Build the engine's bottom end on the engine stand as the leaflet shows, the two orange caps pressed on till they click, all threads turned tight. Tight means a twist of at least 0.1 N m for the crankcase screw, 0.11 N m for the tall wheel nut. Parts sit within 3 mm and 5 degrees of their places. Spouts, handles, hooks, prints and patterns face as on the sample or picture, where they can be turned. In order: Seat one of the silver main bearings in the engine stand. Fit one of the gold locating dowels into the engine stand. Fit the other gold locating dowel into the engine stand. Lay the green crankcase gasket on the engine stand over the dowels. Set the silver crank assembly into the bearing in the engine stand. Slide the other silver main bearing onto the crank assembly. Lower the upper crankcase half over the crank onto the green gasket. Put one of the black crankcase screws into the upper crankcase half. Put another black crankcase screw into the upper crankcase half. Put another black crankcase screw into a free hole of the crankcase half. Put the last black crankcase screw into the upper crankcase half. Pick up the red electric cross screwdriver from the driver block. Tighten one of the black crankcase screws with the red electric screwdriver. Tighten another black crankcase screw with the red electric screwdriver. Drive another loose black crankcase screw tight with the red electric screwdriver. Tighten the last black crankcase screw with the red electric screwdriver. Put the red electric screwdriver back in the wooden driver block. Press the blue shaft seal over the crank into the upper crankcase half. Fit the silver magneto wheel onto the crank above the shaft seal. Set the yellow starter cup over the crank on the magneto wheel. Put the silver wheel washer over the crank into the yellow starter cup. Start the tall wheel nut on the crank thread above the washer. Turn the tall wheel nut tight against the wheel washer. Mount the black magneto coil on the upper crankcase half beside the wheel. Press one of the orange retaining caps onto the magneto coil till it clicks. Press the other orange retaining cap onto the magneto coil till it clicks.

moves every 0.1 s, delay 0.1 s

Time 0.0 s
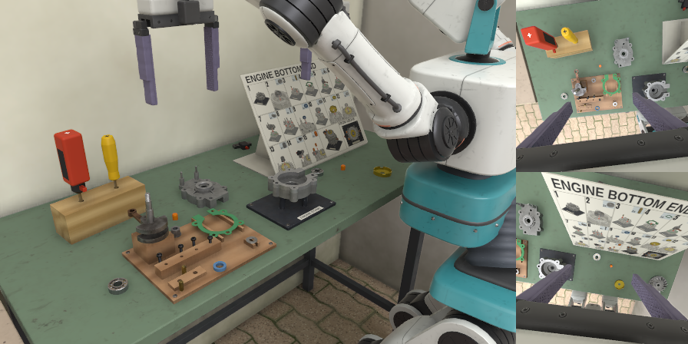C525 R545561529500600500571500570128e617507543 L467553448500600500571500570128e516509396

hold
R500498500 L500498500
R500492500e500492500 L500492500e500492500
R500485500e500484500 L500485500e500484500
R500479500e500480500 L500479500e500480500
R500475500e499479499 L500475500e500478502
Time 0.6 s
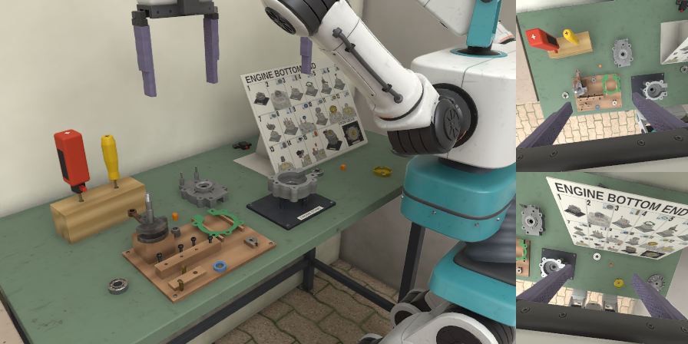C525 R545556529500600500571500570128e617504542 L467548448500600500571500570128e516506396

R500475500e499478499 L500475500e501478502
R500479500e500479500 L500479500e500479500
R500480500e500479500 L500480500e500479500
R500479500e500479500 L500479500e500479500
R500480500e500479500 L500480500e500480500
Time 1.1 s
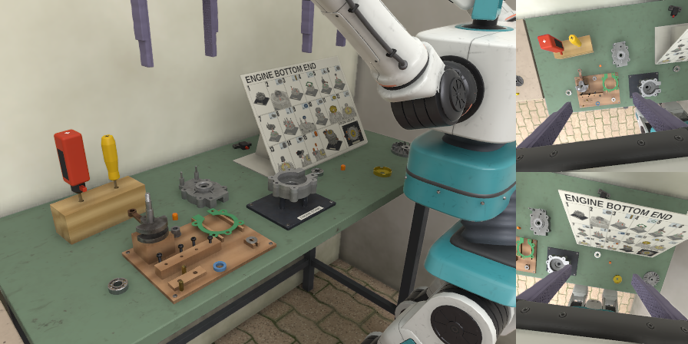C525 R545543529500600500571500570128e617492542 L467535448500600500571500570128e516494397

R500480500e500480500 L500480500e500480500
R500480500e500480500 L500480500e500480500
R500481500e500480501 L500481500e500480499
R500485500e501480502 L500485500e499481497
R500492500e501486502 L500492500e499487497
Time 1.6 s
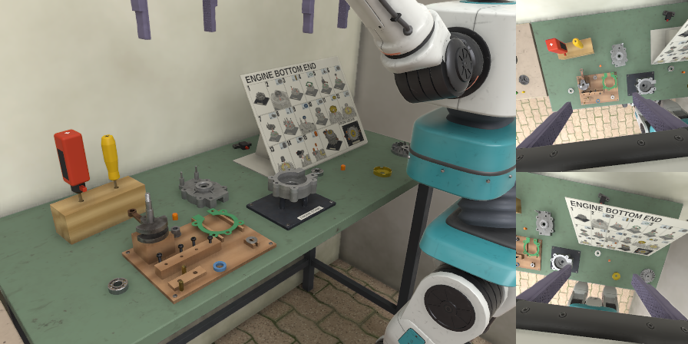C525 R545533529500600500571500570128e617481542 L467524449500600500571500570128e516482397

hold
hold
hold
hold
L500499500
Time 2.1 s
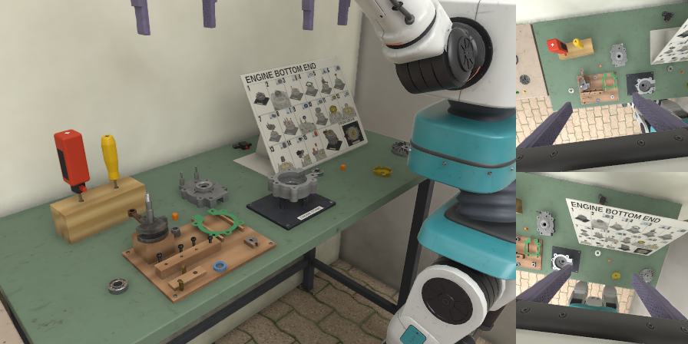C525 R545532529500600500571500570128e617477543 L467523449500600500571500570128e516479396

B500500498
B500500493
B500500485
B500500477
B500500470
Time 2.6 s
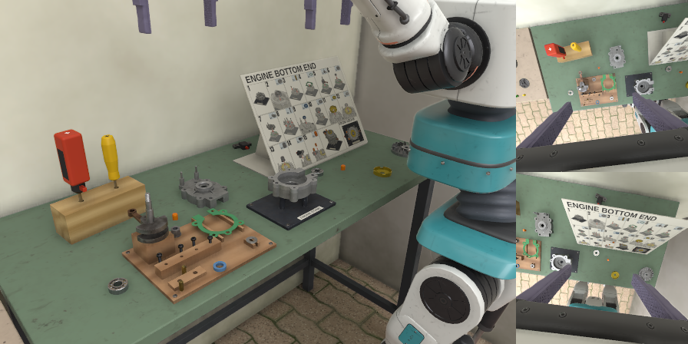C525 R547531531500600500573500568128e619477543 L467523453500600500574500568128e515479399

R501500501 L500500501 B500500463
B500500455
B500500449
L501499501 B500500443
B500500438
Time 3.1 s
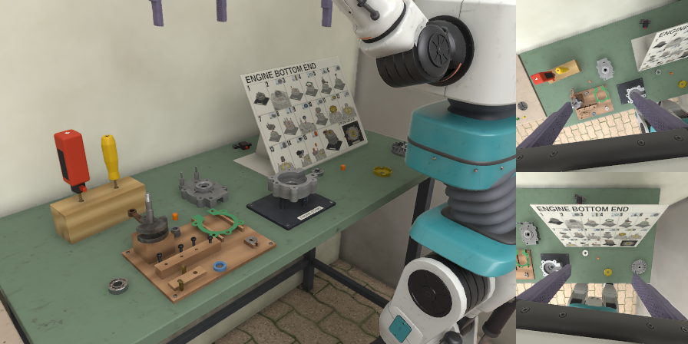C525 R562531543500600500584500555128e634477542 L470523479500600500584500555128e508479416

B500500433
L500500501 B500500429
B500500425
B500500422
R501500500 B500500420
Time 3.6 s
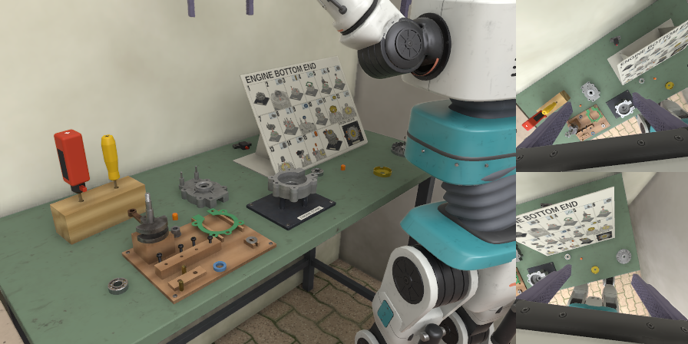C525 R589531556500600500595500530128e657477536 L483523519500600500595500530128e503479447

B500500419
B500500418
R500499500 B500500418
B500500419
B500500421
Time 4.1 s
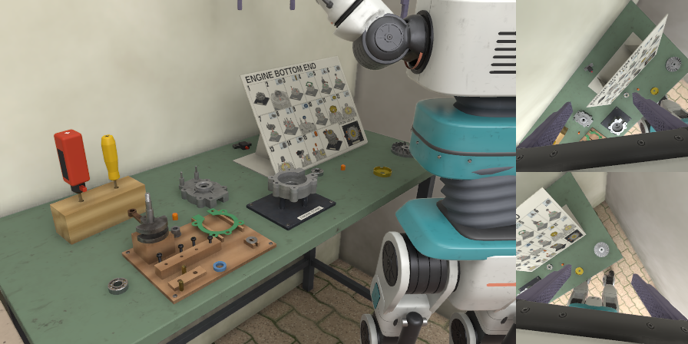C525 R623531561500600500600500499128e682477521 L511523559500600500600500499128e508479484

B500500423
B500500426
B500500430
B500500435
B500500440
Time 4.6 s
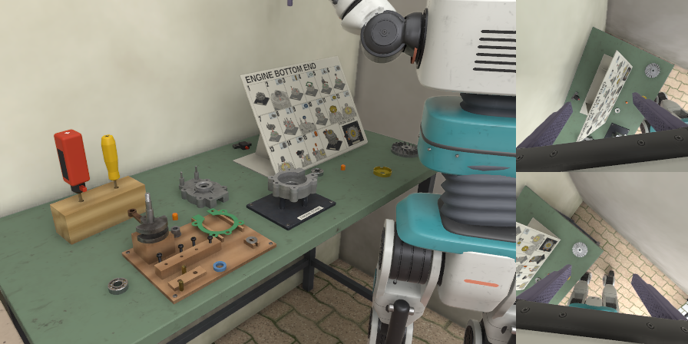C525 R654531556500600500596500471128e700477500 L546523586500600500596500471128e522479516

B500500445
L499500500 B500500451
R499500500 B500500458
B500500465
L499500499 B500500473
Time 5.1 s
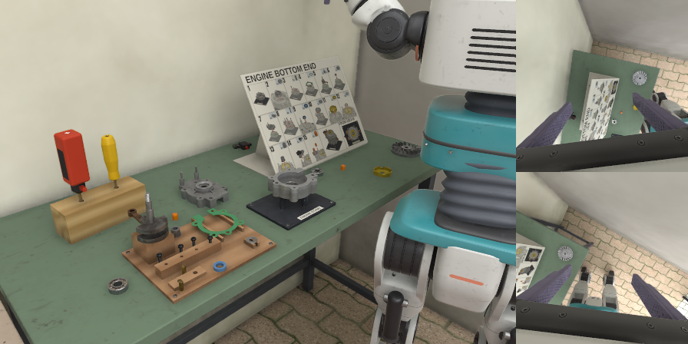C525 R673531548500600500588500453128e708477484 L573523598500600500588500453128e537479534

B500500480
L499500500 B500500487
R499500501 L498500500
L499500500
hold
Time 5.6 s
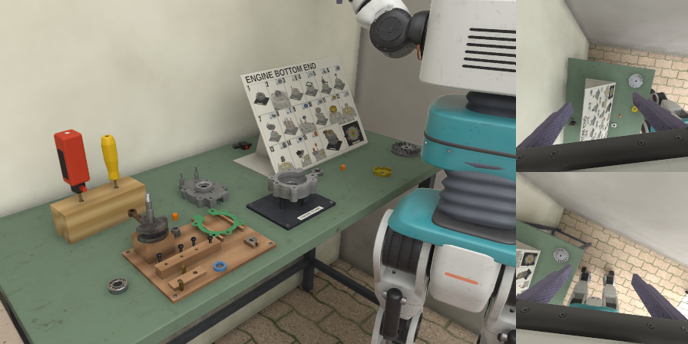C525 R678531545500600500586500449128e710477478 L581523600500600500586500448128e542479540

hold
hold
L500500500 B499500500
B491500500
B476500500
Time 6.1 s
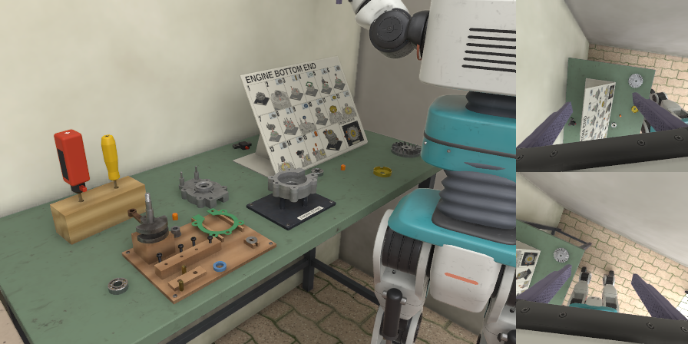C525 R678531545500600500586500449128e709477478 L581523600500600500586500448128e542479539

B460500500
B451500500
B449500500
B455500500
B468500500
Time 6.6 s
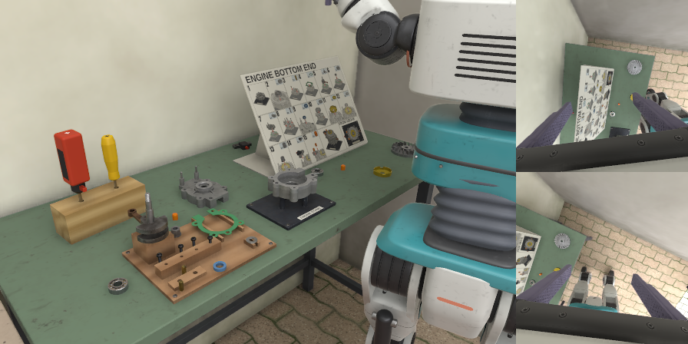C525 R666531525500600500586500449128e699477460 L568523579500600500586500448128e531479522

B484500500
B497500502
B502500508
B502500517
B501500525
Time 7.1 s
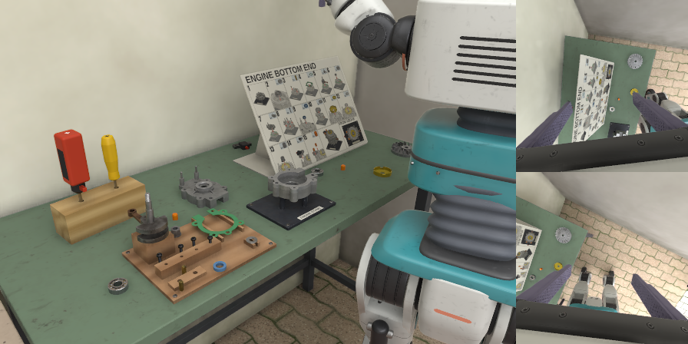C525 R662532521500600500587500450128e694477453 L563523574500600500586500450128e526479513

R498499499 B500500533
L499500500 B499500540
B499500546
R499500500 B500500553
R499500500 L499500499 B500500559
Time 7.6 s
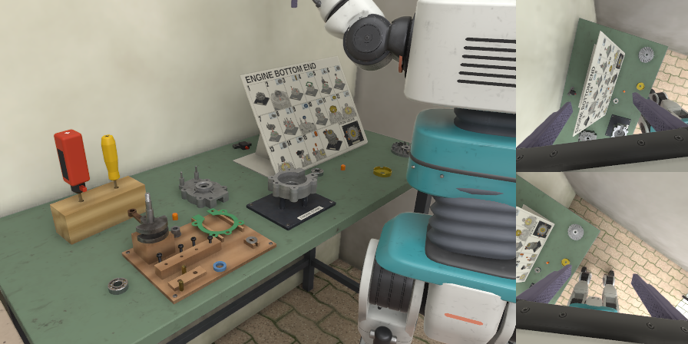C525 R647531528500600500593500463128e689477465 L541523565500600500593500463128e515479502

B500500564
R499500500 B500500568
B500500573
B500500576
B500500579
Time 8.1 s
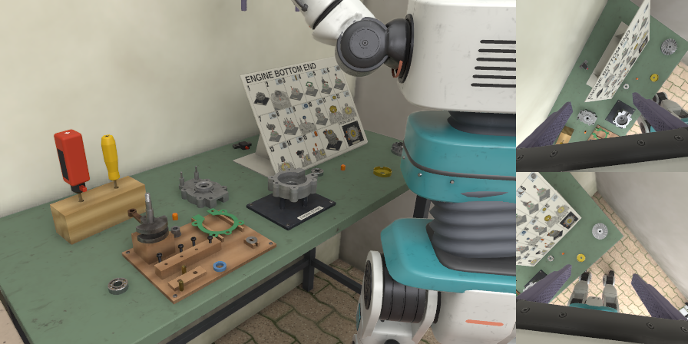C525 R618531535500600500599500489128e676477485 L507523544500600500599500489128e498479476

B500500580
B500500581
B500500581
B500500581
B500500580
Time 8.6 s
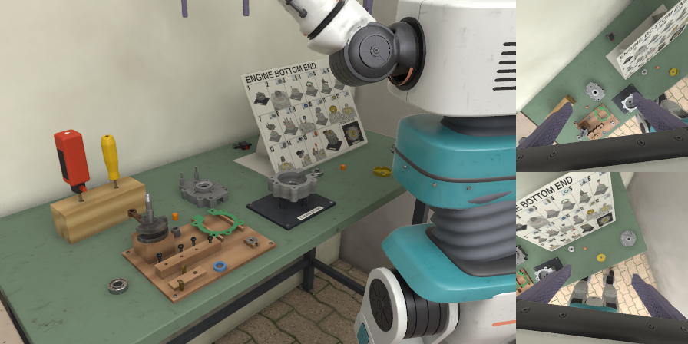C525 R584531533500600500598500520128e655477503 L475523507500600500598500520128e488479441

B500500577
B500500574
B500500571
B500500566
B500500561
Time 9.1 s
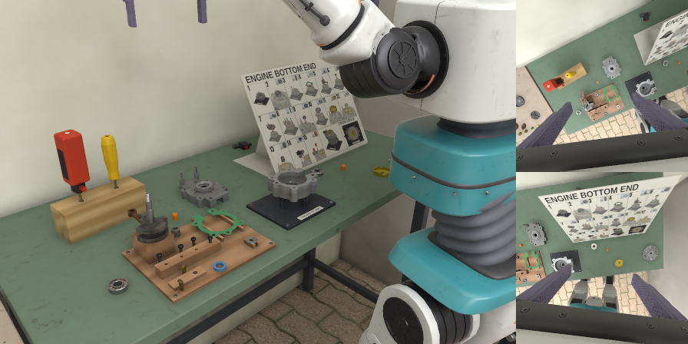C525 R554531522500600500588500547128e630477514 L458523467500600500588500547128e489479406

B500500556
B500500550
B500500542
L500500501 B500500535
R501500501 B500500528
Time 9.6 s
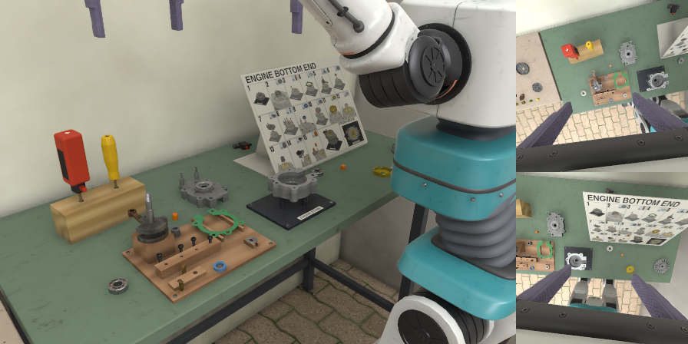C525 R537531510500600500578500563128e611477517 L452523437500600500578500563128e495479382

B500500521
B500500513
R501500501 L500500501
hold
hold
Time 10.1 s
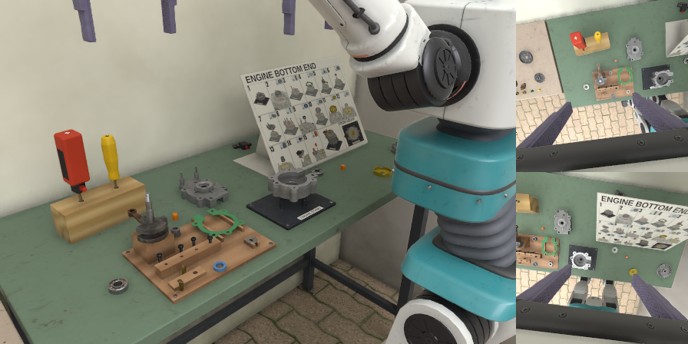C525 R532531507500600500574500567128e605477517 L452523429500600500574500567128e498479375

hold
L500500500
hold
R500500500
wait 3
L499501497500499500500
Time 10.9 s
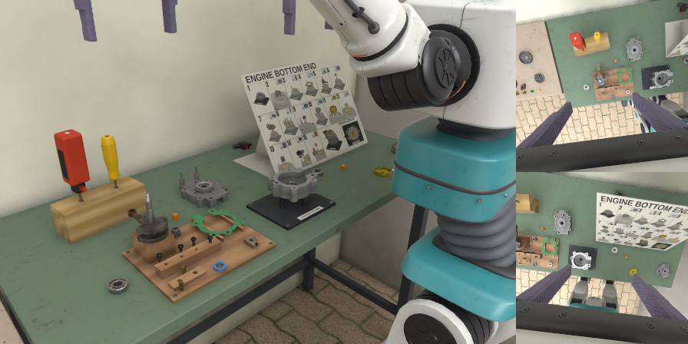C525 R533531507500600500574500567128e606477517 L452523429500600500574500567128e498479375

L498501492500498500500
L496502486500496501500
L494504481500494501500e504502487
L494507476500493501500e504503483
L494509472499492500500e504505481
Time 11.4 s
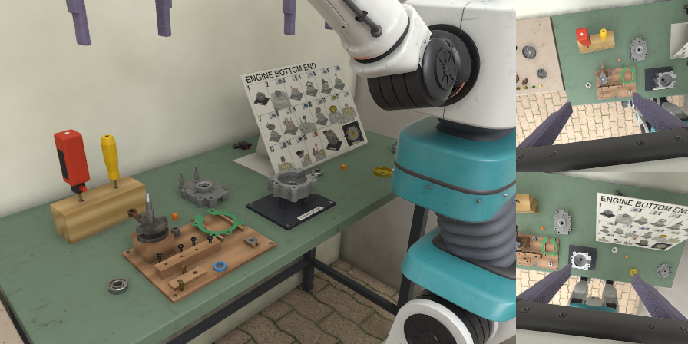C525 R533531507500600500574500567128e606477517 L450524424499600500570501571128e499480371

L494512468499490500500e504507478
L495516465500490500500e505510475
L496521464500490499500e505514473
L498525465500489498500e504516474
L500530467500489497500e504519474
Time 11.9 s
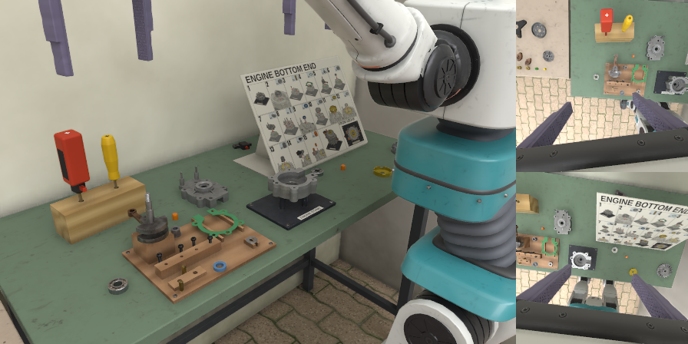C525 R533531507500600500574500567128e606477517 L448532406499600500556501583128e502486358

L503535471500490496500e503523475
L506540476500492496500e502526476
L509543483501493496500
L512545491501495495500
L514547499501497494500e496533487
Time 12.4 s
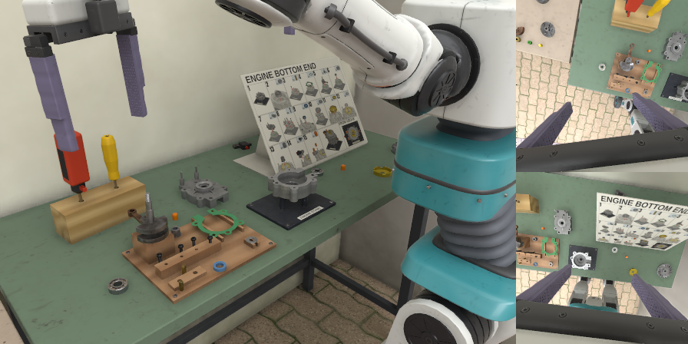C525 R533531507500600500574500567128e606477517 L450552391506600502541496591128e503499344

L517547508501499494500e493536491
L519545516501501495500e491534496
L521542523501503496500e490535499
L523538530501506497500e488533504
L524533535501507498500e485529510
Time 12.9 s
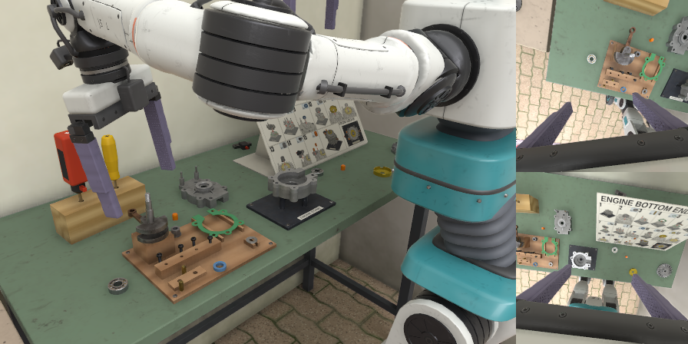C525 R533531507500600500574500567128e606477517 L459578397515599505539490591128e500518339

L525528537501508498500e485525513
L525523538501510500500
L525519537501510501500
Re500500501 L525514536501510502500e486513519
L524510533501511503500e486507520
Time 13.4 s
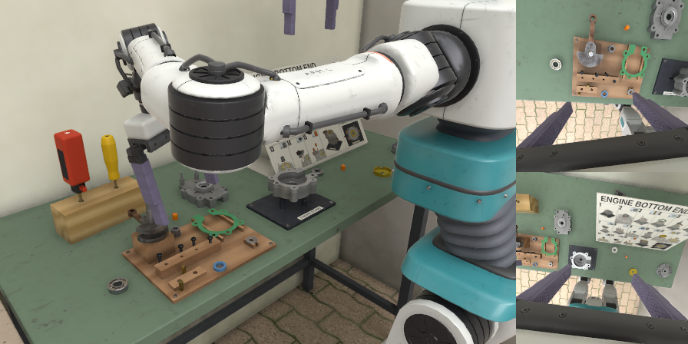C525 R533531507500600500574500567128e606477517 L473592418517598503554488583128e492532347

Re500500500 L524508533501512505500e486503522
L522506528500510505500e487501520
L518503523501509504500e490500518
L516502519501509504500e491498517
L514501515500508505500e492495514
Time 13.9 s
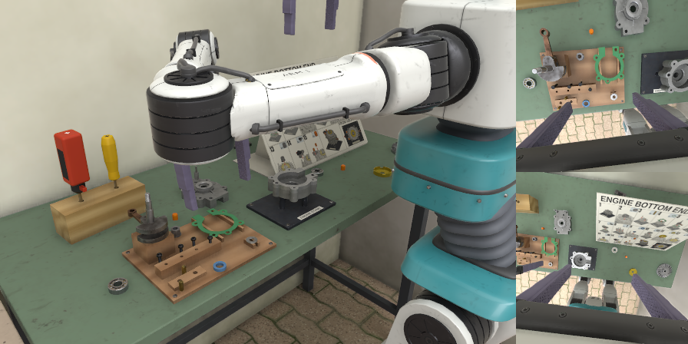C525 R533531507500600500574500567128e606477517 L485596434510600501570493571128e484534358

L512500512500507505500e493494514
L509500510500505504500e495495511
L507500507500504503500e496497509
L506500505500503502500e497498506
L503500503500502501500e498499503
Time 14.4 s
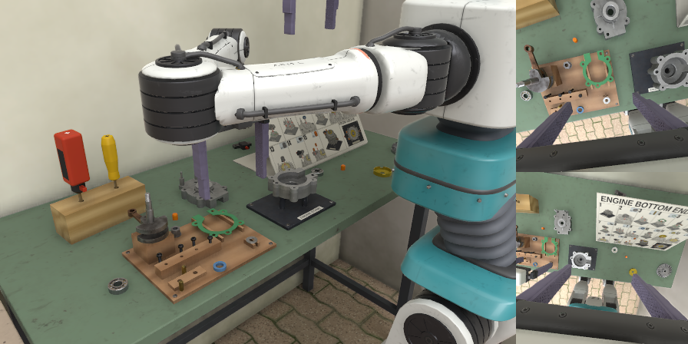C525 R533531507500600500574500567128e606477517 L491597440501600500578499562128e481531366

Le499499501
hold
hold
R502509503500500500460 L496502493500500500460
R504519506500500500460 L491505484500499500460
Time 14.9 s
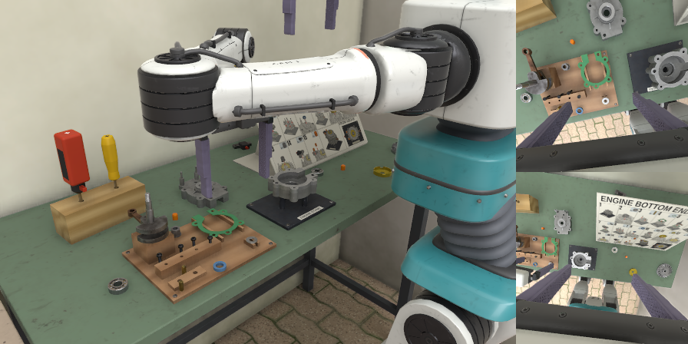C525 R533531507500600500574500567128e606477517 L491597441500600500579500561128e481531367

R506528508500500500460 L487508476500499500460
R508535509e510507515 L484510469500498500500
R509542512500500500460e511509517 L480512464
R510547514500500500460e510513519 L477514460500497500460
R511550514500500500472e509516519 L476514458500497500460
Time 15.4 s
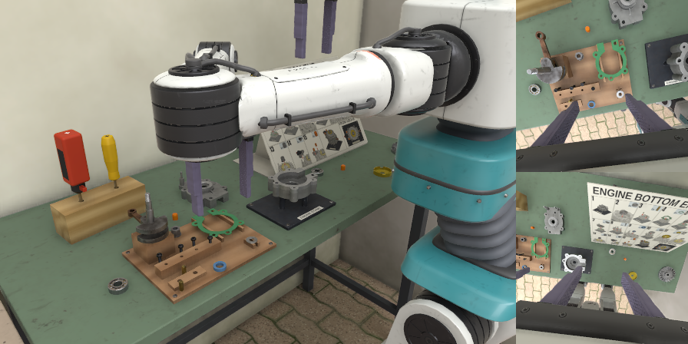C525 R536548511500600500574500567076e610481525 L484601427500600500578500563088e488531352

R511549514e508516518 L476514458500497500460
R511549514e506517516 L477514459500497501469
R511550514500499500500e504518515 L478514462500498501500
R509550512e501519513 L484517471499499500500
R507550509e497519511 L490520482499499500500
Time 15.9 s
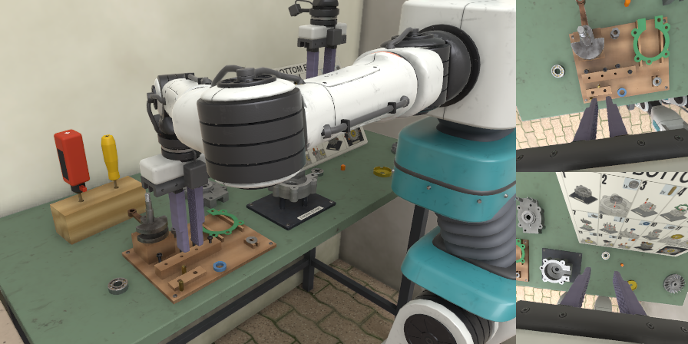C525 R542576519500600500574500568048e613491535 L471609404500600501575499567017e502530336

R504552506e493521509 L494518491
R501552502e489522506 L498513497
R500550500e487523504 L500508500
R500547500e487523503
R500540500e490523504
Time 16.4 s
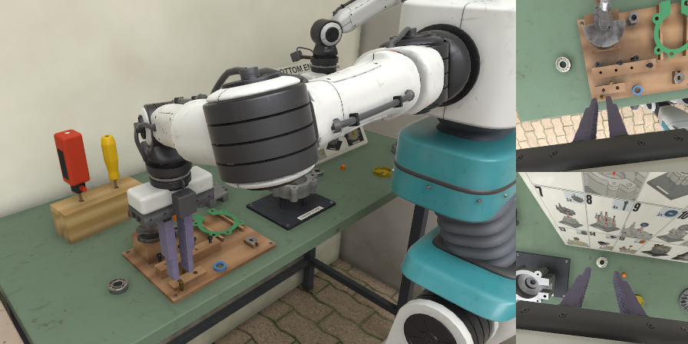C525 R544604522500600500573500568048e609503539 L468617399500600500574500567017e503530335

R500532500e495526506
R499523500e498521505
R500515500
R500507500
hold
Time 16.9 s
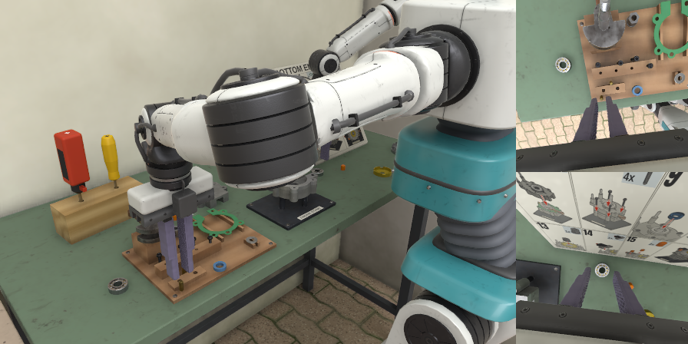C525 R544620522500600500573500568048e605514541 L468617399500600500574500567017e503530335

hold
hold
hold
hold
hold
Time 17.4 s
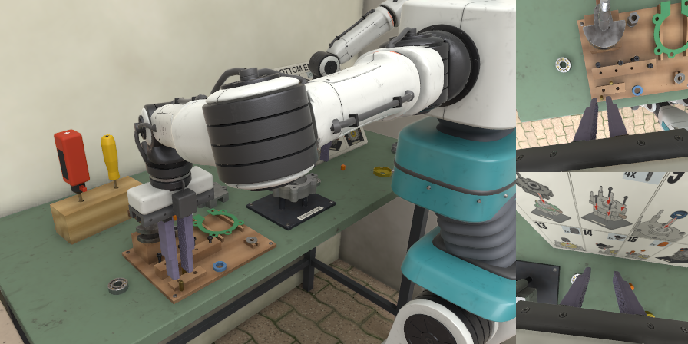C525 R544621522500600500573500568048e605514541 L468617399500600500574500567017e503530335

R499492498
R498485493
R495490481
R492500471
R491507469
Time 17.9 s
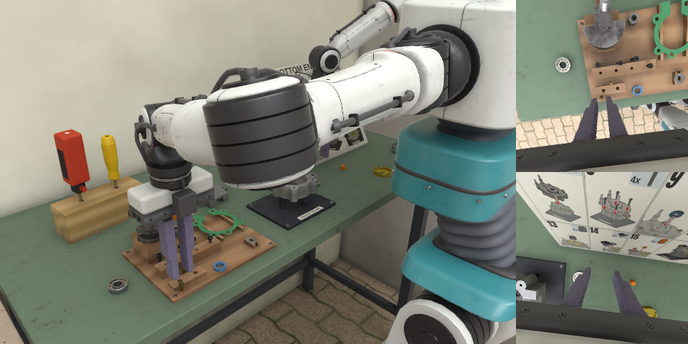C525 R543617518500600500573500568048e604512540 L468617399500600500574500567017e503530335

R492509473e481502488
R495507480
R497505487
R498503493
hold
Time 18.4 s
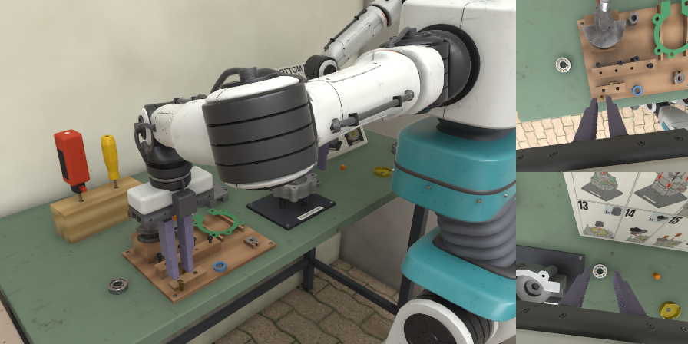C525 R539620505500600500573500568048e596513535 L468617399500600500574500567017e503530335

hold
hold
R501505500
R501511500
R500514500
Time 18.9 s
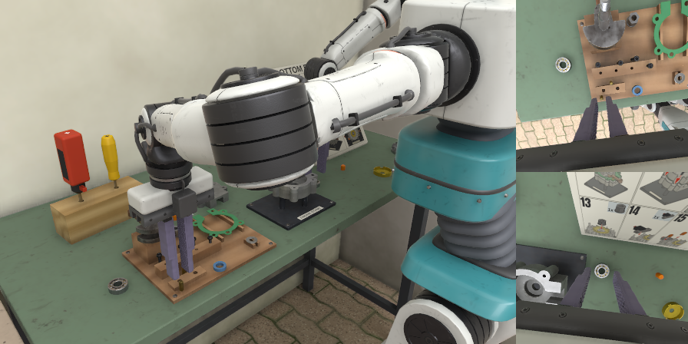C525 R539622504500600500573500568048e596514534 L468617399500600500574500567017e503530335

R499514500
R500510500
R500506500
hold
hold
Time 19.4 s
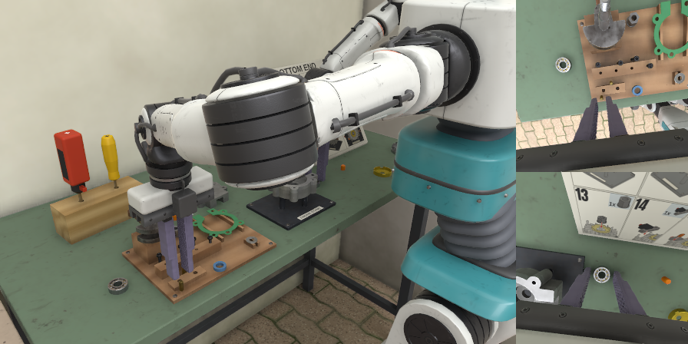C525 R539628504500600500573500568048e594518534 L468617399500600500574500567017e503530335

R500500500500500500476
hold
hold
hold
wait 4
R500494500
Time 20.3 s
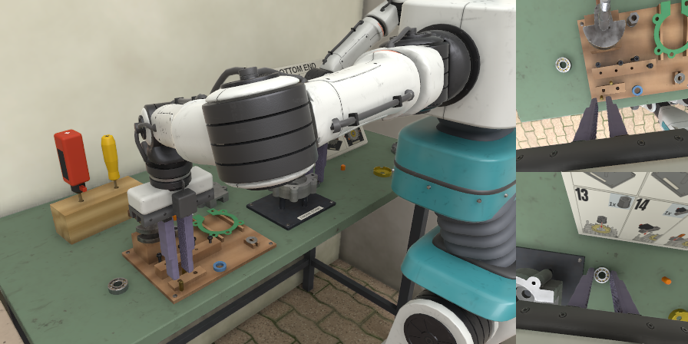C525 R539628504500600500573500568034e594518534 L468617399500600500574500567017e503530335

R500486500
R500477500e505484500
R500470500e507480500
R500462500e510477500
R499457498e510477499
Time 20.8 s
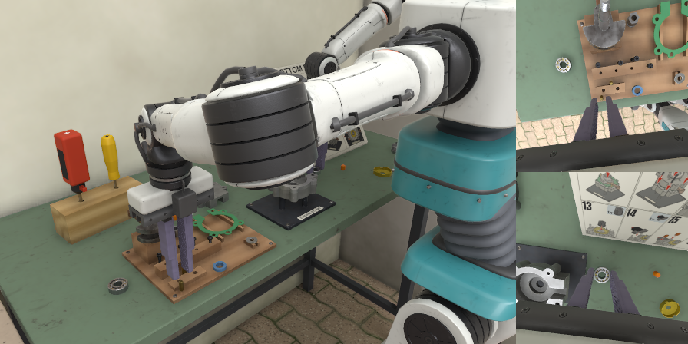C525 R539616504500600500573500568034e596512534 L468617399500600500574500567017e503530335

R495458491e503480494
R489466481500499499500e494485489
R481483469500498500500e480494481
R476498461500498500500e472502476
R475504459500498500500e469507473
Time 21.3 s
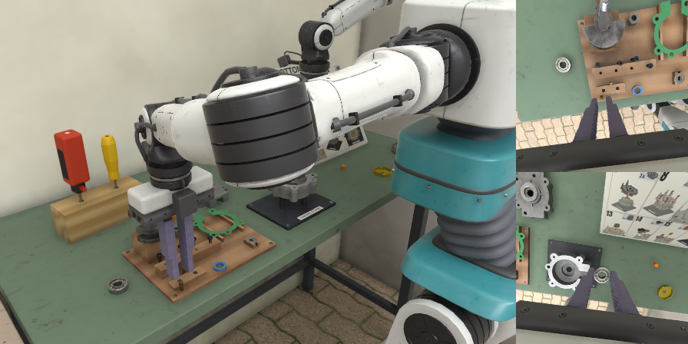C525 R533600494500600500572500569034e595503530 L468617399500600500574500567017e503530335

R477505462500498500500e473508474
R481509469499498501500e478510478
R486512477
R492513487
R497512495
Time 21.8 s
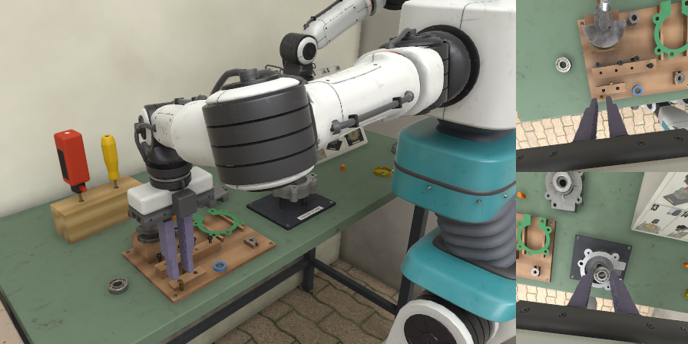C525 R523605477500600500570500571034e581508516 L468617399500600500574500567017e503530335

R499507499
hold
hold
R500503501 L500505500
R500506501 L500510500500499500500
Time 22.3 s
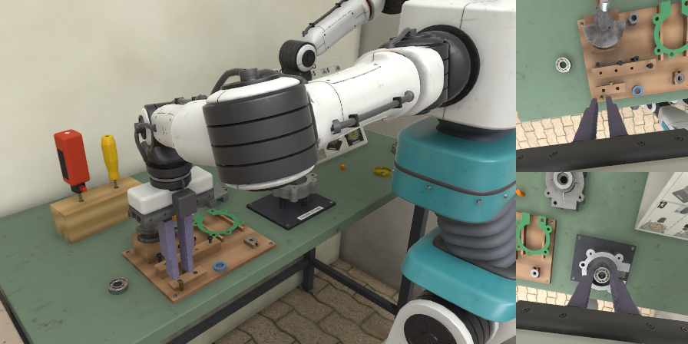C525 R523607476500600500570500571034e580510515 L468618399500600500574500567017e503530335

R500509500 L499514500
R499510500 L499514500
R499509500 L500510500
R500506500 L500506500500500500482
R500504500
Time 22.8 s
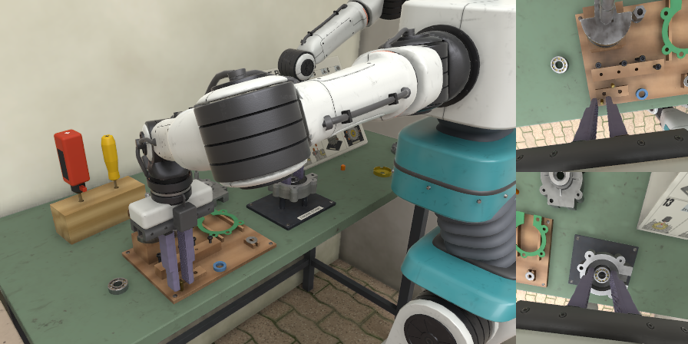C525 R523612476500600500570500571034e579513515 L468624399500600500573500568017e501530337

R500504500
R500504500
R500504500
hold
R501503500
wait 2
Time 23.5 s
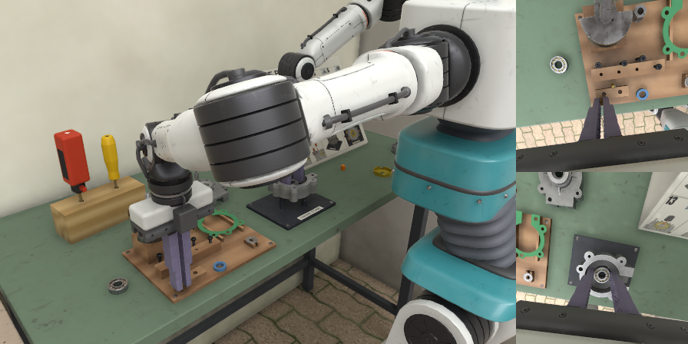C525 R523614476500600500570500571034e579514515 L468624399500600500573500568006e501530337

R500501501
R500500501501499500510 L500500500
R500500500501499500506
R501500500500500500500
hold
R500500500
hold
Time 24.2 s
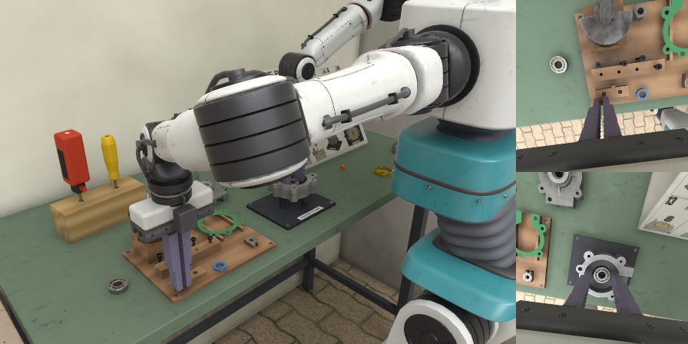C525 R523614477500600500570500572040e579514515 L468624399500600500573500568006e501530337

R500499500
R500496500
R500493500
R500494500
R500497500
hold
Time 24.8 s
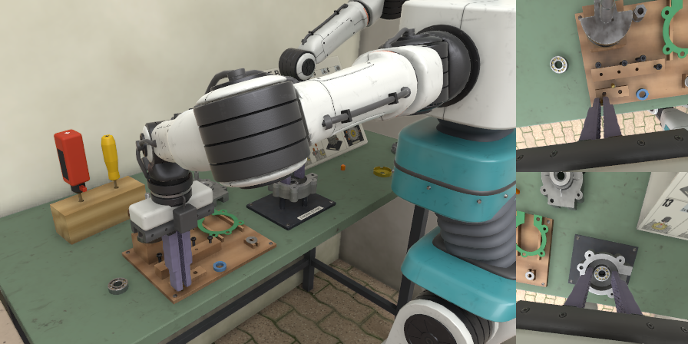C525 R523611476500600500570500572040e579513515 L468624399500600500573500568006e501530337

R500500500500500500474
hold
hold
hold
hold
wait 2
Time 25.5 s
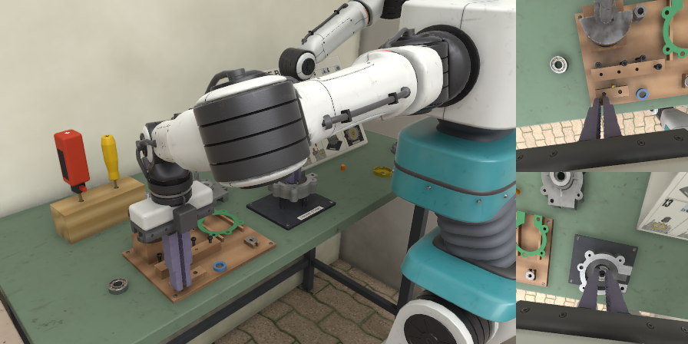C525 R523611476500600500570500572014e579512516 L468624399500600500573500568006e501530337

hold
R500503500
R500507500e498501498
R500509500
R501510500
R502514500
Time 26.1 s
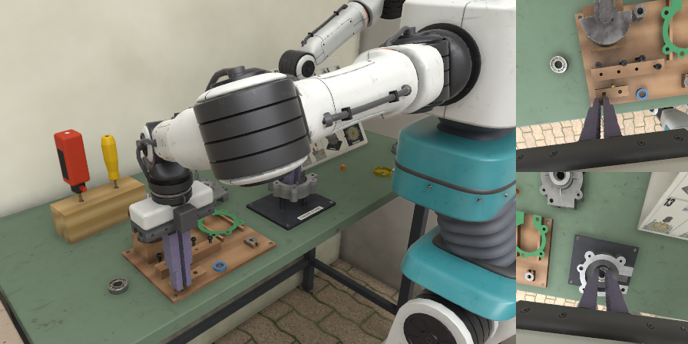C525 R522612476499600500570501572014e579512515 L468624399500600500573500568006e501530337

R502517500
R502520500 L499501500500500500500
R503521500e497515501
R503521500
hold
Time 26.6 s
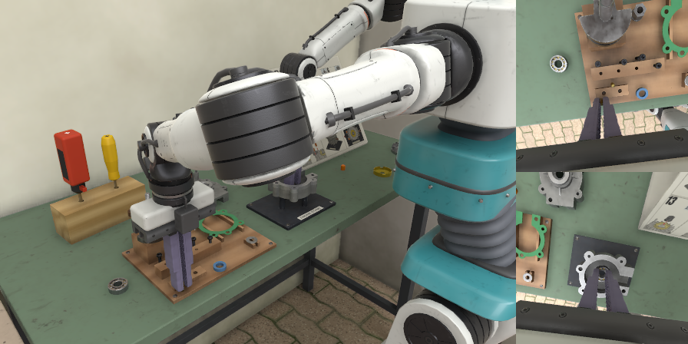C525 R523614476499600500570501572014e579514515 L468624399500600500573500568006e501530337

hold
R502514500 L499494501
R502509500 L499487501
R501504500 L500479502
R500498500 L503473505500498500500
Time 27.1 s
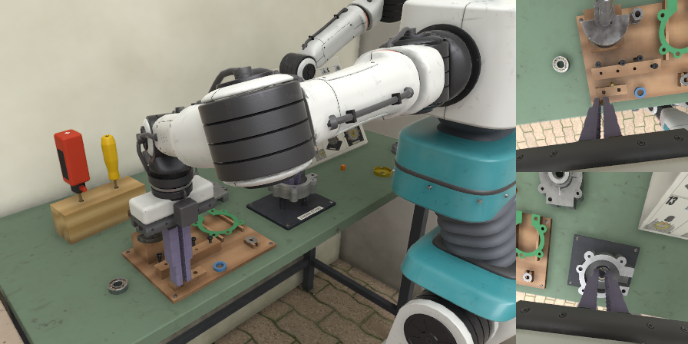C525 R523614476499600500570501572014e579514516 L468620399500600500573500568006e502530336

R500489500500500499500 L513476516500494500500
R501479501 L523482528500490500500
R506473505 L529489536500488500500
R512472510500499500540 L531493538500487499500
R524483521500497500540e523482521 L532495538500487499500
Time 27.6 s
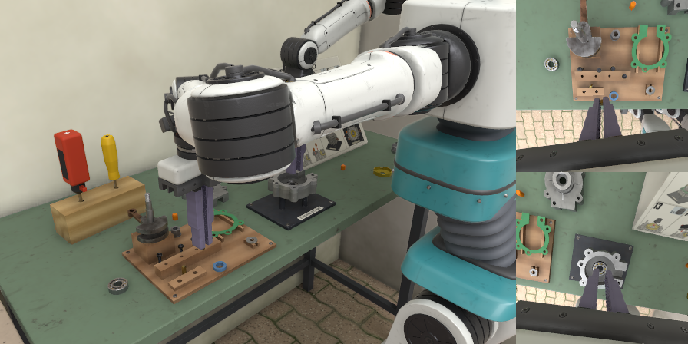C525 R524604478500600500570500572014e581510517 L479610412499600500562500579006e499530339

R535497531500495500540e531487529 L532495539500487499500
R540505536500495500540e535493532 L532495539500486500500
R541507536500495499540e537497531 L531495539500486500500e476502541
R540507535500496499540e538497527 L531495539501486499500
R541507535500496499529e540498525 L531495538501486499500
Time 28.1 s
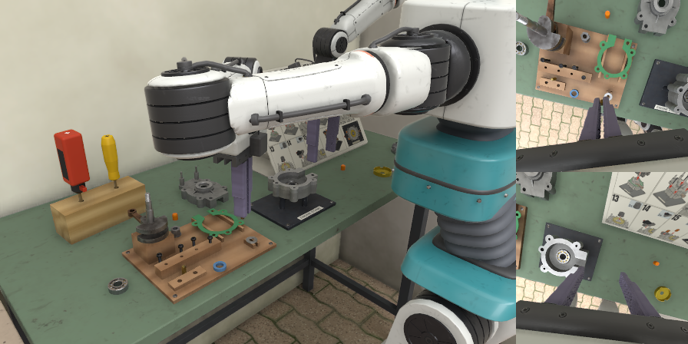C525 R544604495499600500563500578086e598504533 L496607434499600500540501592006e485533358

R541507535500495499500e542499523 L532495538500487500500
R541507536500495499500e544501520 L532495539500487500500
R540507535500495499500e545503517 L532495539501486499500
R540507535500495499500 L531495538501486499500
R540506535501496500500e554515515 L531495538500486500500
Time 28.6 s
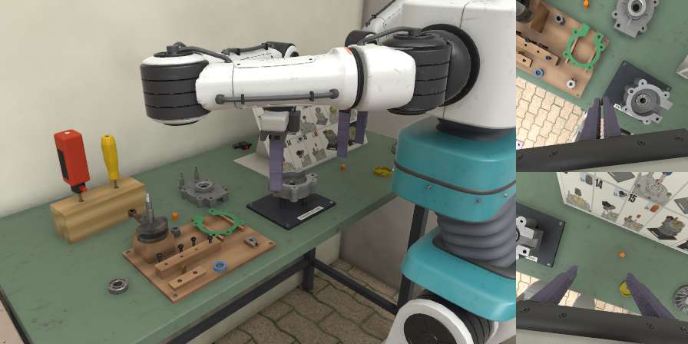C525 R566607515500600499556501583104e622504545 L513604455500600500515500599006e476534387

R541506535501496500500e559525513 L532495538500487500500
R541507536500495499500e558524507 L531495538501487500500
R540507536500495499500e557523501 L529496535501488500500
R541507535501496499500e553521495 L524500529501490500500
R541507535501496499500e550520491 L518504522501492500500
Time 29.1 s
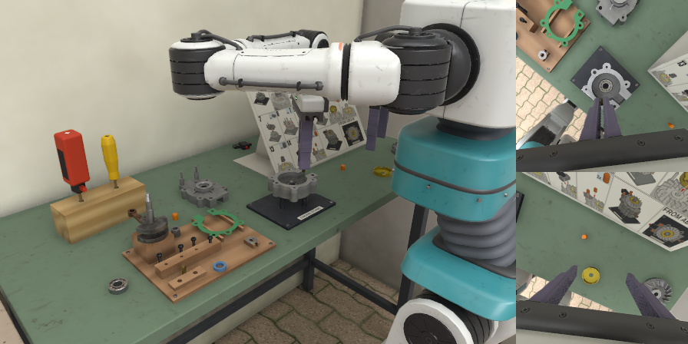C525 R588611535499600499548501588104e654516550 L530602476499600499491501600006e479534418

R540506535500495499500e549521487 L510508513501495499500
R540506536501495500500e543517484 L504510506
R539507534501496500500 L501507501
R537506532501496499500 L500502500
R531508526500496499500
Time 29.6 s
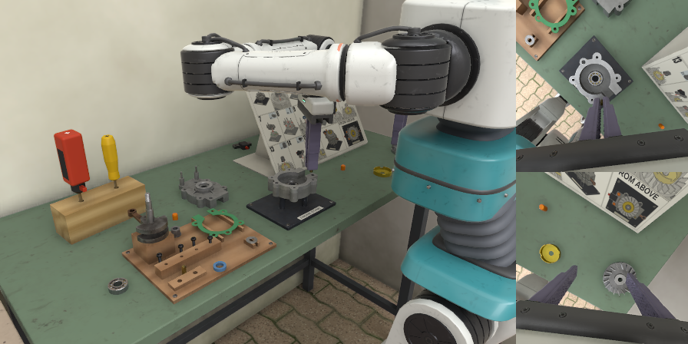C525 R610614554499600500540501591104e680525543 L534605481500600500485500599006e482536425

R523510520
R513512513501499500500
R506511506501499499500
R502507502
hold
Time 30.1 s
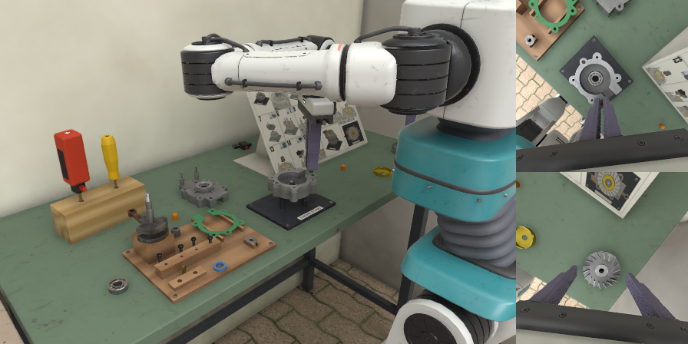C525 R619620562500600500537500593104e687529539 L534605481500600500485500599006e482536425

hold
hold
L501501501
L502503502
L503503502
L503503501
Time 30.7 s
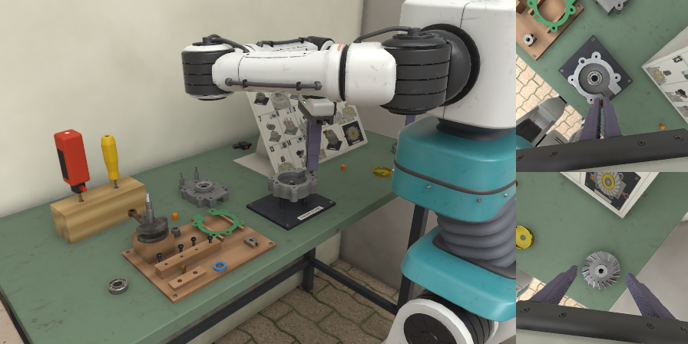C525 R619620562500600500537500593104e686529539 L534606481500600500485500599006e483536426

L502503500
L501503500
L500503500
L500504500
hold
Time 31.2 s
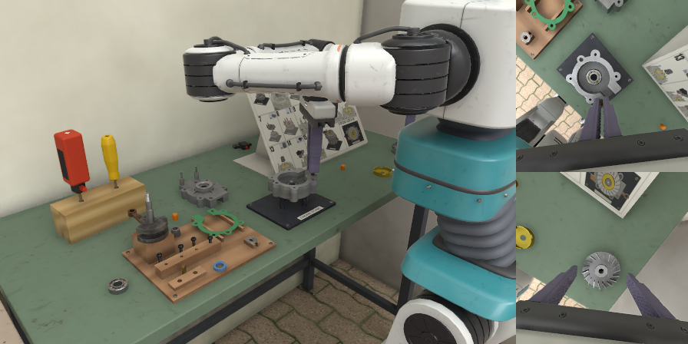C525 R619620562500600500537500593104e686529539 L535607481500600500485500599006e483537427

hold
L500504500
L500507500
L500510499
L500512499
L500514499499499500500
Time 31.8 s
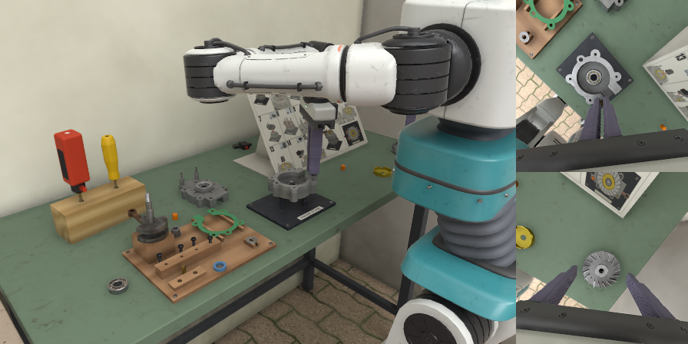C525 R619620562500600500537500593104e686529539 L535608481500600501485499599006e483538427

L500515499
L500515499499500500500
hold
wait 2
L500505499
L499501500499500500510
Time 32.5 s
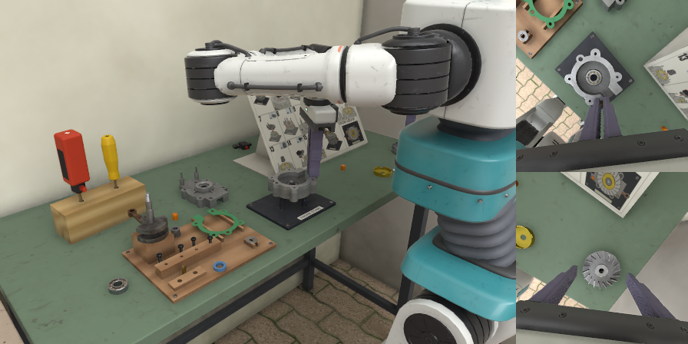C525 R619620562500600500537500593104e686529539 L535610481499600501485499599006e483539427

L500500500500500500509
L500500500500500500500
hold
L499499500
L500494500
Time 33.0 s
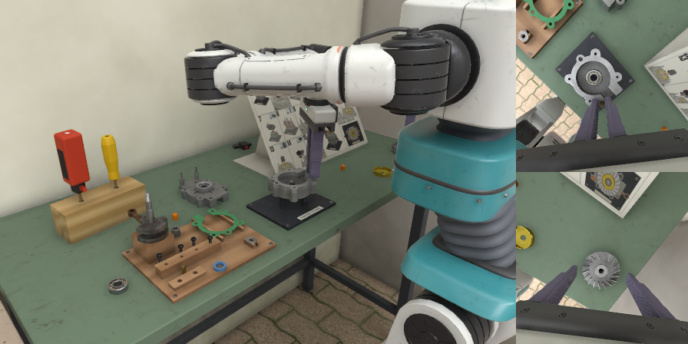C525 R619620562500600500537500593104e686529539 L535610481499600500485500599015e483539427

L500489500
L500488500
L500489500
L500493500
hold
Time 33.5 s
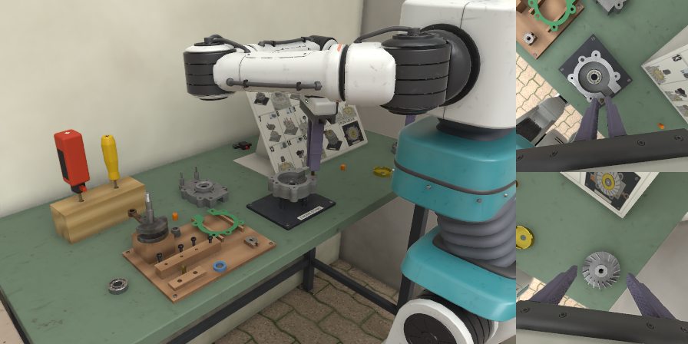C525 R619620562500600500537500593104e686529539 L535605481499600500485500599015e483536427

hold
L500500500500500500485
hold
hold
hold
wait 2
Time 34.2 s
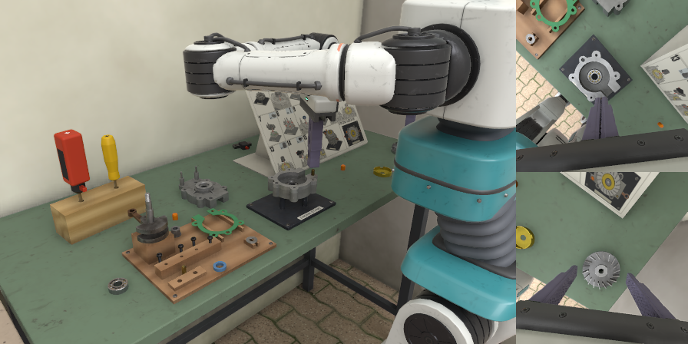C525 R619620562500600500537500593104e686529539 L535604481500600500485500599000e483536427

hold
hold
L500504500
L500508500
L500509500
L500509500
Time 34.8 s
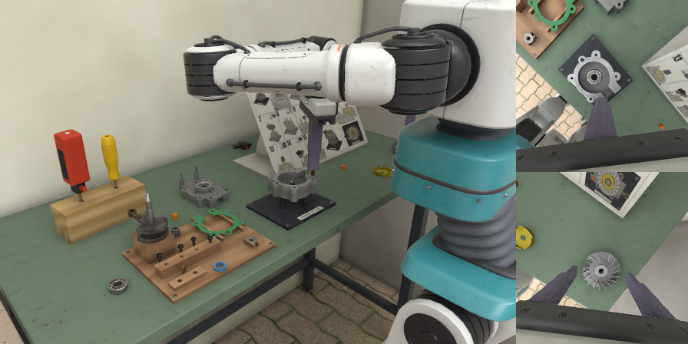C525 R619620562500600500537500593104e686529539 L535606481499600500485500599000e483537427

L500511499
L500515499
L501519498e499506498
L501520498
L501519498
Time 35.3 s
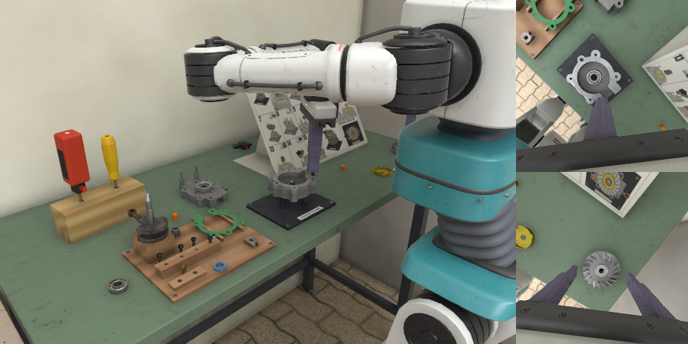C525 R619620562500600500537500593104e686529539 L535607481499600501485499599000e483537427

hold
hold
L500514498
L500509499
L500504499
L500499500
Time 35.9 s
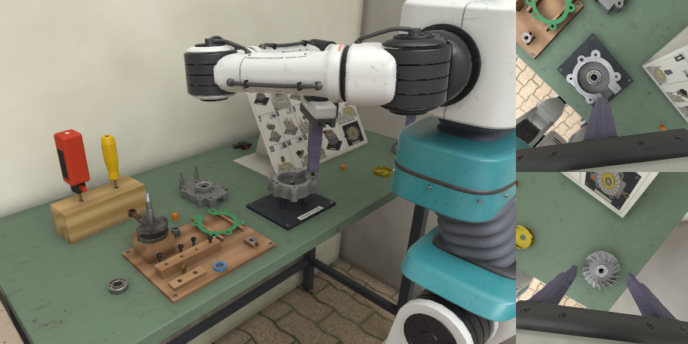C525 R619620562500600500537500593104e686529539 L535607481499600500485500599000e483537427

L500491500
L499482499
L492479492500503500500
L484483483500507500518
L475493474500511500500
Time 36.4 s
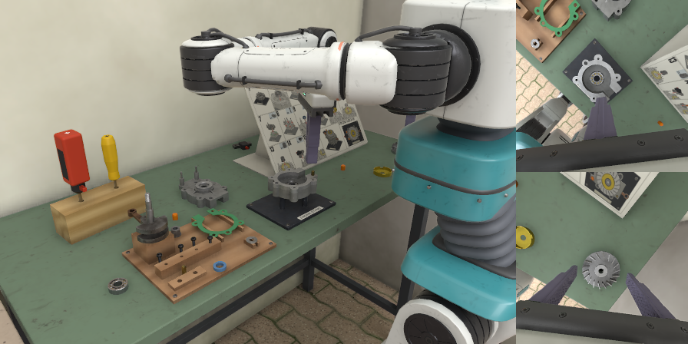C525 R619620562500600500537500593104e686529539 L532600479499600500488500599000e482534425

L468503468500513500500
L466508465500514499500
L466508464499514500500e491499445
L466508464499514500500
L467507465499514500500
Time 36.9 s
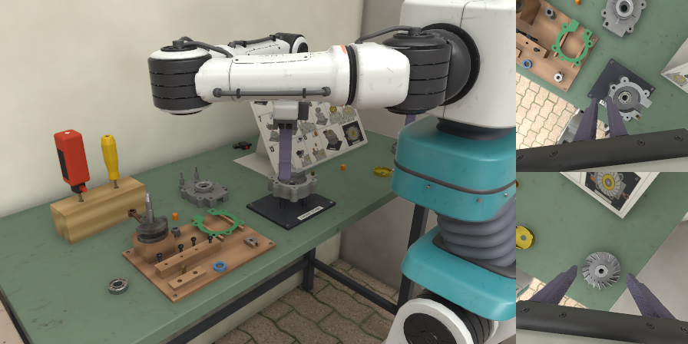C525 R619620562500600500537500593104e686528539 L515602461500600501513499599018e476534399

L467508465499514500500
L466508465500514501500
L466508465500514501500
L466508465499515500500
L466507465499515500500
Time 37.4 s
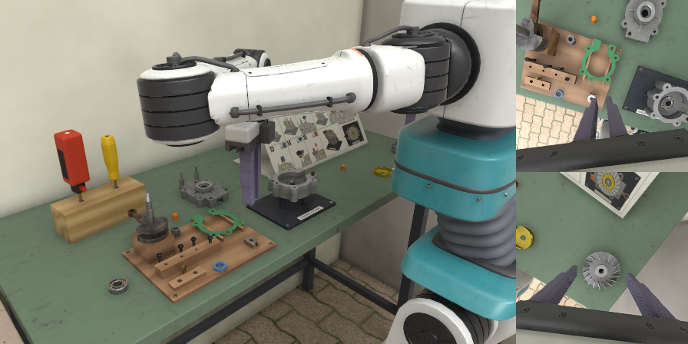C525 R619620562500600500537500593104e686528539 L497606441500600500539500592018e480534370

L466507465500514501500
L466507465500514501500
L466508465500514500500
L467508467500514500500
L469507469499513501500
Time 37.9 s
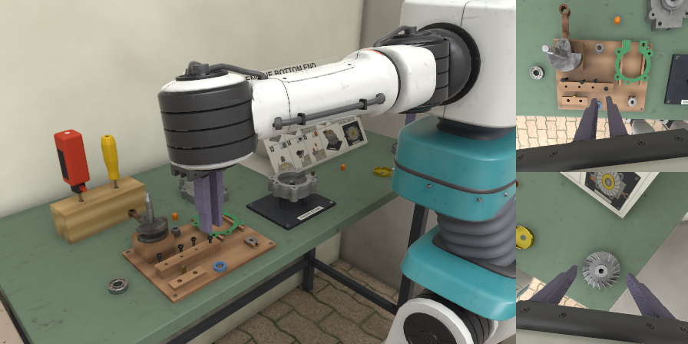C525 R619620562500600500537500593104e686528539 L478610421501600501562499578018e490532349

L475509474499511501500
L481512481500508501500
L489513489500505500500
L495511495
L499506499
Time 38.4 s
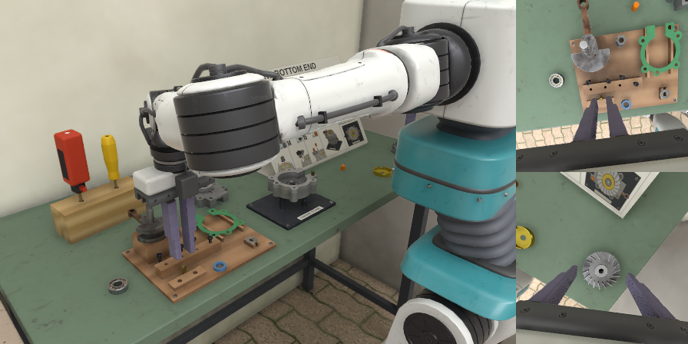C525 R619620562500600500537500593104e686528539 L467616410501600500573499568018e495531343

L500502500
hold
hold
L500505500
L501511499
L501514499
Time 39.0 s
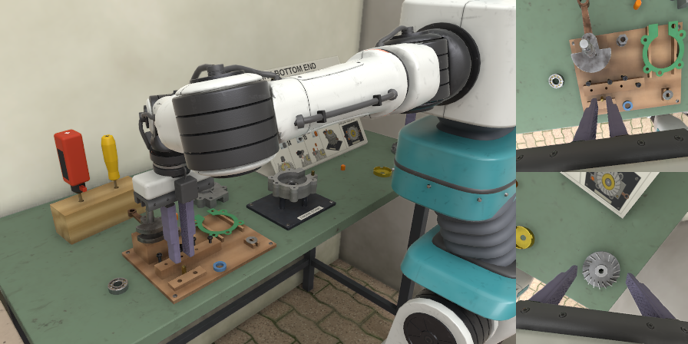C525 R619620562500600500537500593104e686528539 L467618410500600500573500568018e495531343

L500514500
L500510500
L500506500
hold
hold
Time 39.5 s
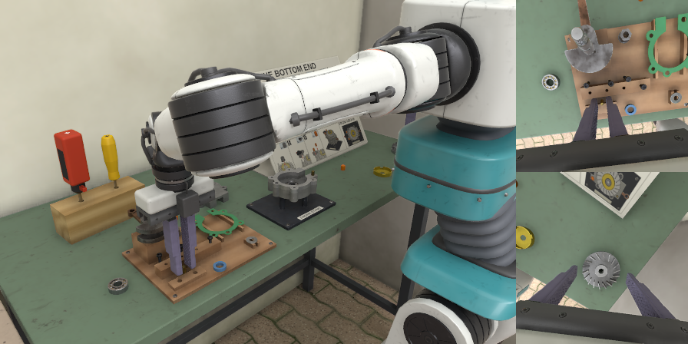C525 R619620562500600500537500593104e686528539 L468624410500600500573500568018e494531344

L500500500500500500482
hold
hold
hold
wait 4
L500494500
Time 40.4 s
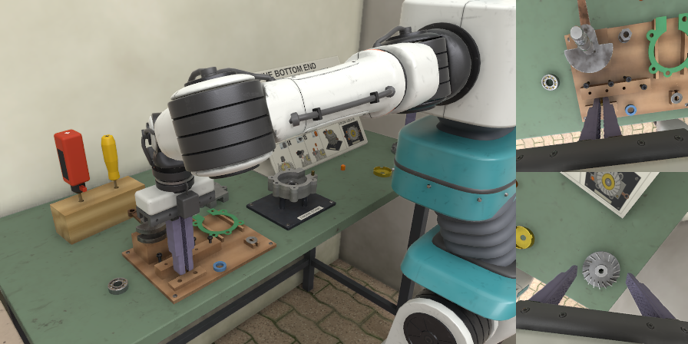C525 R619620562500600500537500593104e686528539 L468624410500600500573500568006e494531344

L500487500
L500479500
L501473502
L508471510500498500500
L515472520500496500500
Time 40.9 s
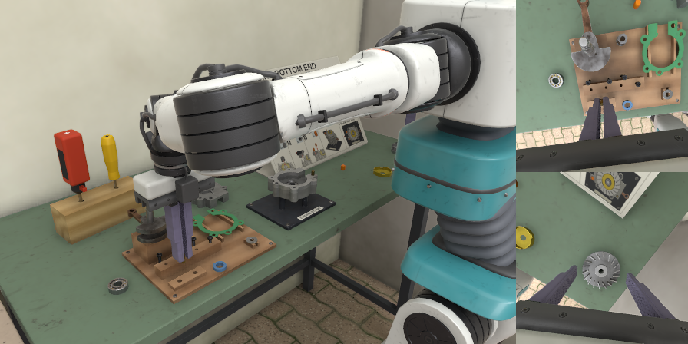C525 R619620562500600500537500593104e686528539 L468615410500600500573500568006e495530342

L522481530499494500500
L526491536500492500500
R500500500 L528495539500492500500
L528496539500492499500
L528495539500491499500
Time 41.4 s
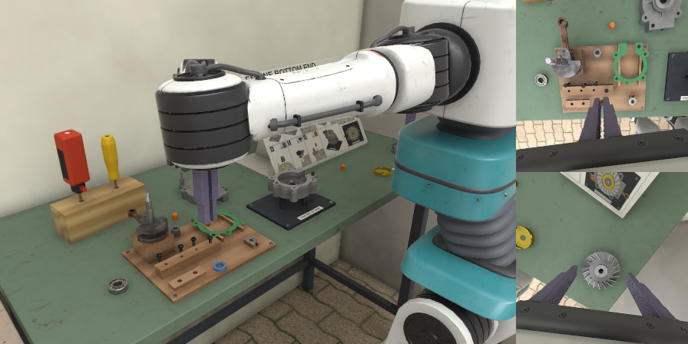C525 R619620562501600500537500593104e686528539 L480606427499600500565501576006e488533352

L528495539501491500500e481496540
L528495539501492500500
L528494538501492500500
L529496538500491499500
L528495539500491499500
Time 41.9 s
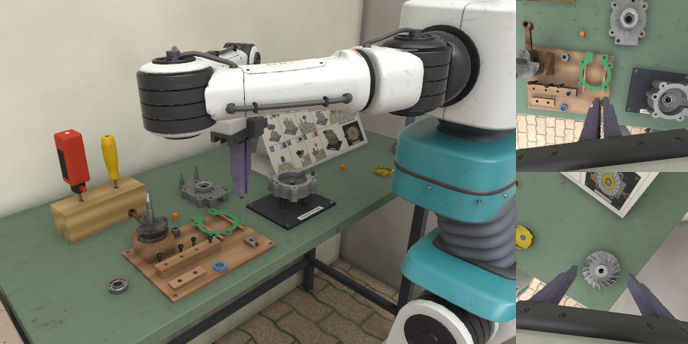C525 R619620562500600500537500593104e686529539 L495603448499600500552501586006e478533375

L527495538500492500500
L525496535501493500500
L521500529501494500500
L516505522501495500500e502499526
L510509513501497500500e502502515
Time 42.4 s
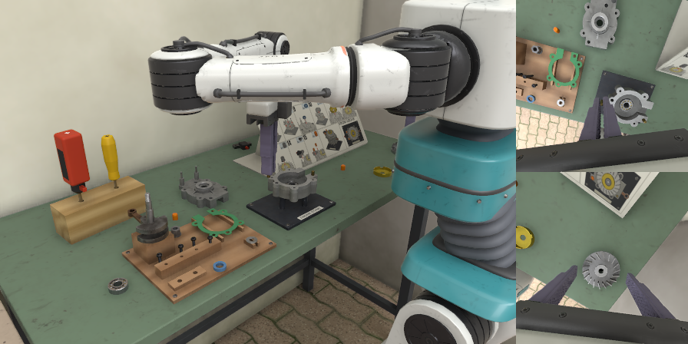C525 R619620562500600500537500593104e686529539 L509602468499600499539501592006e476534401

L504510506e501504506
hold
L500502500
hold
hold
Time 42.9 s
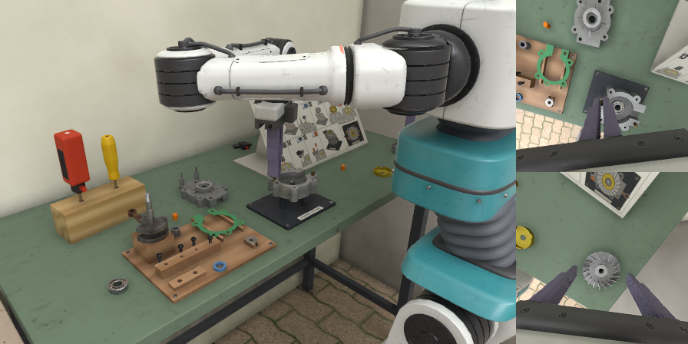C525 R619620562500600500537500593104e686529539 L511605472499600500536500593006e476535405

L501501499
L502502499
L502503499
L502503499
L502503499
L501503499
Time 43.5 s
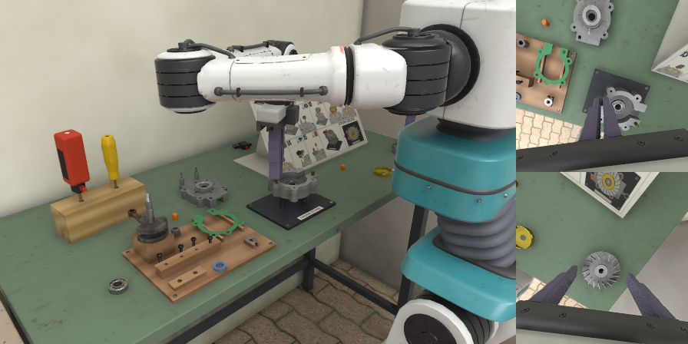C525 R619620562500600500537500593104e686529539 L512606471499600500536500593006e477535405

L500503500
L500503500
L500502500
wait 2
L500505500
L500508499
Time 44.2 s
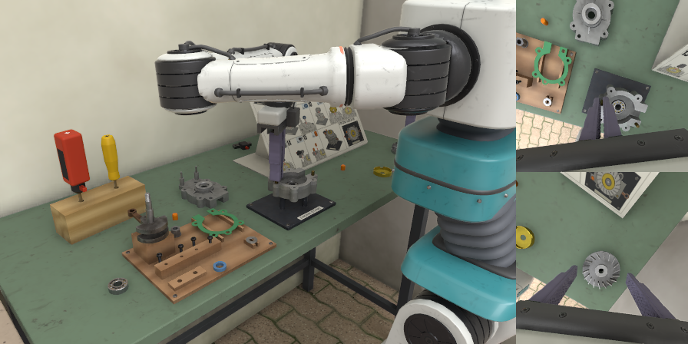C525 R619620562500600500537500593104e686529539 L513607471499600500536500593006e477536405

L500511499
L500513499
L500514499
L500515499499499499500
L500514499
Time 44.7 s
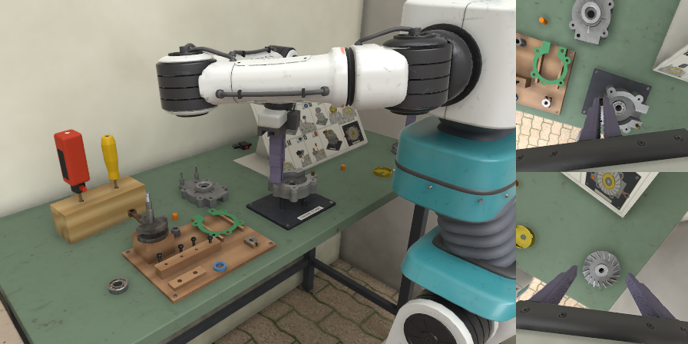C525 R619620562500600500537500593104e686529539 L513609471499600501536500593006e477537405

hold
hold
L500514498
L501516498
L500512498
L500507499
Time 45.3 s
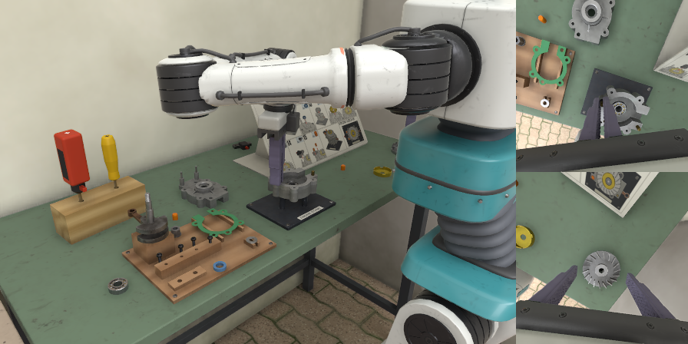C525 R619620562500600500537500593104e686529539 L513610471499600501536500593007e477537405

L500502499
L500499500500500500510
L500498500500500500509
hold
hold
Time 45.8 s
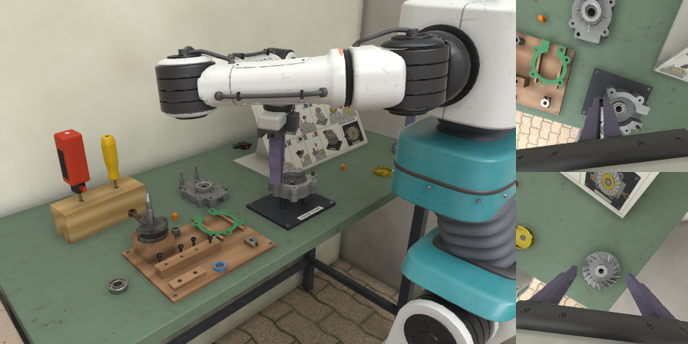C525 R619620562500600500537500593104e686529539 L513610471500600500536500593007e477537405

hold
hold
L500491500
L499481499500501500500
L492476496500503500500
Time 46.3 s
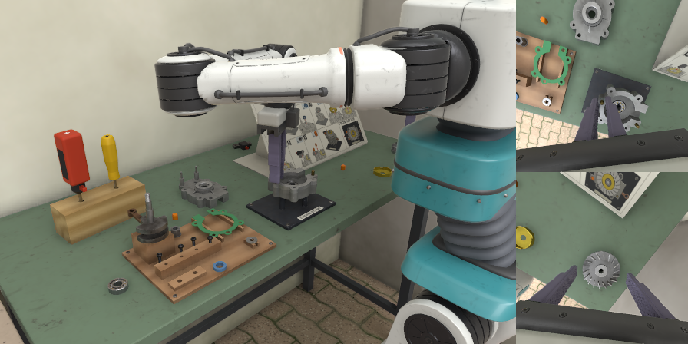C525 R619620562500600500537500593104e686529539 L512607471500600500536500593015e477537405

L484478491500506500540
L472492483500512500540
L462507477500516500540
L457514474499517500540e500500460
L457515475499517500540
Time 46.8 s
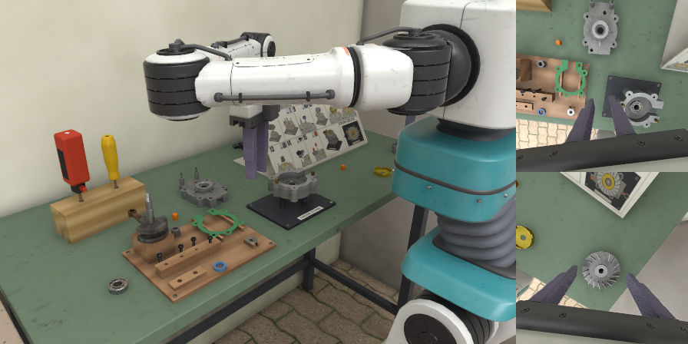C525 R619620562500600500537500593104e686529539 L499602462500600501554500584043e476534393

L460515477500517500540
L463517478500516500530
L475522485500511501500
L487525492500505501500
L495521497500502501500
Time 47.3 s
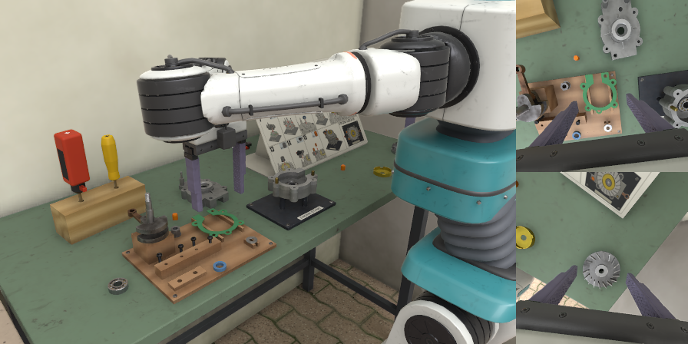C525 R619620562500600500537500593104e686529539 L481612451500600500574500568102e478535377

L499515500
L500508501
hold
hold
hold
L501506499
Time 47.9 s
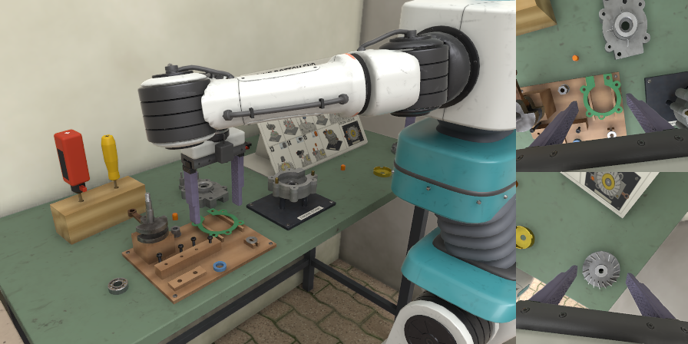C525 R619620562500600500537500593104e686529539 L480618451500600500574500567102e478538377

L501512499
L501515499
L500514500
L500509500
L500504500
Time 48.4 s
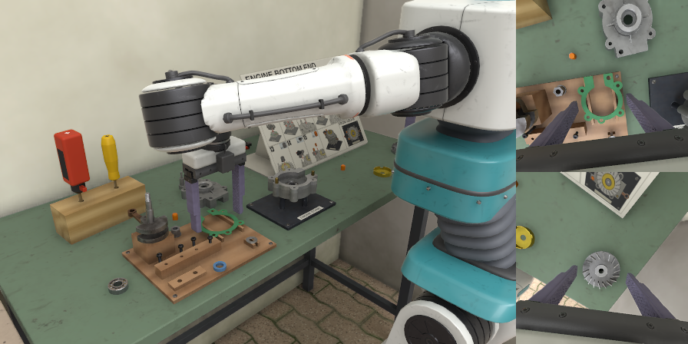C525 R619620562500600500537500593104e686529539 L480624451500600500574500567102e478540377

hold
hold
L500500500500500500483
hold
hold
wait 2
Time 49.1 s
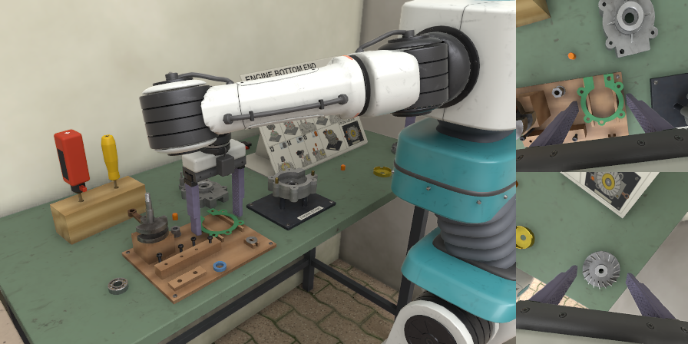C525 R619620562500600500537500593104e686529539 L480625451500600500574500567092e478540377

hold
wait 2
L500494500
L500486500e500493500
L500477500e500490499
L501471500499501500500e499488499
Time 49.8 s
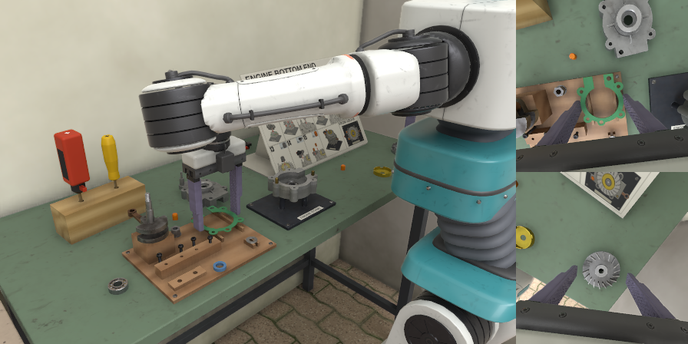C525 R619620562500600500537500593104e686529539 L480622451500600500574500567089e478539377

L505468503499505499500
L510469506500510499500
L514479508500515500500
L516490510500517500500
L517496511500518500500
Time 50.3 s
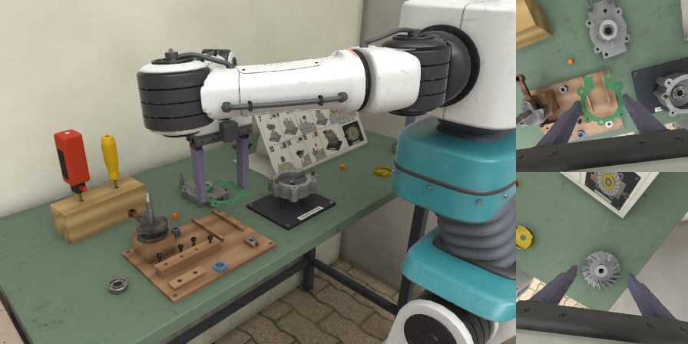C525 R619620562500600500537500593104e686529539 L484607453500600500583500556089e477534378

L517498511500518500500
L517498510500518500500
L517498510500517500500
L517497510500517499500
L517497510500518499500
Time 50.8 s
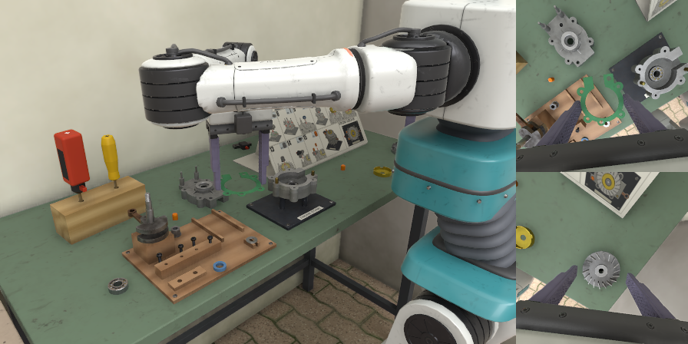C525 R619620562500600500537500593104e686529539 L493605459500600500597500525089e476534386

L517498510500518500500
L517498510500518500500
L517497511500518500500e499496515
L517497511500517500500
L516498510500517500500
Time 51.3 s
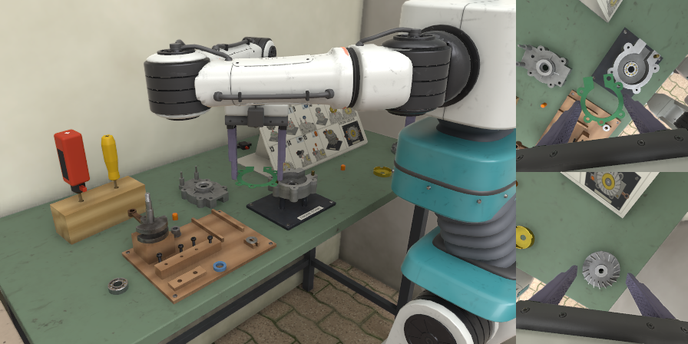C525 R619620562501600500537500593104e686529539 L503603465500600500599500490089e476533395

L516498510501518500500
L517498510501518499500
L517497510500517499500
L517497510500517500500
L517498510500518500500
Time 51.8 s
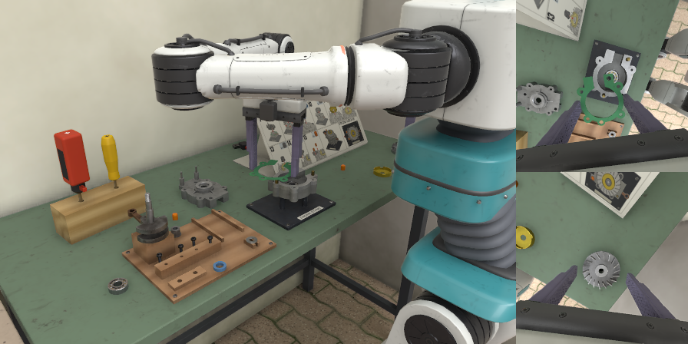C525 R619620562500600500537500593104e686529539 L512602470500600500590500457089e476533404

L516499510500518500500
L515500510500516500500
L513503508500513500500
L511507506500511500500
L507511504501507500500
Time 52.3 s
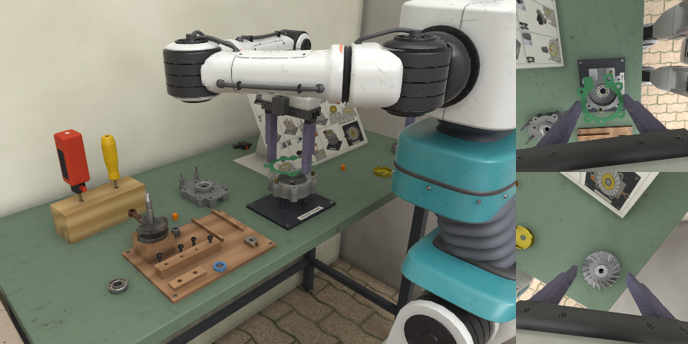C525 R619620562500600500537500593104e686529539 L520602476500600500573500432089e478534414

L503511502501503500500e502502504
L501507500
hold
L500500500500500500500
hold
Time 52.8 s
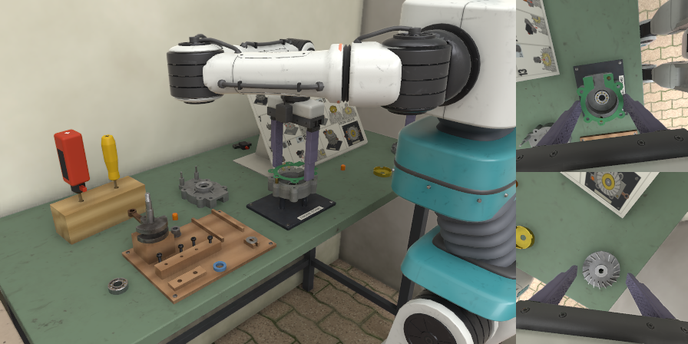C525 R619620562500600500537500593104e686529539 L522606477500600500568500427089e479535416

L500500500
L500502500
L500503500
L500503500
L500504500
L500504500
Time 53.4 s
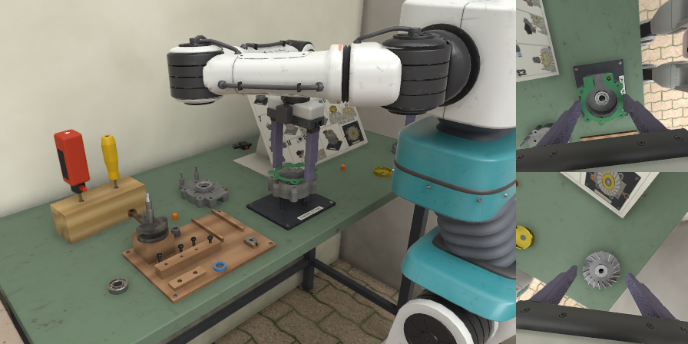C525 R619620562500600500537500593104e686529539 L522607477500600500568500427089e479535416

L500504500
L500504500
L500504500
L500503500
L500502500
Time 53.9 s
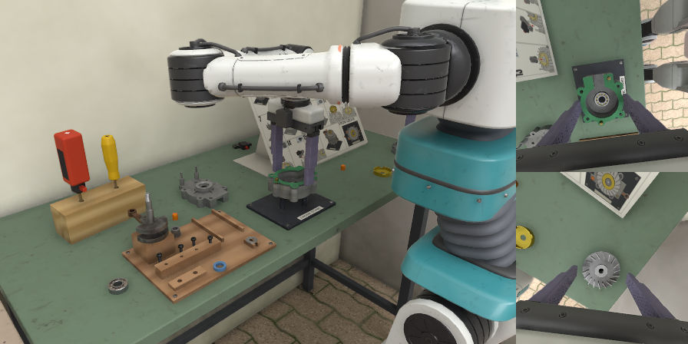C525 R619620562500600500537500593104e686529539 L522609477500600500568500427089e479536416

hold
hold
hold
L500500500500500500510
L500500500500500500509
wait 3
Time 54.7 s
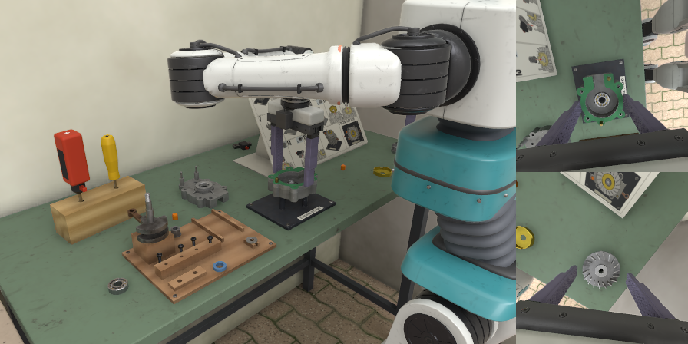C525 R619620562500600500537500593104e686529539 L522610477500600500568500427095e479537416

hold
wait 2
L500491500
L499481500
L496473498
L490470494499500500460
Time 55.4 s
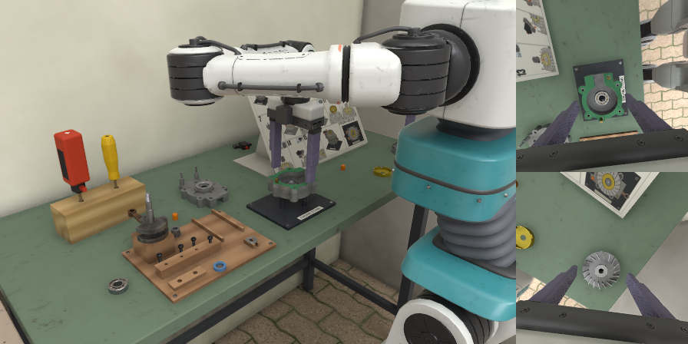C525 R619620562500600500537500593104e686529539 L522606477500600500568500427098e479535415

L478478485499499500460
L465488477500498500460
L459493473500497500500
L458495473500497500460e497495455
L459496473500497500466
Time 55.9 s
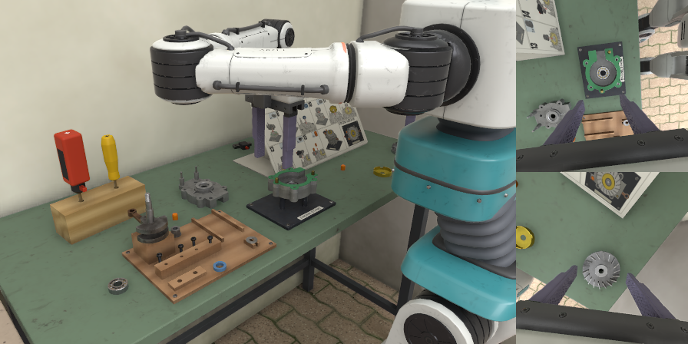C525 R619620562500600500537500593104e686529539 L508596467500600500570500429064e476531400

L459496473499497500500
L458496473499497500500
L458496473500497501500
L459496473500497501500
L459496473
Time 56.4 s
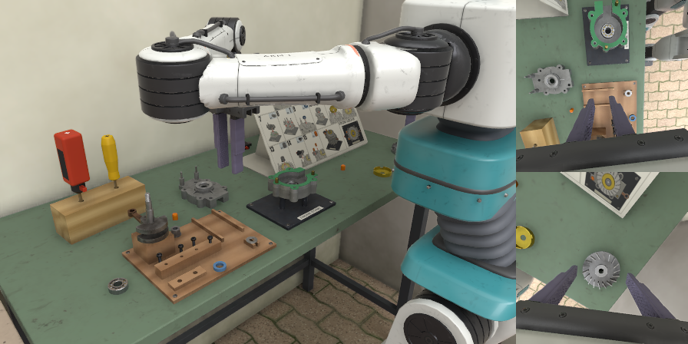C525 R619620562500600500537500593104e686529539 L485593452500600500574500433030e477530377

L458496473499497500500
L458496473
L460496474500497501500
L463496475500497501500
L468497479500498501500
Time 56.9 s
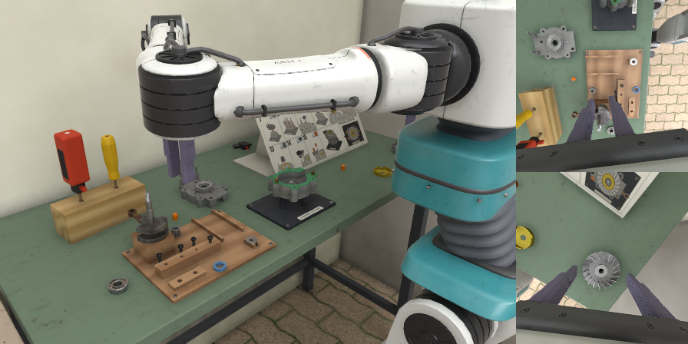C525 R619620562500600500537500593104e686529539 L463591437501600500577500437030e481530365

L474498484500498501500
L481498489
L487498492
L494499496
hold
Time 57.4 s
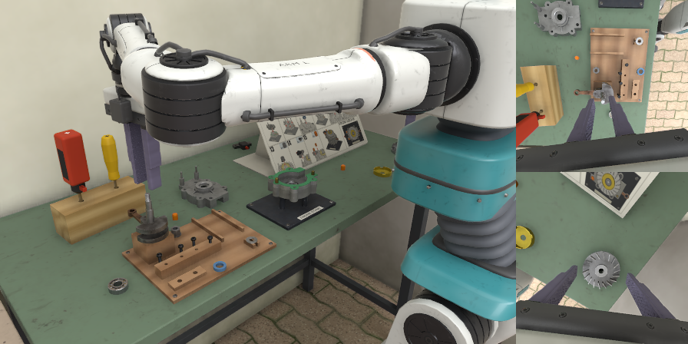C525 R619620562500600500537500593104e686529539 L450590429500600500579500439030e483530361

hold
hold
hold
L500506499
L501512498
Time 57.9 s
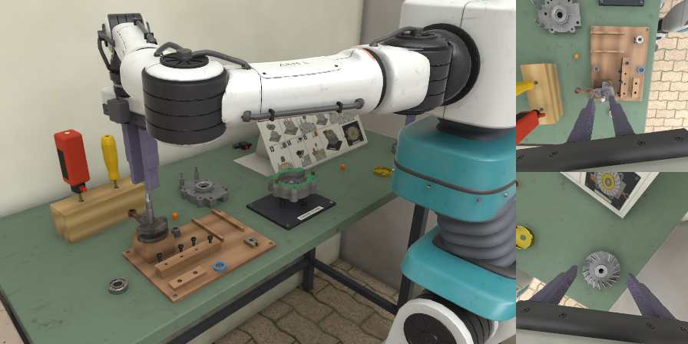C525 R619620562500600500537500593104e686529539 L450590428500600500579500439030e483530361

Re500500499 L501518499e501499498
L501522499
L501524500
L500525500
L500521500
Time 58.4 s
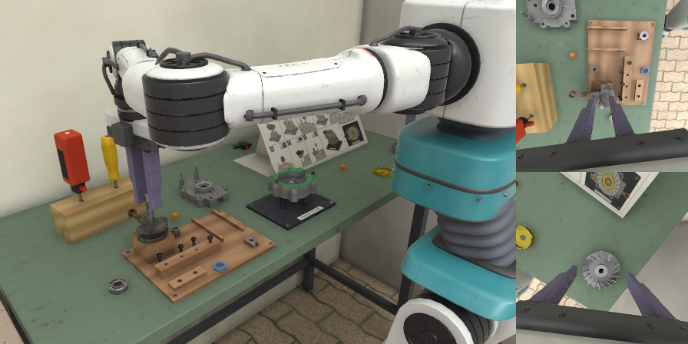C525 R619620562500600500537500593104e686529539 L450601428500600500579500439030e483531360

L500516500
L500511500
L500507500
hold
hold
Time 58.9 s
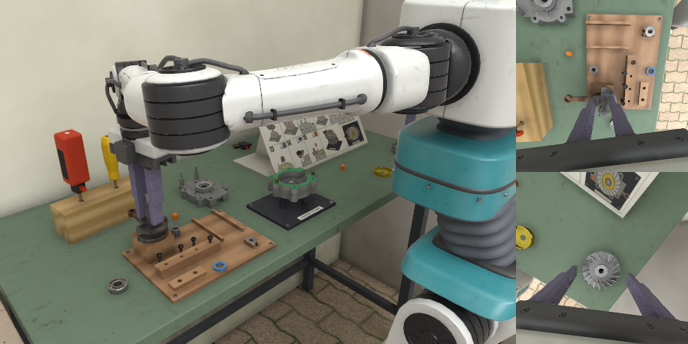C525 R619620562500600500537500593104e686529539 L450608428500600500579500439030e483533361

L500499500500499500477
hold
hold
hold
hold
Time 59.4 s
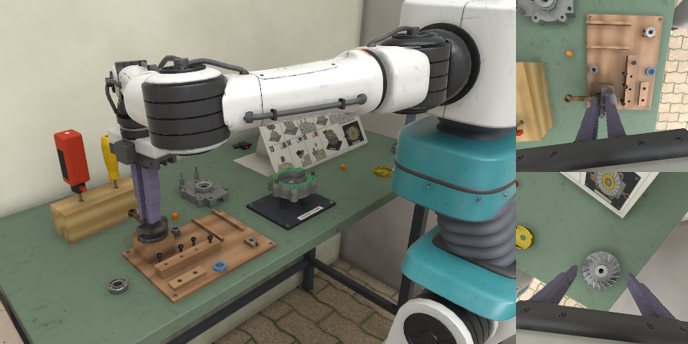C525 R619620562500600500537500593104e686529539 L450608428500600500580500439014e483533361

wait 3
L500494500
L500486500
L500474500
L501465501500501500500
L506460505500505500500
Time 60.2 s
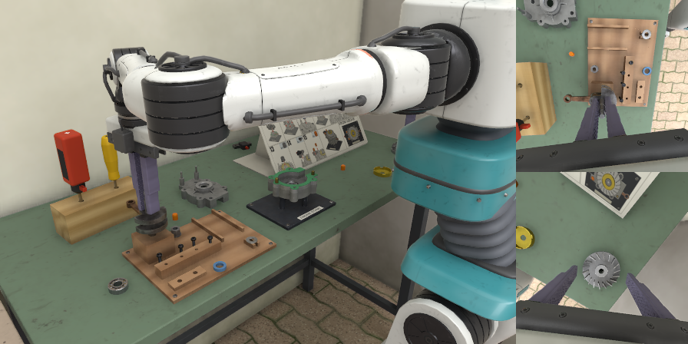C525 R619620562501600500537500593104e686529539 L450601428500600500579500439014e483532360

L514462510500509500500
L522475515500513500500
L527489518500516500500
L530496519500518500500
L530496520500519500500e496496512
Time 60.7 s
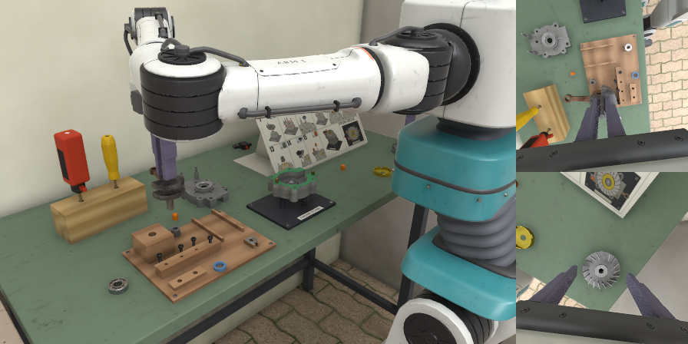C525 R619620562500600500537500593104e686529539 L460588435500600500564500423014e482530363

L530496520500519499500e495496514
L530496520500518499500e495497514
L530496519500518500500e495496516
L530495520501518500500
L530496520500518499500
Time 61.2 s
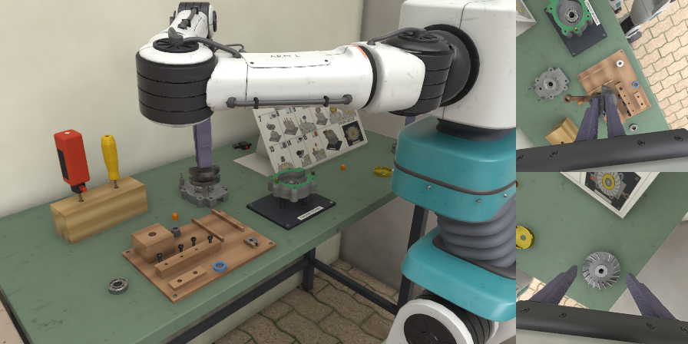C525 R619620562501600500537500593104e686529539 L477586446500600500533500405014e479528371

L529496520500518500500
L529496520500519500500
L530496519501518499500
L530496519501518499500
L530496519500518500500
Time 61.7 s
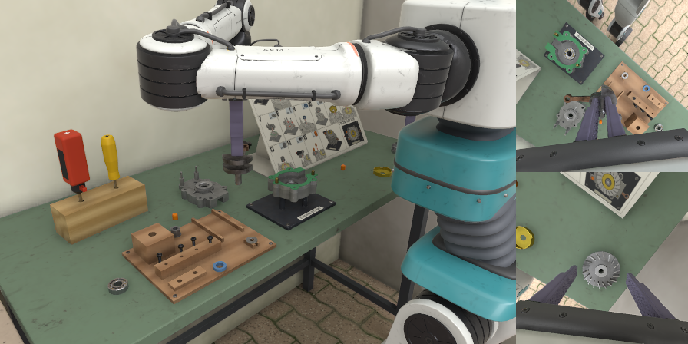C525 R619620562501600500537500593104e686529539 L493585457500600500498500400014e477527383

L530496520500518500500
L530496520500518500500e500494530
L529496520500519500500e501495530
L529496520500518500500e503496532
L528496519500517499500e504495529
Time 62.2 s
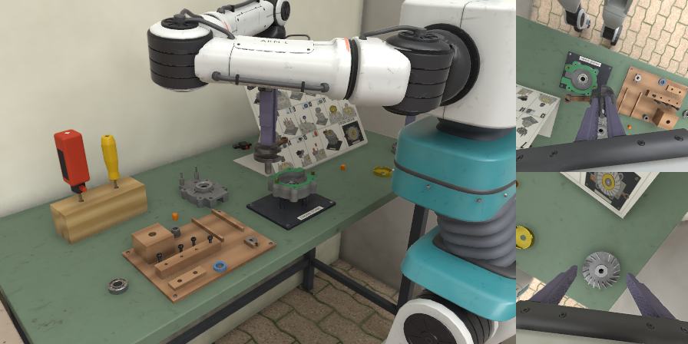C525 R619620562500600500537500593104e686529539 L509584468500600499463499407014e476525400

L527497517501517499500
L523501515501514500500
L518506512500511500500
L511510507500507500500
L505510503
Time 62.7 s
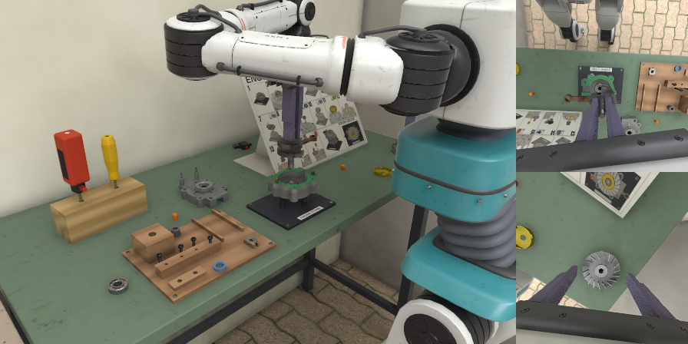C525 R619620562500600500537500593104e686529539 L522585477500600499440499420014e479525415

L501505500
hold
L500498500
hold
L500499500
L500502500
L500507500
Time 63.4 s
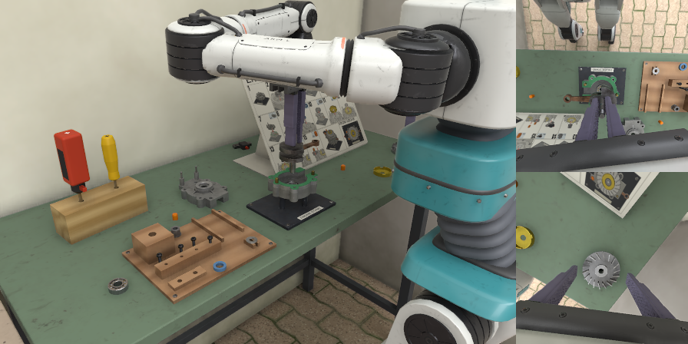C525 R619620562500600500537500593104e686529539 L522588477500600500439500421014e479527416

L500511500
L500512500
L500510499500499500500
L500506500
L501504500
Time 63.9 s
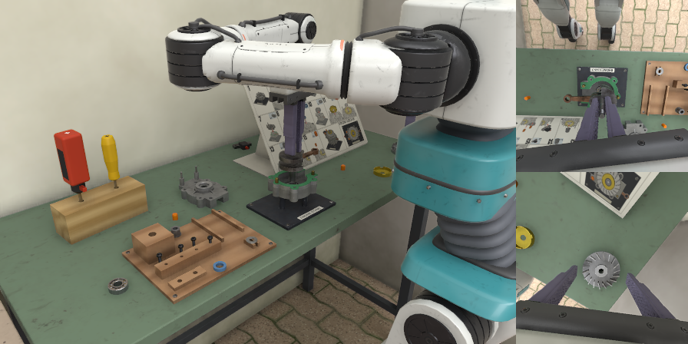C525 R619620562500600500537500593104e686529539 L522594477500600500440500420014e479530416

L501503500
L500502500
L500502500
L500504499
L500506499
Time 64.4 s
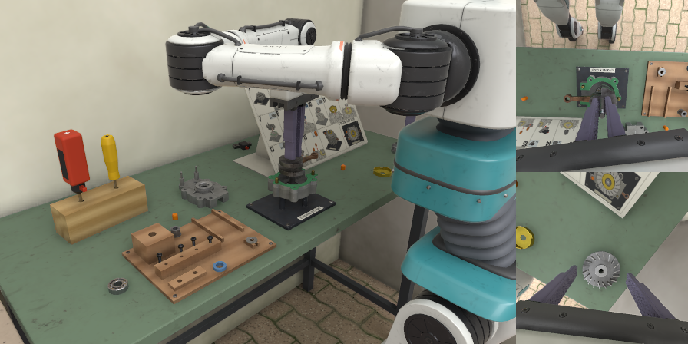C525 R619620562500600500537500593104e686529539 L522597477500600500440500420014e479531416

L500510499
L500513500
L500515500
L500516499
L500516499
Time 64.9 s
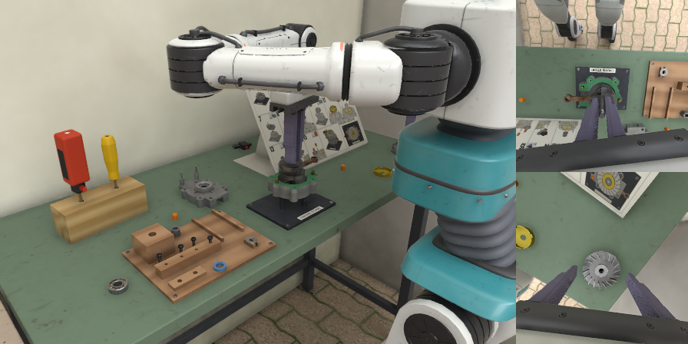C525 R619620562500600500537500593104e686529539 L522599477500600500440500420014e479533416

L500516499
L500517499
L500517499
L500515499
L500513498
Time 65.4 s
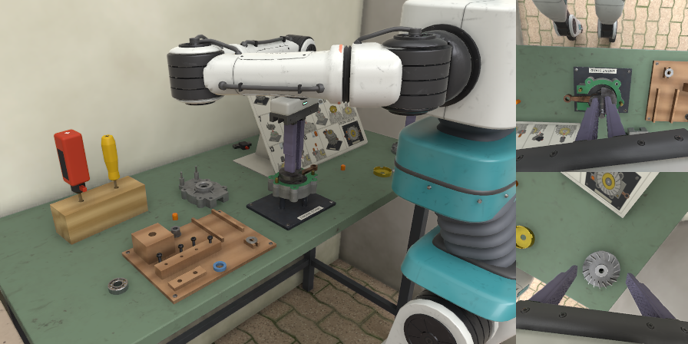C525 R619620562500600500537500593104e686529539 L522605477500600500440500420014e479536416

hold
hold
L501515498
L501517498
L500513498
L500508499
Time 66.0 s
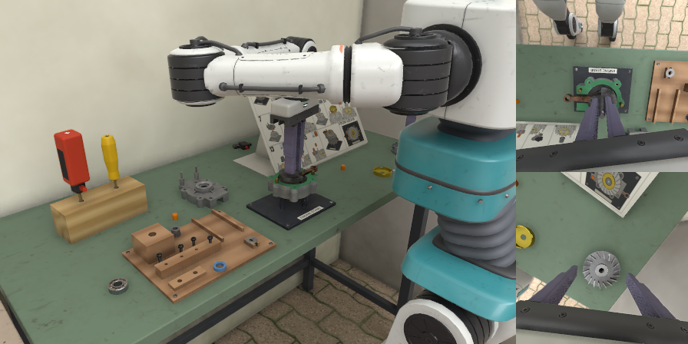C525 R619620562500600500537500593104e686529539 L522605477499600501440500420014e479536416

L500503499e501498502
L500500500499501499512e500496501
L500499500
L500499500499500499500
hold
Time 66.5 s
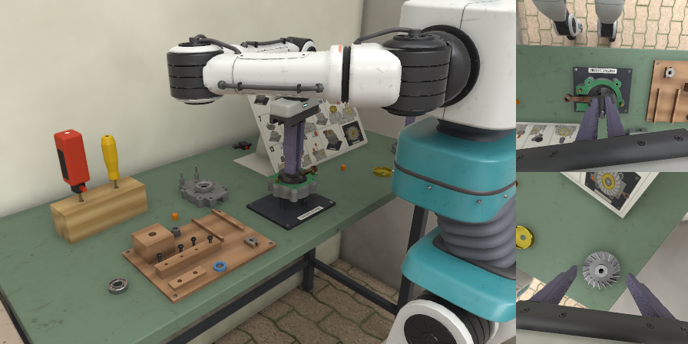C525 R619620562500600500537500593104e686529539 L522605477499600501440500420022e479535416

hold
hold
L500491500
L500481500
L500471500
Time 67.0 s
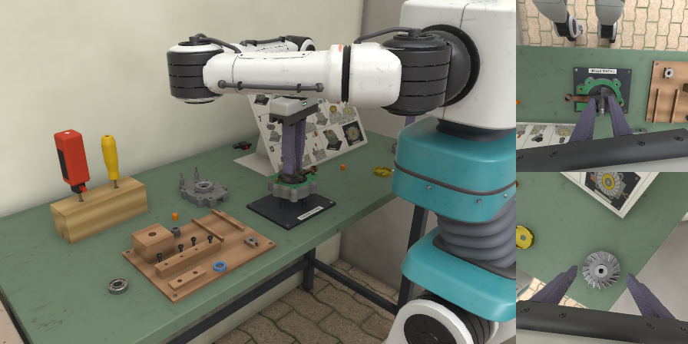C525 R619620562500600500537500593104e686529539 L522604477500600500440500420026e479534416

L499464499
L495460496500499500500
L489463490500498500500
L477481480500496500500
L467501472499494500521e492500458
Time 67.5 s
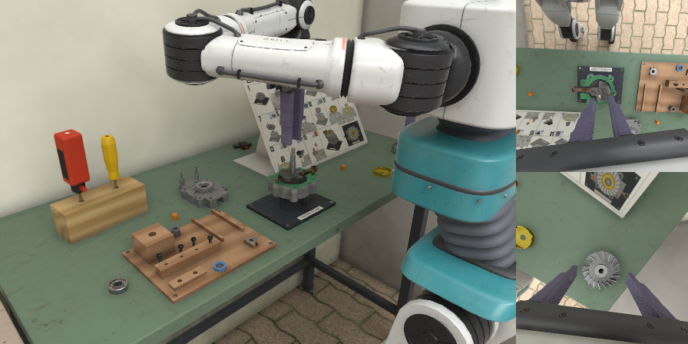C525 R619620562500600500537500593104e686529539 L520585475500600500441500419026e478526413

L463512467499494500500e494504452
L462513467500494500500
L462513468500493500500
L463513468499493500500
L463513468499493500500
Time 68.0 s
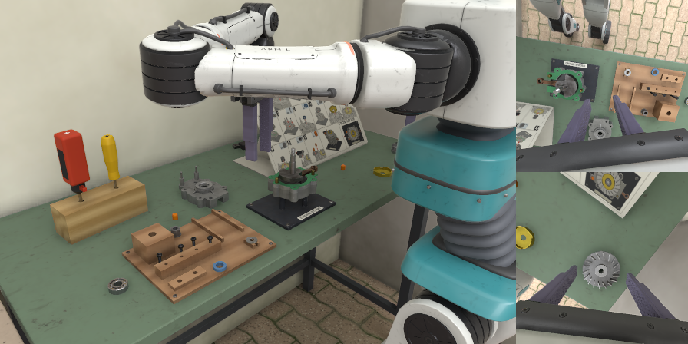C525 R619620562500600500537500593104e686529539 L500588458500600501451501413047e476528386

L462513468500493501500
L462513468500494501500
L463512468500494500500
L463512468499493500500
L462512468499493501500
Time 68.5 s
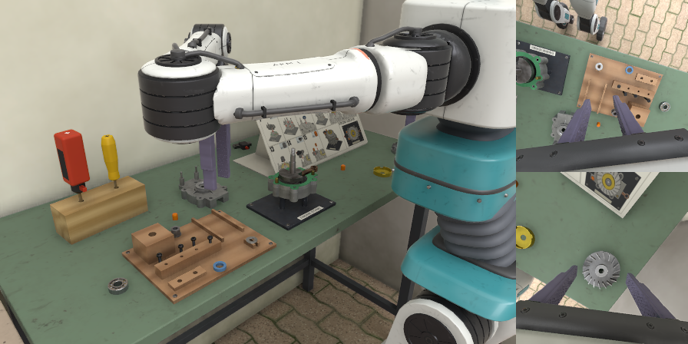C525 R619620562500600500537500593104e686529539 L480596440501600500462501407047e482531364

L463513468500493501500
L463513468500494501500
L462512468500494500500
L462512468500493500500
L462513468500493501500
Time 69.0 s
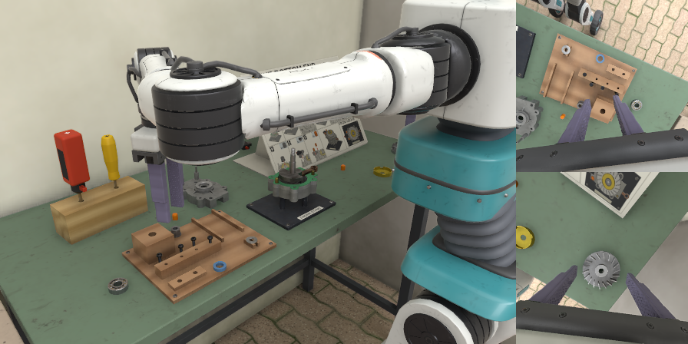C525 R619620562500600500537500593104e686529539 L459603421501600500474500403047e488532352

L463513468500494501500
L466516471499494501500
L471521476499495501500
L482526485500497501500
L493527494
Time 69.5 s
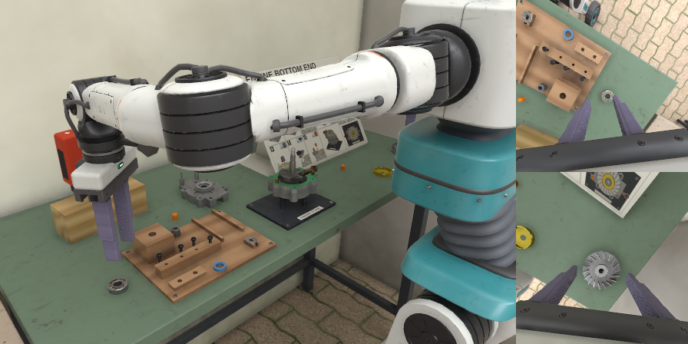C525 R619620562500600500537500593104e686529539 L440611405501600500486500401047e490533350

L499522499
L500514500
L501507500
hold
hold
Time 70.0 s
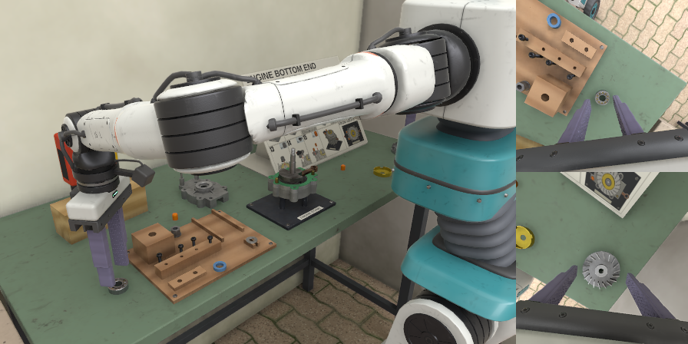C525 R619620562500600500537500593104e686529539 L438621403500600500487500401047e489534351

L500500500
L500501500
L500505499
L501510499
L501514499
L501514499
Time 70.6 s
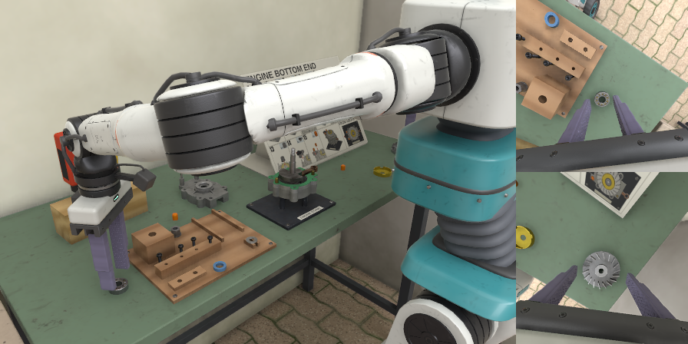C525 R619620562500600500537500593104e686529539 L439624403500600500487500401047e489534351

L500510500
L500506500
hold
hold
L500500500500500500477
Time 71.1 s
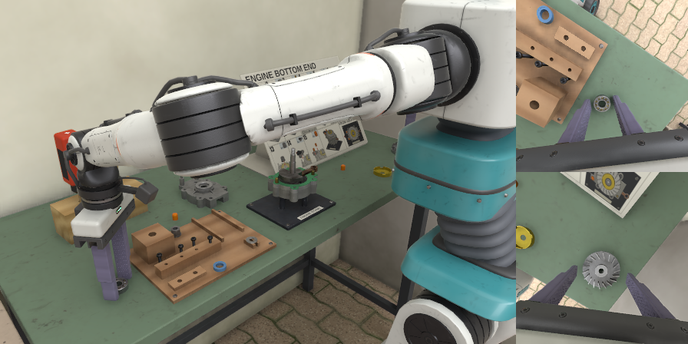C525 R619620562500600500537500593104e686529539 L439628403500600500487500401047e488535352

hold
hold
hold
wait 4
L500493500
L500485500
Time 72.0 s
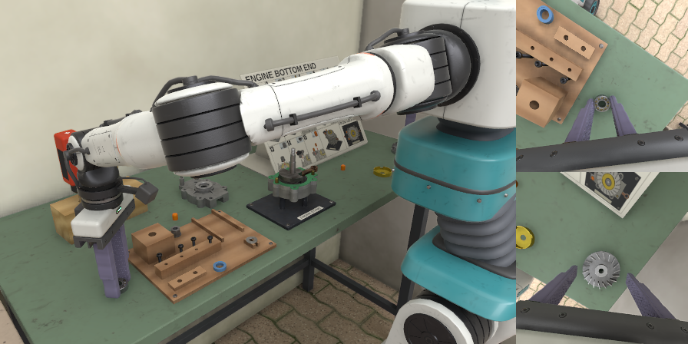C525 R619620562500600500537500593104e686529539 L439628403500600500487500401034e488535352

L500476500
L501469501
L504461503
L509458508500502499500
L521467518500505499500
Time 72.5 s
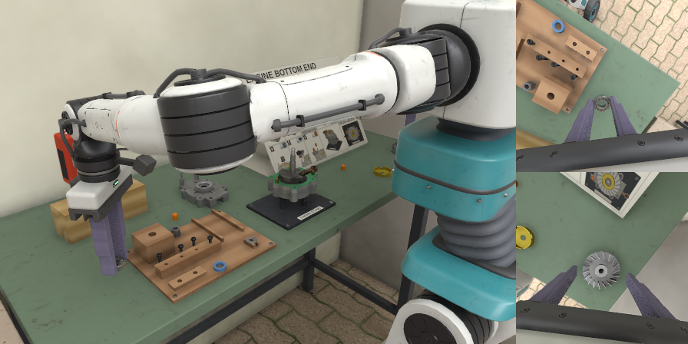C525 R619620562500600500537500593104e686529539 L440614403500600500487500401034e490533349

L532480528499507500500
L538488533499508500500
L540489535500508499500
L539489535501508499500
L539490534501508499500
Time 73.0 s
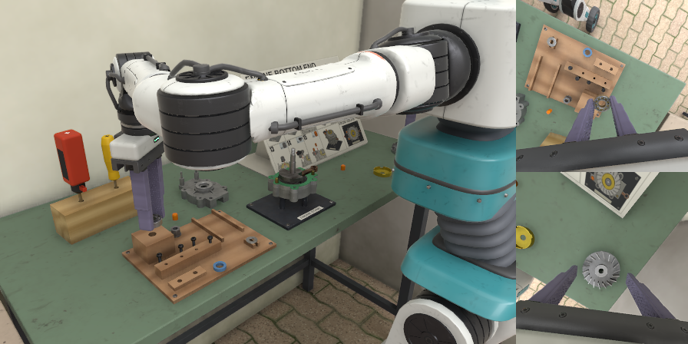C525 R619620562500600500537500593104e686529539 L456602418499600499474499403034e489532351

L539490534500508499500
L539489534500508499500e486499524
L539489534500509499500
L539489534500509499500
L539490534500508499500
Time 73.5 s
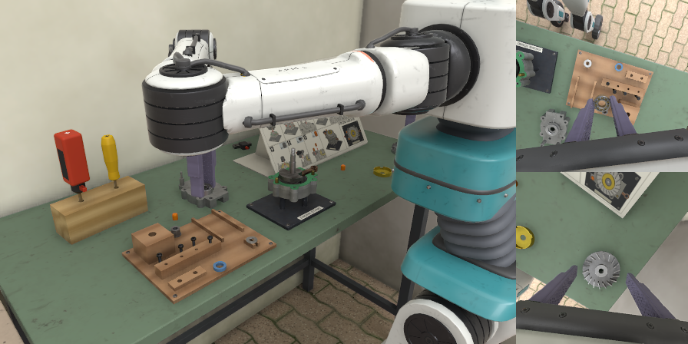C525 R619620562501600500537500593104e686529539 L478596437500600500459500409034e482533363

L539490534500508500500
L539490534501508500500
L539489534501508500500e493497546
L539489534500508499500e495494548
L539490534500508499500
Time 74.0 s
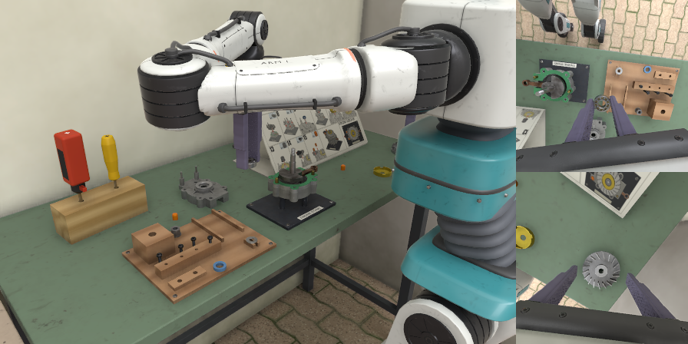C525 R619620562500600500537500593104e686529539 L499590456499600500446500416034e476533386

L537490533500508499500
L535490531501508500500
L530496526501506500500
L523502520501505500500
L513508512
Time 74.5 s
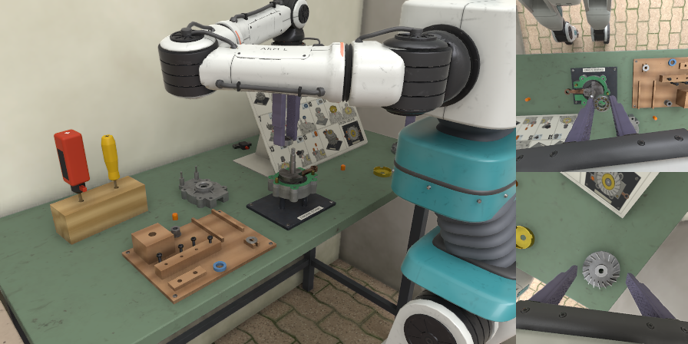C525 R619620562500600500537500593104e686529539 L519586474500600500434499425034e478531412

L505510505500501499500
L501507501
hold
hold
hold
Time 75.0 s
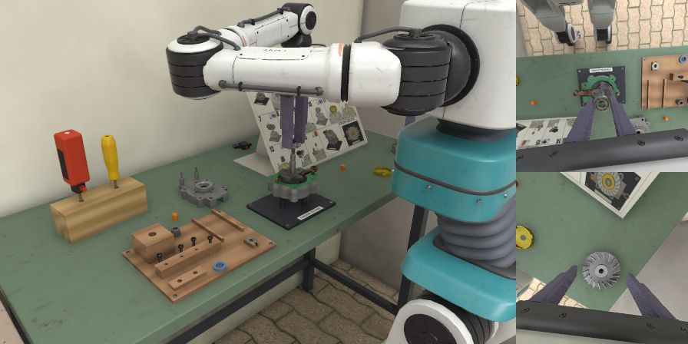C525 R619620562500600500537500593104e686529539 L522589477500600500432500427034e479533417

L500501500
L500503500
L500504500
L500503499
L500503499
L500504500
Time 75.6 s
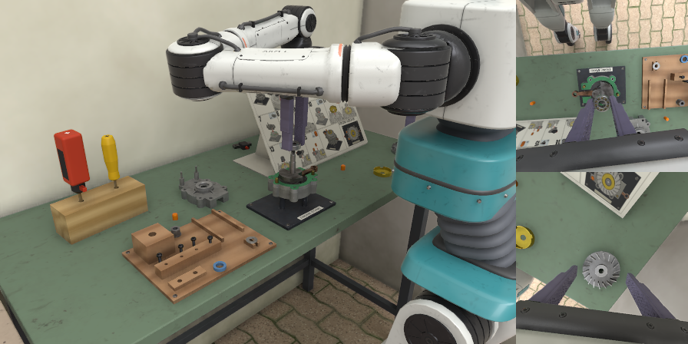C525 R619620562500600500537500593104e686529539 L522590477500600500432500427034e479533416

L500506500
L500509500
L500511500
L500513500
L500516500
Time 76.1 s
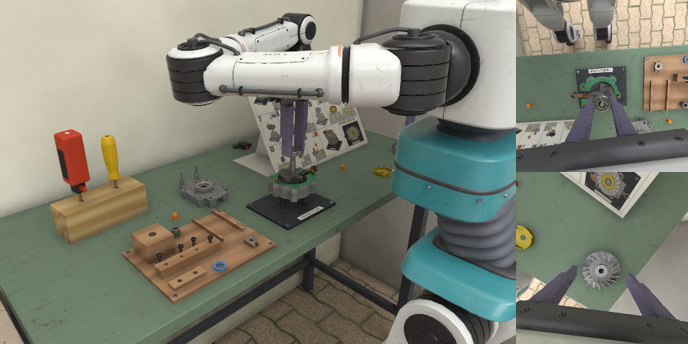C525 R619620562500600500537500593104e686529539 L522594477500600500432500427034e479535416

L500518500
L500519500e500506498
L500519499
L500516499
L500519499500500500500
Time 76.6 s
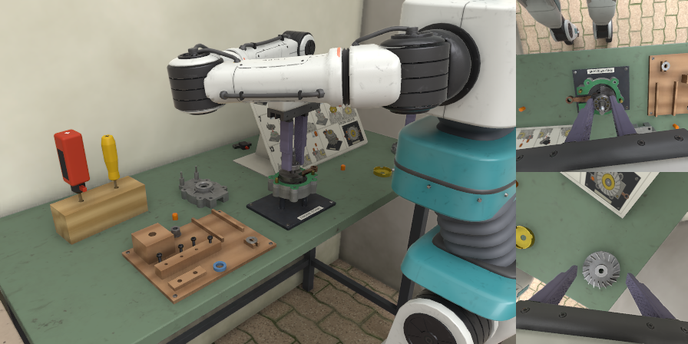C525 R619620562500600500537500593104e686529539 L522602477500600500432500427034e479539415

L500521499
L500518498
L500514498
hold
hold
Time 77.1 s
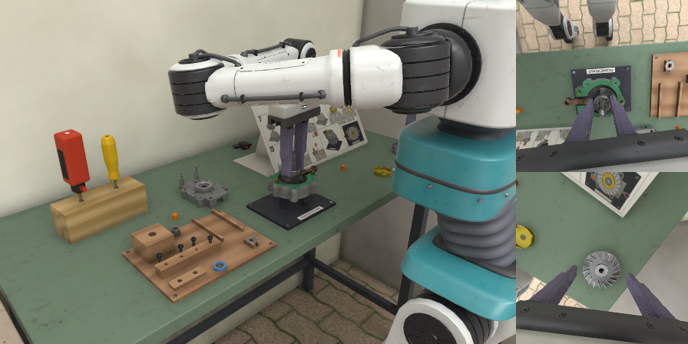C525 R619620562500600500537500593104e686529539 L522606477500600501432501427034e479541415

L501514498
L501516498
L501513498
L500509499
L500504499
L500501500499500499510
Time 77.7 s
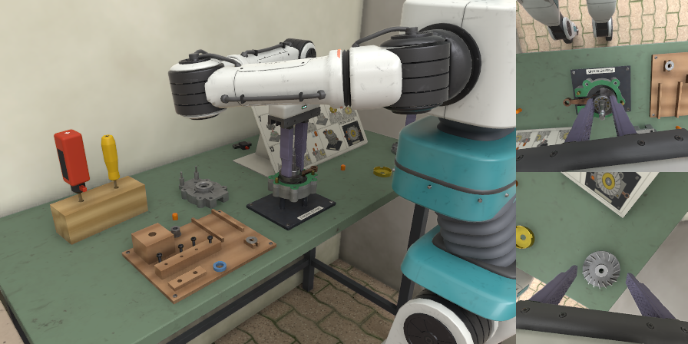C525 R619620562500600500537500593104e686529539 L522606477500600501432500427034e479541415

L500500500499500500506
hold
hold
hold
hold
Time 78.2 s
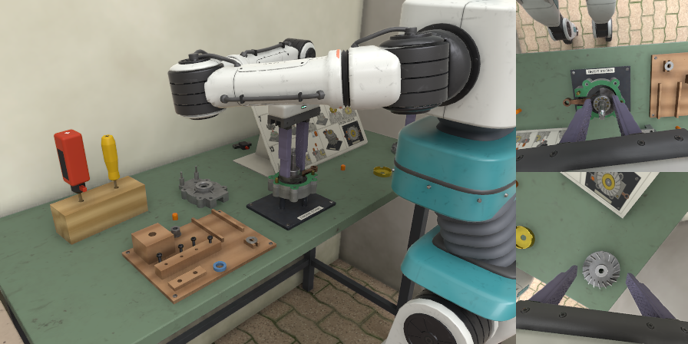C525 R619620562500600500537500593104e686529539 L522606477500600500432500427044e479541415

hold
hold
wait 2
L500491500
L500481500
L500472500
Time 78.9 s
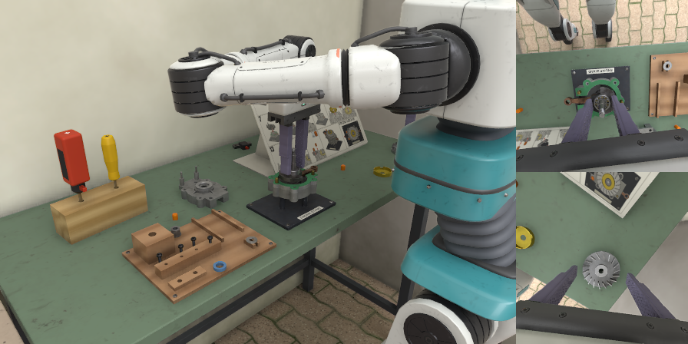C525 R619620562500600500537500593104e686529539 L522603477500600500432500427040e479540416

L499465500
L496459501
L491460503
L476480506e499488494
L461503509500500500540e496498487
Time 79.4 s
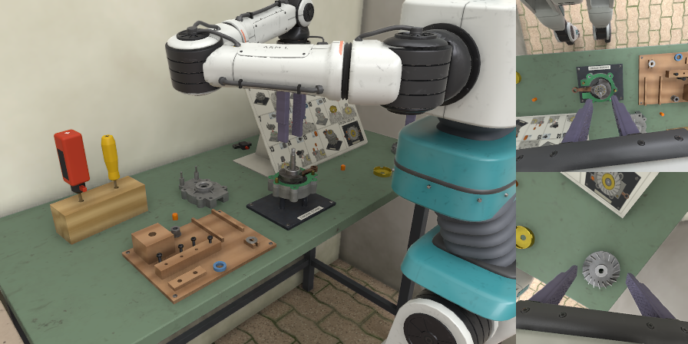C525 R619620562500600500537500593104e686529539 L519584478500600500432500427040e479531416

L454515511500500499540
L454518511500500500540
L455518511500500501540
L455519511501500501540
L454519511501500500524
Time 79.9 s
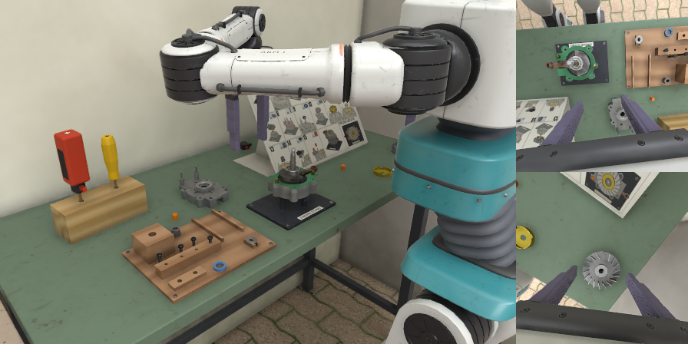C525 R619620562500600500537500593104e686529539 L494592483500600499432500427080e478533411

L454519511
L457518512
L461519511
L471521508
L482522505
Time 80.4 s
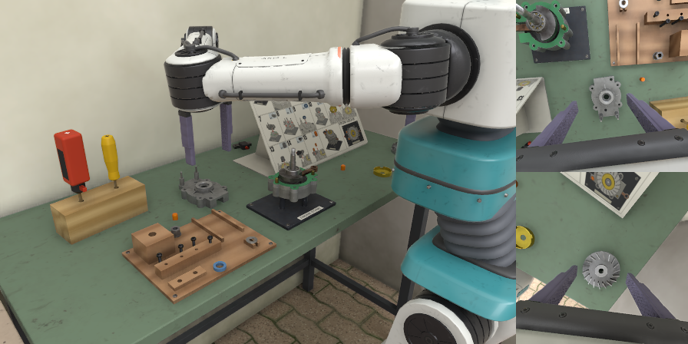C525 R619620562500600500537500593104e686529539 L471602489501600500432501427103e478537414

L492519503e501503503
L498514501e500501501
L500507500e500503499
hold
hold
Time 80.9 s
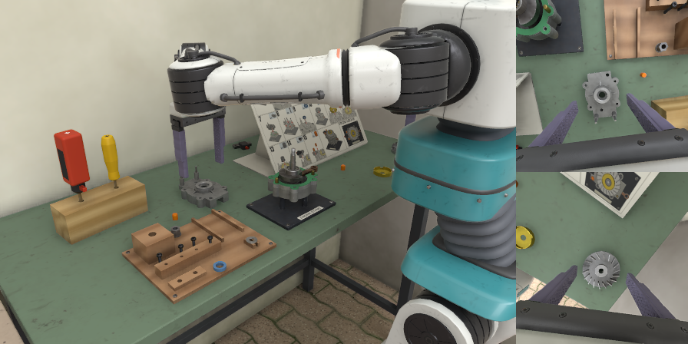C525 R619620562500600500537500593104e686529539 L468610490501600500432500427103e479540415

hold
L501506500
L501512499
L501517499
L500521499
L500524500
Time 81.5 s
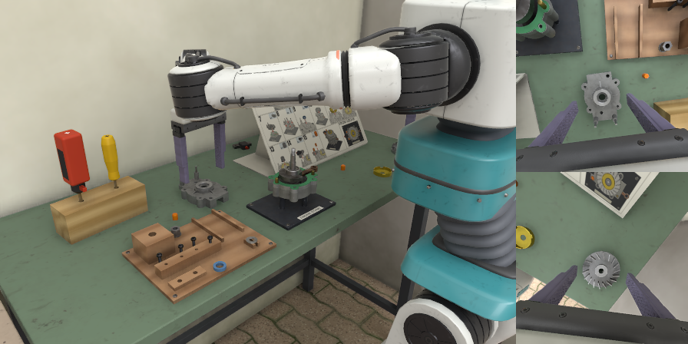C525 R619620562500600500537500593104e686529539 L468614489500600500432500427103e479542415

L500524500
L500521500
L500516500
L500510501
L500506500
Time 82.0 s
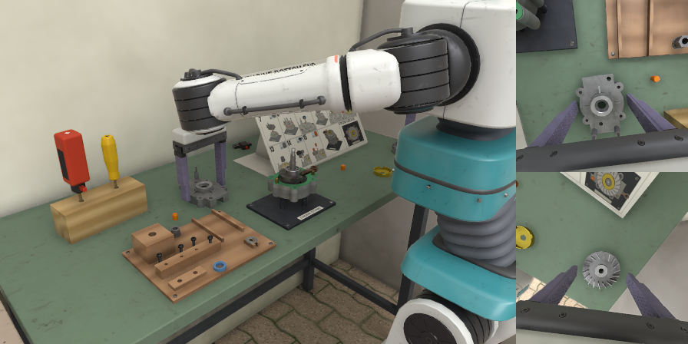C525 R619620562500600500537500593104e686529539 L468626489501600500432500427103e481547416

hold
hold
hold
L500500501500500500475
hold
hold
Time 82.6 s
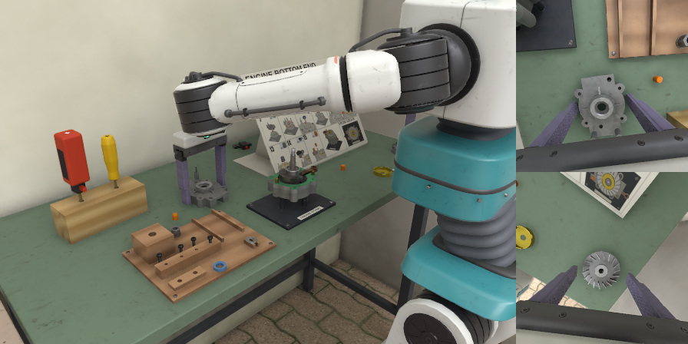C525 R619620562500600500537500593104e686529539 L468628489500600500432500427103e481548416

hold
hold
hold
hold
hold
hold
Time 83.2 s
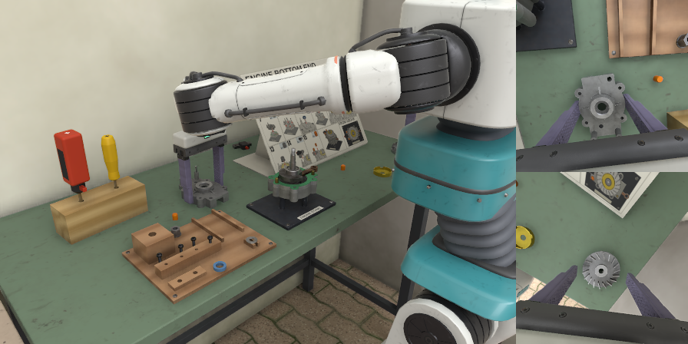C525 R619620562500600500537500593104e686529539 L468628489500600500432500427089e481548416

hold
L500493500
L500486500
L500476500
L501468500e496484498
L505460499500497500500e495479497
L510458498500492500500
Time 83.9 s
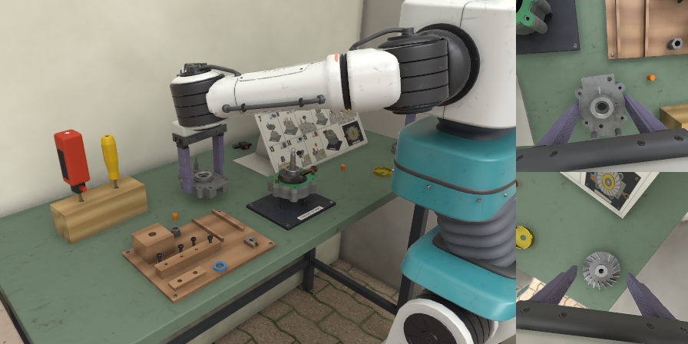C525 R619620562500600500537500593104e686529539 L468619489500600500432500427089e480544415

L516466496500487500500
L520476495500484500500
L521482494499483500500
L522483495499483500500
L522483495500483500500
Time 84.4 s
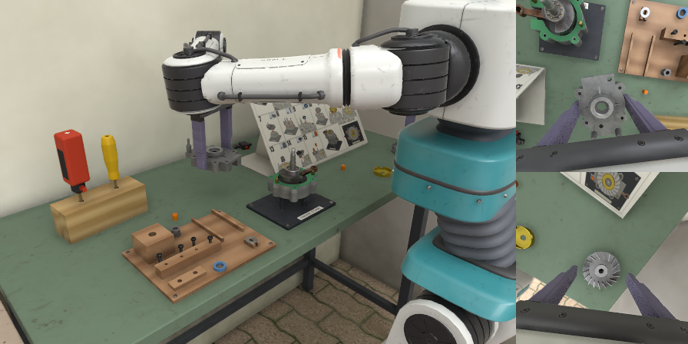C525 R619620562500600500537500593104e686529539 L477602487500600500452500412089e478537412

L522482495500483499500
L522482495500483499500
L522483495500482500500
L522483494500482500500
L522483494499483500500
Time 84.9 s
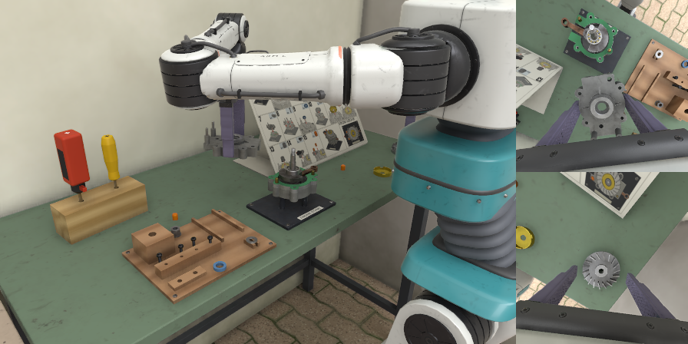C525 R619620562500600500537500593104e686529539 L489593484500600500483500401089e477535410

L522483495499483500500
L522484496500483499500
L522486495500482499500e500492502
L522489494500482500500e501492504
L522492495500483500500e501495504
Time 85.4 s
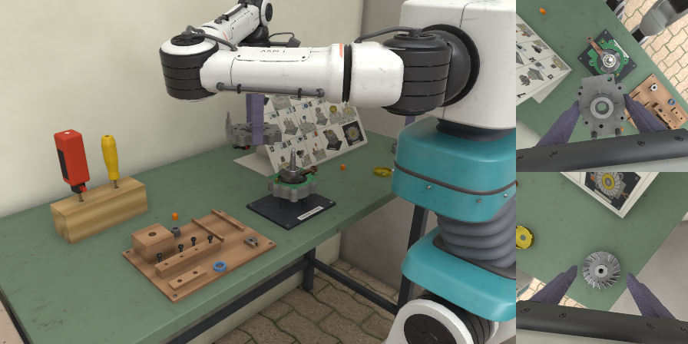C525 R619620562500600500537500593104e686529539 L501585482500600500517500401089e478531412

L522495495500483500500
L522497495500483500500
L522499495500483500500
L521499495500483499500
L520501495500484499500
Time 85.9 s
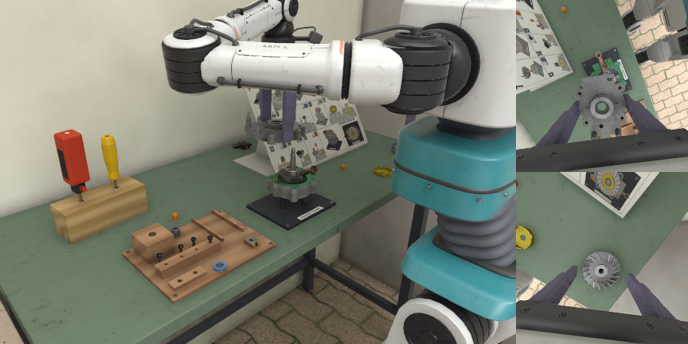C525 R619620562500600500537500593104e686529539 L513583479499600500548501412089e478530414

L517504496499486500500
L514508497499489500500
L509510498500493499500
L504510499
L501505499500499500500
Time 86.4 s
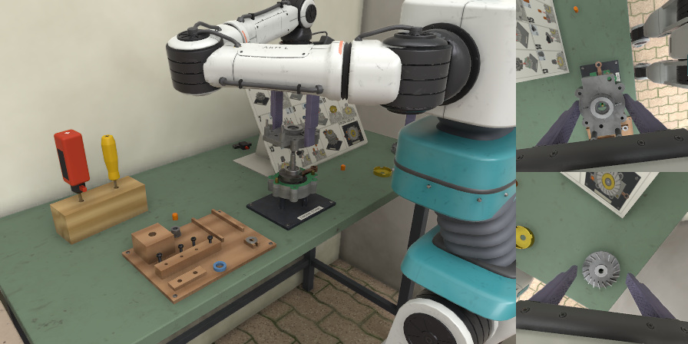C525 R619620562500600500537500593104e686529539 L522587477500600500567500426089e479532417

hold
L500499500
hold
L500500500
L500503500
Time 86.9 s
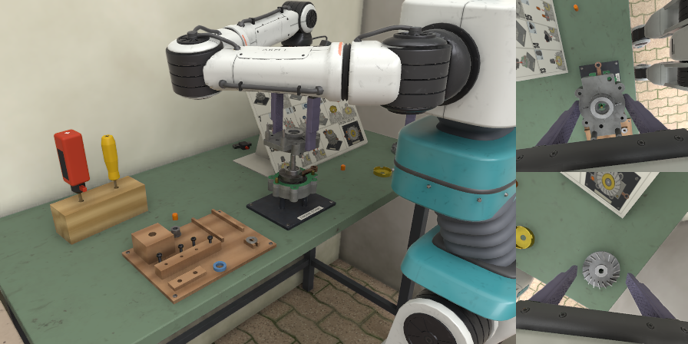C525 R619620562500600500537500593104e686529539 L522588477500600500568500427089e479533417

L500507500
L500512500
L500516500
L500519499
L500522499e500507498
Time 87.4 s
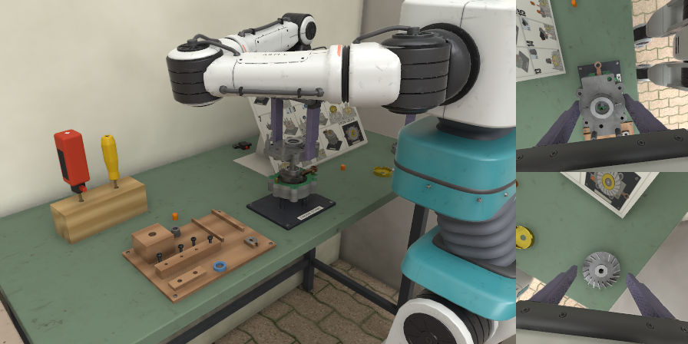C525 R619620562500600500537500593104e686529539 L522595477500600500568500427089e479536416

L500520500
L500515500
L500510500
L500506500
L500504500
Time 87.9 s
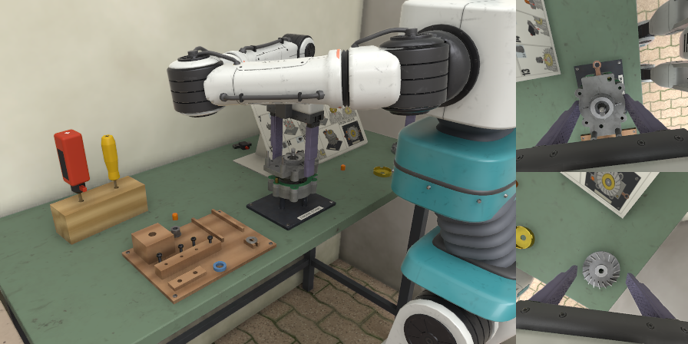C525 R619620562500600500537500593104e686529539 L522604477500600500568500427089e479540415

L500503500
L500503500
L500503499
L500504499
L500507499
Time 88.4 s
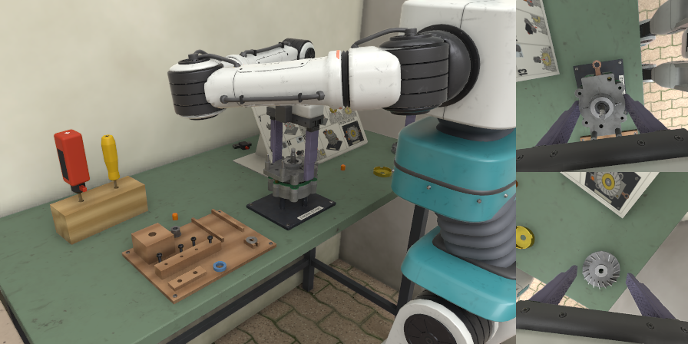C525 R619620562500600500537500593104e686529539 L522606477500600500568500427089e479541415

L500510499
L500511499
L500511498
L500512498
L500513498
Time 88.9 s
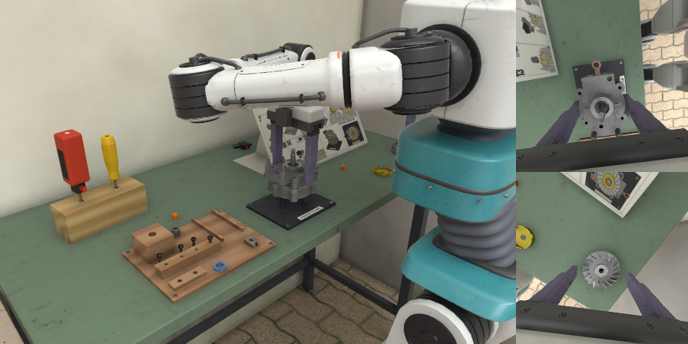C525 R619620562500600500537500593104e686529539 L522608477500600501568501426089e479542415

hold
hold
L500515498
L500516498
L500513498
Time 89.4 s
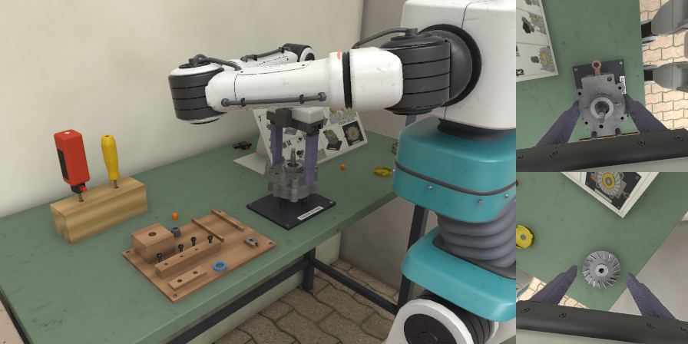C525 R619620562500600500537500593104e686529539 L522609477500600501568501427089e479542414

L500508499
L500504499
L500501500499500500510
L500500500499500500509
hold
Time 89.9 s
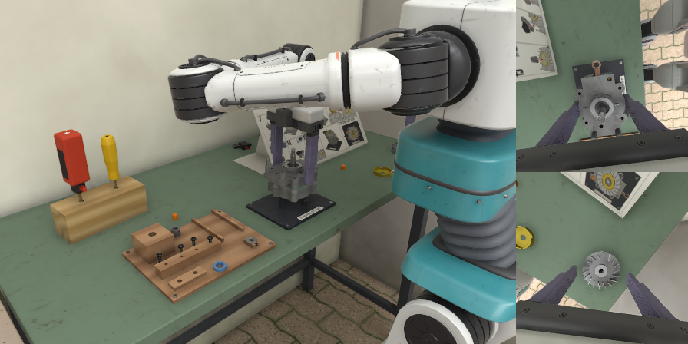C525 R619620562500600500537500593104e686529539 L522609477500600501568500427089e479542415

hold
hold
hold
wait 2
L500491500
L500481500
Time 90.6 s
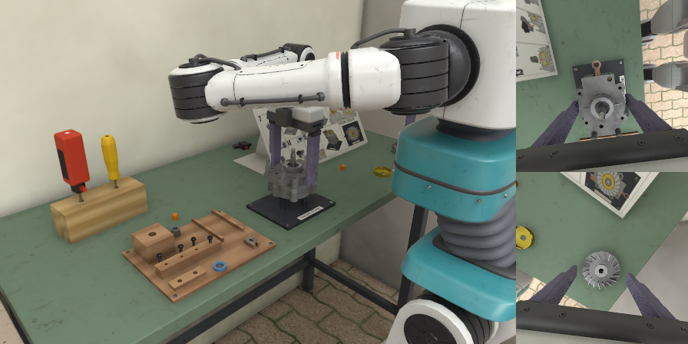C525 R619620562500600500537500593104e686529539 L522608477500600500568500427098e479542415

L499471500
L499464500
L499457499
L497457496e498475500
L486474485500502500500
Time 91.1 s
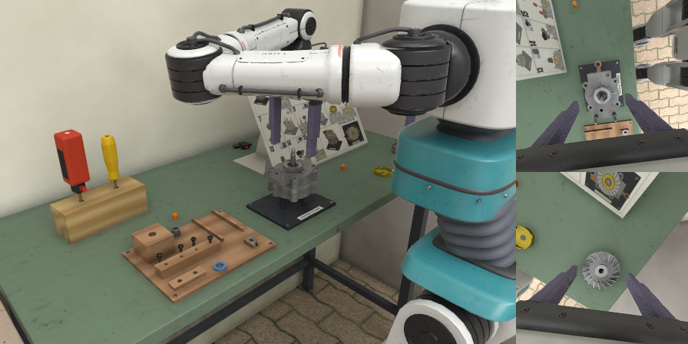C525 R619620562500600500537500593104e686529539 L522589476500600500568500427098e479535416

L474494473500503500460
L468509466499503500460
L468516466499504500460
L468518466500504500500
L468518466500504500460
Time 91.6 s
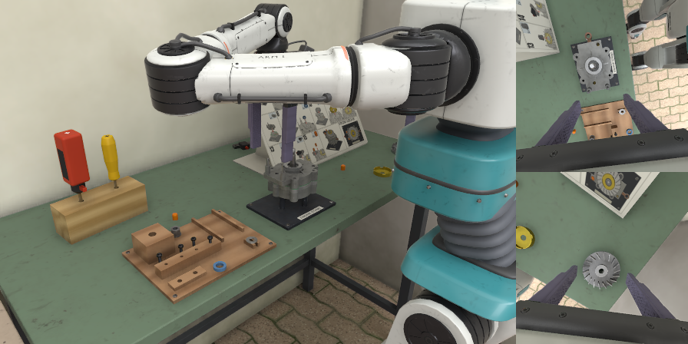C525 R619620562500600500537500593104e686529539 L507589461500600500563500423079e476533396

L467518465500504500460
L468518466500503500471
L468517466499503501500
L468517466499504501500
L469517467500504500500
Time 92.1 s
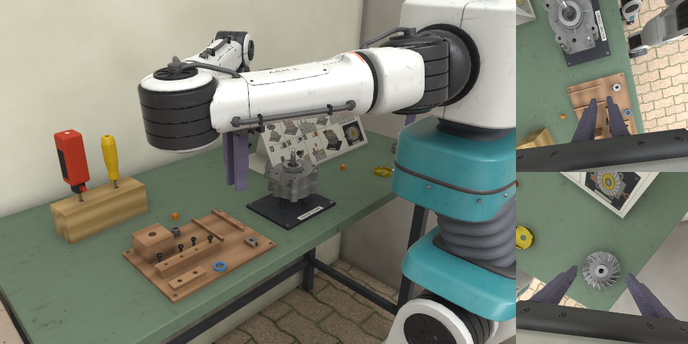C525 R619620562500600500537500593104e686529539 L489599441500600500558500418021e480535369

L471518470500503500500
L479521478500502501500
L488523487
L494519494
L498513498500501500500
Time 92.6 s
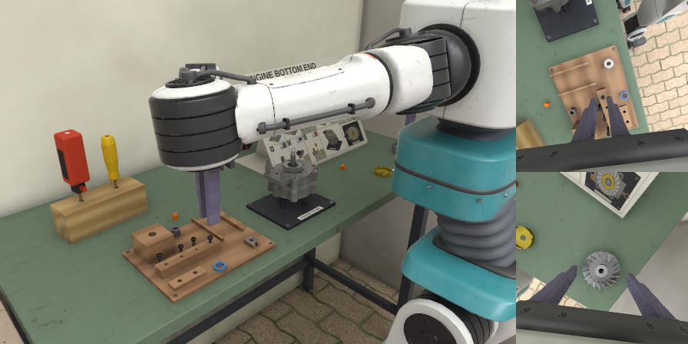C525 R619620562500600500537500593104e686529539 L478610429500600500554500416021e486535355

L500507499
hold
hold
L500505500
L500511500
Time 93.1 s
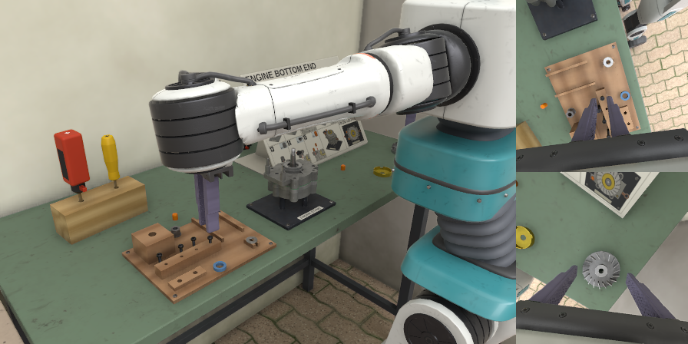C525 R619620562500600500537500593104e686529539 L478613429500600500554500416021e487535355

L501514500
L500513500
L500510500
L500507500
hold
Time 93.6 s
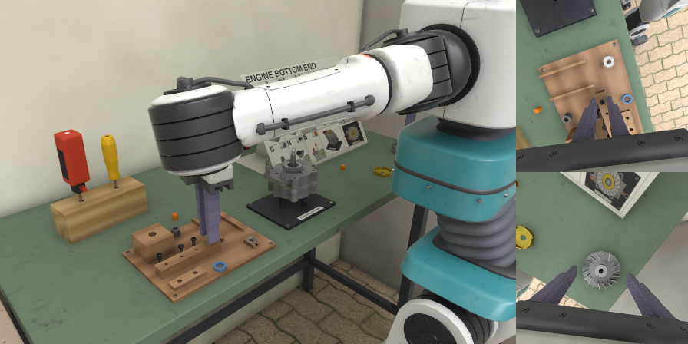C525 R619620562500600500537500593104e686529539 L478620429500600500554500416021e486537356

hold
L500500500500500500479
hold
hold
hold
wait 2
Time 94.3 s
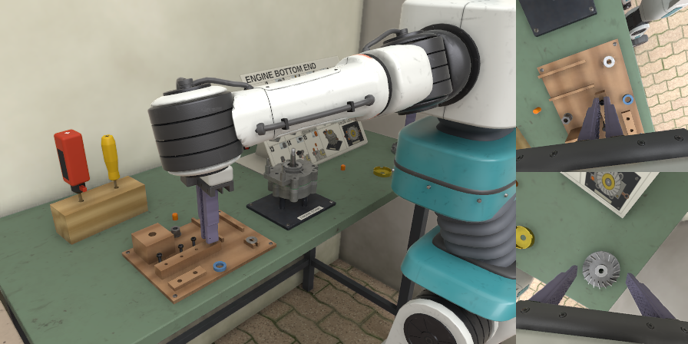C525 R619620562500600500537500593104e686529539 L478620429500600500554500416009e486537356

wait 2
L500493500
L500486500
L500478500
L501472500
L505465504
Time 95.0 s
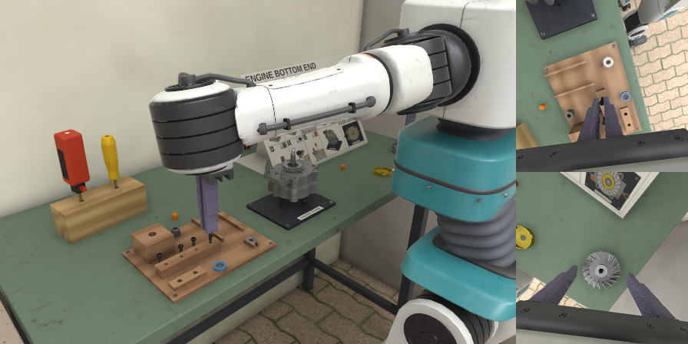C525 R619620562500600500537500593104e686529539 L478613429500600500554500416009e487536355

L512462509e495493506
L522467517499502500500
L530475525499503500500
L534479528500503499500
L535480528500503499500
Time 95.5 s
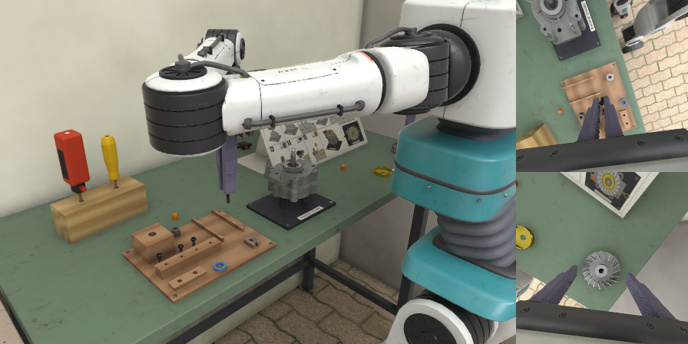C525 R619620562500600500537500593104e686529539 L489595438499600500551500414009e483533361

L535480527500503500500
Re499500500 L535480528500503500500e489493543
L535481528500503499500
L536483529500503499500
L537488530500503499500
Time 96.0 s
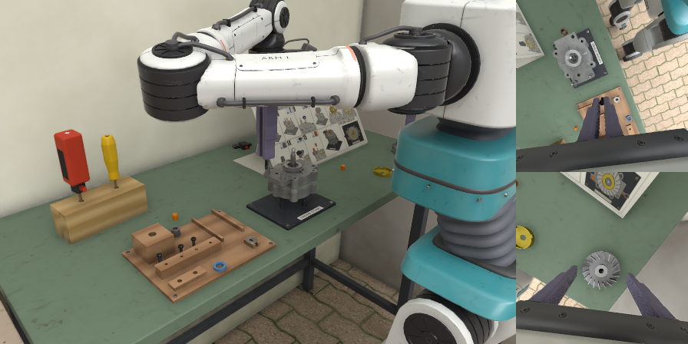C525 R619620562501600500537500593104e686529539 L508584453500600500546500411009e476531384

L537492530500503500500
L537498530501503500500
L537504530501504499500e510498548
L535511528e513500545
L530516524501502500500
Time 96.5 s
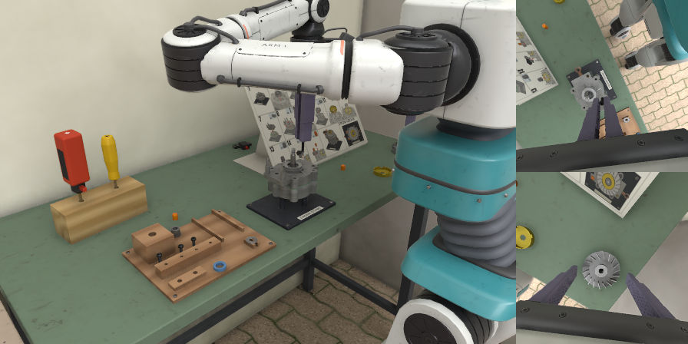C525 R619620562501600500537500593104e686529539 L528583470500600499540499408009e478529413

L519522515501502500500
L508525506
L501521501
L500514500
L500507499
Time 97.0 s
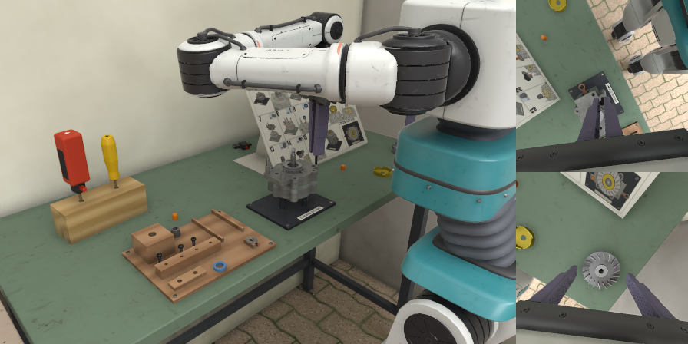C525 R619620562500600500537500593104e686529539 L535594476500600500539500408009e482534424

hold
hold
hold
L497502500
L495504500
L497505500
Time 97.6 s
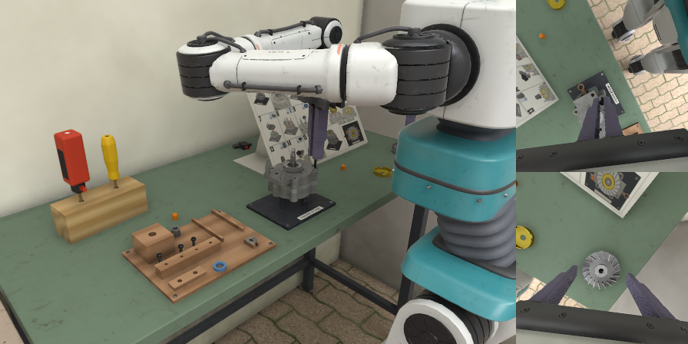C525 R619620562500600500537500593104e686529539 L535596475500600500539500408009e481535423

L499504500
L500503500
L500503500
hold
L500501500
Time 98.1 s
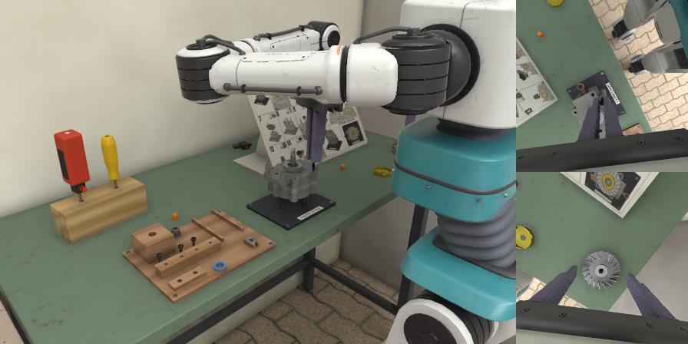C525 R619620562500600500537500593104e686529539 L534598475500600500539500408009e481536423

hold
hold
L500503499
L500505499
L500507499
L500509499
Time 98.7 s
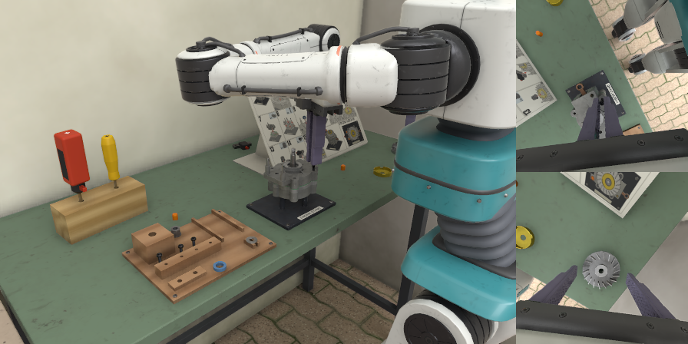C525 R619620562500600500537500593104e686529539 L534599475500600500539500408009e481537422

L500509500
L500507501
L500505500
L501503500
L500501501
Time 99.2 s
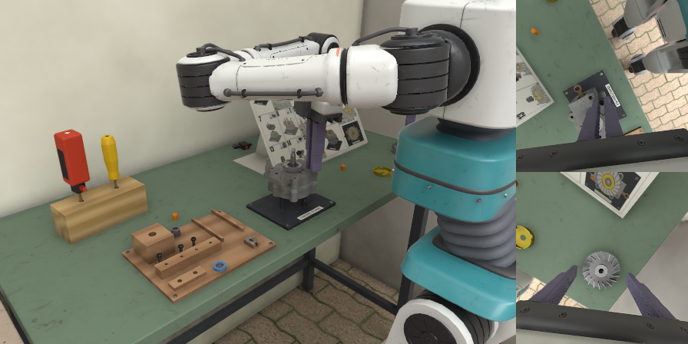C525 R619620562500600500537500593104e686529539 L534603475500600500539500408009e481539422

hold
hold
L500500501500500500510
L500500501500500500508
hold
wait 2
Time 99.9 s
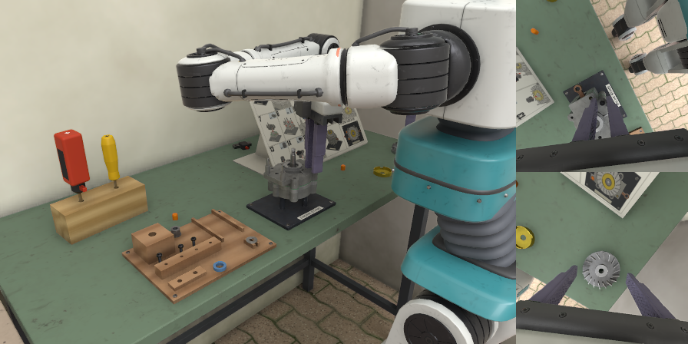C525 R619620562500600500537500593104e686529539 L534604475500600500539500408019e481540422

hold
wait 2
L500491499
L500481499
L500472500
L499466500500500500503
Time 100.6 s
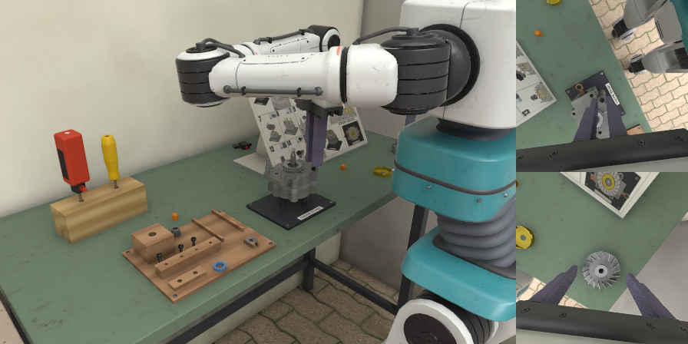C525 R619620562500600500537500593104e686529539 L534598475500600500539500408017e481538422

L493463496500499500500
L486467490500497500500
L475485481500494500500e490490469
L466505475499492500500
L462514473499491499500
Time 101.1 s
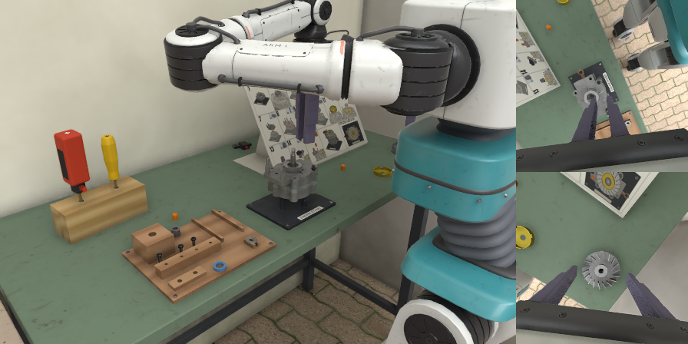C525 R619620562500600500537500593104e686529539 L526584469500600500545501411020e479529415

L462515473500491500500
L462515472500491500500
L462515472500491500500
L462515473499491501500
L462514473499492501500
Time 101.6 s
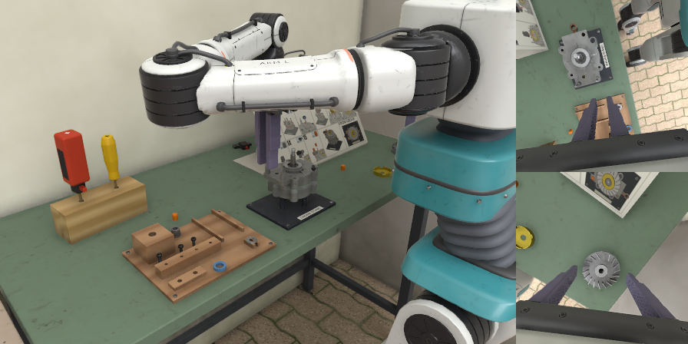C525 R619620562500600500537500593104e686529539 L505593453501600501560500420020e476534387

L462514473500492500500
L462514473500491500500
L461514473500491501500
L462515473500491501500
L464515474500491501500
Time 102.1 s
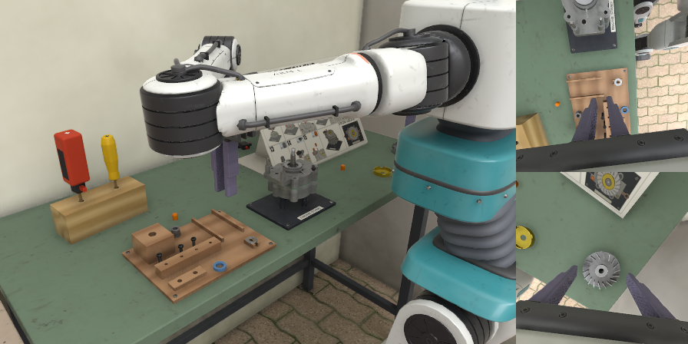C525 R619620562500600500537500593104e686529539 L484600438500600500572500431020e482535365

L466515476500492501500
L474518482499494500500
L484520488499496500500
L492517495
L497513498
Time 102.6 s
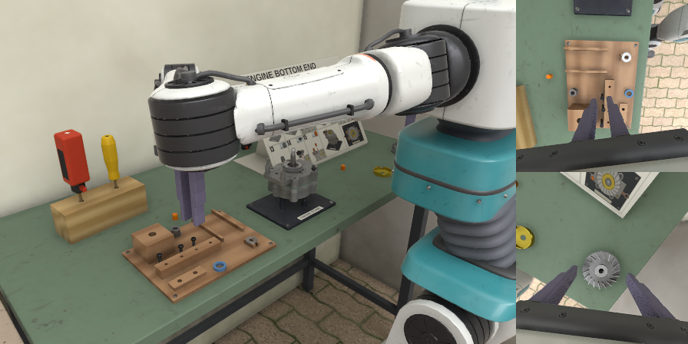C525 R619620562500600500537500593104e686529539 L470610428501600499580499439020e486535355

L500507500
hold
hold
hold
L500505500
L501511500
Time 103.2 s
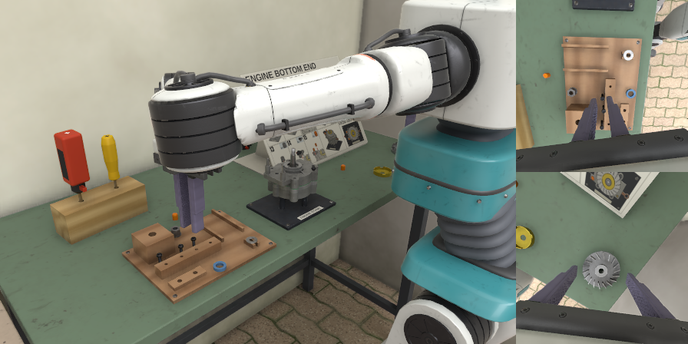C525 R619620562500600500537500593104e686529539 L470613428500600500579500439020e486535355

L501514499e499499501
L500513499
L500510500
L500507500
hold
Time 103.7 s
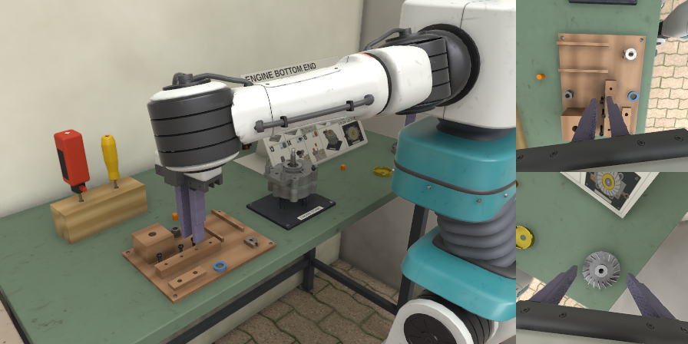C525 R619620562500600500537500593104e686529539 L470619428500600500579500439020e486536356

hold
L500500500500500500479
hold
hold
hold
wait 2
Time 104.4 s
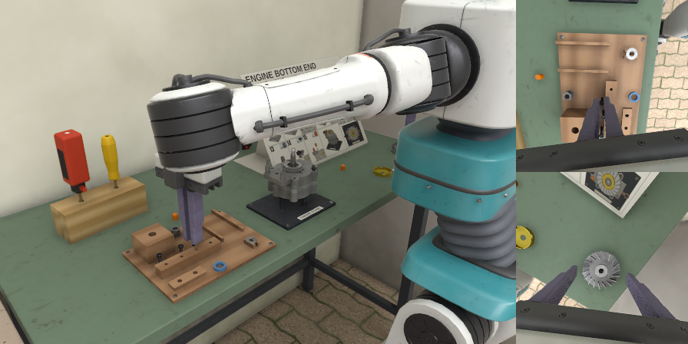C525 R619620562500600500537500593104e686529539 L470620428500600500579500439010e486536356

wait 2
L500493500
L500486500
L500478500
L502471501
L508465506
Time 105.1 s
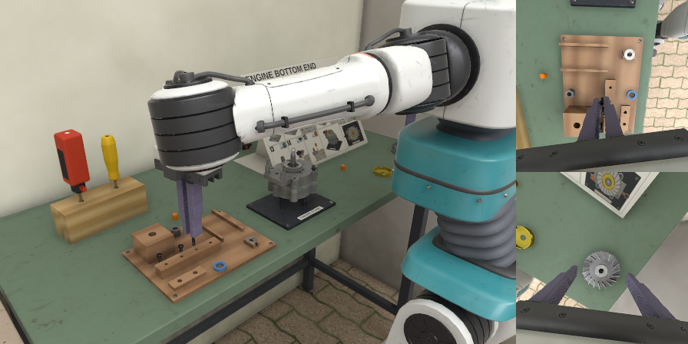C525 R619620562500600500537500593104e686529539 L470614428500600500579500439009e486535355

L516463511
L527470519500499500500
L535478525
L538481527
L538482527500499499500e487497532
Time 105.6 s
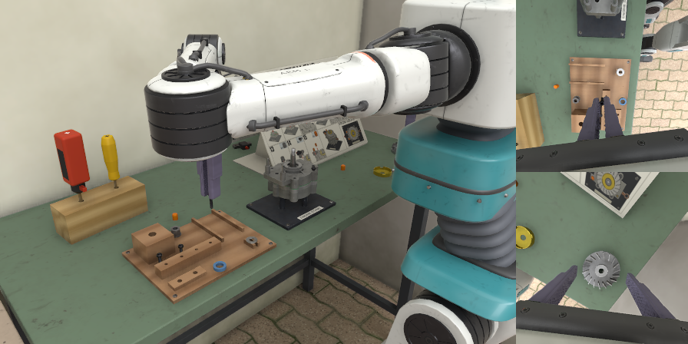C525 R619620562500600500537500593104e686529539 L481597436499600500580501440009e483534360

L539482527e488496537
Re499498499 L539482527500499499500e489495540
L539483527
L538483527500499500500
L539485528
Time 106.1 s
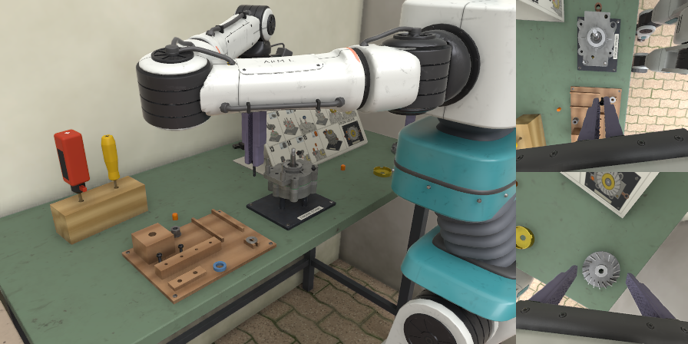C525 R619620562500600500537500593104e686528539 L502587451500600500581500441009e477532381

L539489528500499499500
L535501526
L529513521501499499500
L517522512
L506526504e502509505
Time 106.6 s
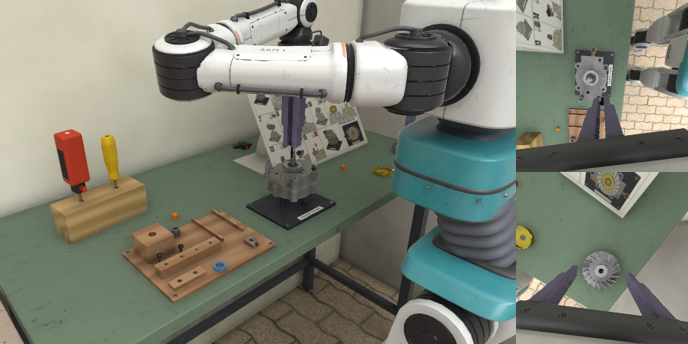C525 R619620562500600500537500593104e686528539 L522585465500600500582500443009e477531407

L501523500500500500500
L499515499
L500507500
L500502500
hold
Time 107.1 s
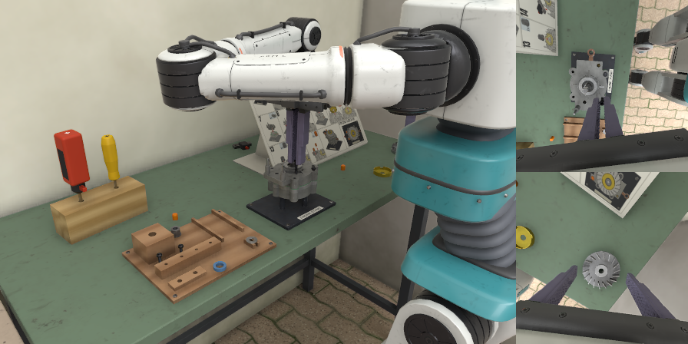C525 R619620562500600500537500593104e686528539 L523595466500600500582500443009e477535408

hold
L499501499
L498502498
L498503497
L498503498
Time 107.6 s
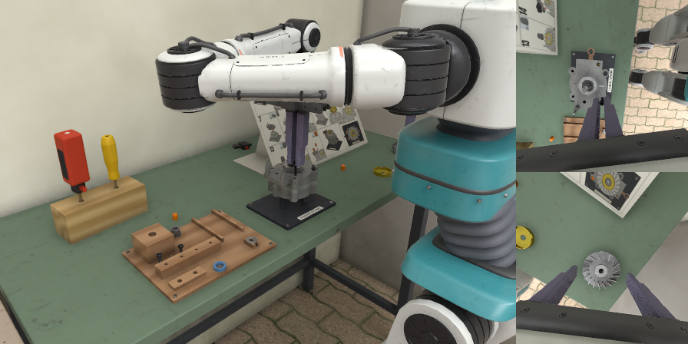C525 R619620562500600500537500593104e686528539 L523596465500600500582500443009e477535407

L499503499
L500503500
L500504500
L500504500
hold
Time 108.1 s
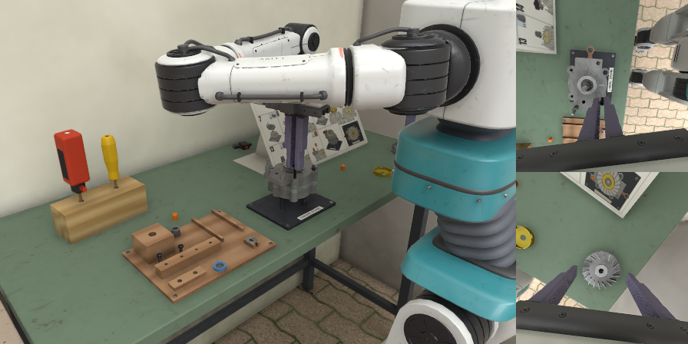C525 R619620562500600500537500593104e686528539 L522598465500600500582500443009e477536406

hold
hold
L500502500
L499505499
L499508499
L500509500
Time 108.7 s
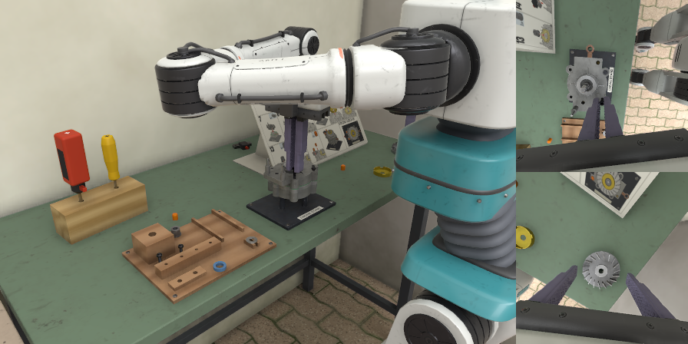C525 R619620562500600500537500593104e686528539 L522599465500600500582500443009e477537406

L500508500
L500507500
L500505500
L500504500
hold
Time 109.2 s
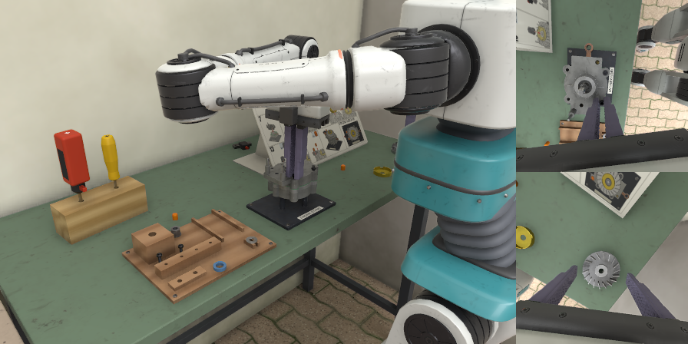C525 R619620562500600500537500593104e686528539 L522603465500600500582500443009e477539405

hold
L500500500500500500510
L500500500500500500508
hold
hold
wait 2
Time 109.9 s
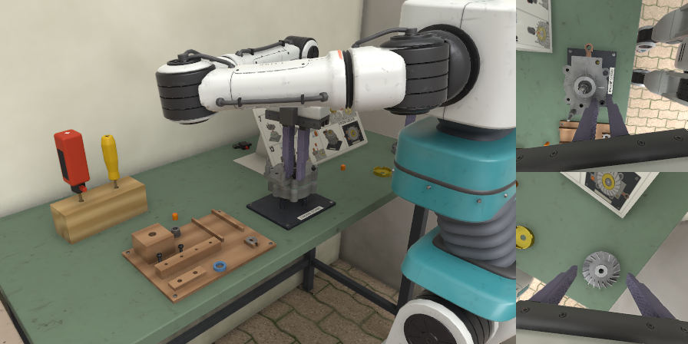C525 R619620562500600500537500593104e686528539 L522603465500600500582500443019e477539405

hold
hold
hold
L500492500
L500482500
L500472501
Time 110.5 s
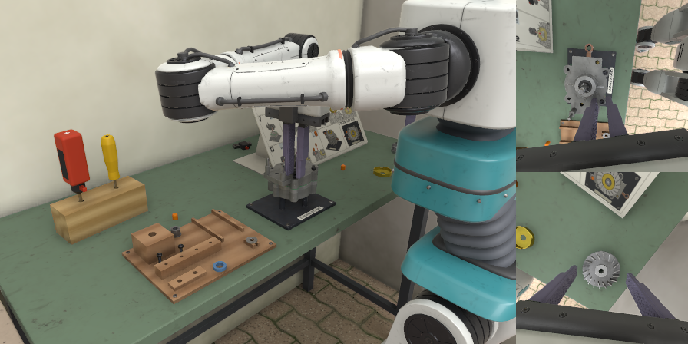C525 R619620562500600500537500593104e686528539 L522601465500600500582500443017e477539405

L498468499
L488472492500497500500
L477481483500494500504
L469496477500493500500
L464509474500492500500
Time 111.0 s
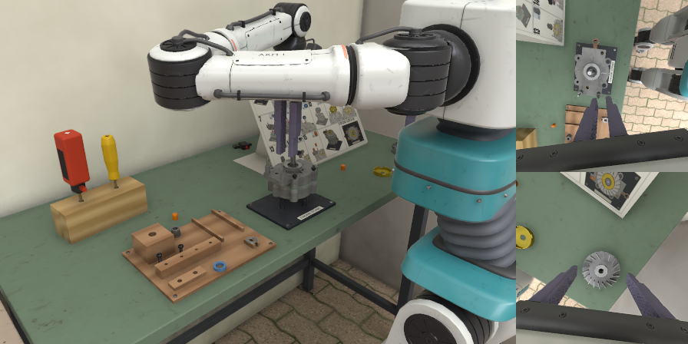C525 R619620562500600500537500593104e686528539 L516588460500600500585500448017e476532399

L463514473500491500500e503501450
L463514472500491500500
L463513473500491500500
L463514473499491501500
L462514473499491501500
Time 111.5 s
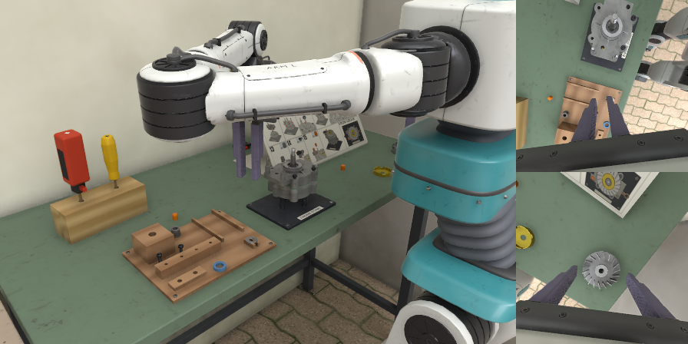C525 R619620562500600500537500593104e686529539 L495595445501600501593500463021e479533373

L462514473500491500500
L463514472500492500500
L463514473500492501500
L464514474500491501500
L467514476500492501500
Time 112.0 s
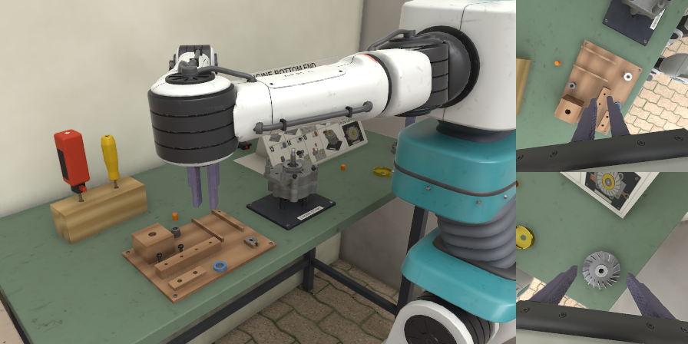C525 R619620562500600500537500593104e686529539 L475603429500600500598500479021e486534356

L474516482500494501500
L483519488499496500500
L491517494
L497513498500499501500
hold
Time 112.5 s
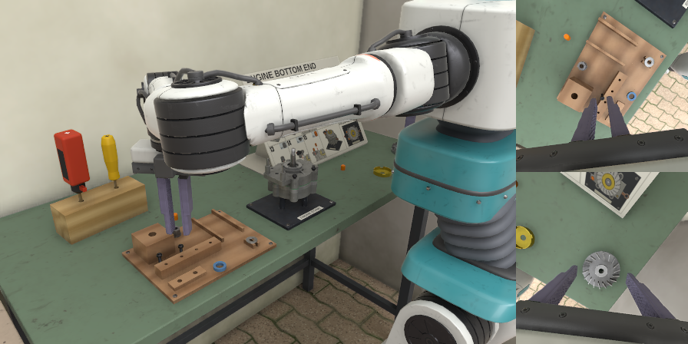C525 R619620562500600500537500593104e686529539 L464612422501600500599499487021e488534351

L500502500
L500500500
hold
L500500500
L501505500
L501510500
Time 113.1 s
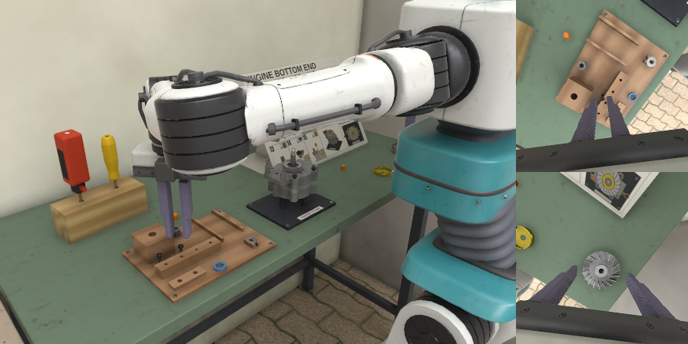C525 R619620562500600500537500593104e686529539 L464613421500600500599500487021e489534351

L500513500
L500514500
L500511500
L500506500
hold
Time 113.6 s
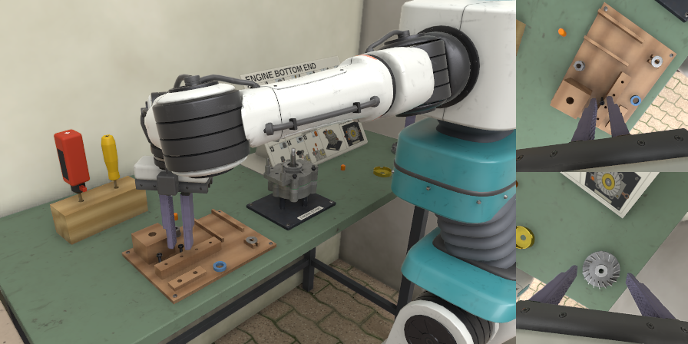C525 R619620562500600500537500593104e686529539 L465619421500600500599500487021e488535352

hold
L500500500500500500479
hold
hold
hold
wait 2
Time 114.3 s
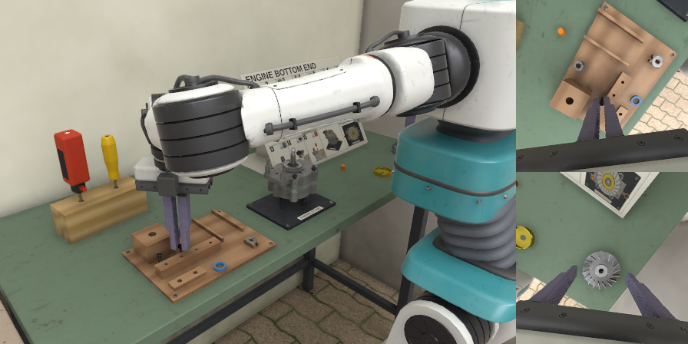C525 R619620562500600500537500593104e686529539 L465620421500600500599500487009e488535352

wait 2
L500494500
L500487500
L500478499
L501472501
L506467508e498494501
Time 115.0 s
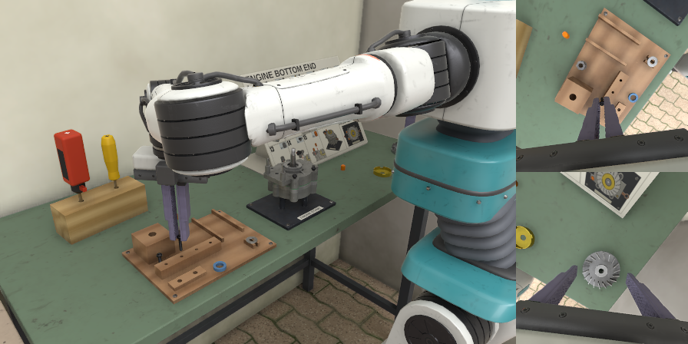C525 R619620562500600500537500593104e686529539 L465612421499600500599501487009e489534351

L512465516e493494508
L520472525500499499500
L526481532
L529484536500499500500
L529484536500499500500
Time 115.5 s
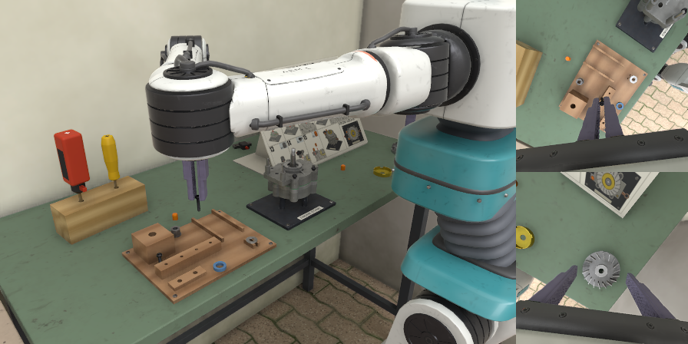C525 R619620562501600500537500593104e686528539 L475598434500600500599500489009e485533358

L529484536500499500500
L529485536500498499500
L529485536
L528484536500499500500e491493542
L529484535500499500500
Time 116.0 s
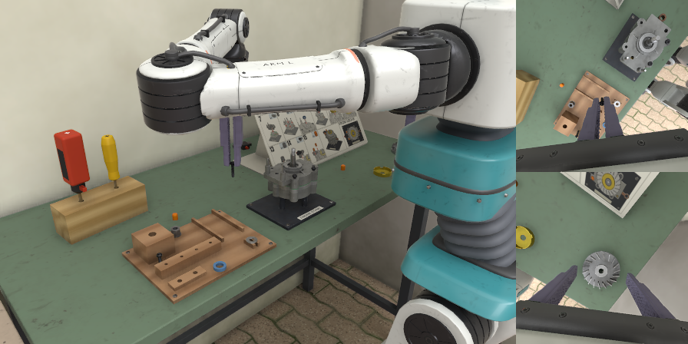C525 R619620562501600500537500593104e686528539 L490589454500600500600500491009e477533379

L529484536
L529487536500499500500
L528492536501499500500
L526503533501499500500
L521515526
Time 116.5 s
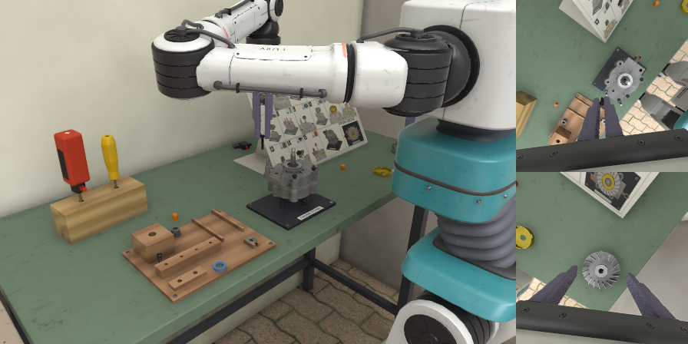C525 R619620562500600500537500593104e686529539 L506582474500600500600500493009e476530404

L512523515501499499500
L504526504
L500522500
L499514500
L500507500
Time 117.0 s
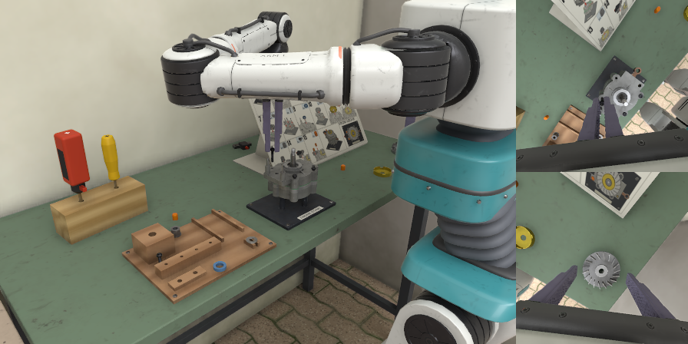C525 R619620562500600500537500593104e686529539 L510594479501600500600500494009e478535412

hold
hold
hold
L500502498
L499504496
L499505497
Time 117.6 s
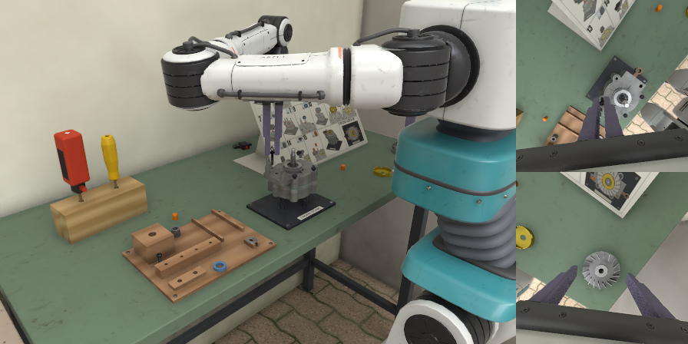C525 R619620562500600500537500593104e686529539 L510595479500600500600500494009e478536411

L500504499e500499499
L500504500e500496500
L500503500e500498500
L500502500e501502502
hold
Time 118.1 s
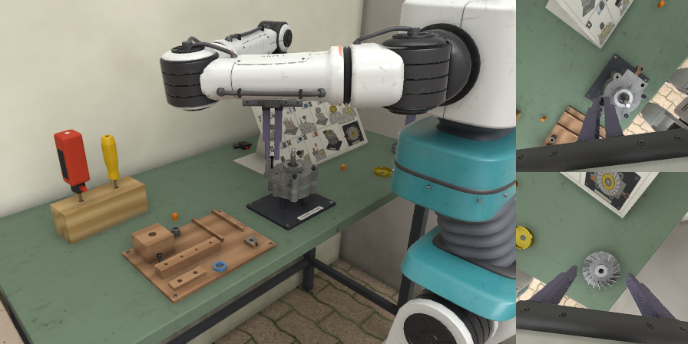C525 R619620562500600500537500593104e686528539 L510598478500600500600500494009e478536411

hold
hold
L499502500
L499505500
L500508499
L500509500
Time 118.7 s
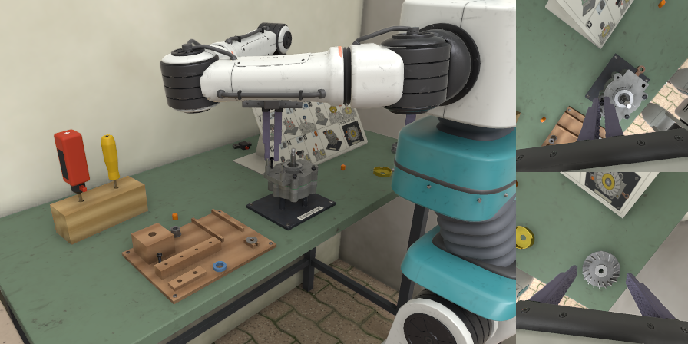C525 R619620562500600500537500593104e686528539 L510599478500600500600500494009e478537410

L500508500
L500507500
L500505500
L500503500
L500502500
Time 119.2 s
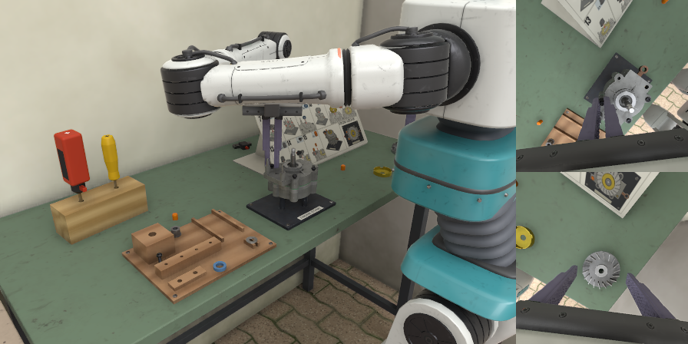C525 R619620562500600500537500593104e686528539 L510603478500600500600500494009e478539410

hold
hold
L500501500500500500510
L500501500500500500508
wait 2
L500500500
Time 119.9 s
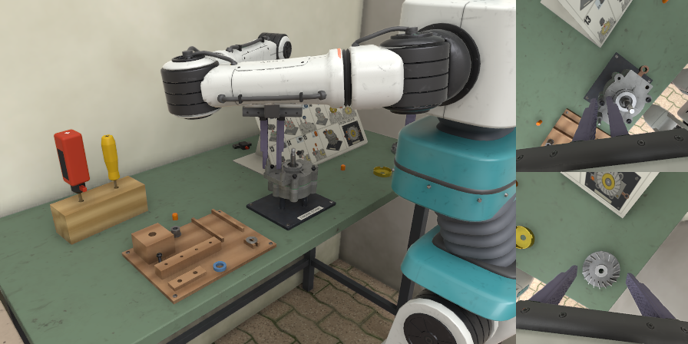C525 R619620562500600500537500593104e686528539 L510604478500600500600500494017e478539410

hold
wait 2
L500490500
L500479500
L499469500
L498465497500500500503
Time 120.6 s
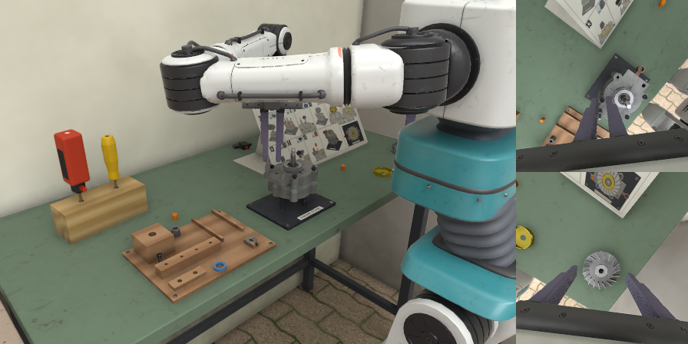C525 R619620562500600500537500593104e686528539 L510597478500600500600500494017e478537410

L487473486500498500500
L476487472499496500500
L469501464499496500500
L466510462500496500500e498500451
L466514461500495500500
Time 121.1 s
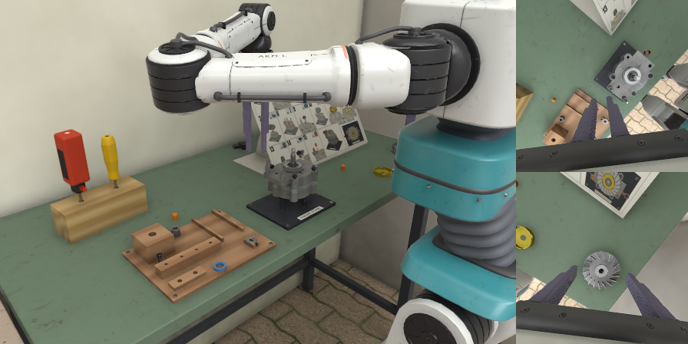C525 R619620562500600500537500593104e686528539 L499589465500600500600500499020e476533398

L466514460500495500500
L465514461499495500500
L465513461499495501500
L466513461500495501500
L466514461500495500500
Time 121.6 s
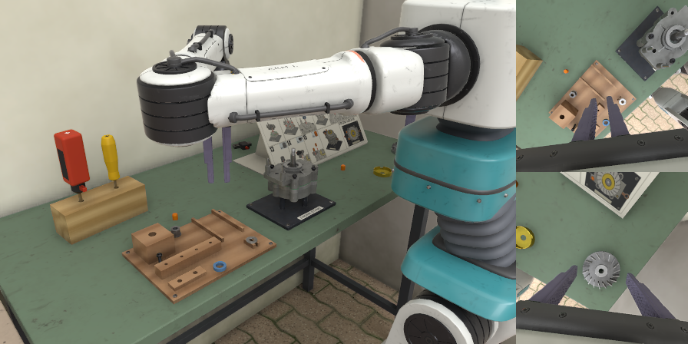C525 R619620562500600500537500593104e686528539 L480597443500600500600500509020e479534371

L465514461499495500500
L466513462499495500500
L467513463500495501500
L469513465500495501500
L475516472500496500500
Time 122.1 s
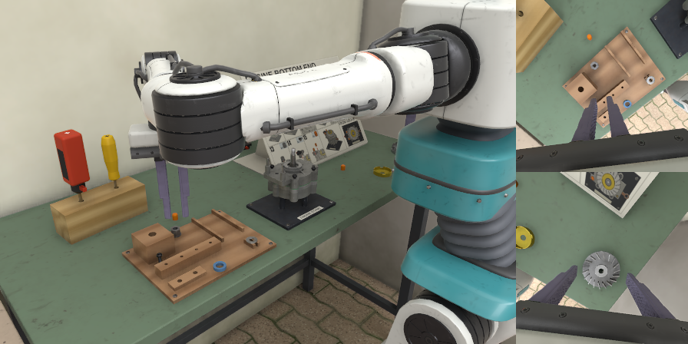C525 R619620562500600500537500593104e686528539 L462604422500600500598500518020e488533353

L483518481
L491517489500499501500
L497513495
L499507499
hold
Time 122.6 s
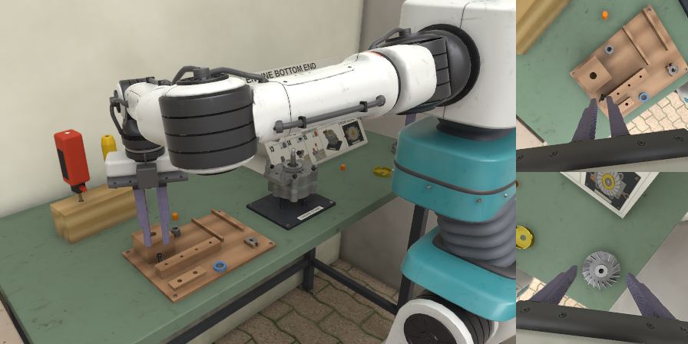C525 R619620562500600500537500593104e686528539 L456612414500600500598500521020e490533349

hold
hold
hold
L501505500
L501511499
L501514499
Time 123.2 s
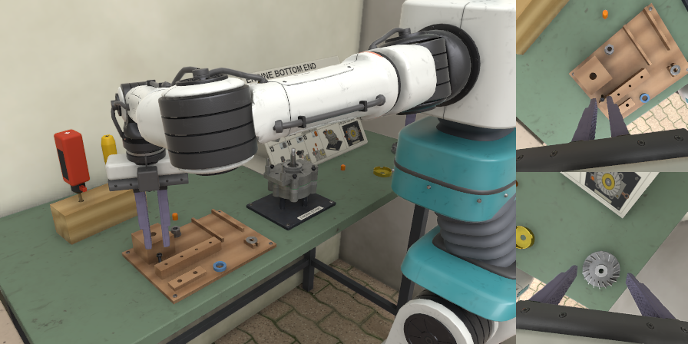C525 R619620562500600500537500593104e686528539 L456614414500600500598500521020e490533349

L500514500
L500510500
L500506500
hold
hold
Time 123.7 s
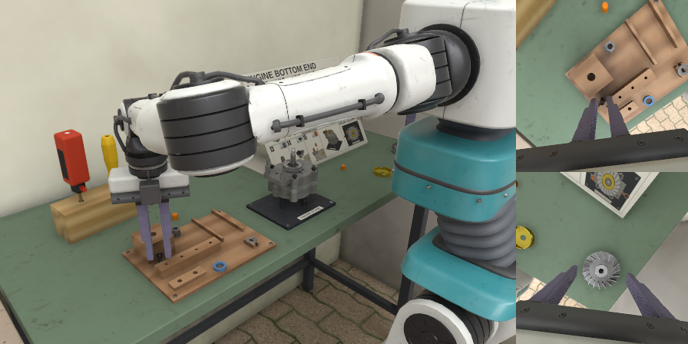C525 R619620562500600500537500593104e686528539 L456620414500600500598500521020e490534350

L500500500500499500479
hold
hold
hold
hold
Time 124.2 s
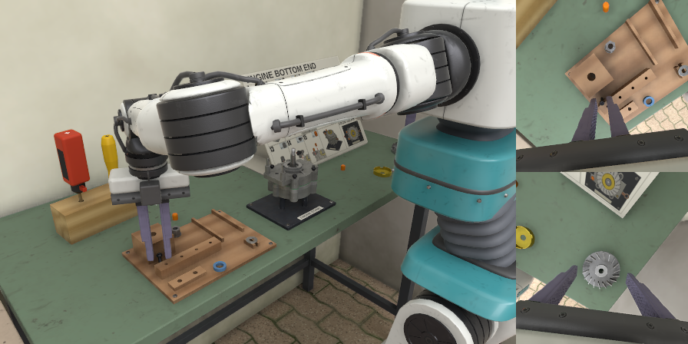C525 R619620562500600500537500593104e686528539 L456620414500600500598500522017e490534350

hold
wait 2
L500494500
L500486500
L500477500
L500471501
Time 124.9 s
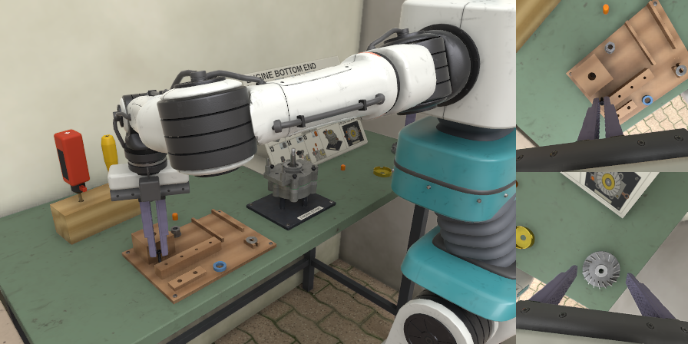C525 R619620562500600500537500593104e686528539 L456617414500600500598500522009e490533349

L503464504
L508460509
L519468520
L528480531
L531487536e485501523
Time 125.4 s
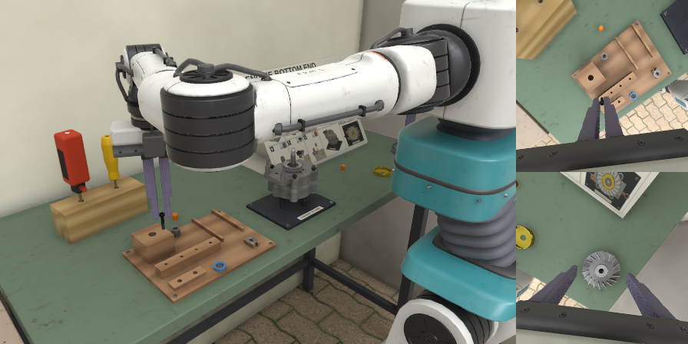C525 R619620562500600500537500593104e686528539 L460598419500600501597500522009e490532350

Re501502499 L532488537500499499500e485499527
L532488537e484498530
L532488537500499500500e485500533
L532488537500499500500
L532488537
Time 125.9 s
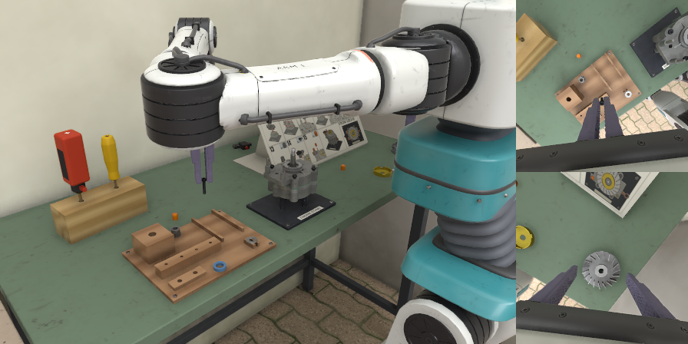C525 R619620562501600500537500593104e686529539 L477591439499600500597501524009e481532365

L533488537
L533489536500499499500
L532489537
L532489537
L532491537501499500500e501494545
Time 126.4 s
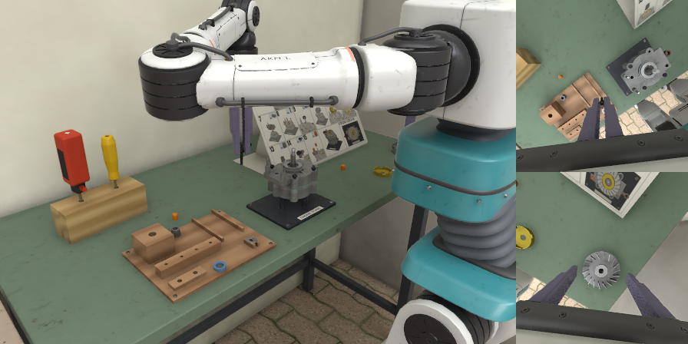C525 R619620562500600500537500593104e686529539 L495585460500600499597500525009e476531389

L532494537e504493545
L533498537e508497548
L533503537500499500500e511499547
L530509535e513502543
L526514531e512506534
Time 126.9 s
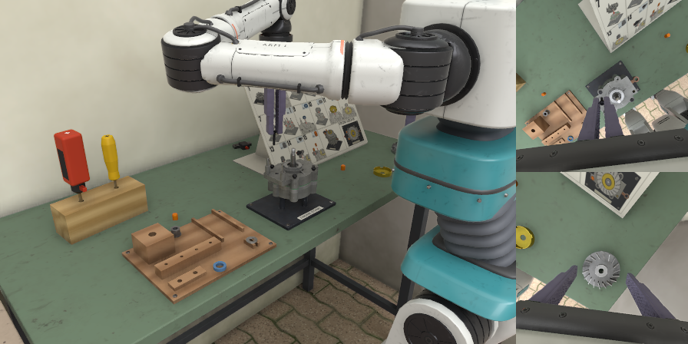C525 R619620562501600500537500593104e686529539 L513583481500600499596501527009e479529416

L517521520e509509521
L508524509
L502521502
L500515500
L500508500
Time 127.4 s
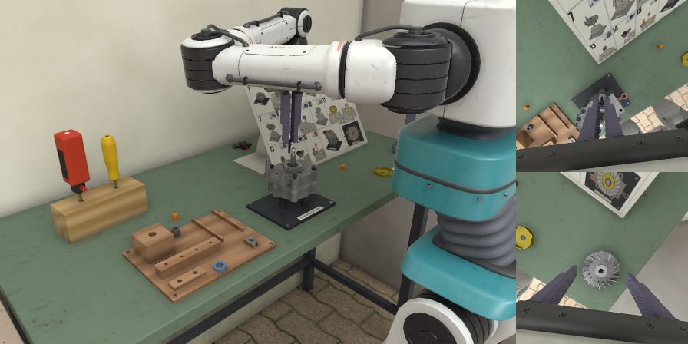C525 R619620562500600500537500593104e686529539 L521593490500600499596500527009e483534426

hold
hold
hold
L500501498
L501504496
L501505497
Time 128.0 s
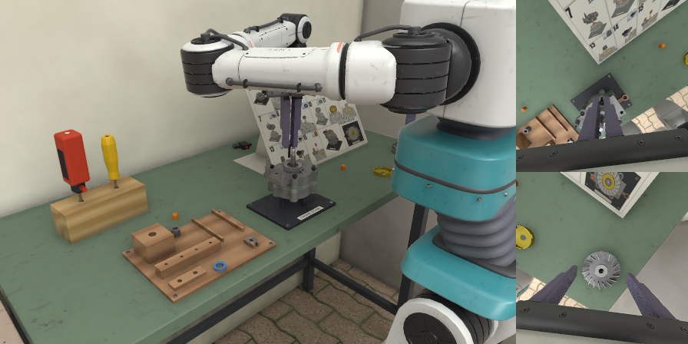C525 R619620562500600500537500593104e686529539 L521595490500600500596500527009e483535426

L500504499
L500504500
L500504500
hold
hold
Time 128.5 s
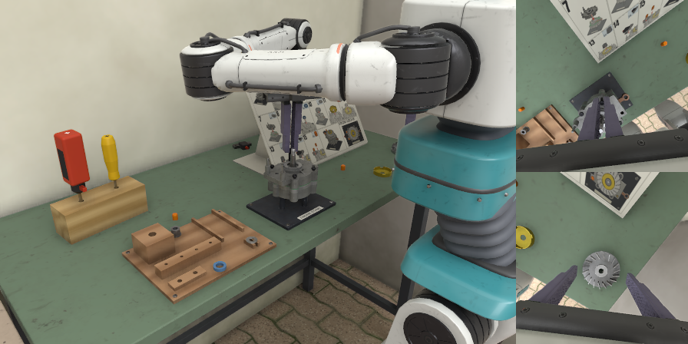C525 R619620562500600500537500593104e686529539 L521598489500600500596500527009e482536425

hold
L500502499
L500505499
L500508500
L500509500
L500508500
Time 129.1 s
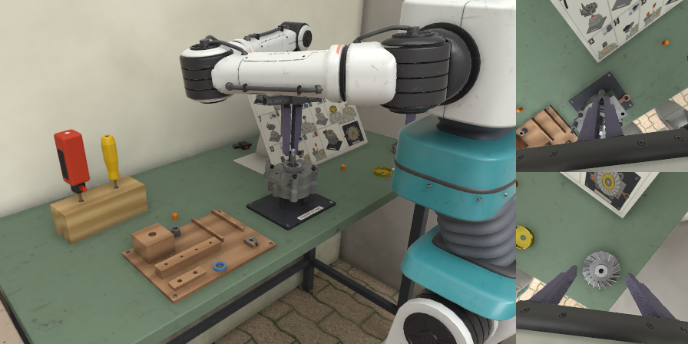C525 R619620562500600500537500593104e686529539 L521600489500600500596500527009e482537425

L500507500
L500505500
L500503500
hold
hold
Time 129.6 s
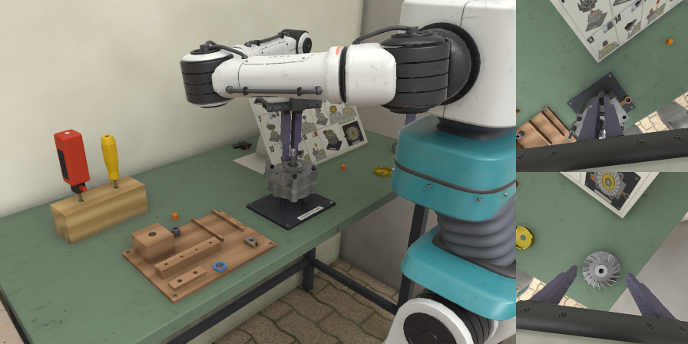C525 R619620562500600500537500593104e686529539 L521603489500600500596500527009e483539425

L500500500500499500510
L500500500500499500508
hold
hold
hold
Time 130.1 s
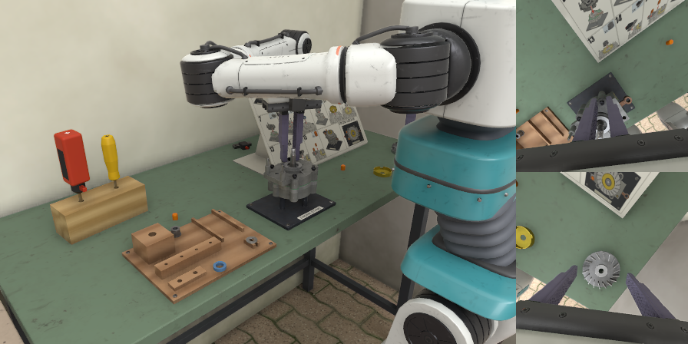C525 R619620562500600500537500593104e686529539 L521603489500600500596500528019e483539425

hold
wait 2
L500491500
L500481500
L495472498501500500500
L487469495502499500540
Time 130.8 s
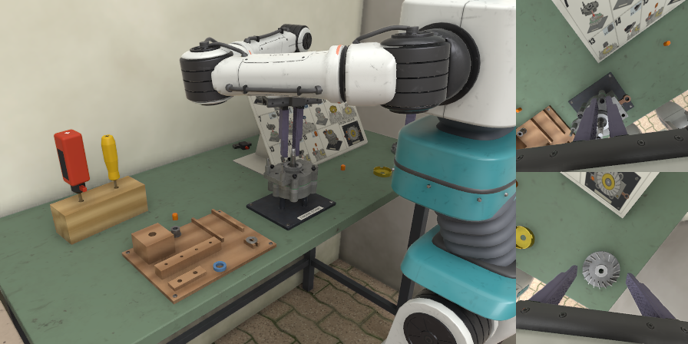C525 R619620562500600500537500593104e686529539 L521599489500600500596500528017e482537425

L473476489504496501540e489487473
L459486483505494502540e486491459
L452492481506493502540
L452493481506493502500
L452493481506493502500
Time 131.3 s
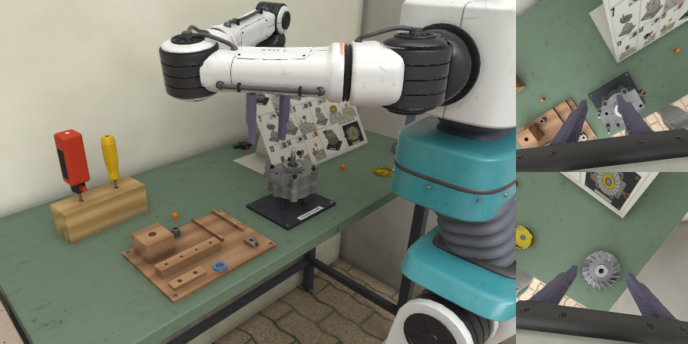C525 R619620562500600500537500593104e686529539 L504588482497600508594500535070e477532408

L451493481506492503500
L451493481506492504500
L452493481506493504500
L452493481506493503500
L452493481505493503500e504495468
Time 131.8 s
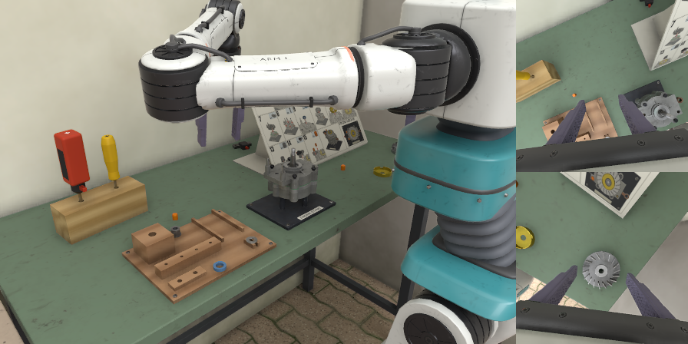C525 R619620562500600500537500593104e686529539 L478584471490598519588500548070e476532385

L451493481505493504500
L451493481506493505500
L452494481506492505500
L452493481505492504500
L452493481505493504500
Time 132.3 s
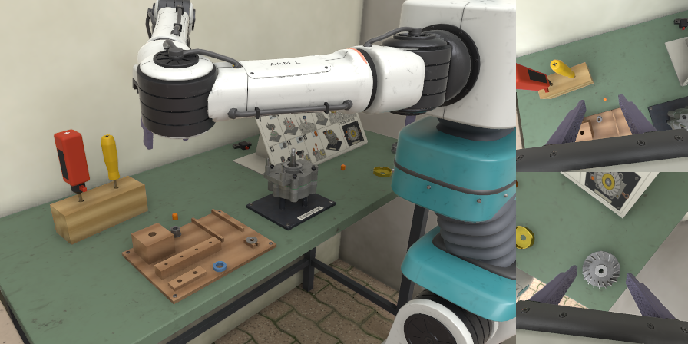C525 R619620562500600500537500593104e686529539 L451580460480594528580500560070e480531369

L452493482505493505500
L453493482505493505500
L456493483505493505500
L463495485504494504500
L470496488503495504500
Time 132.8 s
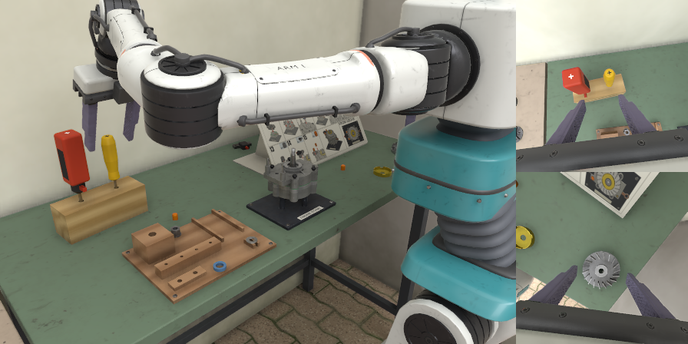C525 R619620562500600500537500593104e686529539 L425577450469589533572499570070e482532363

L478497492502497503500
L486498495501498502500
L493499498
hold
hold
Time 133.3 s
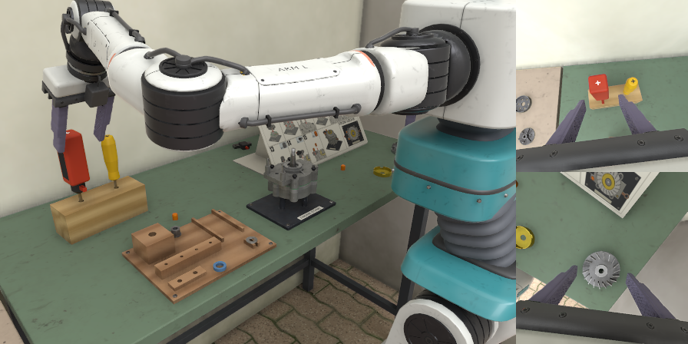C525 R619620562500600500537500593104e686529539 L415575445464587534568500573070e482532363

hold
L496506503
L492512507
L488519511e495502512
L486522513e494503516
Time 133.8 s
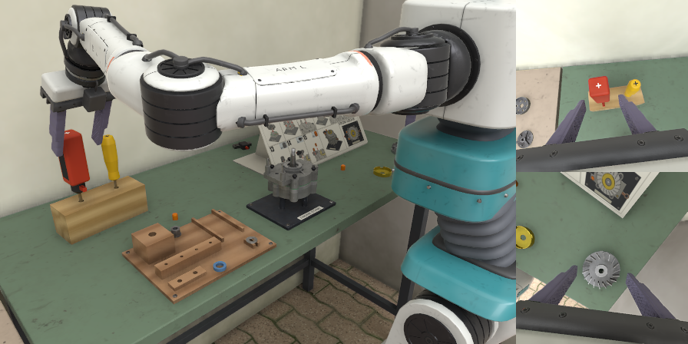C525 R619620562500600500537500593104e686529539 L412579447463587534568500573070e482532365

L486520513e494504517
L488518511500499500500
L491513508
L494508505
hold
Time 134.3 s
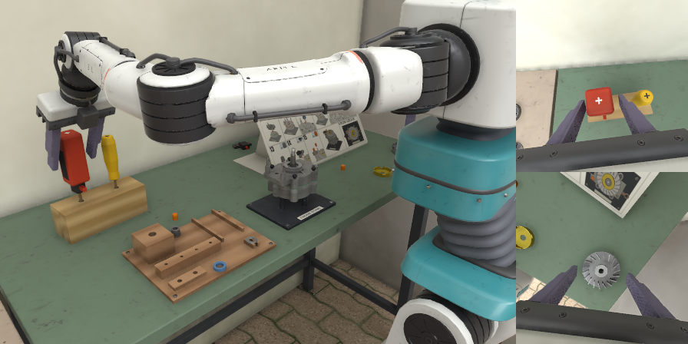C525 R619620562500600500537500593104e686529539 L406588453464587533567500574070e479534373

hold
L500500500500500501461
hold
hold
hold
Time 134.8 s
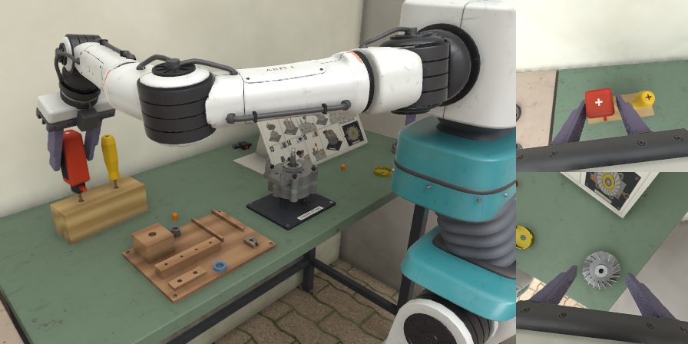C525 R619620562500600500537500593104e686529539 L405589453463587533567501574049e479535373

hold
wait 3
L500493500
L500485500
L500474500
L501465500501500500500
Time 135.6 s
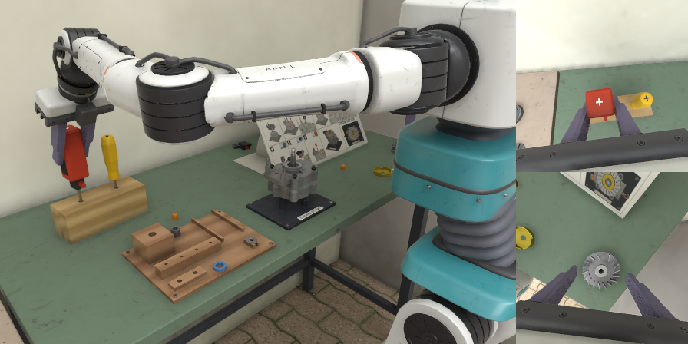C525 R619620562501600500537500593104e686529539 L405585453463587533567501574042e479534373

L501457500
L500450501
L502447501
L507449502500499500500e499481509
L524465506500496500500
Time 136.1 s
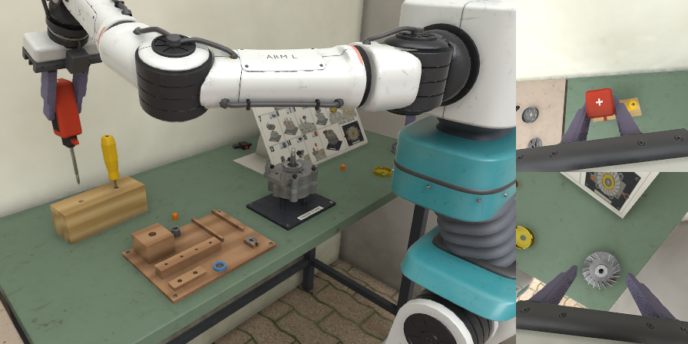C525 R619620562500600500537500593104e686529539 L406560453463587534567500574042e478528377

L541481509500493500500
L549492511500492501500
L551496512500491500500
L553498512500491499500
L553498512500492499500
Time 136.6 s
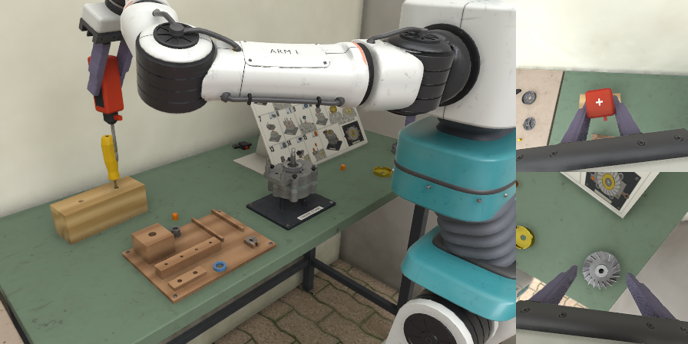C525 R619620562500600500537500593104e686529539 L429552459458586528556501583042e478525375

L553498512500492499500e498494511
L553499513500491499500e498490515
L553499513500491499500e497492522
L553498512500492499500e497493528
L553498512500492499500e499486530
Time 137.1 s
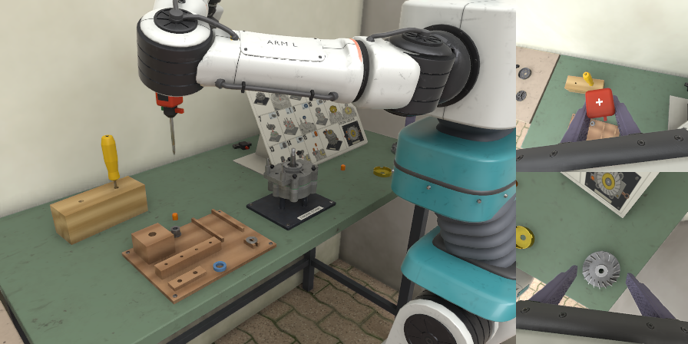C525 R619620562500600500537500593104e686529539 L458551466454586521542500591042e477521382

L553499512500492499500e503475531
L553498513500492499500e507466532
L553498512500491500500e511461532
L553498512500491500500e517458535
L552498512500492499500e523457535
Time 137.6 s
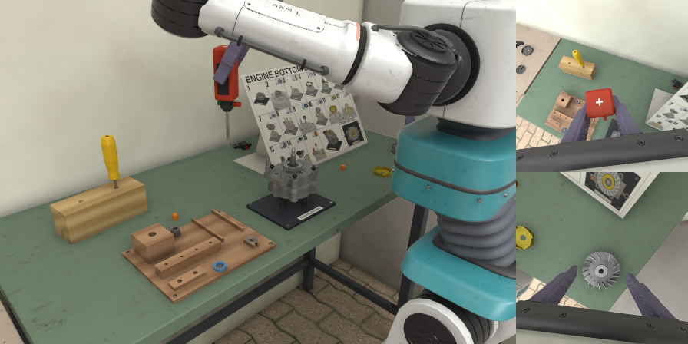C525 R619620562501600500537500593104e686529539 L487550473451586513526500596042e479507399

L549501512500492499500e528457532
L544506510500492499500e528466530
L529516506e516487523
L513524503500498499500e503503514
L503523501e497508508
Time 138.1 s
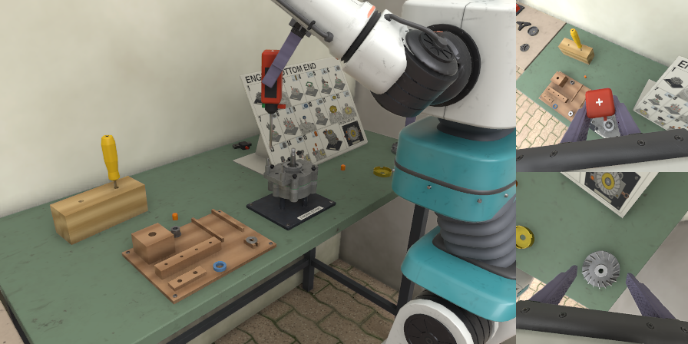C525 R619620562500600500537500593104e686529539 L508555478451587507514500599042e492489417

L500515500e497506504
L501507500
hold
hold
hold
L500502499
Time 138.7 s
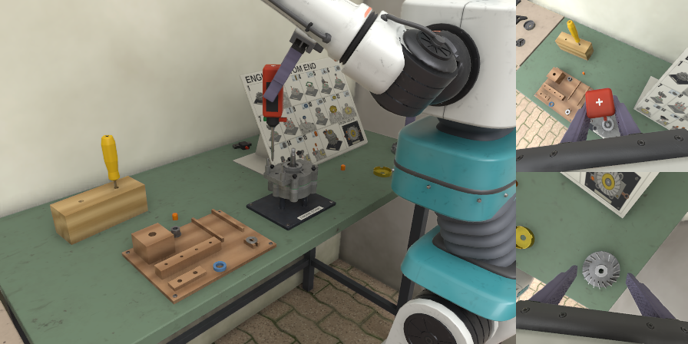C525 R619620562500600500537500593104e686529539 L508561478451587507514500599042e491491419

L500505499
L500506500
L500505500
L500504500
L500503500
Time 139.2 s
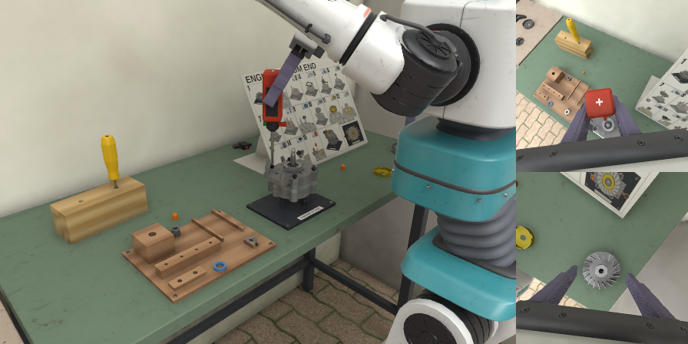C525 R619620562500600500537500593104e686529539 L508564478451587507514500599042e491493420

L501504500
L500506500
L500506500
hold
hold
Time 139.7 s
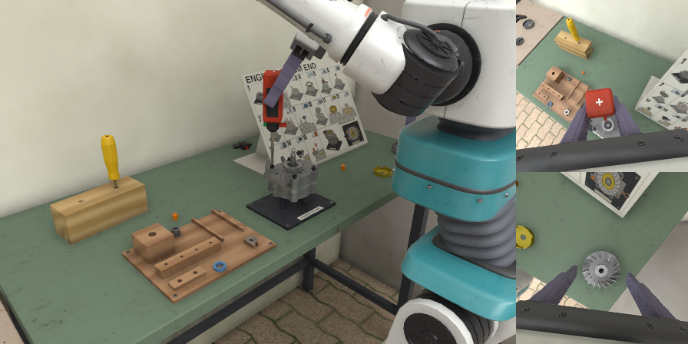C525 R619620562500600500537500593104e686529539 L508564478451587507514500599042e491493420

hold
hold
L500506500
hold
L500506500
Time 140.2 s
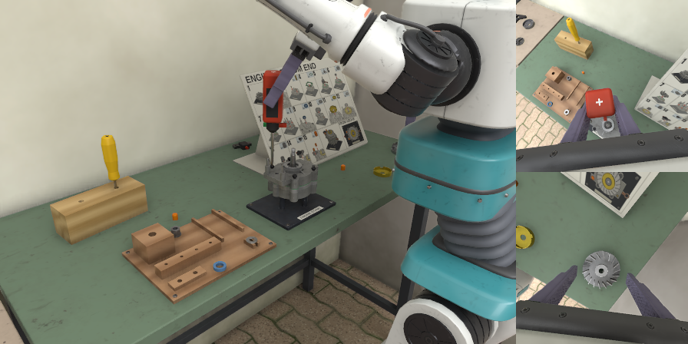C525 R619620562500600500537500593104e686529539 L508564478451587507514500599042e491493420

hold
L499506500
hold
hold
L500506500
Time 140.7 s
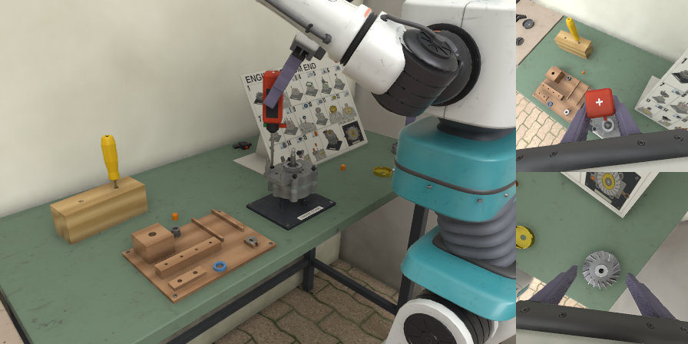C525 R619620562500600500537500593104e686529539 L508564478451587507514500599042e490493420

hold
hold
hold
hold
hold
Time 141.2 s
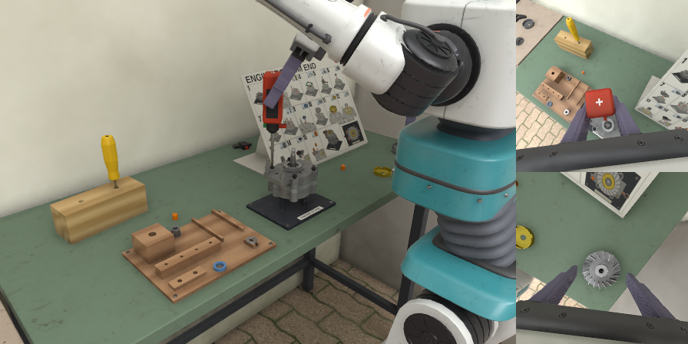C525 R619620562500600500537500593104e686529539 L508565478451587507514500599042e490493420

hold
L500506500
hold
hold
hold
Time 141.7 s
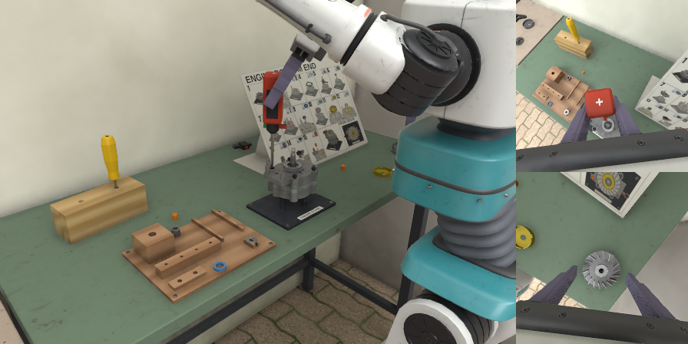C525 R619620562500600500537500593104e686529539 L508565478451587506514500599042e490493421

hold
hold
hold
L500505500
hold
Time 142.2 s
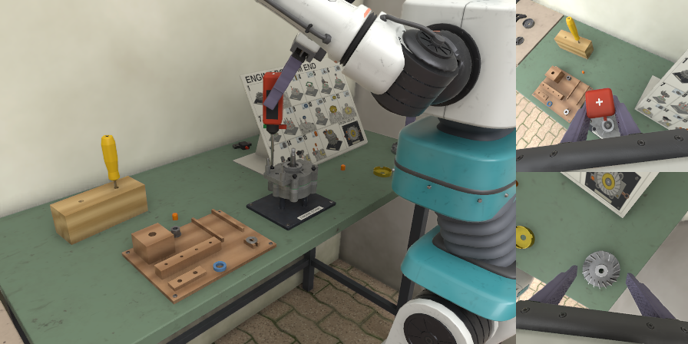C525 R619620562500600500537500593104e686529539 L508565478451587506513500599042e490493421

hold
hold
L500506500
hold
hold
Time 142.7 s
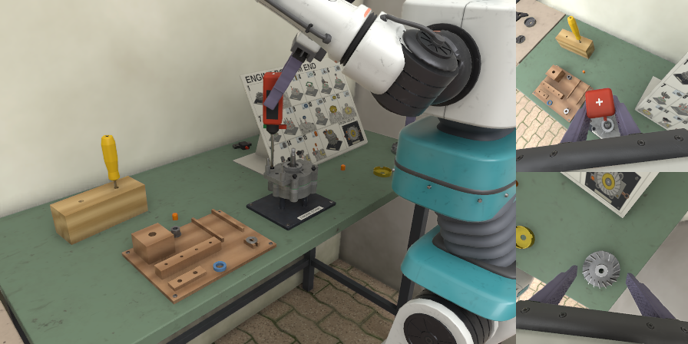C525 R619620562500600500537500593104e686529539 L508565478451587506512500599042e491493421

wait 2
L500504500500501500500
L500502500500499500500
L500499500500498499500
L499497500500498499500
L500494500500498500500
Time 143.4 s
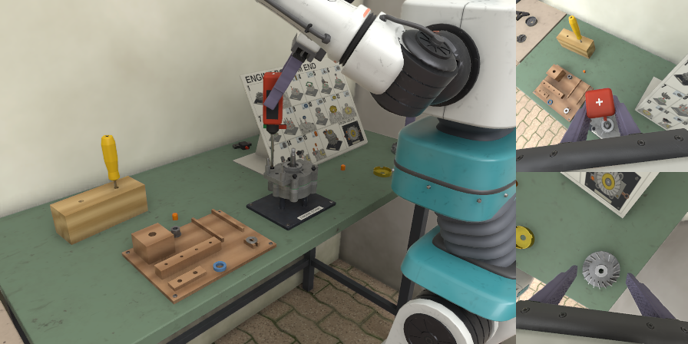C525 R619620562500600500537500593104e686529539 L508565478451587505510500600042e491493421

L501489500
L504486503
L507485507
L514490514
L521497519
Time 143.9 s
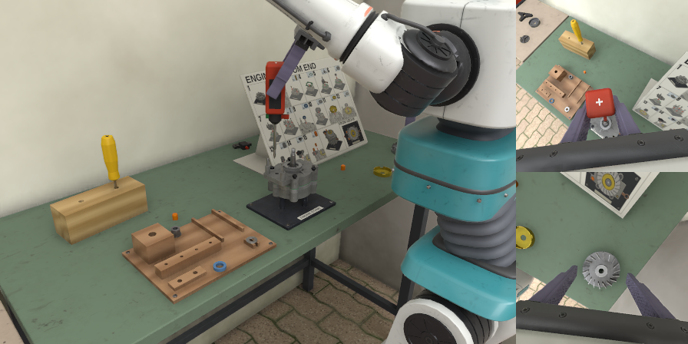C525 R619620562500600500537500593104e686529539 L510559480451587504508500600042e493491422

L521500519e516496522
L516501516e513497517
L510503510e508499511
L506505505
L503503502
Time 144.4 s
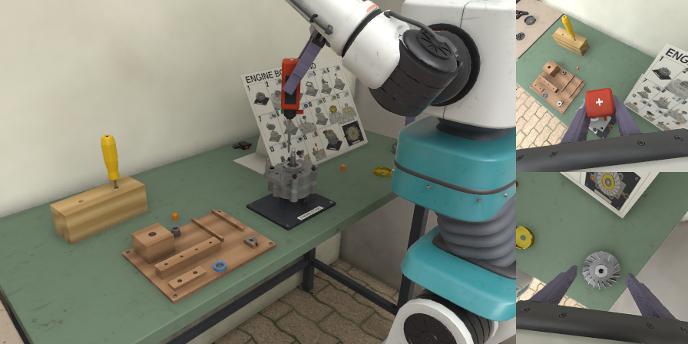C525 R619620562500600500537500593104e686529539 L519560489451587504508500600042e500490433

hold
hold
L500503500
L501506501
L501506501
L500504500
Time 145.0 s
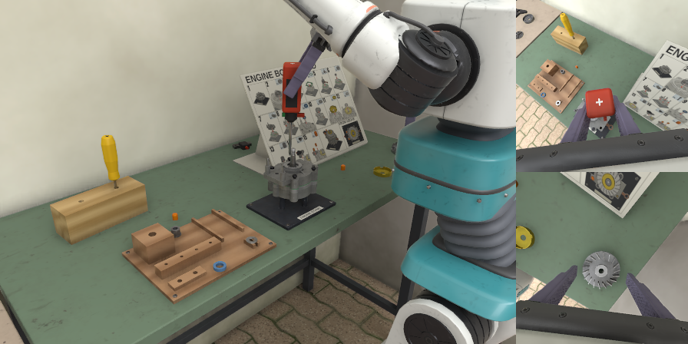C525 R619620562500600500537500593104e686529539 L519562489451587504508500600042e500491434

L500504499
L500504499
L500504500
L500505500
hold
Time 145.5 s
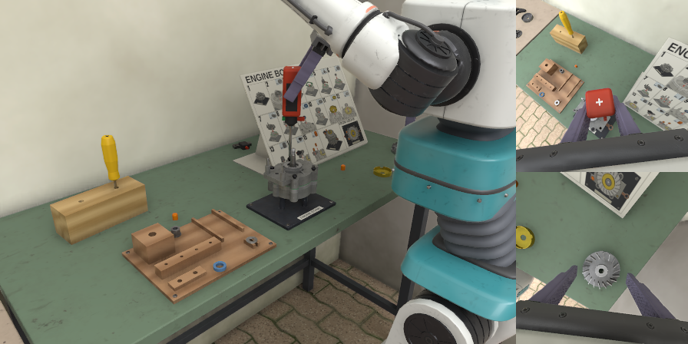C525 R619620562500600500537500593104e686529539 L519564489451587504508500600042e500491435

hold
hold
L500506500
hold
hold
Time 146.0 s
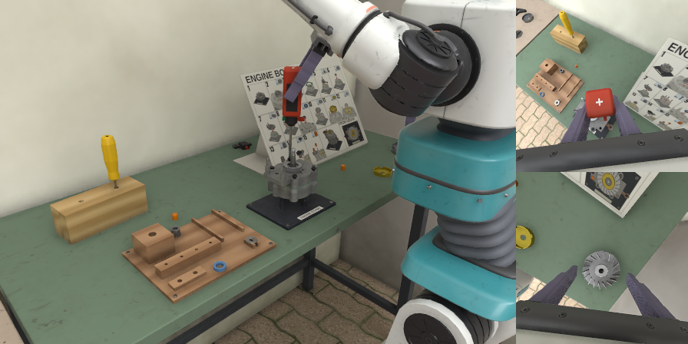C525 R619620562500600500537500593104e686529539 L520564489450587504508500600042e500492435

hold
hold
hold
hold
hold
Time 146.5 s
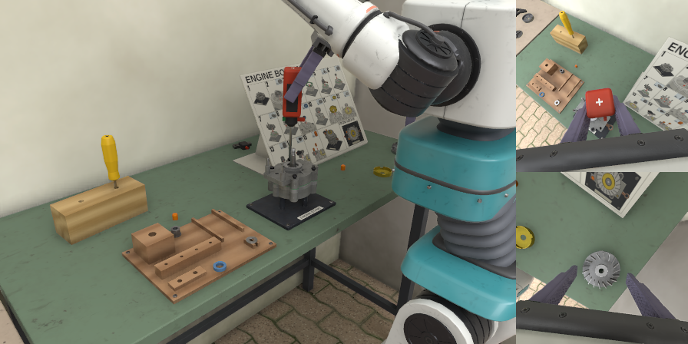C525 R619620562500600500537500593104e686529539 L520564489450587504508500600042e500492435

L499505500
hold
hold
L500505500
hold
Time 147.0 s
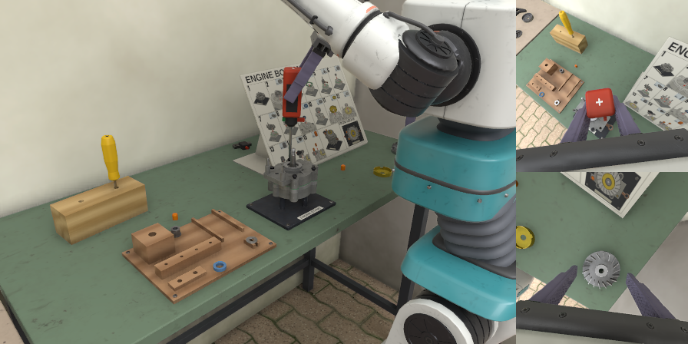C525 R619620562500600500537500593104e686529539 L520565489450587504508500600042e500492435

hold
L499505500
hold
hold
L500505500
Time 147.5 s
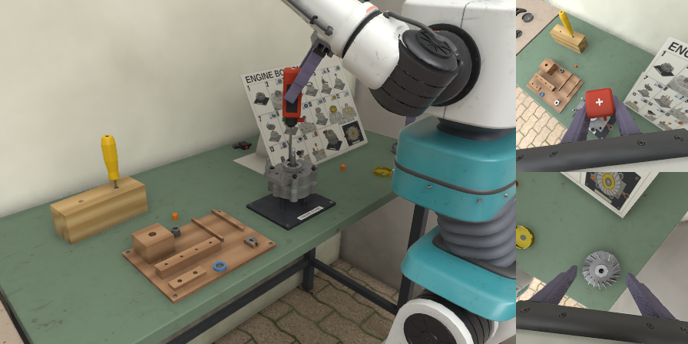C525 R619620562500600500537500593104e686529539 L520565489450587504508500600042e500492435

hold
hold
L499505500
hold
hold
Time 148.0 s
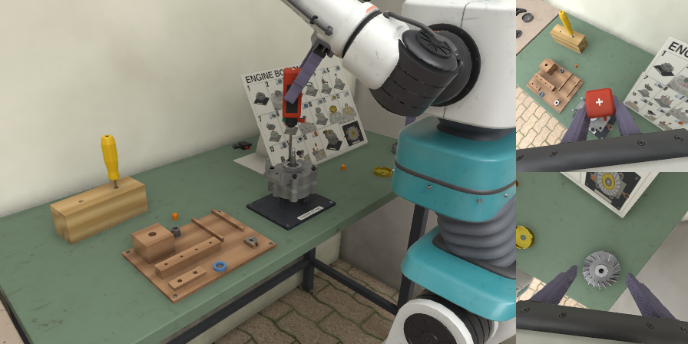C525 R619620562500600500537500593104e686529539 L520565489450587504508500600042e500492435

L500505500
hold
hold
hold
L499506500
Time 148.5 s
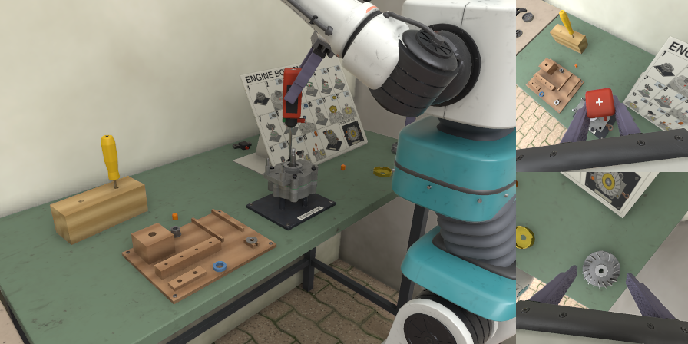C525 R619620562500600500537500593104e686529539 L520565489450587504508500600042e500492435

hold
hold
hold
hold
L500506501
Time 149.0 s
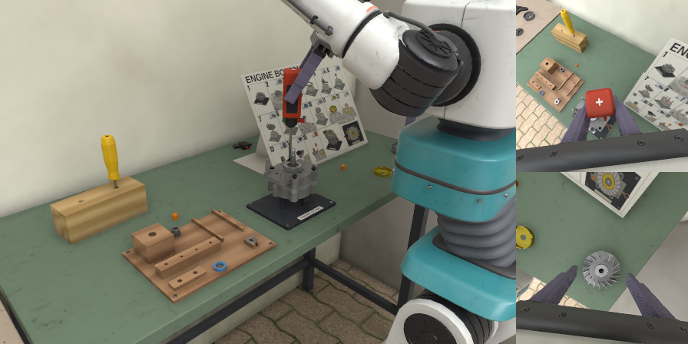C525 R619620562500600500537500593104e686529539 L520565489450587503506500600042e500492436

L500505501
L500503500500500500500
L500501500500499500500
L500499500500498499500
L499496500500498499500
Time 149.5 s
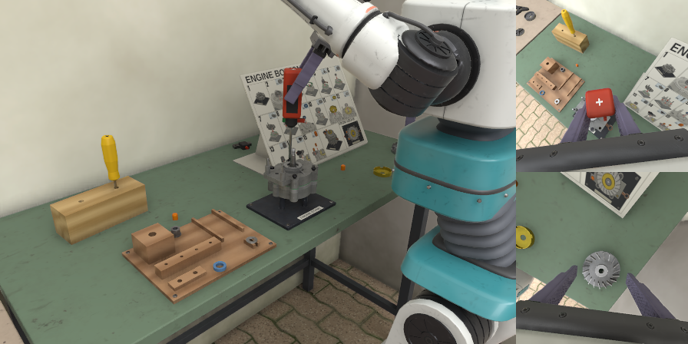C525 R619620562500600500537500593104e686529539 L520565489450587503506500600042e500492436

L500491500
L502487498
L506485494e505488495
L511487487e510480492
L519493479500499501500e512480493
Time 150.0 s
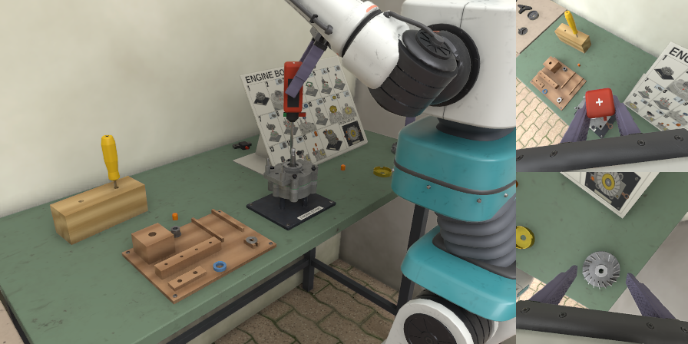C525 R619620562500600500537500593104e686529539 L520561488451587502504500600042e501489434

L523498474e510486495
L521500476500500500500e506491497
L516502482e504495499
L510504489
L506504494
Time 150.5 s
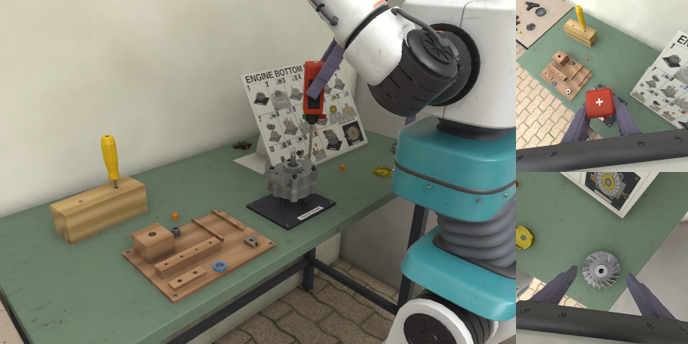C525 R619620562500600500537500593104e686529539 L531559476450587502504499600042e506482432

hold
hold
L500500500
hold
hold
L501502500
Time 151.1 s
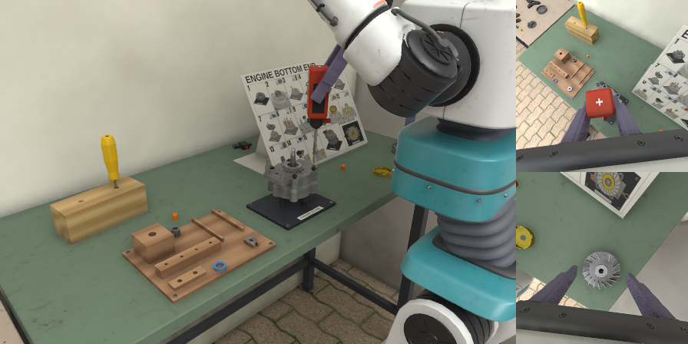C525 R619620562500600500537500593104e686529539 L532561475451587502504500600042e506482432

L501506501
L501506501
L500505500
L500504499
L500504500
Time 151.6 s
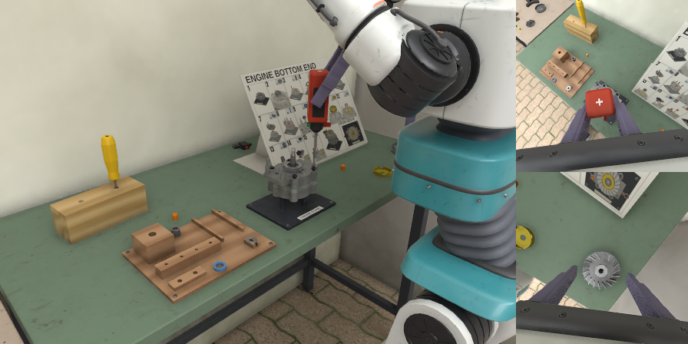C525 R619620562500600500537500593104e686529539 L532563475451587502504500600042e506483434

L500504500
L500506500
hold
hold
hold
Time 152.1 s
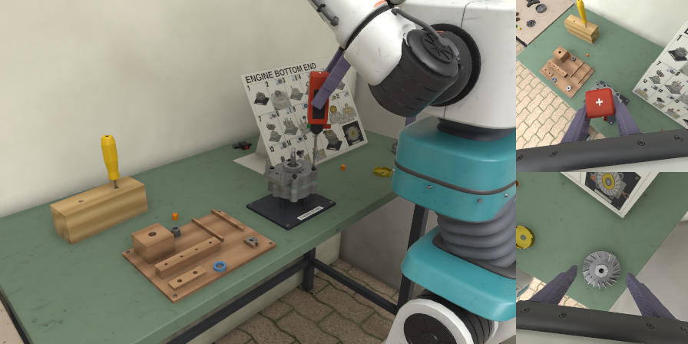C525 R619620562500600500537500593104e686529539 L533564475450587502503500600042e506483434

hold
hold
hold
L499506500
L499506500
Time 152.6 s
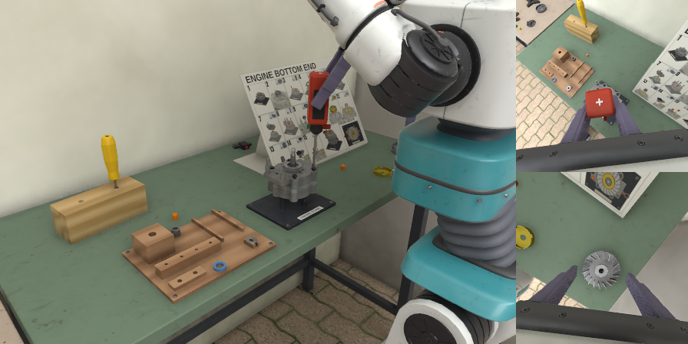C525 R619620562500600500537500593104e686529539 L533564475450587502503500600042e506484434

hold
hold
hold
L500506500
hold
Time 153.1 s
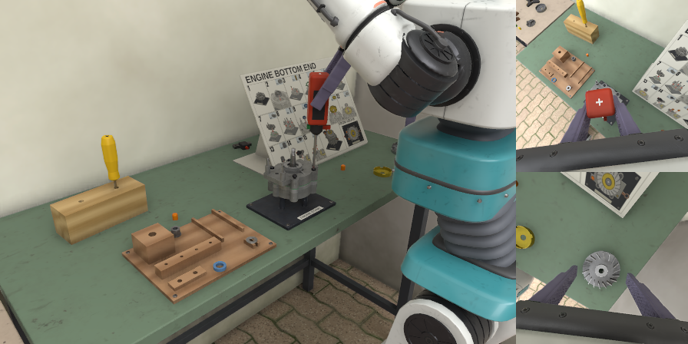C525 R619620562500600500537500593104e686529539 L533564475450587502503500600042e506484434

hold
hold
hold
hold
hold
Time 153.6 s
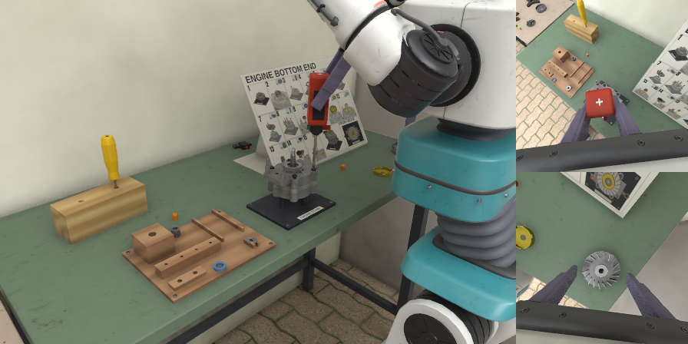C525 R619620562500600500537500593104e686529539 L533565475450587502503500600042e506484434

L499506500
hold
hold
hold
hold
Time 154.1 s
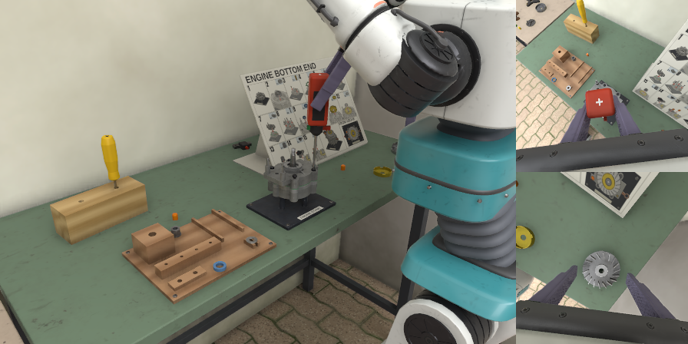C525 R619620562500600500537500593104e686529539 L532565475450587502503500600042e506484434

hold
hold
L500505500
hold
hold
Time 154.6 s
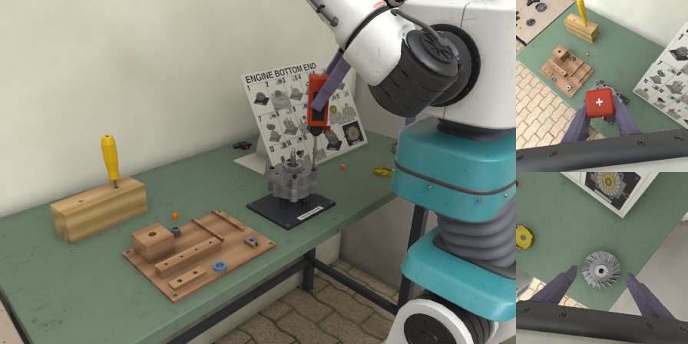C525 R619620562500600500537500593104e686529539 L532565475450587502503500600042e506484435

hold
hold
hold
L500506501
hold
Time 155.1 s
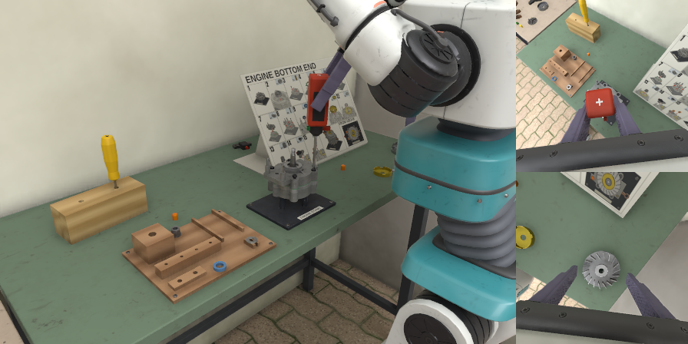C525 R619620562500600500537500593104e686529539 L532565475450587501502500600042e506484435

hold
hold
L500504501500500499500
L500502500500499499500
L500500500500498499500
L500497500500497500500
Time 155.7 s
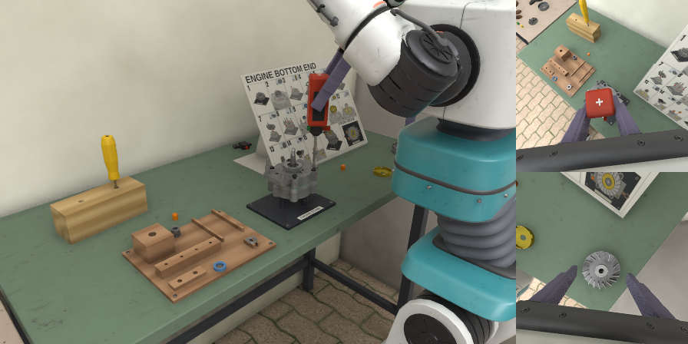C525 R619620562500600500537500593104e686529539 L532565475450587500501500600042e507484435

L500494500
L500490499
L497486497
L492485494e499487483
L485490487e496485474
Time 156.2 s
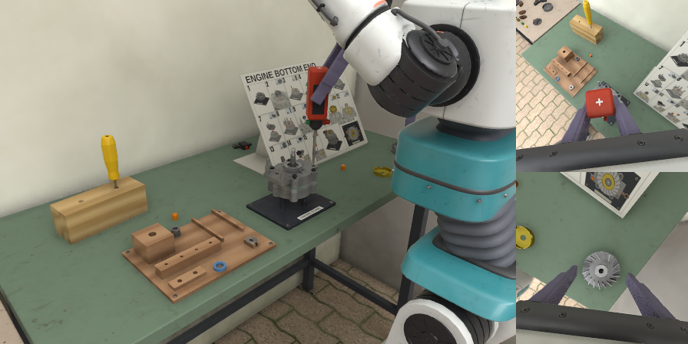C525 R619620562500600500537500593104e686529539 L531561474450587499498500600042e506483433

L479496481e488492471
L479500482e484499475
L483502485
L489503491
L494503495
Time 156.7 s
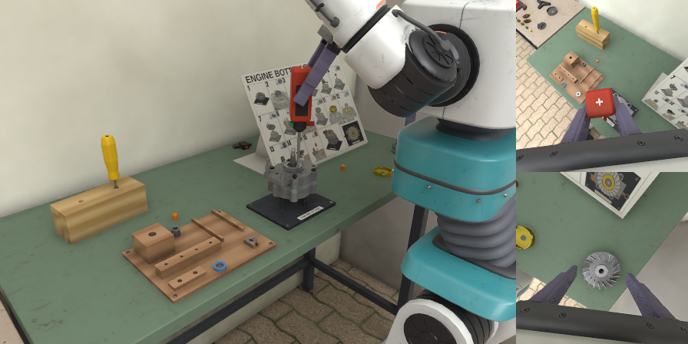C525 R619620562500600500537500593104e686529539 L522560465450587499498500600042e501480420

L498503498
hold
L500499500
hold
hold
L501503500
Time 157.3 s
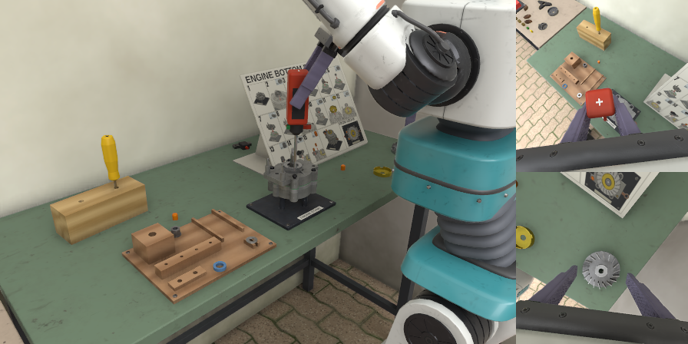C525 R619620562500600500537500593104e686529539 L520561465450587499498500600042e499480419

L501506501
L500506501
L500505500
L501504499
L501503499
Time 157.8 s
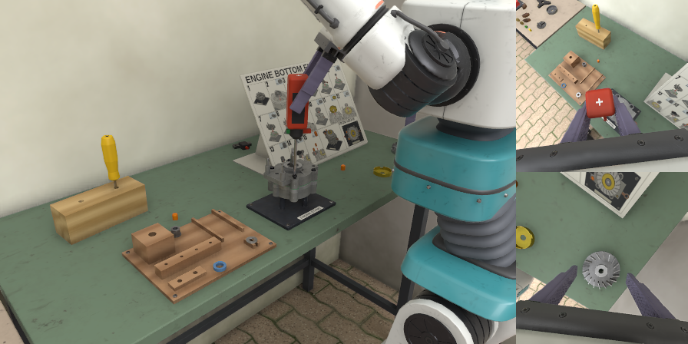C525 R619620562500600500537500593104e686529539 L520564465450587499498500600042e499481420

L500504500
L500506500
hold
L499506500
hold
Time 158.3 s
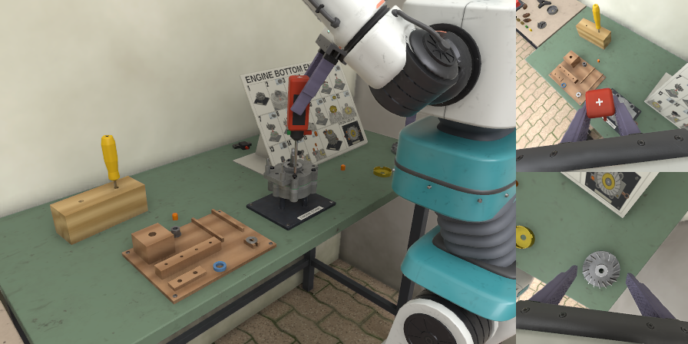C525 R619620562500600500537500593104e686529539 L521564465450586499498500600042e500481421

hold
L499506500
hold
hold
hold
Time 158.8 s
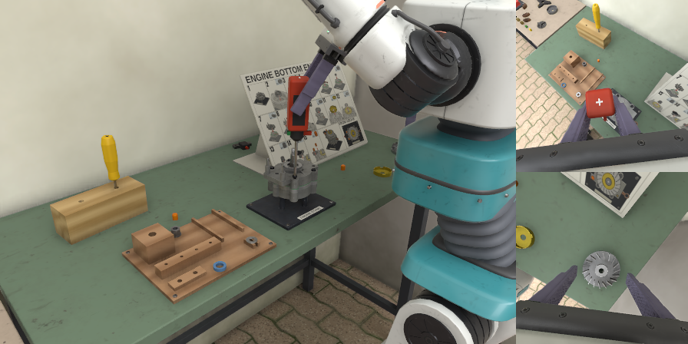C525 R619620562500600500537500593104e686529539 L521564465450586499498500600042e499482421

hold
hold
hold
L499506500
hold
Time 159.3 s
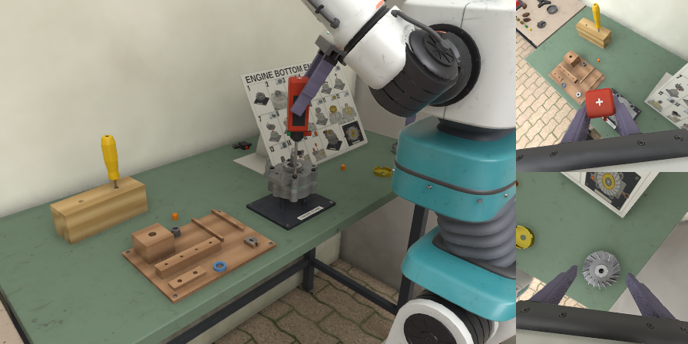C525 R619620562500600500537500593104e686529539 L521564465450586499498500600042e499482421

hold
hold
hold
hold
hold
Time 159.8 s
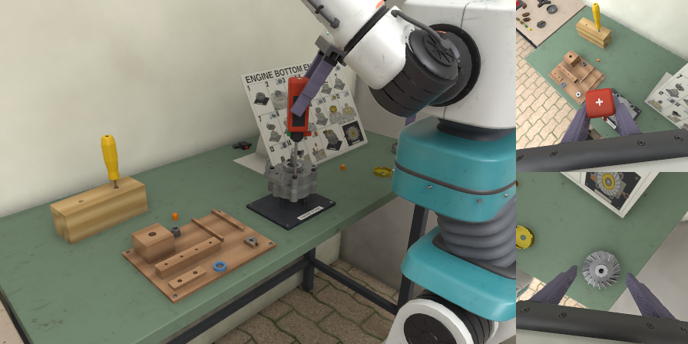C525 R619620562500600500537500593104e686529539 L521565465450587499498500600042e499482421

L499505500
hold
hold
L499505500
hold
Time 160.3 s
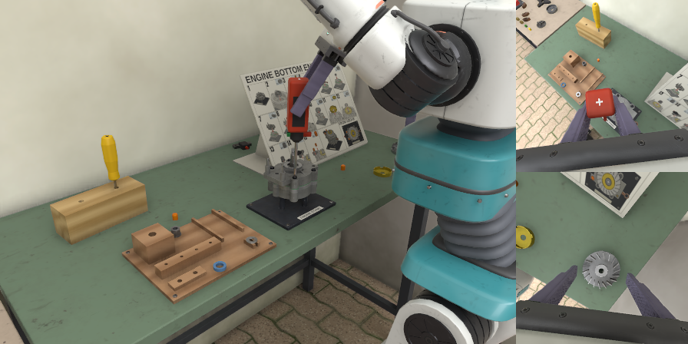C525 R619620562500600500537500593104e686529539 L521565465450587499498500600042e499482421

hold
L500505500
hold
L499505500
L499505500
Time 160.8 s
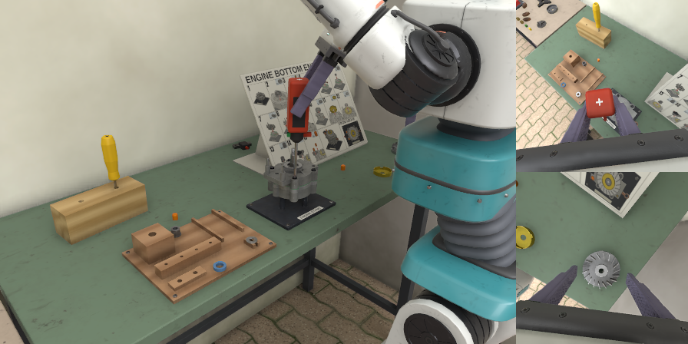C525 R619620562500600500537500593104e686529539 L521565465450586499497500600042e499482421

hold
hold
hold
hold
L499506500
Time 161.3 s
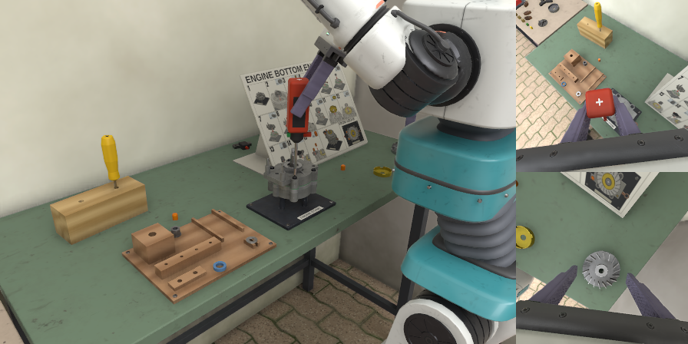C525 R619620562500600500537500593104e686529539 L521565465450587498496500600042e499482421

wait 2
L499504500500500499500
L499502500500499499500
L500500500500498500500
L500497500500497500500
L500492500
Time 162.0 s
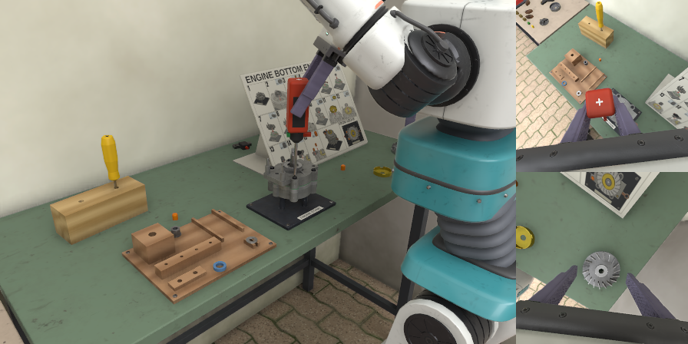C525 R619620562500600500537500593104e686529539 L521565465450587497494500600042e499482421

L500486500
L500479500
L499472500
L493466499500502500500
L484466498500504500500e500488471
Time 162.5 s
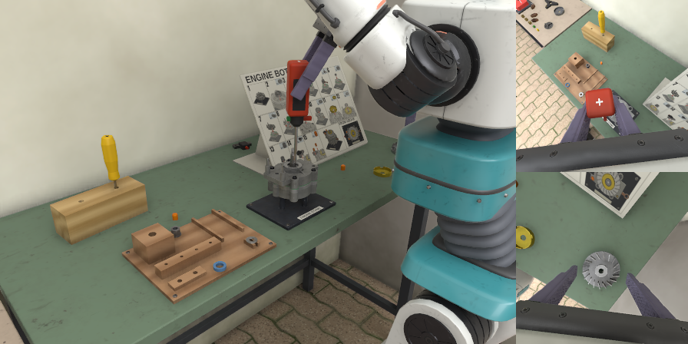C525 R619620562500600500537500593104e686529539 L520554465451587497493500600042e500479418

L468480497500506501500e494494464
L455496496500508501500e482510462
L450504496500510500500e475522462
L449505496500510500500e477525463
L450504496500510501500e480526464
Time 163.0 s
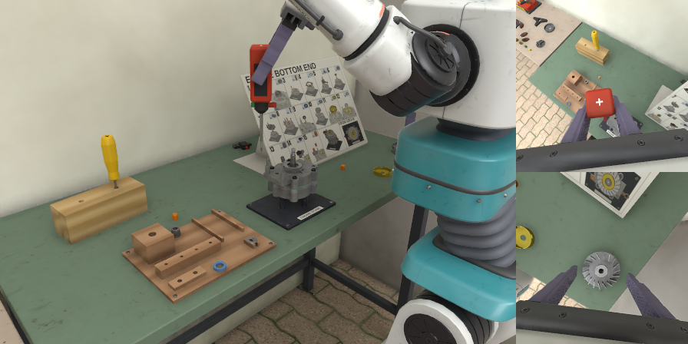C525 R619620562500600500537500593104e686529539 L499549463451587504508500600042e493482399

L450504496500510501500e484527465
L449504496500510501500e487527466
L449505496500510501500
L450505496500511501500
L450504496500511501500
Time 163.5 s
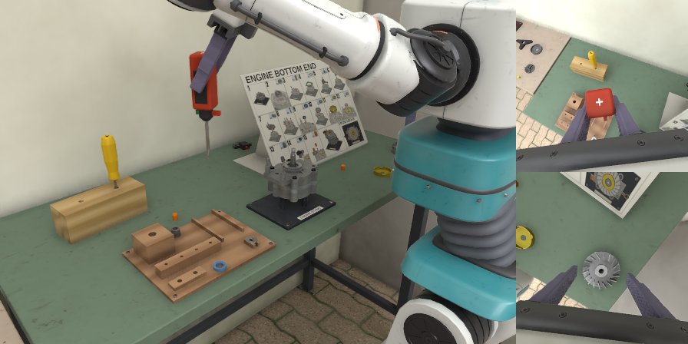C525 R619620562500600500537500593104e686529539 L471552460453587513527500596042e485497380

L449504496501510500500
L449504497501510500500
L449504497500510501500
L450503497500510501500
L450503497501510501500
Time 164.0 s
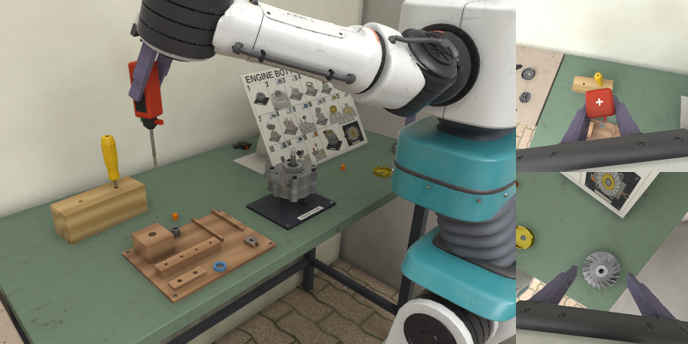C525 R619620562500600500537500593104e686529539 L443555457457587522546500589042e483509369

L449503497501510501500
L449503497500510501500e498502505
L450503497500510501500e497500510
L453506498501510502500e495501514
L458511498501508501500
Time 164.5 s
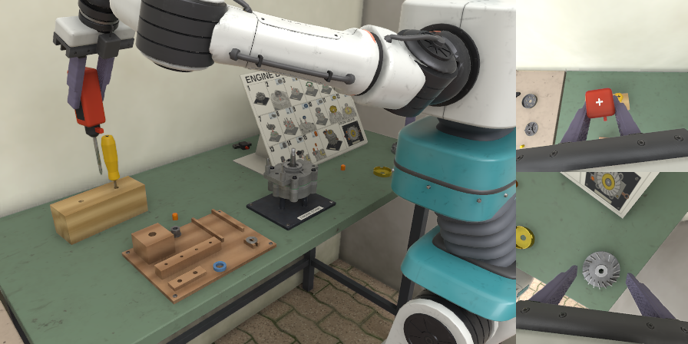C525 R619620562500600500537500593104e686529539 L415558454462587531562500578042e482512371

L473518500501505501500
L488522502
L497519502500501501500
L501513501
L501506501
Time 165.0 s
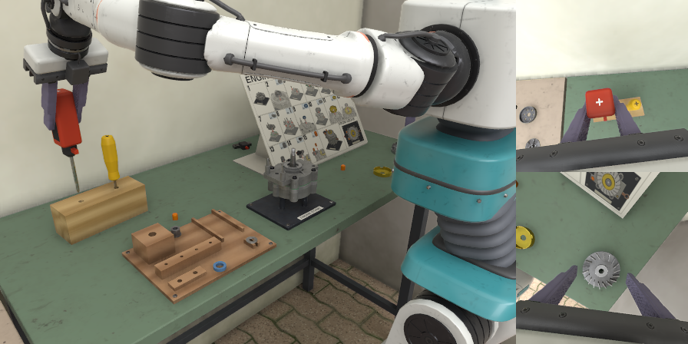C525 R619620562500600500537500593104e686529539 L405568453463587533568500574042e480516375

hold
hold
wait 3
L501503500
L501506500
L500508499
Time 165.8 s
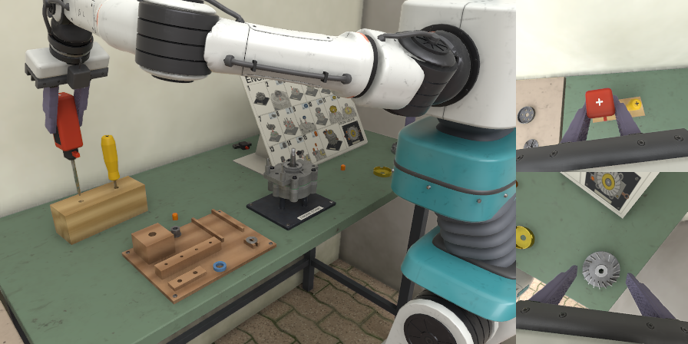C525 R619620562500600500537500593104e686529539 L405570453463587534568500574042e479517375

L500507499
L501509500
L501512500
L500517500
L500520500
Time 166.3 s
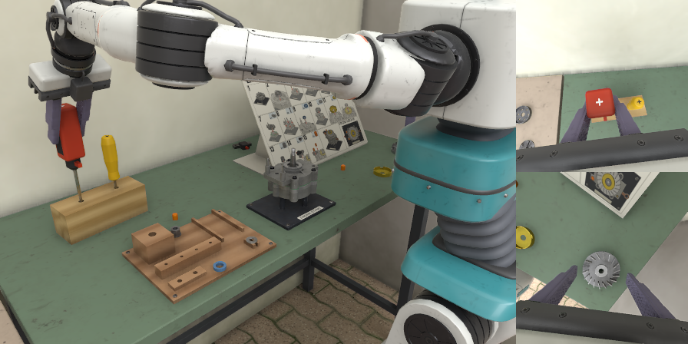C525 R619620562500600500537500593104e686529539 L405576453463587533568500574042e479518374

L501519500e500503499
L501517499e500502499
L501514500e499503501
L500512499e500502500
L500508500
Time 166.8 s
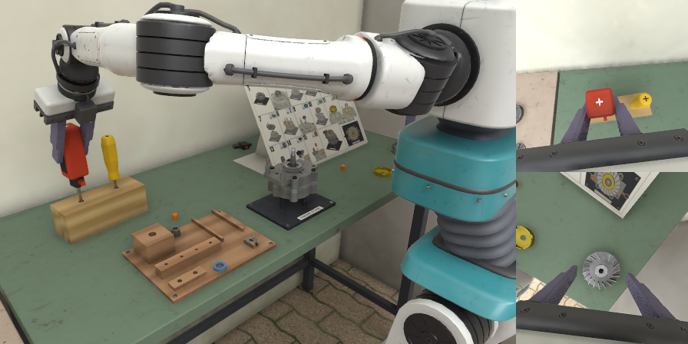C525 R619620562500600500537500593104e686529539 L405586453463587534568500574042e479521374

L500504500
hold
hold
L501500500500500500520
hold
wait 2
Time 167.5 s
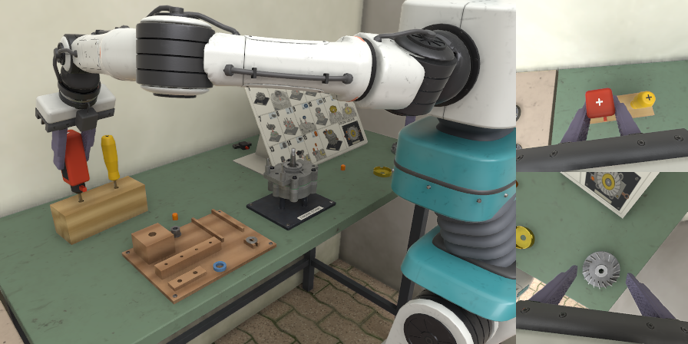C525 R619620562500600500537500593104e686529539 L405589453463587534568500574042e479521374

L500501499
hold
hold
hold
L509487491
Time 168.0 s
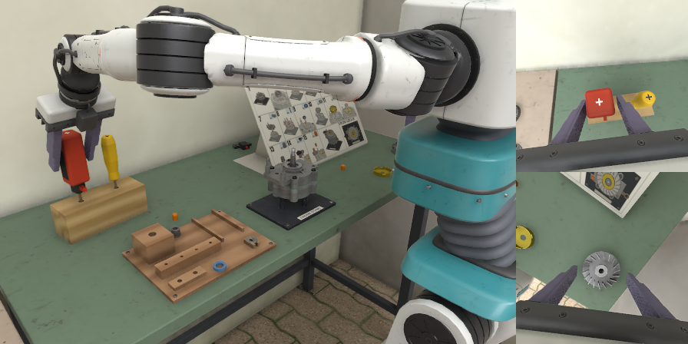C525 R619620562500600500537500593104e686529539 L405589453463587534568500574062e479521374

L519473482
L522467479
L522471481
L520486486499499499500
L520502490498497497500
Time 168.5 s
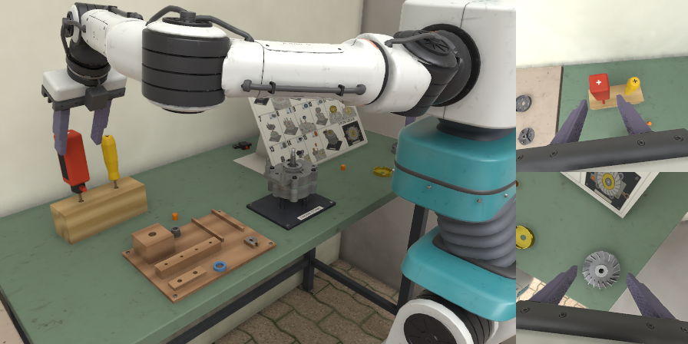C525 R619620562500600500537500593104e686529539 L415576444463587534567500574062e483521362

L523512490496495496500
L529516487495495495474
L536519484495494493500
L540521482495492492500
L542523481494492492500
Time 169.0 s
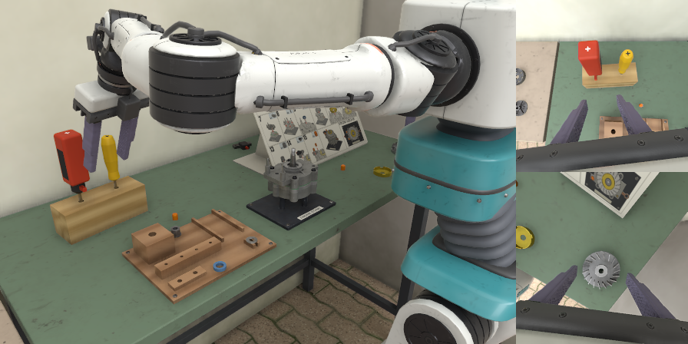C525 R619620562500600500537500593104e686529539 L431583437468592523559500581061e486525355

L543523481494493492500
L542522482495493491500
L542522481495492491500
L542523481495492491500
L542523482496493491500
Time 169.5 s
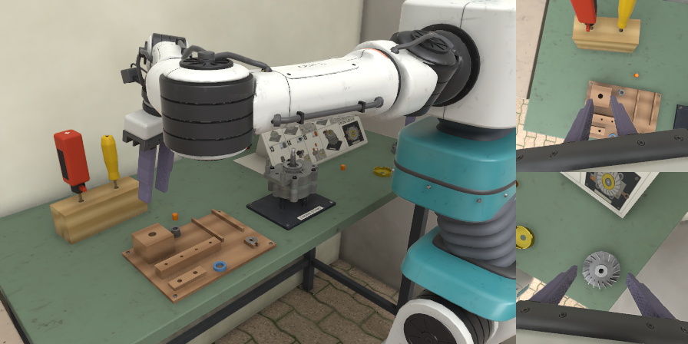C525 R619620562500600500537500593104e686529539 L455596427480597510546500589036e490529349

L542522482496493491500
L542522481496492491500
L540522482496492491500
L537523484497494491500
L526524489498496494500
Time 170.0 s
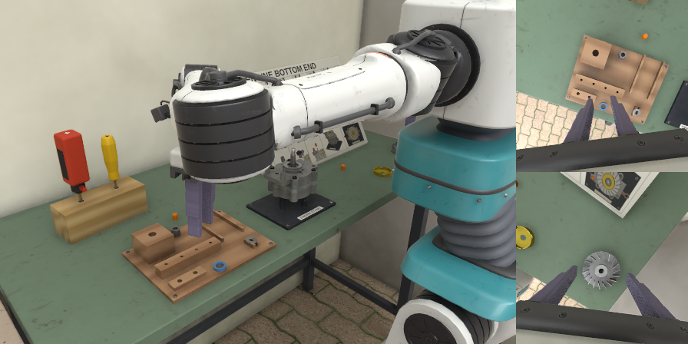C525 R619620562500600500537500593104e686529539 L477608418495600502533500594036e494532344

L515525493499497496500
L507520497
L501514499
L500507500
hold
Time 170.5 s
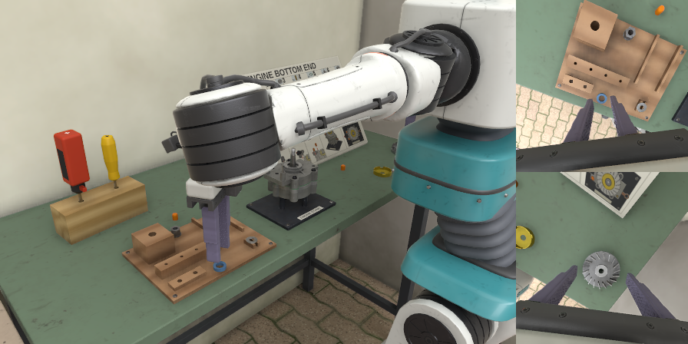C525 R619620562500600500537500593104e686529539 L484619415500600500530500595036e495533343

hold
L500505500
L501511500
L501514500
L500513499
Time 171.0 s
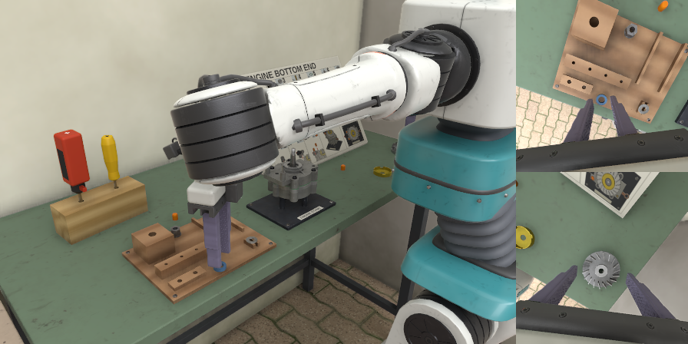C525 R619620562500600500537500593104e686529539 L484622415500600500530500595036e495533343

L500510499
L500506500
hold
hold
L500500500500500500479
hold
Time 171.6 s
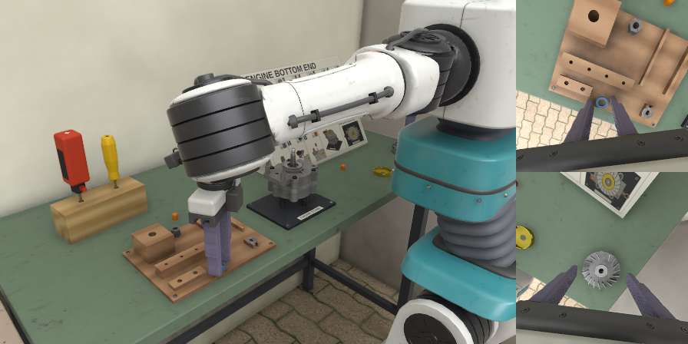C525 R619620562500600500537500593104e686529539 L484626415500600500530500595036e494533345

hold
hold
hold
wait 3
L500494500
L500487500
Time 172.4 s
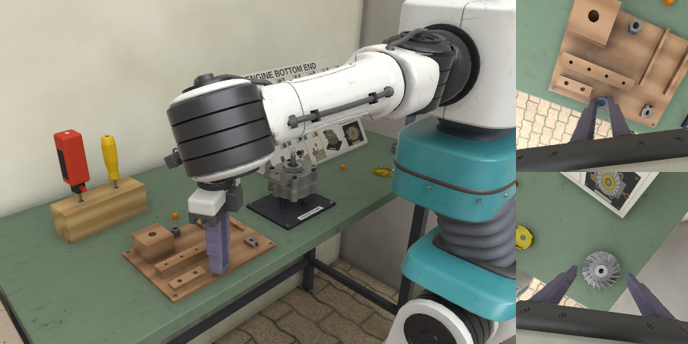C525 R619620562500600500537500593104e686529539 L484626415500600500530500595024e494533345

L500478501
L502472503
L508469512
L514469522
L519472531
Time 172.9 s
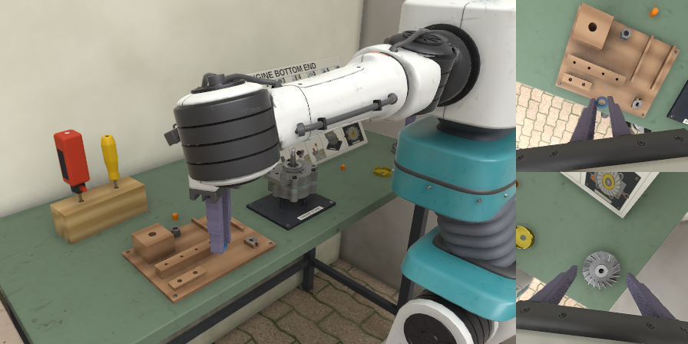C525 R619620562500600500537500593104e686529539 L485614417500600501530499595024e495532343

L522476535
L524478537e477482542
L524478537e480477544
L524479537e484479546
L523479537
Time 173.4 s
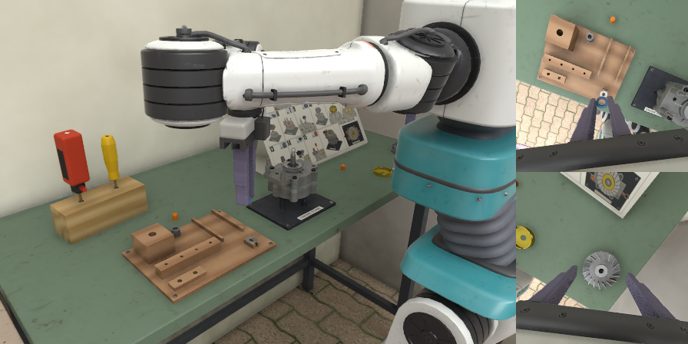C525 R619620562501600500537500593104e686529539 L497600436500600500530500595024e482524363

L523478538
L524479538500501500500
L525482539
L525486540
L524489539e504486545
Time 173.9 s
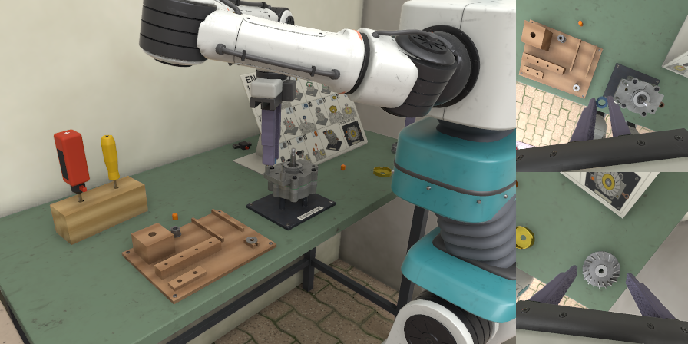C525 R619620562500600500537500593104e686530539 L510588457499600499531501595024e478514391

L523492536e507488542
L520498531e508492536
L515504524
L508509514
L503510505
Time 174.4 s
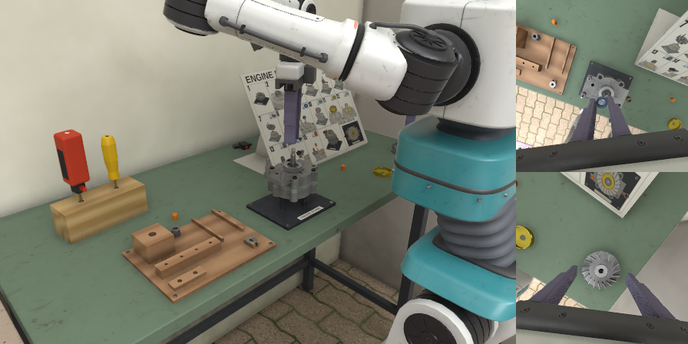C525 R619620562500600500537500593104e686529539 L521586475500600499531501595024e481508413

L501507501
hold
hold
hold
R500506499 L499501500
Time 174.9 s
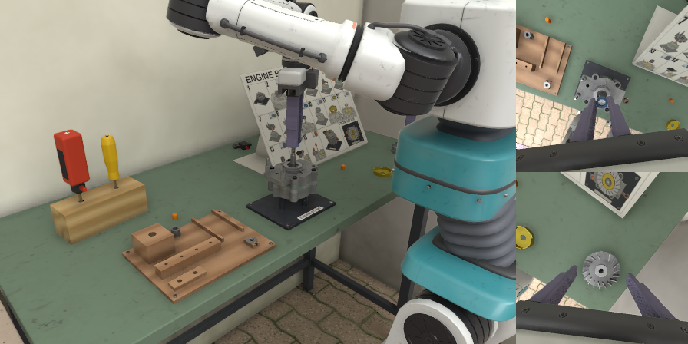C525 R619620562500600500537500593104e686529539 L522589477500600500531500595024e481510415

R500513499 L500503500
R500517499 L500504500
R499517500 L500504500
R500512500 L500504500
R500507500500500501475 L500504500
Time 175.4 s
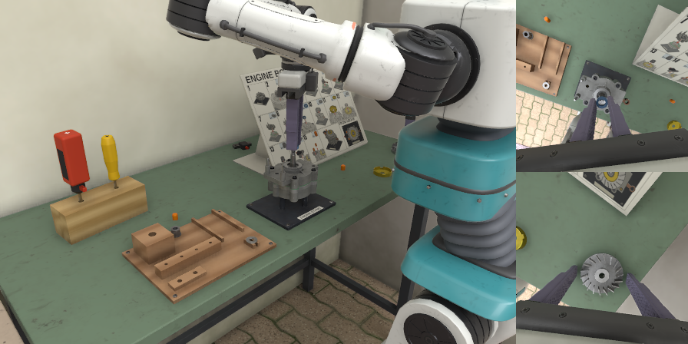C525 R619627562501600500537500593104e684530541 L522590477500600500531500595024e481511415

R500503500 L500505500
R501501500500500500500 L500507500
L500509500
R500500500 L500510500
L500511500
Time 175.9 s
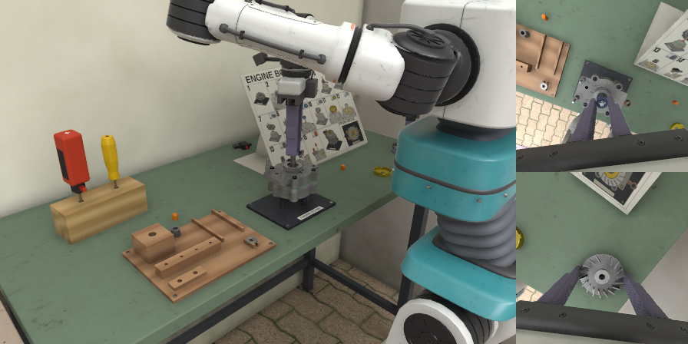C525 R619629562500600500537500593089e684530541 L522594477500600500531500595024e481512416

L500512500
L500511500
L500509500
L500506499
L500504499
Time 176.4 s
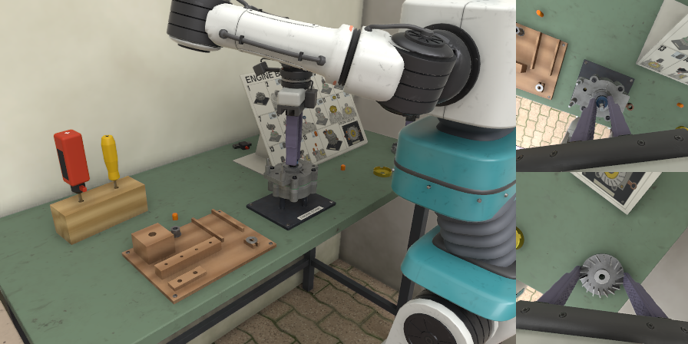C525 R619629562500600500537500593089e684530541 L522599477500600500531500595024e481515417

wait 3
L500501500
L500500500500500500510
L500500500500500500507
hold
hold
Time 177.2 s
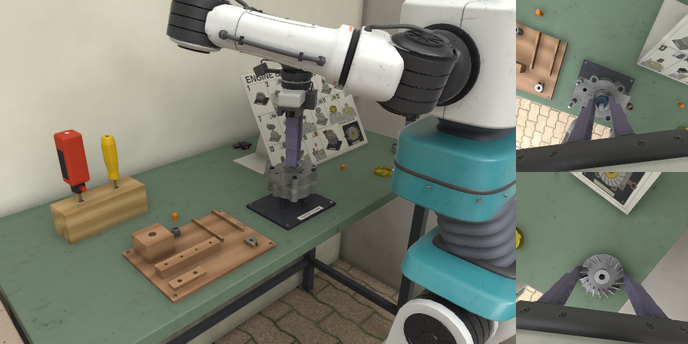C525 R619629562500600500537500593089e684530541 L522600477500600500531500595034e481516417

L500499500
L500494500
L500491500
L500493500
hold
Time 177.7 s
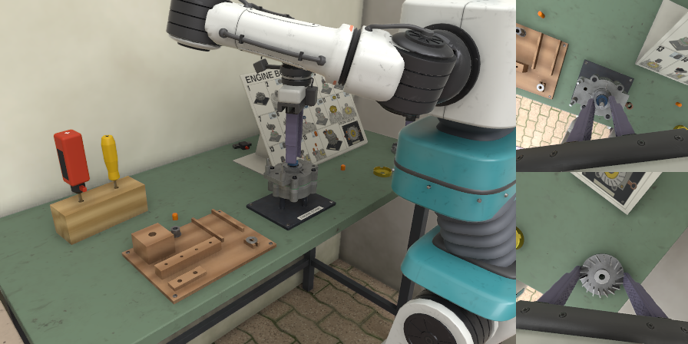C525 R619629562500600500537500593089e684530541 L522597477500600500531500595031e481515417

hold
L500500500500500500488
hold
hold
hold
hold
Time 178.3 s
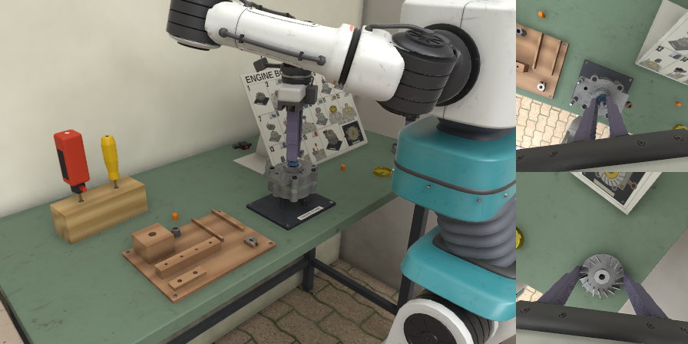C525 R619629562500600500537500593089e684530541 L522597477500600500531500595019e481514416

hold
L500504500
L500508500
L500510500
L500509500
L500511499e500502501
L500512499
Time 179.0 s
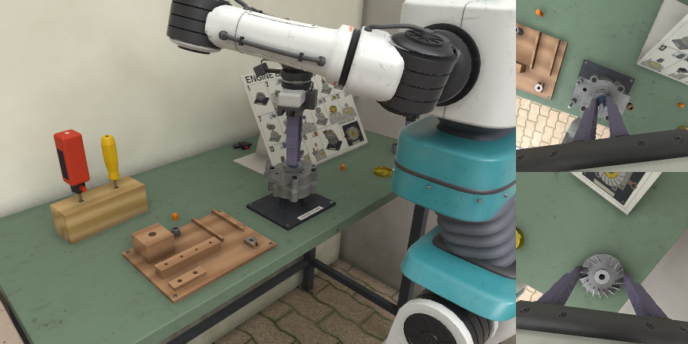C525 R619629562500600500537500593089e684530541 L522600477500600500531500595019e480516417

L500514498
L500517498
L500518498
hold
hold
R499494501 L500513498
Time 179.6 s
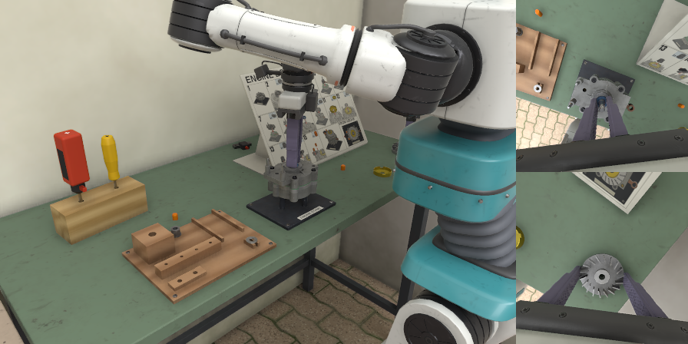C525 R619629562500600500537500593089e684530541 L522601477499600501531499595019e481516417

R498486501 L500509499
R496477499 L500504500
R493471494500499500500 L500498500
R482473484500497500500 L500489500
R470478474500496500500 L499479500
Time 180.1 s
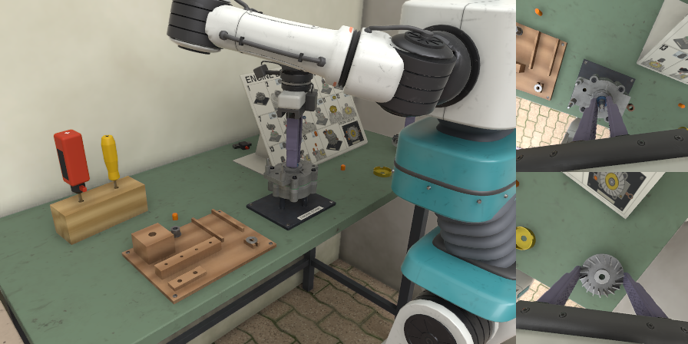C525 R617620561500600500536500593089e686530539 L522601477500600500531500595019e481516417

R464482469500496500500e474488515 L499470500
R462485468499496500500e467487517 L498464498
R462485467499495500500e464488516 L489467487
R462485466499495500500e462488514 L478477475500500500515
R462485467500495500500e460488512 L470489465e492502452
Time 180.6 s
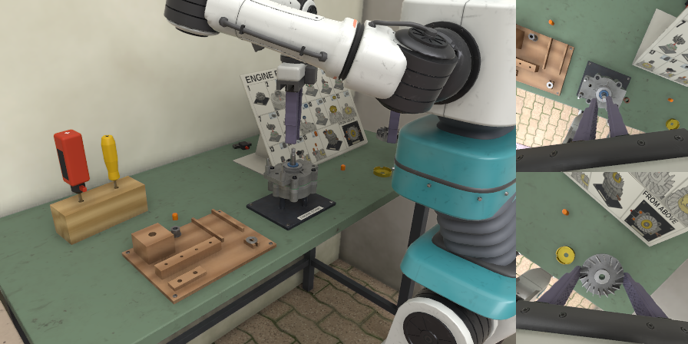C525 R599610544500600500529500596089e671524547 L520585475499600500531500595019e481509411

R462484467500495501500e457488510 L467498460e493507446
R463485467500495501500e455488507 L466504459e496512445
R462485468500495500500e453489504 L465505459e500516446
R462485468499495500500e452489501 L465504459e505517447
R462485467499495501500e453489497 L465504458e510517449
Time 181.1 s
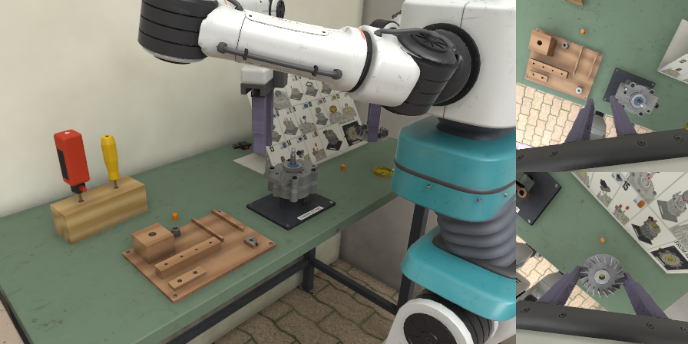C525 R578601526501600501519499598089e646517551 L503583453500600501531499595034e478514382

R462485467500496501500e452489493 L466503459499499500500
R462485467500496500500e452490490 L466503460
R462485468500495501500e455491487 L469504463
R462485468500495501500e457492484 L473505469
R463485468499495501500e458493481 L481508478
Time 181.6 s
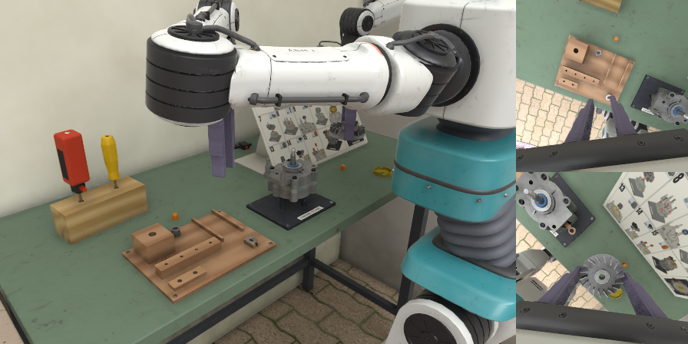C525 R557593507500600501511499599089e620511547 L484585431501600500530499595034e486524356

R462485468499495500500e458494478 L488512486
R462486467500495501500e459495475 L494509494
R462488467500495501500e461496472
R463491468500495501500
R465495470500496501500
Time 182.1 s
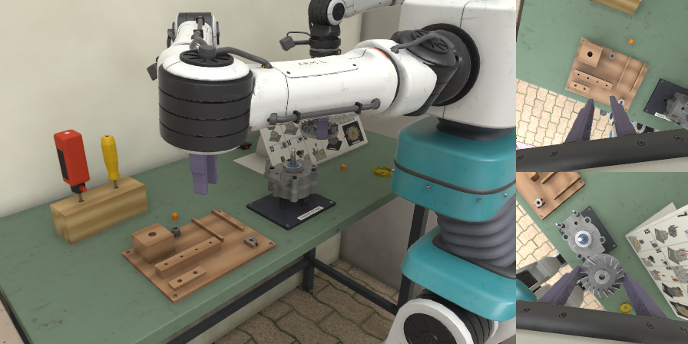C525 R537586489501600500501500600089e596508533 L478589424500600500530500595034e490528350

R471501475500496501500
R478507481
R487511490500499501500
R495511497
R499507500
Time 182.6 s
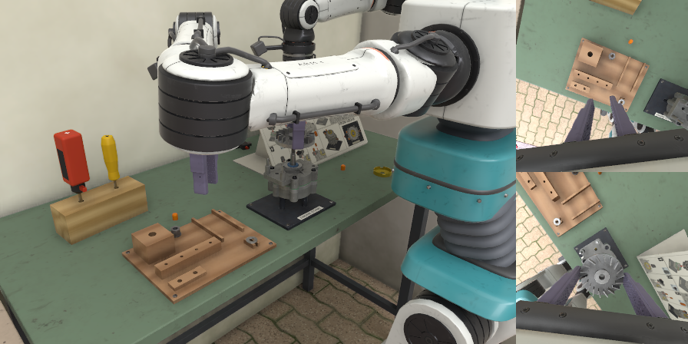C525 R523587477500600500495500600089e583512521 L478589424500600500530500595034e489528350

hold
hold
hold
R500501500
R500502500
R500503500
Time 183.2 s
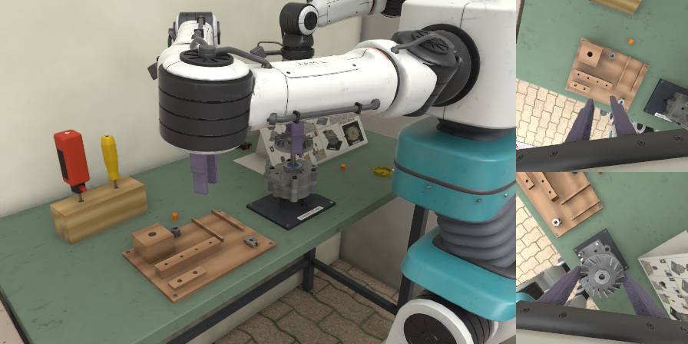C525 R523589477500600500495500600089e583513521 L478589424500600500530500595034e489528350

R500504500
R500504500
R500504499e500498499
R500505499
R501507500
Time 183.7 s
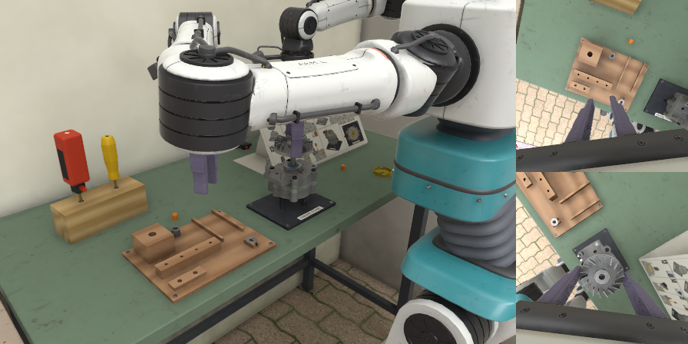C525 R523592476500600500495500600089e582513521 L478589424500600500530500595034e489528350

R501510500
R500512500
R500512500
R500510500
R500506500
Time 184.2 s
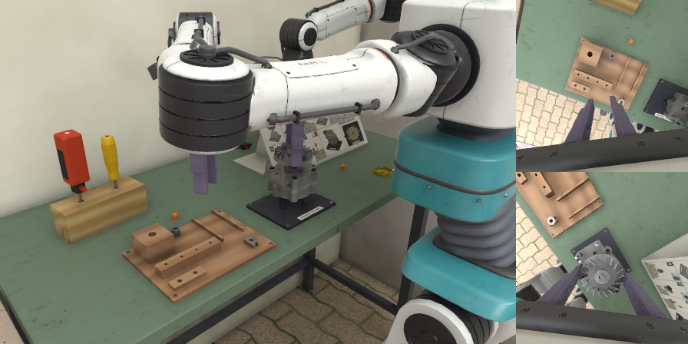C525 R523597476500600500495500600089e582516521 L478589424500600500530500595034e489528350

R500504500
hold
hold
R501502500500500500510
R501502500500500500508
hold
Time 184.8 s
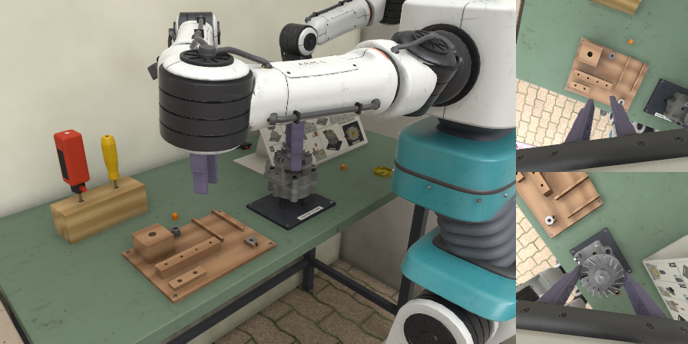C525 R523599476499600500495500600089e582517521 L478589424500600500530500595034e489528350

hold
hold
hold
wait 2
R500491500
R500481500
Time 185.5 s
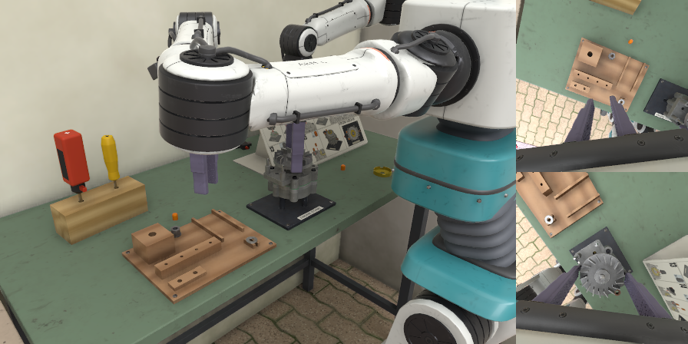C525 R523600476500600500495500600097e582517521 L478589424500600500530500595034e489528350

R500472500
R502468502e505482500
R513475509e514483510
R526487517500501499466e523489521
R534502523e529496528
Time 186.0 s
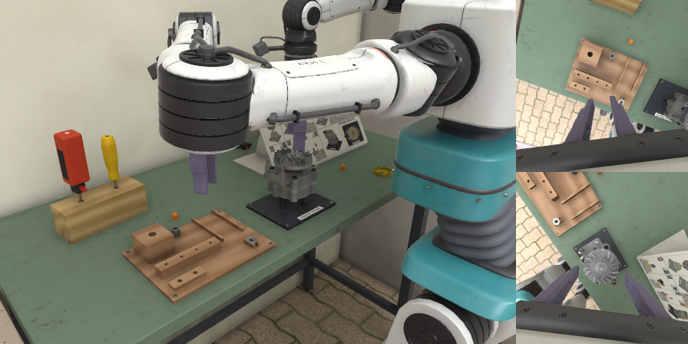C525 R525586478499600501495499600097e585510523 L478589424500600500530500595034e489528350

R537513526
R538518526
R539519525
R539519525
R538518526e537505521
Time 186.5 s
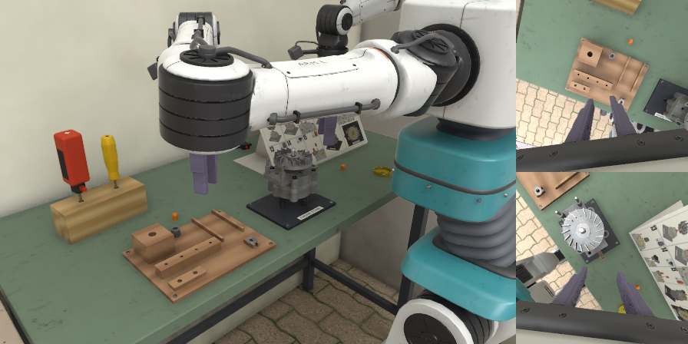C525 R545592492500600500496500600063e603511539 L478589424500600500530500595034e489528350

R538518526e539506519
R538518526500501500500e542507517
R539518525e543508514
R538517525e543509511
R538518525e546510509
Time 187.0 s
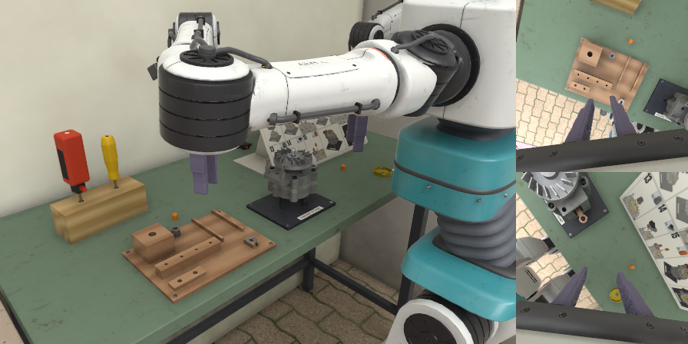C525 R566602506499600500497500600063e625515549 L478589424500600500530500595034e489528350

R538518526
R537518525
R533518522
R525521516
R515523510
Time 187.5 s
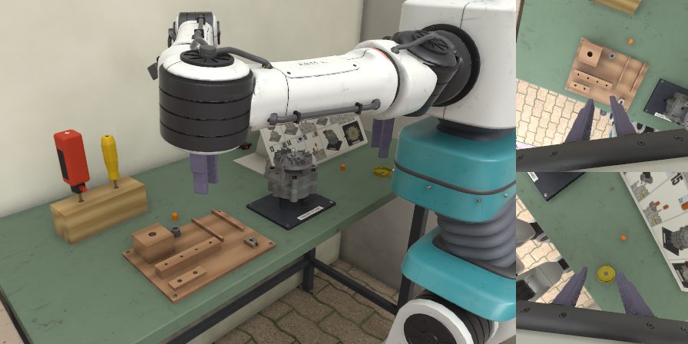C525 R586612520499600500497500600063e651522552 L478589424500600500530500595034e489528350

R507519506
R502513502
R500507500
hold
hold
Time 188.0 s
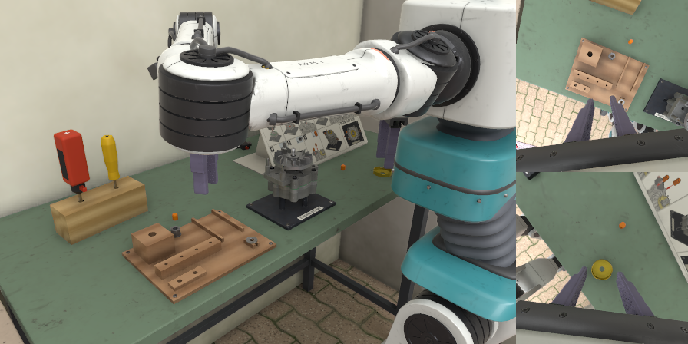C525 R590621523500600500497500600063e655526552 L478589424500600500530500595034e489528350

hold
R500505500e495499500
R499510500
R499513500
R500514500
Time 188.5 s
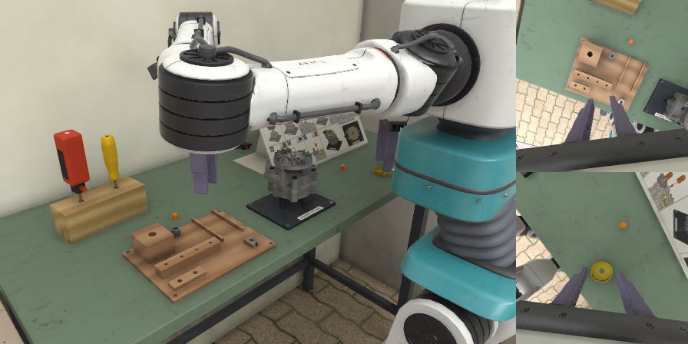C525 R590624523500600500497500600063e653526552 L478589424500600500530500595034e489528350

R500510500
R500506500
hold
hold
R499500500500500500481
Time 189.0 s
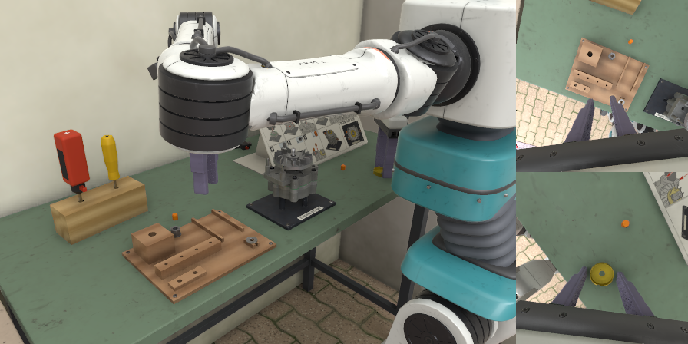C525 R590628523500600500497500600063e652529552 L478589424500600500530500595034e489528350

hold
R500500500
hold
hold
hold
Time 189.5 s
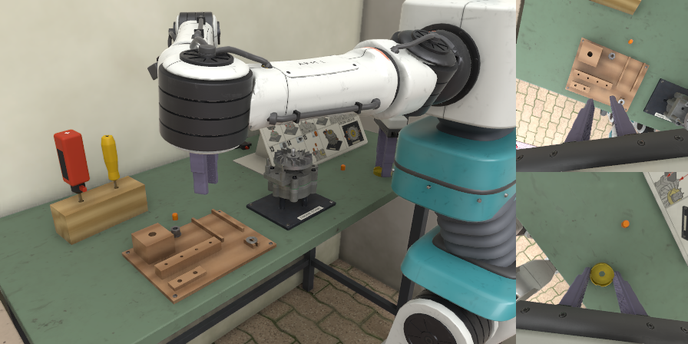C525 R590628523500600500497500600049e652529552 L478589424500600500530500595034e489528350

hold
R500500500500500500494
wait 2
R500493500
R500485500
R498476499
R495471496500498500500
R484469489500494500500
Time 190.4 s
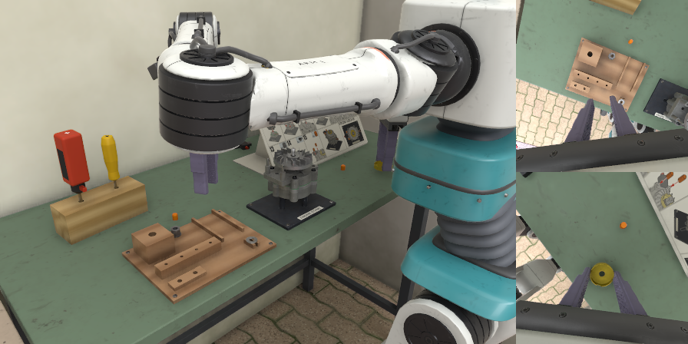C525 R590622523500600500497500600049e653526552 L478589424500600500530500595034e489528350

R471471481500490499500e465482502
R463475475500487499500e451483500
R460478473500485500500e449485496
R460479473499485500500e452487493
R459478473499485500500e454489490
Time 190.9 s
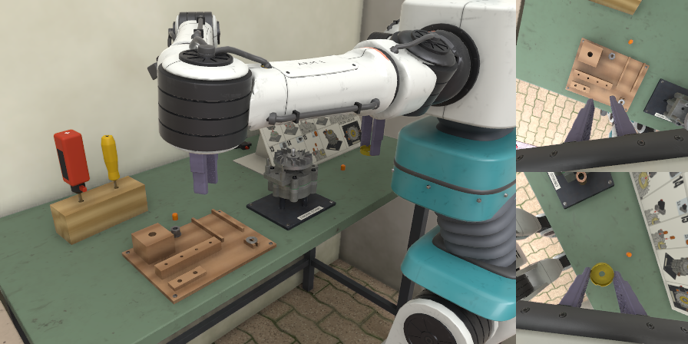C525 R574607512501600501477499597049e634518551 L478589424500600500530500595034e489528350

R459478473500485501500e456490487
R459479472500485501500e457491484
R459479472500485501500e458493481
R460479473500486501500e460493478
R459479473500486501500e462494476
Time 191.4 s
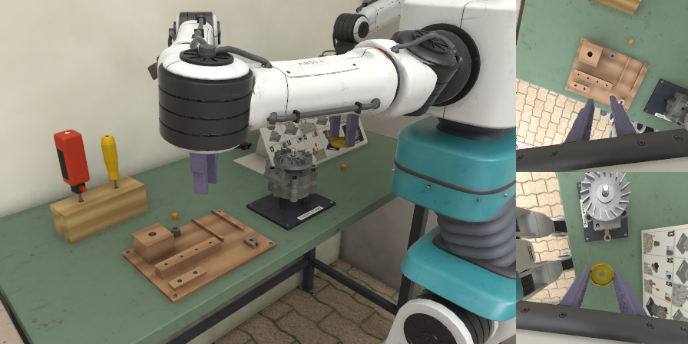C525 R552595497501600500450500587049e609512543 L478589424500600500530500595034e489528350

R459479474500485500500e464494474
R460482474500485500500e466496472
R461487474499486501500e468499471
R467496478500488501500
R475503483500491501500
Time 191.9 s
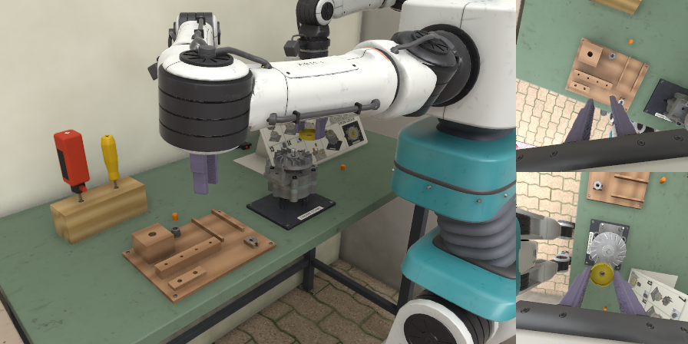C525 R530585482501600500428501570049e589510527 L478589424500600500530500595034e489528350

R485509491500495501500
R494511497500498501500
R499507499
R500502500
hold
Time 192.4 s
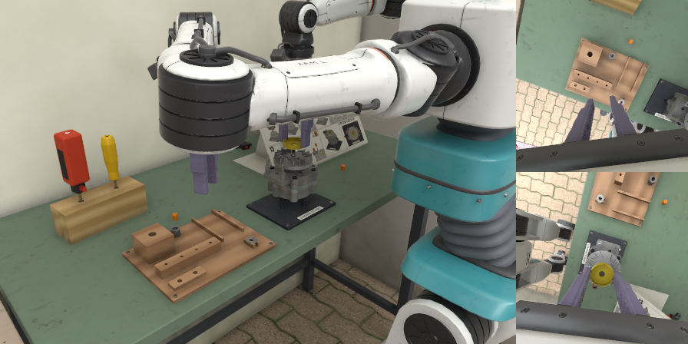C525 R523588476500600500422500563049e583513521 L478589424500600500530500595034e489528350

hold
R500501500
R500503500
R500504500
R500504500
R500504500
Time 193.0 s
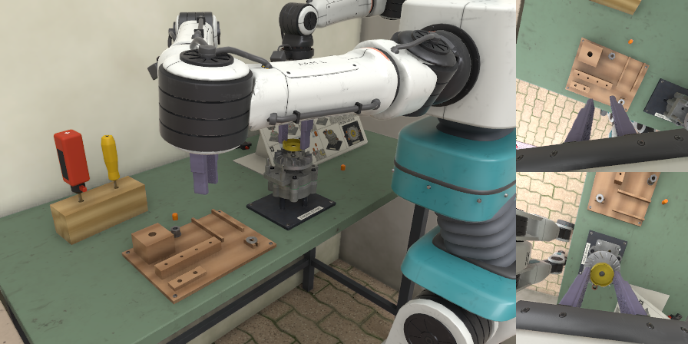C525 R523589477500600500422500563049e583514521 L478589424500600500530500595034e489528350

R500504500
R500505500
R500506500
R500506500
R500506500
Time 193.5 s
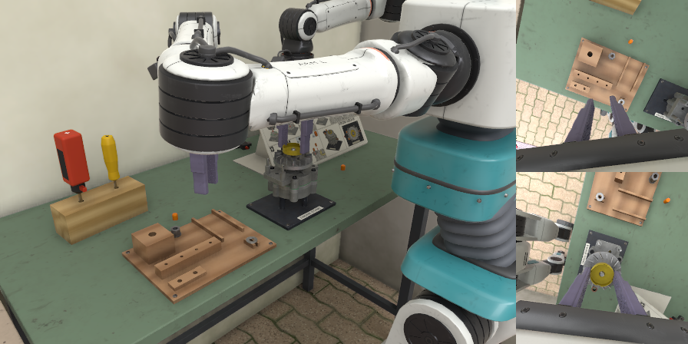C525 R523592476500600500422500563049e582515521 L478589424500600500530500595034e489528350

R500505500
R500504500
hold
hold
R500501500500499500510
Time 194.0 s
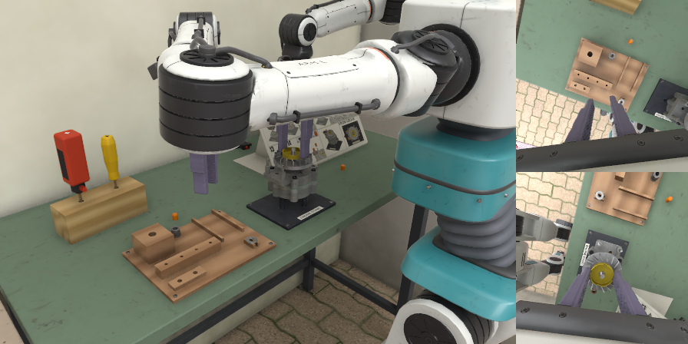C525 R523594477500600500422500563049e582517521 L478589424500600500530500595034e489528350

R500501500500499500508
hold
hold
hold
hold
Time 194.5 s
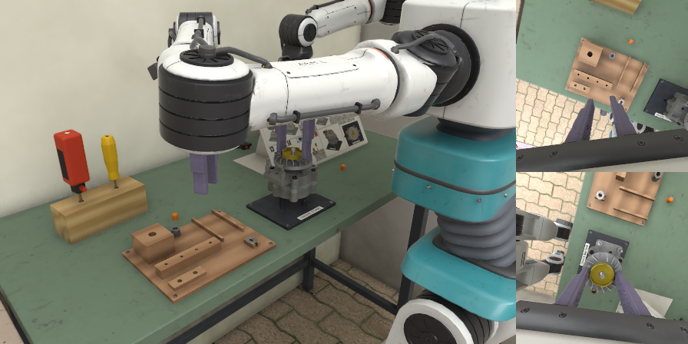C525 R523595477500600500422500562057e582517521 L478589424500600500530500595034e489528350

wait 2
R500491500 L506505503
R501481500 L513510506
R504472503e506483502 L518515509
R509470508500501500467e511480506 L523519511
R521481519 L528523514
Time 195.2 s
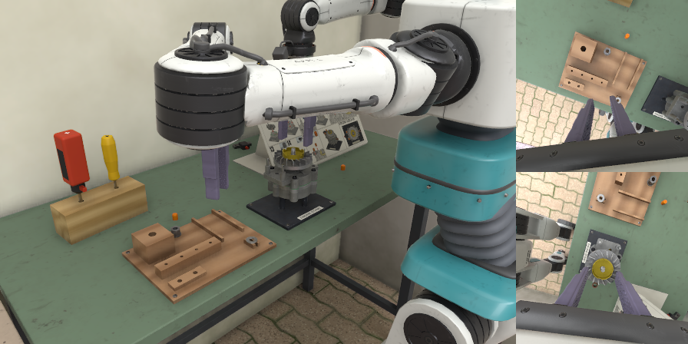C525 R524585477500600500422500562057e583513522 L484594427500600500530500595034e488527352

R532495529500501500500 L530526515
R537502534499502500500 L527529514
R538504534e539500530 L521531511
R538505533500501498500e540499526 L512530506
R538505533500502498500 L505526502
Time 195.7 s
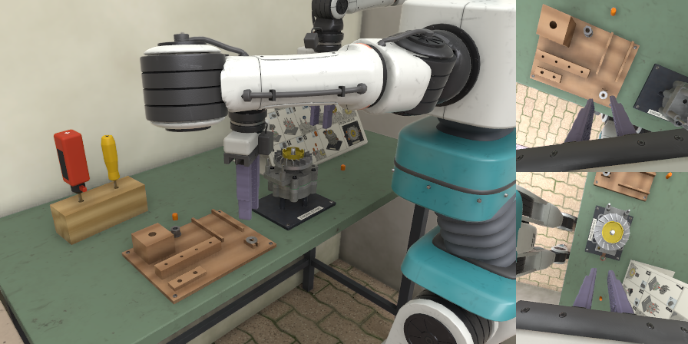C525 R542583494499600500423499564024e601510537 L498610434500600499530501595034e483527362

R538505533 L501519500
R537505532501501499500 L500513500
R534504529501501499500
R529503526500501499500e537502510
R523503521500501500500 L499500500
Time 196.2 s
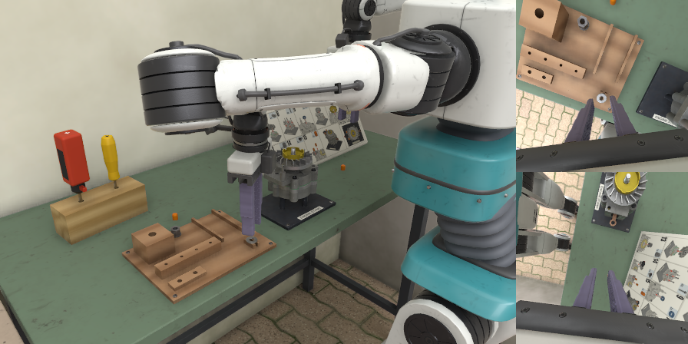C525 R561586511500600500425500566024e624512548 L499617434500600500530500595034e482529364

R517502515500501500500
R509501508
L500500500
R500500500
hold
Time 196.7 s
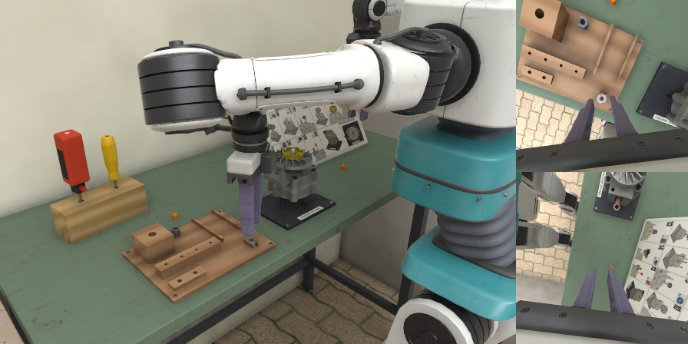C525 R567586517500600500426500567024e635513550 L498617434500600500530500595034e482529364

L500501500
L500506500
L501512500
L501515500
L500515499
L500510499
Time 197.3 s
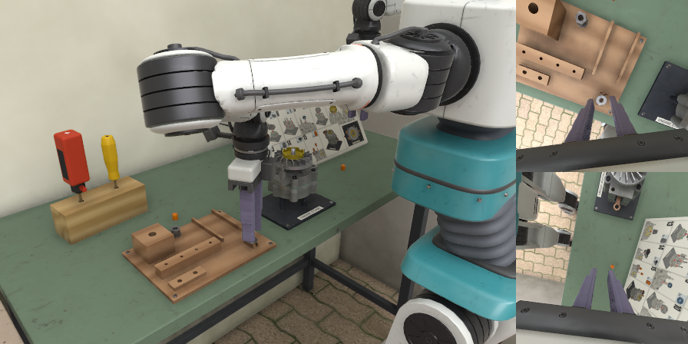C525 R567587517500600500426500567024e634513550 L499622434500600500530500595034e481530366

L500505499
hold
hold
L500500501500500500484
hold
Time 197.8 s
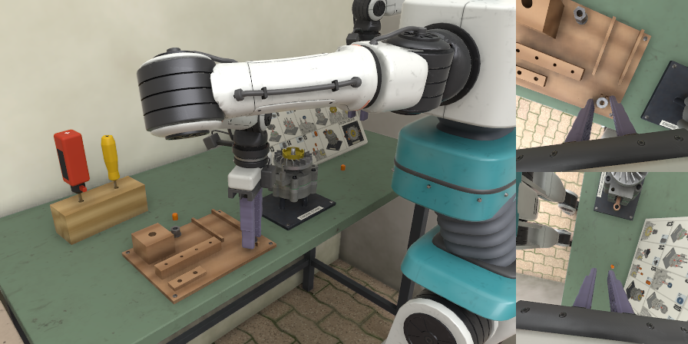C525 R567587517500600500426500567024e634513550 L499625434500600500530500595034e481531366

hold
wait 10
L500500500501500500510
L500500500501500500504
L500495500
L500486501
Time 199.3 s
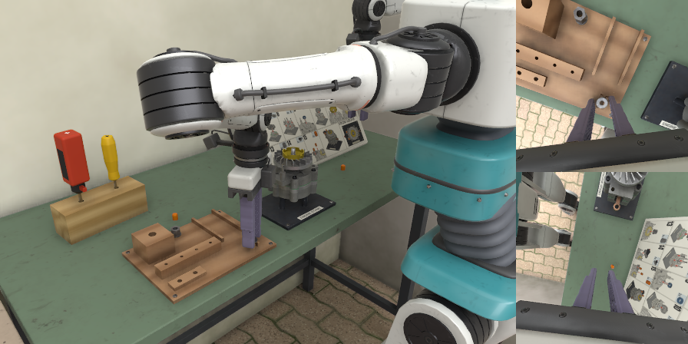C525 R567587517500600500426500567024e634513550 L499625434500600500530500595030e481531366

L500479501
L500483500
L499490500
hold
hold
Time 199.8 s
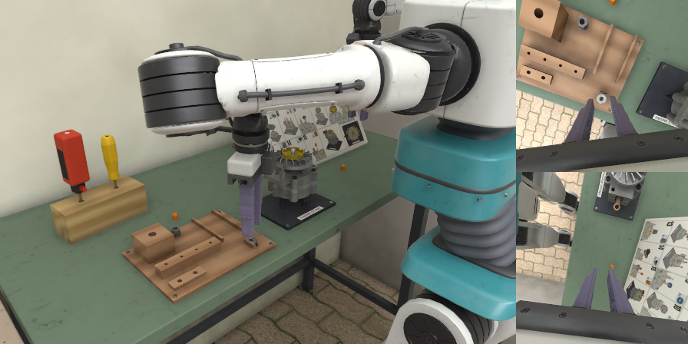C525 R567586517500600500426500567024e634513550 L499618434500600501530500595034e482529364

hold
L500507499
L501513499
Re500501500 L501515500e497500507
L500515500
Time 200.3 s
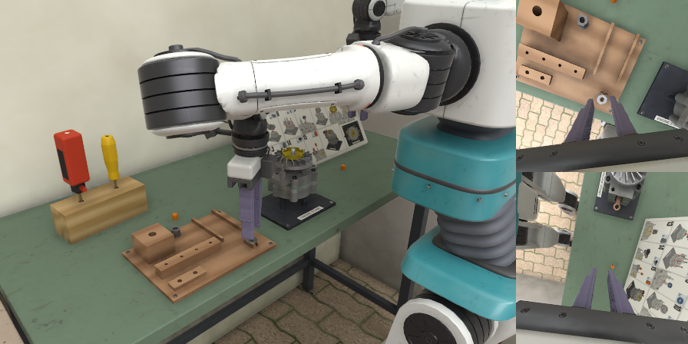C525 R567587517500600500426500567024e634513550 L499620434500600500530500595034e482530364

L500510500
L500505499
hold
hold
L500500500500500500483
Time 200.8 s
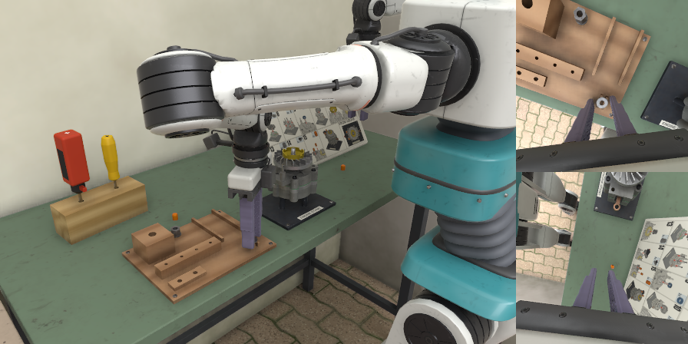C525 R567587517500600500426500567024e634513550 L499625434500600500530500595034e481530366

hold
hold
hold
hold
L500500500
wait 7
L500500500499499500510
L500500500499499500504
L500495500
L500487500
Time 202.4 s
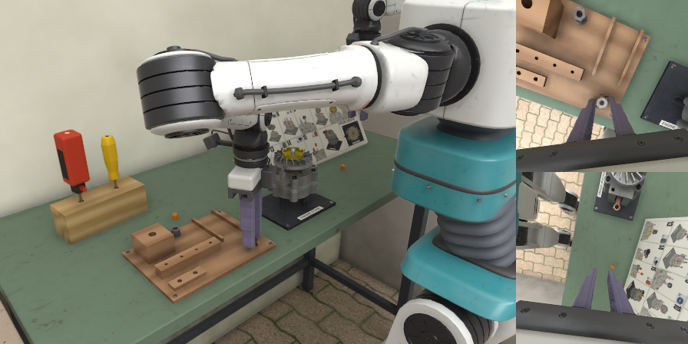C525 R567586517500600500426500567024e634513550 L499625434500600501530500595031e481530366

L500483501500500500500
L500484500
L500489500
L500496500
hold
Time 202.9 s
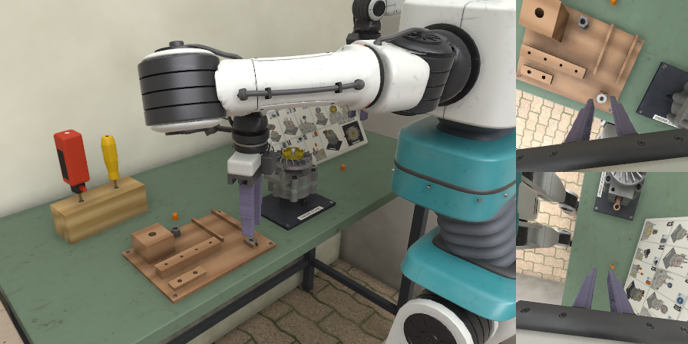C525 R567587517500600500426500567024e634513550 L499617434500600500530500595034e482529364

hold
hold
L500507500
L500513500
L500515499
L501514499
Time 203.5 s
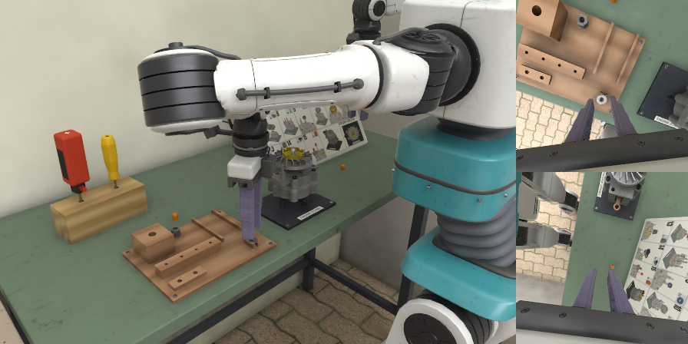C525 R567587517500600500426500567024e634513550 L499620434500600500530500595034e481529365

L501510500
L500505500
hold
hold
L500500500500500500483
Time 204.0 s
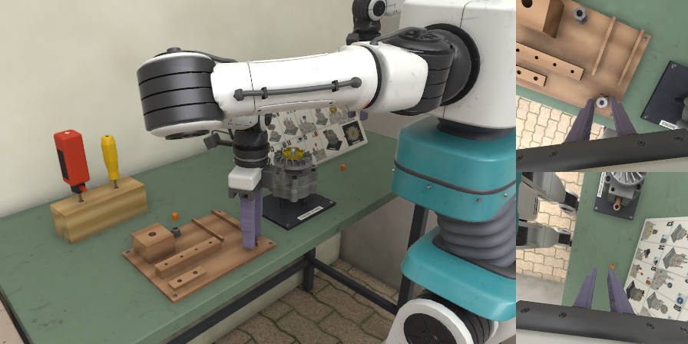C525 R567587517500600500426500567024e634513550 L499625434500600500530500595034e481531366

hold
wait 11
L500500500500500500510
L500500500500500500504
L500500500500503500500
L500500500500509500500
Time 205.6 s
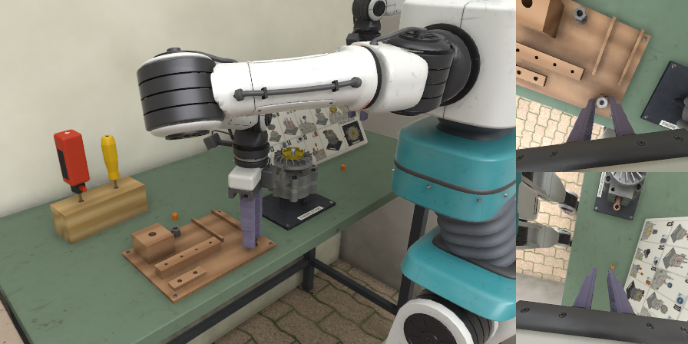C525 R567587517500600500426500567024e634513550 L499625434500600500530500595030e481531366

L500500500500514500500
L500500500500515500500
L500500500500515500500
L500500500500515500500
Re500500500 L500500500500515500500e499496502
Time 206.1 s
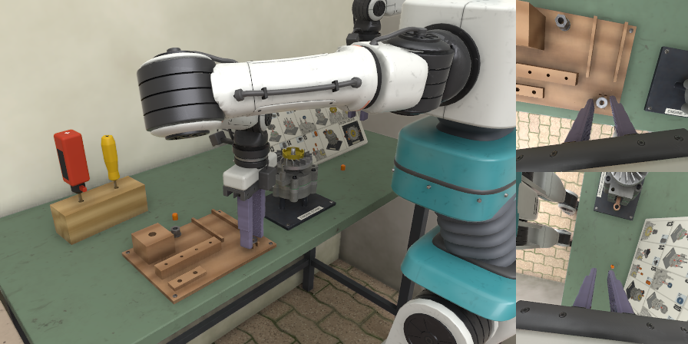C525 R567587517500600500426500567024e634513550 L499625434500600500551500586034e481531366

L500500500500514500500
L500500500500513500500
L500500500500511500500
L500500500500507500500
L500500500500503500500
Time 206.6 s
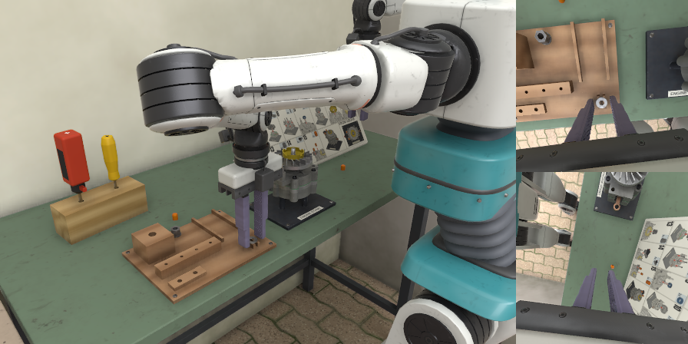C525 R567587517500600500426500567024e634513550 L499625434500600500572500570034e481530366

hold
hold
L500500500500500500483
hold
hold
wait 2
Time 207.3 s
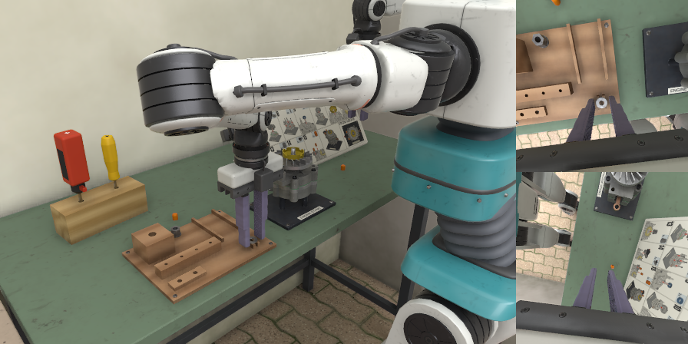C525 R567587517500600500426500567024e634513550 L499625434500600500573500568023e481530366

hold
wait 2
L500494500
L500486500
L500477500
L500469500
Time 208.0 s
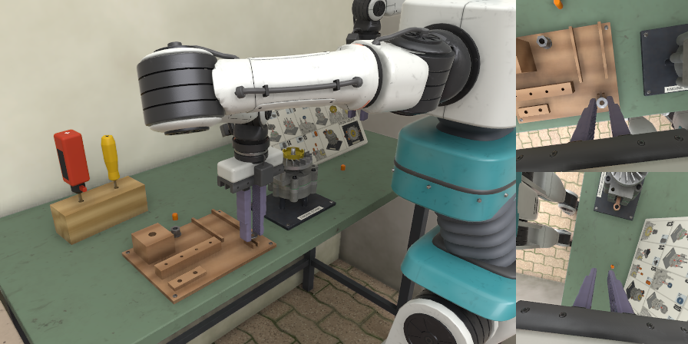C525 R567587517500600500426500567024e634513550 L499621434500600500574500568023e481529365

L502462503499499500500
L505457509499497500500
L511460520500493500500e494481523
L517466531500490499500
L520470536499488499500
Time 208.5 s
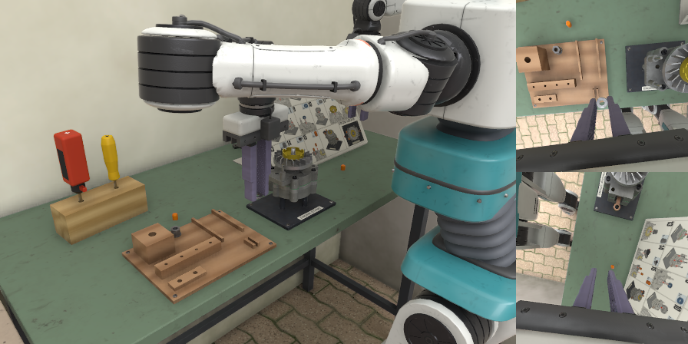C525 R567587517500600500426500567024e634514550 L502599440499600500568500573023e481523367

L522473538500487500500
L523478540501486500500
L524483542501486499500e502480551
L523488542500486499500e506482551
L522492540500486500500e508487548
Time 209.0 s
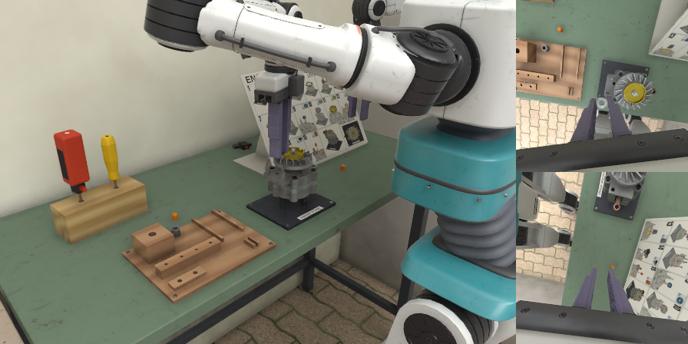C525 R567586517500600500426500567024e634513550 L514587462500600500547500588023e478511395

L519498534501488500500e508493538
L515504526501491500500
L508509515501495500500
L503511506
L501507502
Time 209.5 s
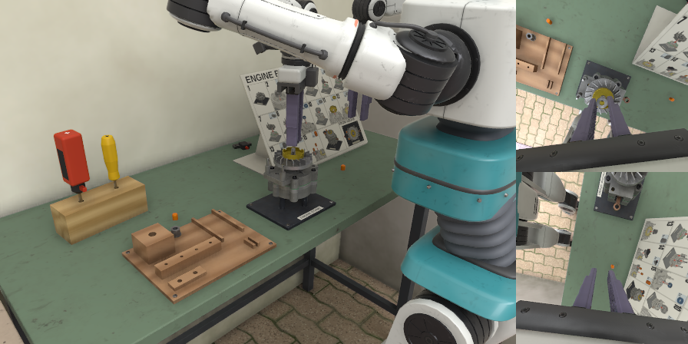C525 R567587517500600500426500567024e634513550 L522588477500600499532501595023e482507415

hold
hold
hold
L499502499
L500503500
L500504500
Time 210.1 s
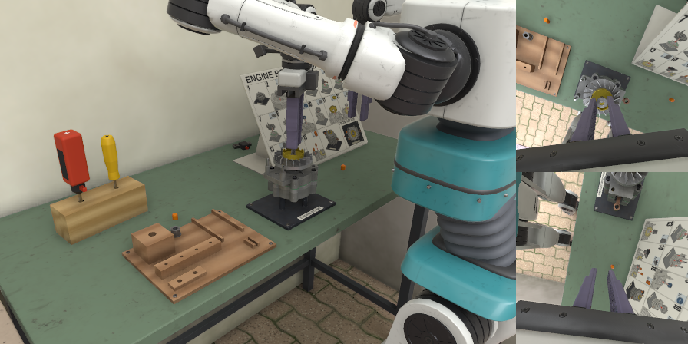C525 R567587517500600500426500567024e634513550 L522590477500600500532500595023e482508415

L500504500
L500504500
L500504500
L500503500
L500502500
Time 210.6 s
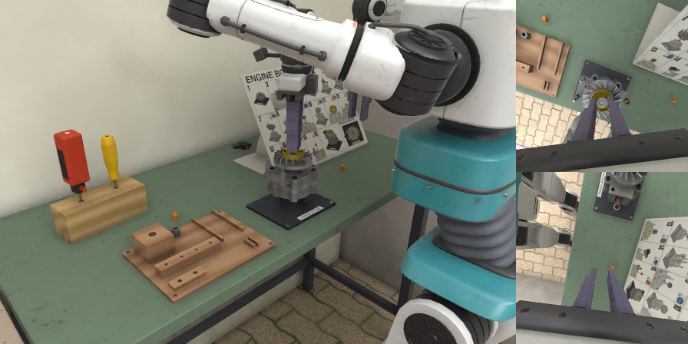C525 R567587517500600500426500567024e634513550 L522592477500600500532500595023e482510416

hold
L500501500
hold
L500500500
L500499500500500500510
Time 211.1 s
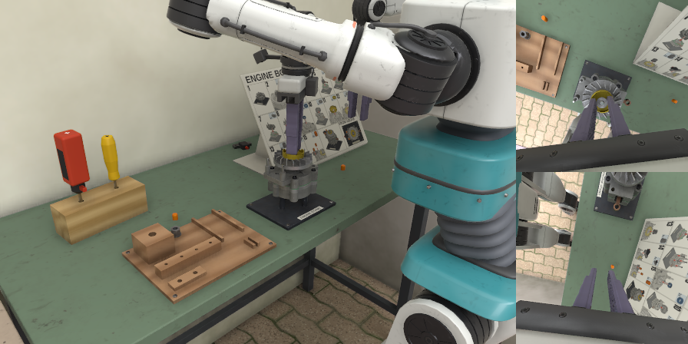C525 R567587517500600500426500567024e634513550 L522593477500600500532500595023e482510416

L500499500500500500507
hold
hold
hold
hold
hold
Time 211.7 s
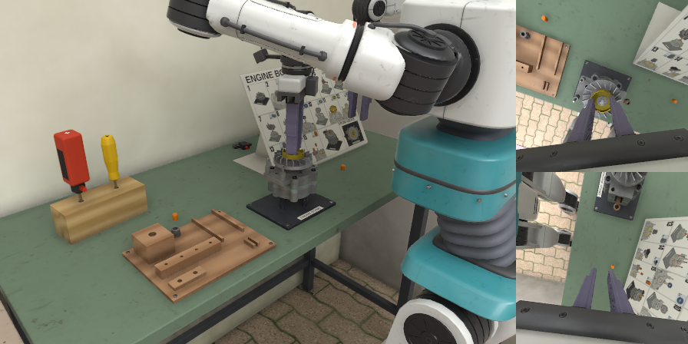C525 R567587517500600500426500567024e634513550 L522592477500600500532500595030e482510416

hold
L500491500
L499482499
L491479496
L481482491500499500500
L469495484e493501470
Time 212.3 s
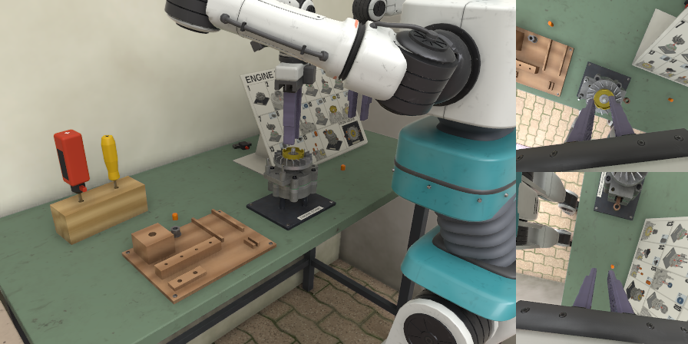C525 R567587517500600500426500567024e634513550 L520585476500600500532500595030e482508413

L461510480e491509464
L457517478e492515464
L456519478500499500500e494516464
L456518478e496516466
L457517478e498515468
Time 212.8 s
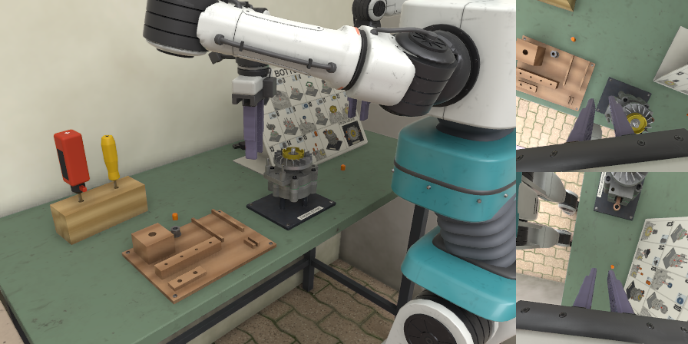C525 R567587517500600500426500567024e635514550 L498591464500600501530499595030e478513394

L457518478e500512472
L456518478499499501500e501512476
L456517478e502511478
L457517478500499500500e503508480
L458517479
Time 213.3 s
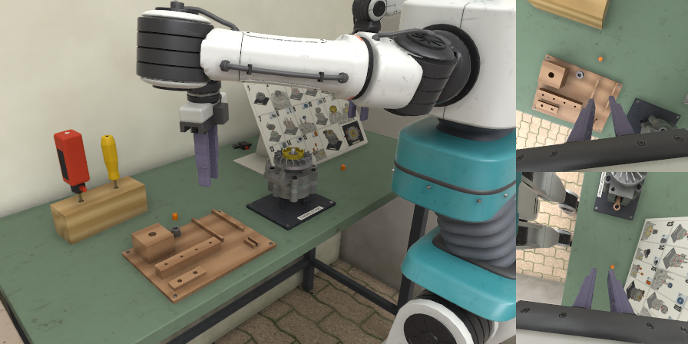C525 R567587517500600500426500567024e635514550 L474601452500600500529500596030e478520379

L462518481500499501500
L472521486
L482522492
L491519496
L497514499
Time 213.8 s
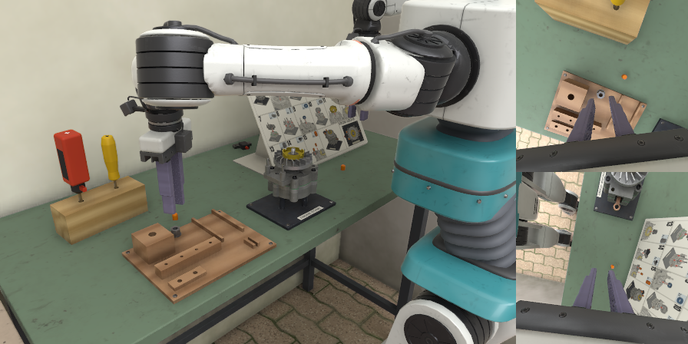C525 R567586517500600500426500567024e635514550 L458612443500600500528500596030e479525374

L500507500
hold
hold
L500500500
L500501500
L500505499
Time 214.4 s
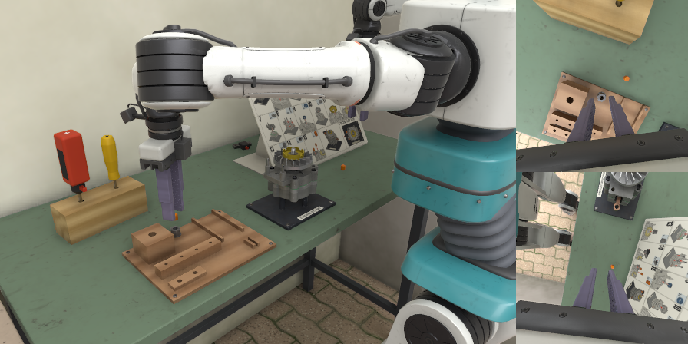C525 R567587517500600500426500567024e635514550 L458615443500600500528500596030e478526374

L501510499
L501515499
L500518500
L500518500
L500515500
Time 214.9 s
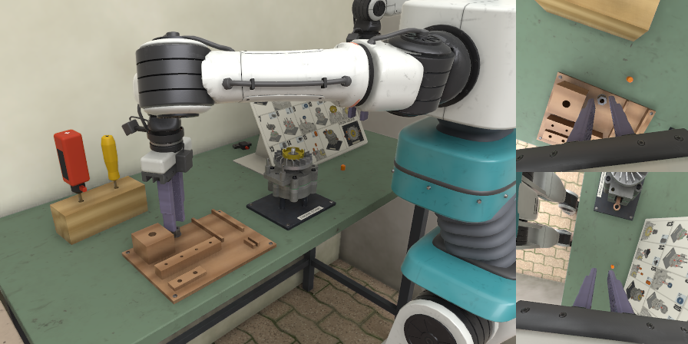C525 R567587517500600500426500567024e635514550 L458622443500600500528500596030e478528375

L500509500
L500505500
hold
hold
L500500500500500500480
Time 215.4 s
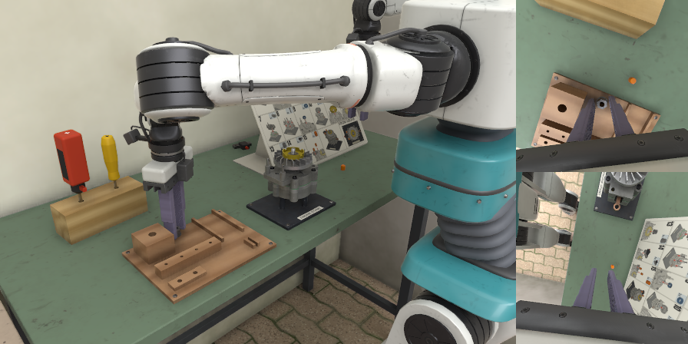C525 R567587517500600500426500567024e635514550 L458626443500600500528500596030e478530376

hold
hold
hold
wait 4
L500494500
L500486500e501493497
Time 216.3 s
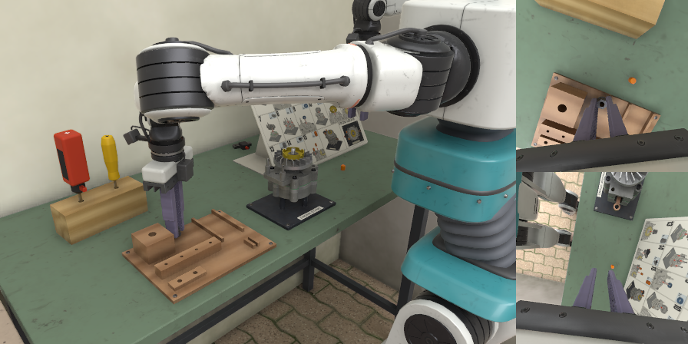C525 R567587517500600500426500567024e635514550 L458626443500600500528500596018e478530376

L500478500e501490497
L503472502500499500500
L513468507500496500500
L523468512500492500500
L532472516499489500500
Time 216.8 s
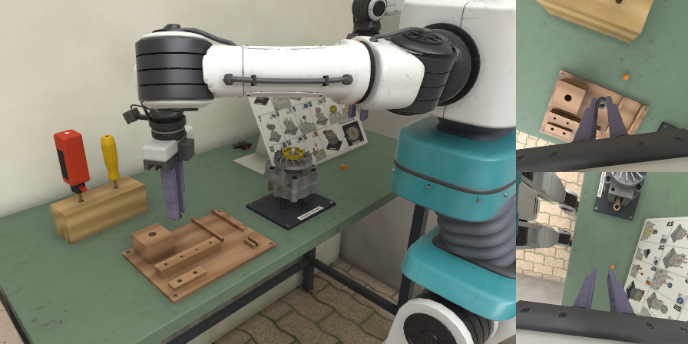C525 R567587517500600500426500567024e634513550 L460613444500600500526500597018e478525374

L537477519500488499500
L539479520500487499500e498489516
L539479520500487499500e498487519
L540478520500487500500e499485521
L540478520500486500500
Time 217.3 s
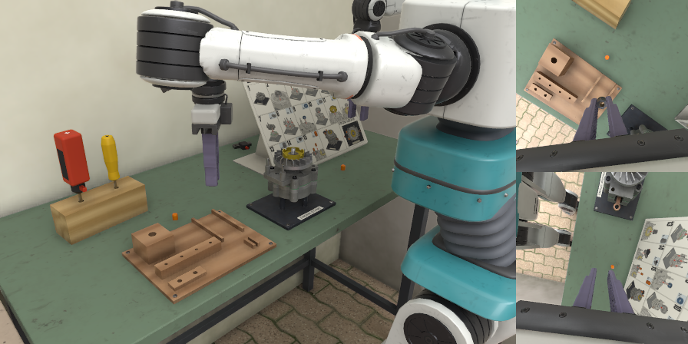C525 R567586517500600500426500567024e634513550 L480600455500600500503500600018e478519381

L539479520500486499500
L539479521500487499500
L540482521500487499500
L541485521500486499500e506483533
L541488521501486500500
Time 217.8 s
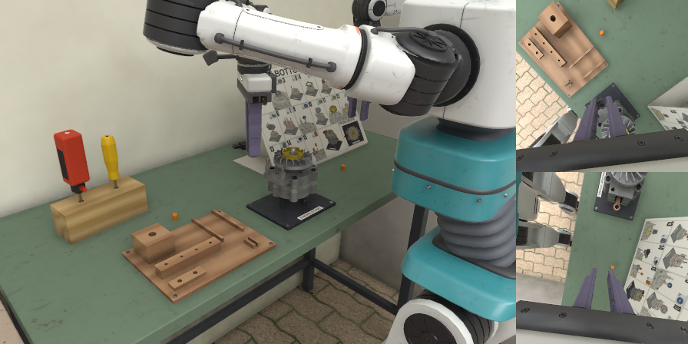C525 R567586517500600500426500567024e634513550 L502588466500600500477500597018e478512396

L538492519501487500500
L532498516500489499500
L525504513500491499500
L515508508
L506510503501498500500
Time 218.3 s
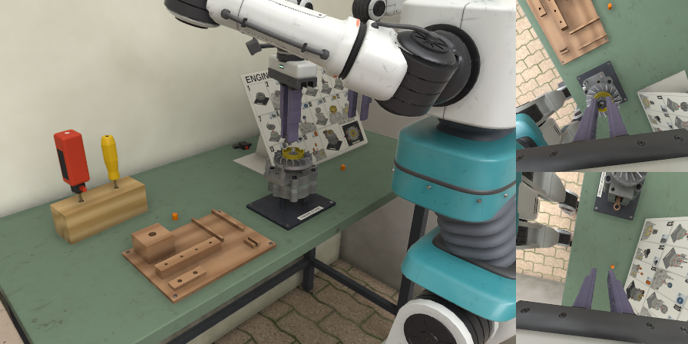C525 R567587517500600500426500567024e634514550 L521585476500600500456500590018e482506413

hold
L499502500
hold
L500500500
hold
L500502500
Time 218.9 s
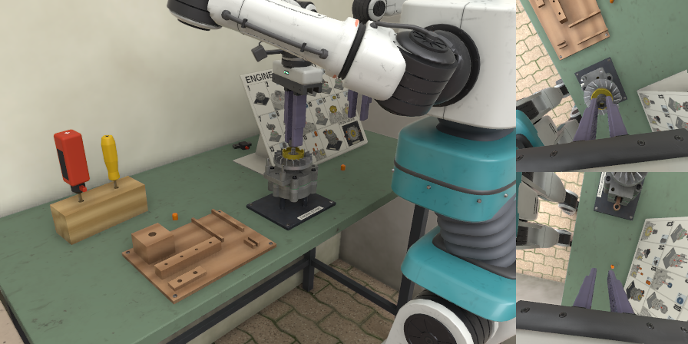C525 R567587517500600500426500567024e634514550 L522588477500600500455500589018e482507415

L500503500
L500504500
L500504500
L500504500
L500503500
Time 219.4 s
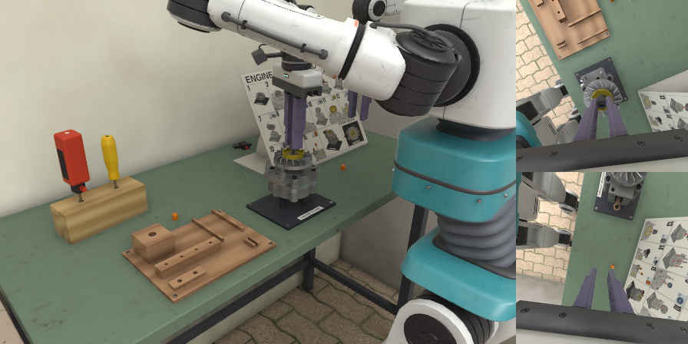C525 R567587517500600500426500567024e634514550 L522590477500600500455500589018e482508415

L500503500
L500503500
L500503500
L500502500
L500502500
hold
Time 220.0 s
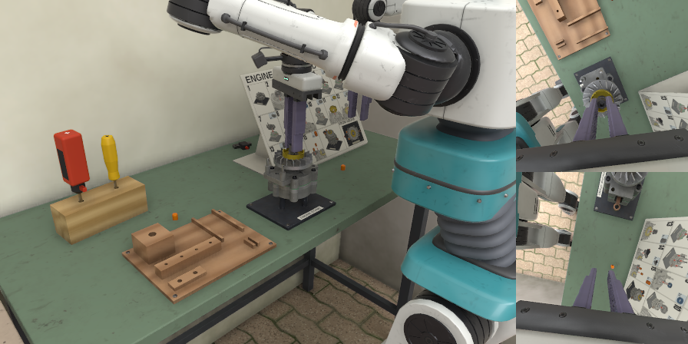C525 R567586517500600500426500567024e634514550 L522591477500600500455500589018e482508415

hold
L500502500500523500500e501500502
L500502500500545500500
L500502500500553500500
L500502500500554500500
L500502500500554500500e499506501
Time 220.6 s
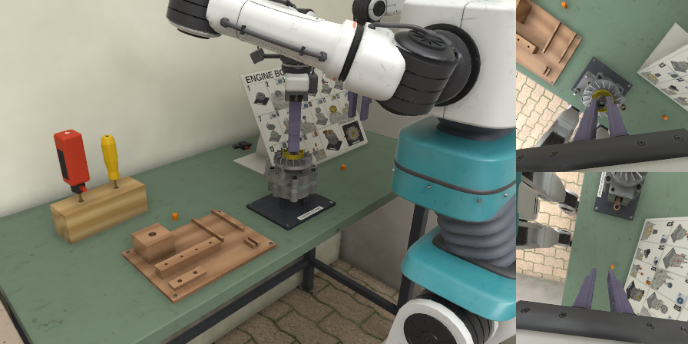C525 R567587517500600500426500567024e634514550 L522591477500600500516500599018e482510415

L500502500500554500500
L500502500500554500500
L500502500500554500500e499505500
L500502500500554500500
L500502500500554500500
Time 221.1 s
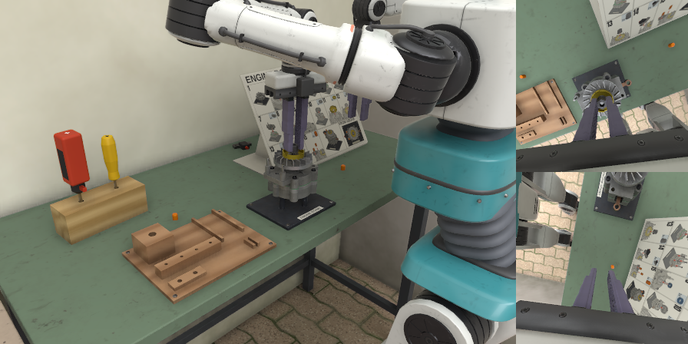C525 R567587517500600500426500567024e634514550 L522591477500600500592500539018e481513415

L500502500500554500500e498505499
L500502500500554500500
L500502500500554500500
L500502500500554499500e499504499
L500502500500554500500
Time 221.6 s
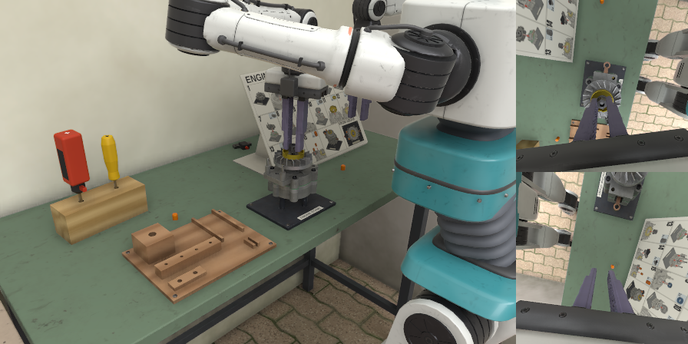C525 R567586517500600500426500567024e634514550 L522592477500600500582500442018e480516415

L500501500500554500500
L500501500500554500500
L500501500500554500500e499505500
L500501500500554500500
L500501500500553500500e500504501
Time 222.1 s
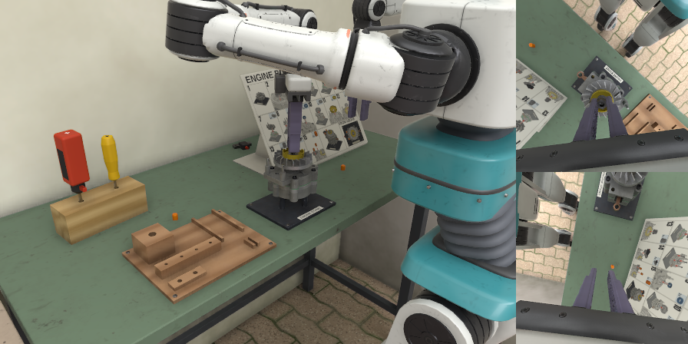C525 R567586517500600500426500567024e634513550 L522592477500600500493500400018e480518415

L500501500500553500500
L500501500500554500500e499503499
L500501500500554500500
L500501500500553500500
L500501500500553500500e499503499
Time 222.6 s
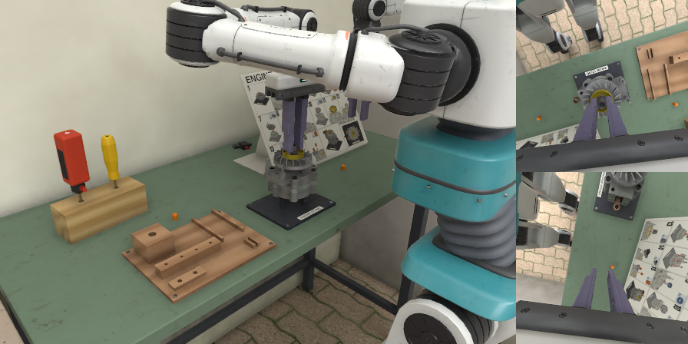C525 R567586517500600500426500567024e634513550 L522592477500600500412500453018e479520415

L500501500500550500500
L500501500500531500500
hold
hold
L500501500500500500500
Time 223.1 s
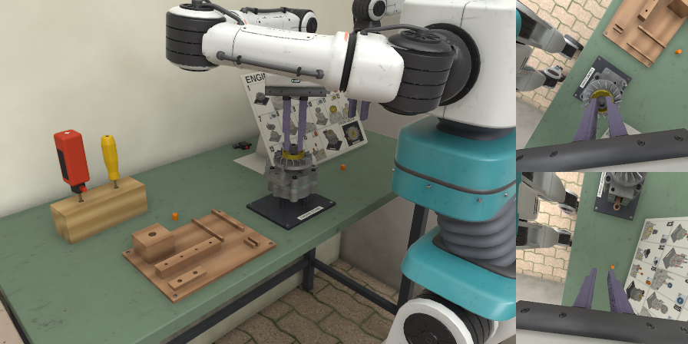C525 R567587517500600500426500567024e634513550 L522592477500600500400500509018e479522415

hold
L500501500500500500510
L500501500500500500509
hold
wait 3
L500500500500496500500
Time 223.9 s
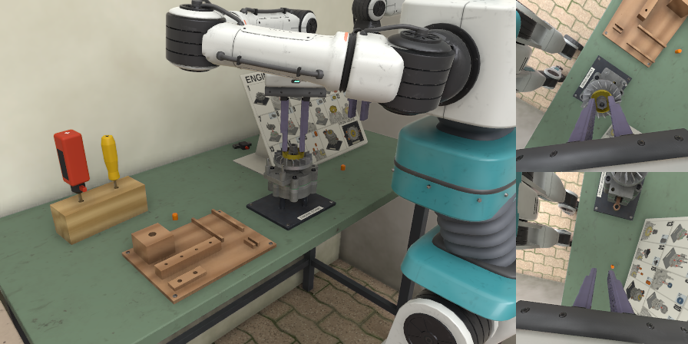C525 R567587517500600500426500567024e634513550 L522592477500600500400500509027e479522415

L500500500500477500500
L500500500500457500500e501494500
L500499500500449500500
L500499501500448500500
L500500500500447500500
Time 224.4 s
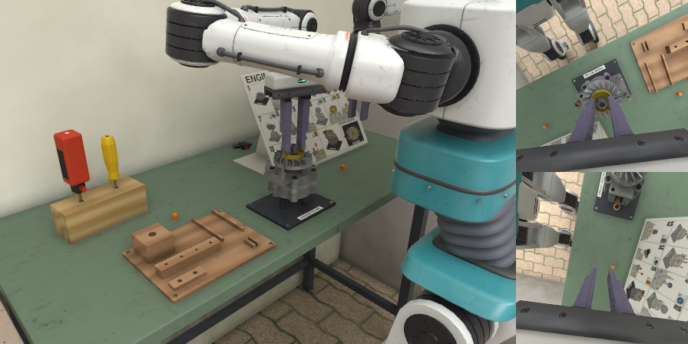C525 R567587517500600500426500567024e634514550 L522592477500600500414500448027e479520415

L500500500500447500500e500495499
L500499500500447500500
L500499500500447500500
L500500500500447500500e501495500
L500500500500447500500
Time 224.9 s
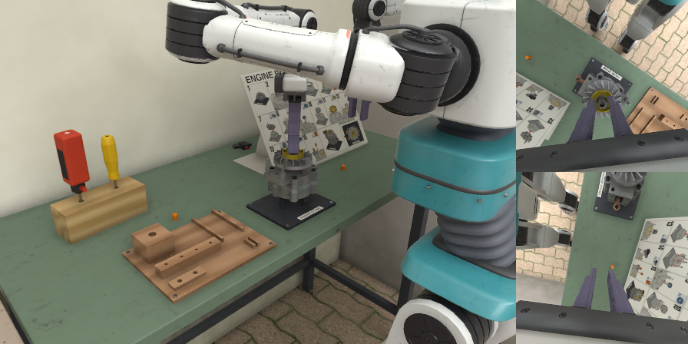C525 R567587517500600500426500567024e634513550 L522592477500600500498500400027e479519415

L500500500500447500500
L500500500500447500500e501494500
L500500500500447500500
L500500500499447500500
L500500500500447500500e501495500
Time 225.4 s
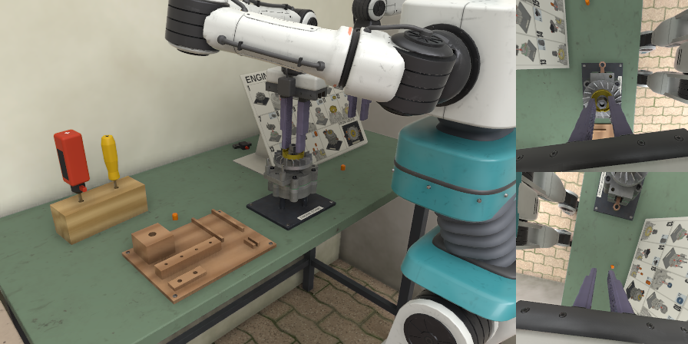C525 R567586517500600500426500567024e634513550 L522592477500600500584500445027e480516415

L500500500500447500500
L500500500500448500500
L500500500500448500500e501494500
L500500500500447500500
L500500500500447500500
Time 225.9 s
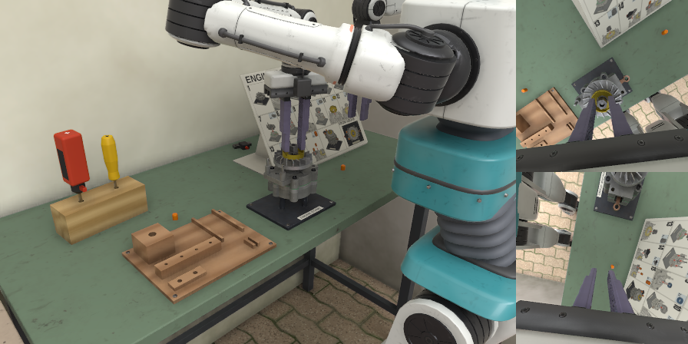C525 R567586517500600500426500567024e634513550 L522592477500600500591500541027e481513415

L500500500500447500500e502494500
L500500500500447500500
L500500500500447500500
L500500500500447500500e501493499
L500500500500447500500
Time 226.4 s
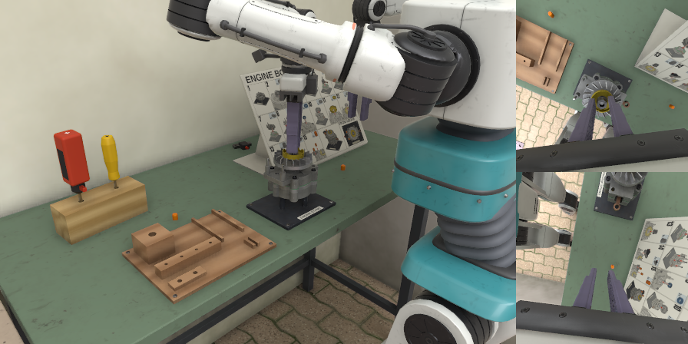C525 R567586517500600500426500567024e634514550 L522592477500600500514500599027e481511416

L500500500500451500500
L500500500500469500500
L500500500
hold
L500500500501500500483
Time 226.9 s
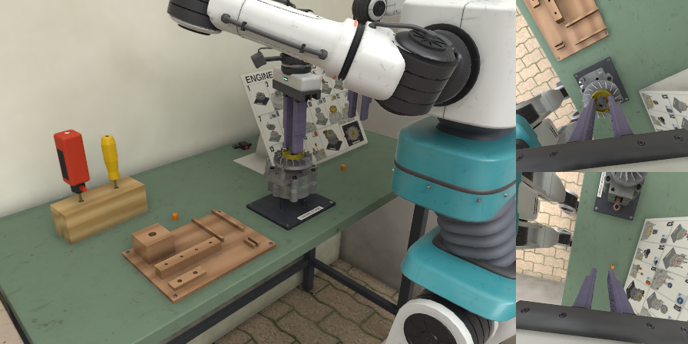C525 R567587517500600500426500567024e634514550 L522592477500600500458500591027e482509416

hold
hold
hold
hold
hold
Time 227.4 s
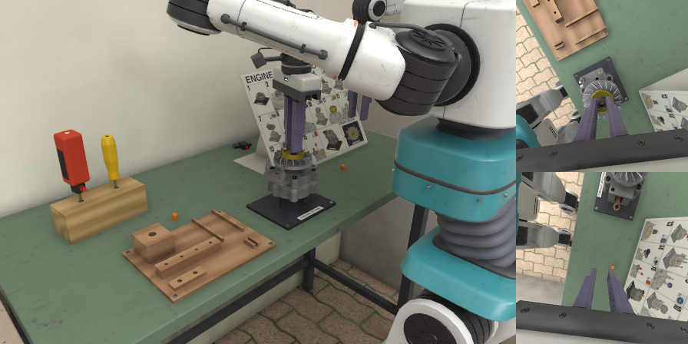C525 R567587517500600500426500567024e634514550 L522592477500600500458499591018e482509415

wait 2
L500500500500523500500e501499501
L500500500500545500500
L500500500500552500500
L500500500500553500500
L500500500500553500500e500504502
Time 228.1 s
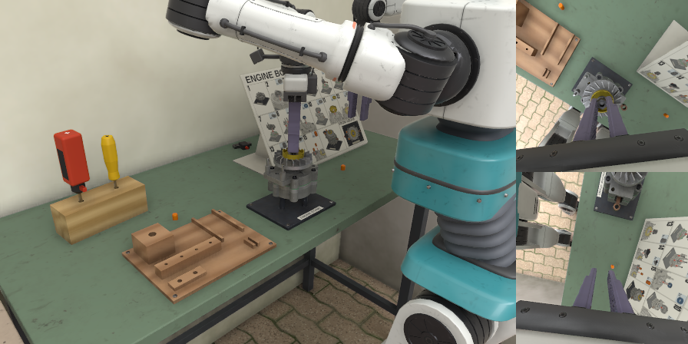C525 R567587517500600500426500567024e634514550 L522592477500600500519500598018e481510415

L500500500500553500500
L500500500500553500500
L500500500500553500500
L500500500500553500500e500503501
L500500500500553500500
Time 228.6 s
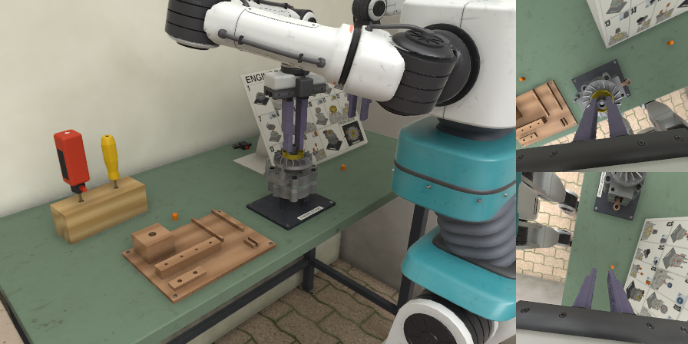C525 R567587517500600500426500567024e634513550 L522592477500600500593500536018e480514415

L500500500500553500500
L500500500500553500500
L500500500500553500500e499503500
L500500500500553500500
L500500500500553500500
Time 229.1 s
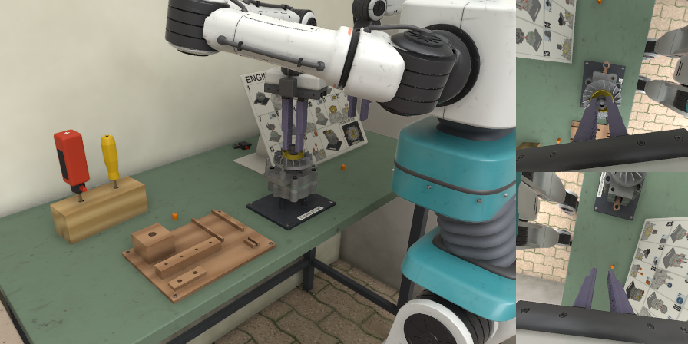C525 R567586517500600500426500567024e635513550 L522592477500600500580500440018e480516415

L500500500500553500500e499502499
L500500500500553500500
L500500500500553500500
L500500500500553500500
L500500500500553500500e500503501
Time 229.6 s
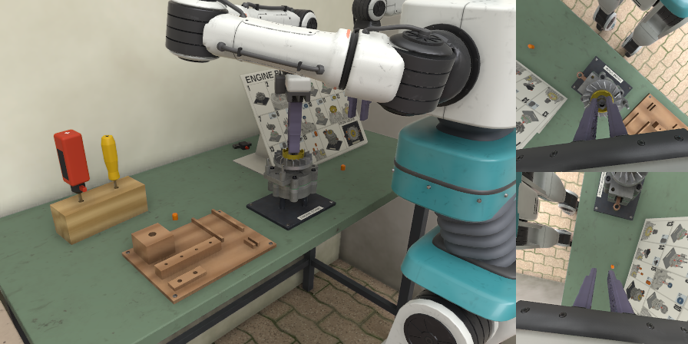C525 R567587517500600500426500567024e634514550 L522592477500600500492500400018e480519415

L500500500500553500500
L500500500500553499500
L500500500500553499500e500502500
L500500500500553500500
L500500500500553500500
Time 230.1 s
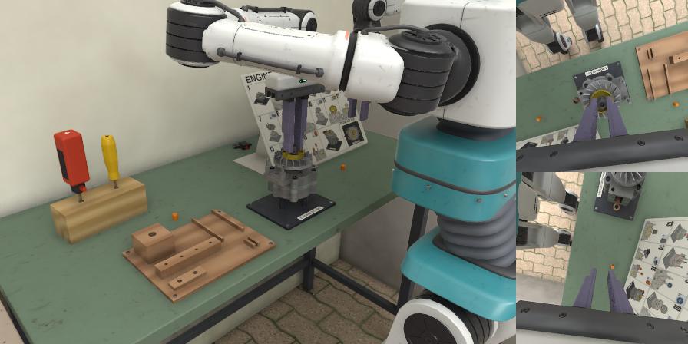C525 R567586517500600500426500567024e634513550 L522592477500600500412500453018e479520415

L500500500500549499500
L500500500500530500500e500500500
L500500500500511500500
hold
hold
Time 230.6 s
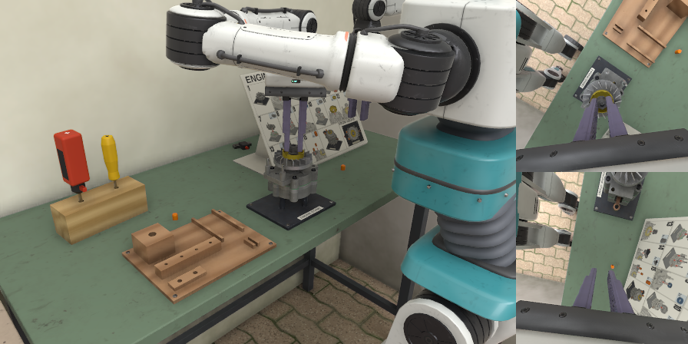C525 R567587517500600500426500567024e634513550 L522592477500600500400500509018e479522415

L500500500500499500510
L500500500500499500509
hold
hold
L500500500500497500500
L500500500500478500500
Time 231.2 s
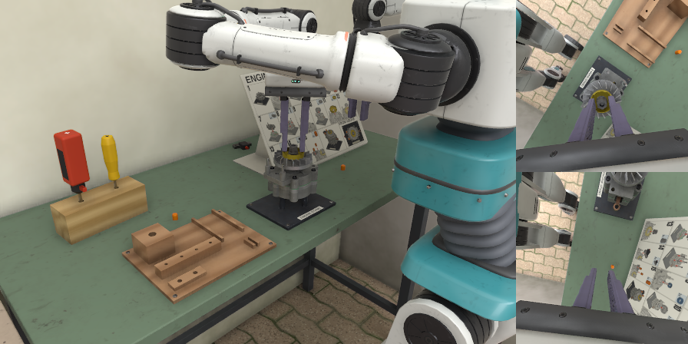C525 R567587517500600500426500567024e634513550 L522592477500600500400500509028e479522415

L500500500500458500500
L500500500500449500500e501494500
L500500500500447500500
L500500501500447500500
L500500500500447500500
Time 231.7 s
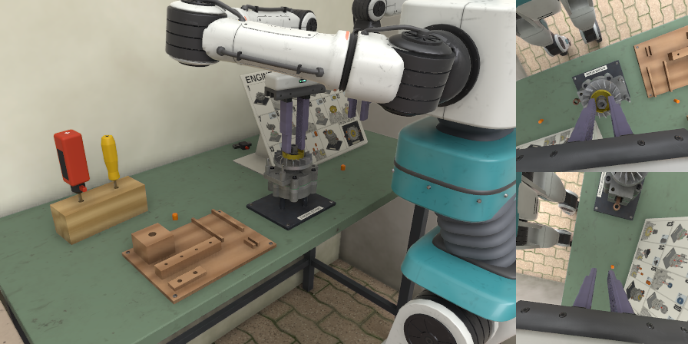C525 R567587517500600500426500567024e634514550 L522592477500600500420500440027e479520415

L500500500500447500500e501494500
L500500500500447500500
L500500500500447500500
L500500500500447500500
L500500500500447500500e501494500
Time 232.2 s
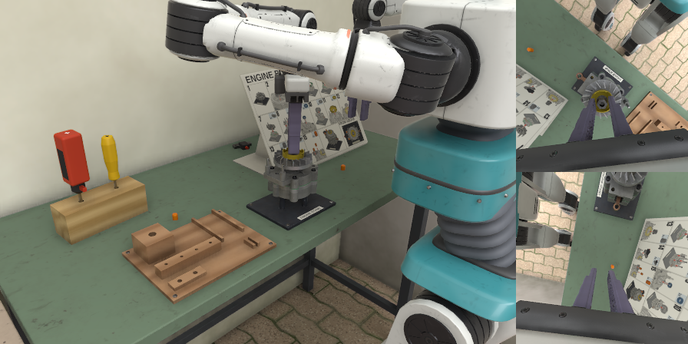C525 R567586517500600500426500567024e634514550 L522592477500600500508500400027e480518415

L501500500500447500500
L500500500500447500500
L500500500499447500500
L500500500499447500500e502493502
L500500500500447500500
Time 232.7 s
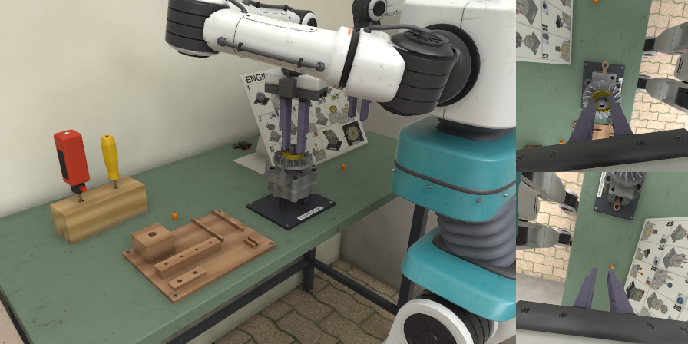C525 R567587517500600500426500567024e634514550 L522592477500600500589500454027e480517415

L500499500500447500500
L500500500500448500500
L500500500500448500500e502493500
L500500500500447500500
L500500500500447500500
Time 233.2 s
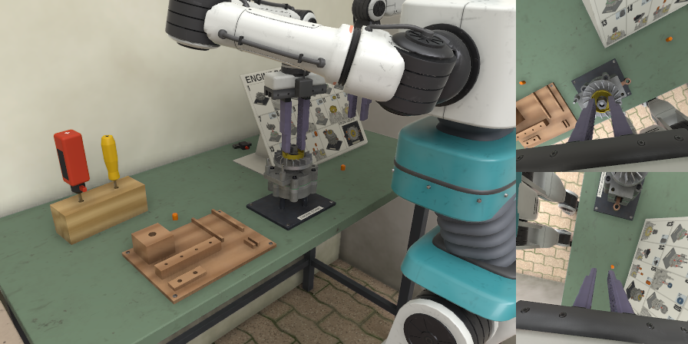C525 R567587517500600500426500567024e634514550 L522592477500600500587500550027e481513415

L500500500500447500500e501494500
L500500500500447500500
L500500500500447500500
L500500500500447500500e502493500
L500500500500451500500
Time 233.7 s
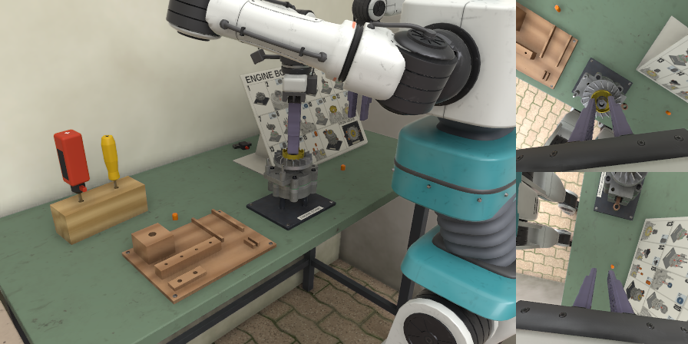C525 R567587517500600500426500567024e634513550 L522592477500600500504500600027e481511416

L500500500500469500500
hold
hold
L500500500500500500483
hold
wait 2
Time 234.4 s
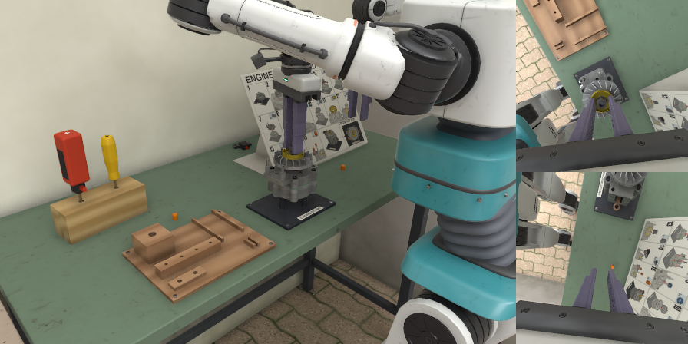C525 R567587517500600500426500567024e634513550 L522592477500600500457500590027e482509416

hold
hold
hold
hold
L500500500500523500500
L500500500500545500500e499504500
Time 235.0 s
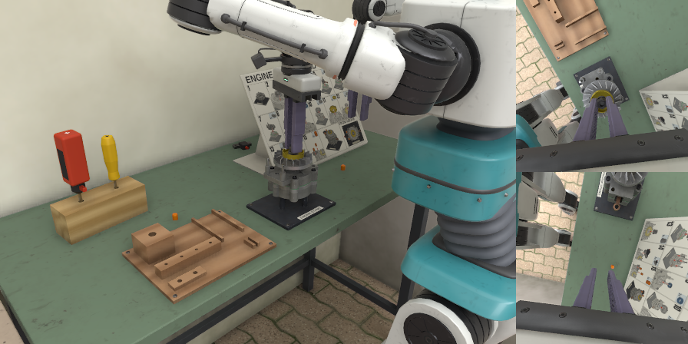C525 R567587517500600500426500567024e634513550 L522592477500600500462500592018e482509416

L500500500500552500500
L500500500500553500500
L500500500500553500500e498505499
L500500500500553500500
L500500500500553500500
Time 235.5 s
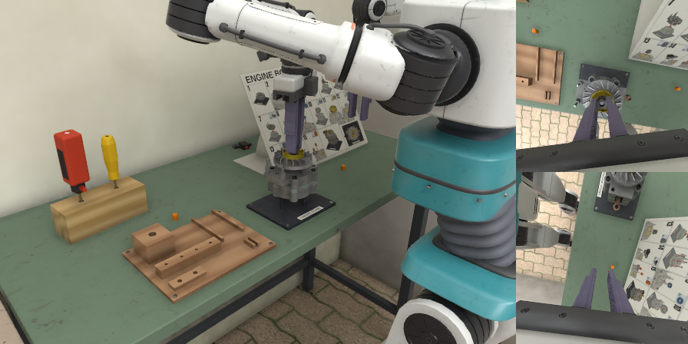C525 R567586517500600500426500567024e634513550 L522592477500600500556500583018e481512416

L500500500500553499500e499504499
L500500500500553500500
L500500500500553500500
L500500501500553500500
L500500501500553500500e499503500
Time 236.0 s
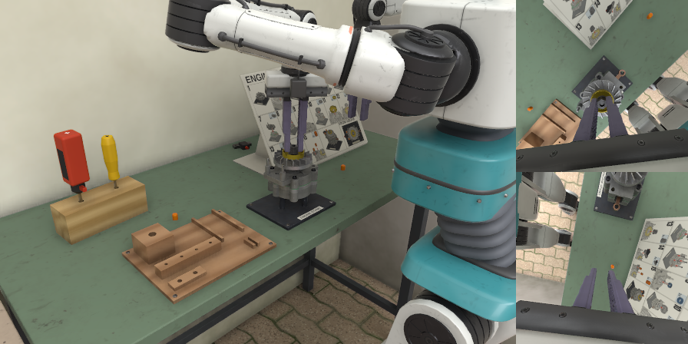C525 R567587517500600500426500567024e634514550 L522592477500600500600500496018e480515415

L500500500500553500500
L500500500500553500500
L500500500500553499500e499504499
L500500500500553500500
L500500500500553500500
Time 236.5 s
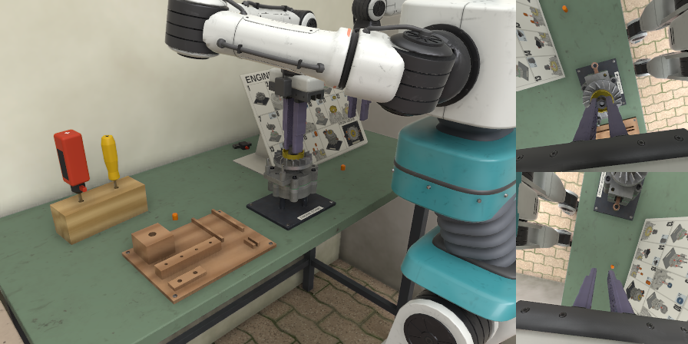C525 R567587517500600500426500567024e634514550 L522592477500600500550500414018e480517415

L500500500500553500500e499502499
L500500500500553500500
L500500500500553500500
L500500500500553500500
L500500500500553500500e500501500
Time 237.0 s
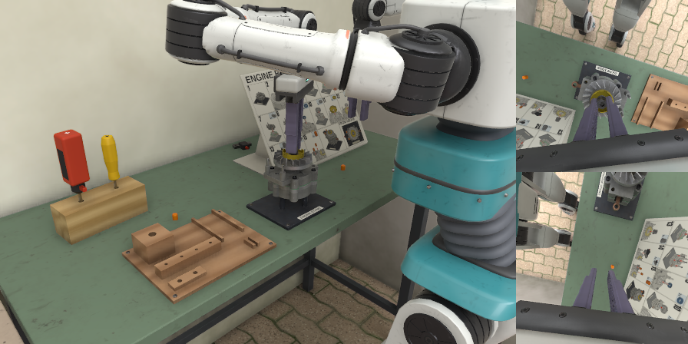C525 R567587517500600500426500567024e634513550 L522592477500600500454500411018e479520415

L500500500500553500500
L500500500500553500500
L500500500500553500500
L500500500500549500500e501502502
L500500500500530500500
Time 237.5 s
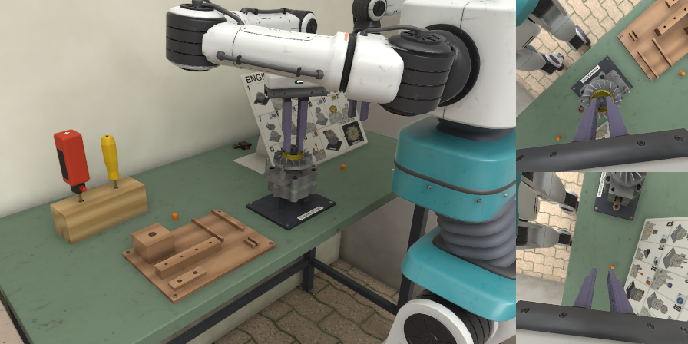C525 R567587517500600500426500567024e634514550 L522592477500600500400500491018e479522415

L500500500500511500500
hold
hold
L500500500500499500510
L500500500500499500509
hold
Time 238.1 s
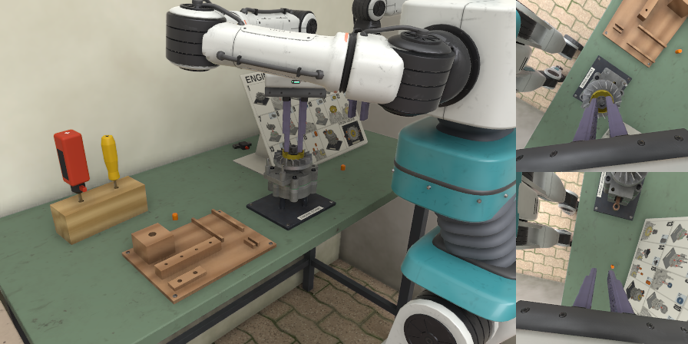C525 R567586517500600500426500567024e635514550 L522592477500600500400500509018e479522415

hold
hold
hold
L500500500500497500500
L500500500500478500500
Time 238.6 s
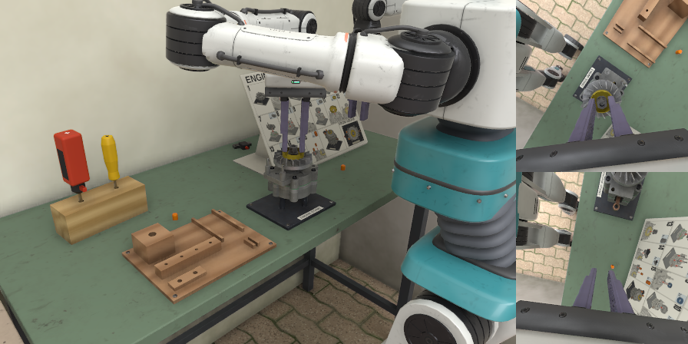C525 R567587517500600500426500567024e634514550 L522592477500600500400500508027e479522415

L500500500500458500500
L500499500500449500500e501496501
L500499500500447500500
L500500500500447500500e501494500
L500500500500447500500
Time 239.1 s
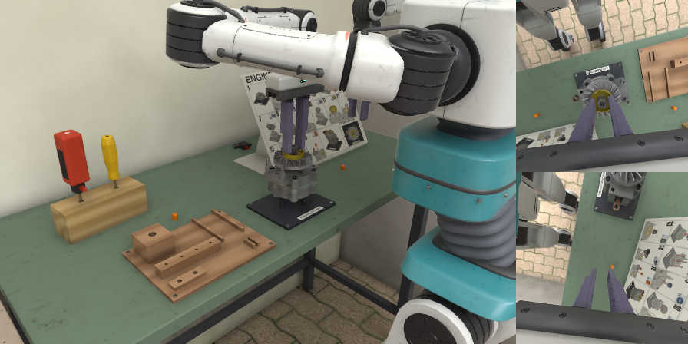C525 R567587517500600500426500567024e634513550 L522592477500600500427500432027e479521415

L500500500500447500500
L500500500500447500500e500495499
L500500500500447500500
L501499500500447500500
L501500500500447500500e501496501
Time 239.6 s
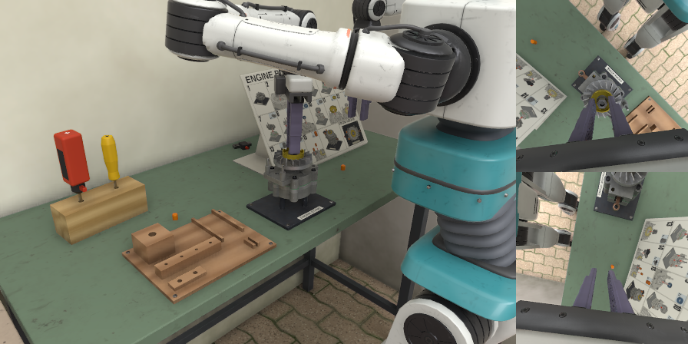C525 R567586517500600500426500567024e634513550 L522592477500600500518500402027e480518415

L500500500500447500500
L500500500499447500500
L499500500499447500500e501494500
L499500500500448500500
L500500500500448500500
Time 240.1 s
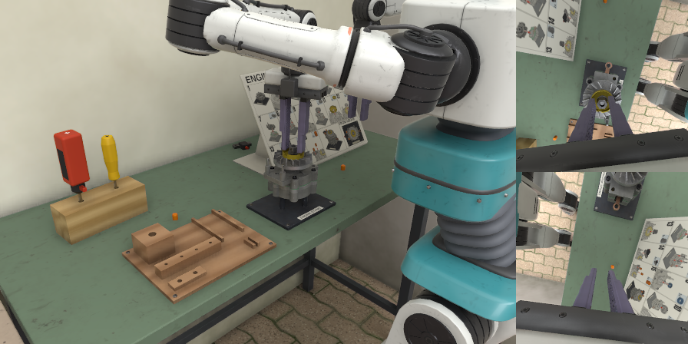C525 R567587517500600500426500567024e634514550 L522592477500600500593500463027e480516416

L501500500500447500500e501494500
L500500500500447500500
L500500500500447500500
L500500500500447500500e501494499
L500500500500447500500
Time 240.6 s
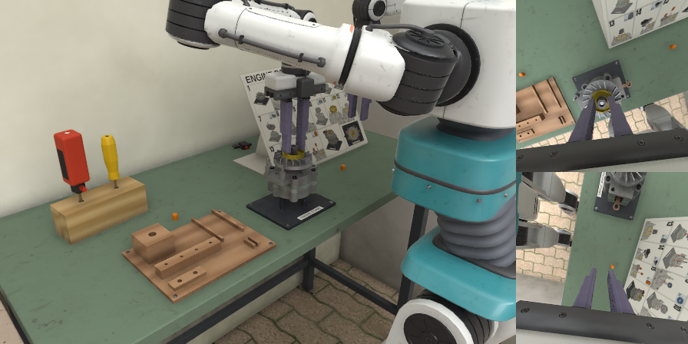C525 R567587517500600500426500567024e634513550 L522592477500600500581500559027e481514415

L500500500500447500500
L500500500500447500500e502493500
L500500500500447500500
L500499500500447500500
L500500500500451500500
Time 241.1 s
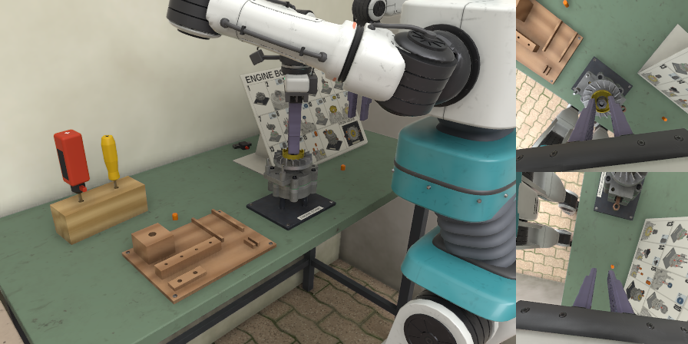C525 R567587517500600500426500567024e634514550 L522592477500600500494500600027e482510416

L500500500500470500500e501494499
L500500500500489500500
hold
L500500500500500500483
hold
hold
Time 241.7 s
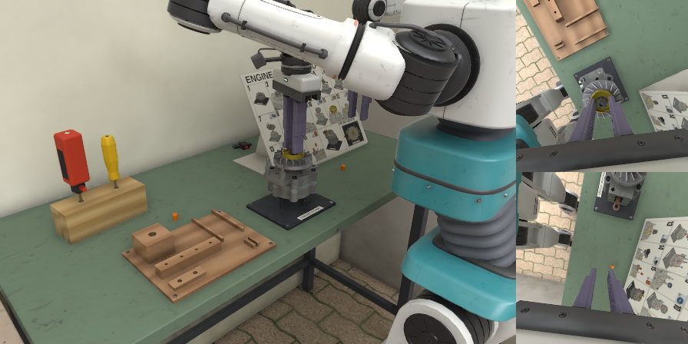C525 R567587517500600500426500567024e634514550 L522592477500600500457500590027e482508416

hold
hold
hold
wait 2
L500500500500523500500
L500500500500545500500
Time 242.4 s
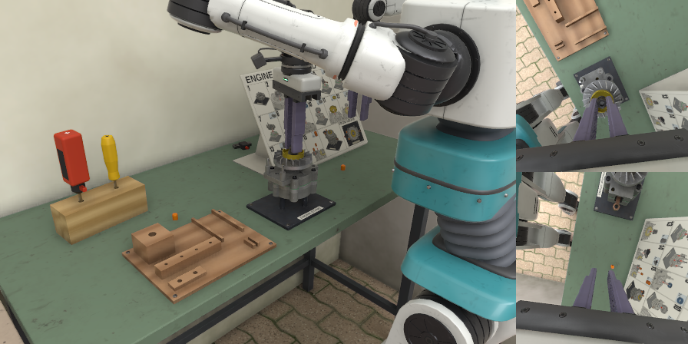C525 R567587517500600500426500567024e634514550 L522592477500600500462500592018e482508416

L500500500500552500500e498506500
L500500500500553500500
L500500500500553500500
L500500500500553500500e499505500
L500500500500553500500
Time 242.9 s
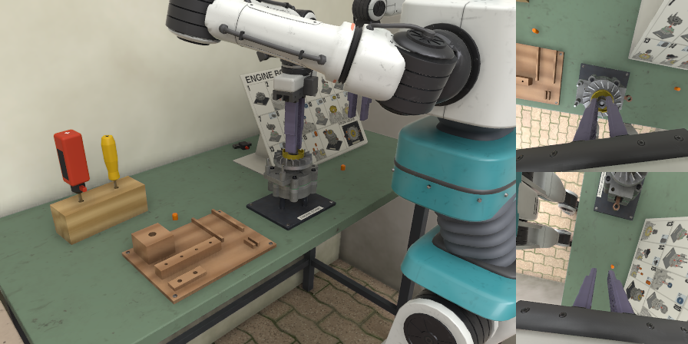C525 R567587517500600500426500567024e634513550 L522592477500600500556500583018e481512415

L500500501500553500500
L500500501500553500500e499503500
L500500501500553500500
L500500500500553500500
L500500500500553499500e500504501
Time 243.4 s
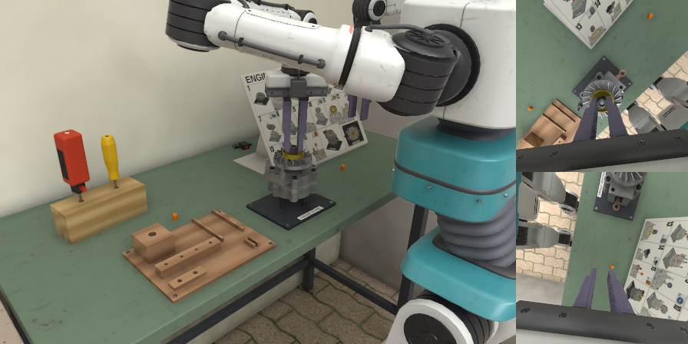C525 R567586517500600500426500567024e634514550 L522592477500600500600500497018e480515415

L500500500500553500500
L500500500500553500500
L500500501500553500500
L500500500500553500500e500503501
L500500500500553500500
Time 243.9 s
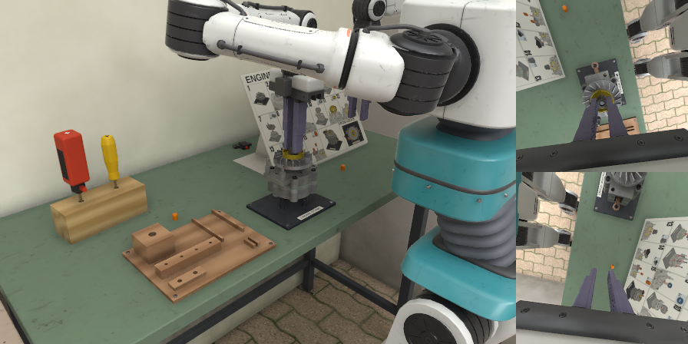C525 R567587517500600500426500567024e634513550 L522592477500600500550500414018e480518415

L500500500500553500500
L501500500500553500500e500503501
L501500500500553500500
L500500500500553499500
L500500500500553499500e500502500
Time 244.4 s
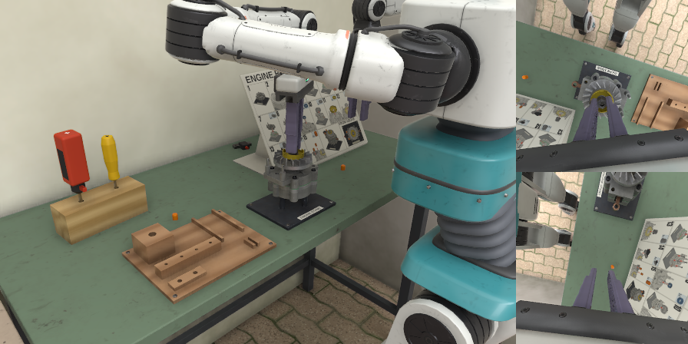C525 R567587517500600500426500567024e634514550 L522592477500600500454500411018e479520415

L500500500500553500500
L501500500500553500500
L500500500500553500500
L500500500500549500500e500501500
L500500500500530500500
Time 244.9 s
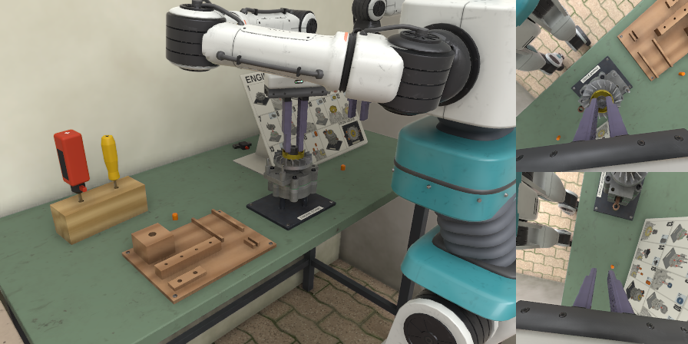C525 R567587517500600500426500567024e634513550 L522592477500600500400500491018e479522416

L500500500500511500500
hold
hold
L500500500500500500510
L500500500500500500509
hold
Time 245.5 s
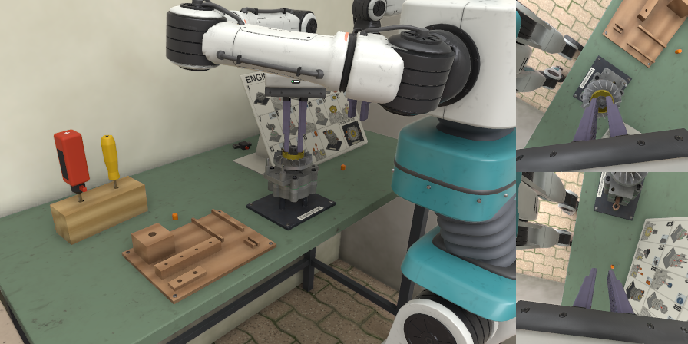C525 R567587517500600500426500567024e634514550 L522592477500600500400500509018e479522415

hold
L500500500500496500500
L500500500500477500500
L500500500500458500500
L500500500500449500500e500495499
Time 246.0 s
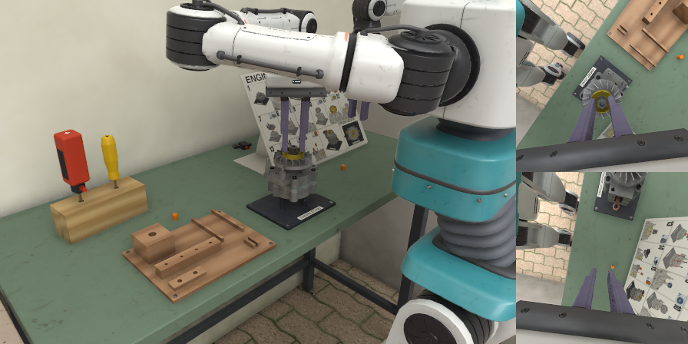C525 R567587517500600500426500567024e634514550 L522592477500600500400500494027e479522415

L500500500500447500500
L500499500500447500500
L500500500500447500500e501495500
L500500500500447500500
L500499500500447500500
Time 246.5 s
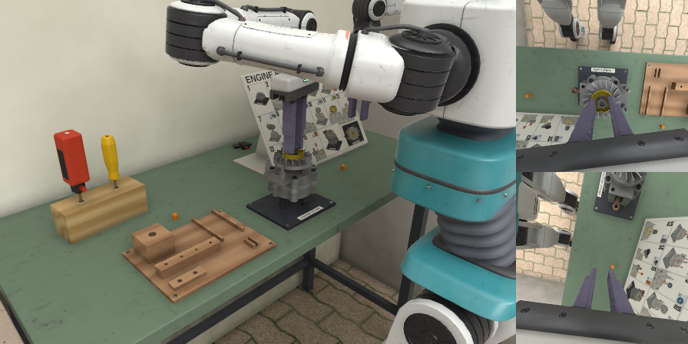C525 R567587517500600500426500567024e634514550 L522592477500600500450500413027e479520415

L500499500500447500500
L500500500500447500500e501494500
L500500500499447500500
L500500500499447500500
L500500500500447500500
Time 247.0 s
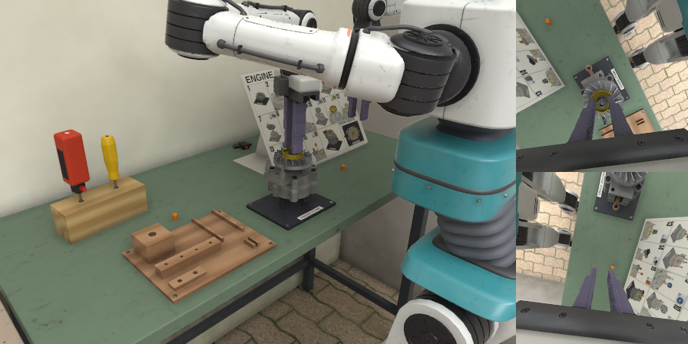C525 R567586517500600500426500567024e634514550 L522592477500600500547500412027e480517415

L500500500500447500500e501494500
L500500500500447500500
L500500500500447500500
L500500500500448500500e502495501
L500500500500448500500
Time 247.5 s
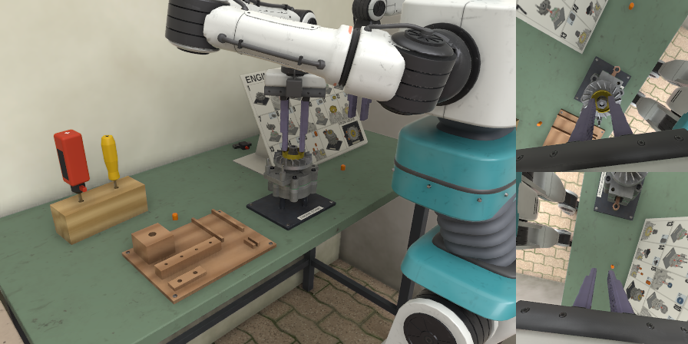C525 R567587517500600500426500567024e634513550 L522592477500600500600500492027e480515415

L501500500500447500500
L500500500500447500500e502493501
L500500500500447500500
L500500500500447500500
L500500500500447500500e502494500
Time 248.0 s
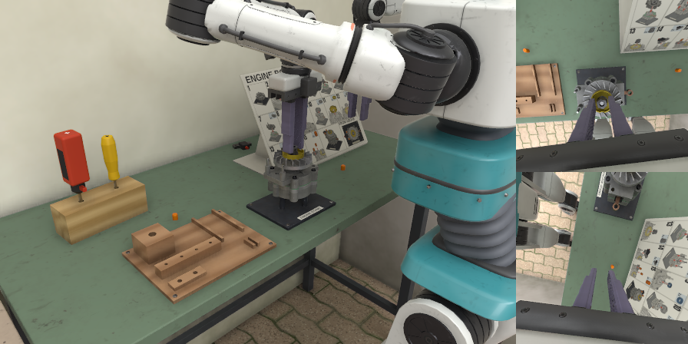C525 R567586517500600500426500567024e634513550 L522592477500600500560500580027e481512415

L500500500500447500500
L500500500500447500500
L500500500500451500500e502493500
L500500500500470500500
L500500500500489500500
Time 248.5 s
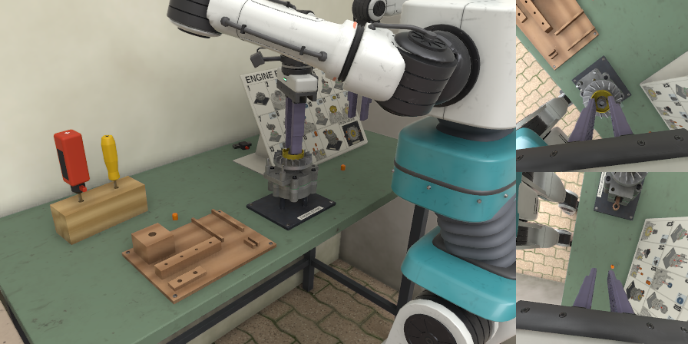C525 R567587517500600500426500567024e635514550 L522592477500600500467500594027e482509416

L500500500
L500500500500500500483
hold
hold
hold
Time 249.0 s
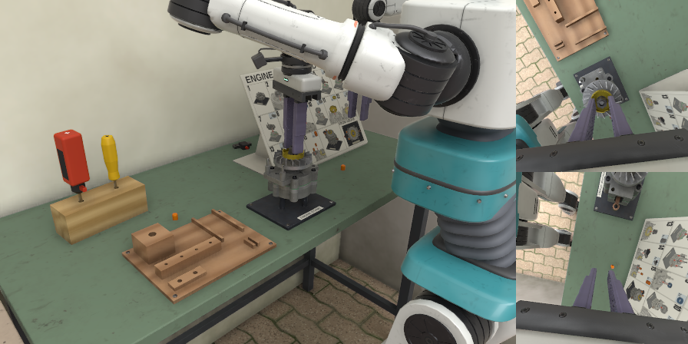C525 R567586517500600500426500567024e635514550 L522592477500600500457500590023e482508416

hold
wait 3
L500500500500522499500
L500500500500543499500
L500500500500549500500e497505498
L500500500500549500500
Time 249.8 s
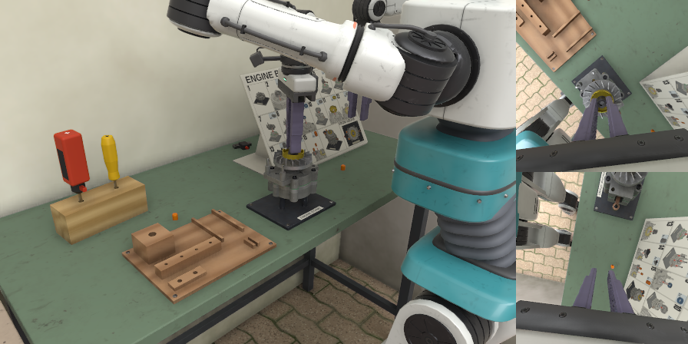C525 R567587517500600500426500567024e635514550 L522592477500600500488500599018e482510416

L500500500500550500500
L500500500500550499500e499505500
L500500500500550499500
L500500501500550500500
L500500501500551500500e499503500
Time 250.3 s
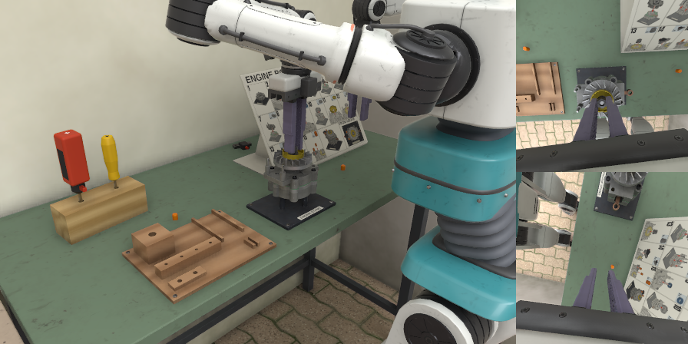C525 R567586517500600500426500567024e634514550 L522592477500600500573500568018e481513415

L500500501500551500500
L500500501500550500500
L500500501500550499500
L500500501500550499500e499503499
L501500501500550500500
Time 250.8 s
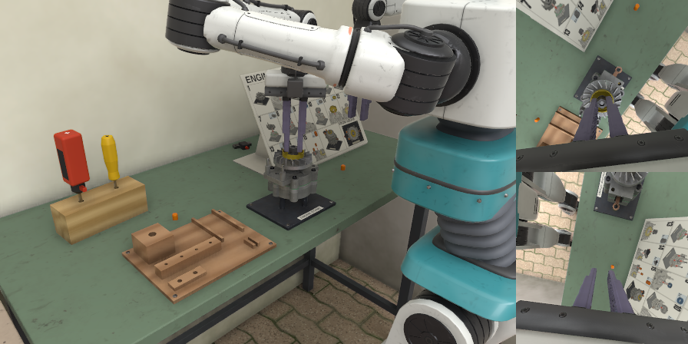C525 R567587517500600500426500567024e634514550 L522592477500600500598500479018e480516415

L501500501500550500500
L501500500500550499500e499503499
L500500500500550499500
L501500500500550499500
L501500500500550499500
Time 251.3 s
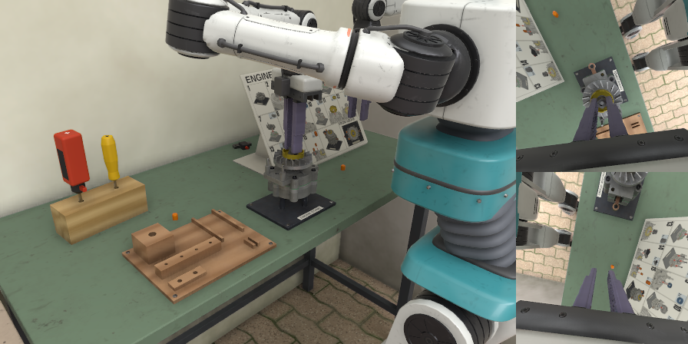C525 R567586517500600500426500567024e634514550 L522592477500600500539500408018e480518416

L501500500500550499500e499502499
L501500500500550499500
L501500500500550499500
L501500500500550499500
L501500500500547499500e499501498
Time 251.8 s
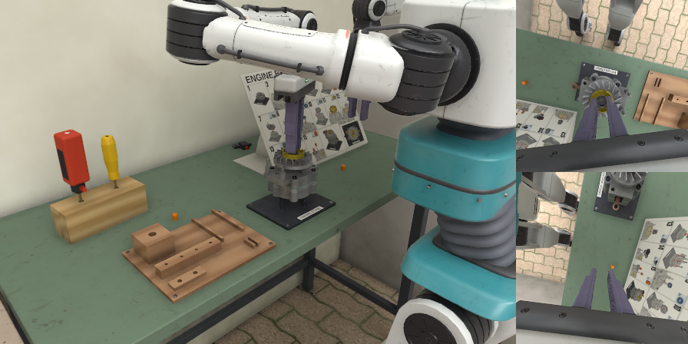C525 R567587517500600500426500567024e634513550 L522592477499600500448500414018e479520416

L500500500500529499500
L500500499500510499500
hold
L500500500500500500500
L500500500500502500500
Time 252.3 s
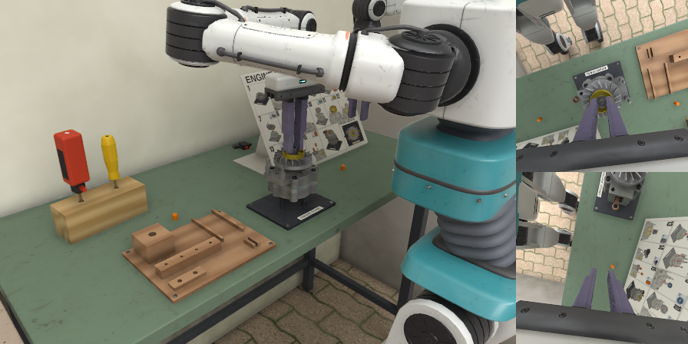C525 R567587517500600500426500567024e635514550 L522592477500600500416500446018e479520415

L500500500500511500500
L500500500500520500500
L500500500500515500500
hold
hold
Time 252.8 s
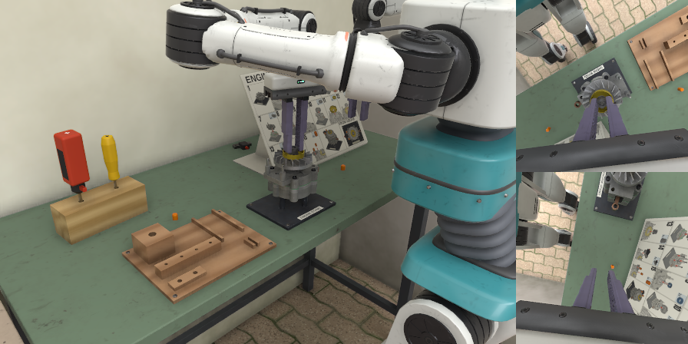C525 R567587517500600500426500567024e634514550 L522592477500600500407500464018e479521415

L500500500500512500500
L500500500500522500500
L500500500500515500500
L500500500500505500500
hold
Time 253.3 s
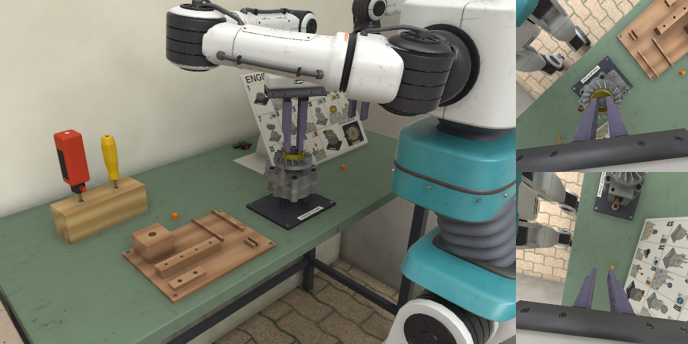C525 R567587517500600500426500567024e634514550 L522592477500600500401500484018e479522415

hold
L500500500500511500500
L500500500500521500500
L500500500500516500500e500499500
hold
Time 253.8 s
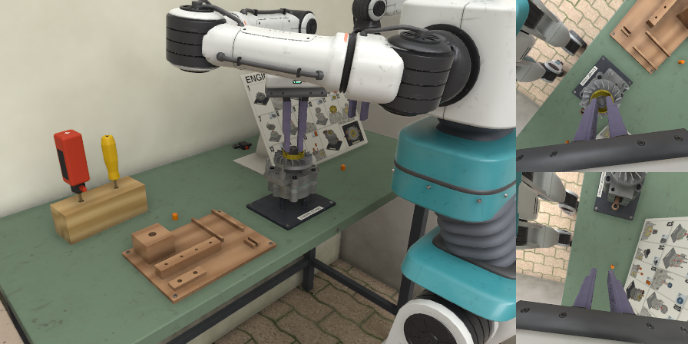C525 R567587517500600500426500567024e634514550 L522592477500600500400500501018e479522415

hold
hold
L500500500500500500510
L500500500500500500509
hold
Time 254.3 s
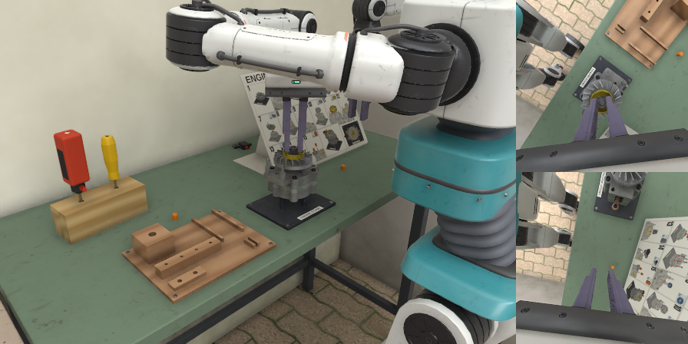C525 R567587517500600500426500567024e634513550 L522592477500600500400500506020e479522415

hold
L500500500500496500500
L500500500500477500500
L500500500500458500500e500496499
L500500500500449500500
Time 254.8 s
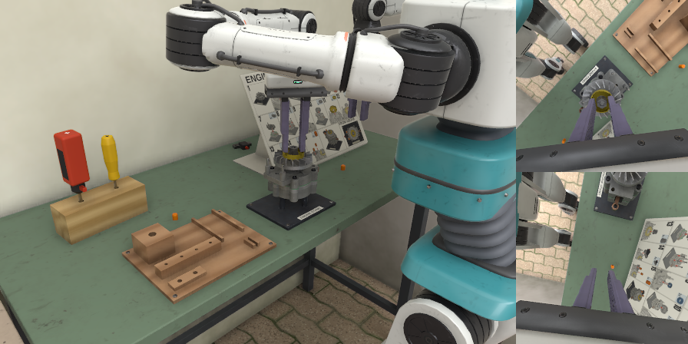C525 R567587517500600500426500567024e634513550 L522592477500600500402500482027e479522415

L500499500500447500500
L500499500500447500500e501495500
L500499500500447500500
L500500500500447500500
L500500500499447500500e501495501
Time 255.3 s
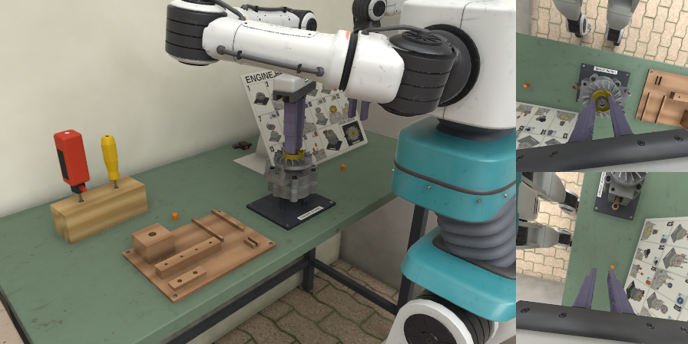C525 R567587517500600500426500567024e634514550 L522592477500600500462500407027e479520415

L500500500499447500500
L500500500500447500500
L500500500500447500500
L500500500500447500500e501494500
L500500500500448500500
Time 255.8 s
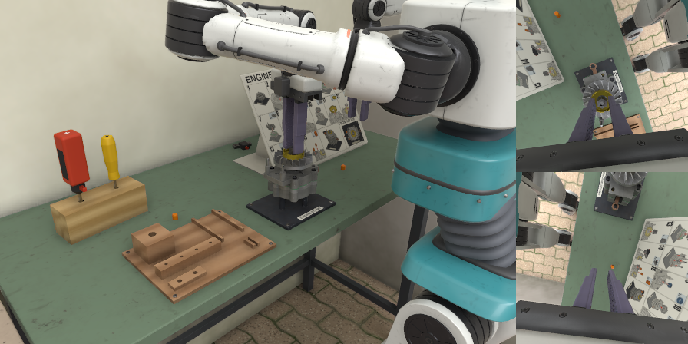C525 R567586517500600500426500567024e635514550 L522592477500600500558500419027e480518415

L500500500500448500500
L500500500499447500500e502494502
L500500500499447500500
L500500500500447500500
L500500500500447500500
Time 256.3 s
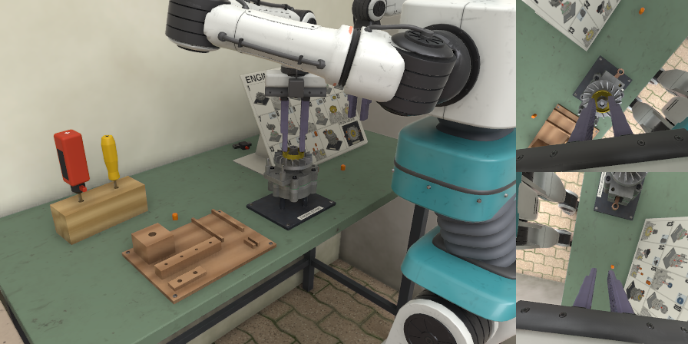C525 R567587517500600500426500567024e634514550 L522592477500600500600500505027e480515415

L500500500500447500500e502493501
L500500500500447500500
L500500500500447500500
L500500500500447500500e501494499
L500500500500447500500
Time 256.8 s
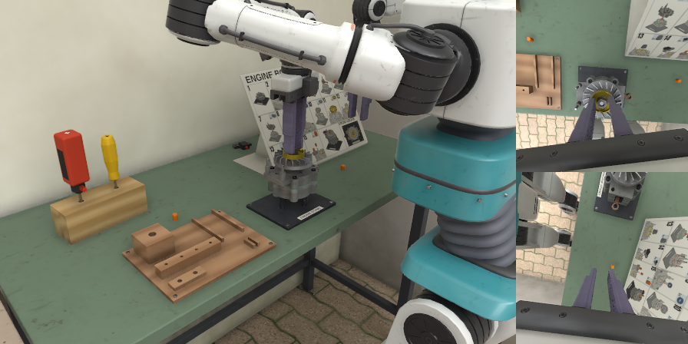C525 R567587517500600500426500567024e634513550 L522592477500600500549500587027e481513415

L501500500500447500500
L500500500500447500500e502493500
L500500500500451500500
L500499500500470500500
L500500500500490500500
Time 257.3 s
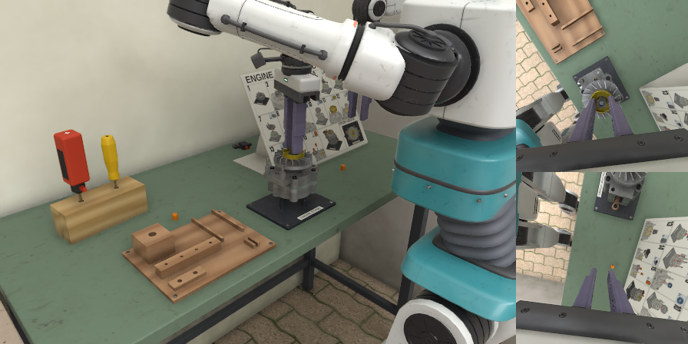C525 R567587517500600500426500567024e634514550 L522592477500600500458500591027e482509416

L500500500500498500500
L500500500500500500483
hold
hold
hold
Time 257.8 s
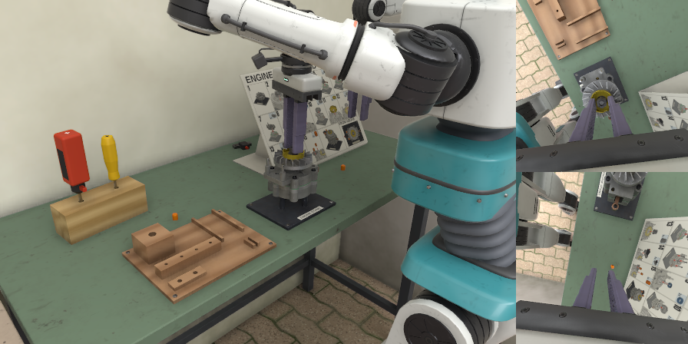C525 R567586517500600500426500567024e634514550 L522592477500600500455500589018e482509416

hold
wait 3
L500500500500512500500
L500500500500521500500
L500500500500515500500
hold
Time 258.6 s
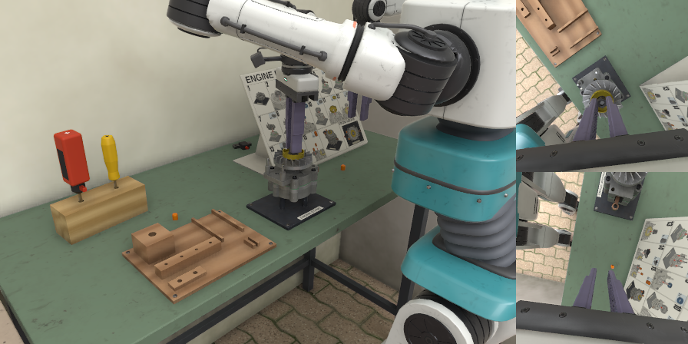C525 R567587517500600500426500567024e634514550 L522592477500600500472500596018e482510416

L500500500500501500500
hold
L500500500500502500500
L500500500500512500500e500499500
L500500500500520500500
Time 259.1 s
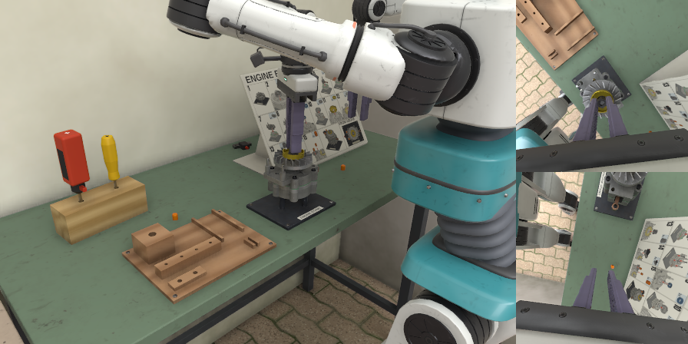C525 R567586517500600500426500567024e634514550 L522592477500600500478500597018e482510416

L500500500500515500500
hold
hold
L500501500500512500500
L500501500500522500500
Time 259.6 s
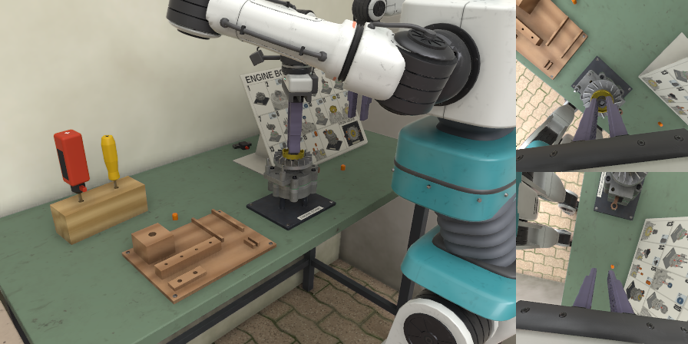C525 R567587517500600500426500567024e634513550 L522592477500600500497500600018e481510416

L500501500500516500500
L500501500500507500500
hold
hold
L500501500500513500500
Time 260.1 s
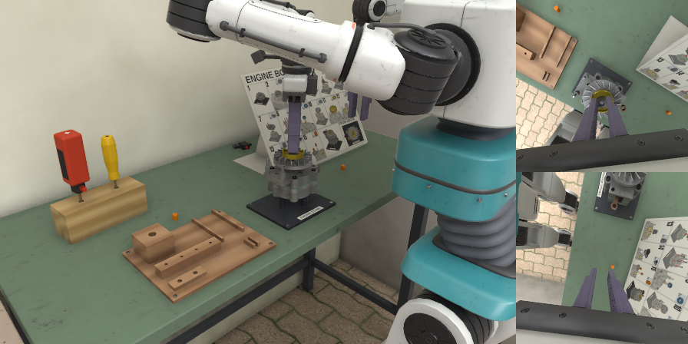C525 R567587517500600500426500567024e634513550 L522592477500600500515500599018e481511416

L500501500500522500500e500500500
L499501500500517500500
hold
hold
L500501500500493500500
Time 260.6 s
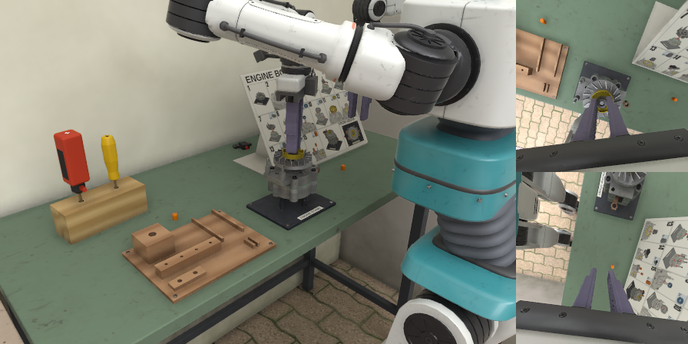C525 R567587517500600500426500567024e634513550 L522592477500600500535500594019e481511415

L500501500500484500500
L500500500500479500500
L501500500500480500500
L500500500500487500500
hold
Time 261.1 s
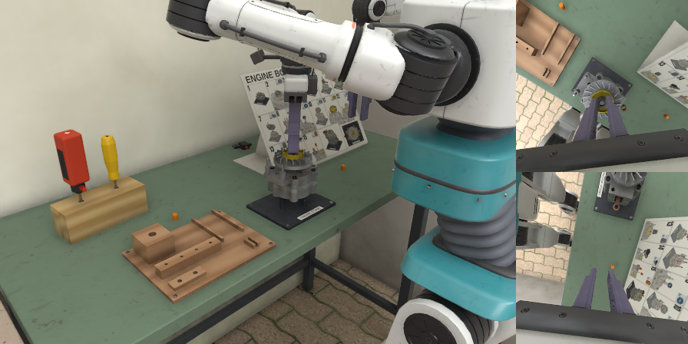C525 R567587517500600500426500567024e634513550 L522592477500600500506500600018e481511416

hold
L500500500500500500510
L500500500500500500509
hold
hold
hold
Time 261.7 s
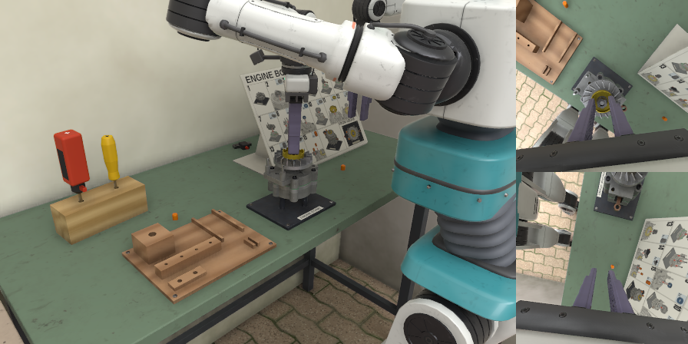C525 R567586517500600500426500567024e634513550 L522592477500600500504500600028e481511416

hold
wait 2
L500491500
L499481501
L493476504500504500500
L486478508500508499525e502491496
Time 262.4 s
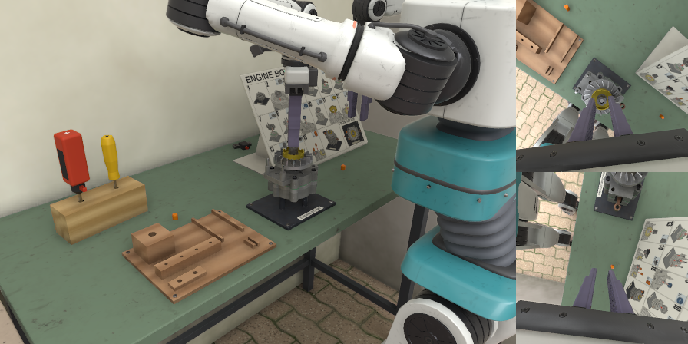C525 R567586517500600500426500567024e634513550 L522587477500600500505500600027e482509415

L478491514500513499500
L471504518500517500500
L468511520500518500500
L467511520500518500500
L468511520500519500500
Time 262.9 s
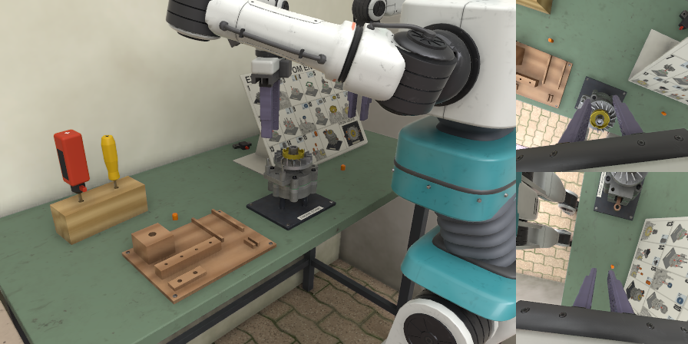C525 R567587517500600500426500567024e634513550 L507585486501600500533500595052e481511415

L468511520500519500500
L467511520500518500500e503508513
L468511520500518500500
L468510520501519501500
L468511520501519501500
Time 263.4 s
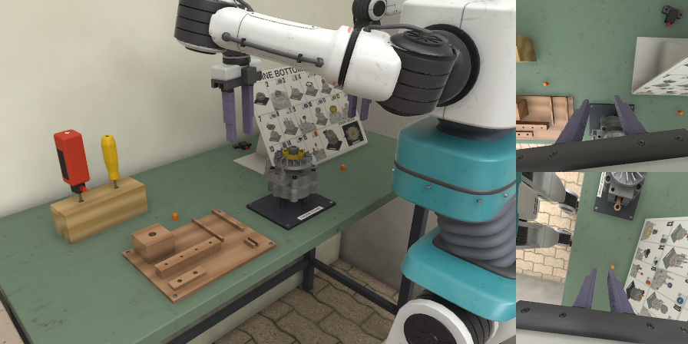C525 R567587517500600500426500567024e634514550 L489591497502600498563500577052e482517422

L468511521500519500500
L468511520500518500500
L471512518500516501500
L476515516501514501500
L484518511501510501500
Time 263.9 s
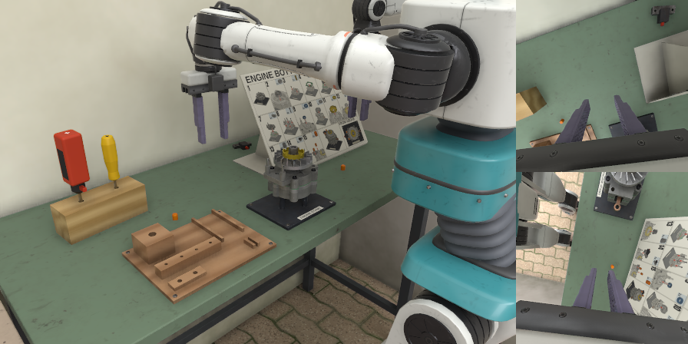C525 R567586517500600500426500567024e634514550 L473598507502600497585500553052e487524434

L491518506501505501500
L497511502
L499504501
hold
hold
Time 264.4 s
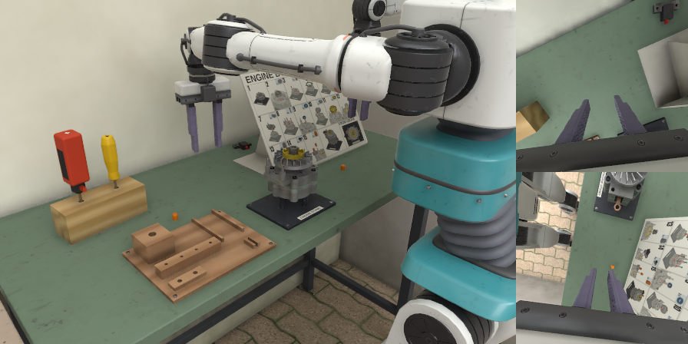C525 R567586517500600500426500567024e634514550 L469604509501600498588500547052e490529439

hold
L500499499
B500500498
R501500500 L499500499e500496500 B500500497
R502500501 L499500499 B500500496
R502500501500501500500 L498500497 B500500495
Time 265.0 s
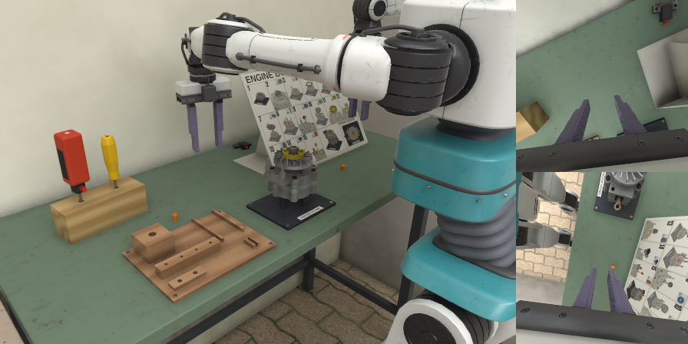C525 R568587517500600500426500567024e635514550 L469604509501600498589500546052e489528439

L498500496500499500500 B500500494
R501500500 L497500495 B500500493
R501500501 L497499494500499500500 B500500492
R502500501 L496499494500499500500 B500500491
R502500501500501500500 L495500493500498500500 B500500490
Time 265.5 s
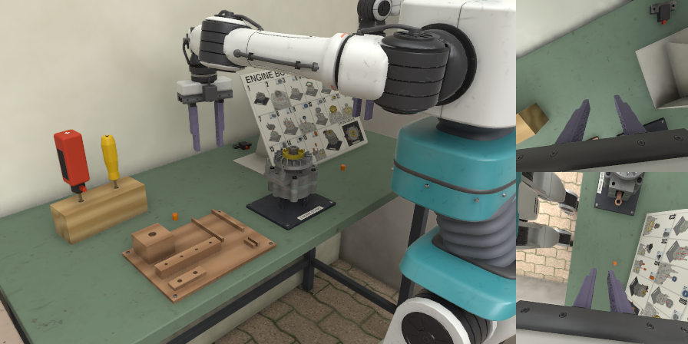C525 R571587518500600500428500570024e639514550 L470604510501600498589500545052e488528439

L495500492499498500500 B500500490
R501500500 L494500490499498500500 B500500489
R502500500 L493500489500498500500 B500500487
R502500500 L493500489500498500500 B500500486
R502500501500501500500 L493500489500497500500 B500500485
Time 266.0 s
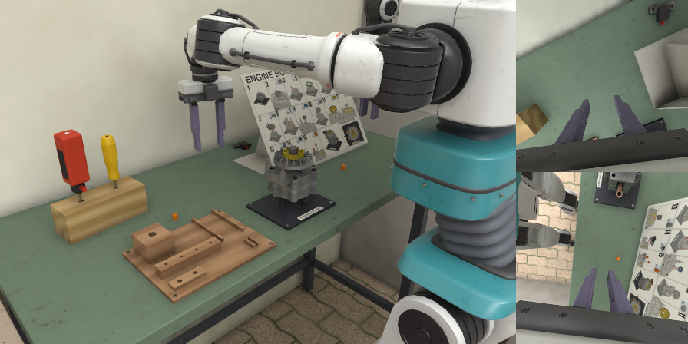C525 R576587520500600500432500573024e645514548 L471604511501600498589500545052e486527440

L492500488500497500500 B500500484
R501500500 L491500486500497500500 B500500484
R501500500 L491500485500497500500 B500500483
R501500500 L490500484500497500500 B500500482
R502500501 L490500484500497499500 B500500481
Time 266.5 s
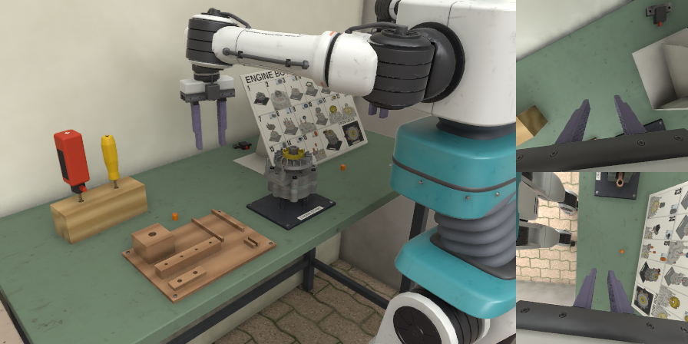C525 R582587522500600500437500578024e654514545 L471604512501600498590500544052e482527440

R501500500500501500500 L490500483500496499500e492495486 B500500481
R501500500 L489501482500496500500e492494486 B500500480
L488500482500496500500e491499483 B500500479
R501500500 L488500481499496500500e492499483 B500500479
L487500481500496500500e492498483 B500500479
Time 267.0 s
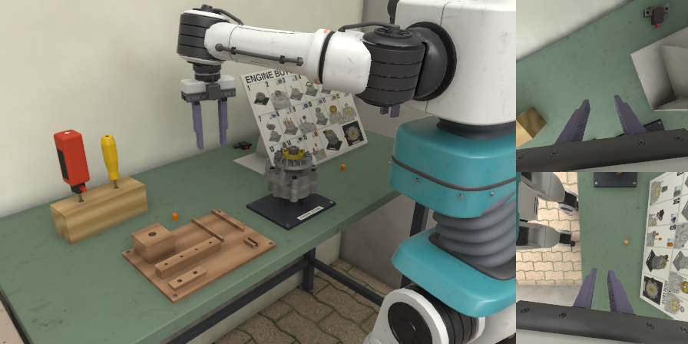C525 R590586524500600500444500583024e664514541 L472604513501600498590500544052e479526441

R501500500e500498499 L487500480500496500500e491500480 B500500478
R501499501 L487499480500496500500 B500500477
L487500479500496500500 B500500477
R501501500 L487501479499496500500 B500500477
R501500500500501500500 L486500479499495500500 B500500476
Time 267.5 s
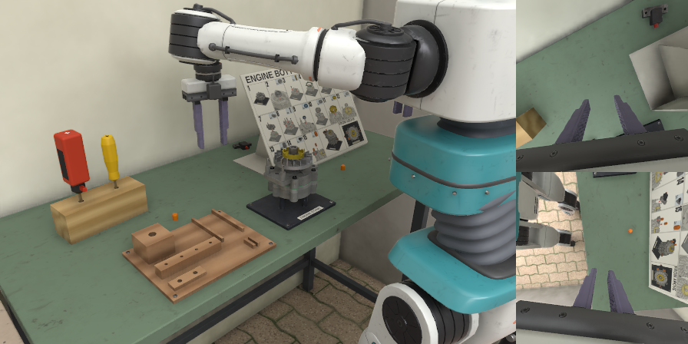C525 R599587525500600500452500588024e674513536 L472604514501600498590500543052e475525441

L486500478500495500500 B500500476
L485499478500495500500 B500500476
L485500478500495500500 B500500475
L486500477500495500500 B500500475
L486500477500495500500 B500500475
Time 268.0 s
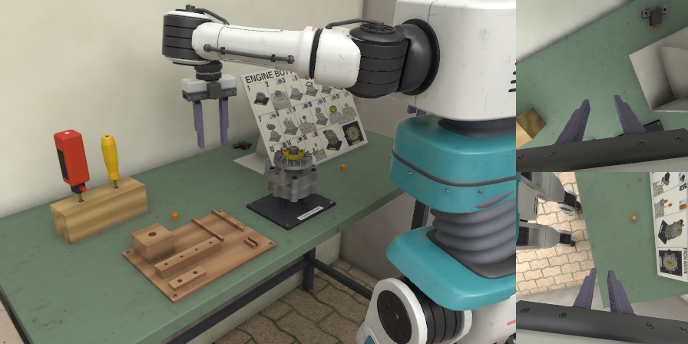C525 R609587525500600500461500592024e684513529 L472604514501600498590500543052e472526441

L485500477500495500500 B500500476
L485500477499495500500e494499477 B500500476
L485500477499496500500e495497479 B500500475
R501500500 L485500477500496500500 B500500475
L485500477500495500500 B500500476
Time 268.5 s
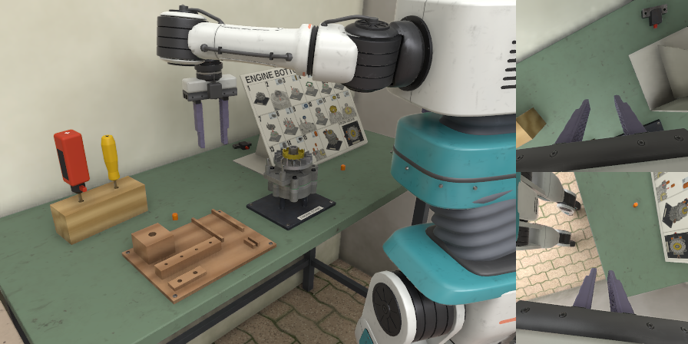C525 R618587524499600500470500595024e694513521 L473604514501600498590500543052e470525442

L485500477500495500500 B500500476
R499500500 L485500477500495500500 B500500476
L485500477499495500500 B500500476
L485500477499495500500 B500500477
L486500478500495500500 B500500477
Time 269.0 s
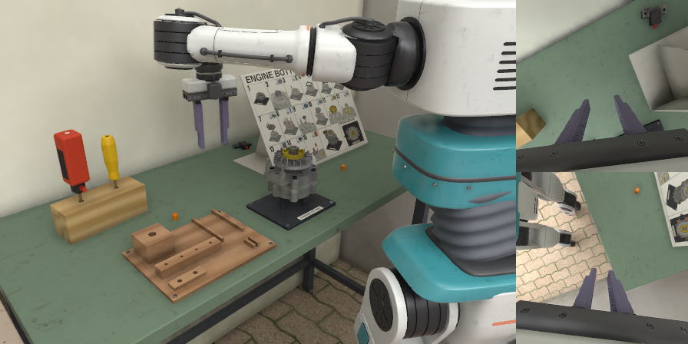C525 R628587523499600500479500598024e702513512 L472604514501600498590500543052e468527441

R499500500 L486500478500495500500 B500500477
L486500479500496500500 B500500478
L486500479500496500500 B500500479
R499500500500499499500 L487500479500496500500 B500500479
L487500480499495500500 B500500479
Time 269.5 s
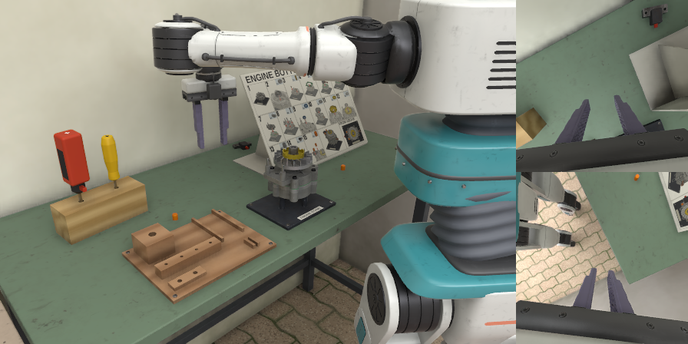C525 R636587521499600500487500599024e709513504 L472604514501600498590500543052e468530440

R499500501 L487500481499496500500 B500500480
R499500501 L487500481500496500500 B500500481
L488500480500496500500 B500500482
R499500500 L489500481500496500500 B500500483
R499500501 L489500483500496500500 B500500483
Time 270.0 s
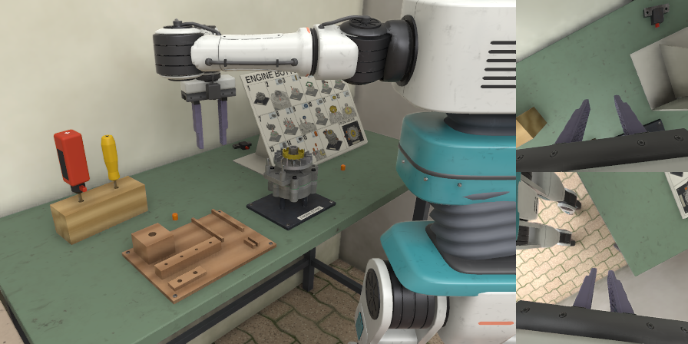C525 R642587518500600500494500600024e714513497 L472604513501600498590500543052e469532440

R499500501 L489501484500497500500 B500500484
R499500500500499500500 L490501485499497500500 B500500485
R498500500 L490500485499497500500 B500500486
L491500485500497500500e501506485 B500500487
R499500501 L492500486500497500500e501506485 B500500488
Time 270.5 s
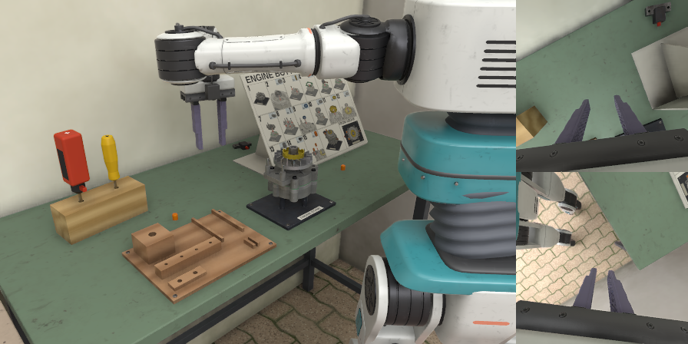C525 R647587516500600500499500600024e717513491 L471604512501600498590500544052e470533439

L492500488500497500500e501505489 B500500488
R499500500500499500500 L492500489500497500500e501503490 B500500489
R498500500 L493500489500498500500e501503490 B500500490
R498500501 L494500489500498500500e501502489 B500500492
R498500501 L494500491500498500500e501502491 B500500493
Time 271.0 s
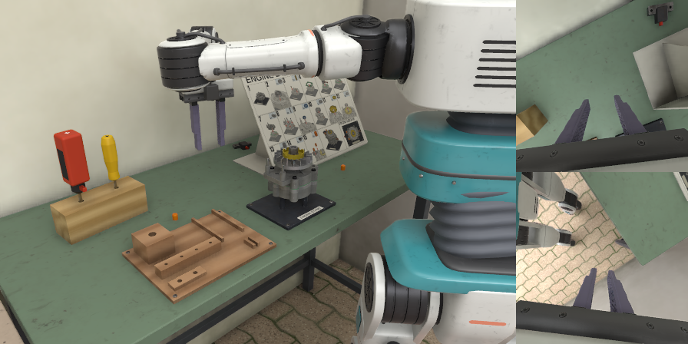C525 R650587515500600500503500600024e720513486 L471604511501600498589500545052e471536438

L494500492500498500500e501503492 B500500494
R499500501500499500500 L495500493 B500500494
R499500501 L497500494500499500500 B500500495
R498500501 L497500495
R498500501 L497500496500499500500 B500500498
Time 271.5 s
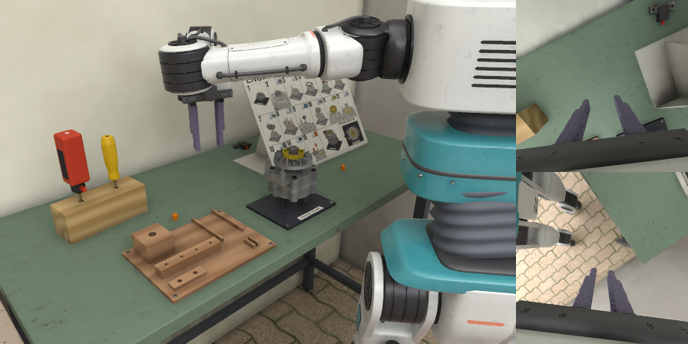C525 R652587514500600500504500600024e720513484 L470604510501600498589500545052e471537437

R498500501 L497500496
L499500497500499500500
R499500501500499500500 L499500498
hold
hold
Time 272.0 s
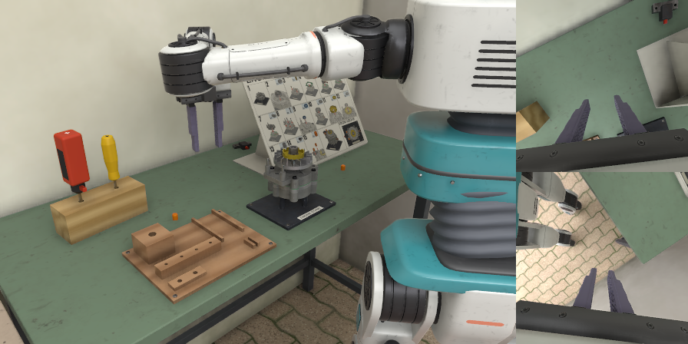C525 R651587514500600500504500600024e720513484 L469604509501600498589500546052e472538435

R500500500 L500501502
L498505510
L495510521
L493515531
L491519538
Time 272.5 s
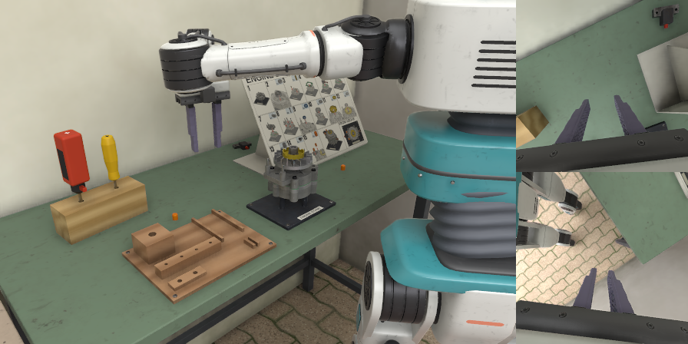C525 R651586514500600500504500600024e720513484 L468606513502600498589500546052e471536440

L490521542500501501500
L490522544
L491519539
L492516532
L494512524
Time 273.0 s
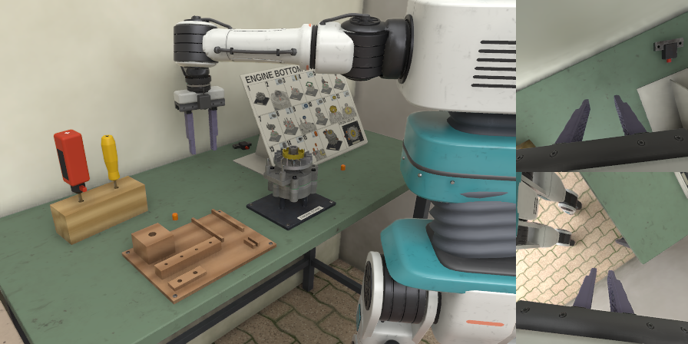C525 R651587514500600500504500600024e720513484 L463617535501600497589500546052e473532465

L496508517
L498504509
hold
hold
L505500505
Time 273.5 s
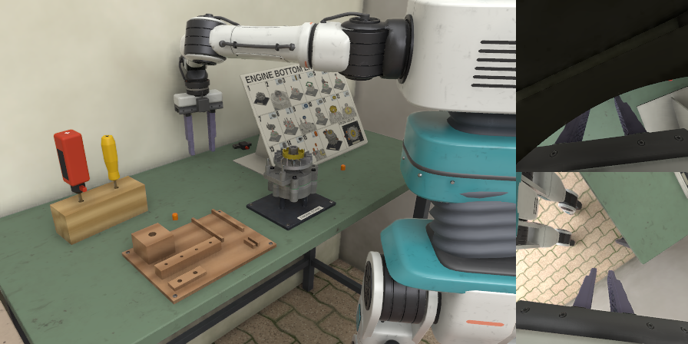C525 R651586514500600500504500600024e720513484 L461621543501600497589500545052e476532475

L512500511
L518501515
Re500500500 L521501518e509496518
L524501522
L526501523
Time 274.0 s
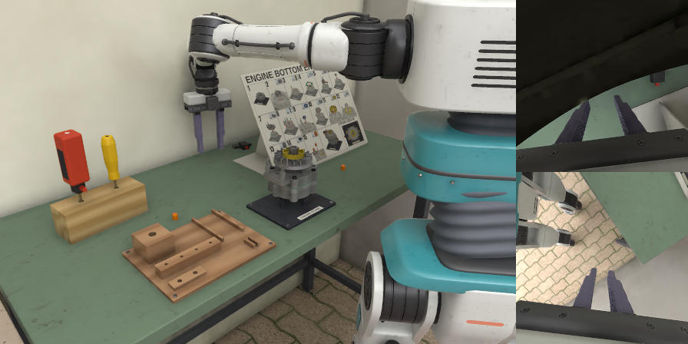C525 R651586514500600500504500600024e720513484 L468622549501600498589500545052e479531480

L527502523
L527501524
L527502523
L525502522
L521501519
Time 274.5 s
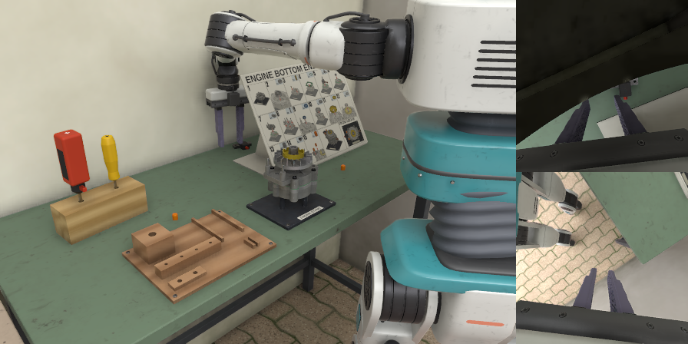C525 R651586514500600500504500600024e720513484 L482622562501600498589500546052e486531493

L517501515
L513500511
L509500507
L504501504
hold
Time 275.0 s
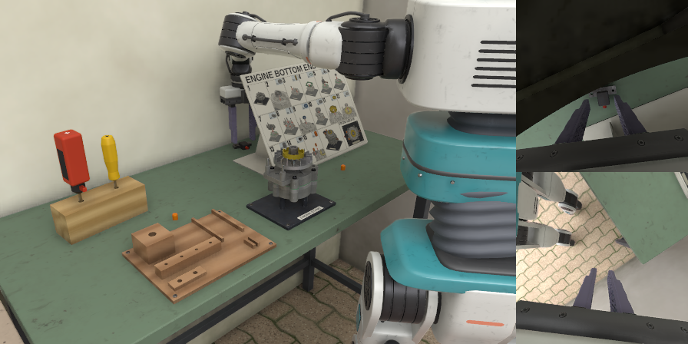C525 R651586514500600500504500600024e720513485 L491623570501600498589500546052e493533500

hold
hold
L500504499500499500500
L501508498
L501509498
L500506499
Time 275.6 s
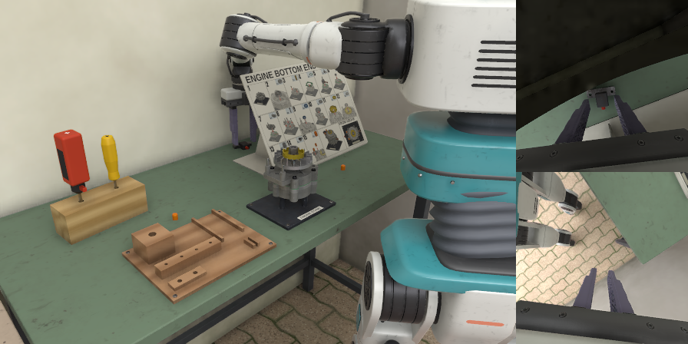C525 R651586514500600500504500600024e720513484 L492625570501600498589500546052e493534500

L500503500
hold
hold
L500500499500500500464
hold
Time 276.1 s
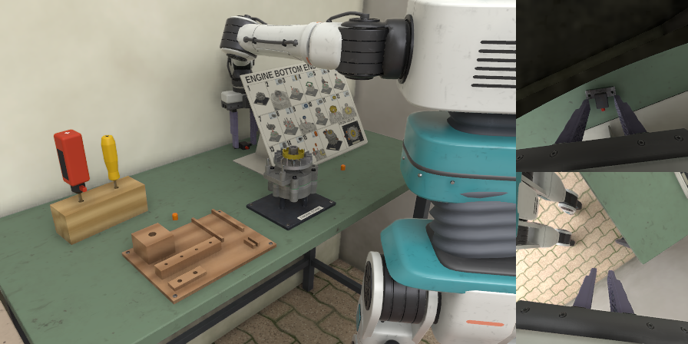C525 R651587514500600500504500600024e720513484 L492626570501600498589500546052e493534500

hold
hold
hold
hold
hold
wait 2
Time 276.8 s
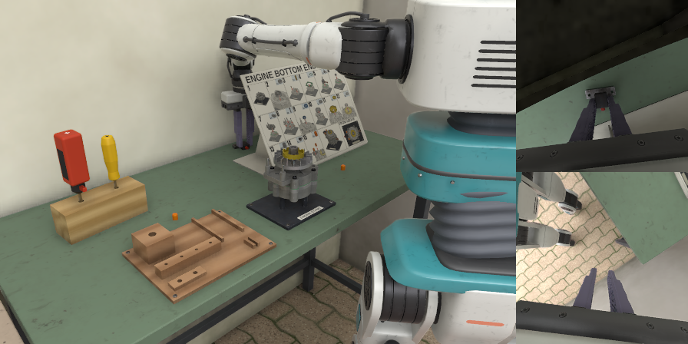C525 R651586514500600500504500600024e720513484 L492626570501600498589500546025e493534500

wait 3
L499496500
L496493499
L491493494
Re500500500 L485496487e489494489
L479498482e485494483
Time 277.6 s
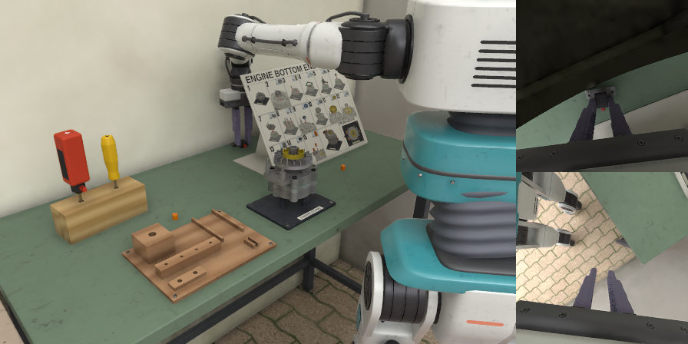C525 R651587514500600500504500600024e720513484 L490624568501600498589500546025e491533499

L475499478e483497479
L470499473e480497475
L466498469499501500500
L463498467
L464497466500501500500
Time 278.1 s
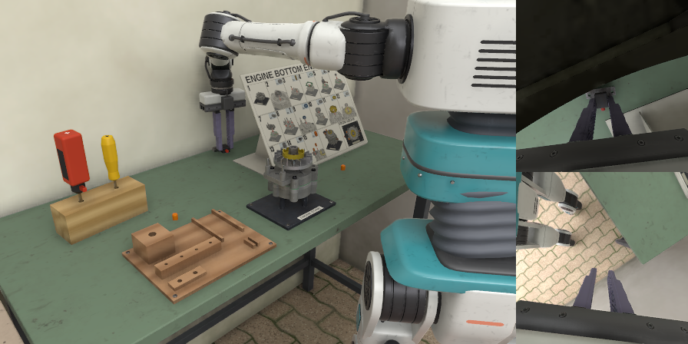C525 R651587514500600500504500600024e720513484 L475623555501600498589500546025e482531486

L471494463500504500500
L481488460500508500500
L496481460500513500500
L510477462499516500500
L516476465499516500500
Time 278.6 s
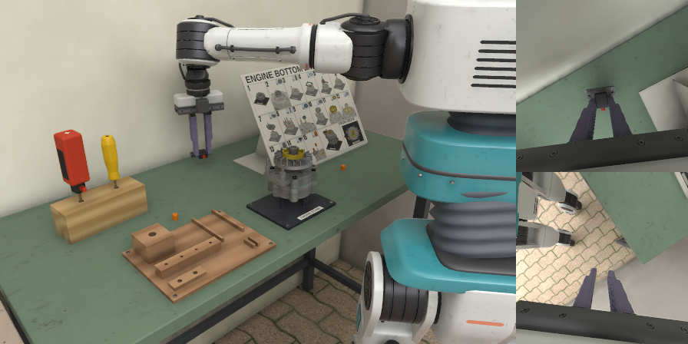C525 R651586514500600500504500600024e720513484 L462618534501600498594500534025e473532463

L517478467499516499500
L515480471499514499500
L513483476499512500500e500507475
L511486481499510500500e501509481
L509490485499508499500e501506486
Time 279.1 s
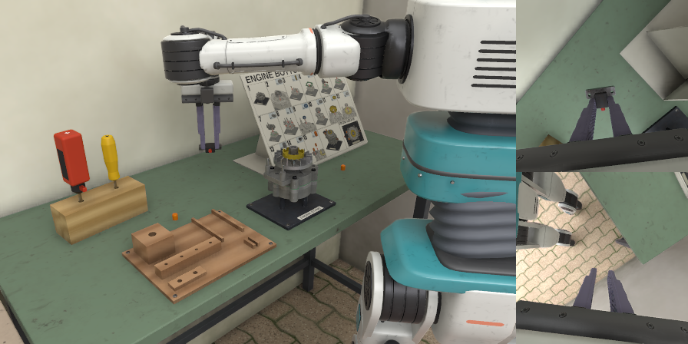C525 R651586514500600500504500600024e720513484 L471607517499600498600501507025e471535444

L505494492e500500493
L502498497e500500498
hold
hold
hold
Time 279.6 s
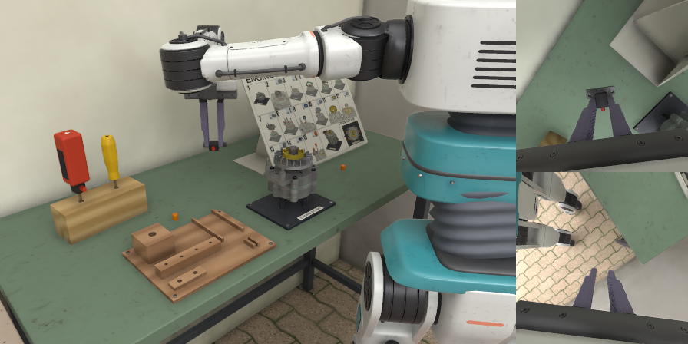C525 R651586514500600500504500600024e720513484 L473604513500600497600500500025e471537440

L501500501500501500500
B500500501
R499500500 L501500502 B500500503
R498500501 B500500504
R498500501500499500500 L501500502 B500500505
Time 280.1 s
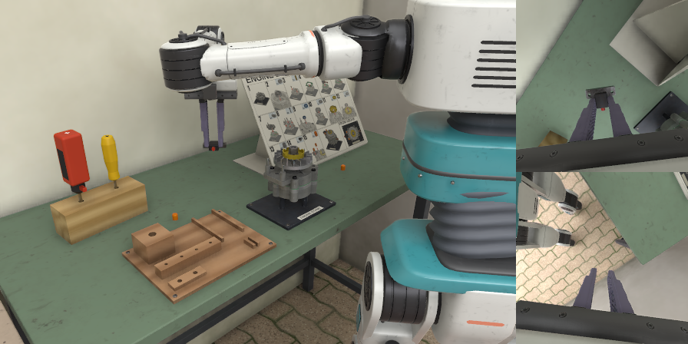C525 R650586515500600500503500600024e719513485 L473604513500600497600500500025e471537440

L502500503 B500500505
R499500501 L503500504500501500500 B500500506
L504499505 B500500508
R498500501 L504500506501502500500 B500500509
L504500507 B500500509
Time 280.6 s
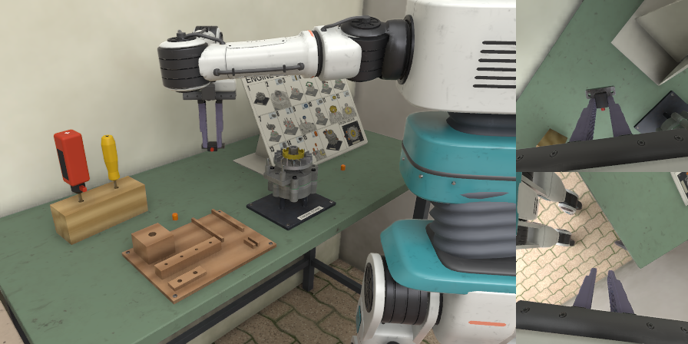C525 R647587516500600500500500600024e717513488 L472604512500600497600500501025e471536439

R499500500500499500500 L505500508500502500500 B500500510
R499500500 L506499508 B500500512
R498500501 L506500509500502500500 B500500513
L506500510500502500500 B500500513
L508500511500503500500 B500500513
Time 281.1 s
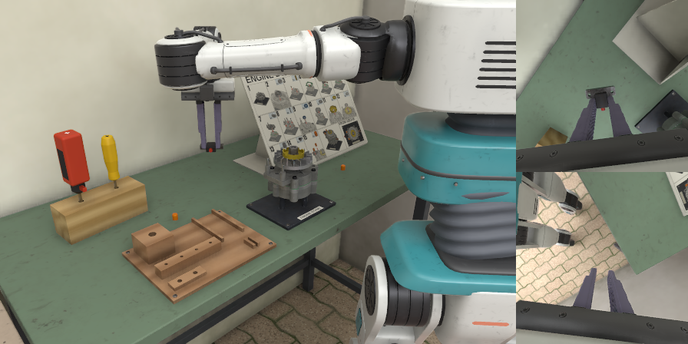C525 R642586518500600500494500600024e714513494 L471604511500600497600500502025e470535437

R499500501 L509500513500503500500 B500500515
R499500501500499500500 L508500513500503500500 B500500516
R498500500 L508499513500503500500 B500500516
L510499514500503500500 B500500517
R499500500 L510500515501503500500 B500500518
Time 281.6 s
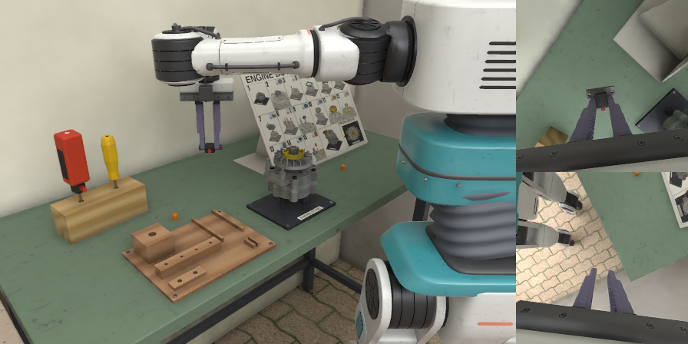C525 R636586520501600500488500599024e709513500 L471604510500600497600500502025e469533437

R499500501 L510500515501503500500 B500500519
L511500516500503500500 B500500519
R499500500 L511500518500504500500 B500500520
R499500500500499500500 L511499518500504500500 B500500520
R499500500 L512499518500504500500 B500500521
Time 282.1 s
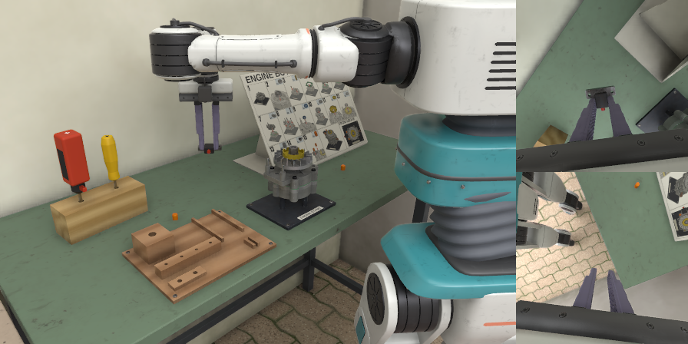C525 R629586523501600500480500598024e703513508 L470604509500600497600500503025e468531436

R499500500 L513500519500504500500 B500500522
L513500519501504500500 B500500522
R499500500 L512500520501504500500 B500500522
R499500500 L513499521500504500500 B500500523
L514499521500505500500e504492523 B500500524
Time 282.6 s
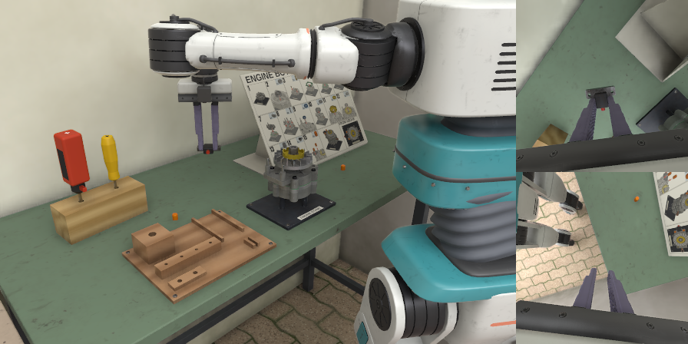C525 R620586524501600500471500596024e695513516 L470604508500600497600500504025e468529435

L514500521500505500500 B500500524
R500500500 L513499522501504500500 B500500524
L514500522500504500500 B500500524
R499500500 L515500522500505500500 B500500524
L515500522500505500500 B500500524
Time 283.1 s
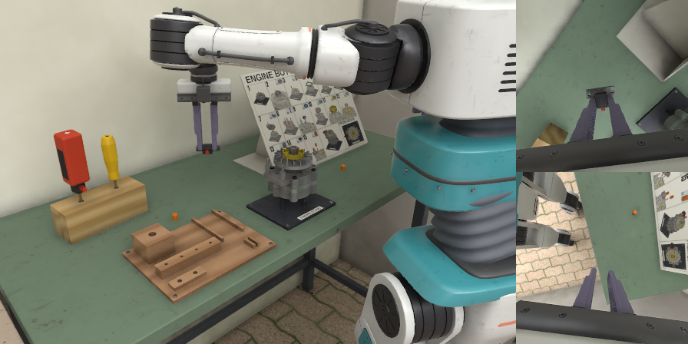C525 R610586525501600500462500593024e686513523 L470604508500600497600500504025e468526435

L514499522501505500500 B500500525
R500500500500499500500 L514499523501505500500 B500500525
L515500523500505500500 B500500525
L515500523500505500500 B500500524
L515500523500505500500 B500500524
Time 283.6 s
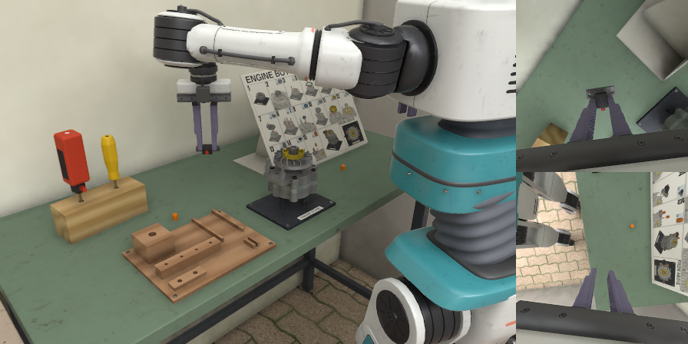C525 R601587525501600500453500588024e676513531 L469604507500600497600500504025e470525435

L515500523500505500500 B500500525
L515500523501505500500 B500500525
L514499523501505500500 B500500524
L514499522500505500500e508497522 B500500524
L515500522500504500500e509495525 B500500524
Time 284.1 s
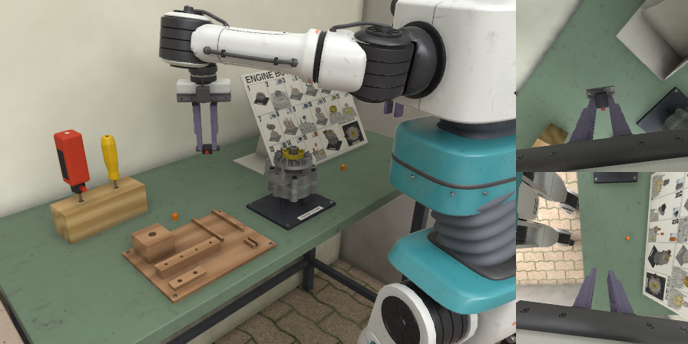C525 R591586524501600500445500583024e666513537 L469604508500600497600500504025e473526435

L514500522500504500500e509497522 B500500524
L514500522500505500500e509500521 B500500523
R501499500 L514500522501505500500e508503521 B500500523
L514499522501505500500e509501522 B500500522
R501500500500501500500 L514499521500505500500e510500522 B500500522
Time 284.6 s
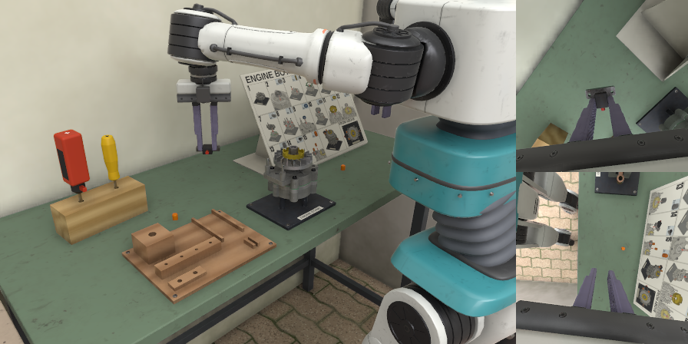C525 R583586522501600500438500578024e655513542 L469604508500600497600500504025e476525435

L514499521500504501500 B500500521
L513500520500504500500 B500500521
R501501500 L512500520501504500500 B500500520
L512500520501504500500 B500500520
R501500501 L513500519500504500500 B500500519
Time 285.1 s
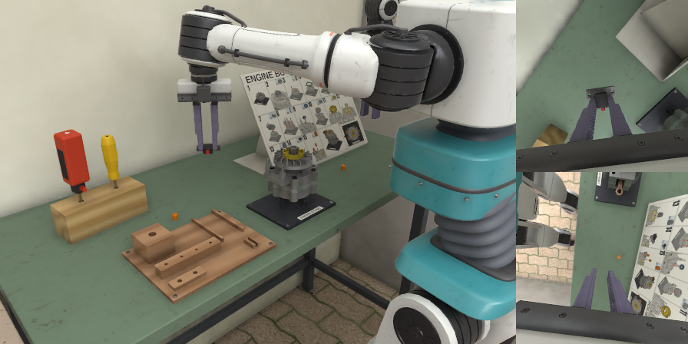C525 R575587520501600500432500573024e646513545 L470604508500600498600500504025e480526436

L512500518500504500500 B500500518
R501500500 L511499518500504500500 B500500518
R502500500 L511499517500504500500 B500500517
R501500500500501501500 L511500516500503501500 B500500516
R501500501 L510500516500503501500 B500500515
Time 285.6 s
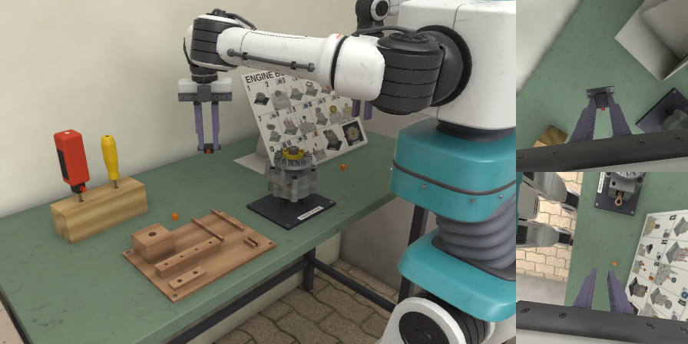C525 R569587518501600500427500569024e638514548 L470604509500600497600500503025e485527438

L510500515500503500500 B500500515
R501500500 L509500514501503500500 B500500514
R501500500 L508500514501503500500 B500500513
R502500501500501500500 L508499513500503500500 B500500512
R502500501 L509499513500503500500e510498515 B500500511
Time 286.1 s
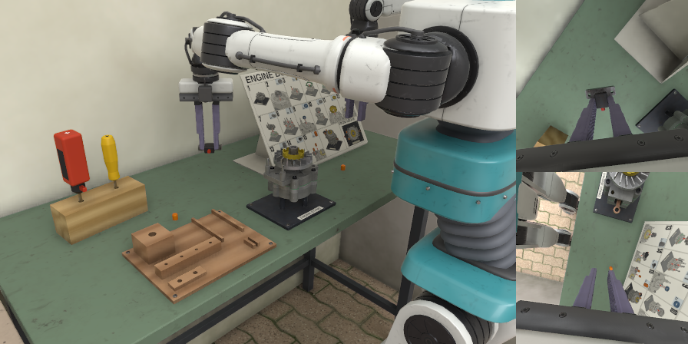C525 R565587516500600500424500565024e632514550 L471604509500600498600500503025e489528439

L508500512500503500500 B500500510
R501500500 L506500511 B500500509
R502500501 L506500509500502500500 B500500508
R502500501500501500500 L506499508 B500500507
L506500508500502500500 B500500506
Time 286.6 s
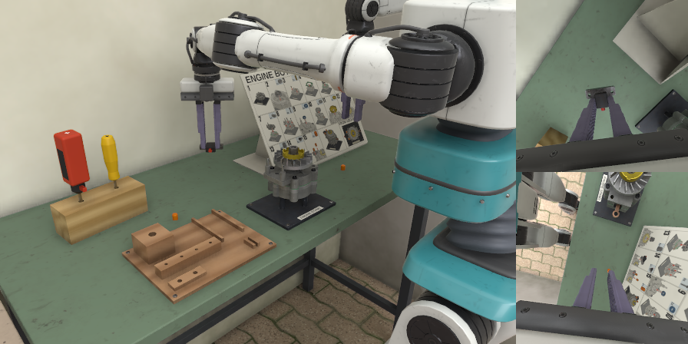C525 R563587515500600500423500563024e629513551 L471604511500600497600500502025e494529441

R501500501 L504500507 B500500505
R501500501 L503500506500501500500 B500500504
R502500501 L503500504 B500500503
L503500503500501500500 B500500502
R501500500500501500500 L502499503
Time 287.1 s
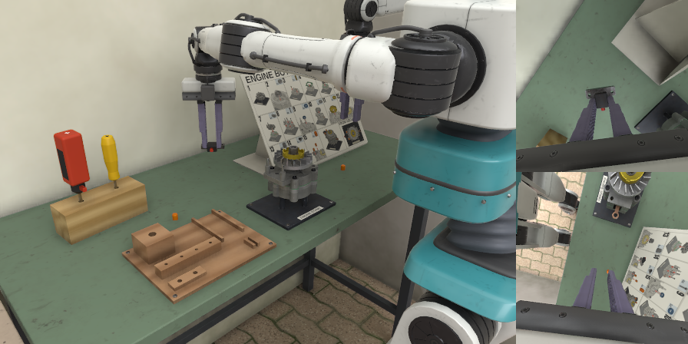C525 R562587515500600500422500563024e627514551 L472604512500600497600500501025e497530443

R501500500 L502499503
R501500501
L501500501
R501500500
L500500501500501500500
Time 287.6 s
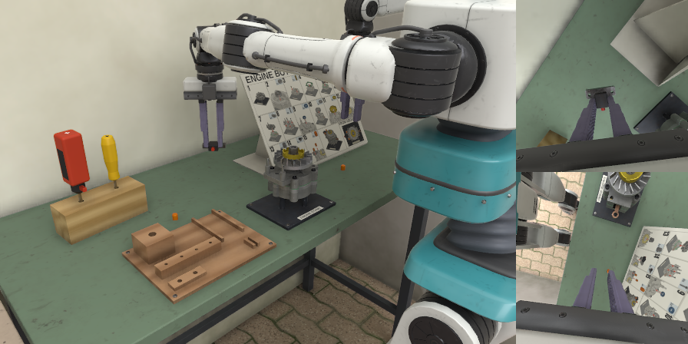C525 R562587515500600500423500563024e628514552 L473604513500600497600500501025e498530444

hold
hold
hold
R500505506500502500500 L500494500
R501511514500504500500 L500487499
R502516521500506500500 L502479497500501500500
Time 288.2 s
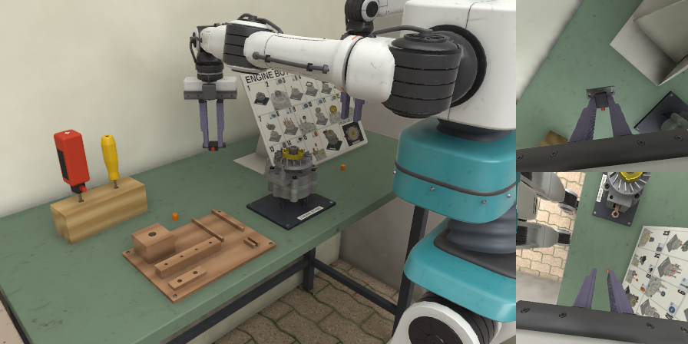C525 R562587516500600500423500564024e628514552 L473603513500600497600500500025e498529444

R502520524500507500500 L505475493500503500500
R502527524500507500500 L511478484500508500500
R501533521500506500500 L518485474500513499500
R500538513500504500500 L523490467500515499500e476487462
R500540505 L524492465499516499500e481488462
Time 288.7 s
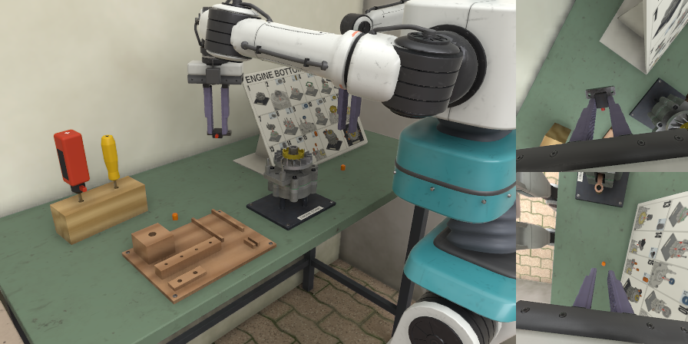C525 R563601528501600499431501573024e633522554 L478592506499600498599501488025e490522434

R500535501501500501500 L525493464499517499500e485490466
R500528500 L525493464499517499500e488491468
R500520500 L525493465499517499500
R500514500 L525494465499517499500
R500507500 L524493465499516499500
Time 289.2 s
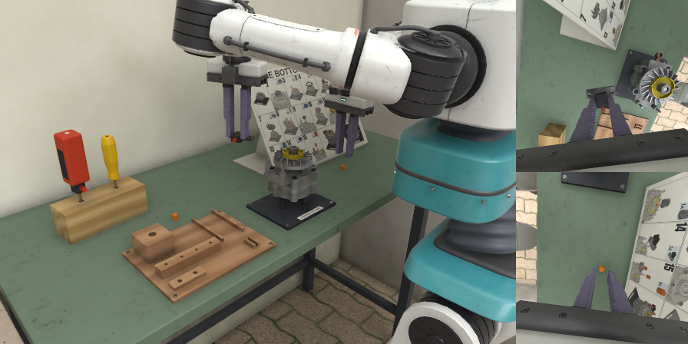C525 R563618529500600500432500574024e631530554 L491588487498600498591501458025e482517414

L524493465499516499500
L524494466500516499500
L522495468500516500500e497497476
L518502474499513500500e498498483
L513511482499509499500e498504489
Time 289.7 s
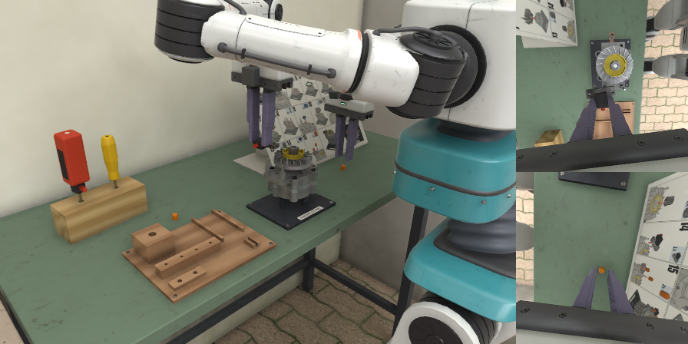C525 R563620529500600500432500574024e631531554 L504585469498600499574501432025e479515399

L507515490e499506495
L503513496
L501507499500501500500
L500502500500501500500
hold
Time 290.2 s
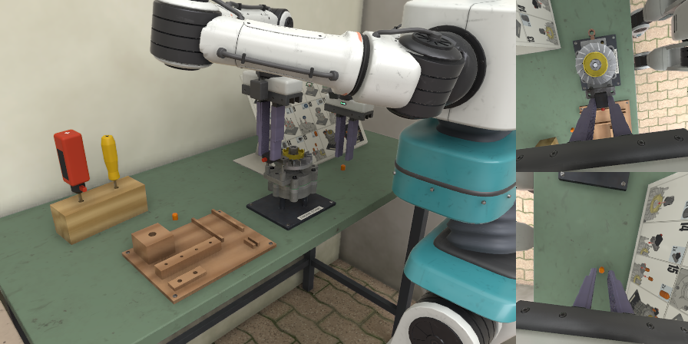C525 R563620529500600500432500574024e631531554 L508591463498600498568500426025e479517396

hold
R500506500e498500500 L500501501
R500511500e497501500 L500503502500499500500
R500513500 L499504502
R500513500 L499504501
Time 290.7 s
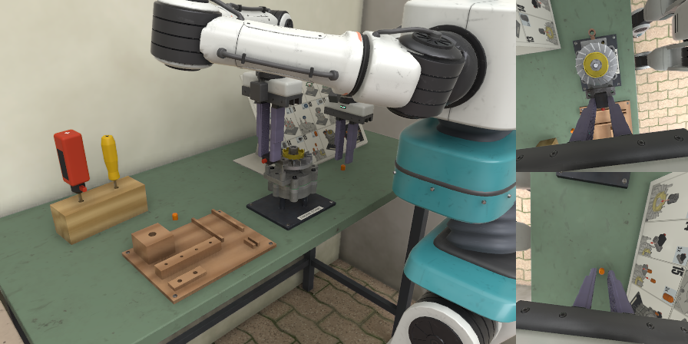C525 R563623529500600500432500574024e630531554 L508592464498600498568500427025e479518397

R501510500 L500503500
R500507500500500500476 L501504499
L501507499
L501510499
L501513499
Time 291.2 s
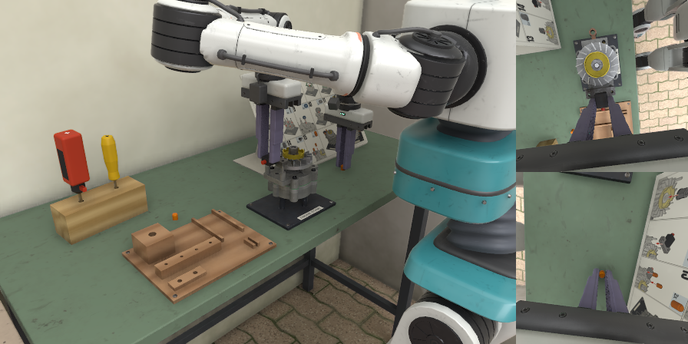C525 R563627529500600500432500574012e629533554 L508592464498600499568500427025e478518397

L501516499
L501517499
L501518499
hold
hold
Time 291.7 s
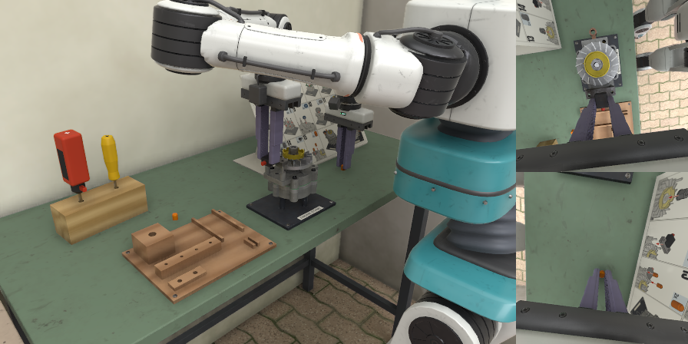C525 R563627529500600500432500574012e629533554 L508593464499600500568501427025e478519396

hold
hold
R498500502
hold
R499501502
hold
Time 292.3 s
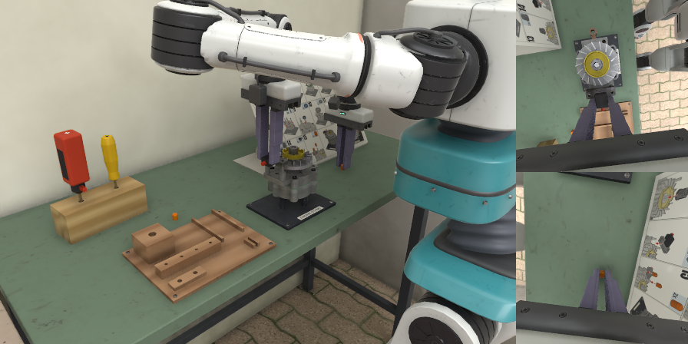C525 R563627529500600500432500574012e629533554 L508593464498600500568501427025e478519396

R499501501
L501516500
L501512500
L501507500
L501502500
L501498500
L502497500
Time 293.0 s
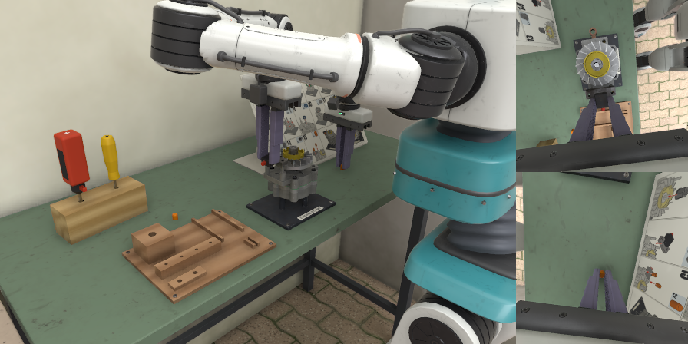C525 R563627529500600500432500574012e629533554 L508593464498600499568500427025e478519396

L501497500
hold
hold
hold
L500500500498500502500
L500500500497500504500
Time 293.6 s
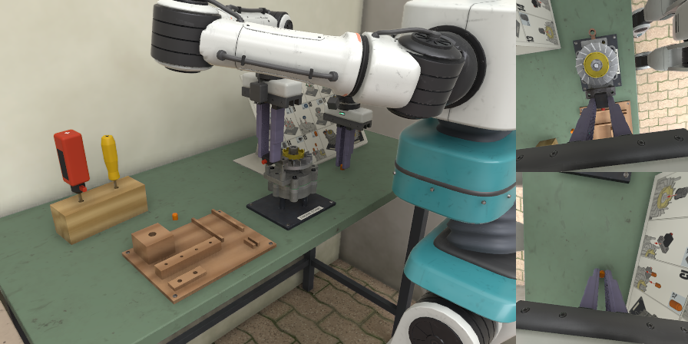C525 R563627529500600500432500574012e629533554 L508592464498600498568500427025e478518397

L500500500496501505500
L500500500496501504500
hold
L500502500499500501500
L500503499
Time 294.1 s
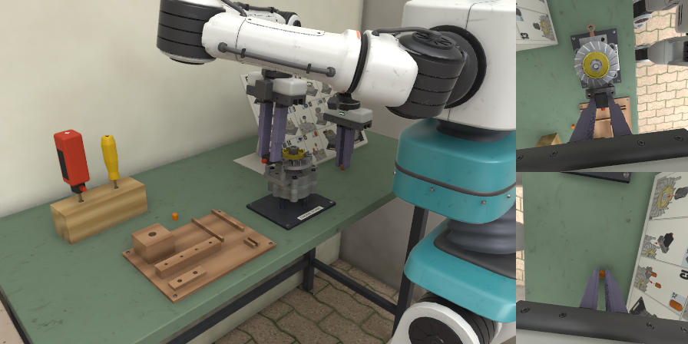C525 R563627529500600500432500574012e629533554 L508592464492599492567500426025e479517403

L500503500
L500503500
L500504500
hold
hold
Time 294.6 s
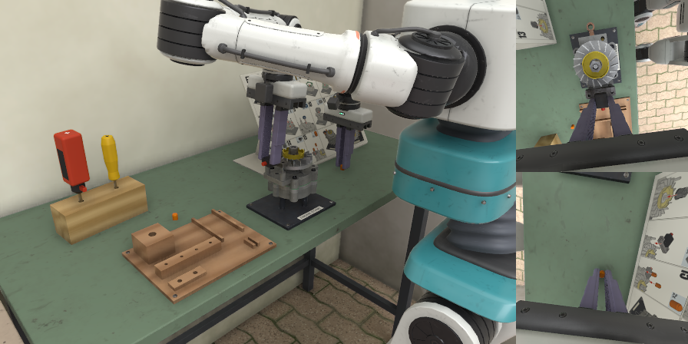C525 R563627529500600500432500574012e629533554 L508594464491599492567500426025e479518403

hold
L500502500
L500505500
L500507500
L500506500
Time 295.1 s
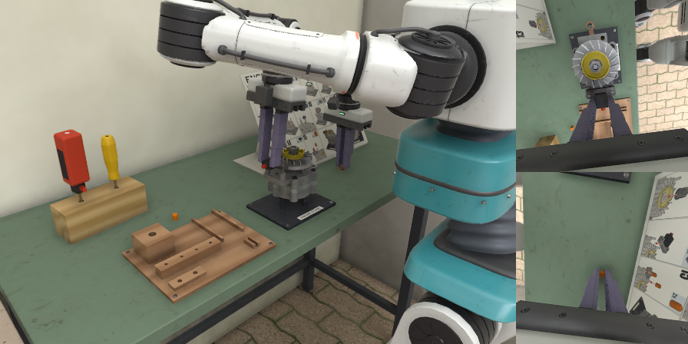C525 R563627529500600500432500574012e629533554 L508595464491599492567500426025e479518403

L500505500
L500503500
L500502500
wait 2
L500502500500500500510
L500502500500500500507
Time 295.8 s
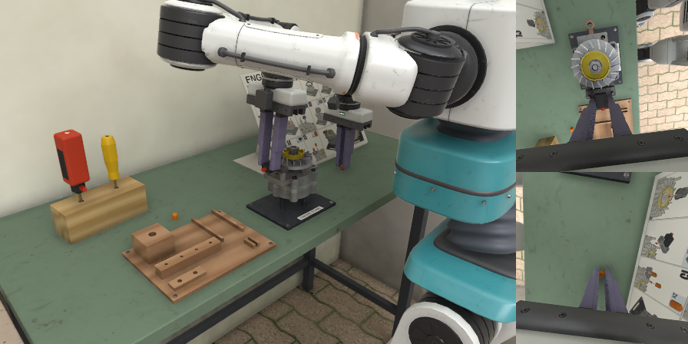C525 R563627529500600500432500574012e629533554 L508597464491599492567500426025e479519403

hold
hold
hold
hold
hold
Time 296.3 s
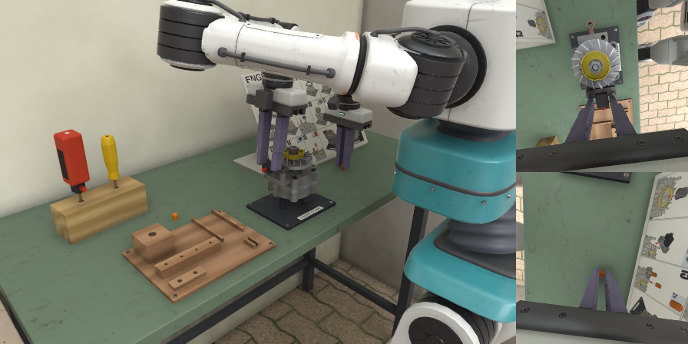C525 R563627529500600500432500574012e629533554 L508597464491599493567501426032e479519403

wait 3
R500494500 L501494499e501493500
R500486500 L500484499
R500477499 L496475499
R498471497 L490472498500500499520
R490468487 L476481494501500498500
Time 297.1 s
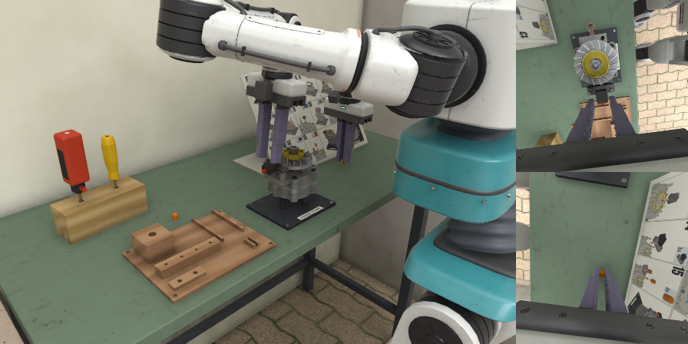C525 R563621529500600500432500574012e630531554 L507591464491599492567500426032e479516402

R483468476 L462494490502499498500
R477471469e469484493 L455502488502500497500
R474475465 L454504489502500497500
R473476464 L455505489502500498500e500506475
R473476464 L456505489502500498500e501504478
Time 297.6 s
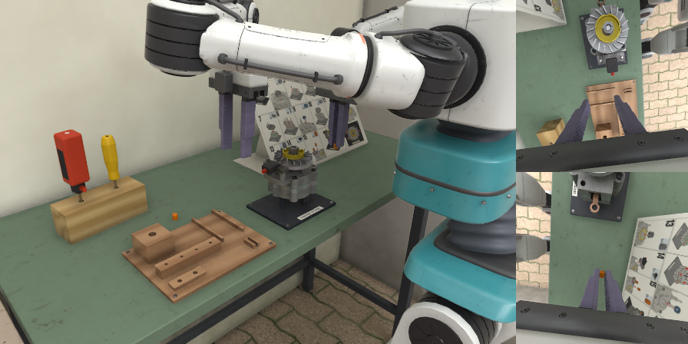C525 R554605516500600500432500574012e618523551 L488586458496600496568499426052e478518387

R473476463 L459504489502500499500
R474477463 L465504491502500499500
R473476464 L473503494502500499500
R473477464e466486475 L480502495
R473479463e467486472 L489501497
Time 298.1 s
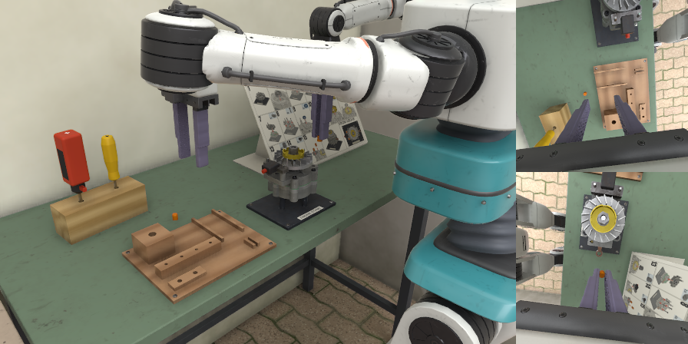C525 R539591496500600500432500574012e599517541 L467589453500600499567499426052e479521379

R472480462e468490470
R471485461e469495468 L500500500500500500500
R471490460e469496464
R472497460e472500464
R474503464e475504465
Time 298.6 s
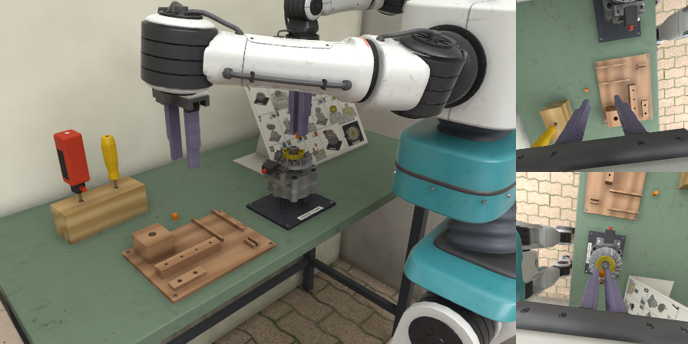C525 R524582474501600500432500574012e580511523 L465589452500600500567500426052e479521379

R482514476e483508476
R490522488
R496521497
R499515500
R500508500
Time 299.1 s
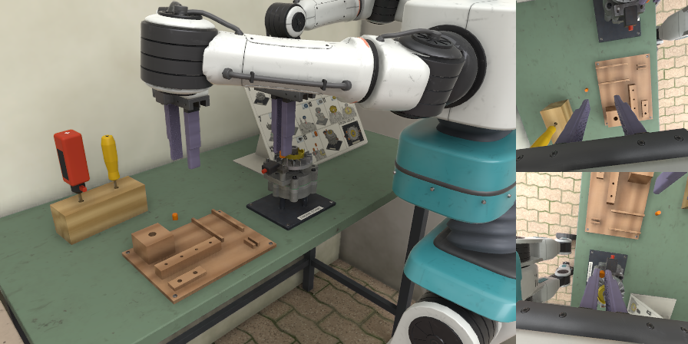C525 R515589462500600500432500574012e572516511 L465589452500600500567500426052e479521379

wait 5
R501500500
hold
hold
hold
R500501499
R501502499
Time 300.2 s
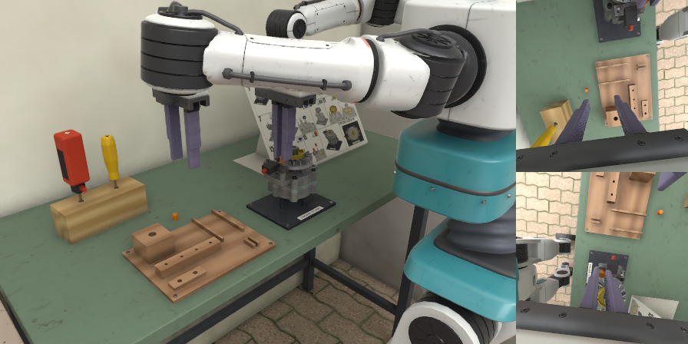C525 R516591462500600500432500574012e572517512 L465589452500600500568500426052e479521379

R501504500
R500504500
R500504500
R500504500
R500505500
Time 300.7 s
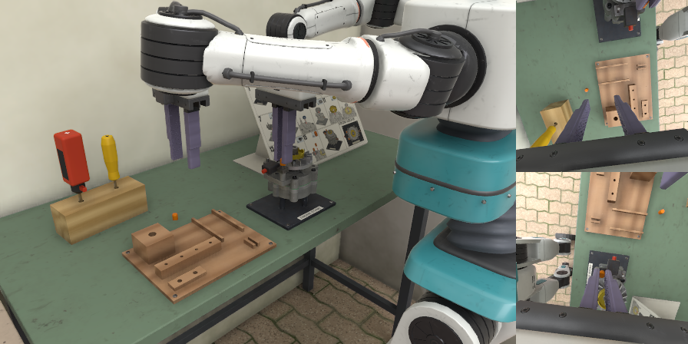C525 R516593462500600500432500574012e572518512 L465589452500600500567500426052e479521379

R500507500
R501509500
R501510500
R502513501
R502515501
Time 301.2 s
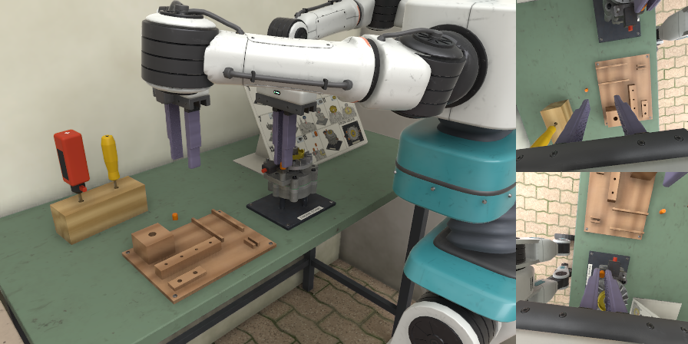C525 R516595462499600500432500574012e572519512 L465589452500600500567500426052e479521379

hold
hold
R502511501
R501507501
R501503501
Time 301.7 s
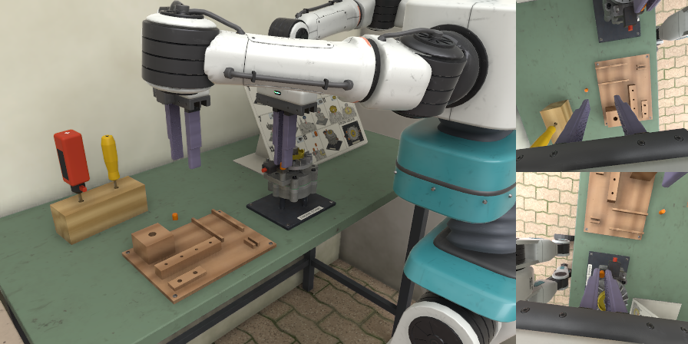C525 R516595462499600500432499574012e572519512 L465589452500600500567500426052e479521379

R500499501
hold
R500498500
hold
hold
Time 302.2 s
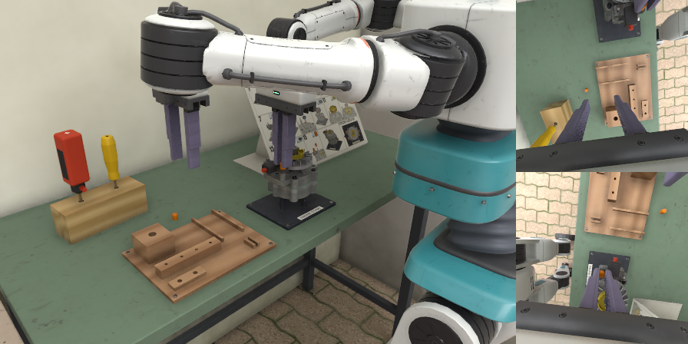C525 R516595462500600500432500574012e572519512 L465589452500600500568500426052e479521379

R500498501500500500510
R500498501500500500508
hold
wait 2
R501500499
hold
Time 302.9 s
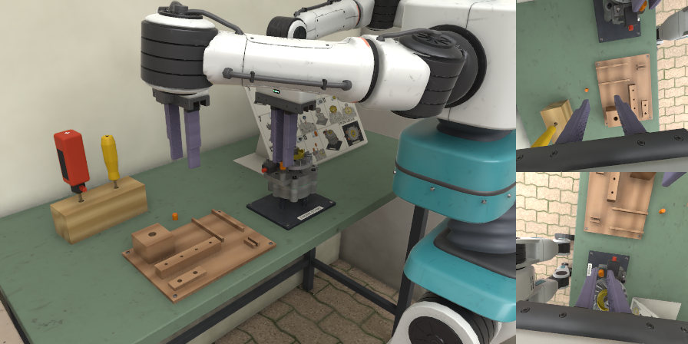C525 R516594463500600500432500574020e572519512 L465589452500600500567500426052e479521379

hold
hold
hold
R500491500 L495505505500500500472
R500481500e502487499 L490509510
R503473503 L486514515
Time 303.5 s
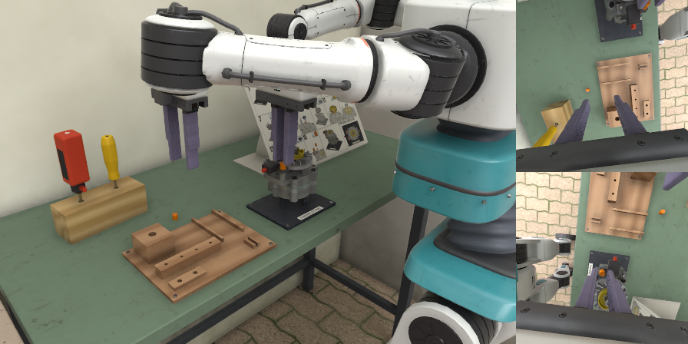C525 R516592462500600500432500574020e572518512 L463590454500600500567500426052e479521380

R509470506500500500530 L483518518
R523479513 L482525519
R537493521 L483531517501499501500
R543502525e529495536 L489536511
R545505525e531497534 L496538504e499512508
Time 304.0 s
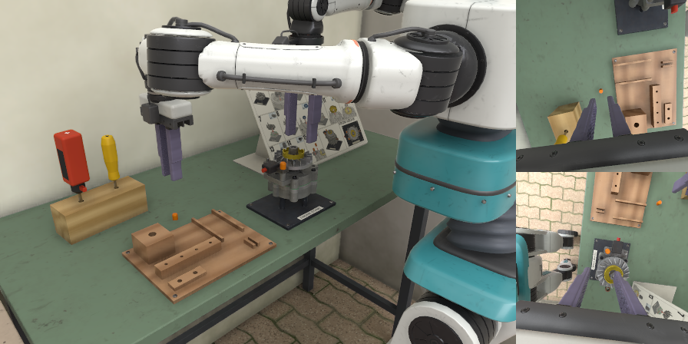C525 R528582469499600500432499574050e579511521 L454604462500600500568499427024e477526391

R546506524e534498533 L499534500
R545506525 L500526500
R545506526 L501519500
R544506525 L500513500
R540505522
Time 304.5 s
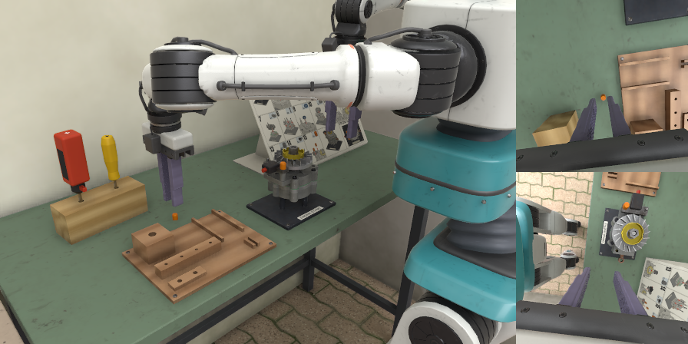C525 R552585483499600500432499574050e599511540 L454619463500600500568500427024e477532394

R535505519 L500501500
R528504515e528500511
R521503511
R511501506
hold
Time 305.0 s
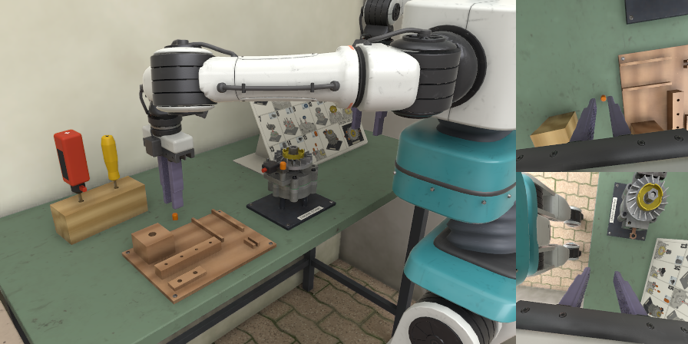C525 R568586492499600500432500574050e617512548 L454620463500600500568500427024e477533394

hold
hold
L500505499
L501511498
L501514498
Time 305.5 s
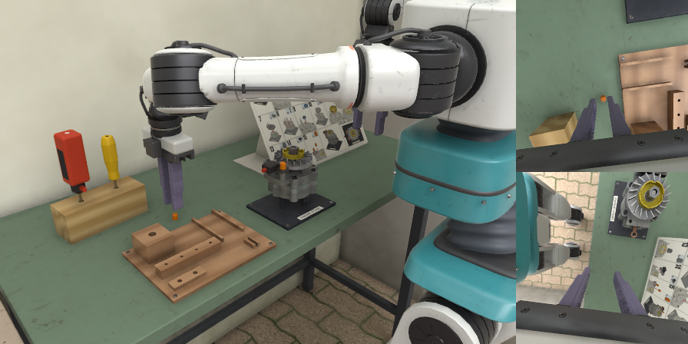C525 R568586492500600500432500574050e617512549 L454621463500600500568500427024e477533394

L500514499
L500510500
L500506500
L500503500
hold
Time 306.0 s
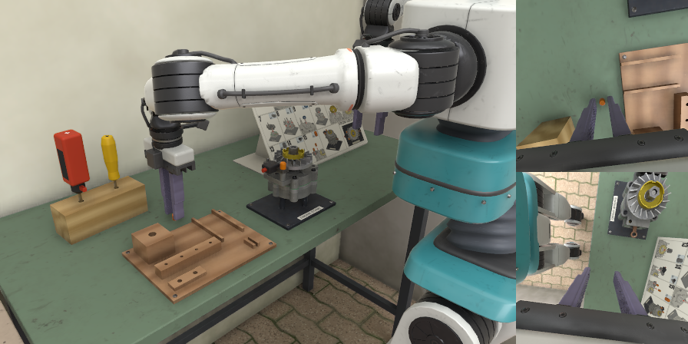C525 R568586492500600500432500574050e617512549 L454627462500600500568500427024e478536394

hold
L500500500500500500476
hold
hold
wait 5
L500493500
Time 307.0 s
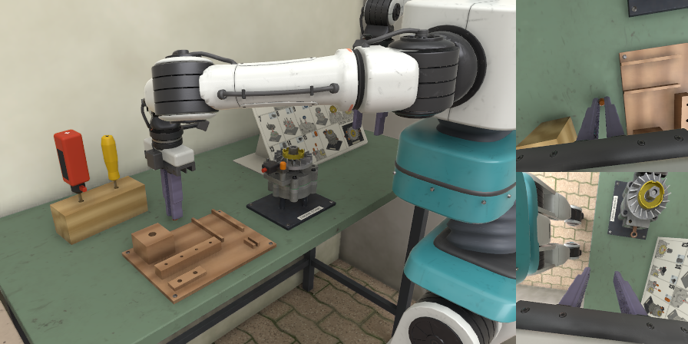C525 R568586492500600500432500574050e617512549 L454627462500600500568500427012e478536394

L500486500
L501477500
L504471500e499486496
L515466503e500481496
L527466504
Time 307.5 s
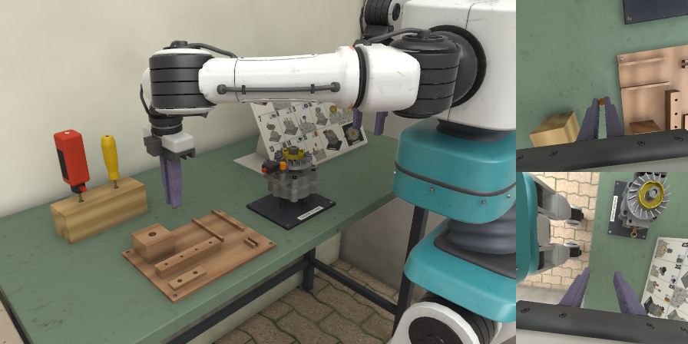C525 R568586492500600500432500574050e617512549 L455617462500600501568501427012e477532392

L537470505
L543474507
L545476508
L546476508
L546475508
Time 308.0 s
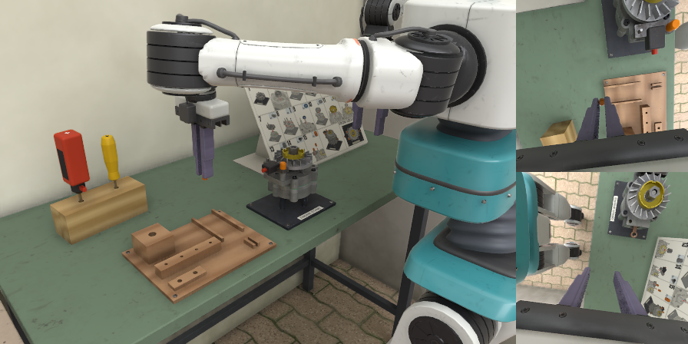C525 R568587492500600500432500574050e617512549 L475601466499600501568501427012e478525391

L545475508e502486512
L544478507e503485515
L542481506e503488516
L536490506e503492516
L528499505
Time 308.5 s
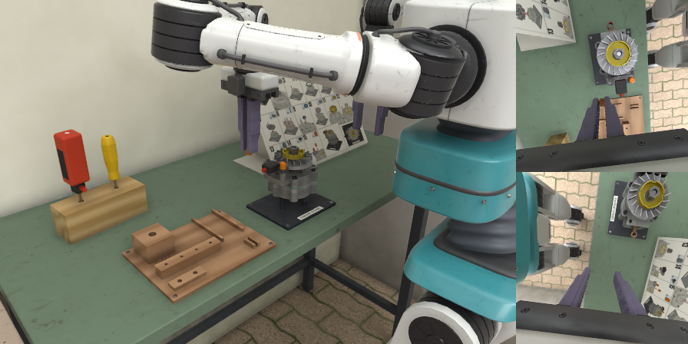C525 R568586492500600500432500574050e617512549 L499588470499600500568501427012e479518398

L516507503
L506510501
R500500500 L502508500
hold
hold
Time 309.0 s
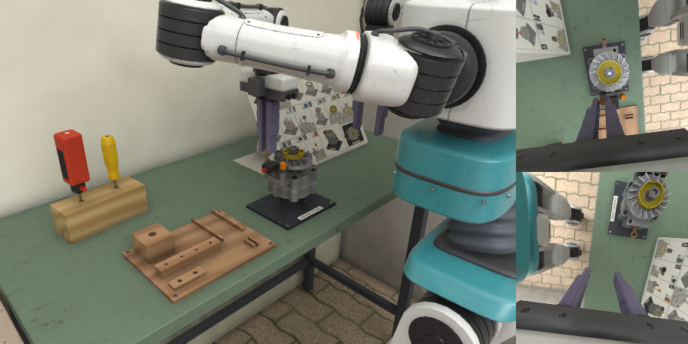C525 R568586492500600500432500574050e617512549 L507591472500600500568500427012e479518402

hold
L499501500
L500503500
L500504500
L500504500
L500504500
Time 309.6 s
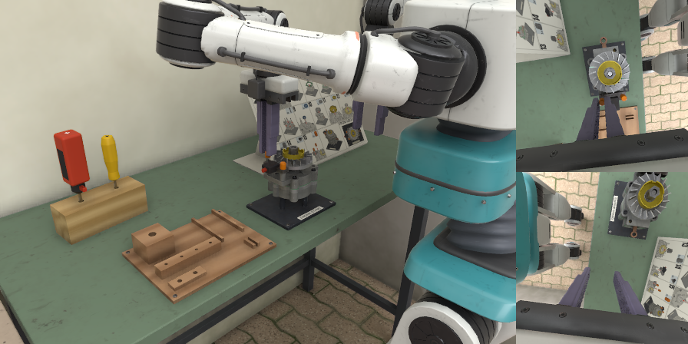C525 R568587492500600500432500574050e617512549 L508592472500600500568500427012e479518402

L500504500
L500505500
L500508500
L500509500
L501510499
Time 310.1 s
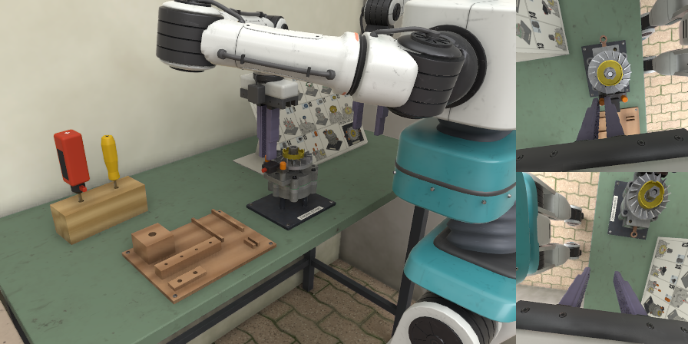C525 R568586492500600500432500574050e617512549 L508594471500600500568500427012e479520402

L501513499
L501516499499500499500
hold
hold
L501515499
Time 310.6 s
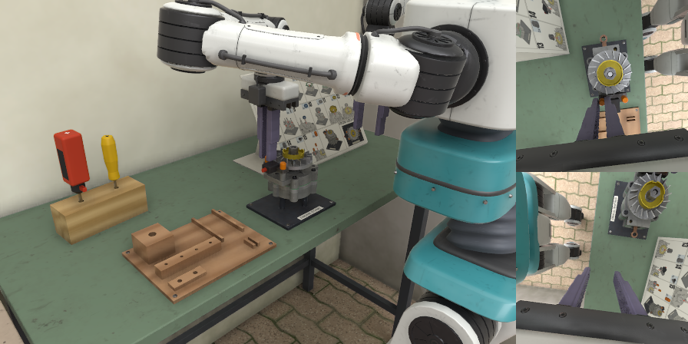C525 R568586492500600500432500574050e617512549 L508595471499600501568501427012e479520402

hold
hold
L501511499
L500507500
L500503500
L500499501
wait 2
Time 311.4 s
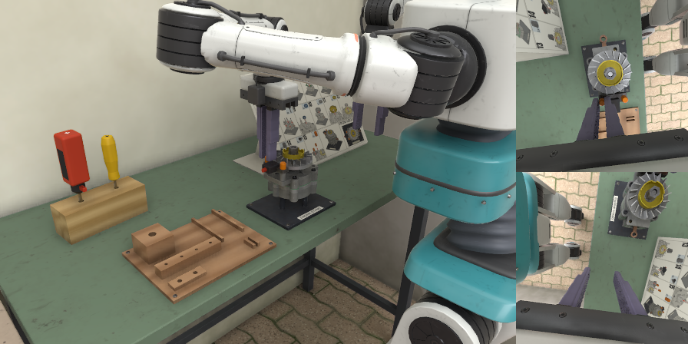C525 R568587492500600500432500574050e617512549 L507595471500600500568500427012e479520402

L500499501500500500510
L500499501500500500508
hold
hold
L500499500
hold
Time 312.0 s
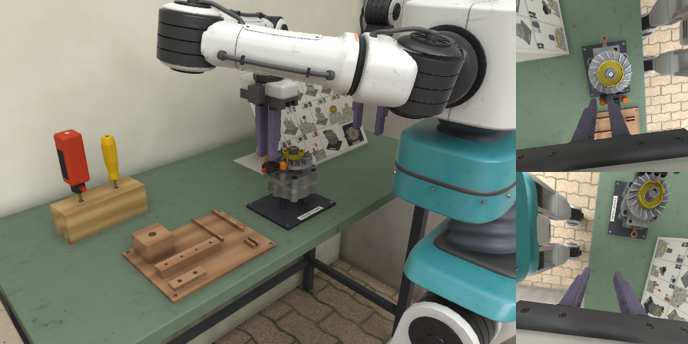C525 R568586492500600500432500574050e617512549 L507594472500600500568500427020e479520403

hold
hold
L500492500
L499483499
L496476496e501487493
L491474491500500500540e501486487
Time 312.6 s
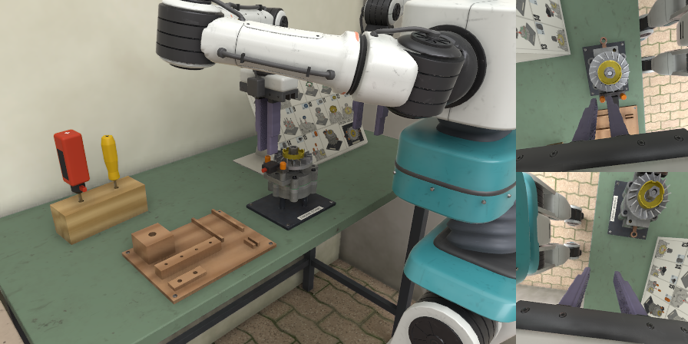C525 R568586492500600500432500574050e617512549 L507589471500600500568500427020e479518402

L482481480
L475490471
L473495470
L476498473
L481499480
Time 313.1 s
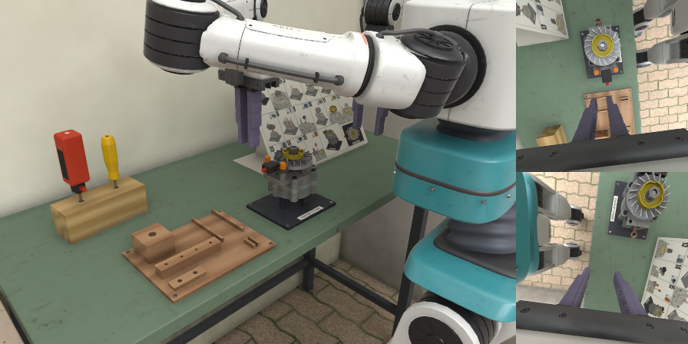C525 R568586492500600500432500574050e617512549 L496582459500600501568500427020e479516387

L486499485
L493499492
L498500498
hold
hold
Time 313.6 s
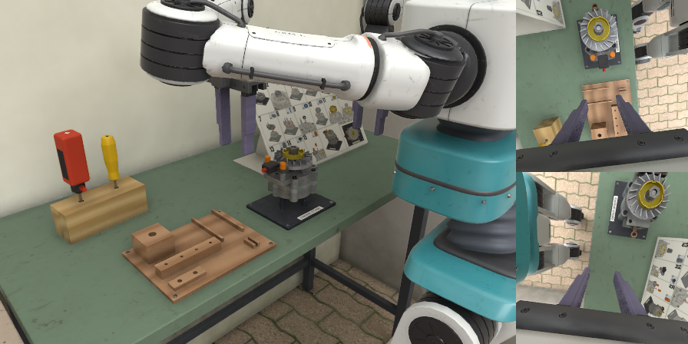C525 R568586492500600500432500574050e617512549 L491581453500600500568500427060e479518379

hold
hold
hold
hold
hold
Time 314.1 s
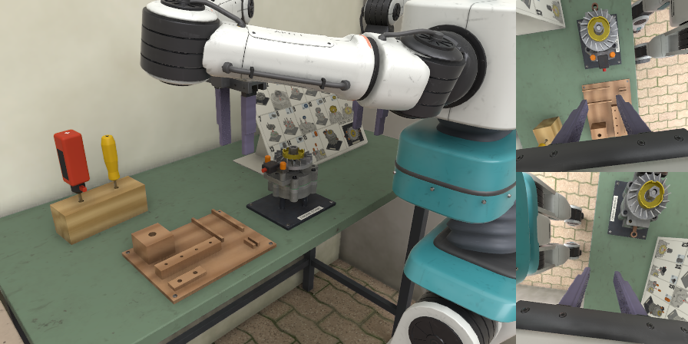C525 R568586492500600500432500574050e617512549 L491581453500600500568500427060e479518379

hold
hold
hold
hold
hold
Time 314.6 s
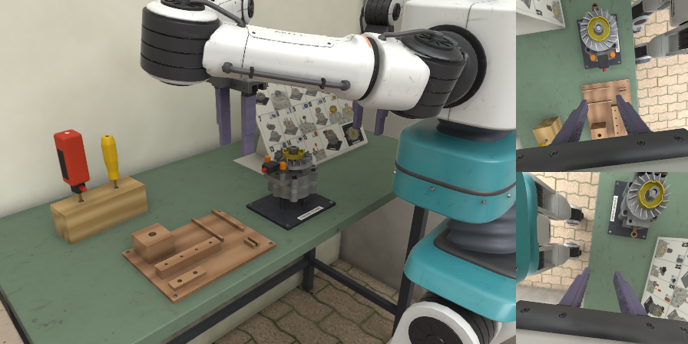C525 R568586492500600500432500574050e617512549 L491581453500600500568500427060e479518379

done
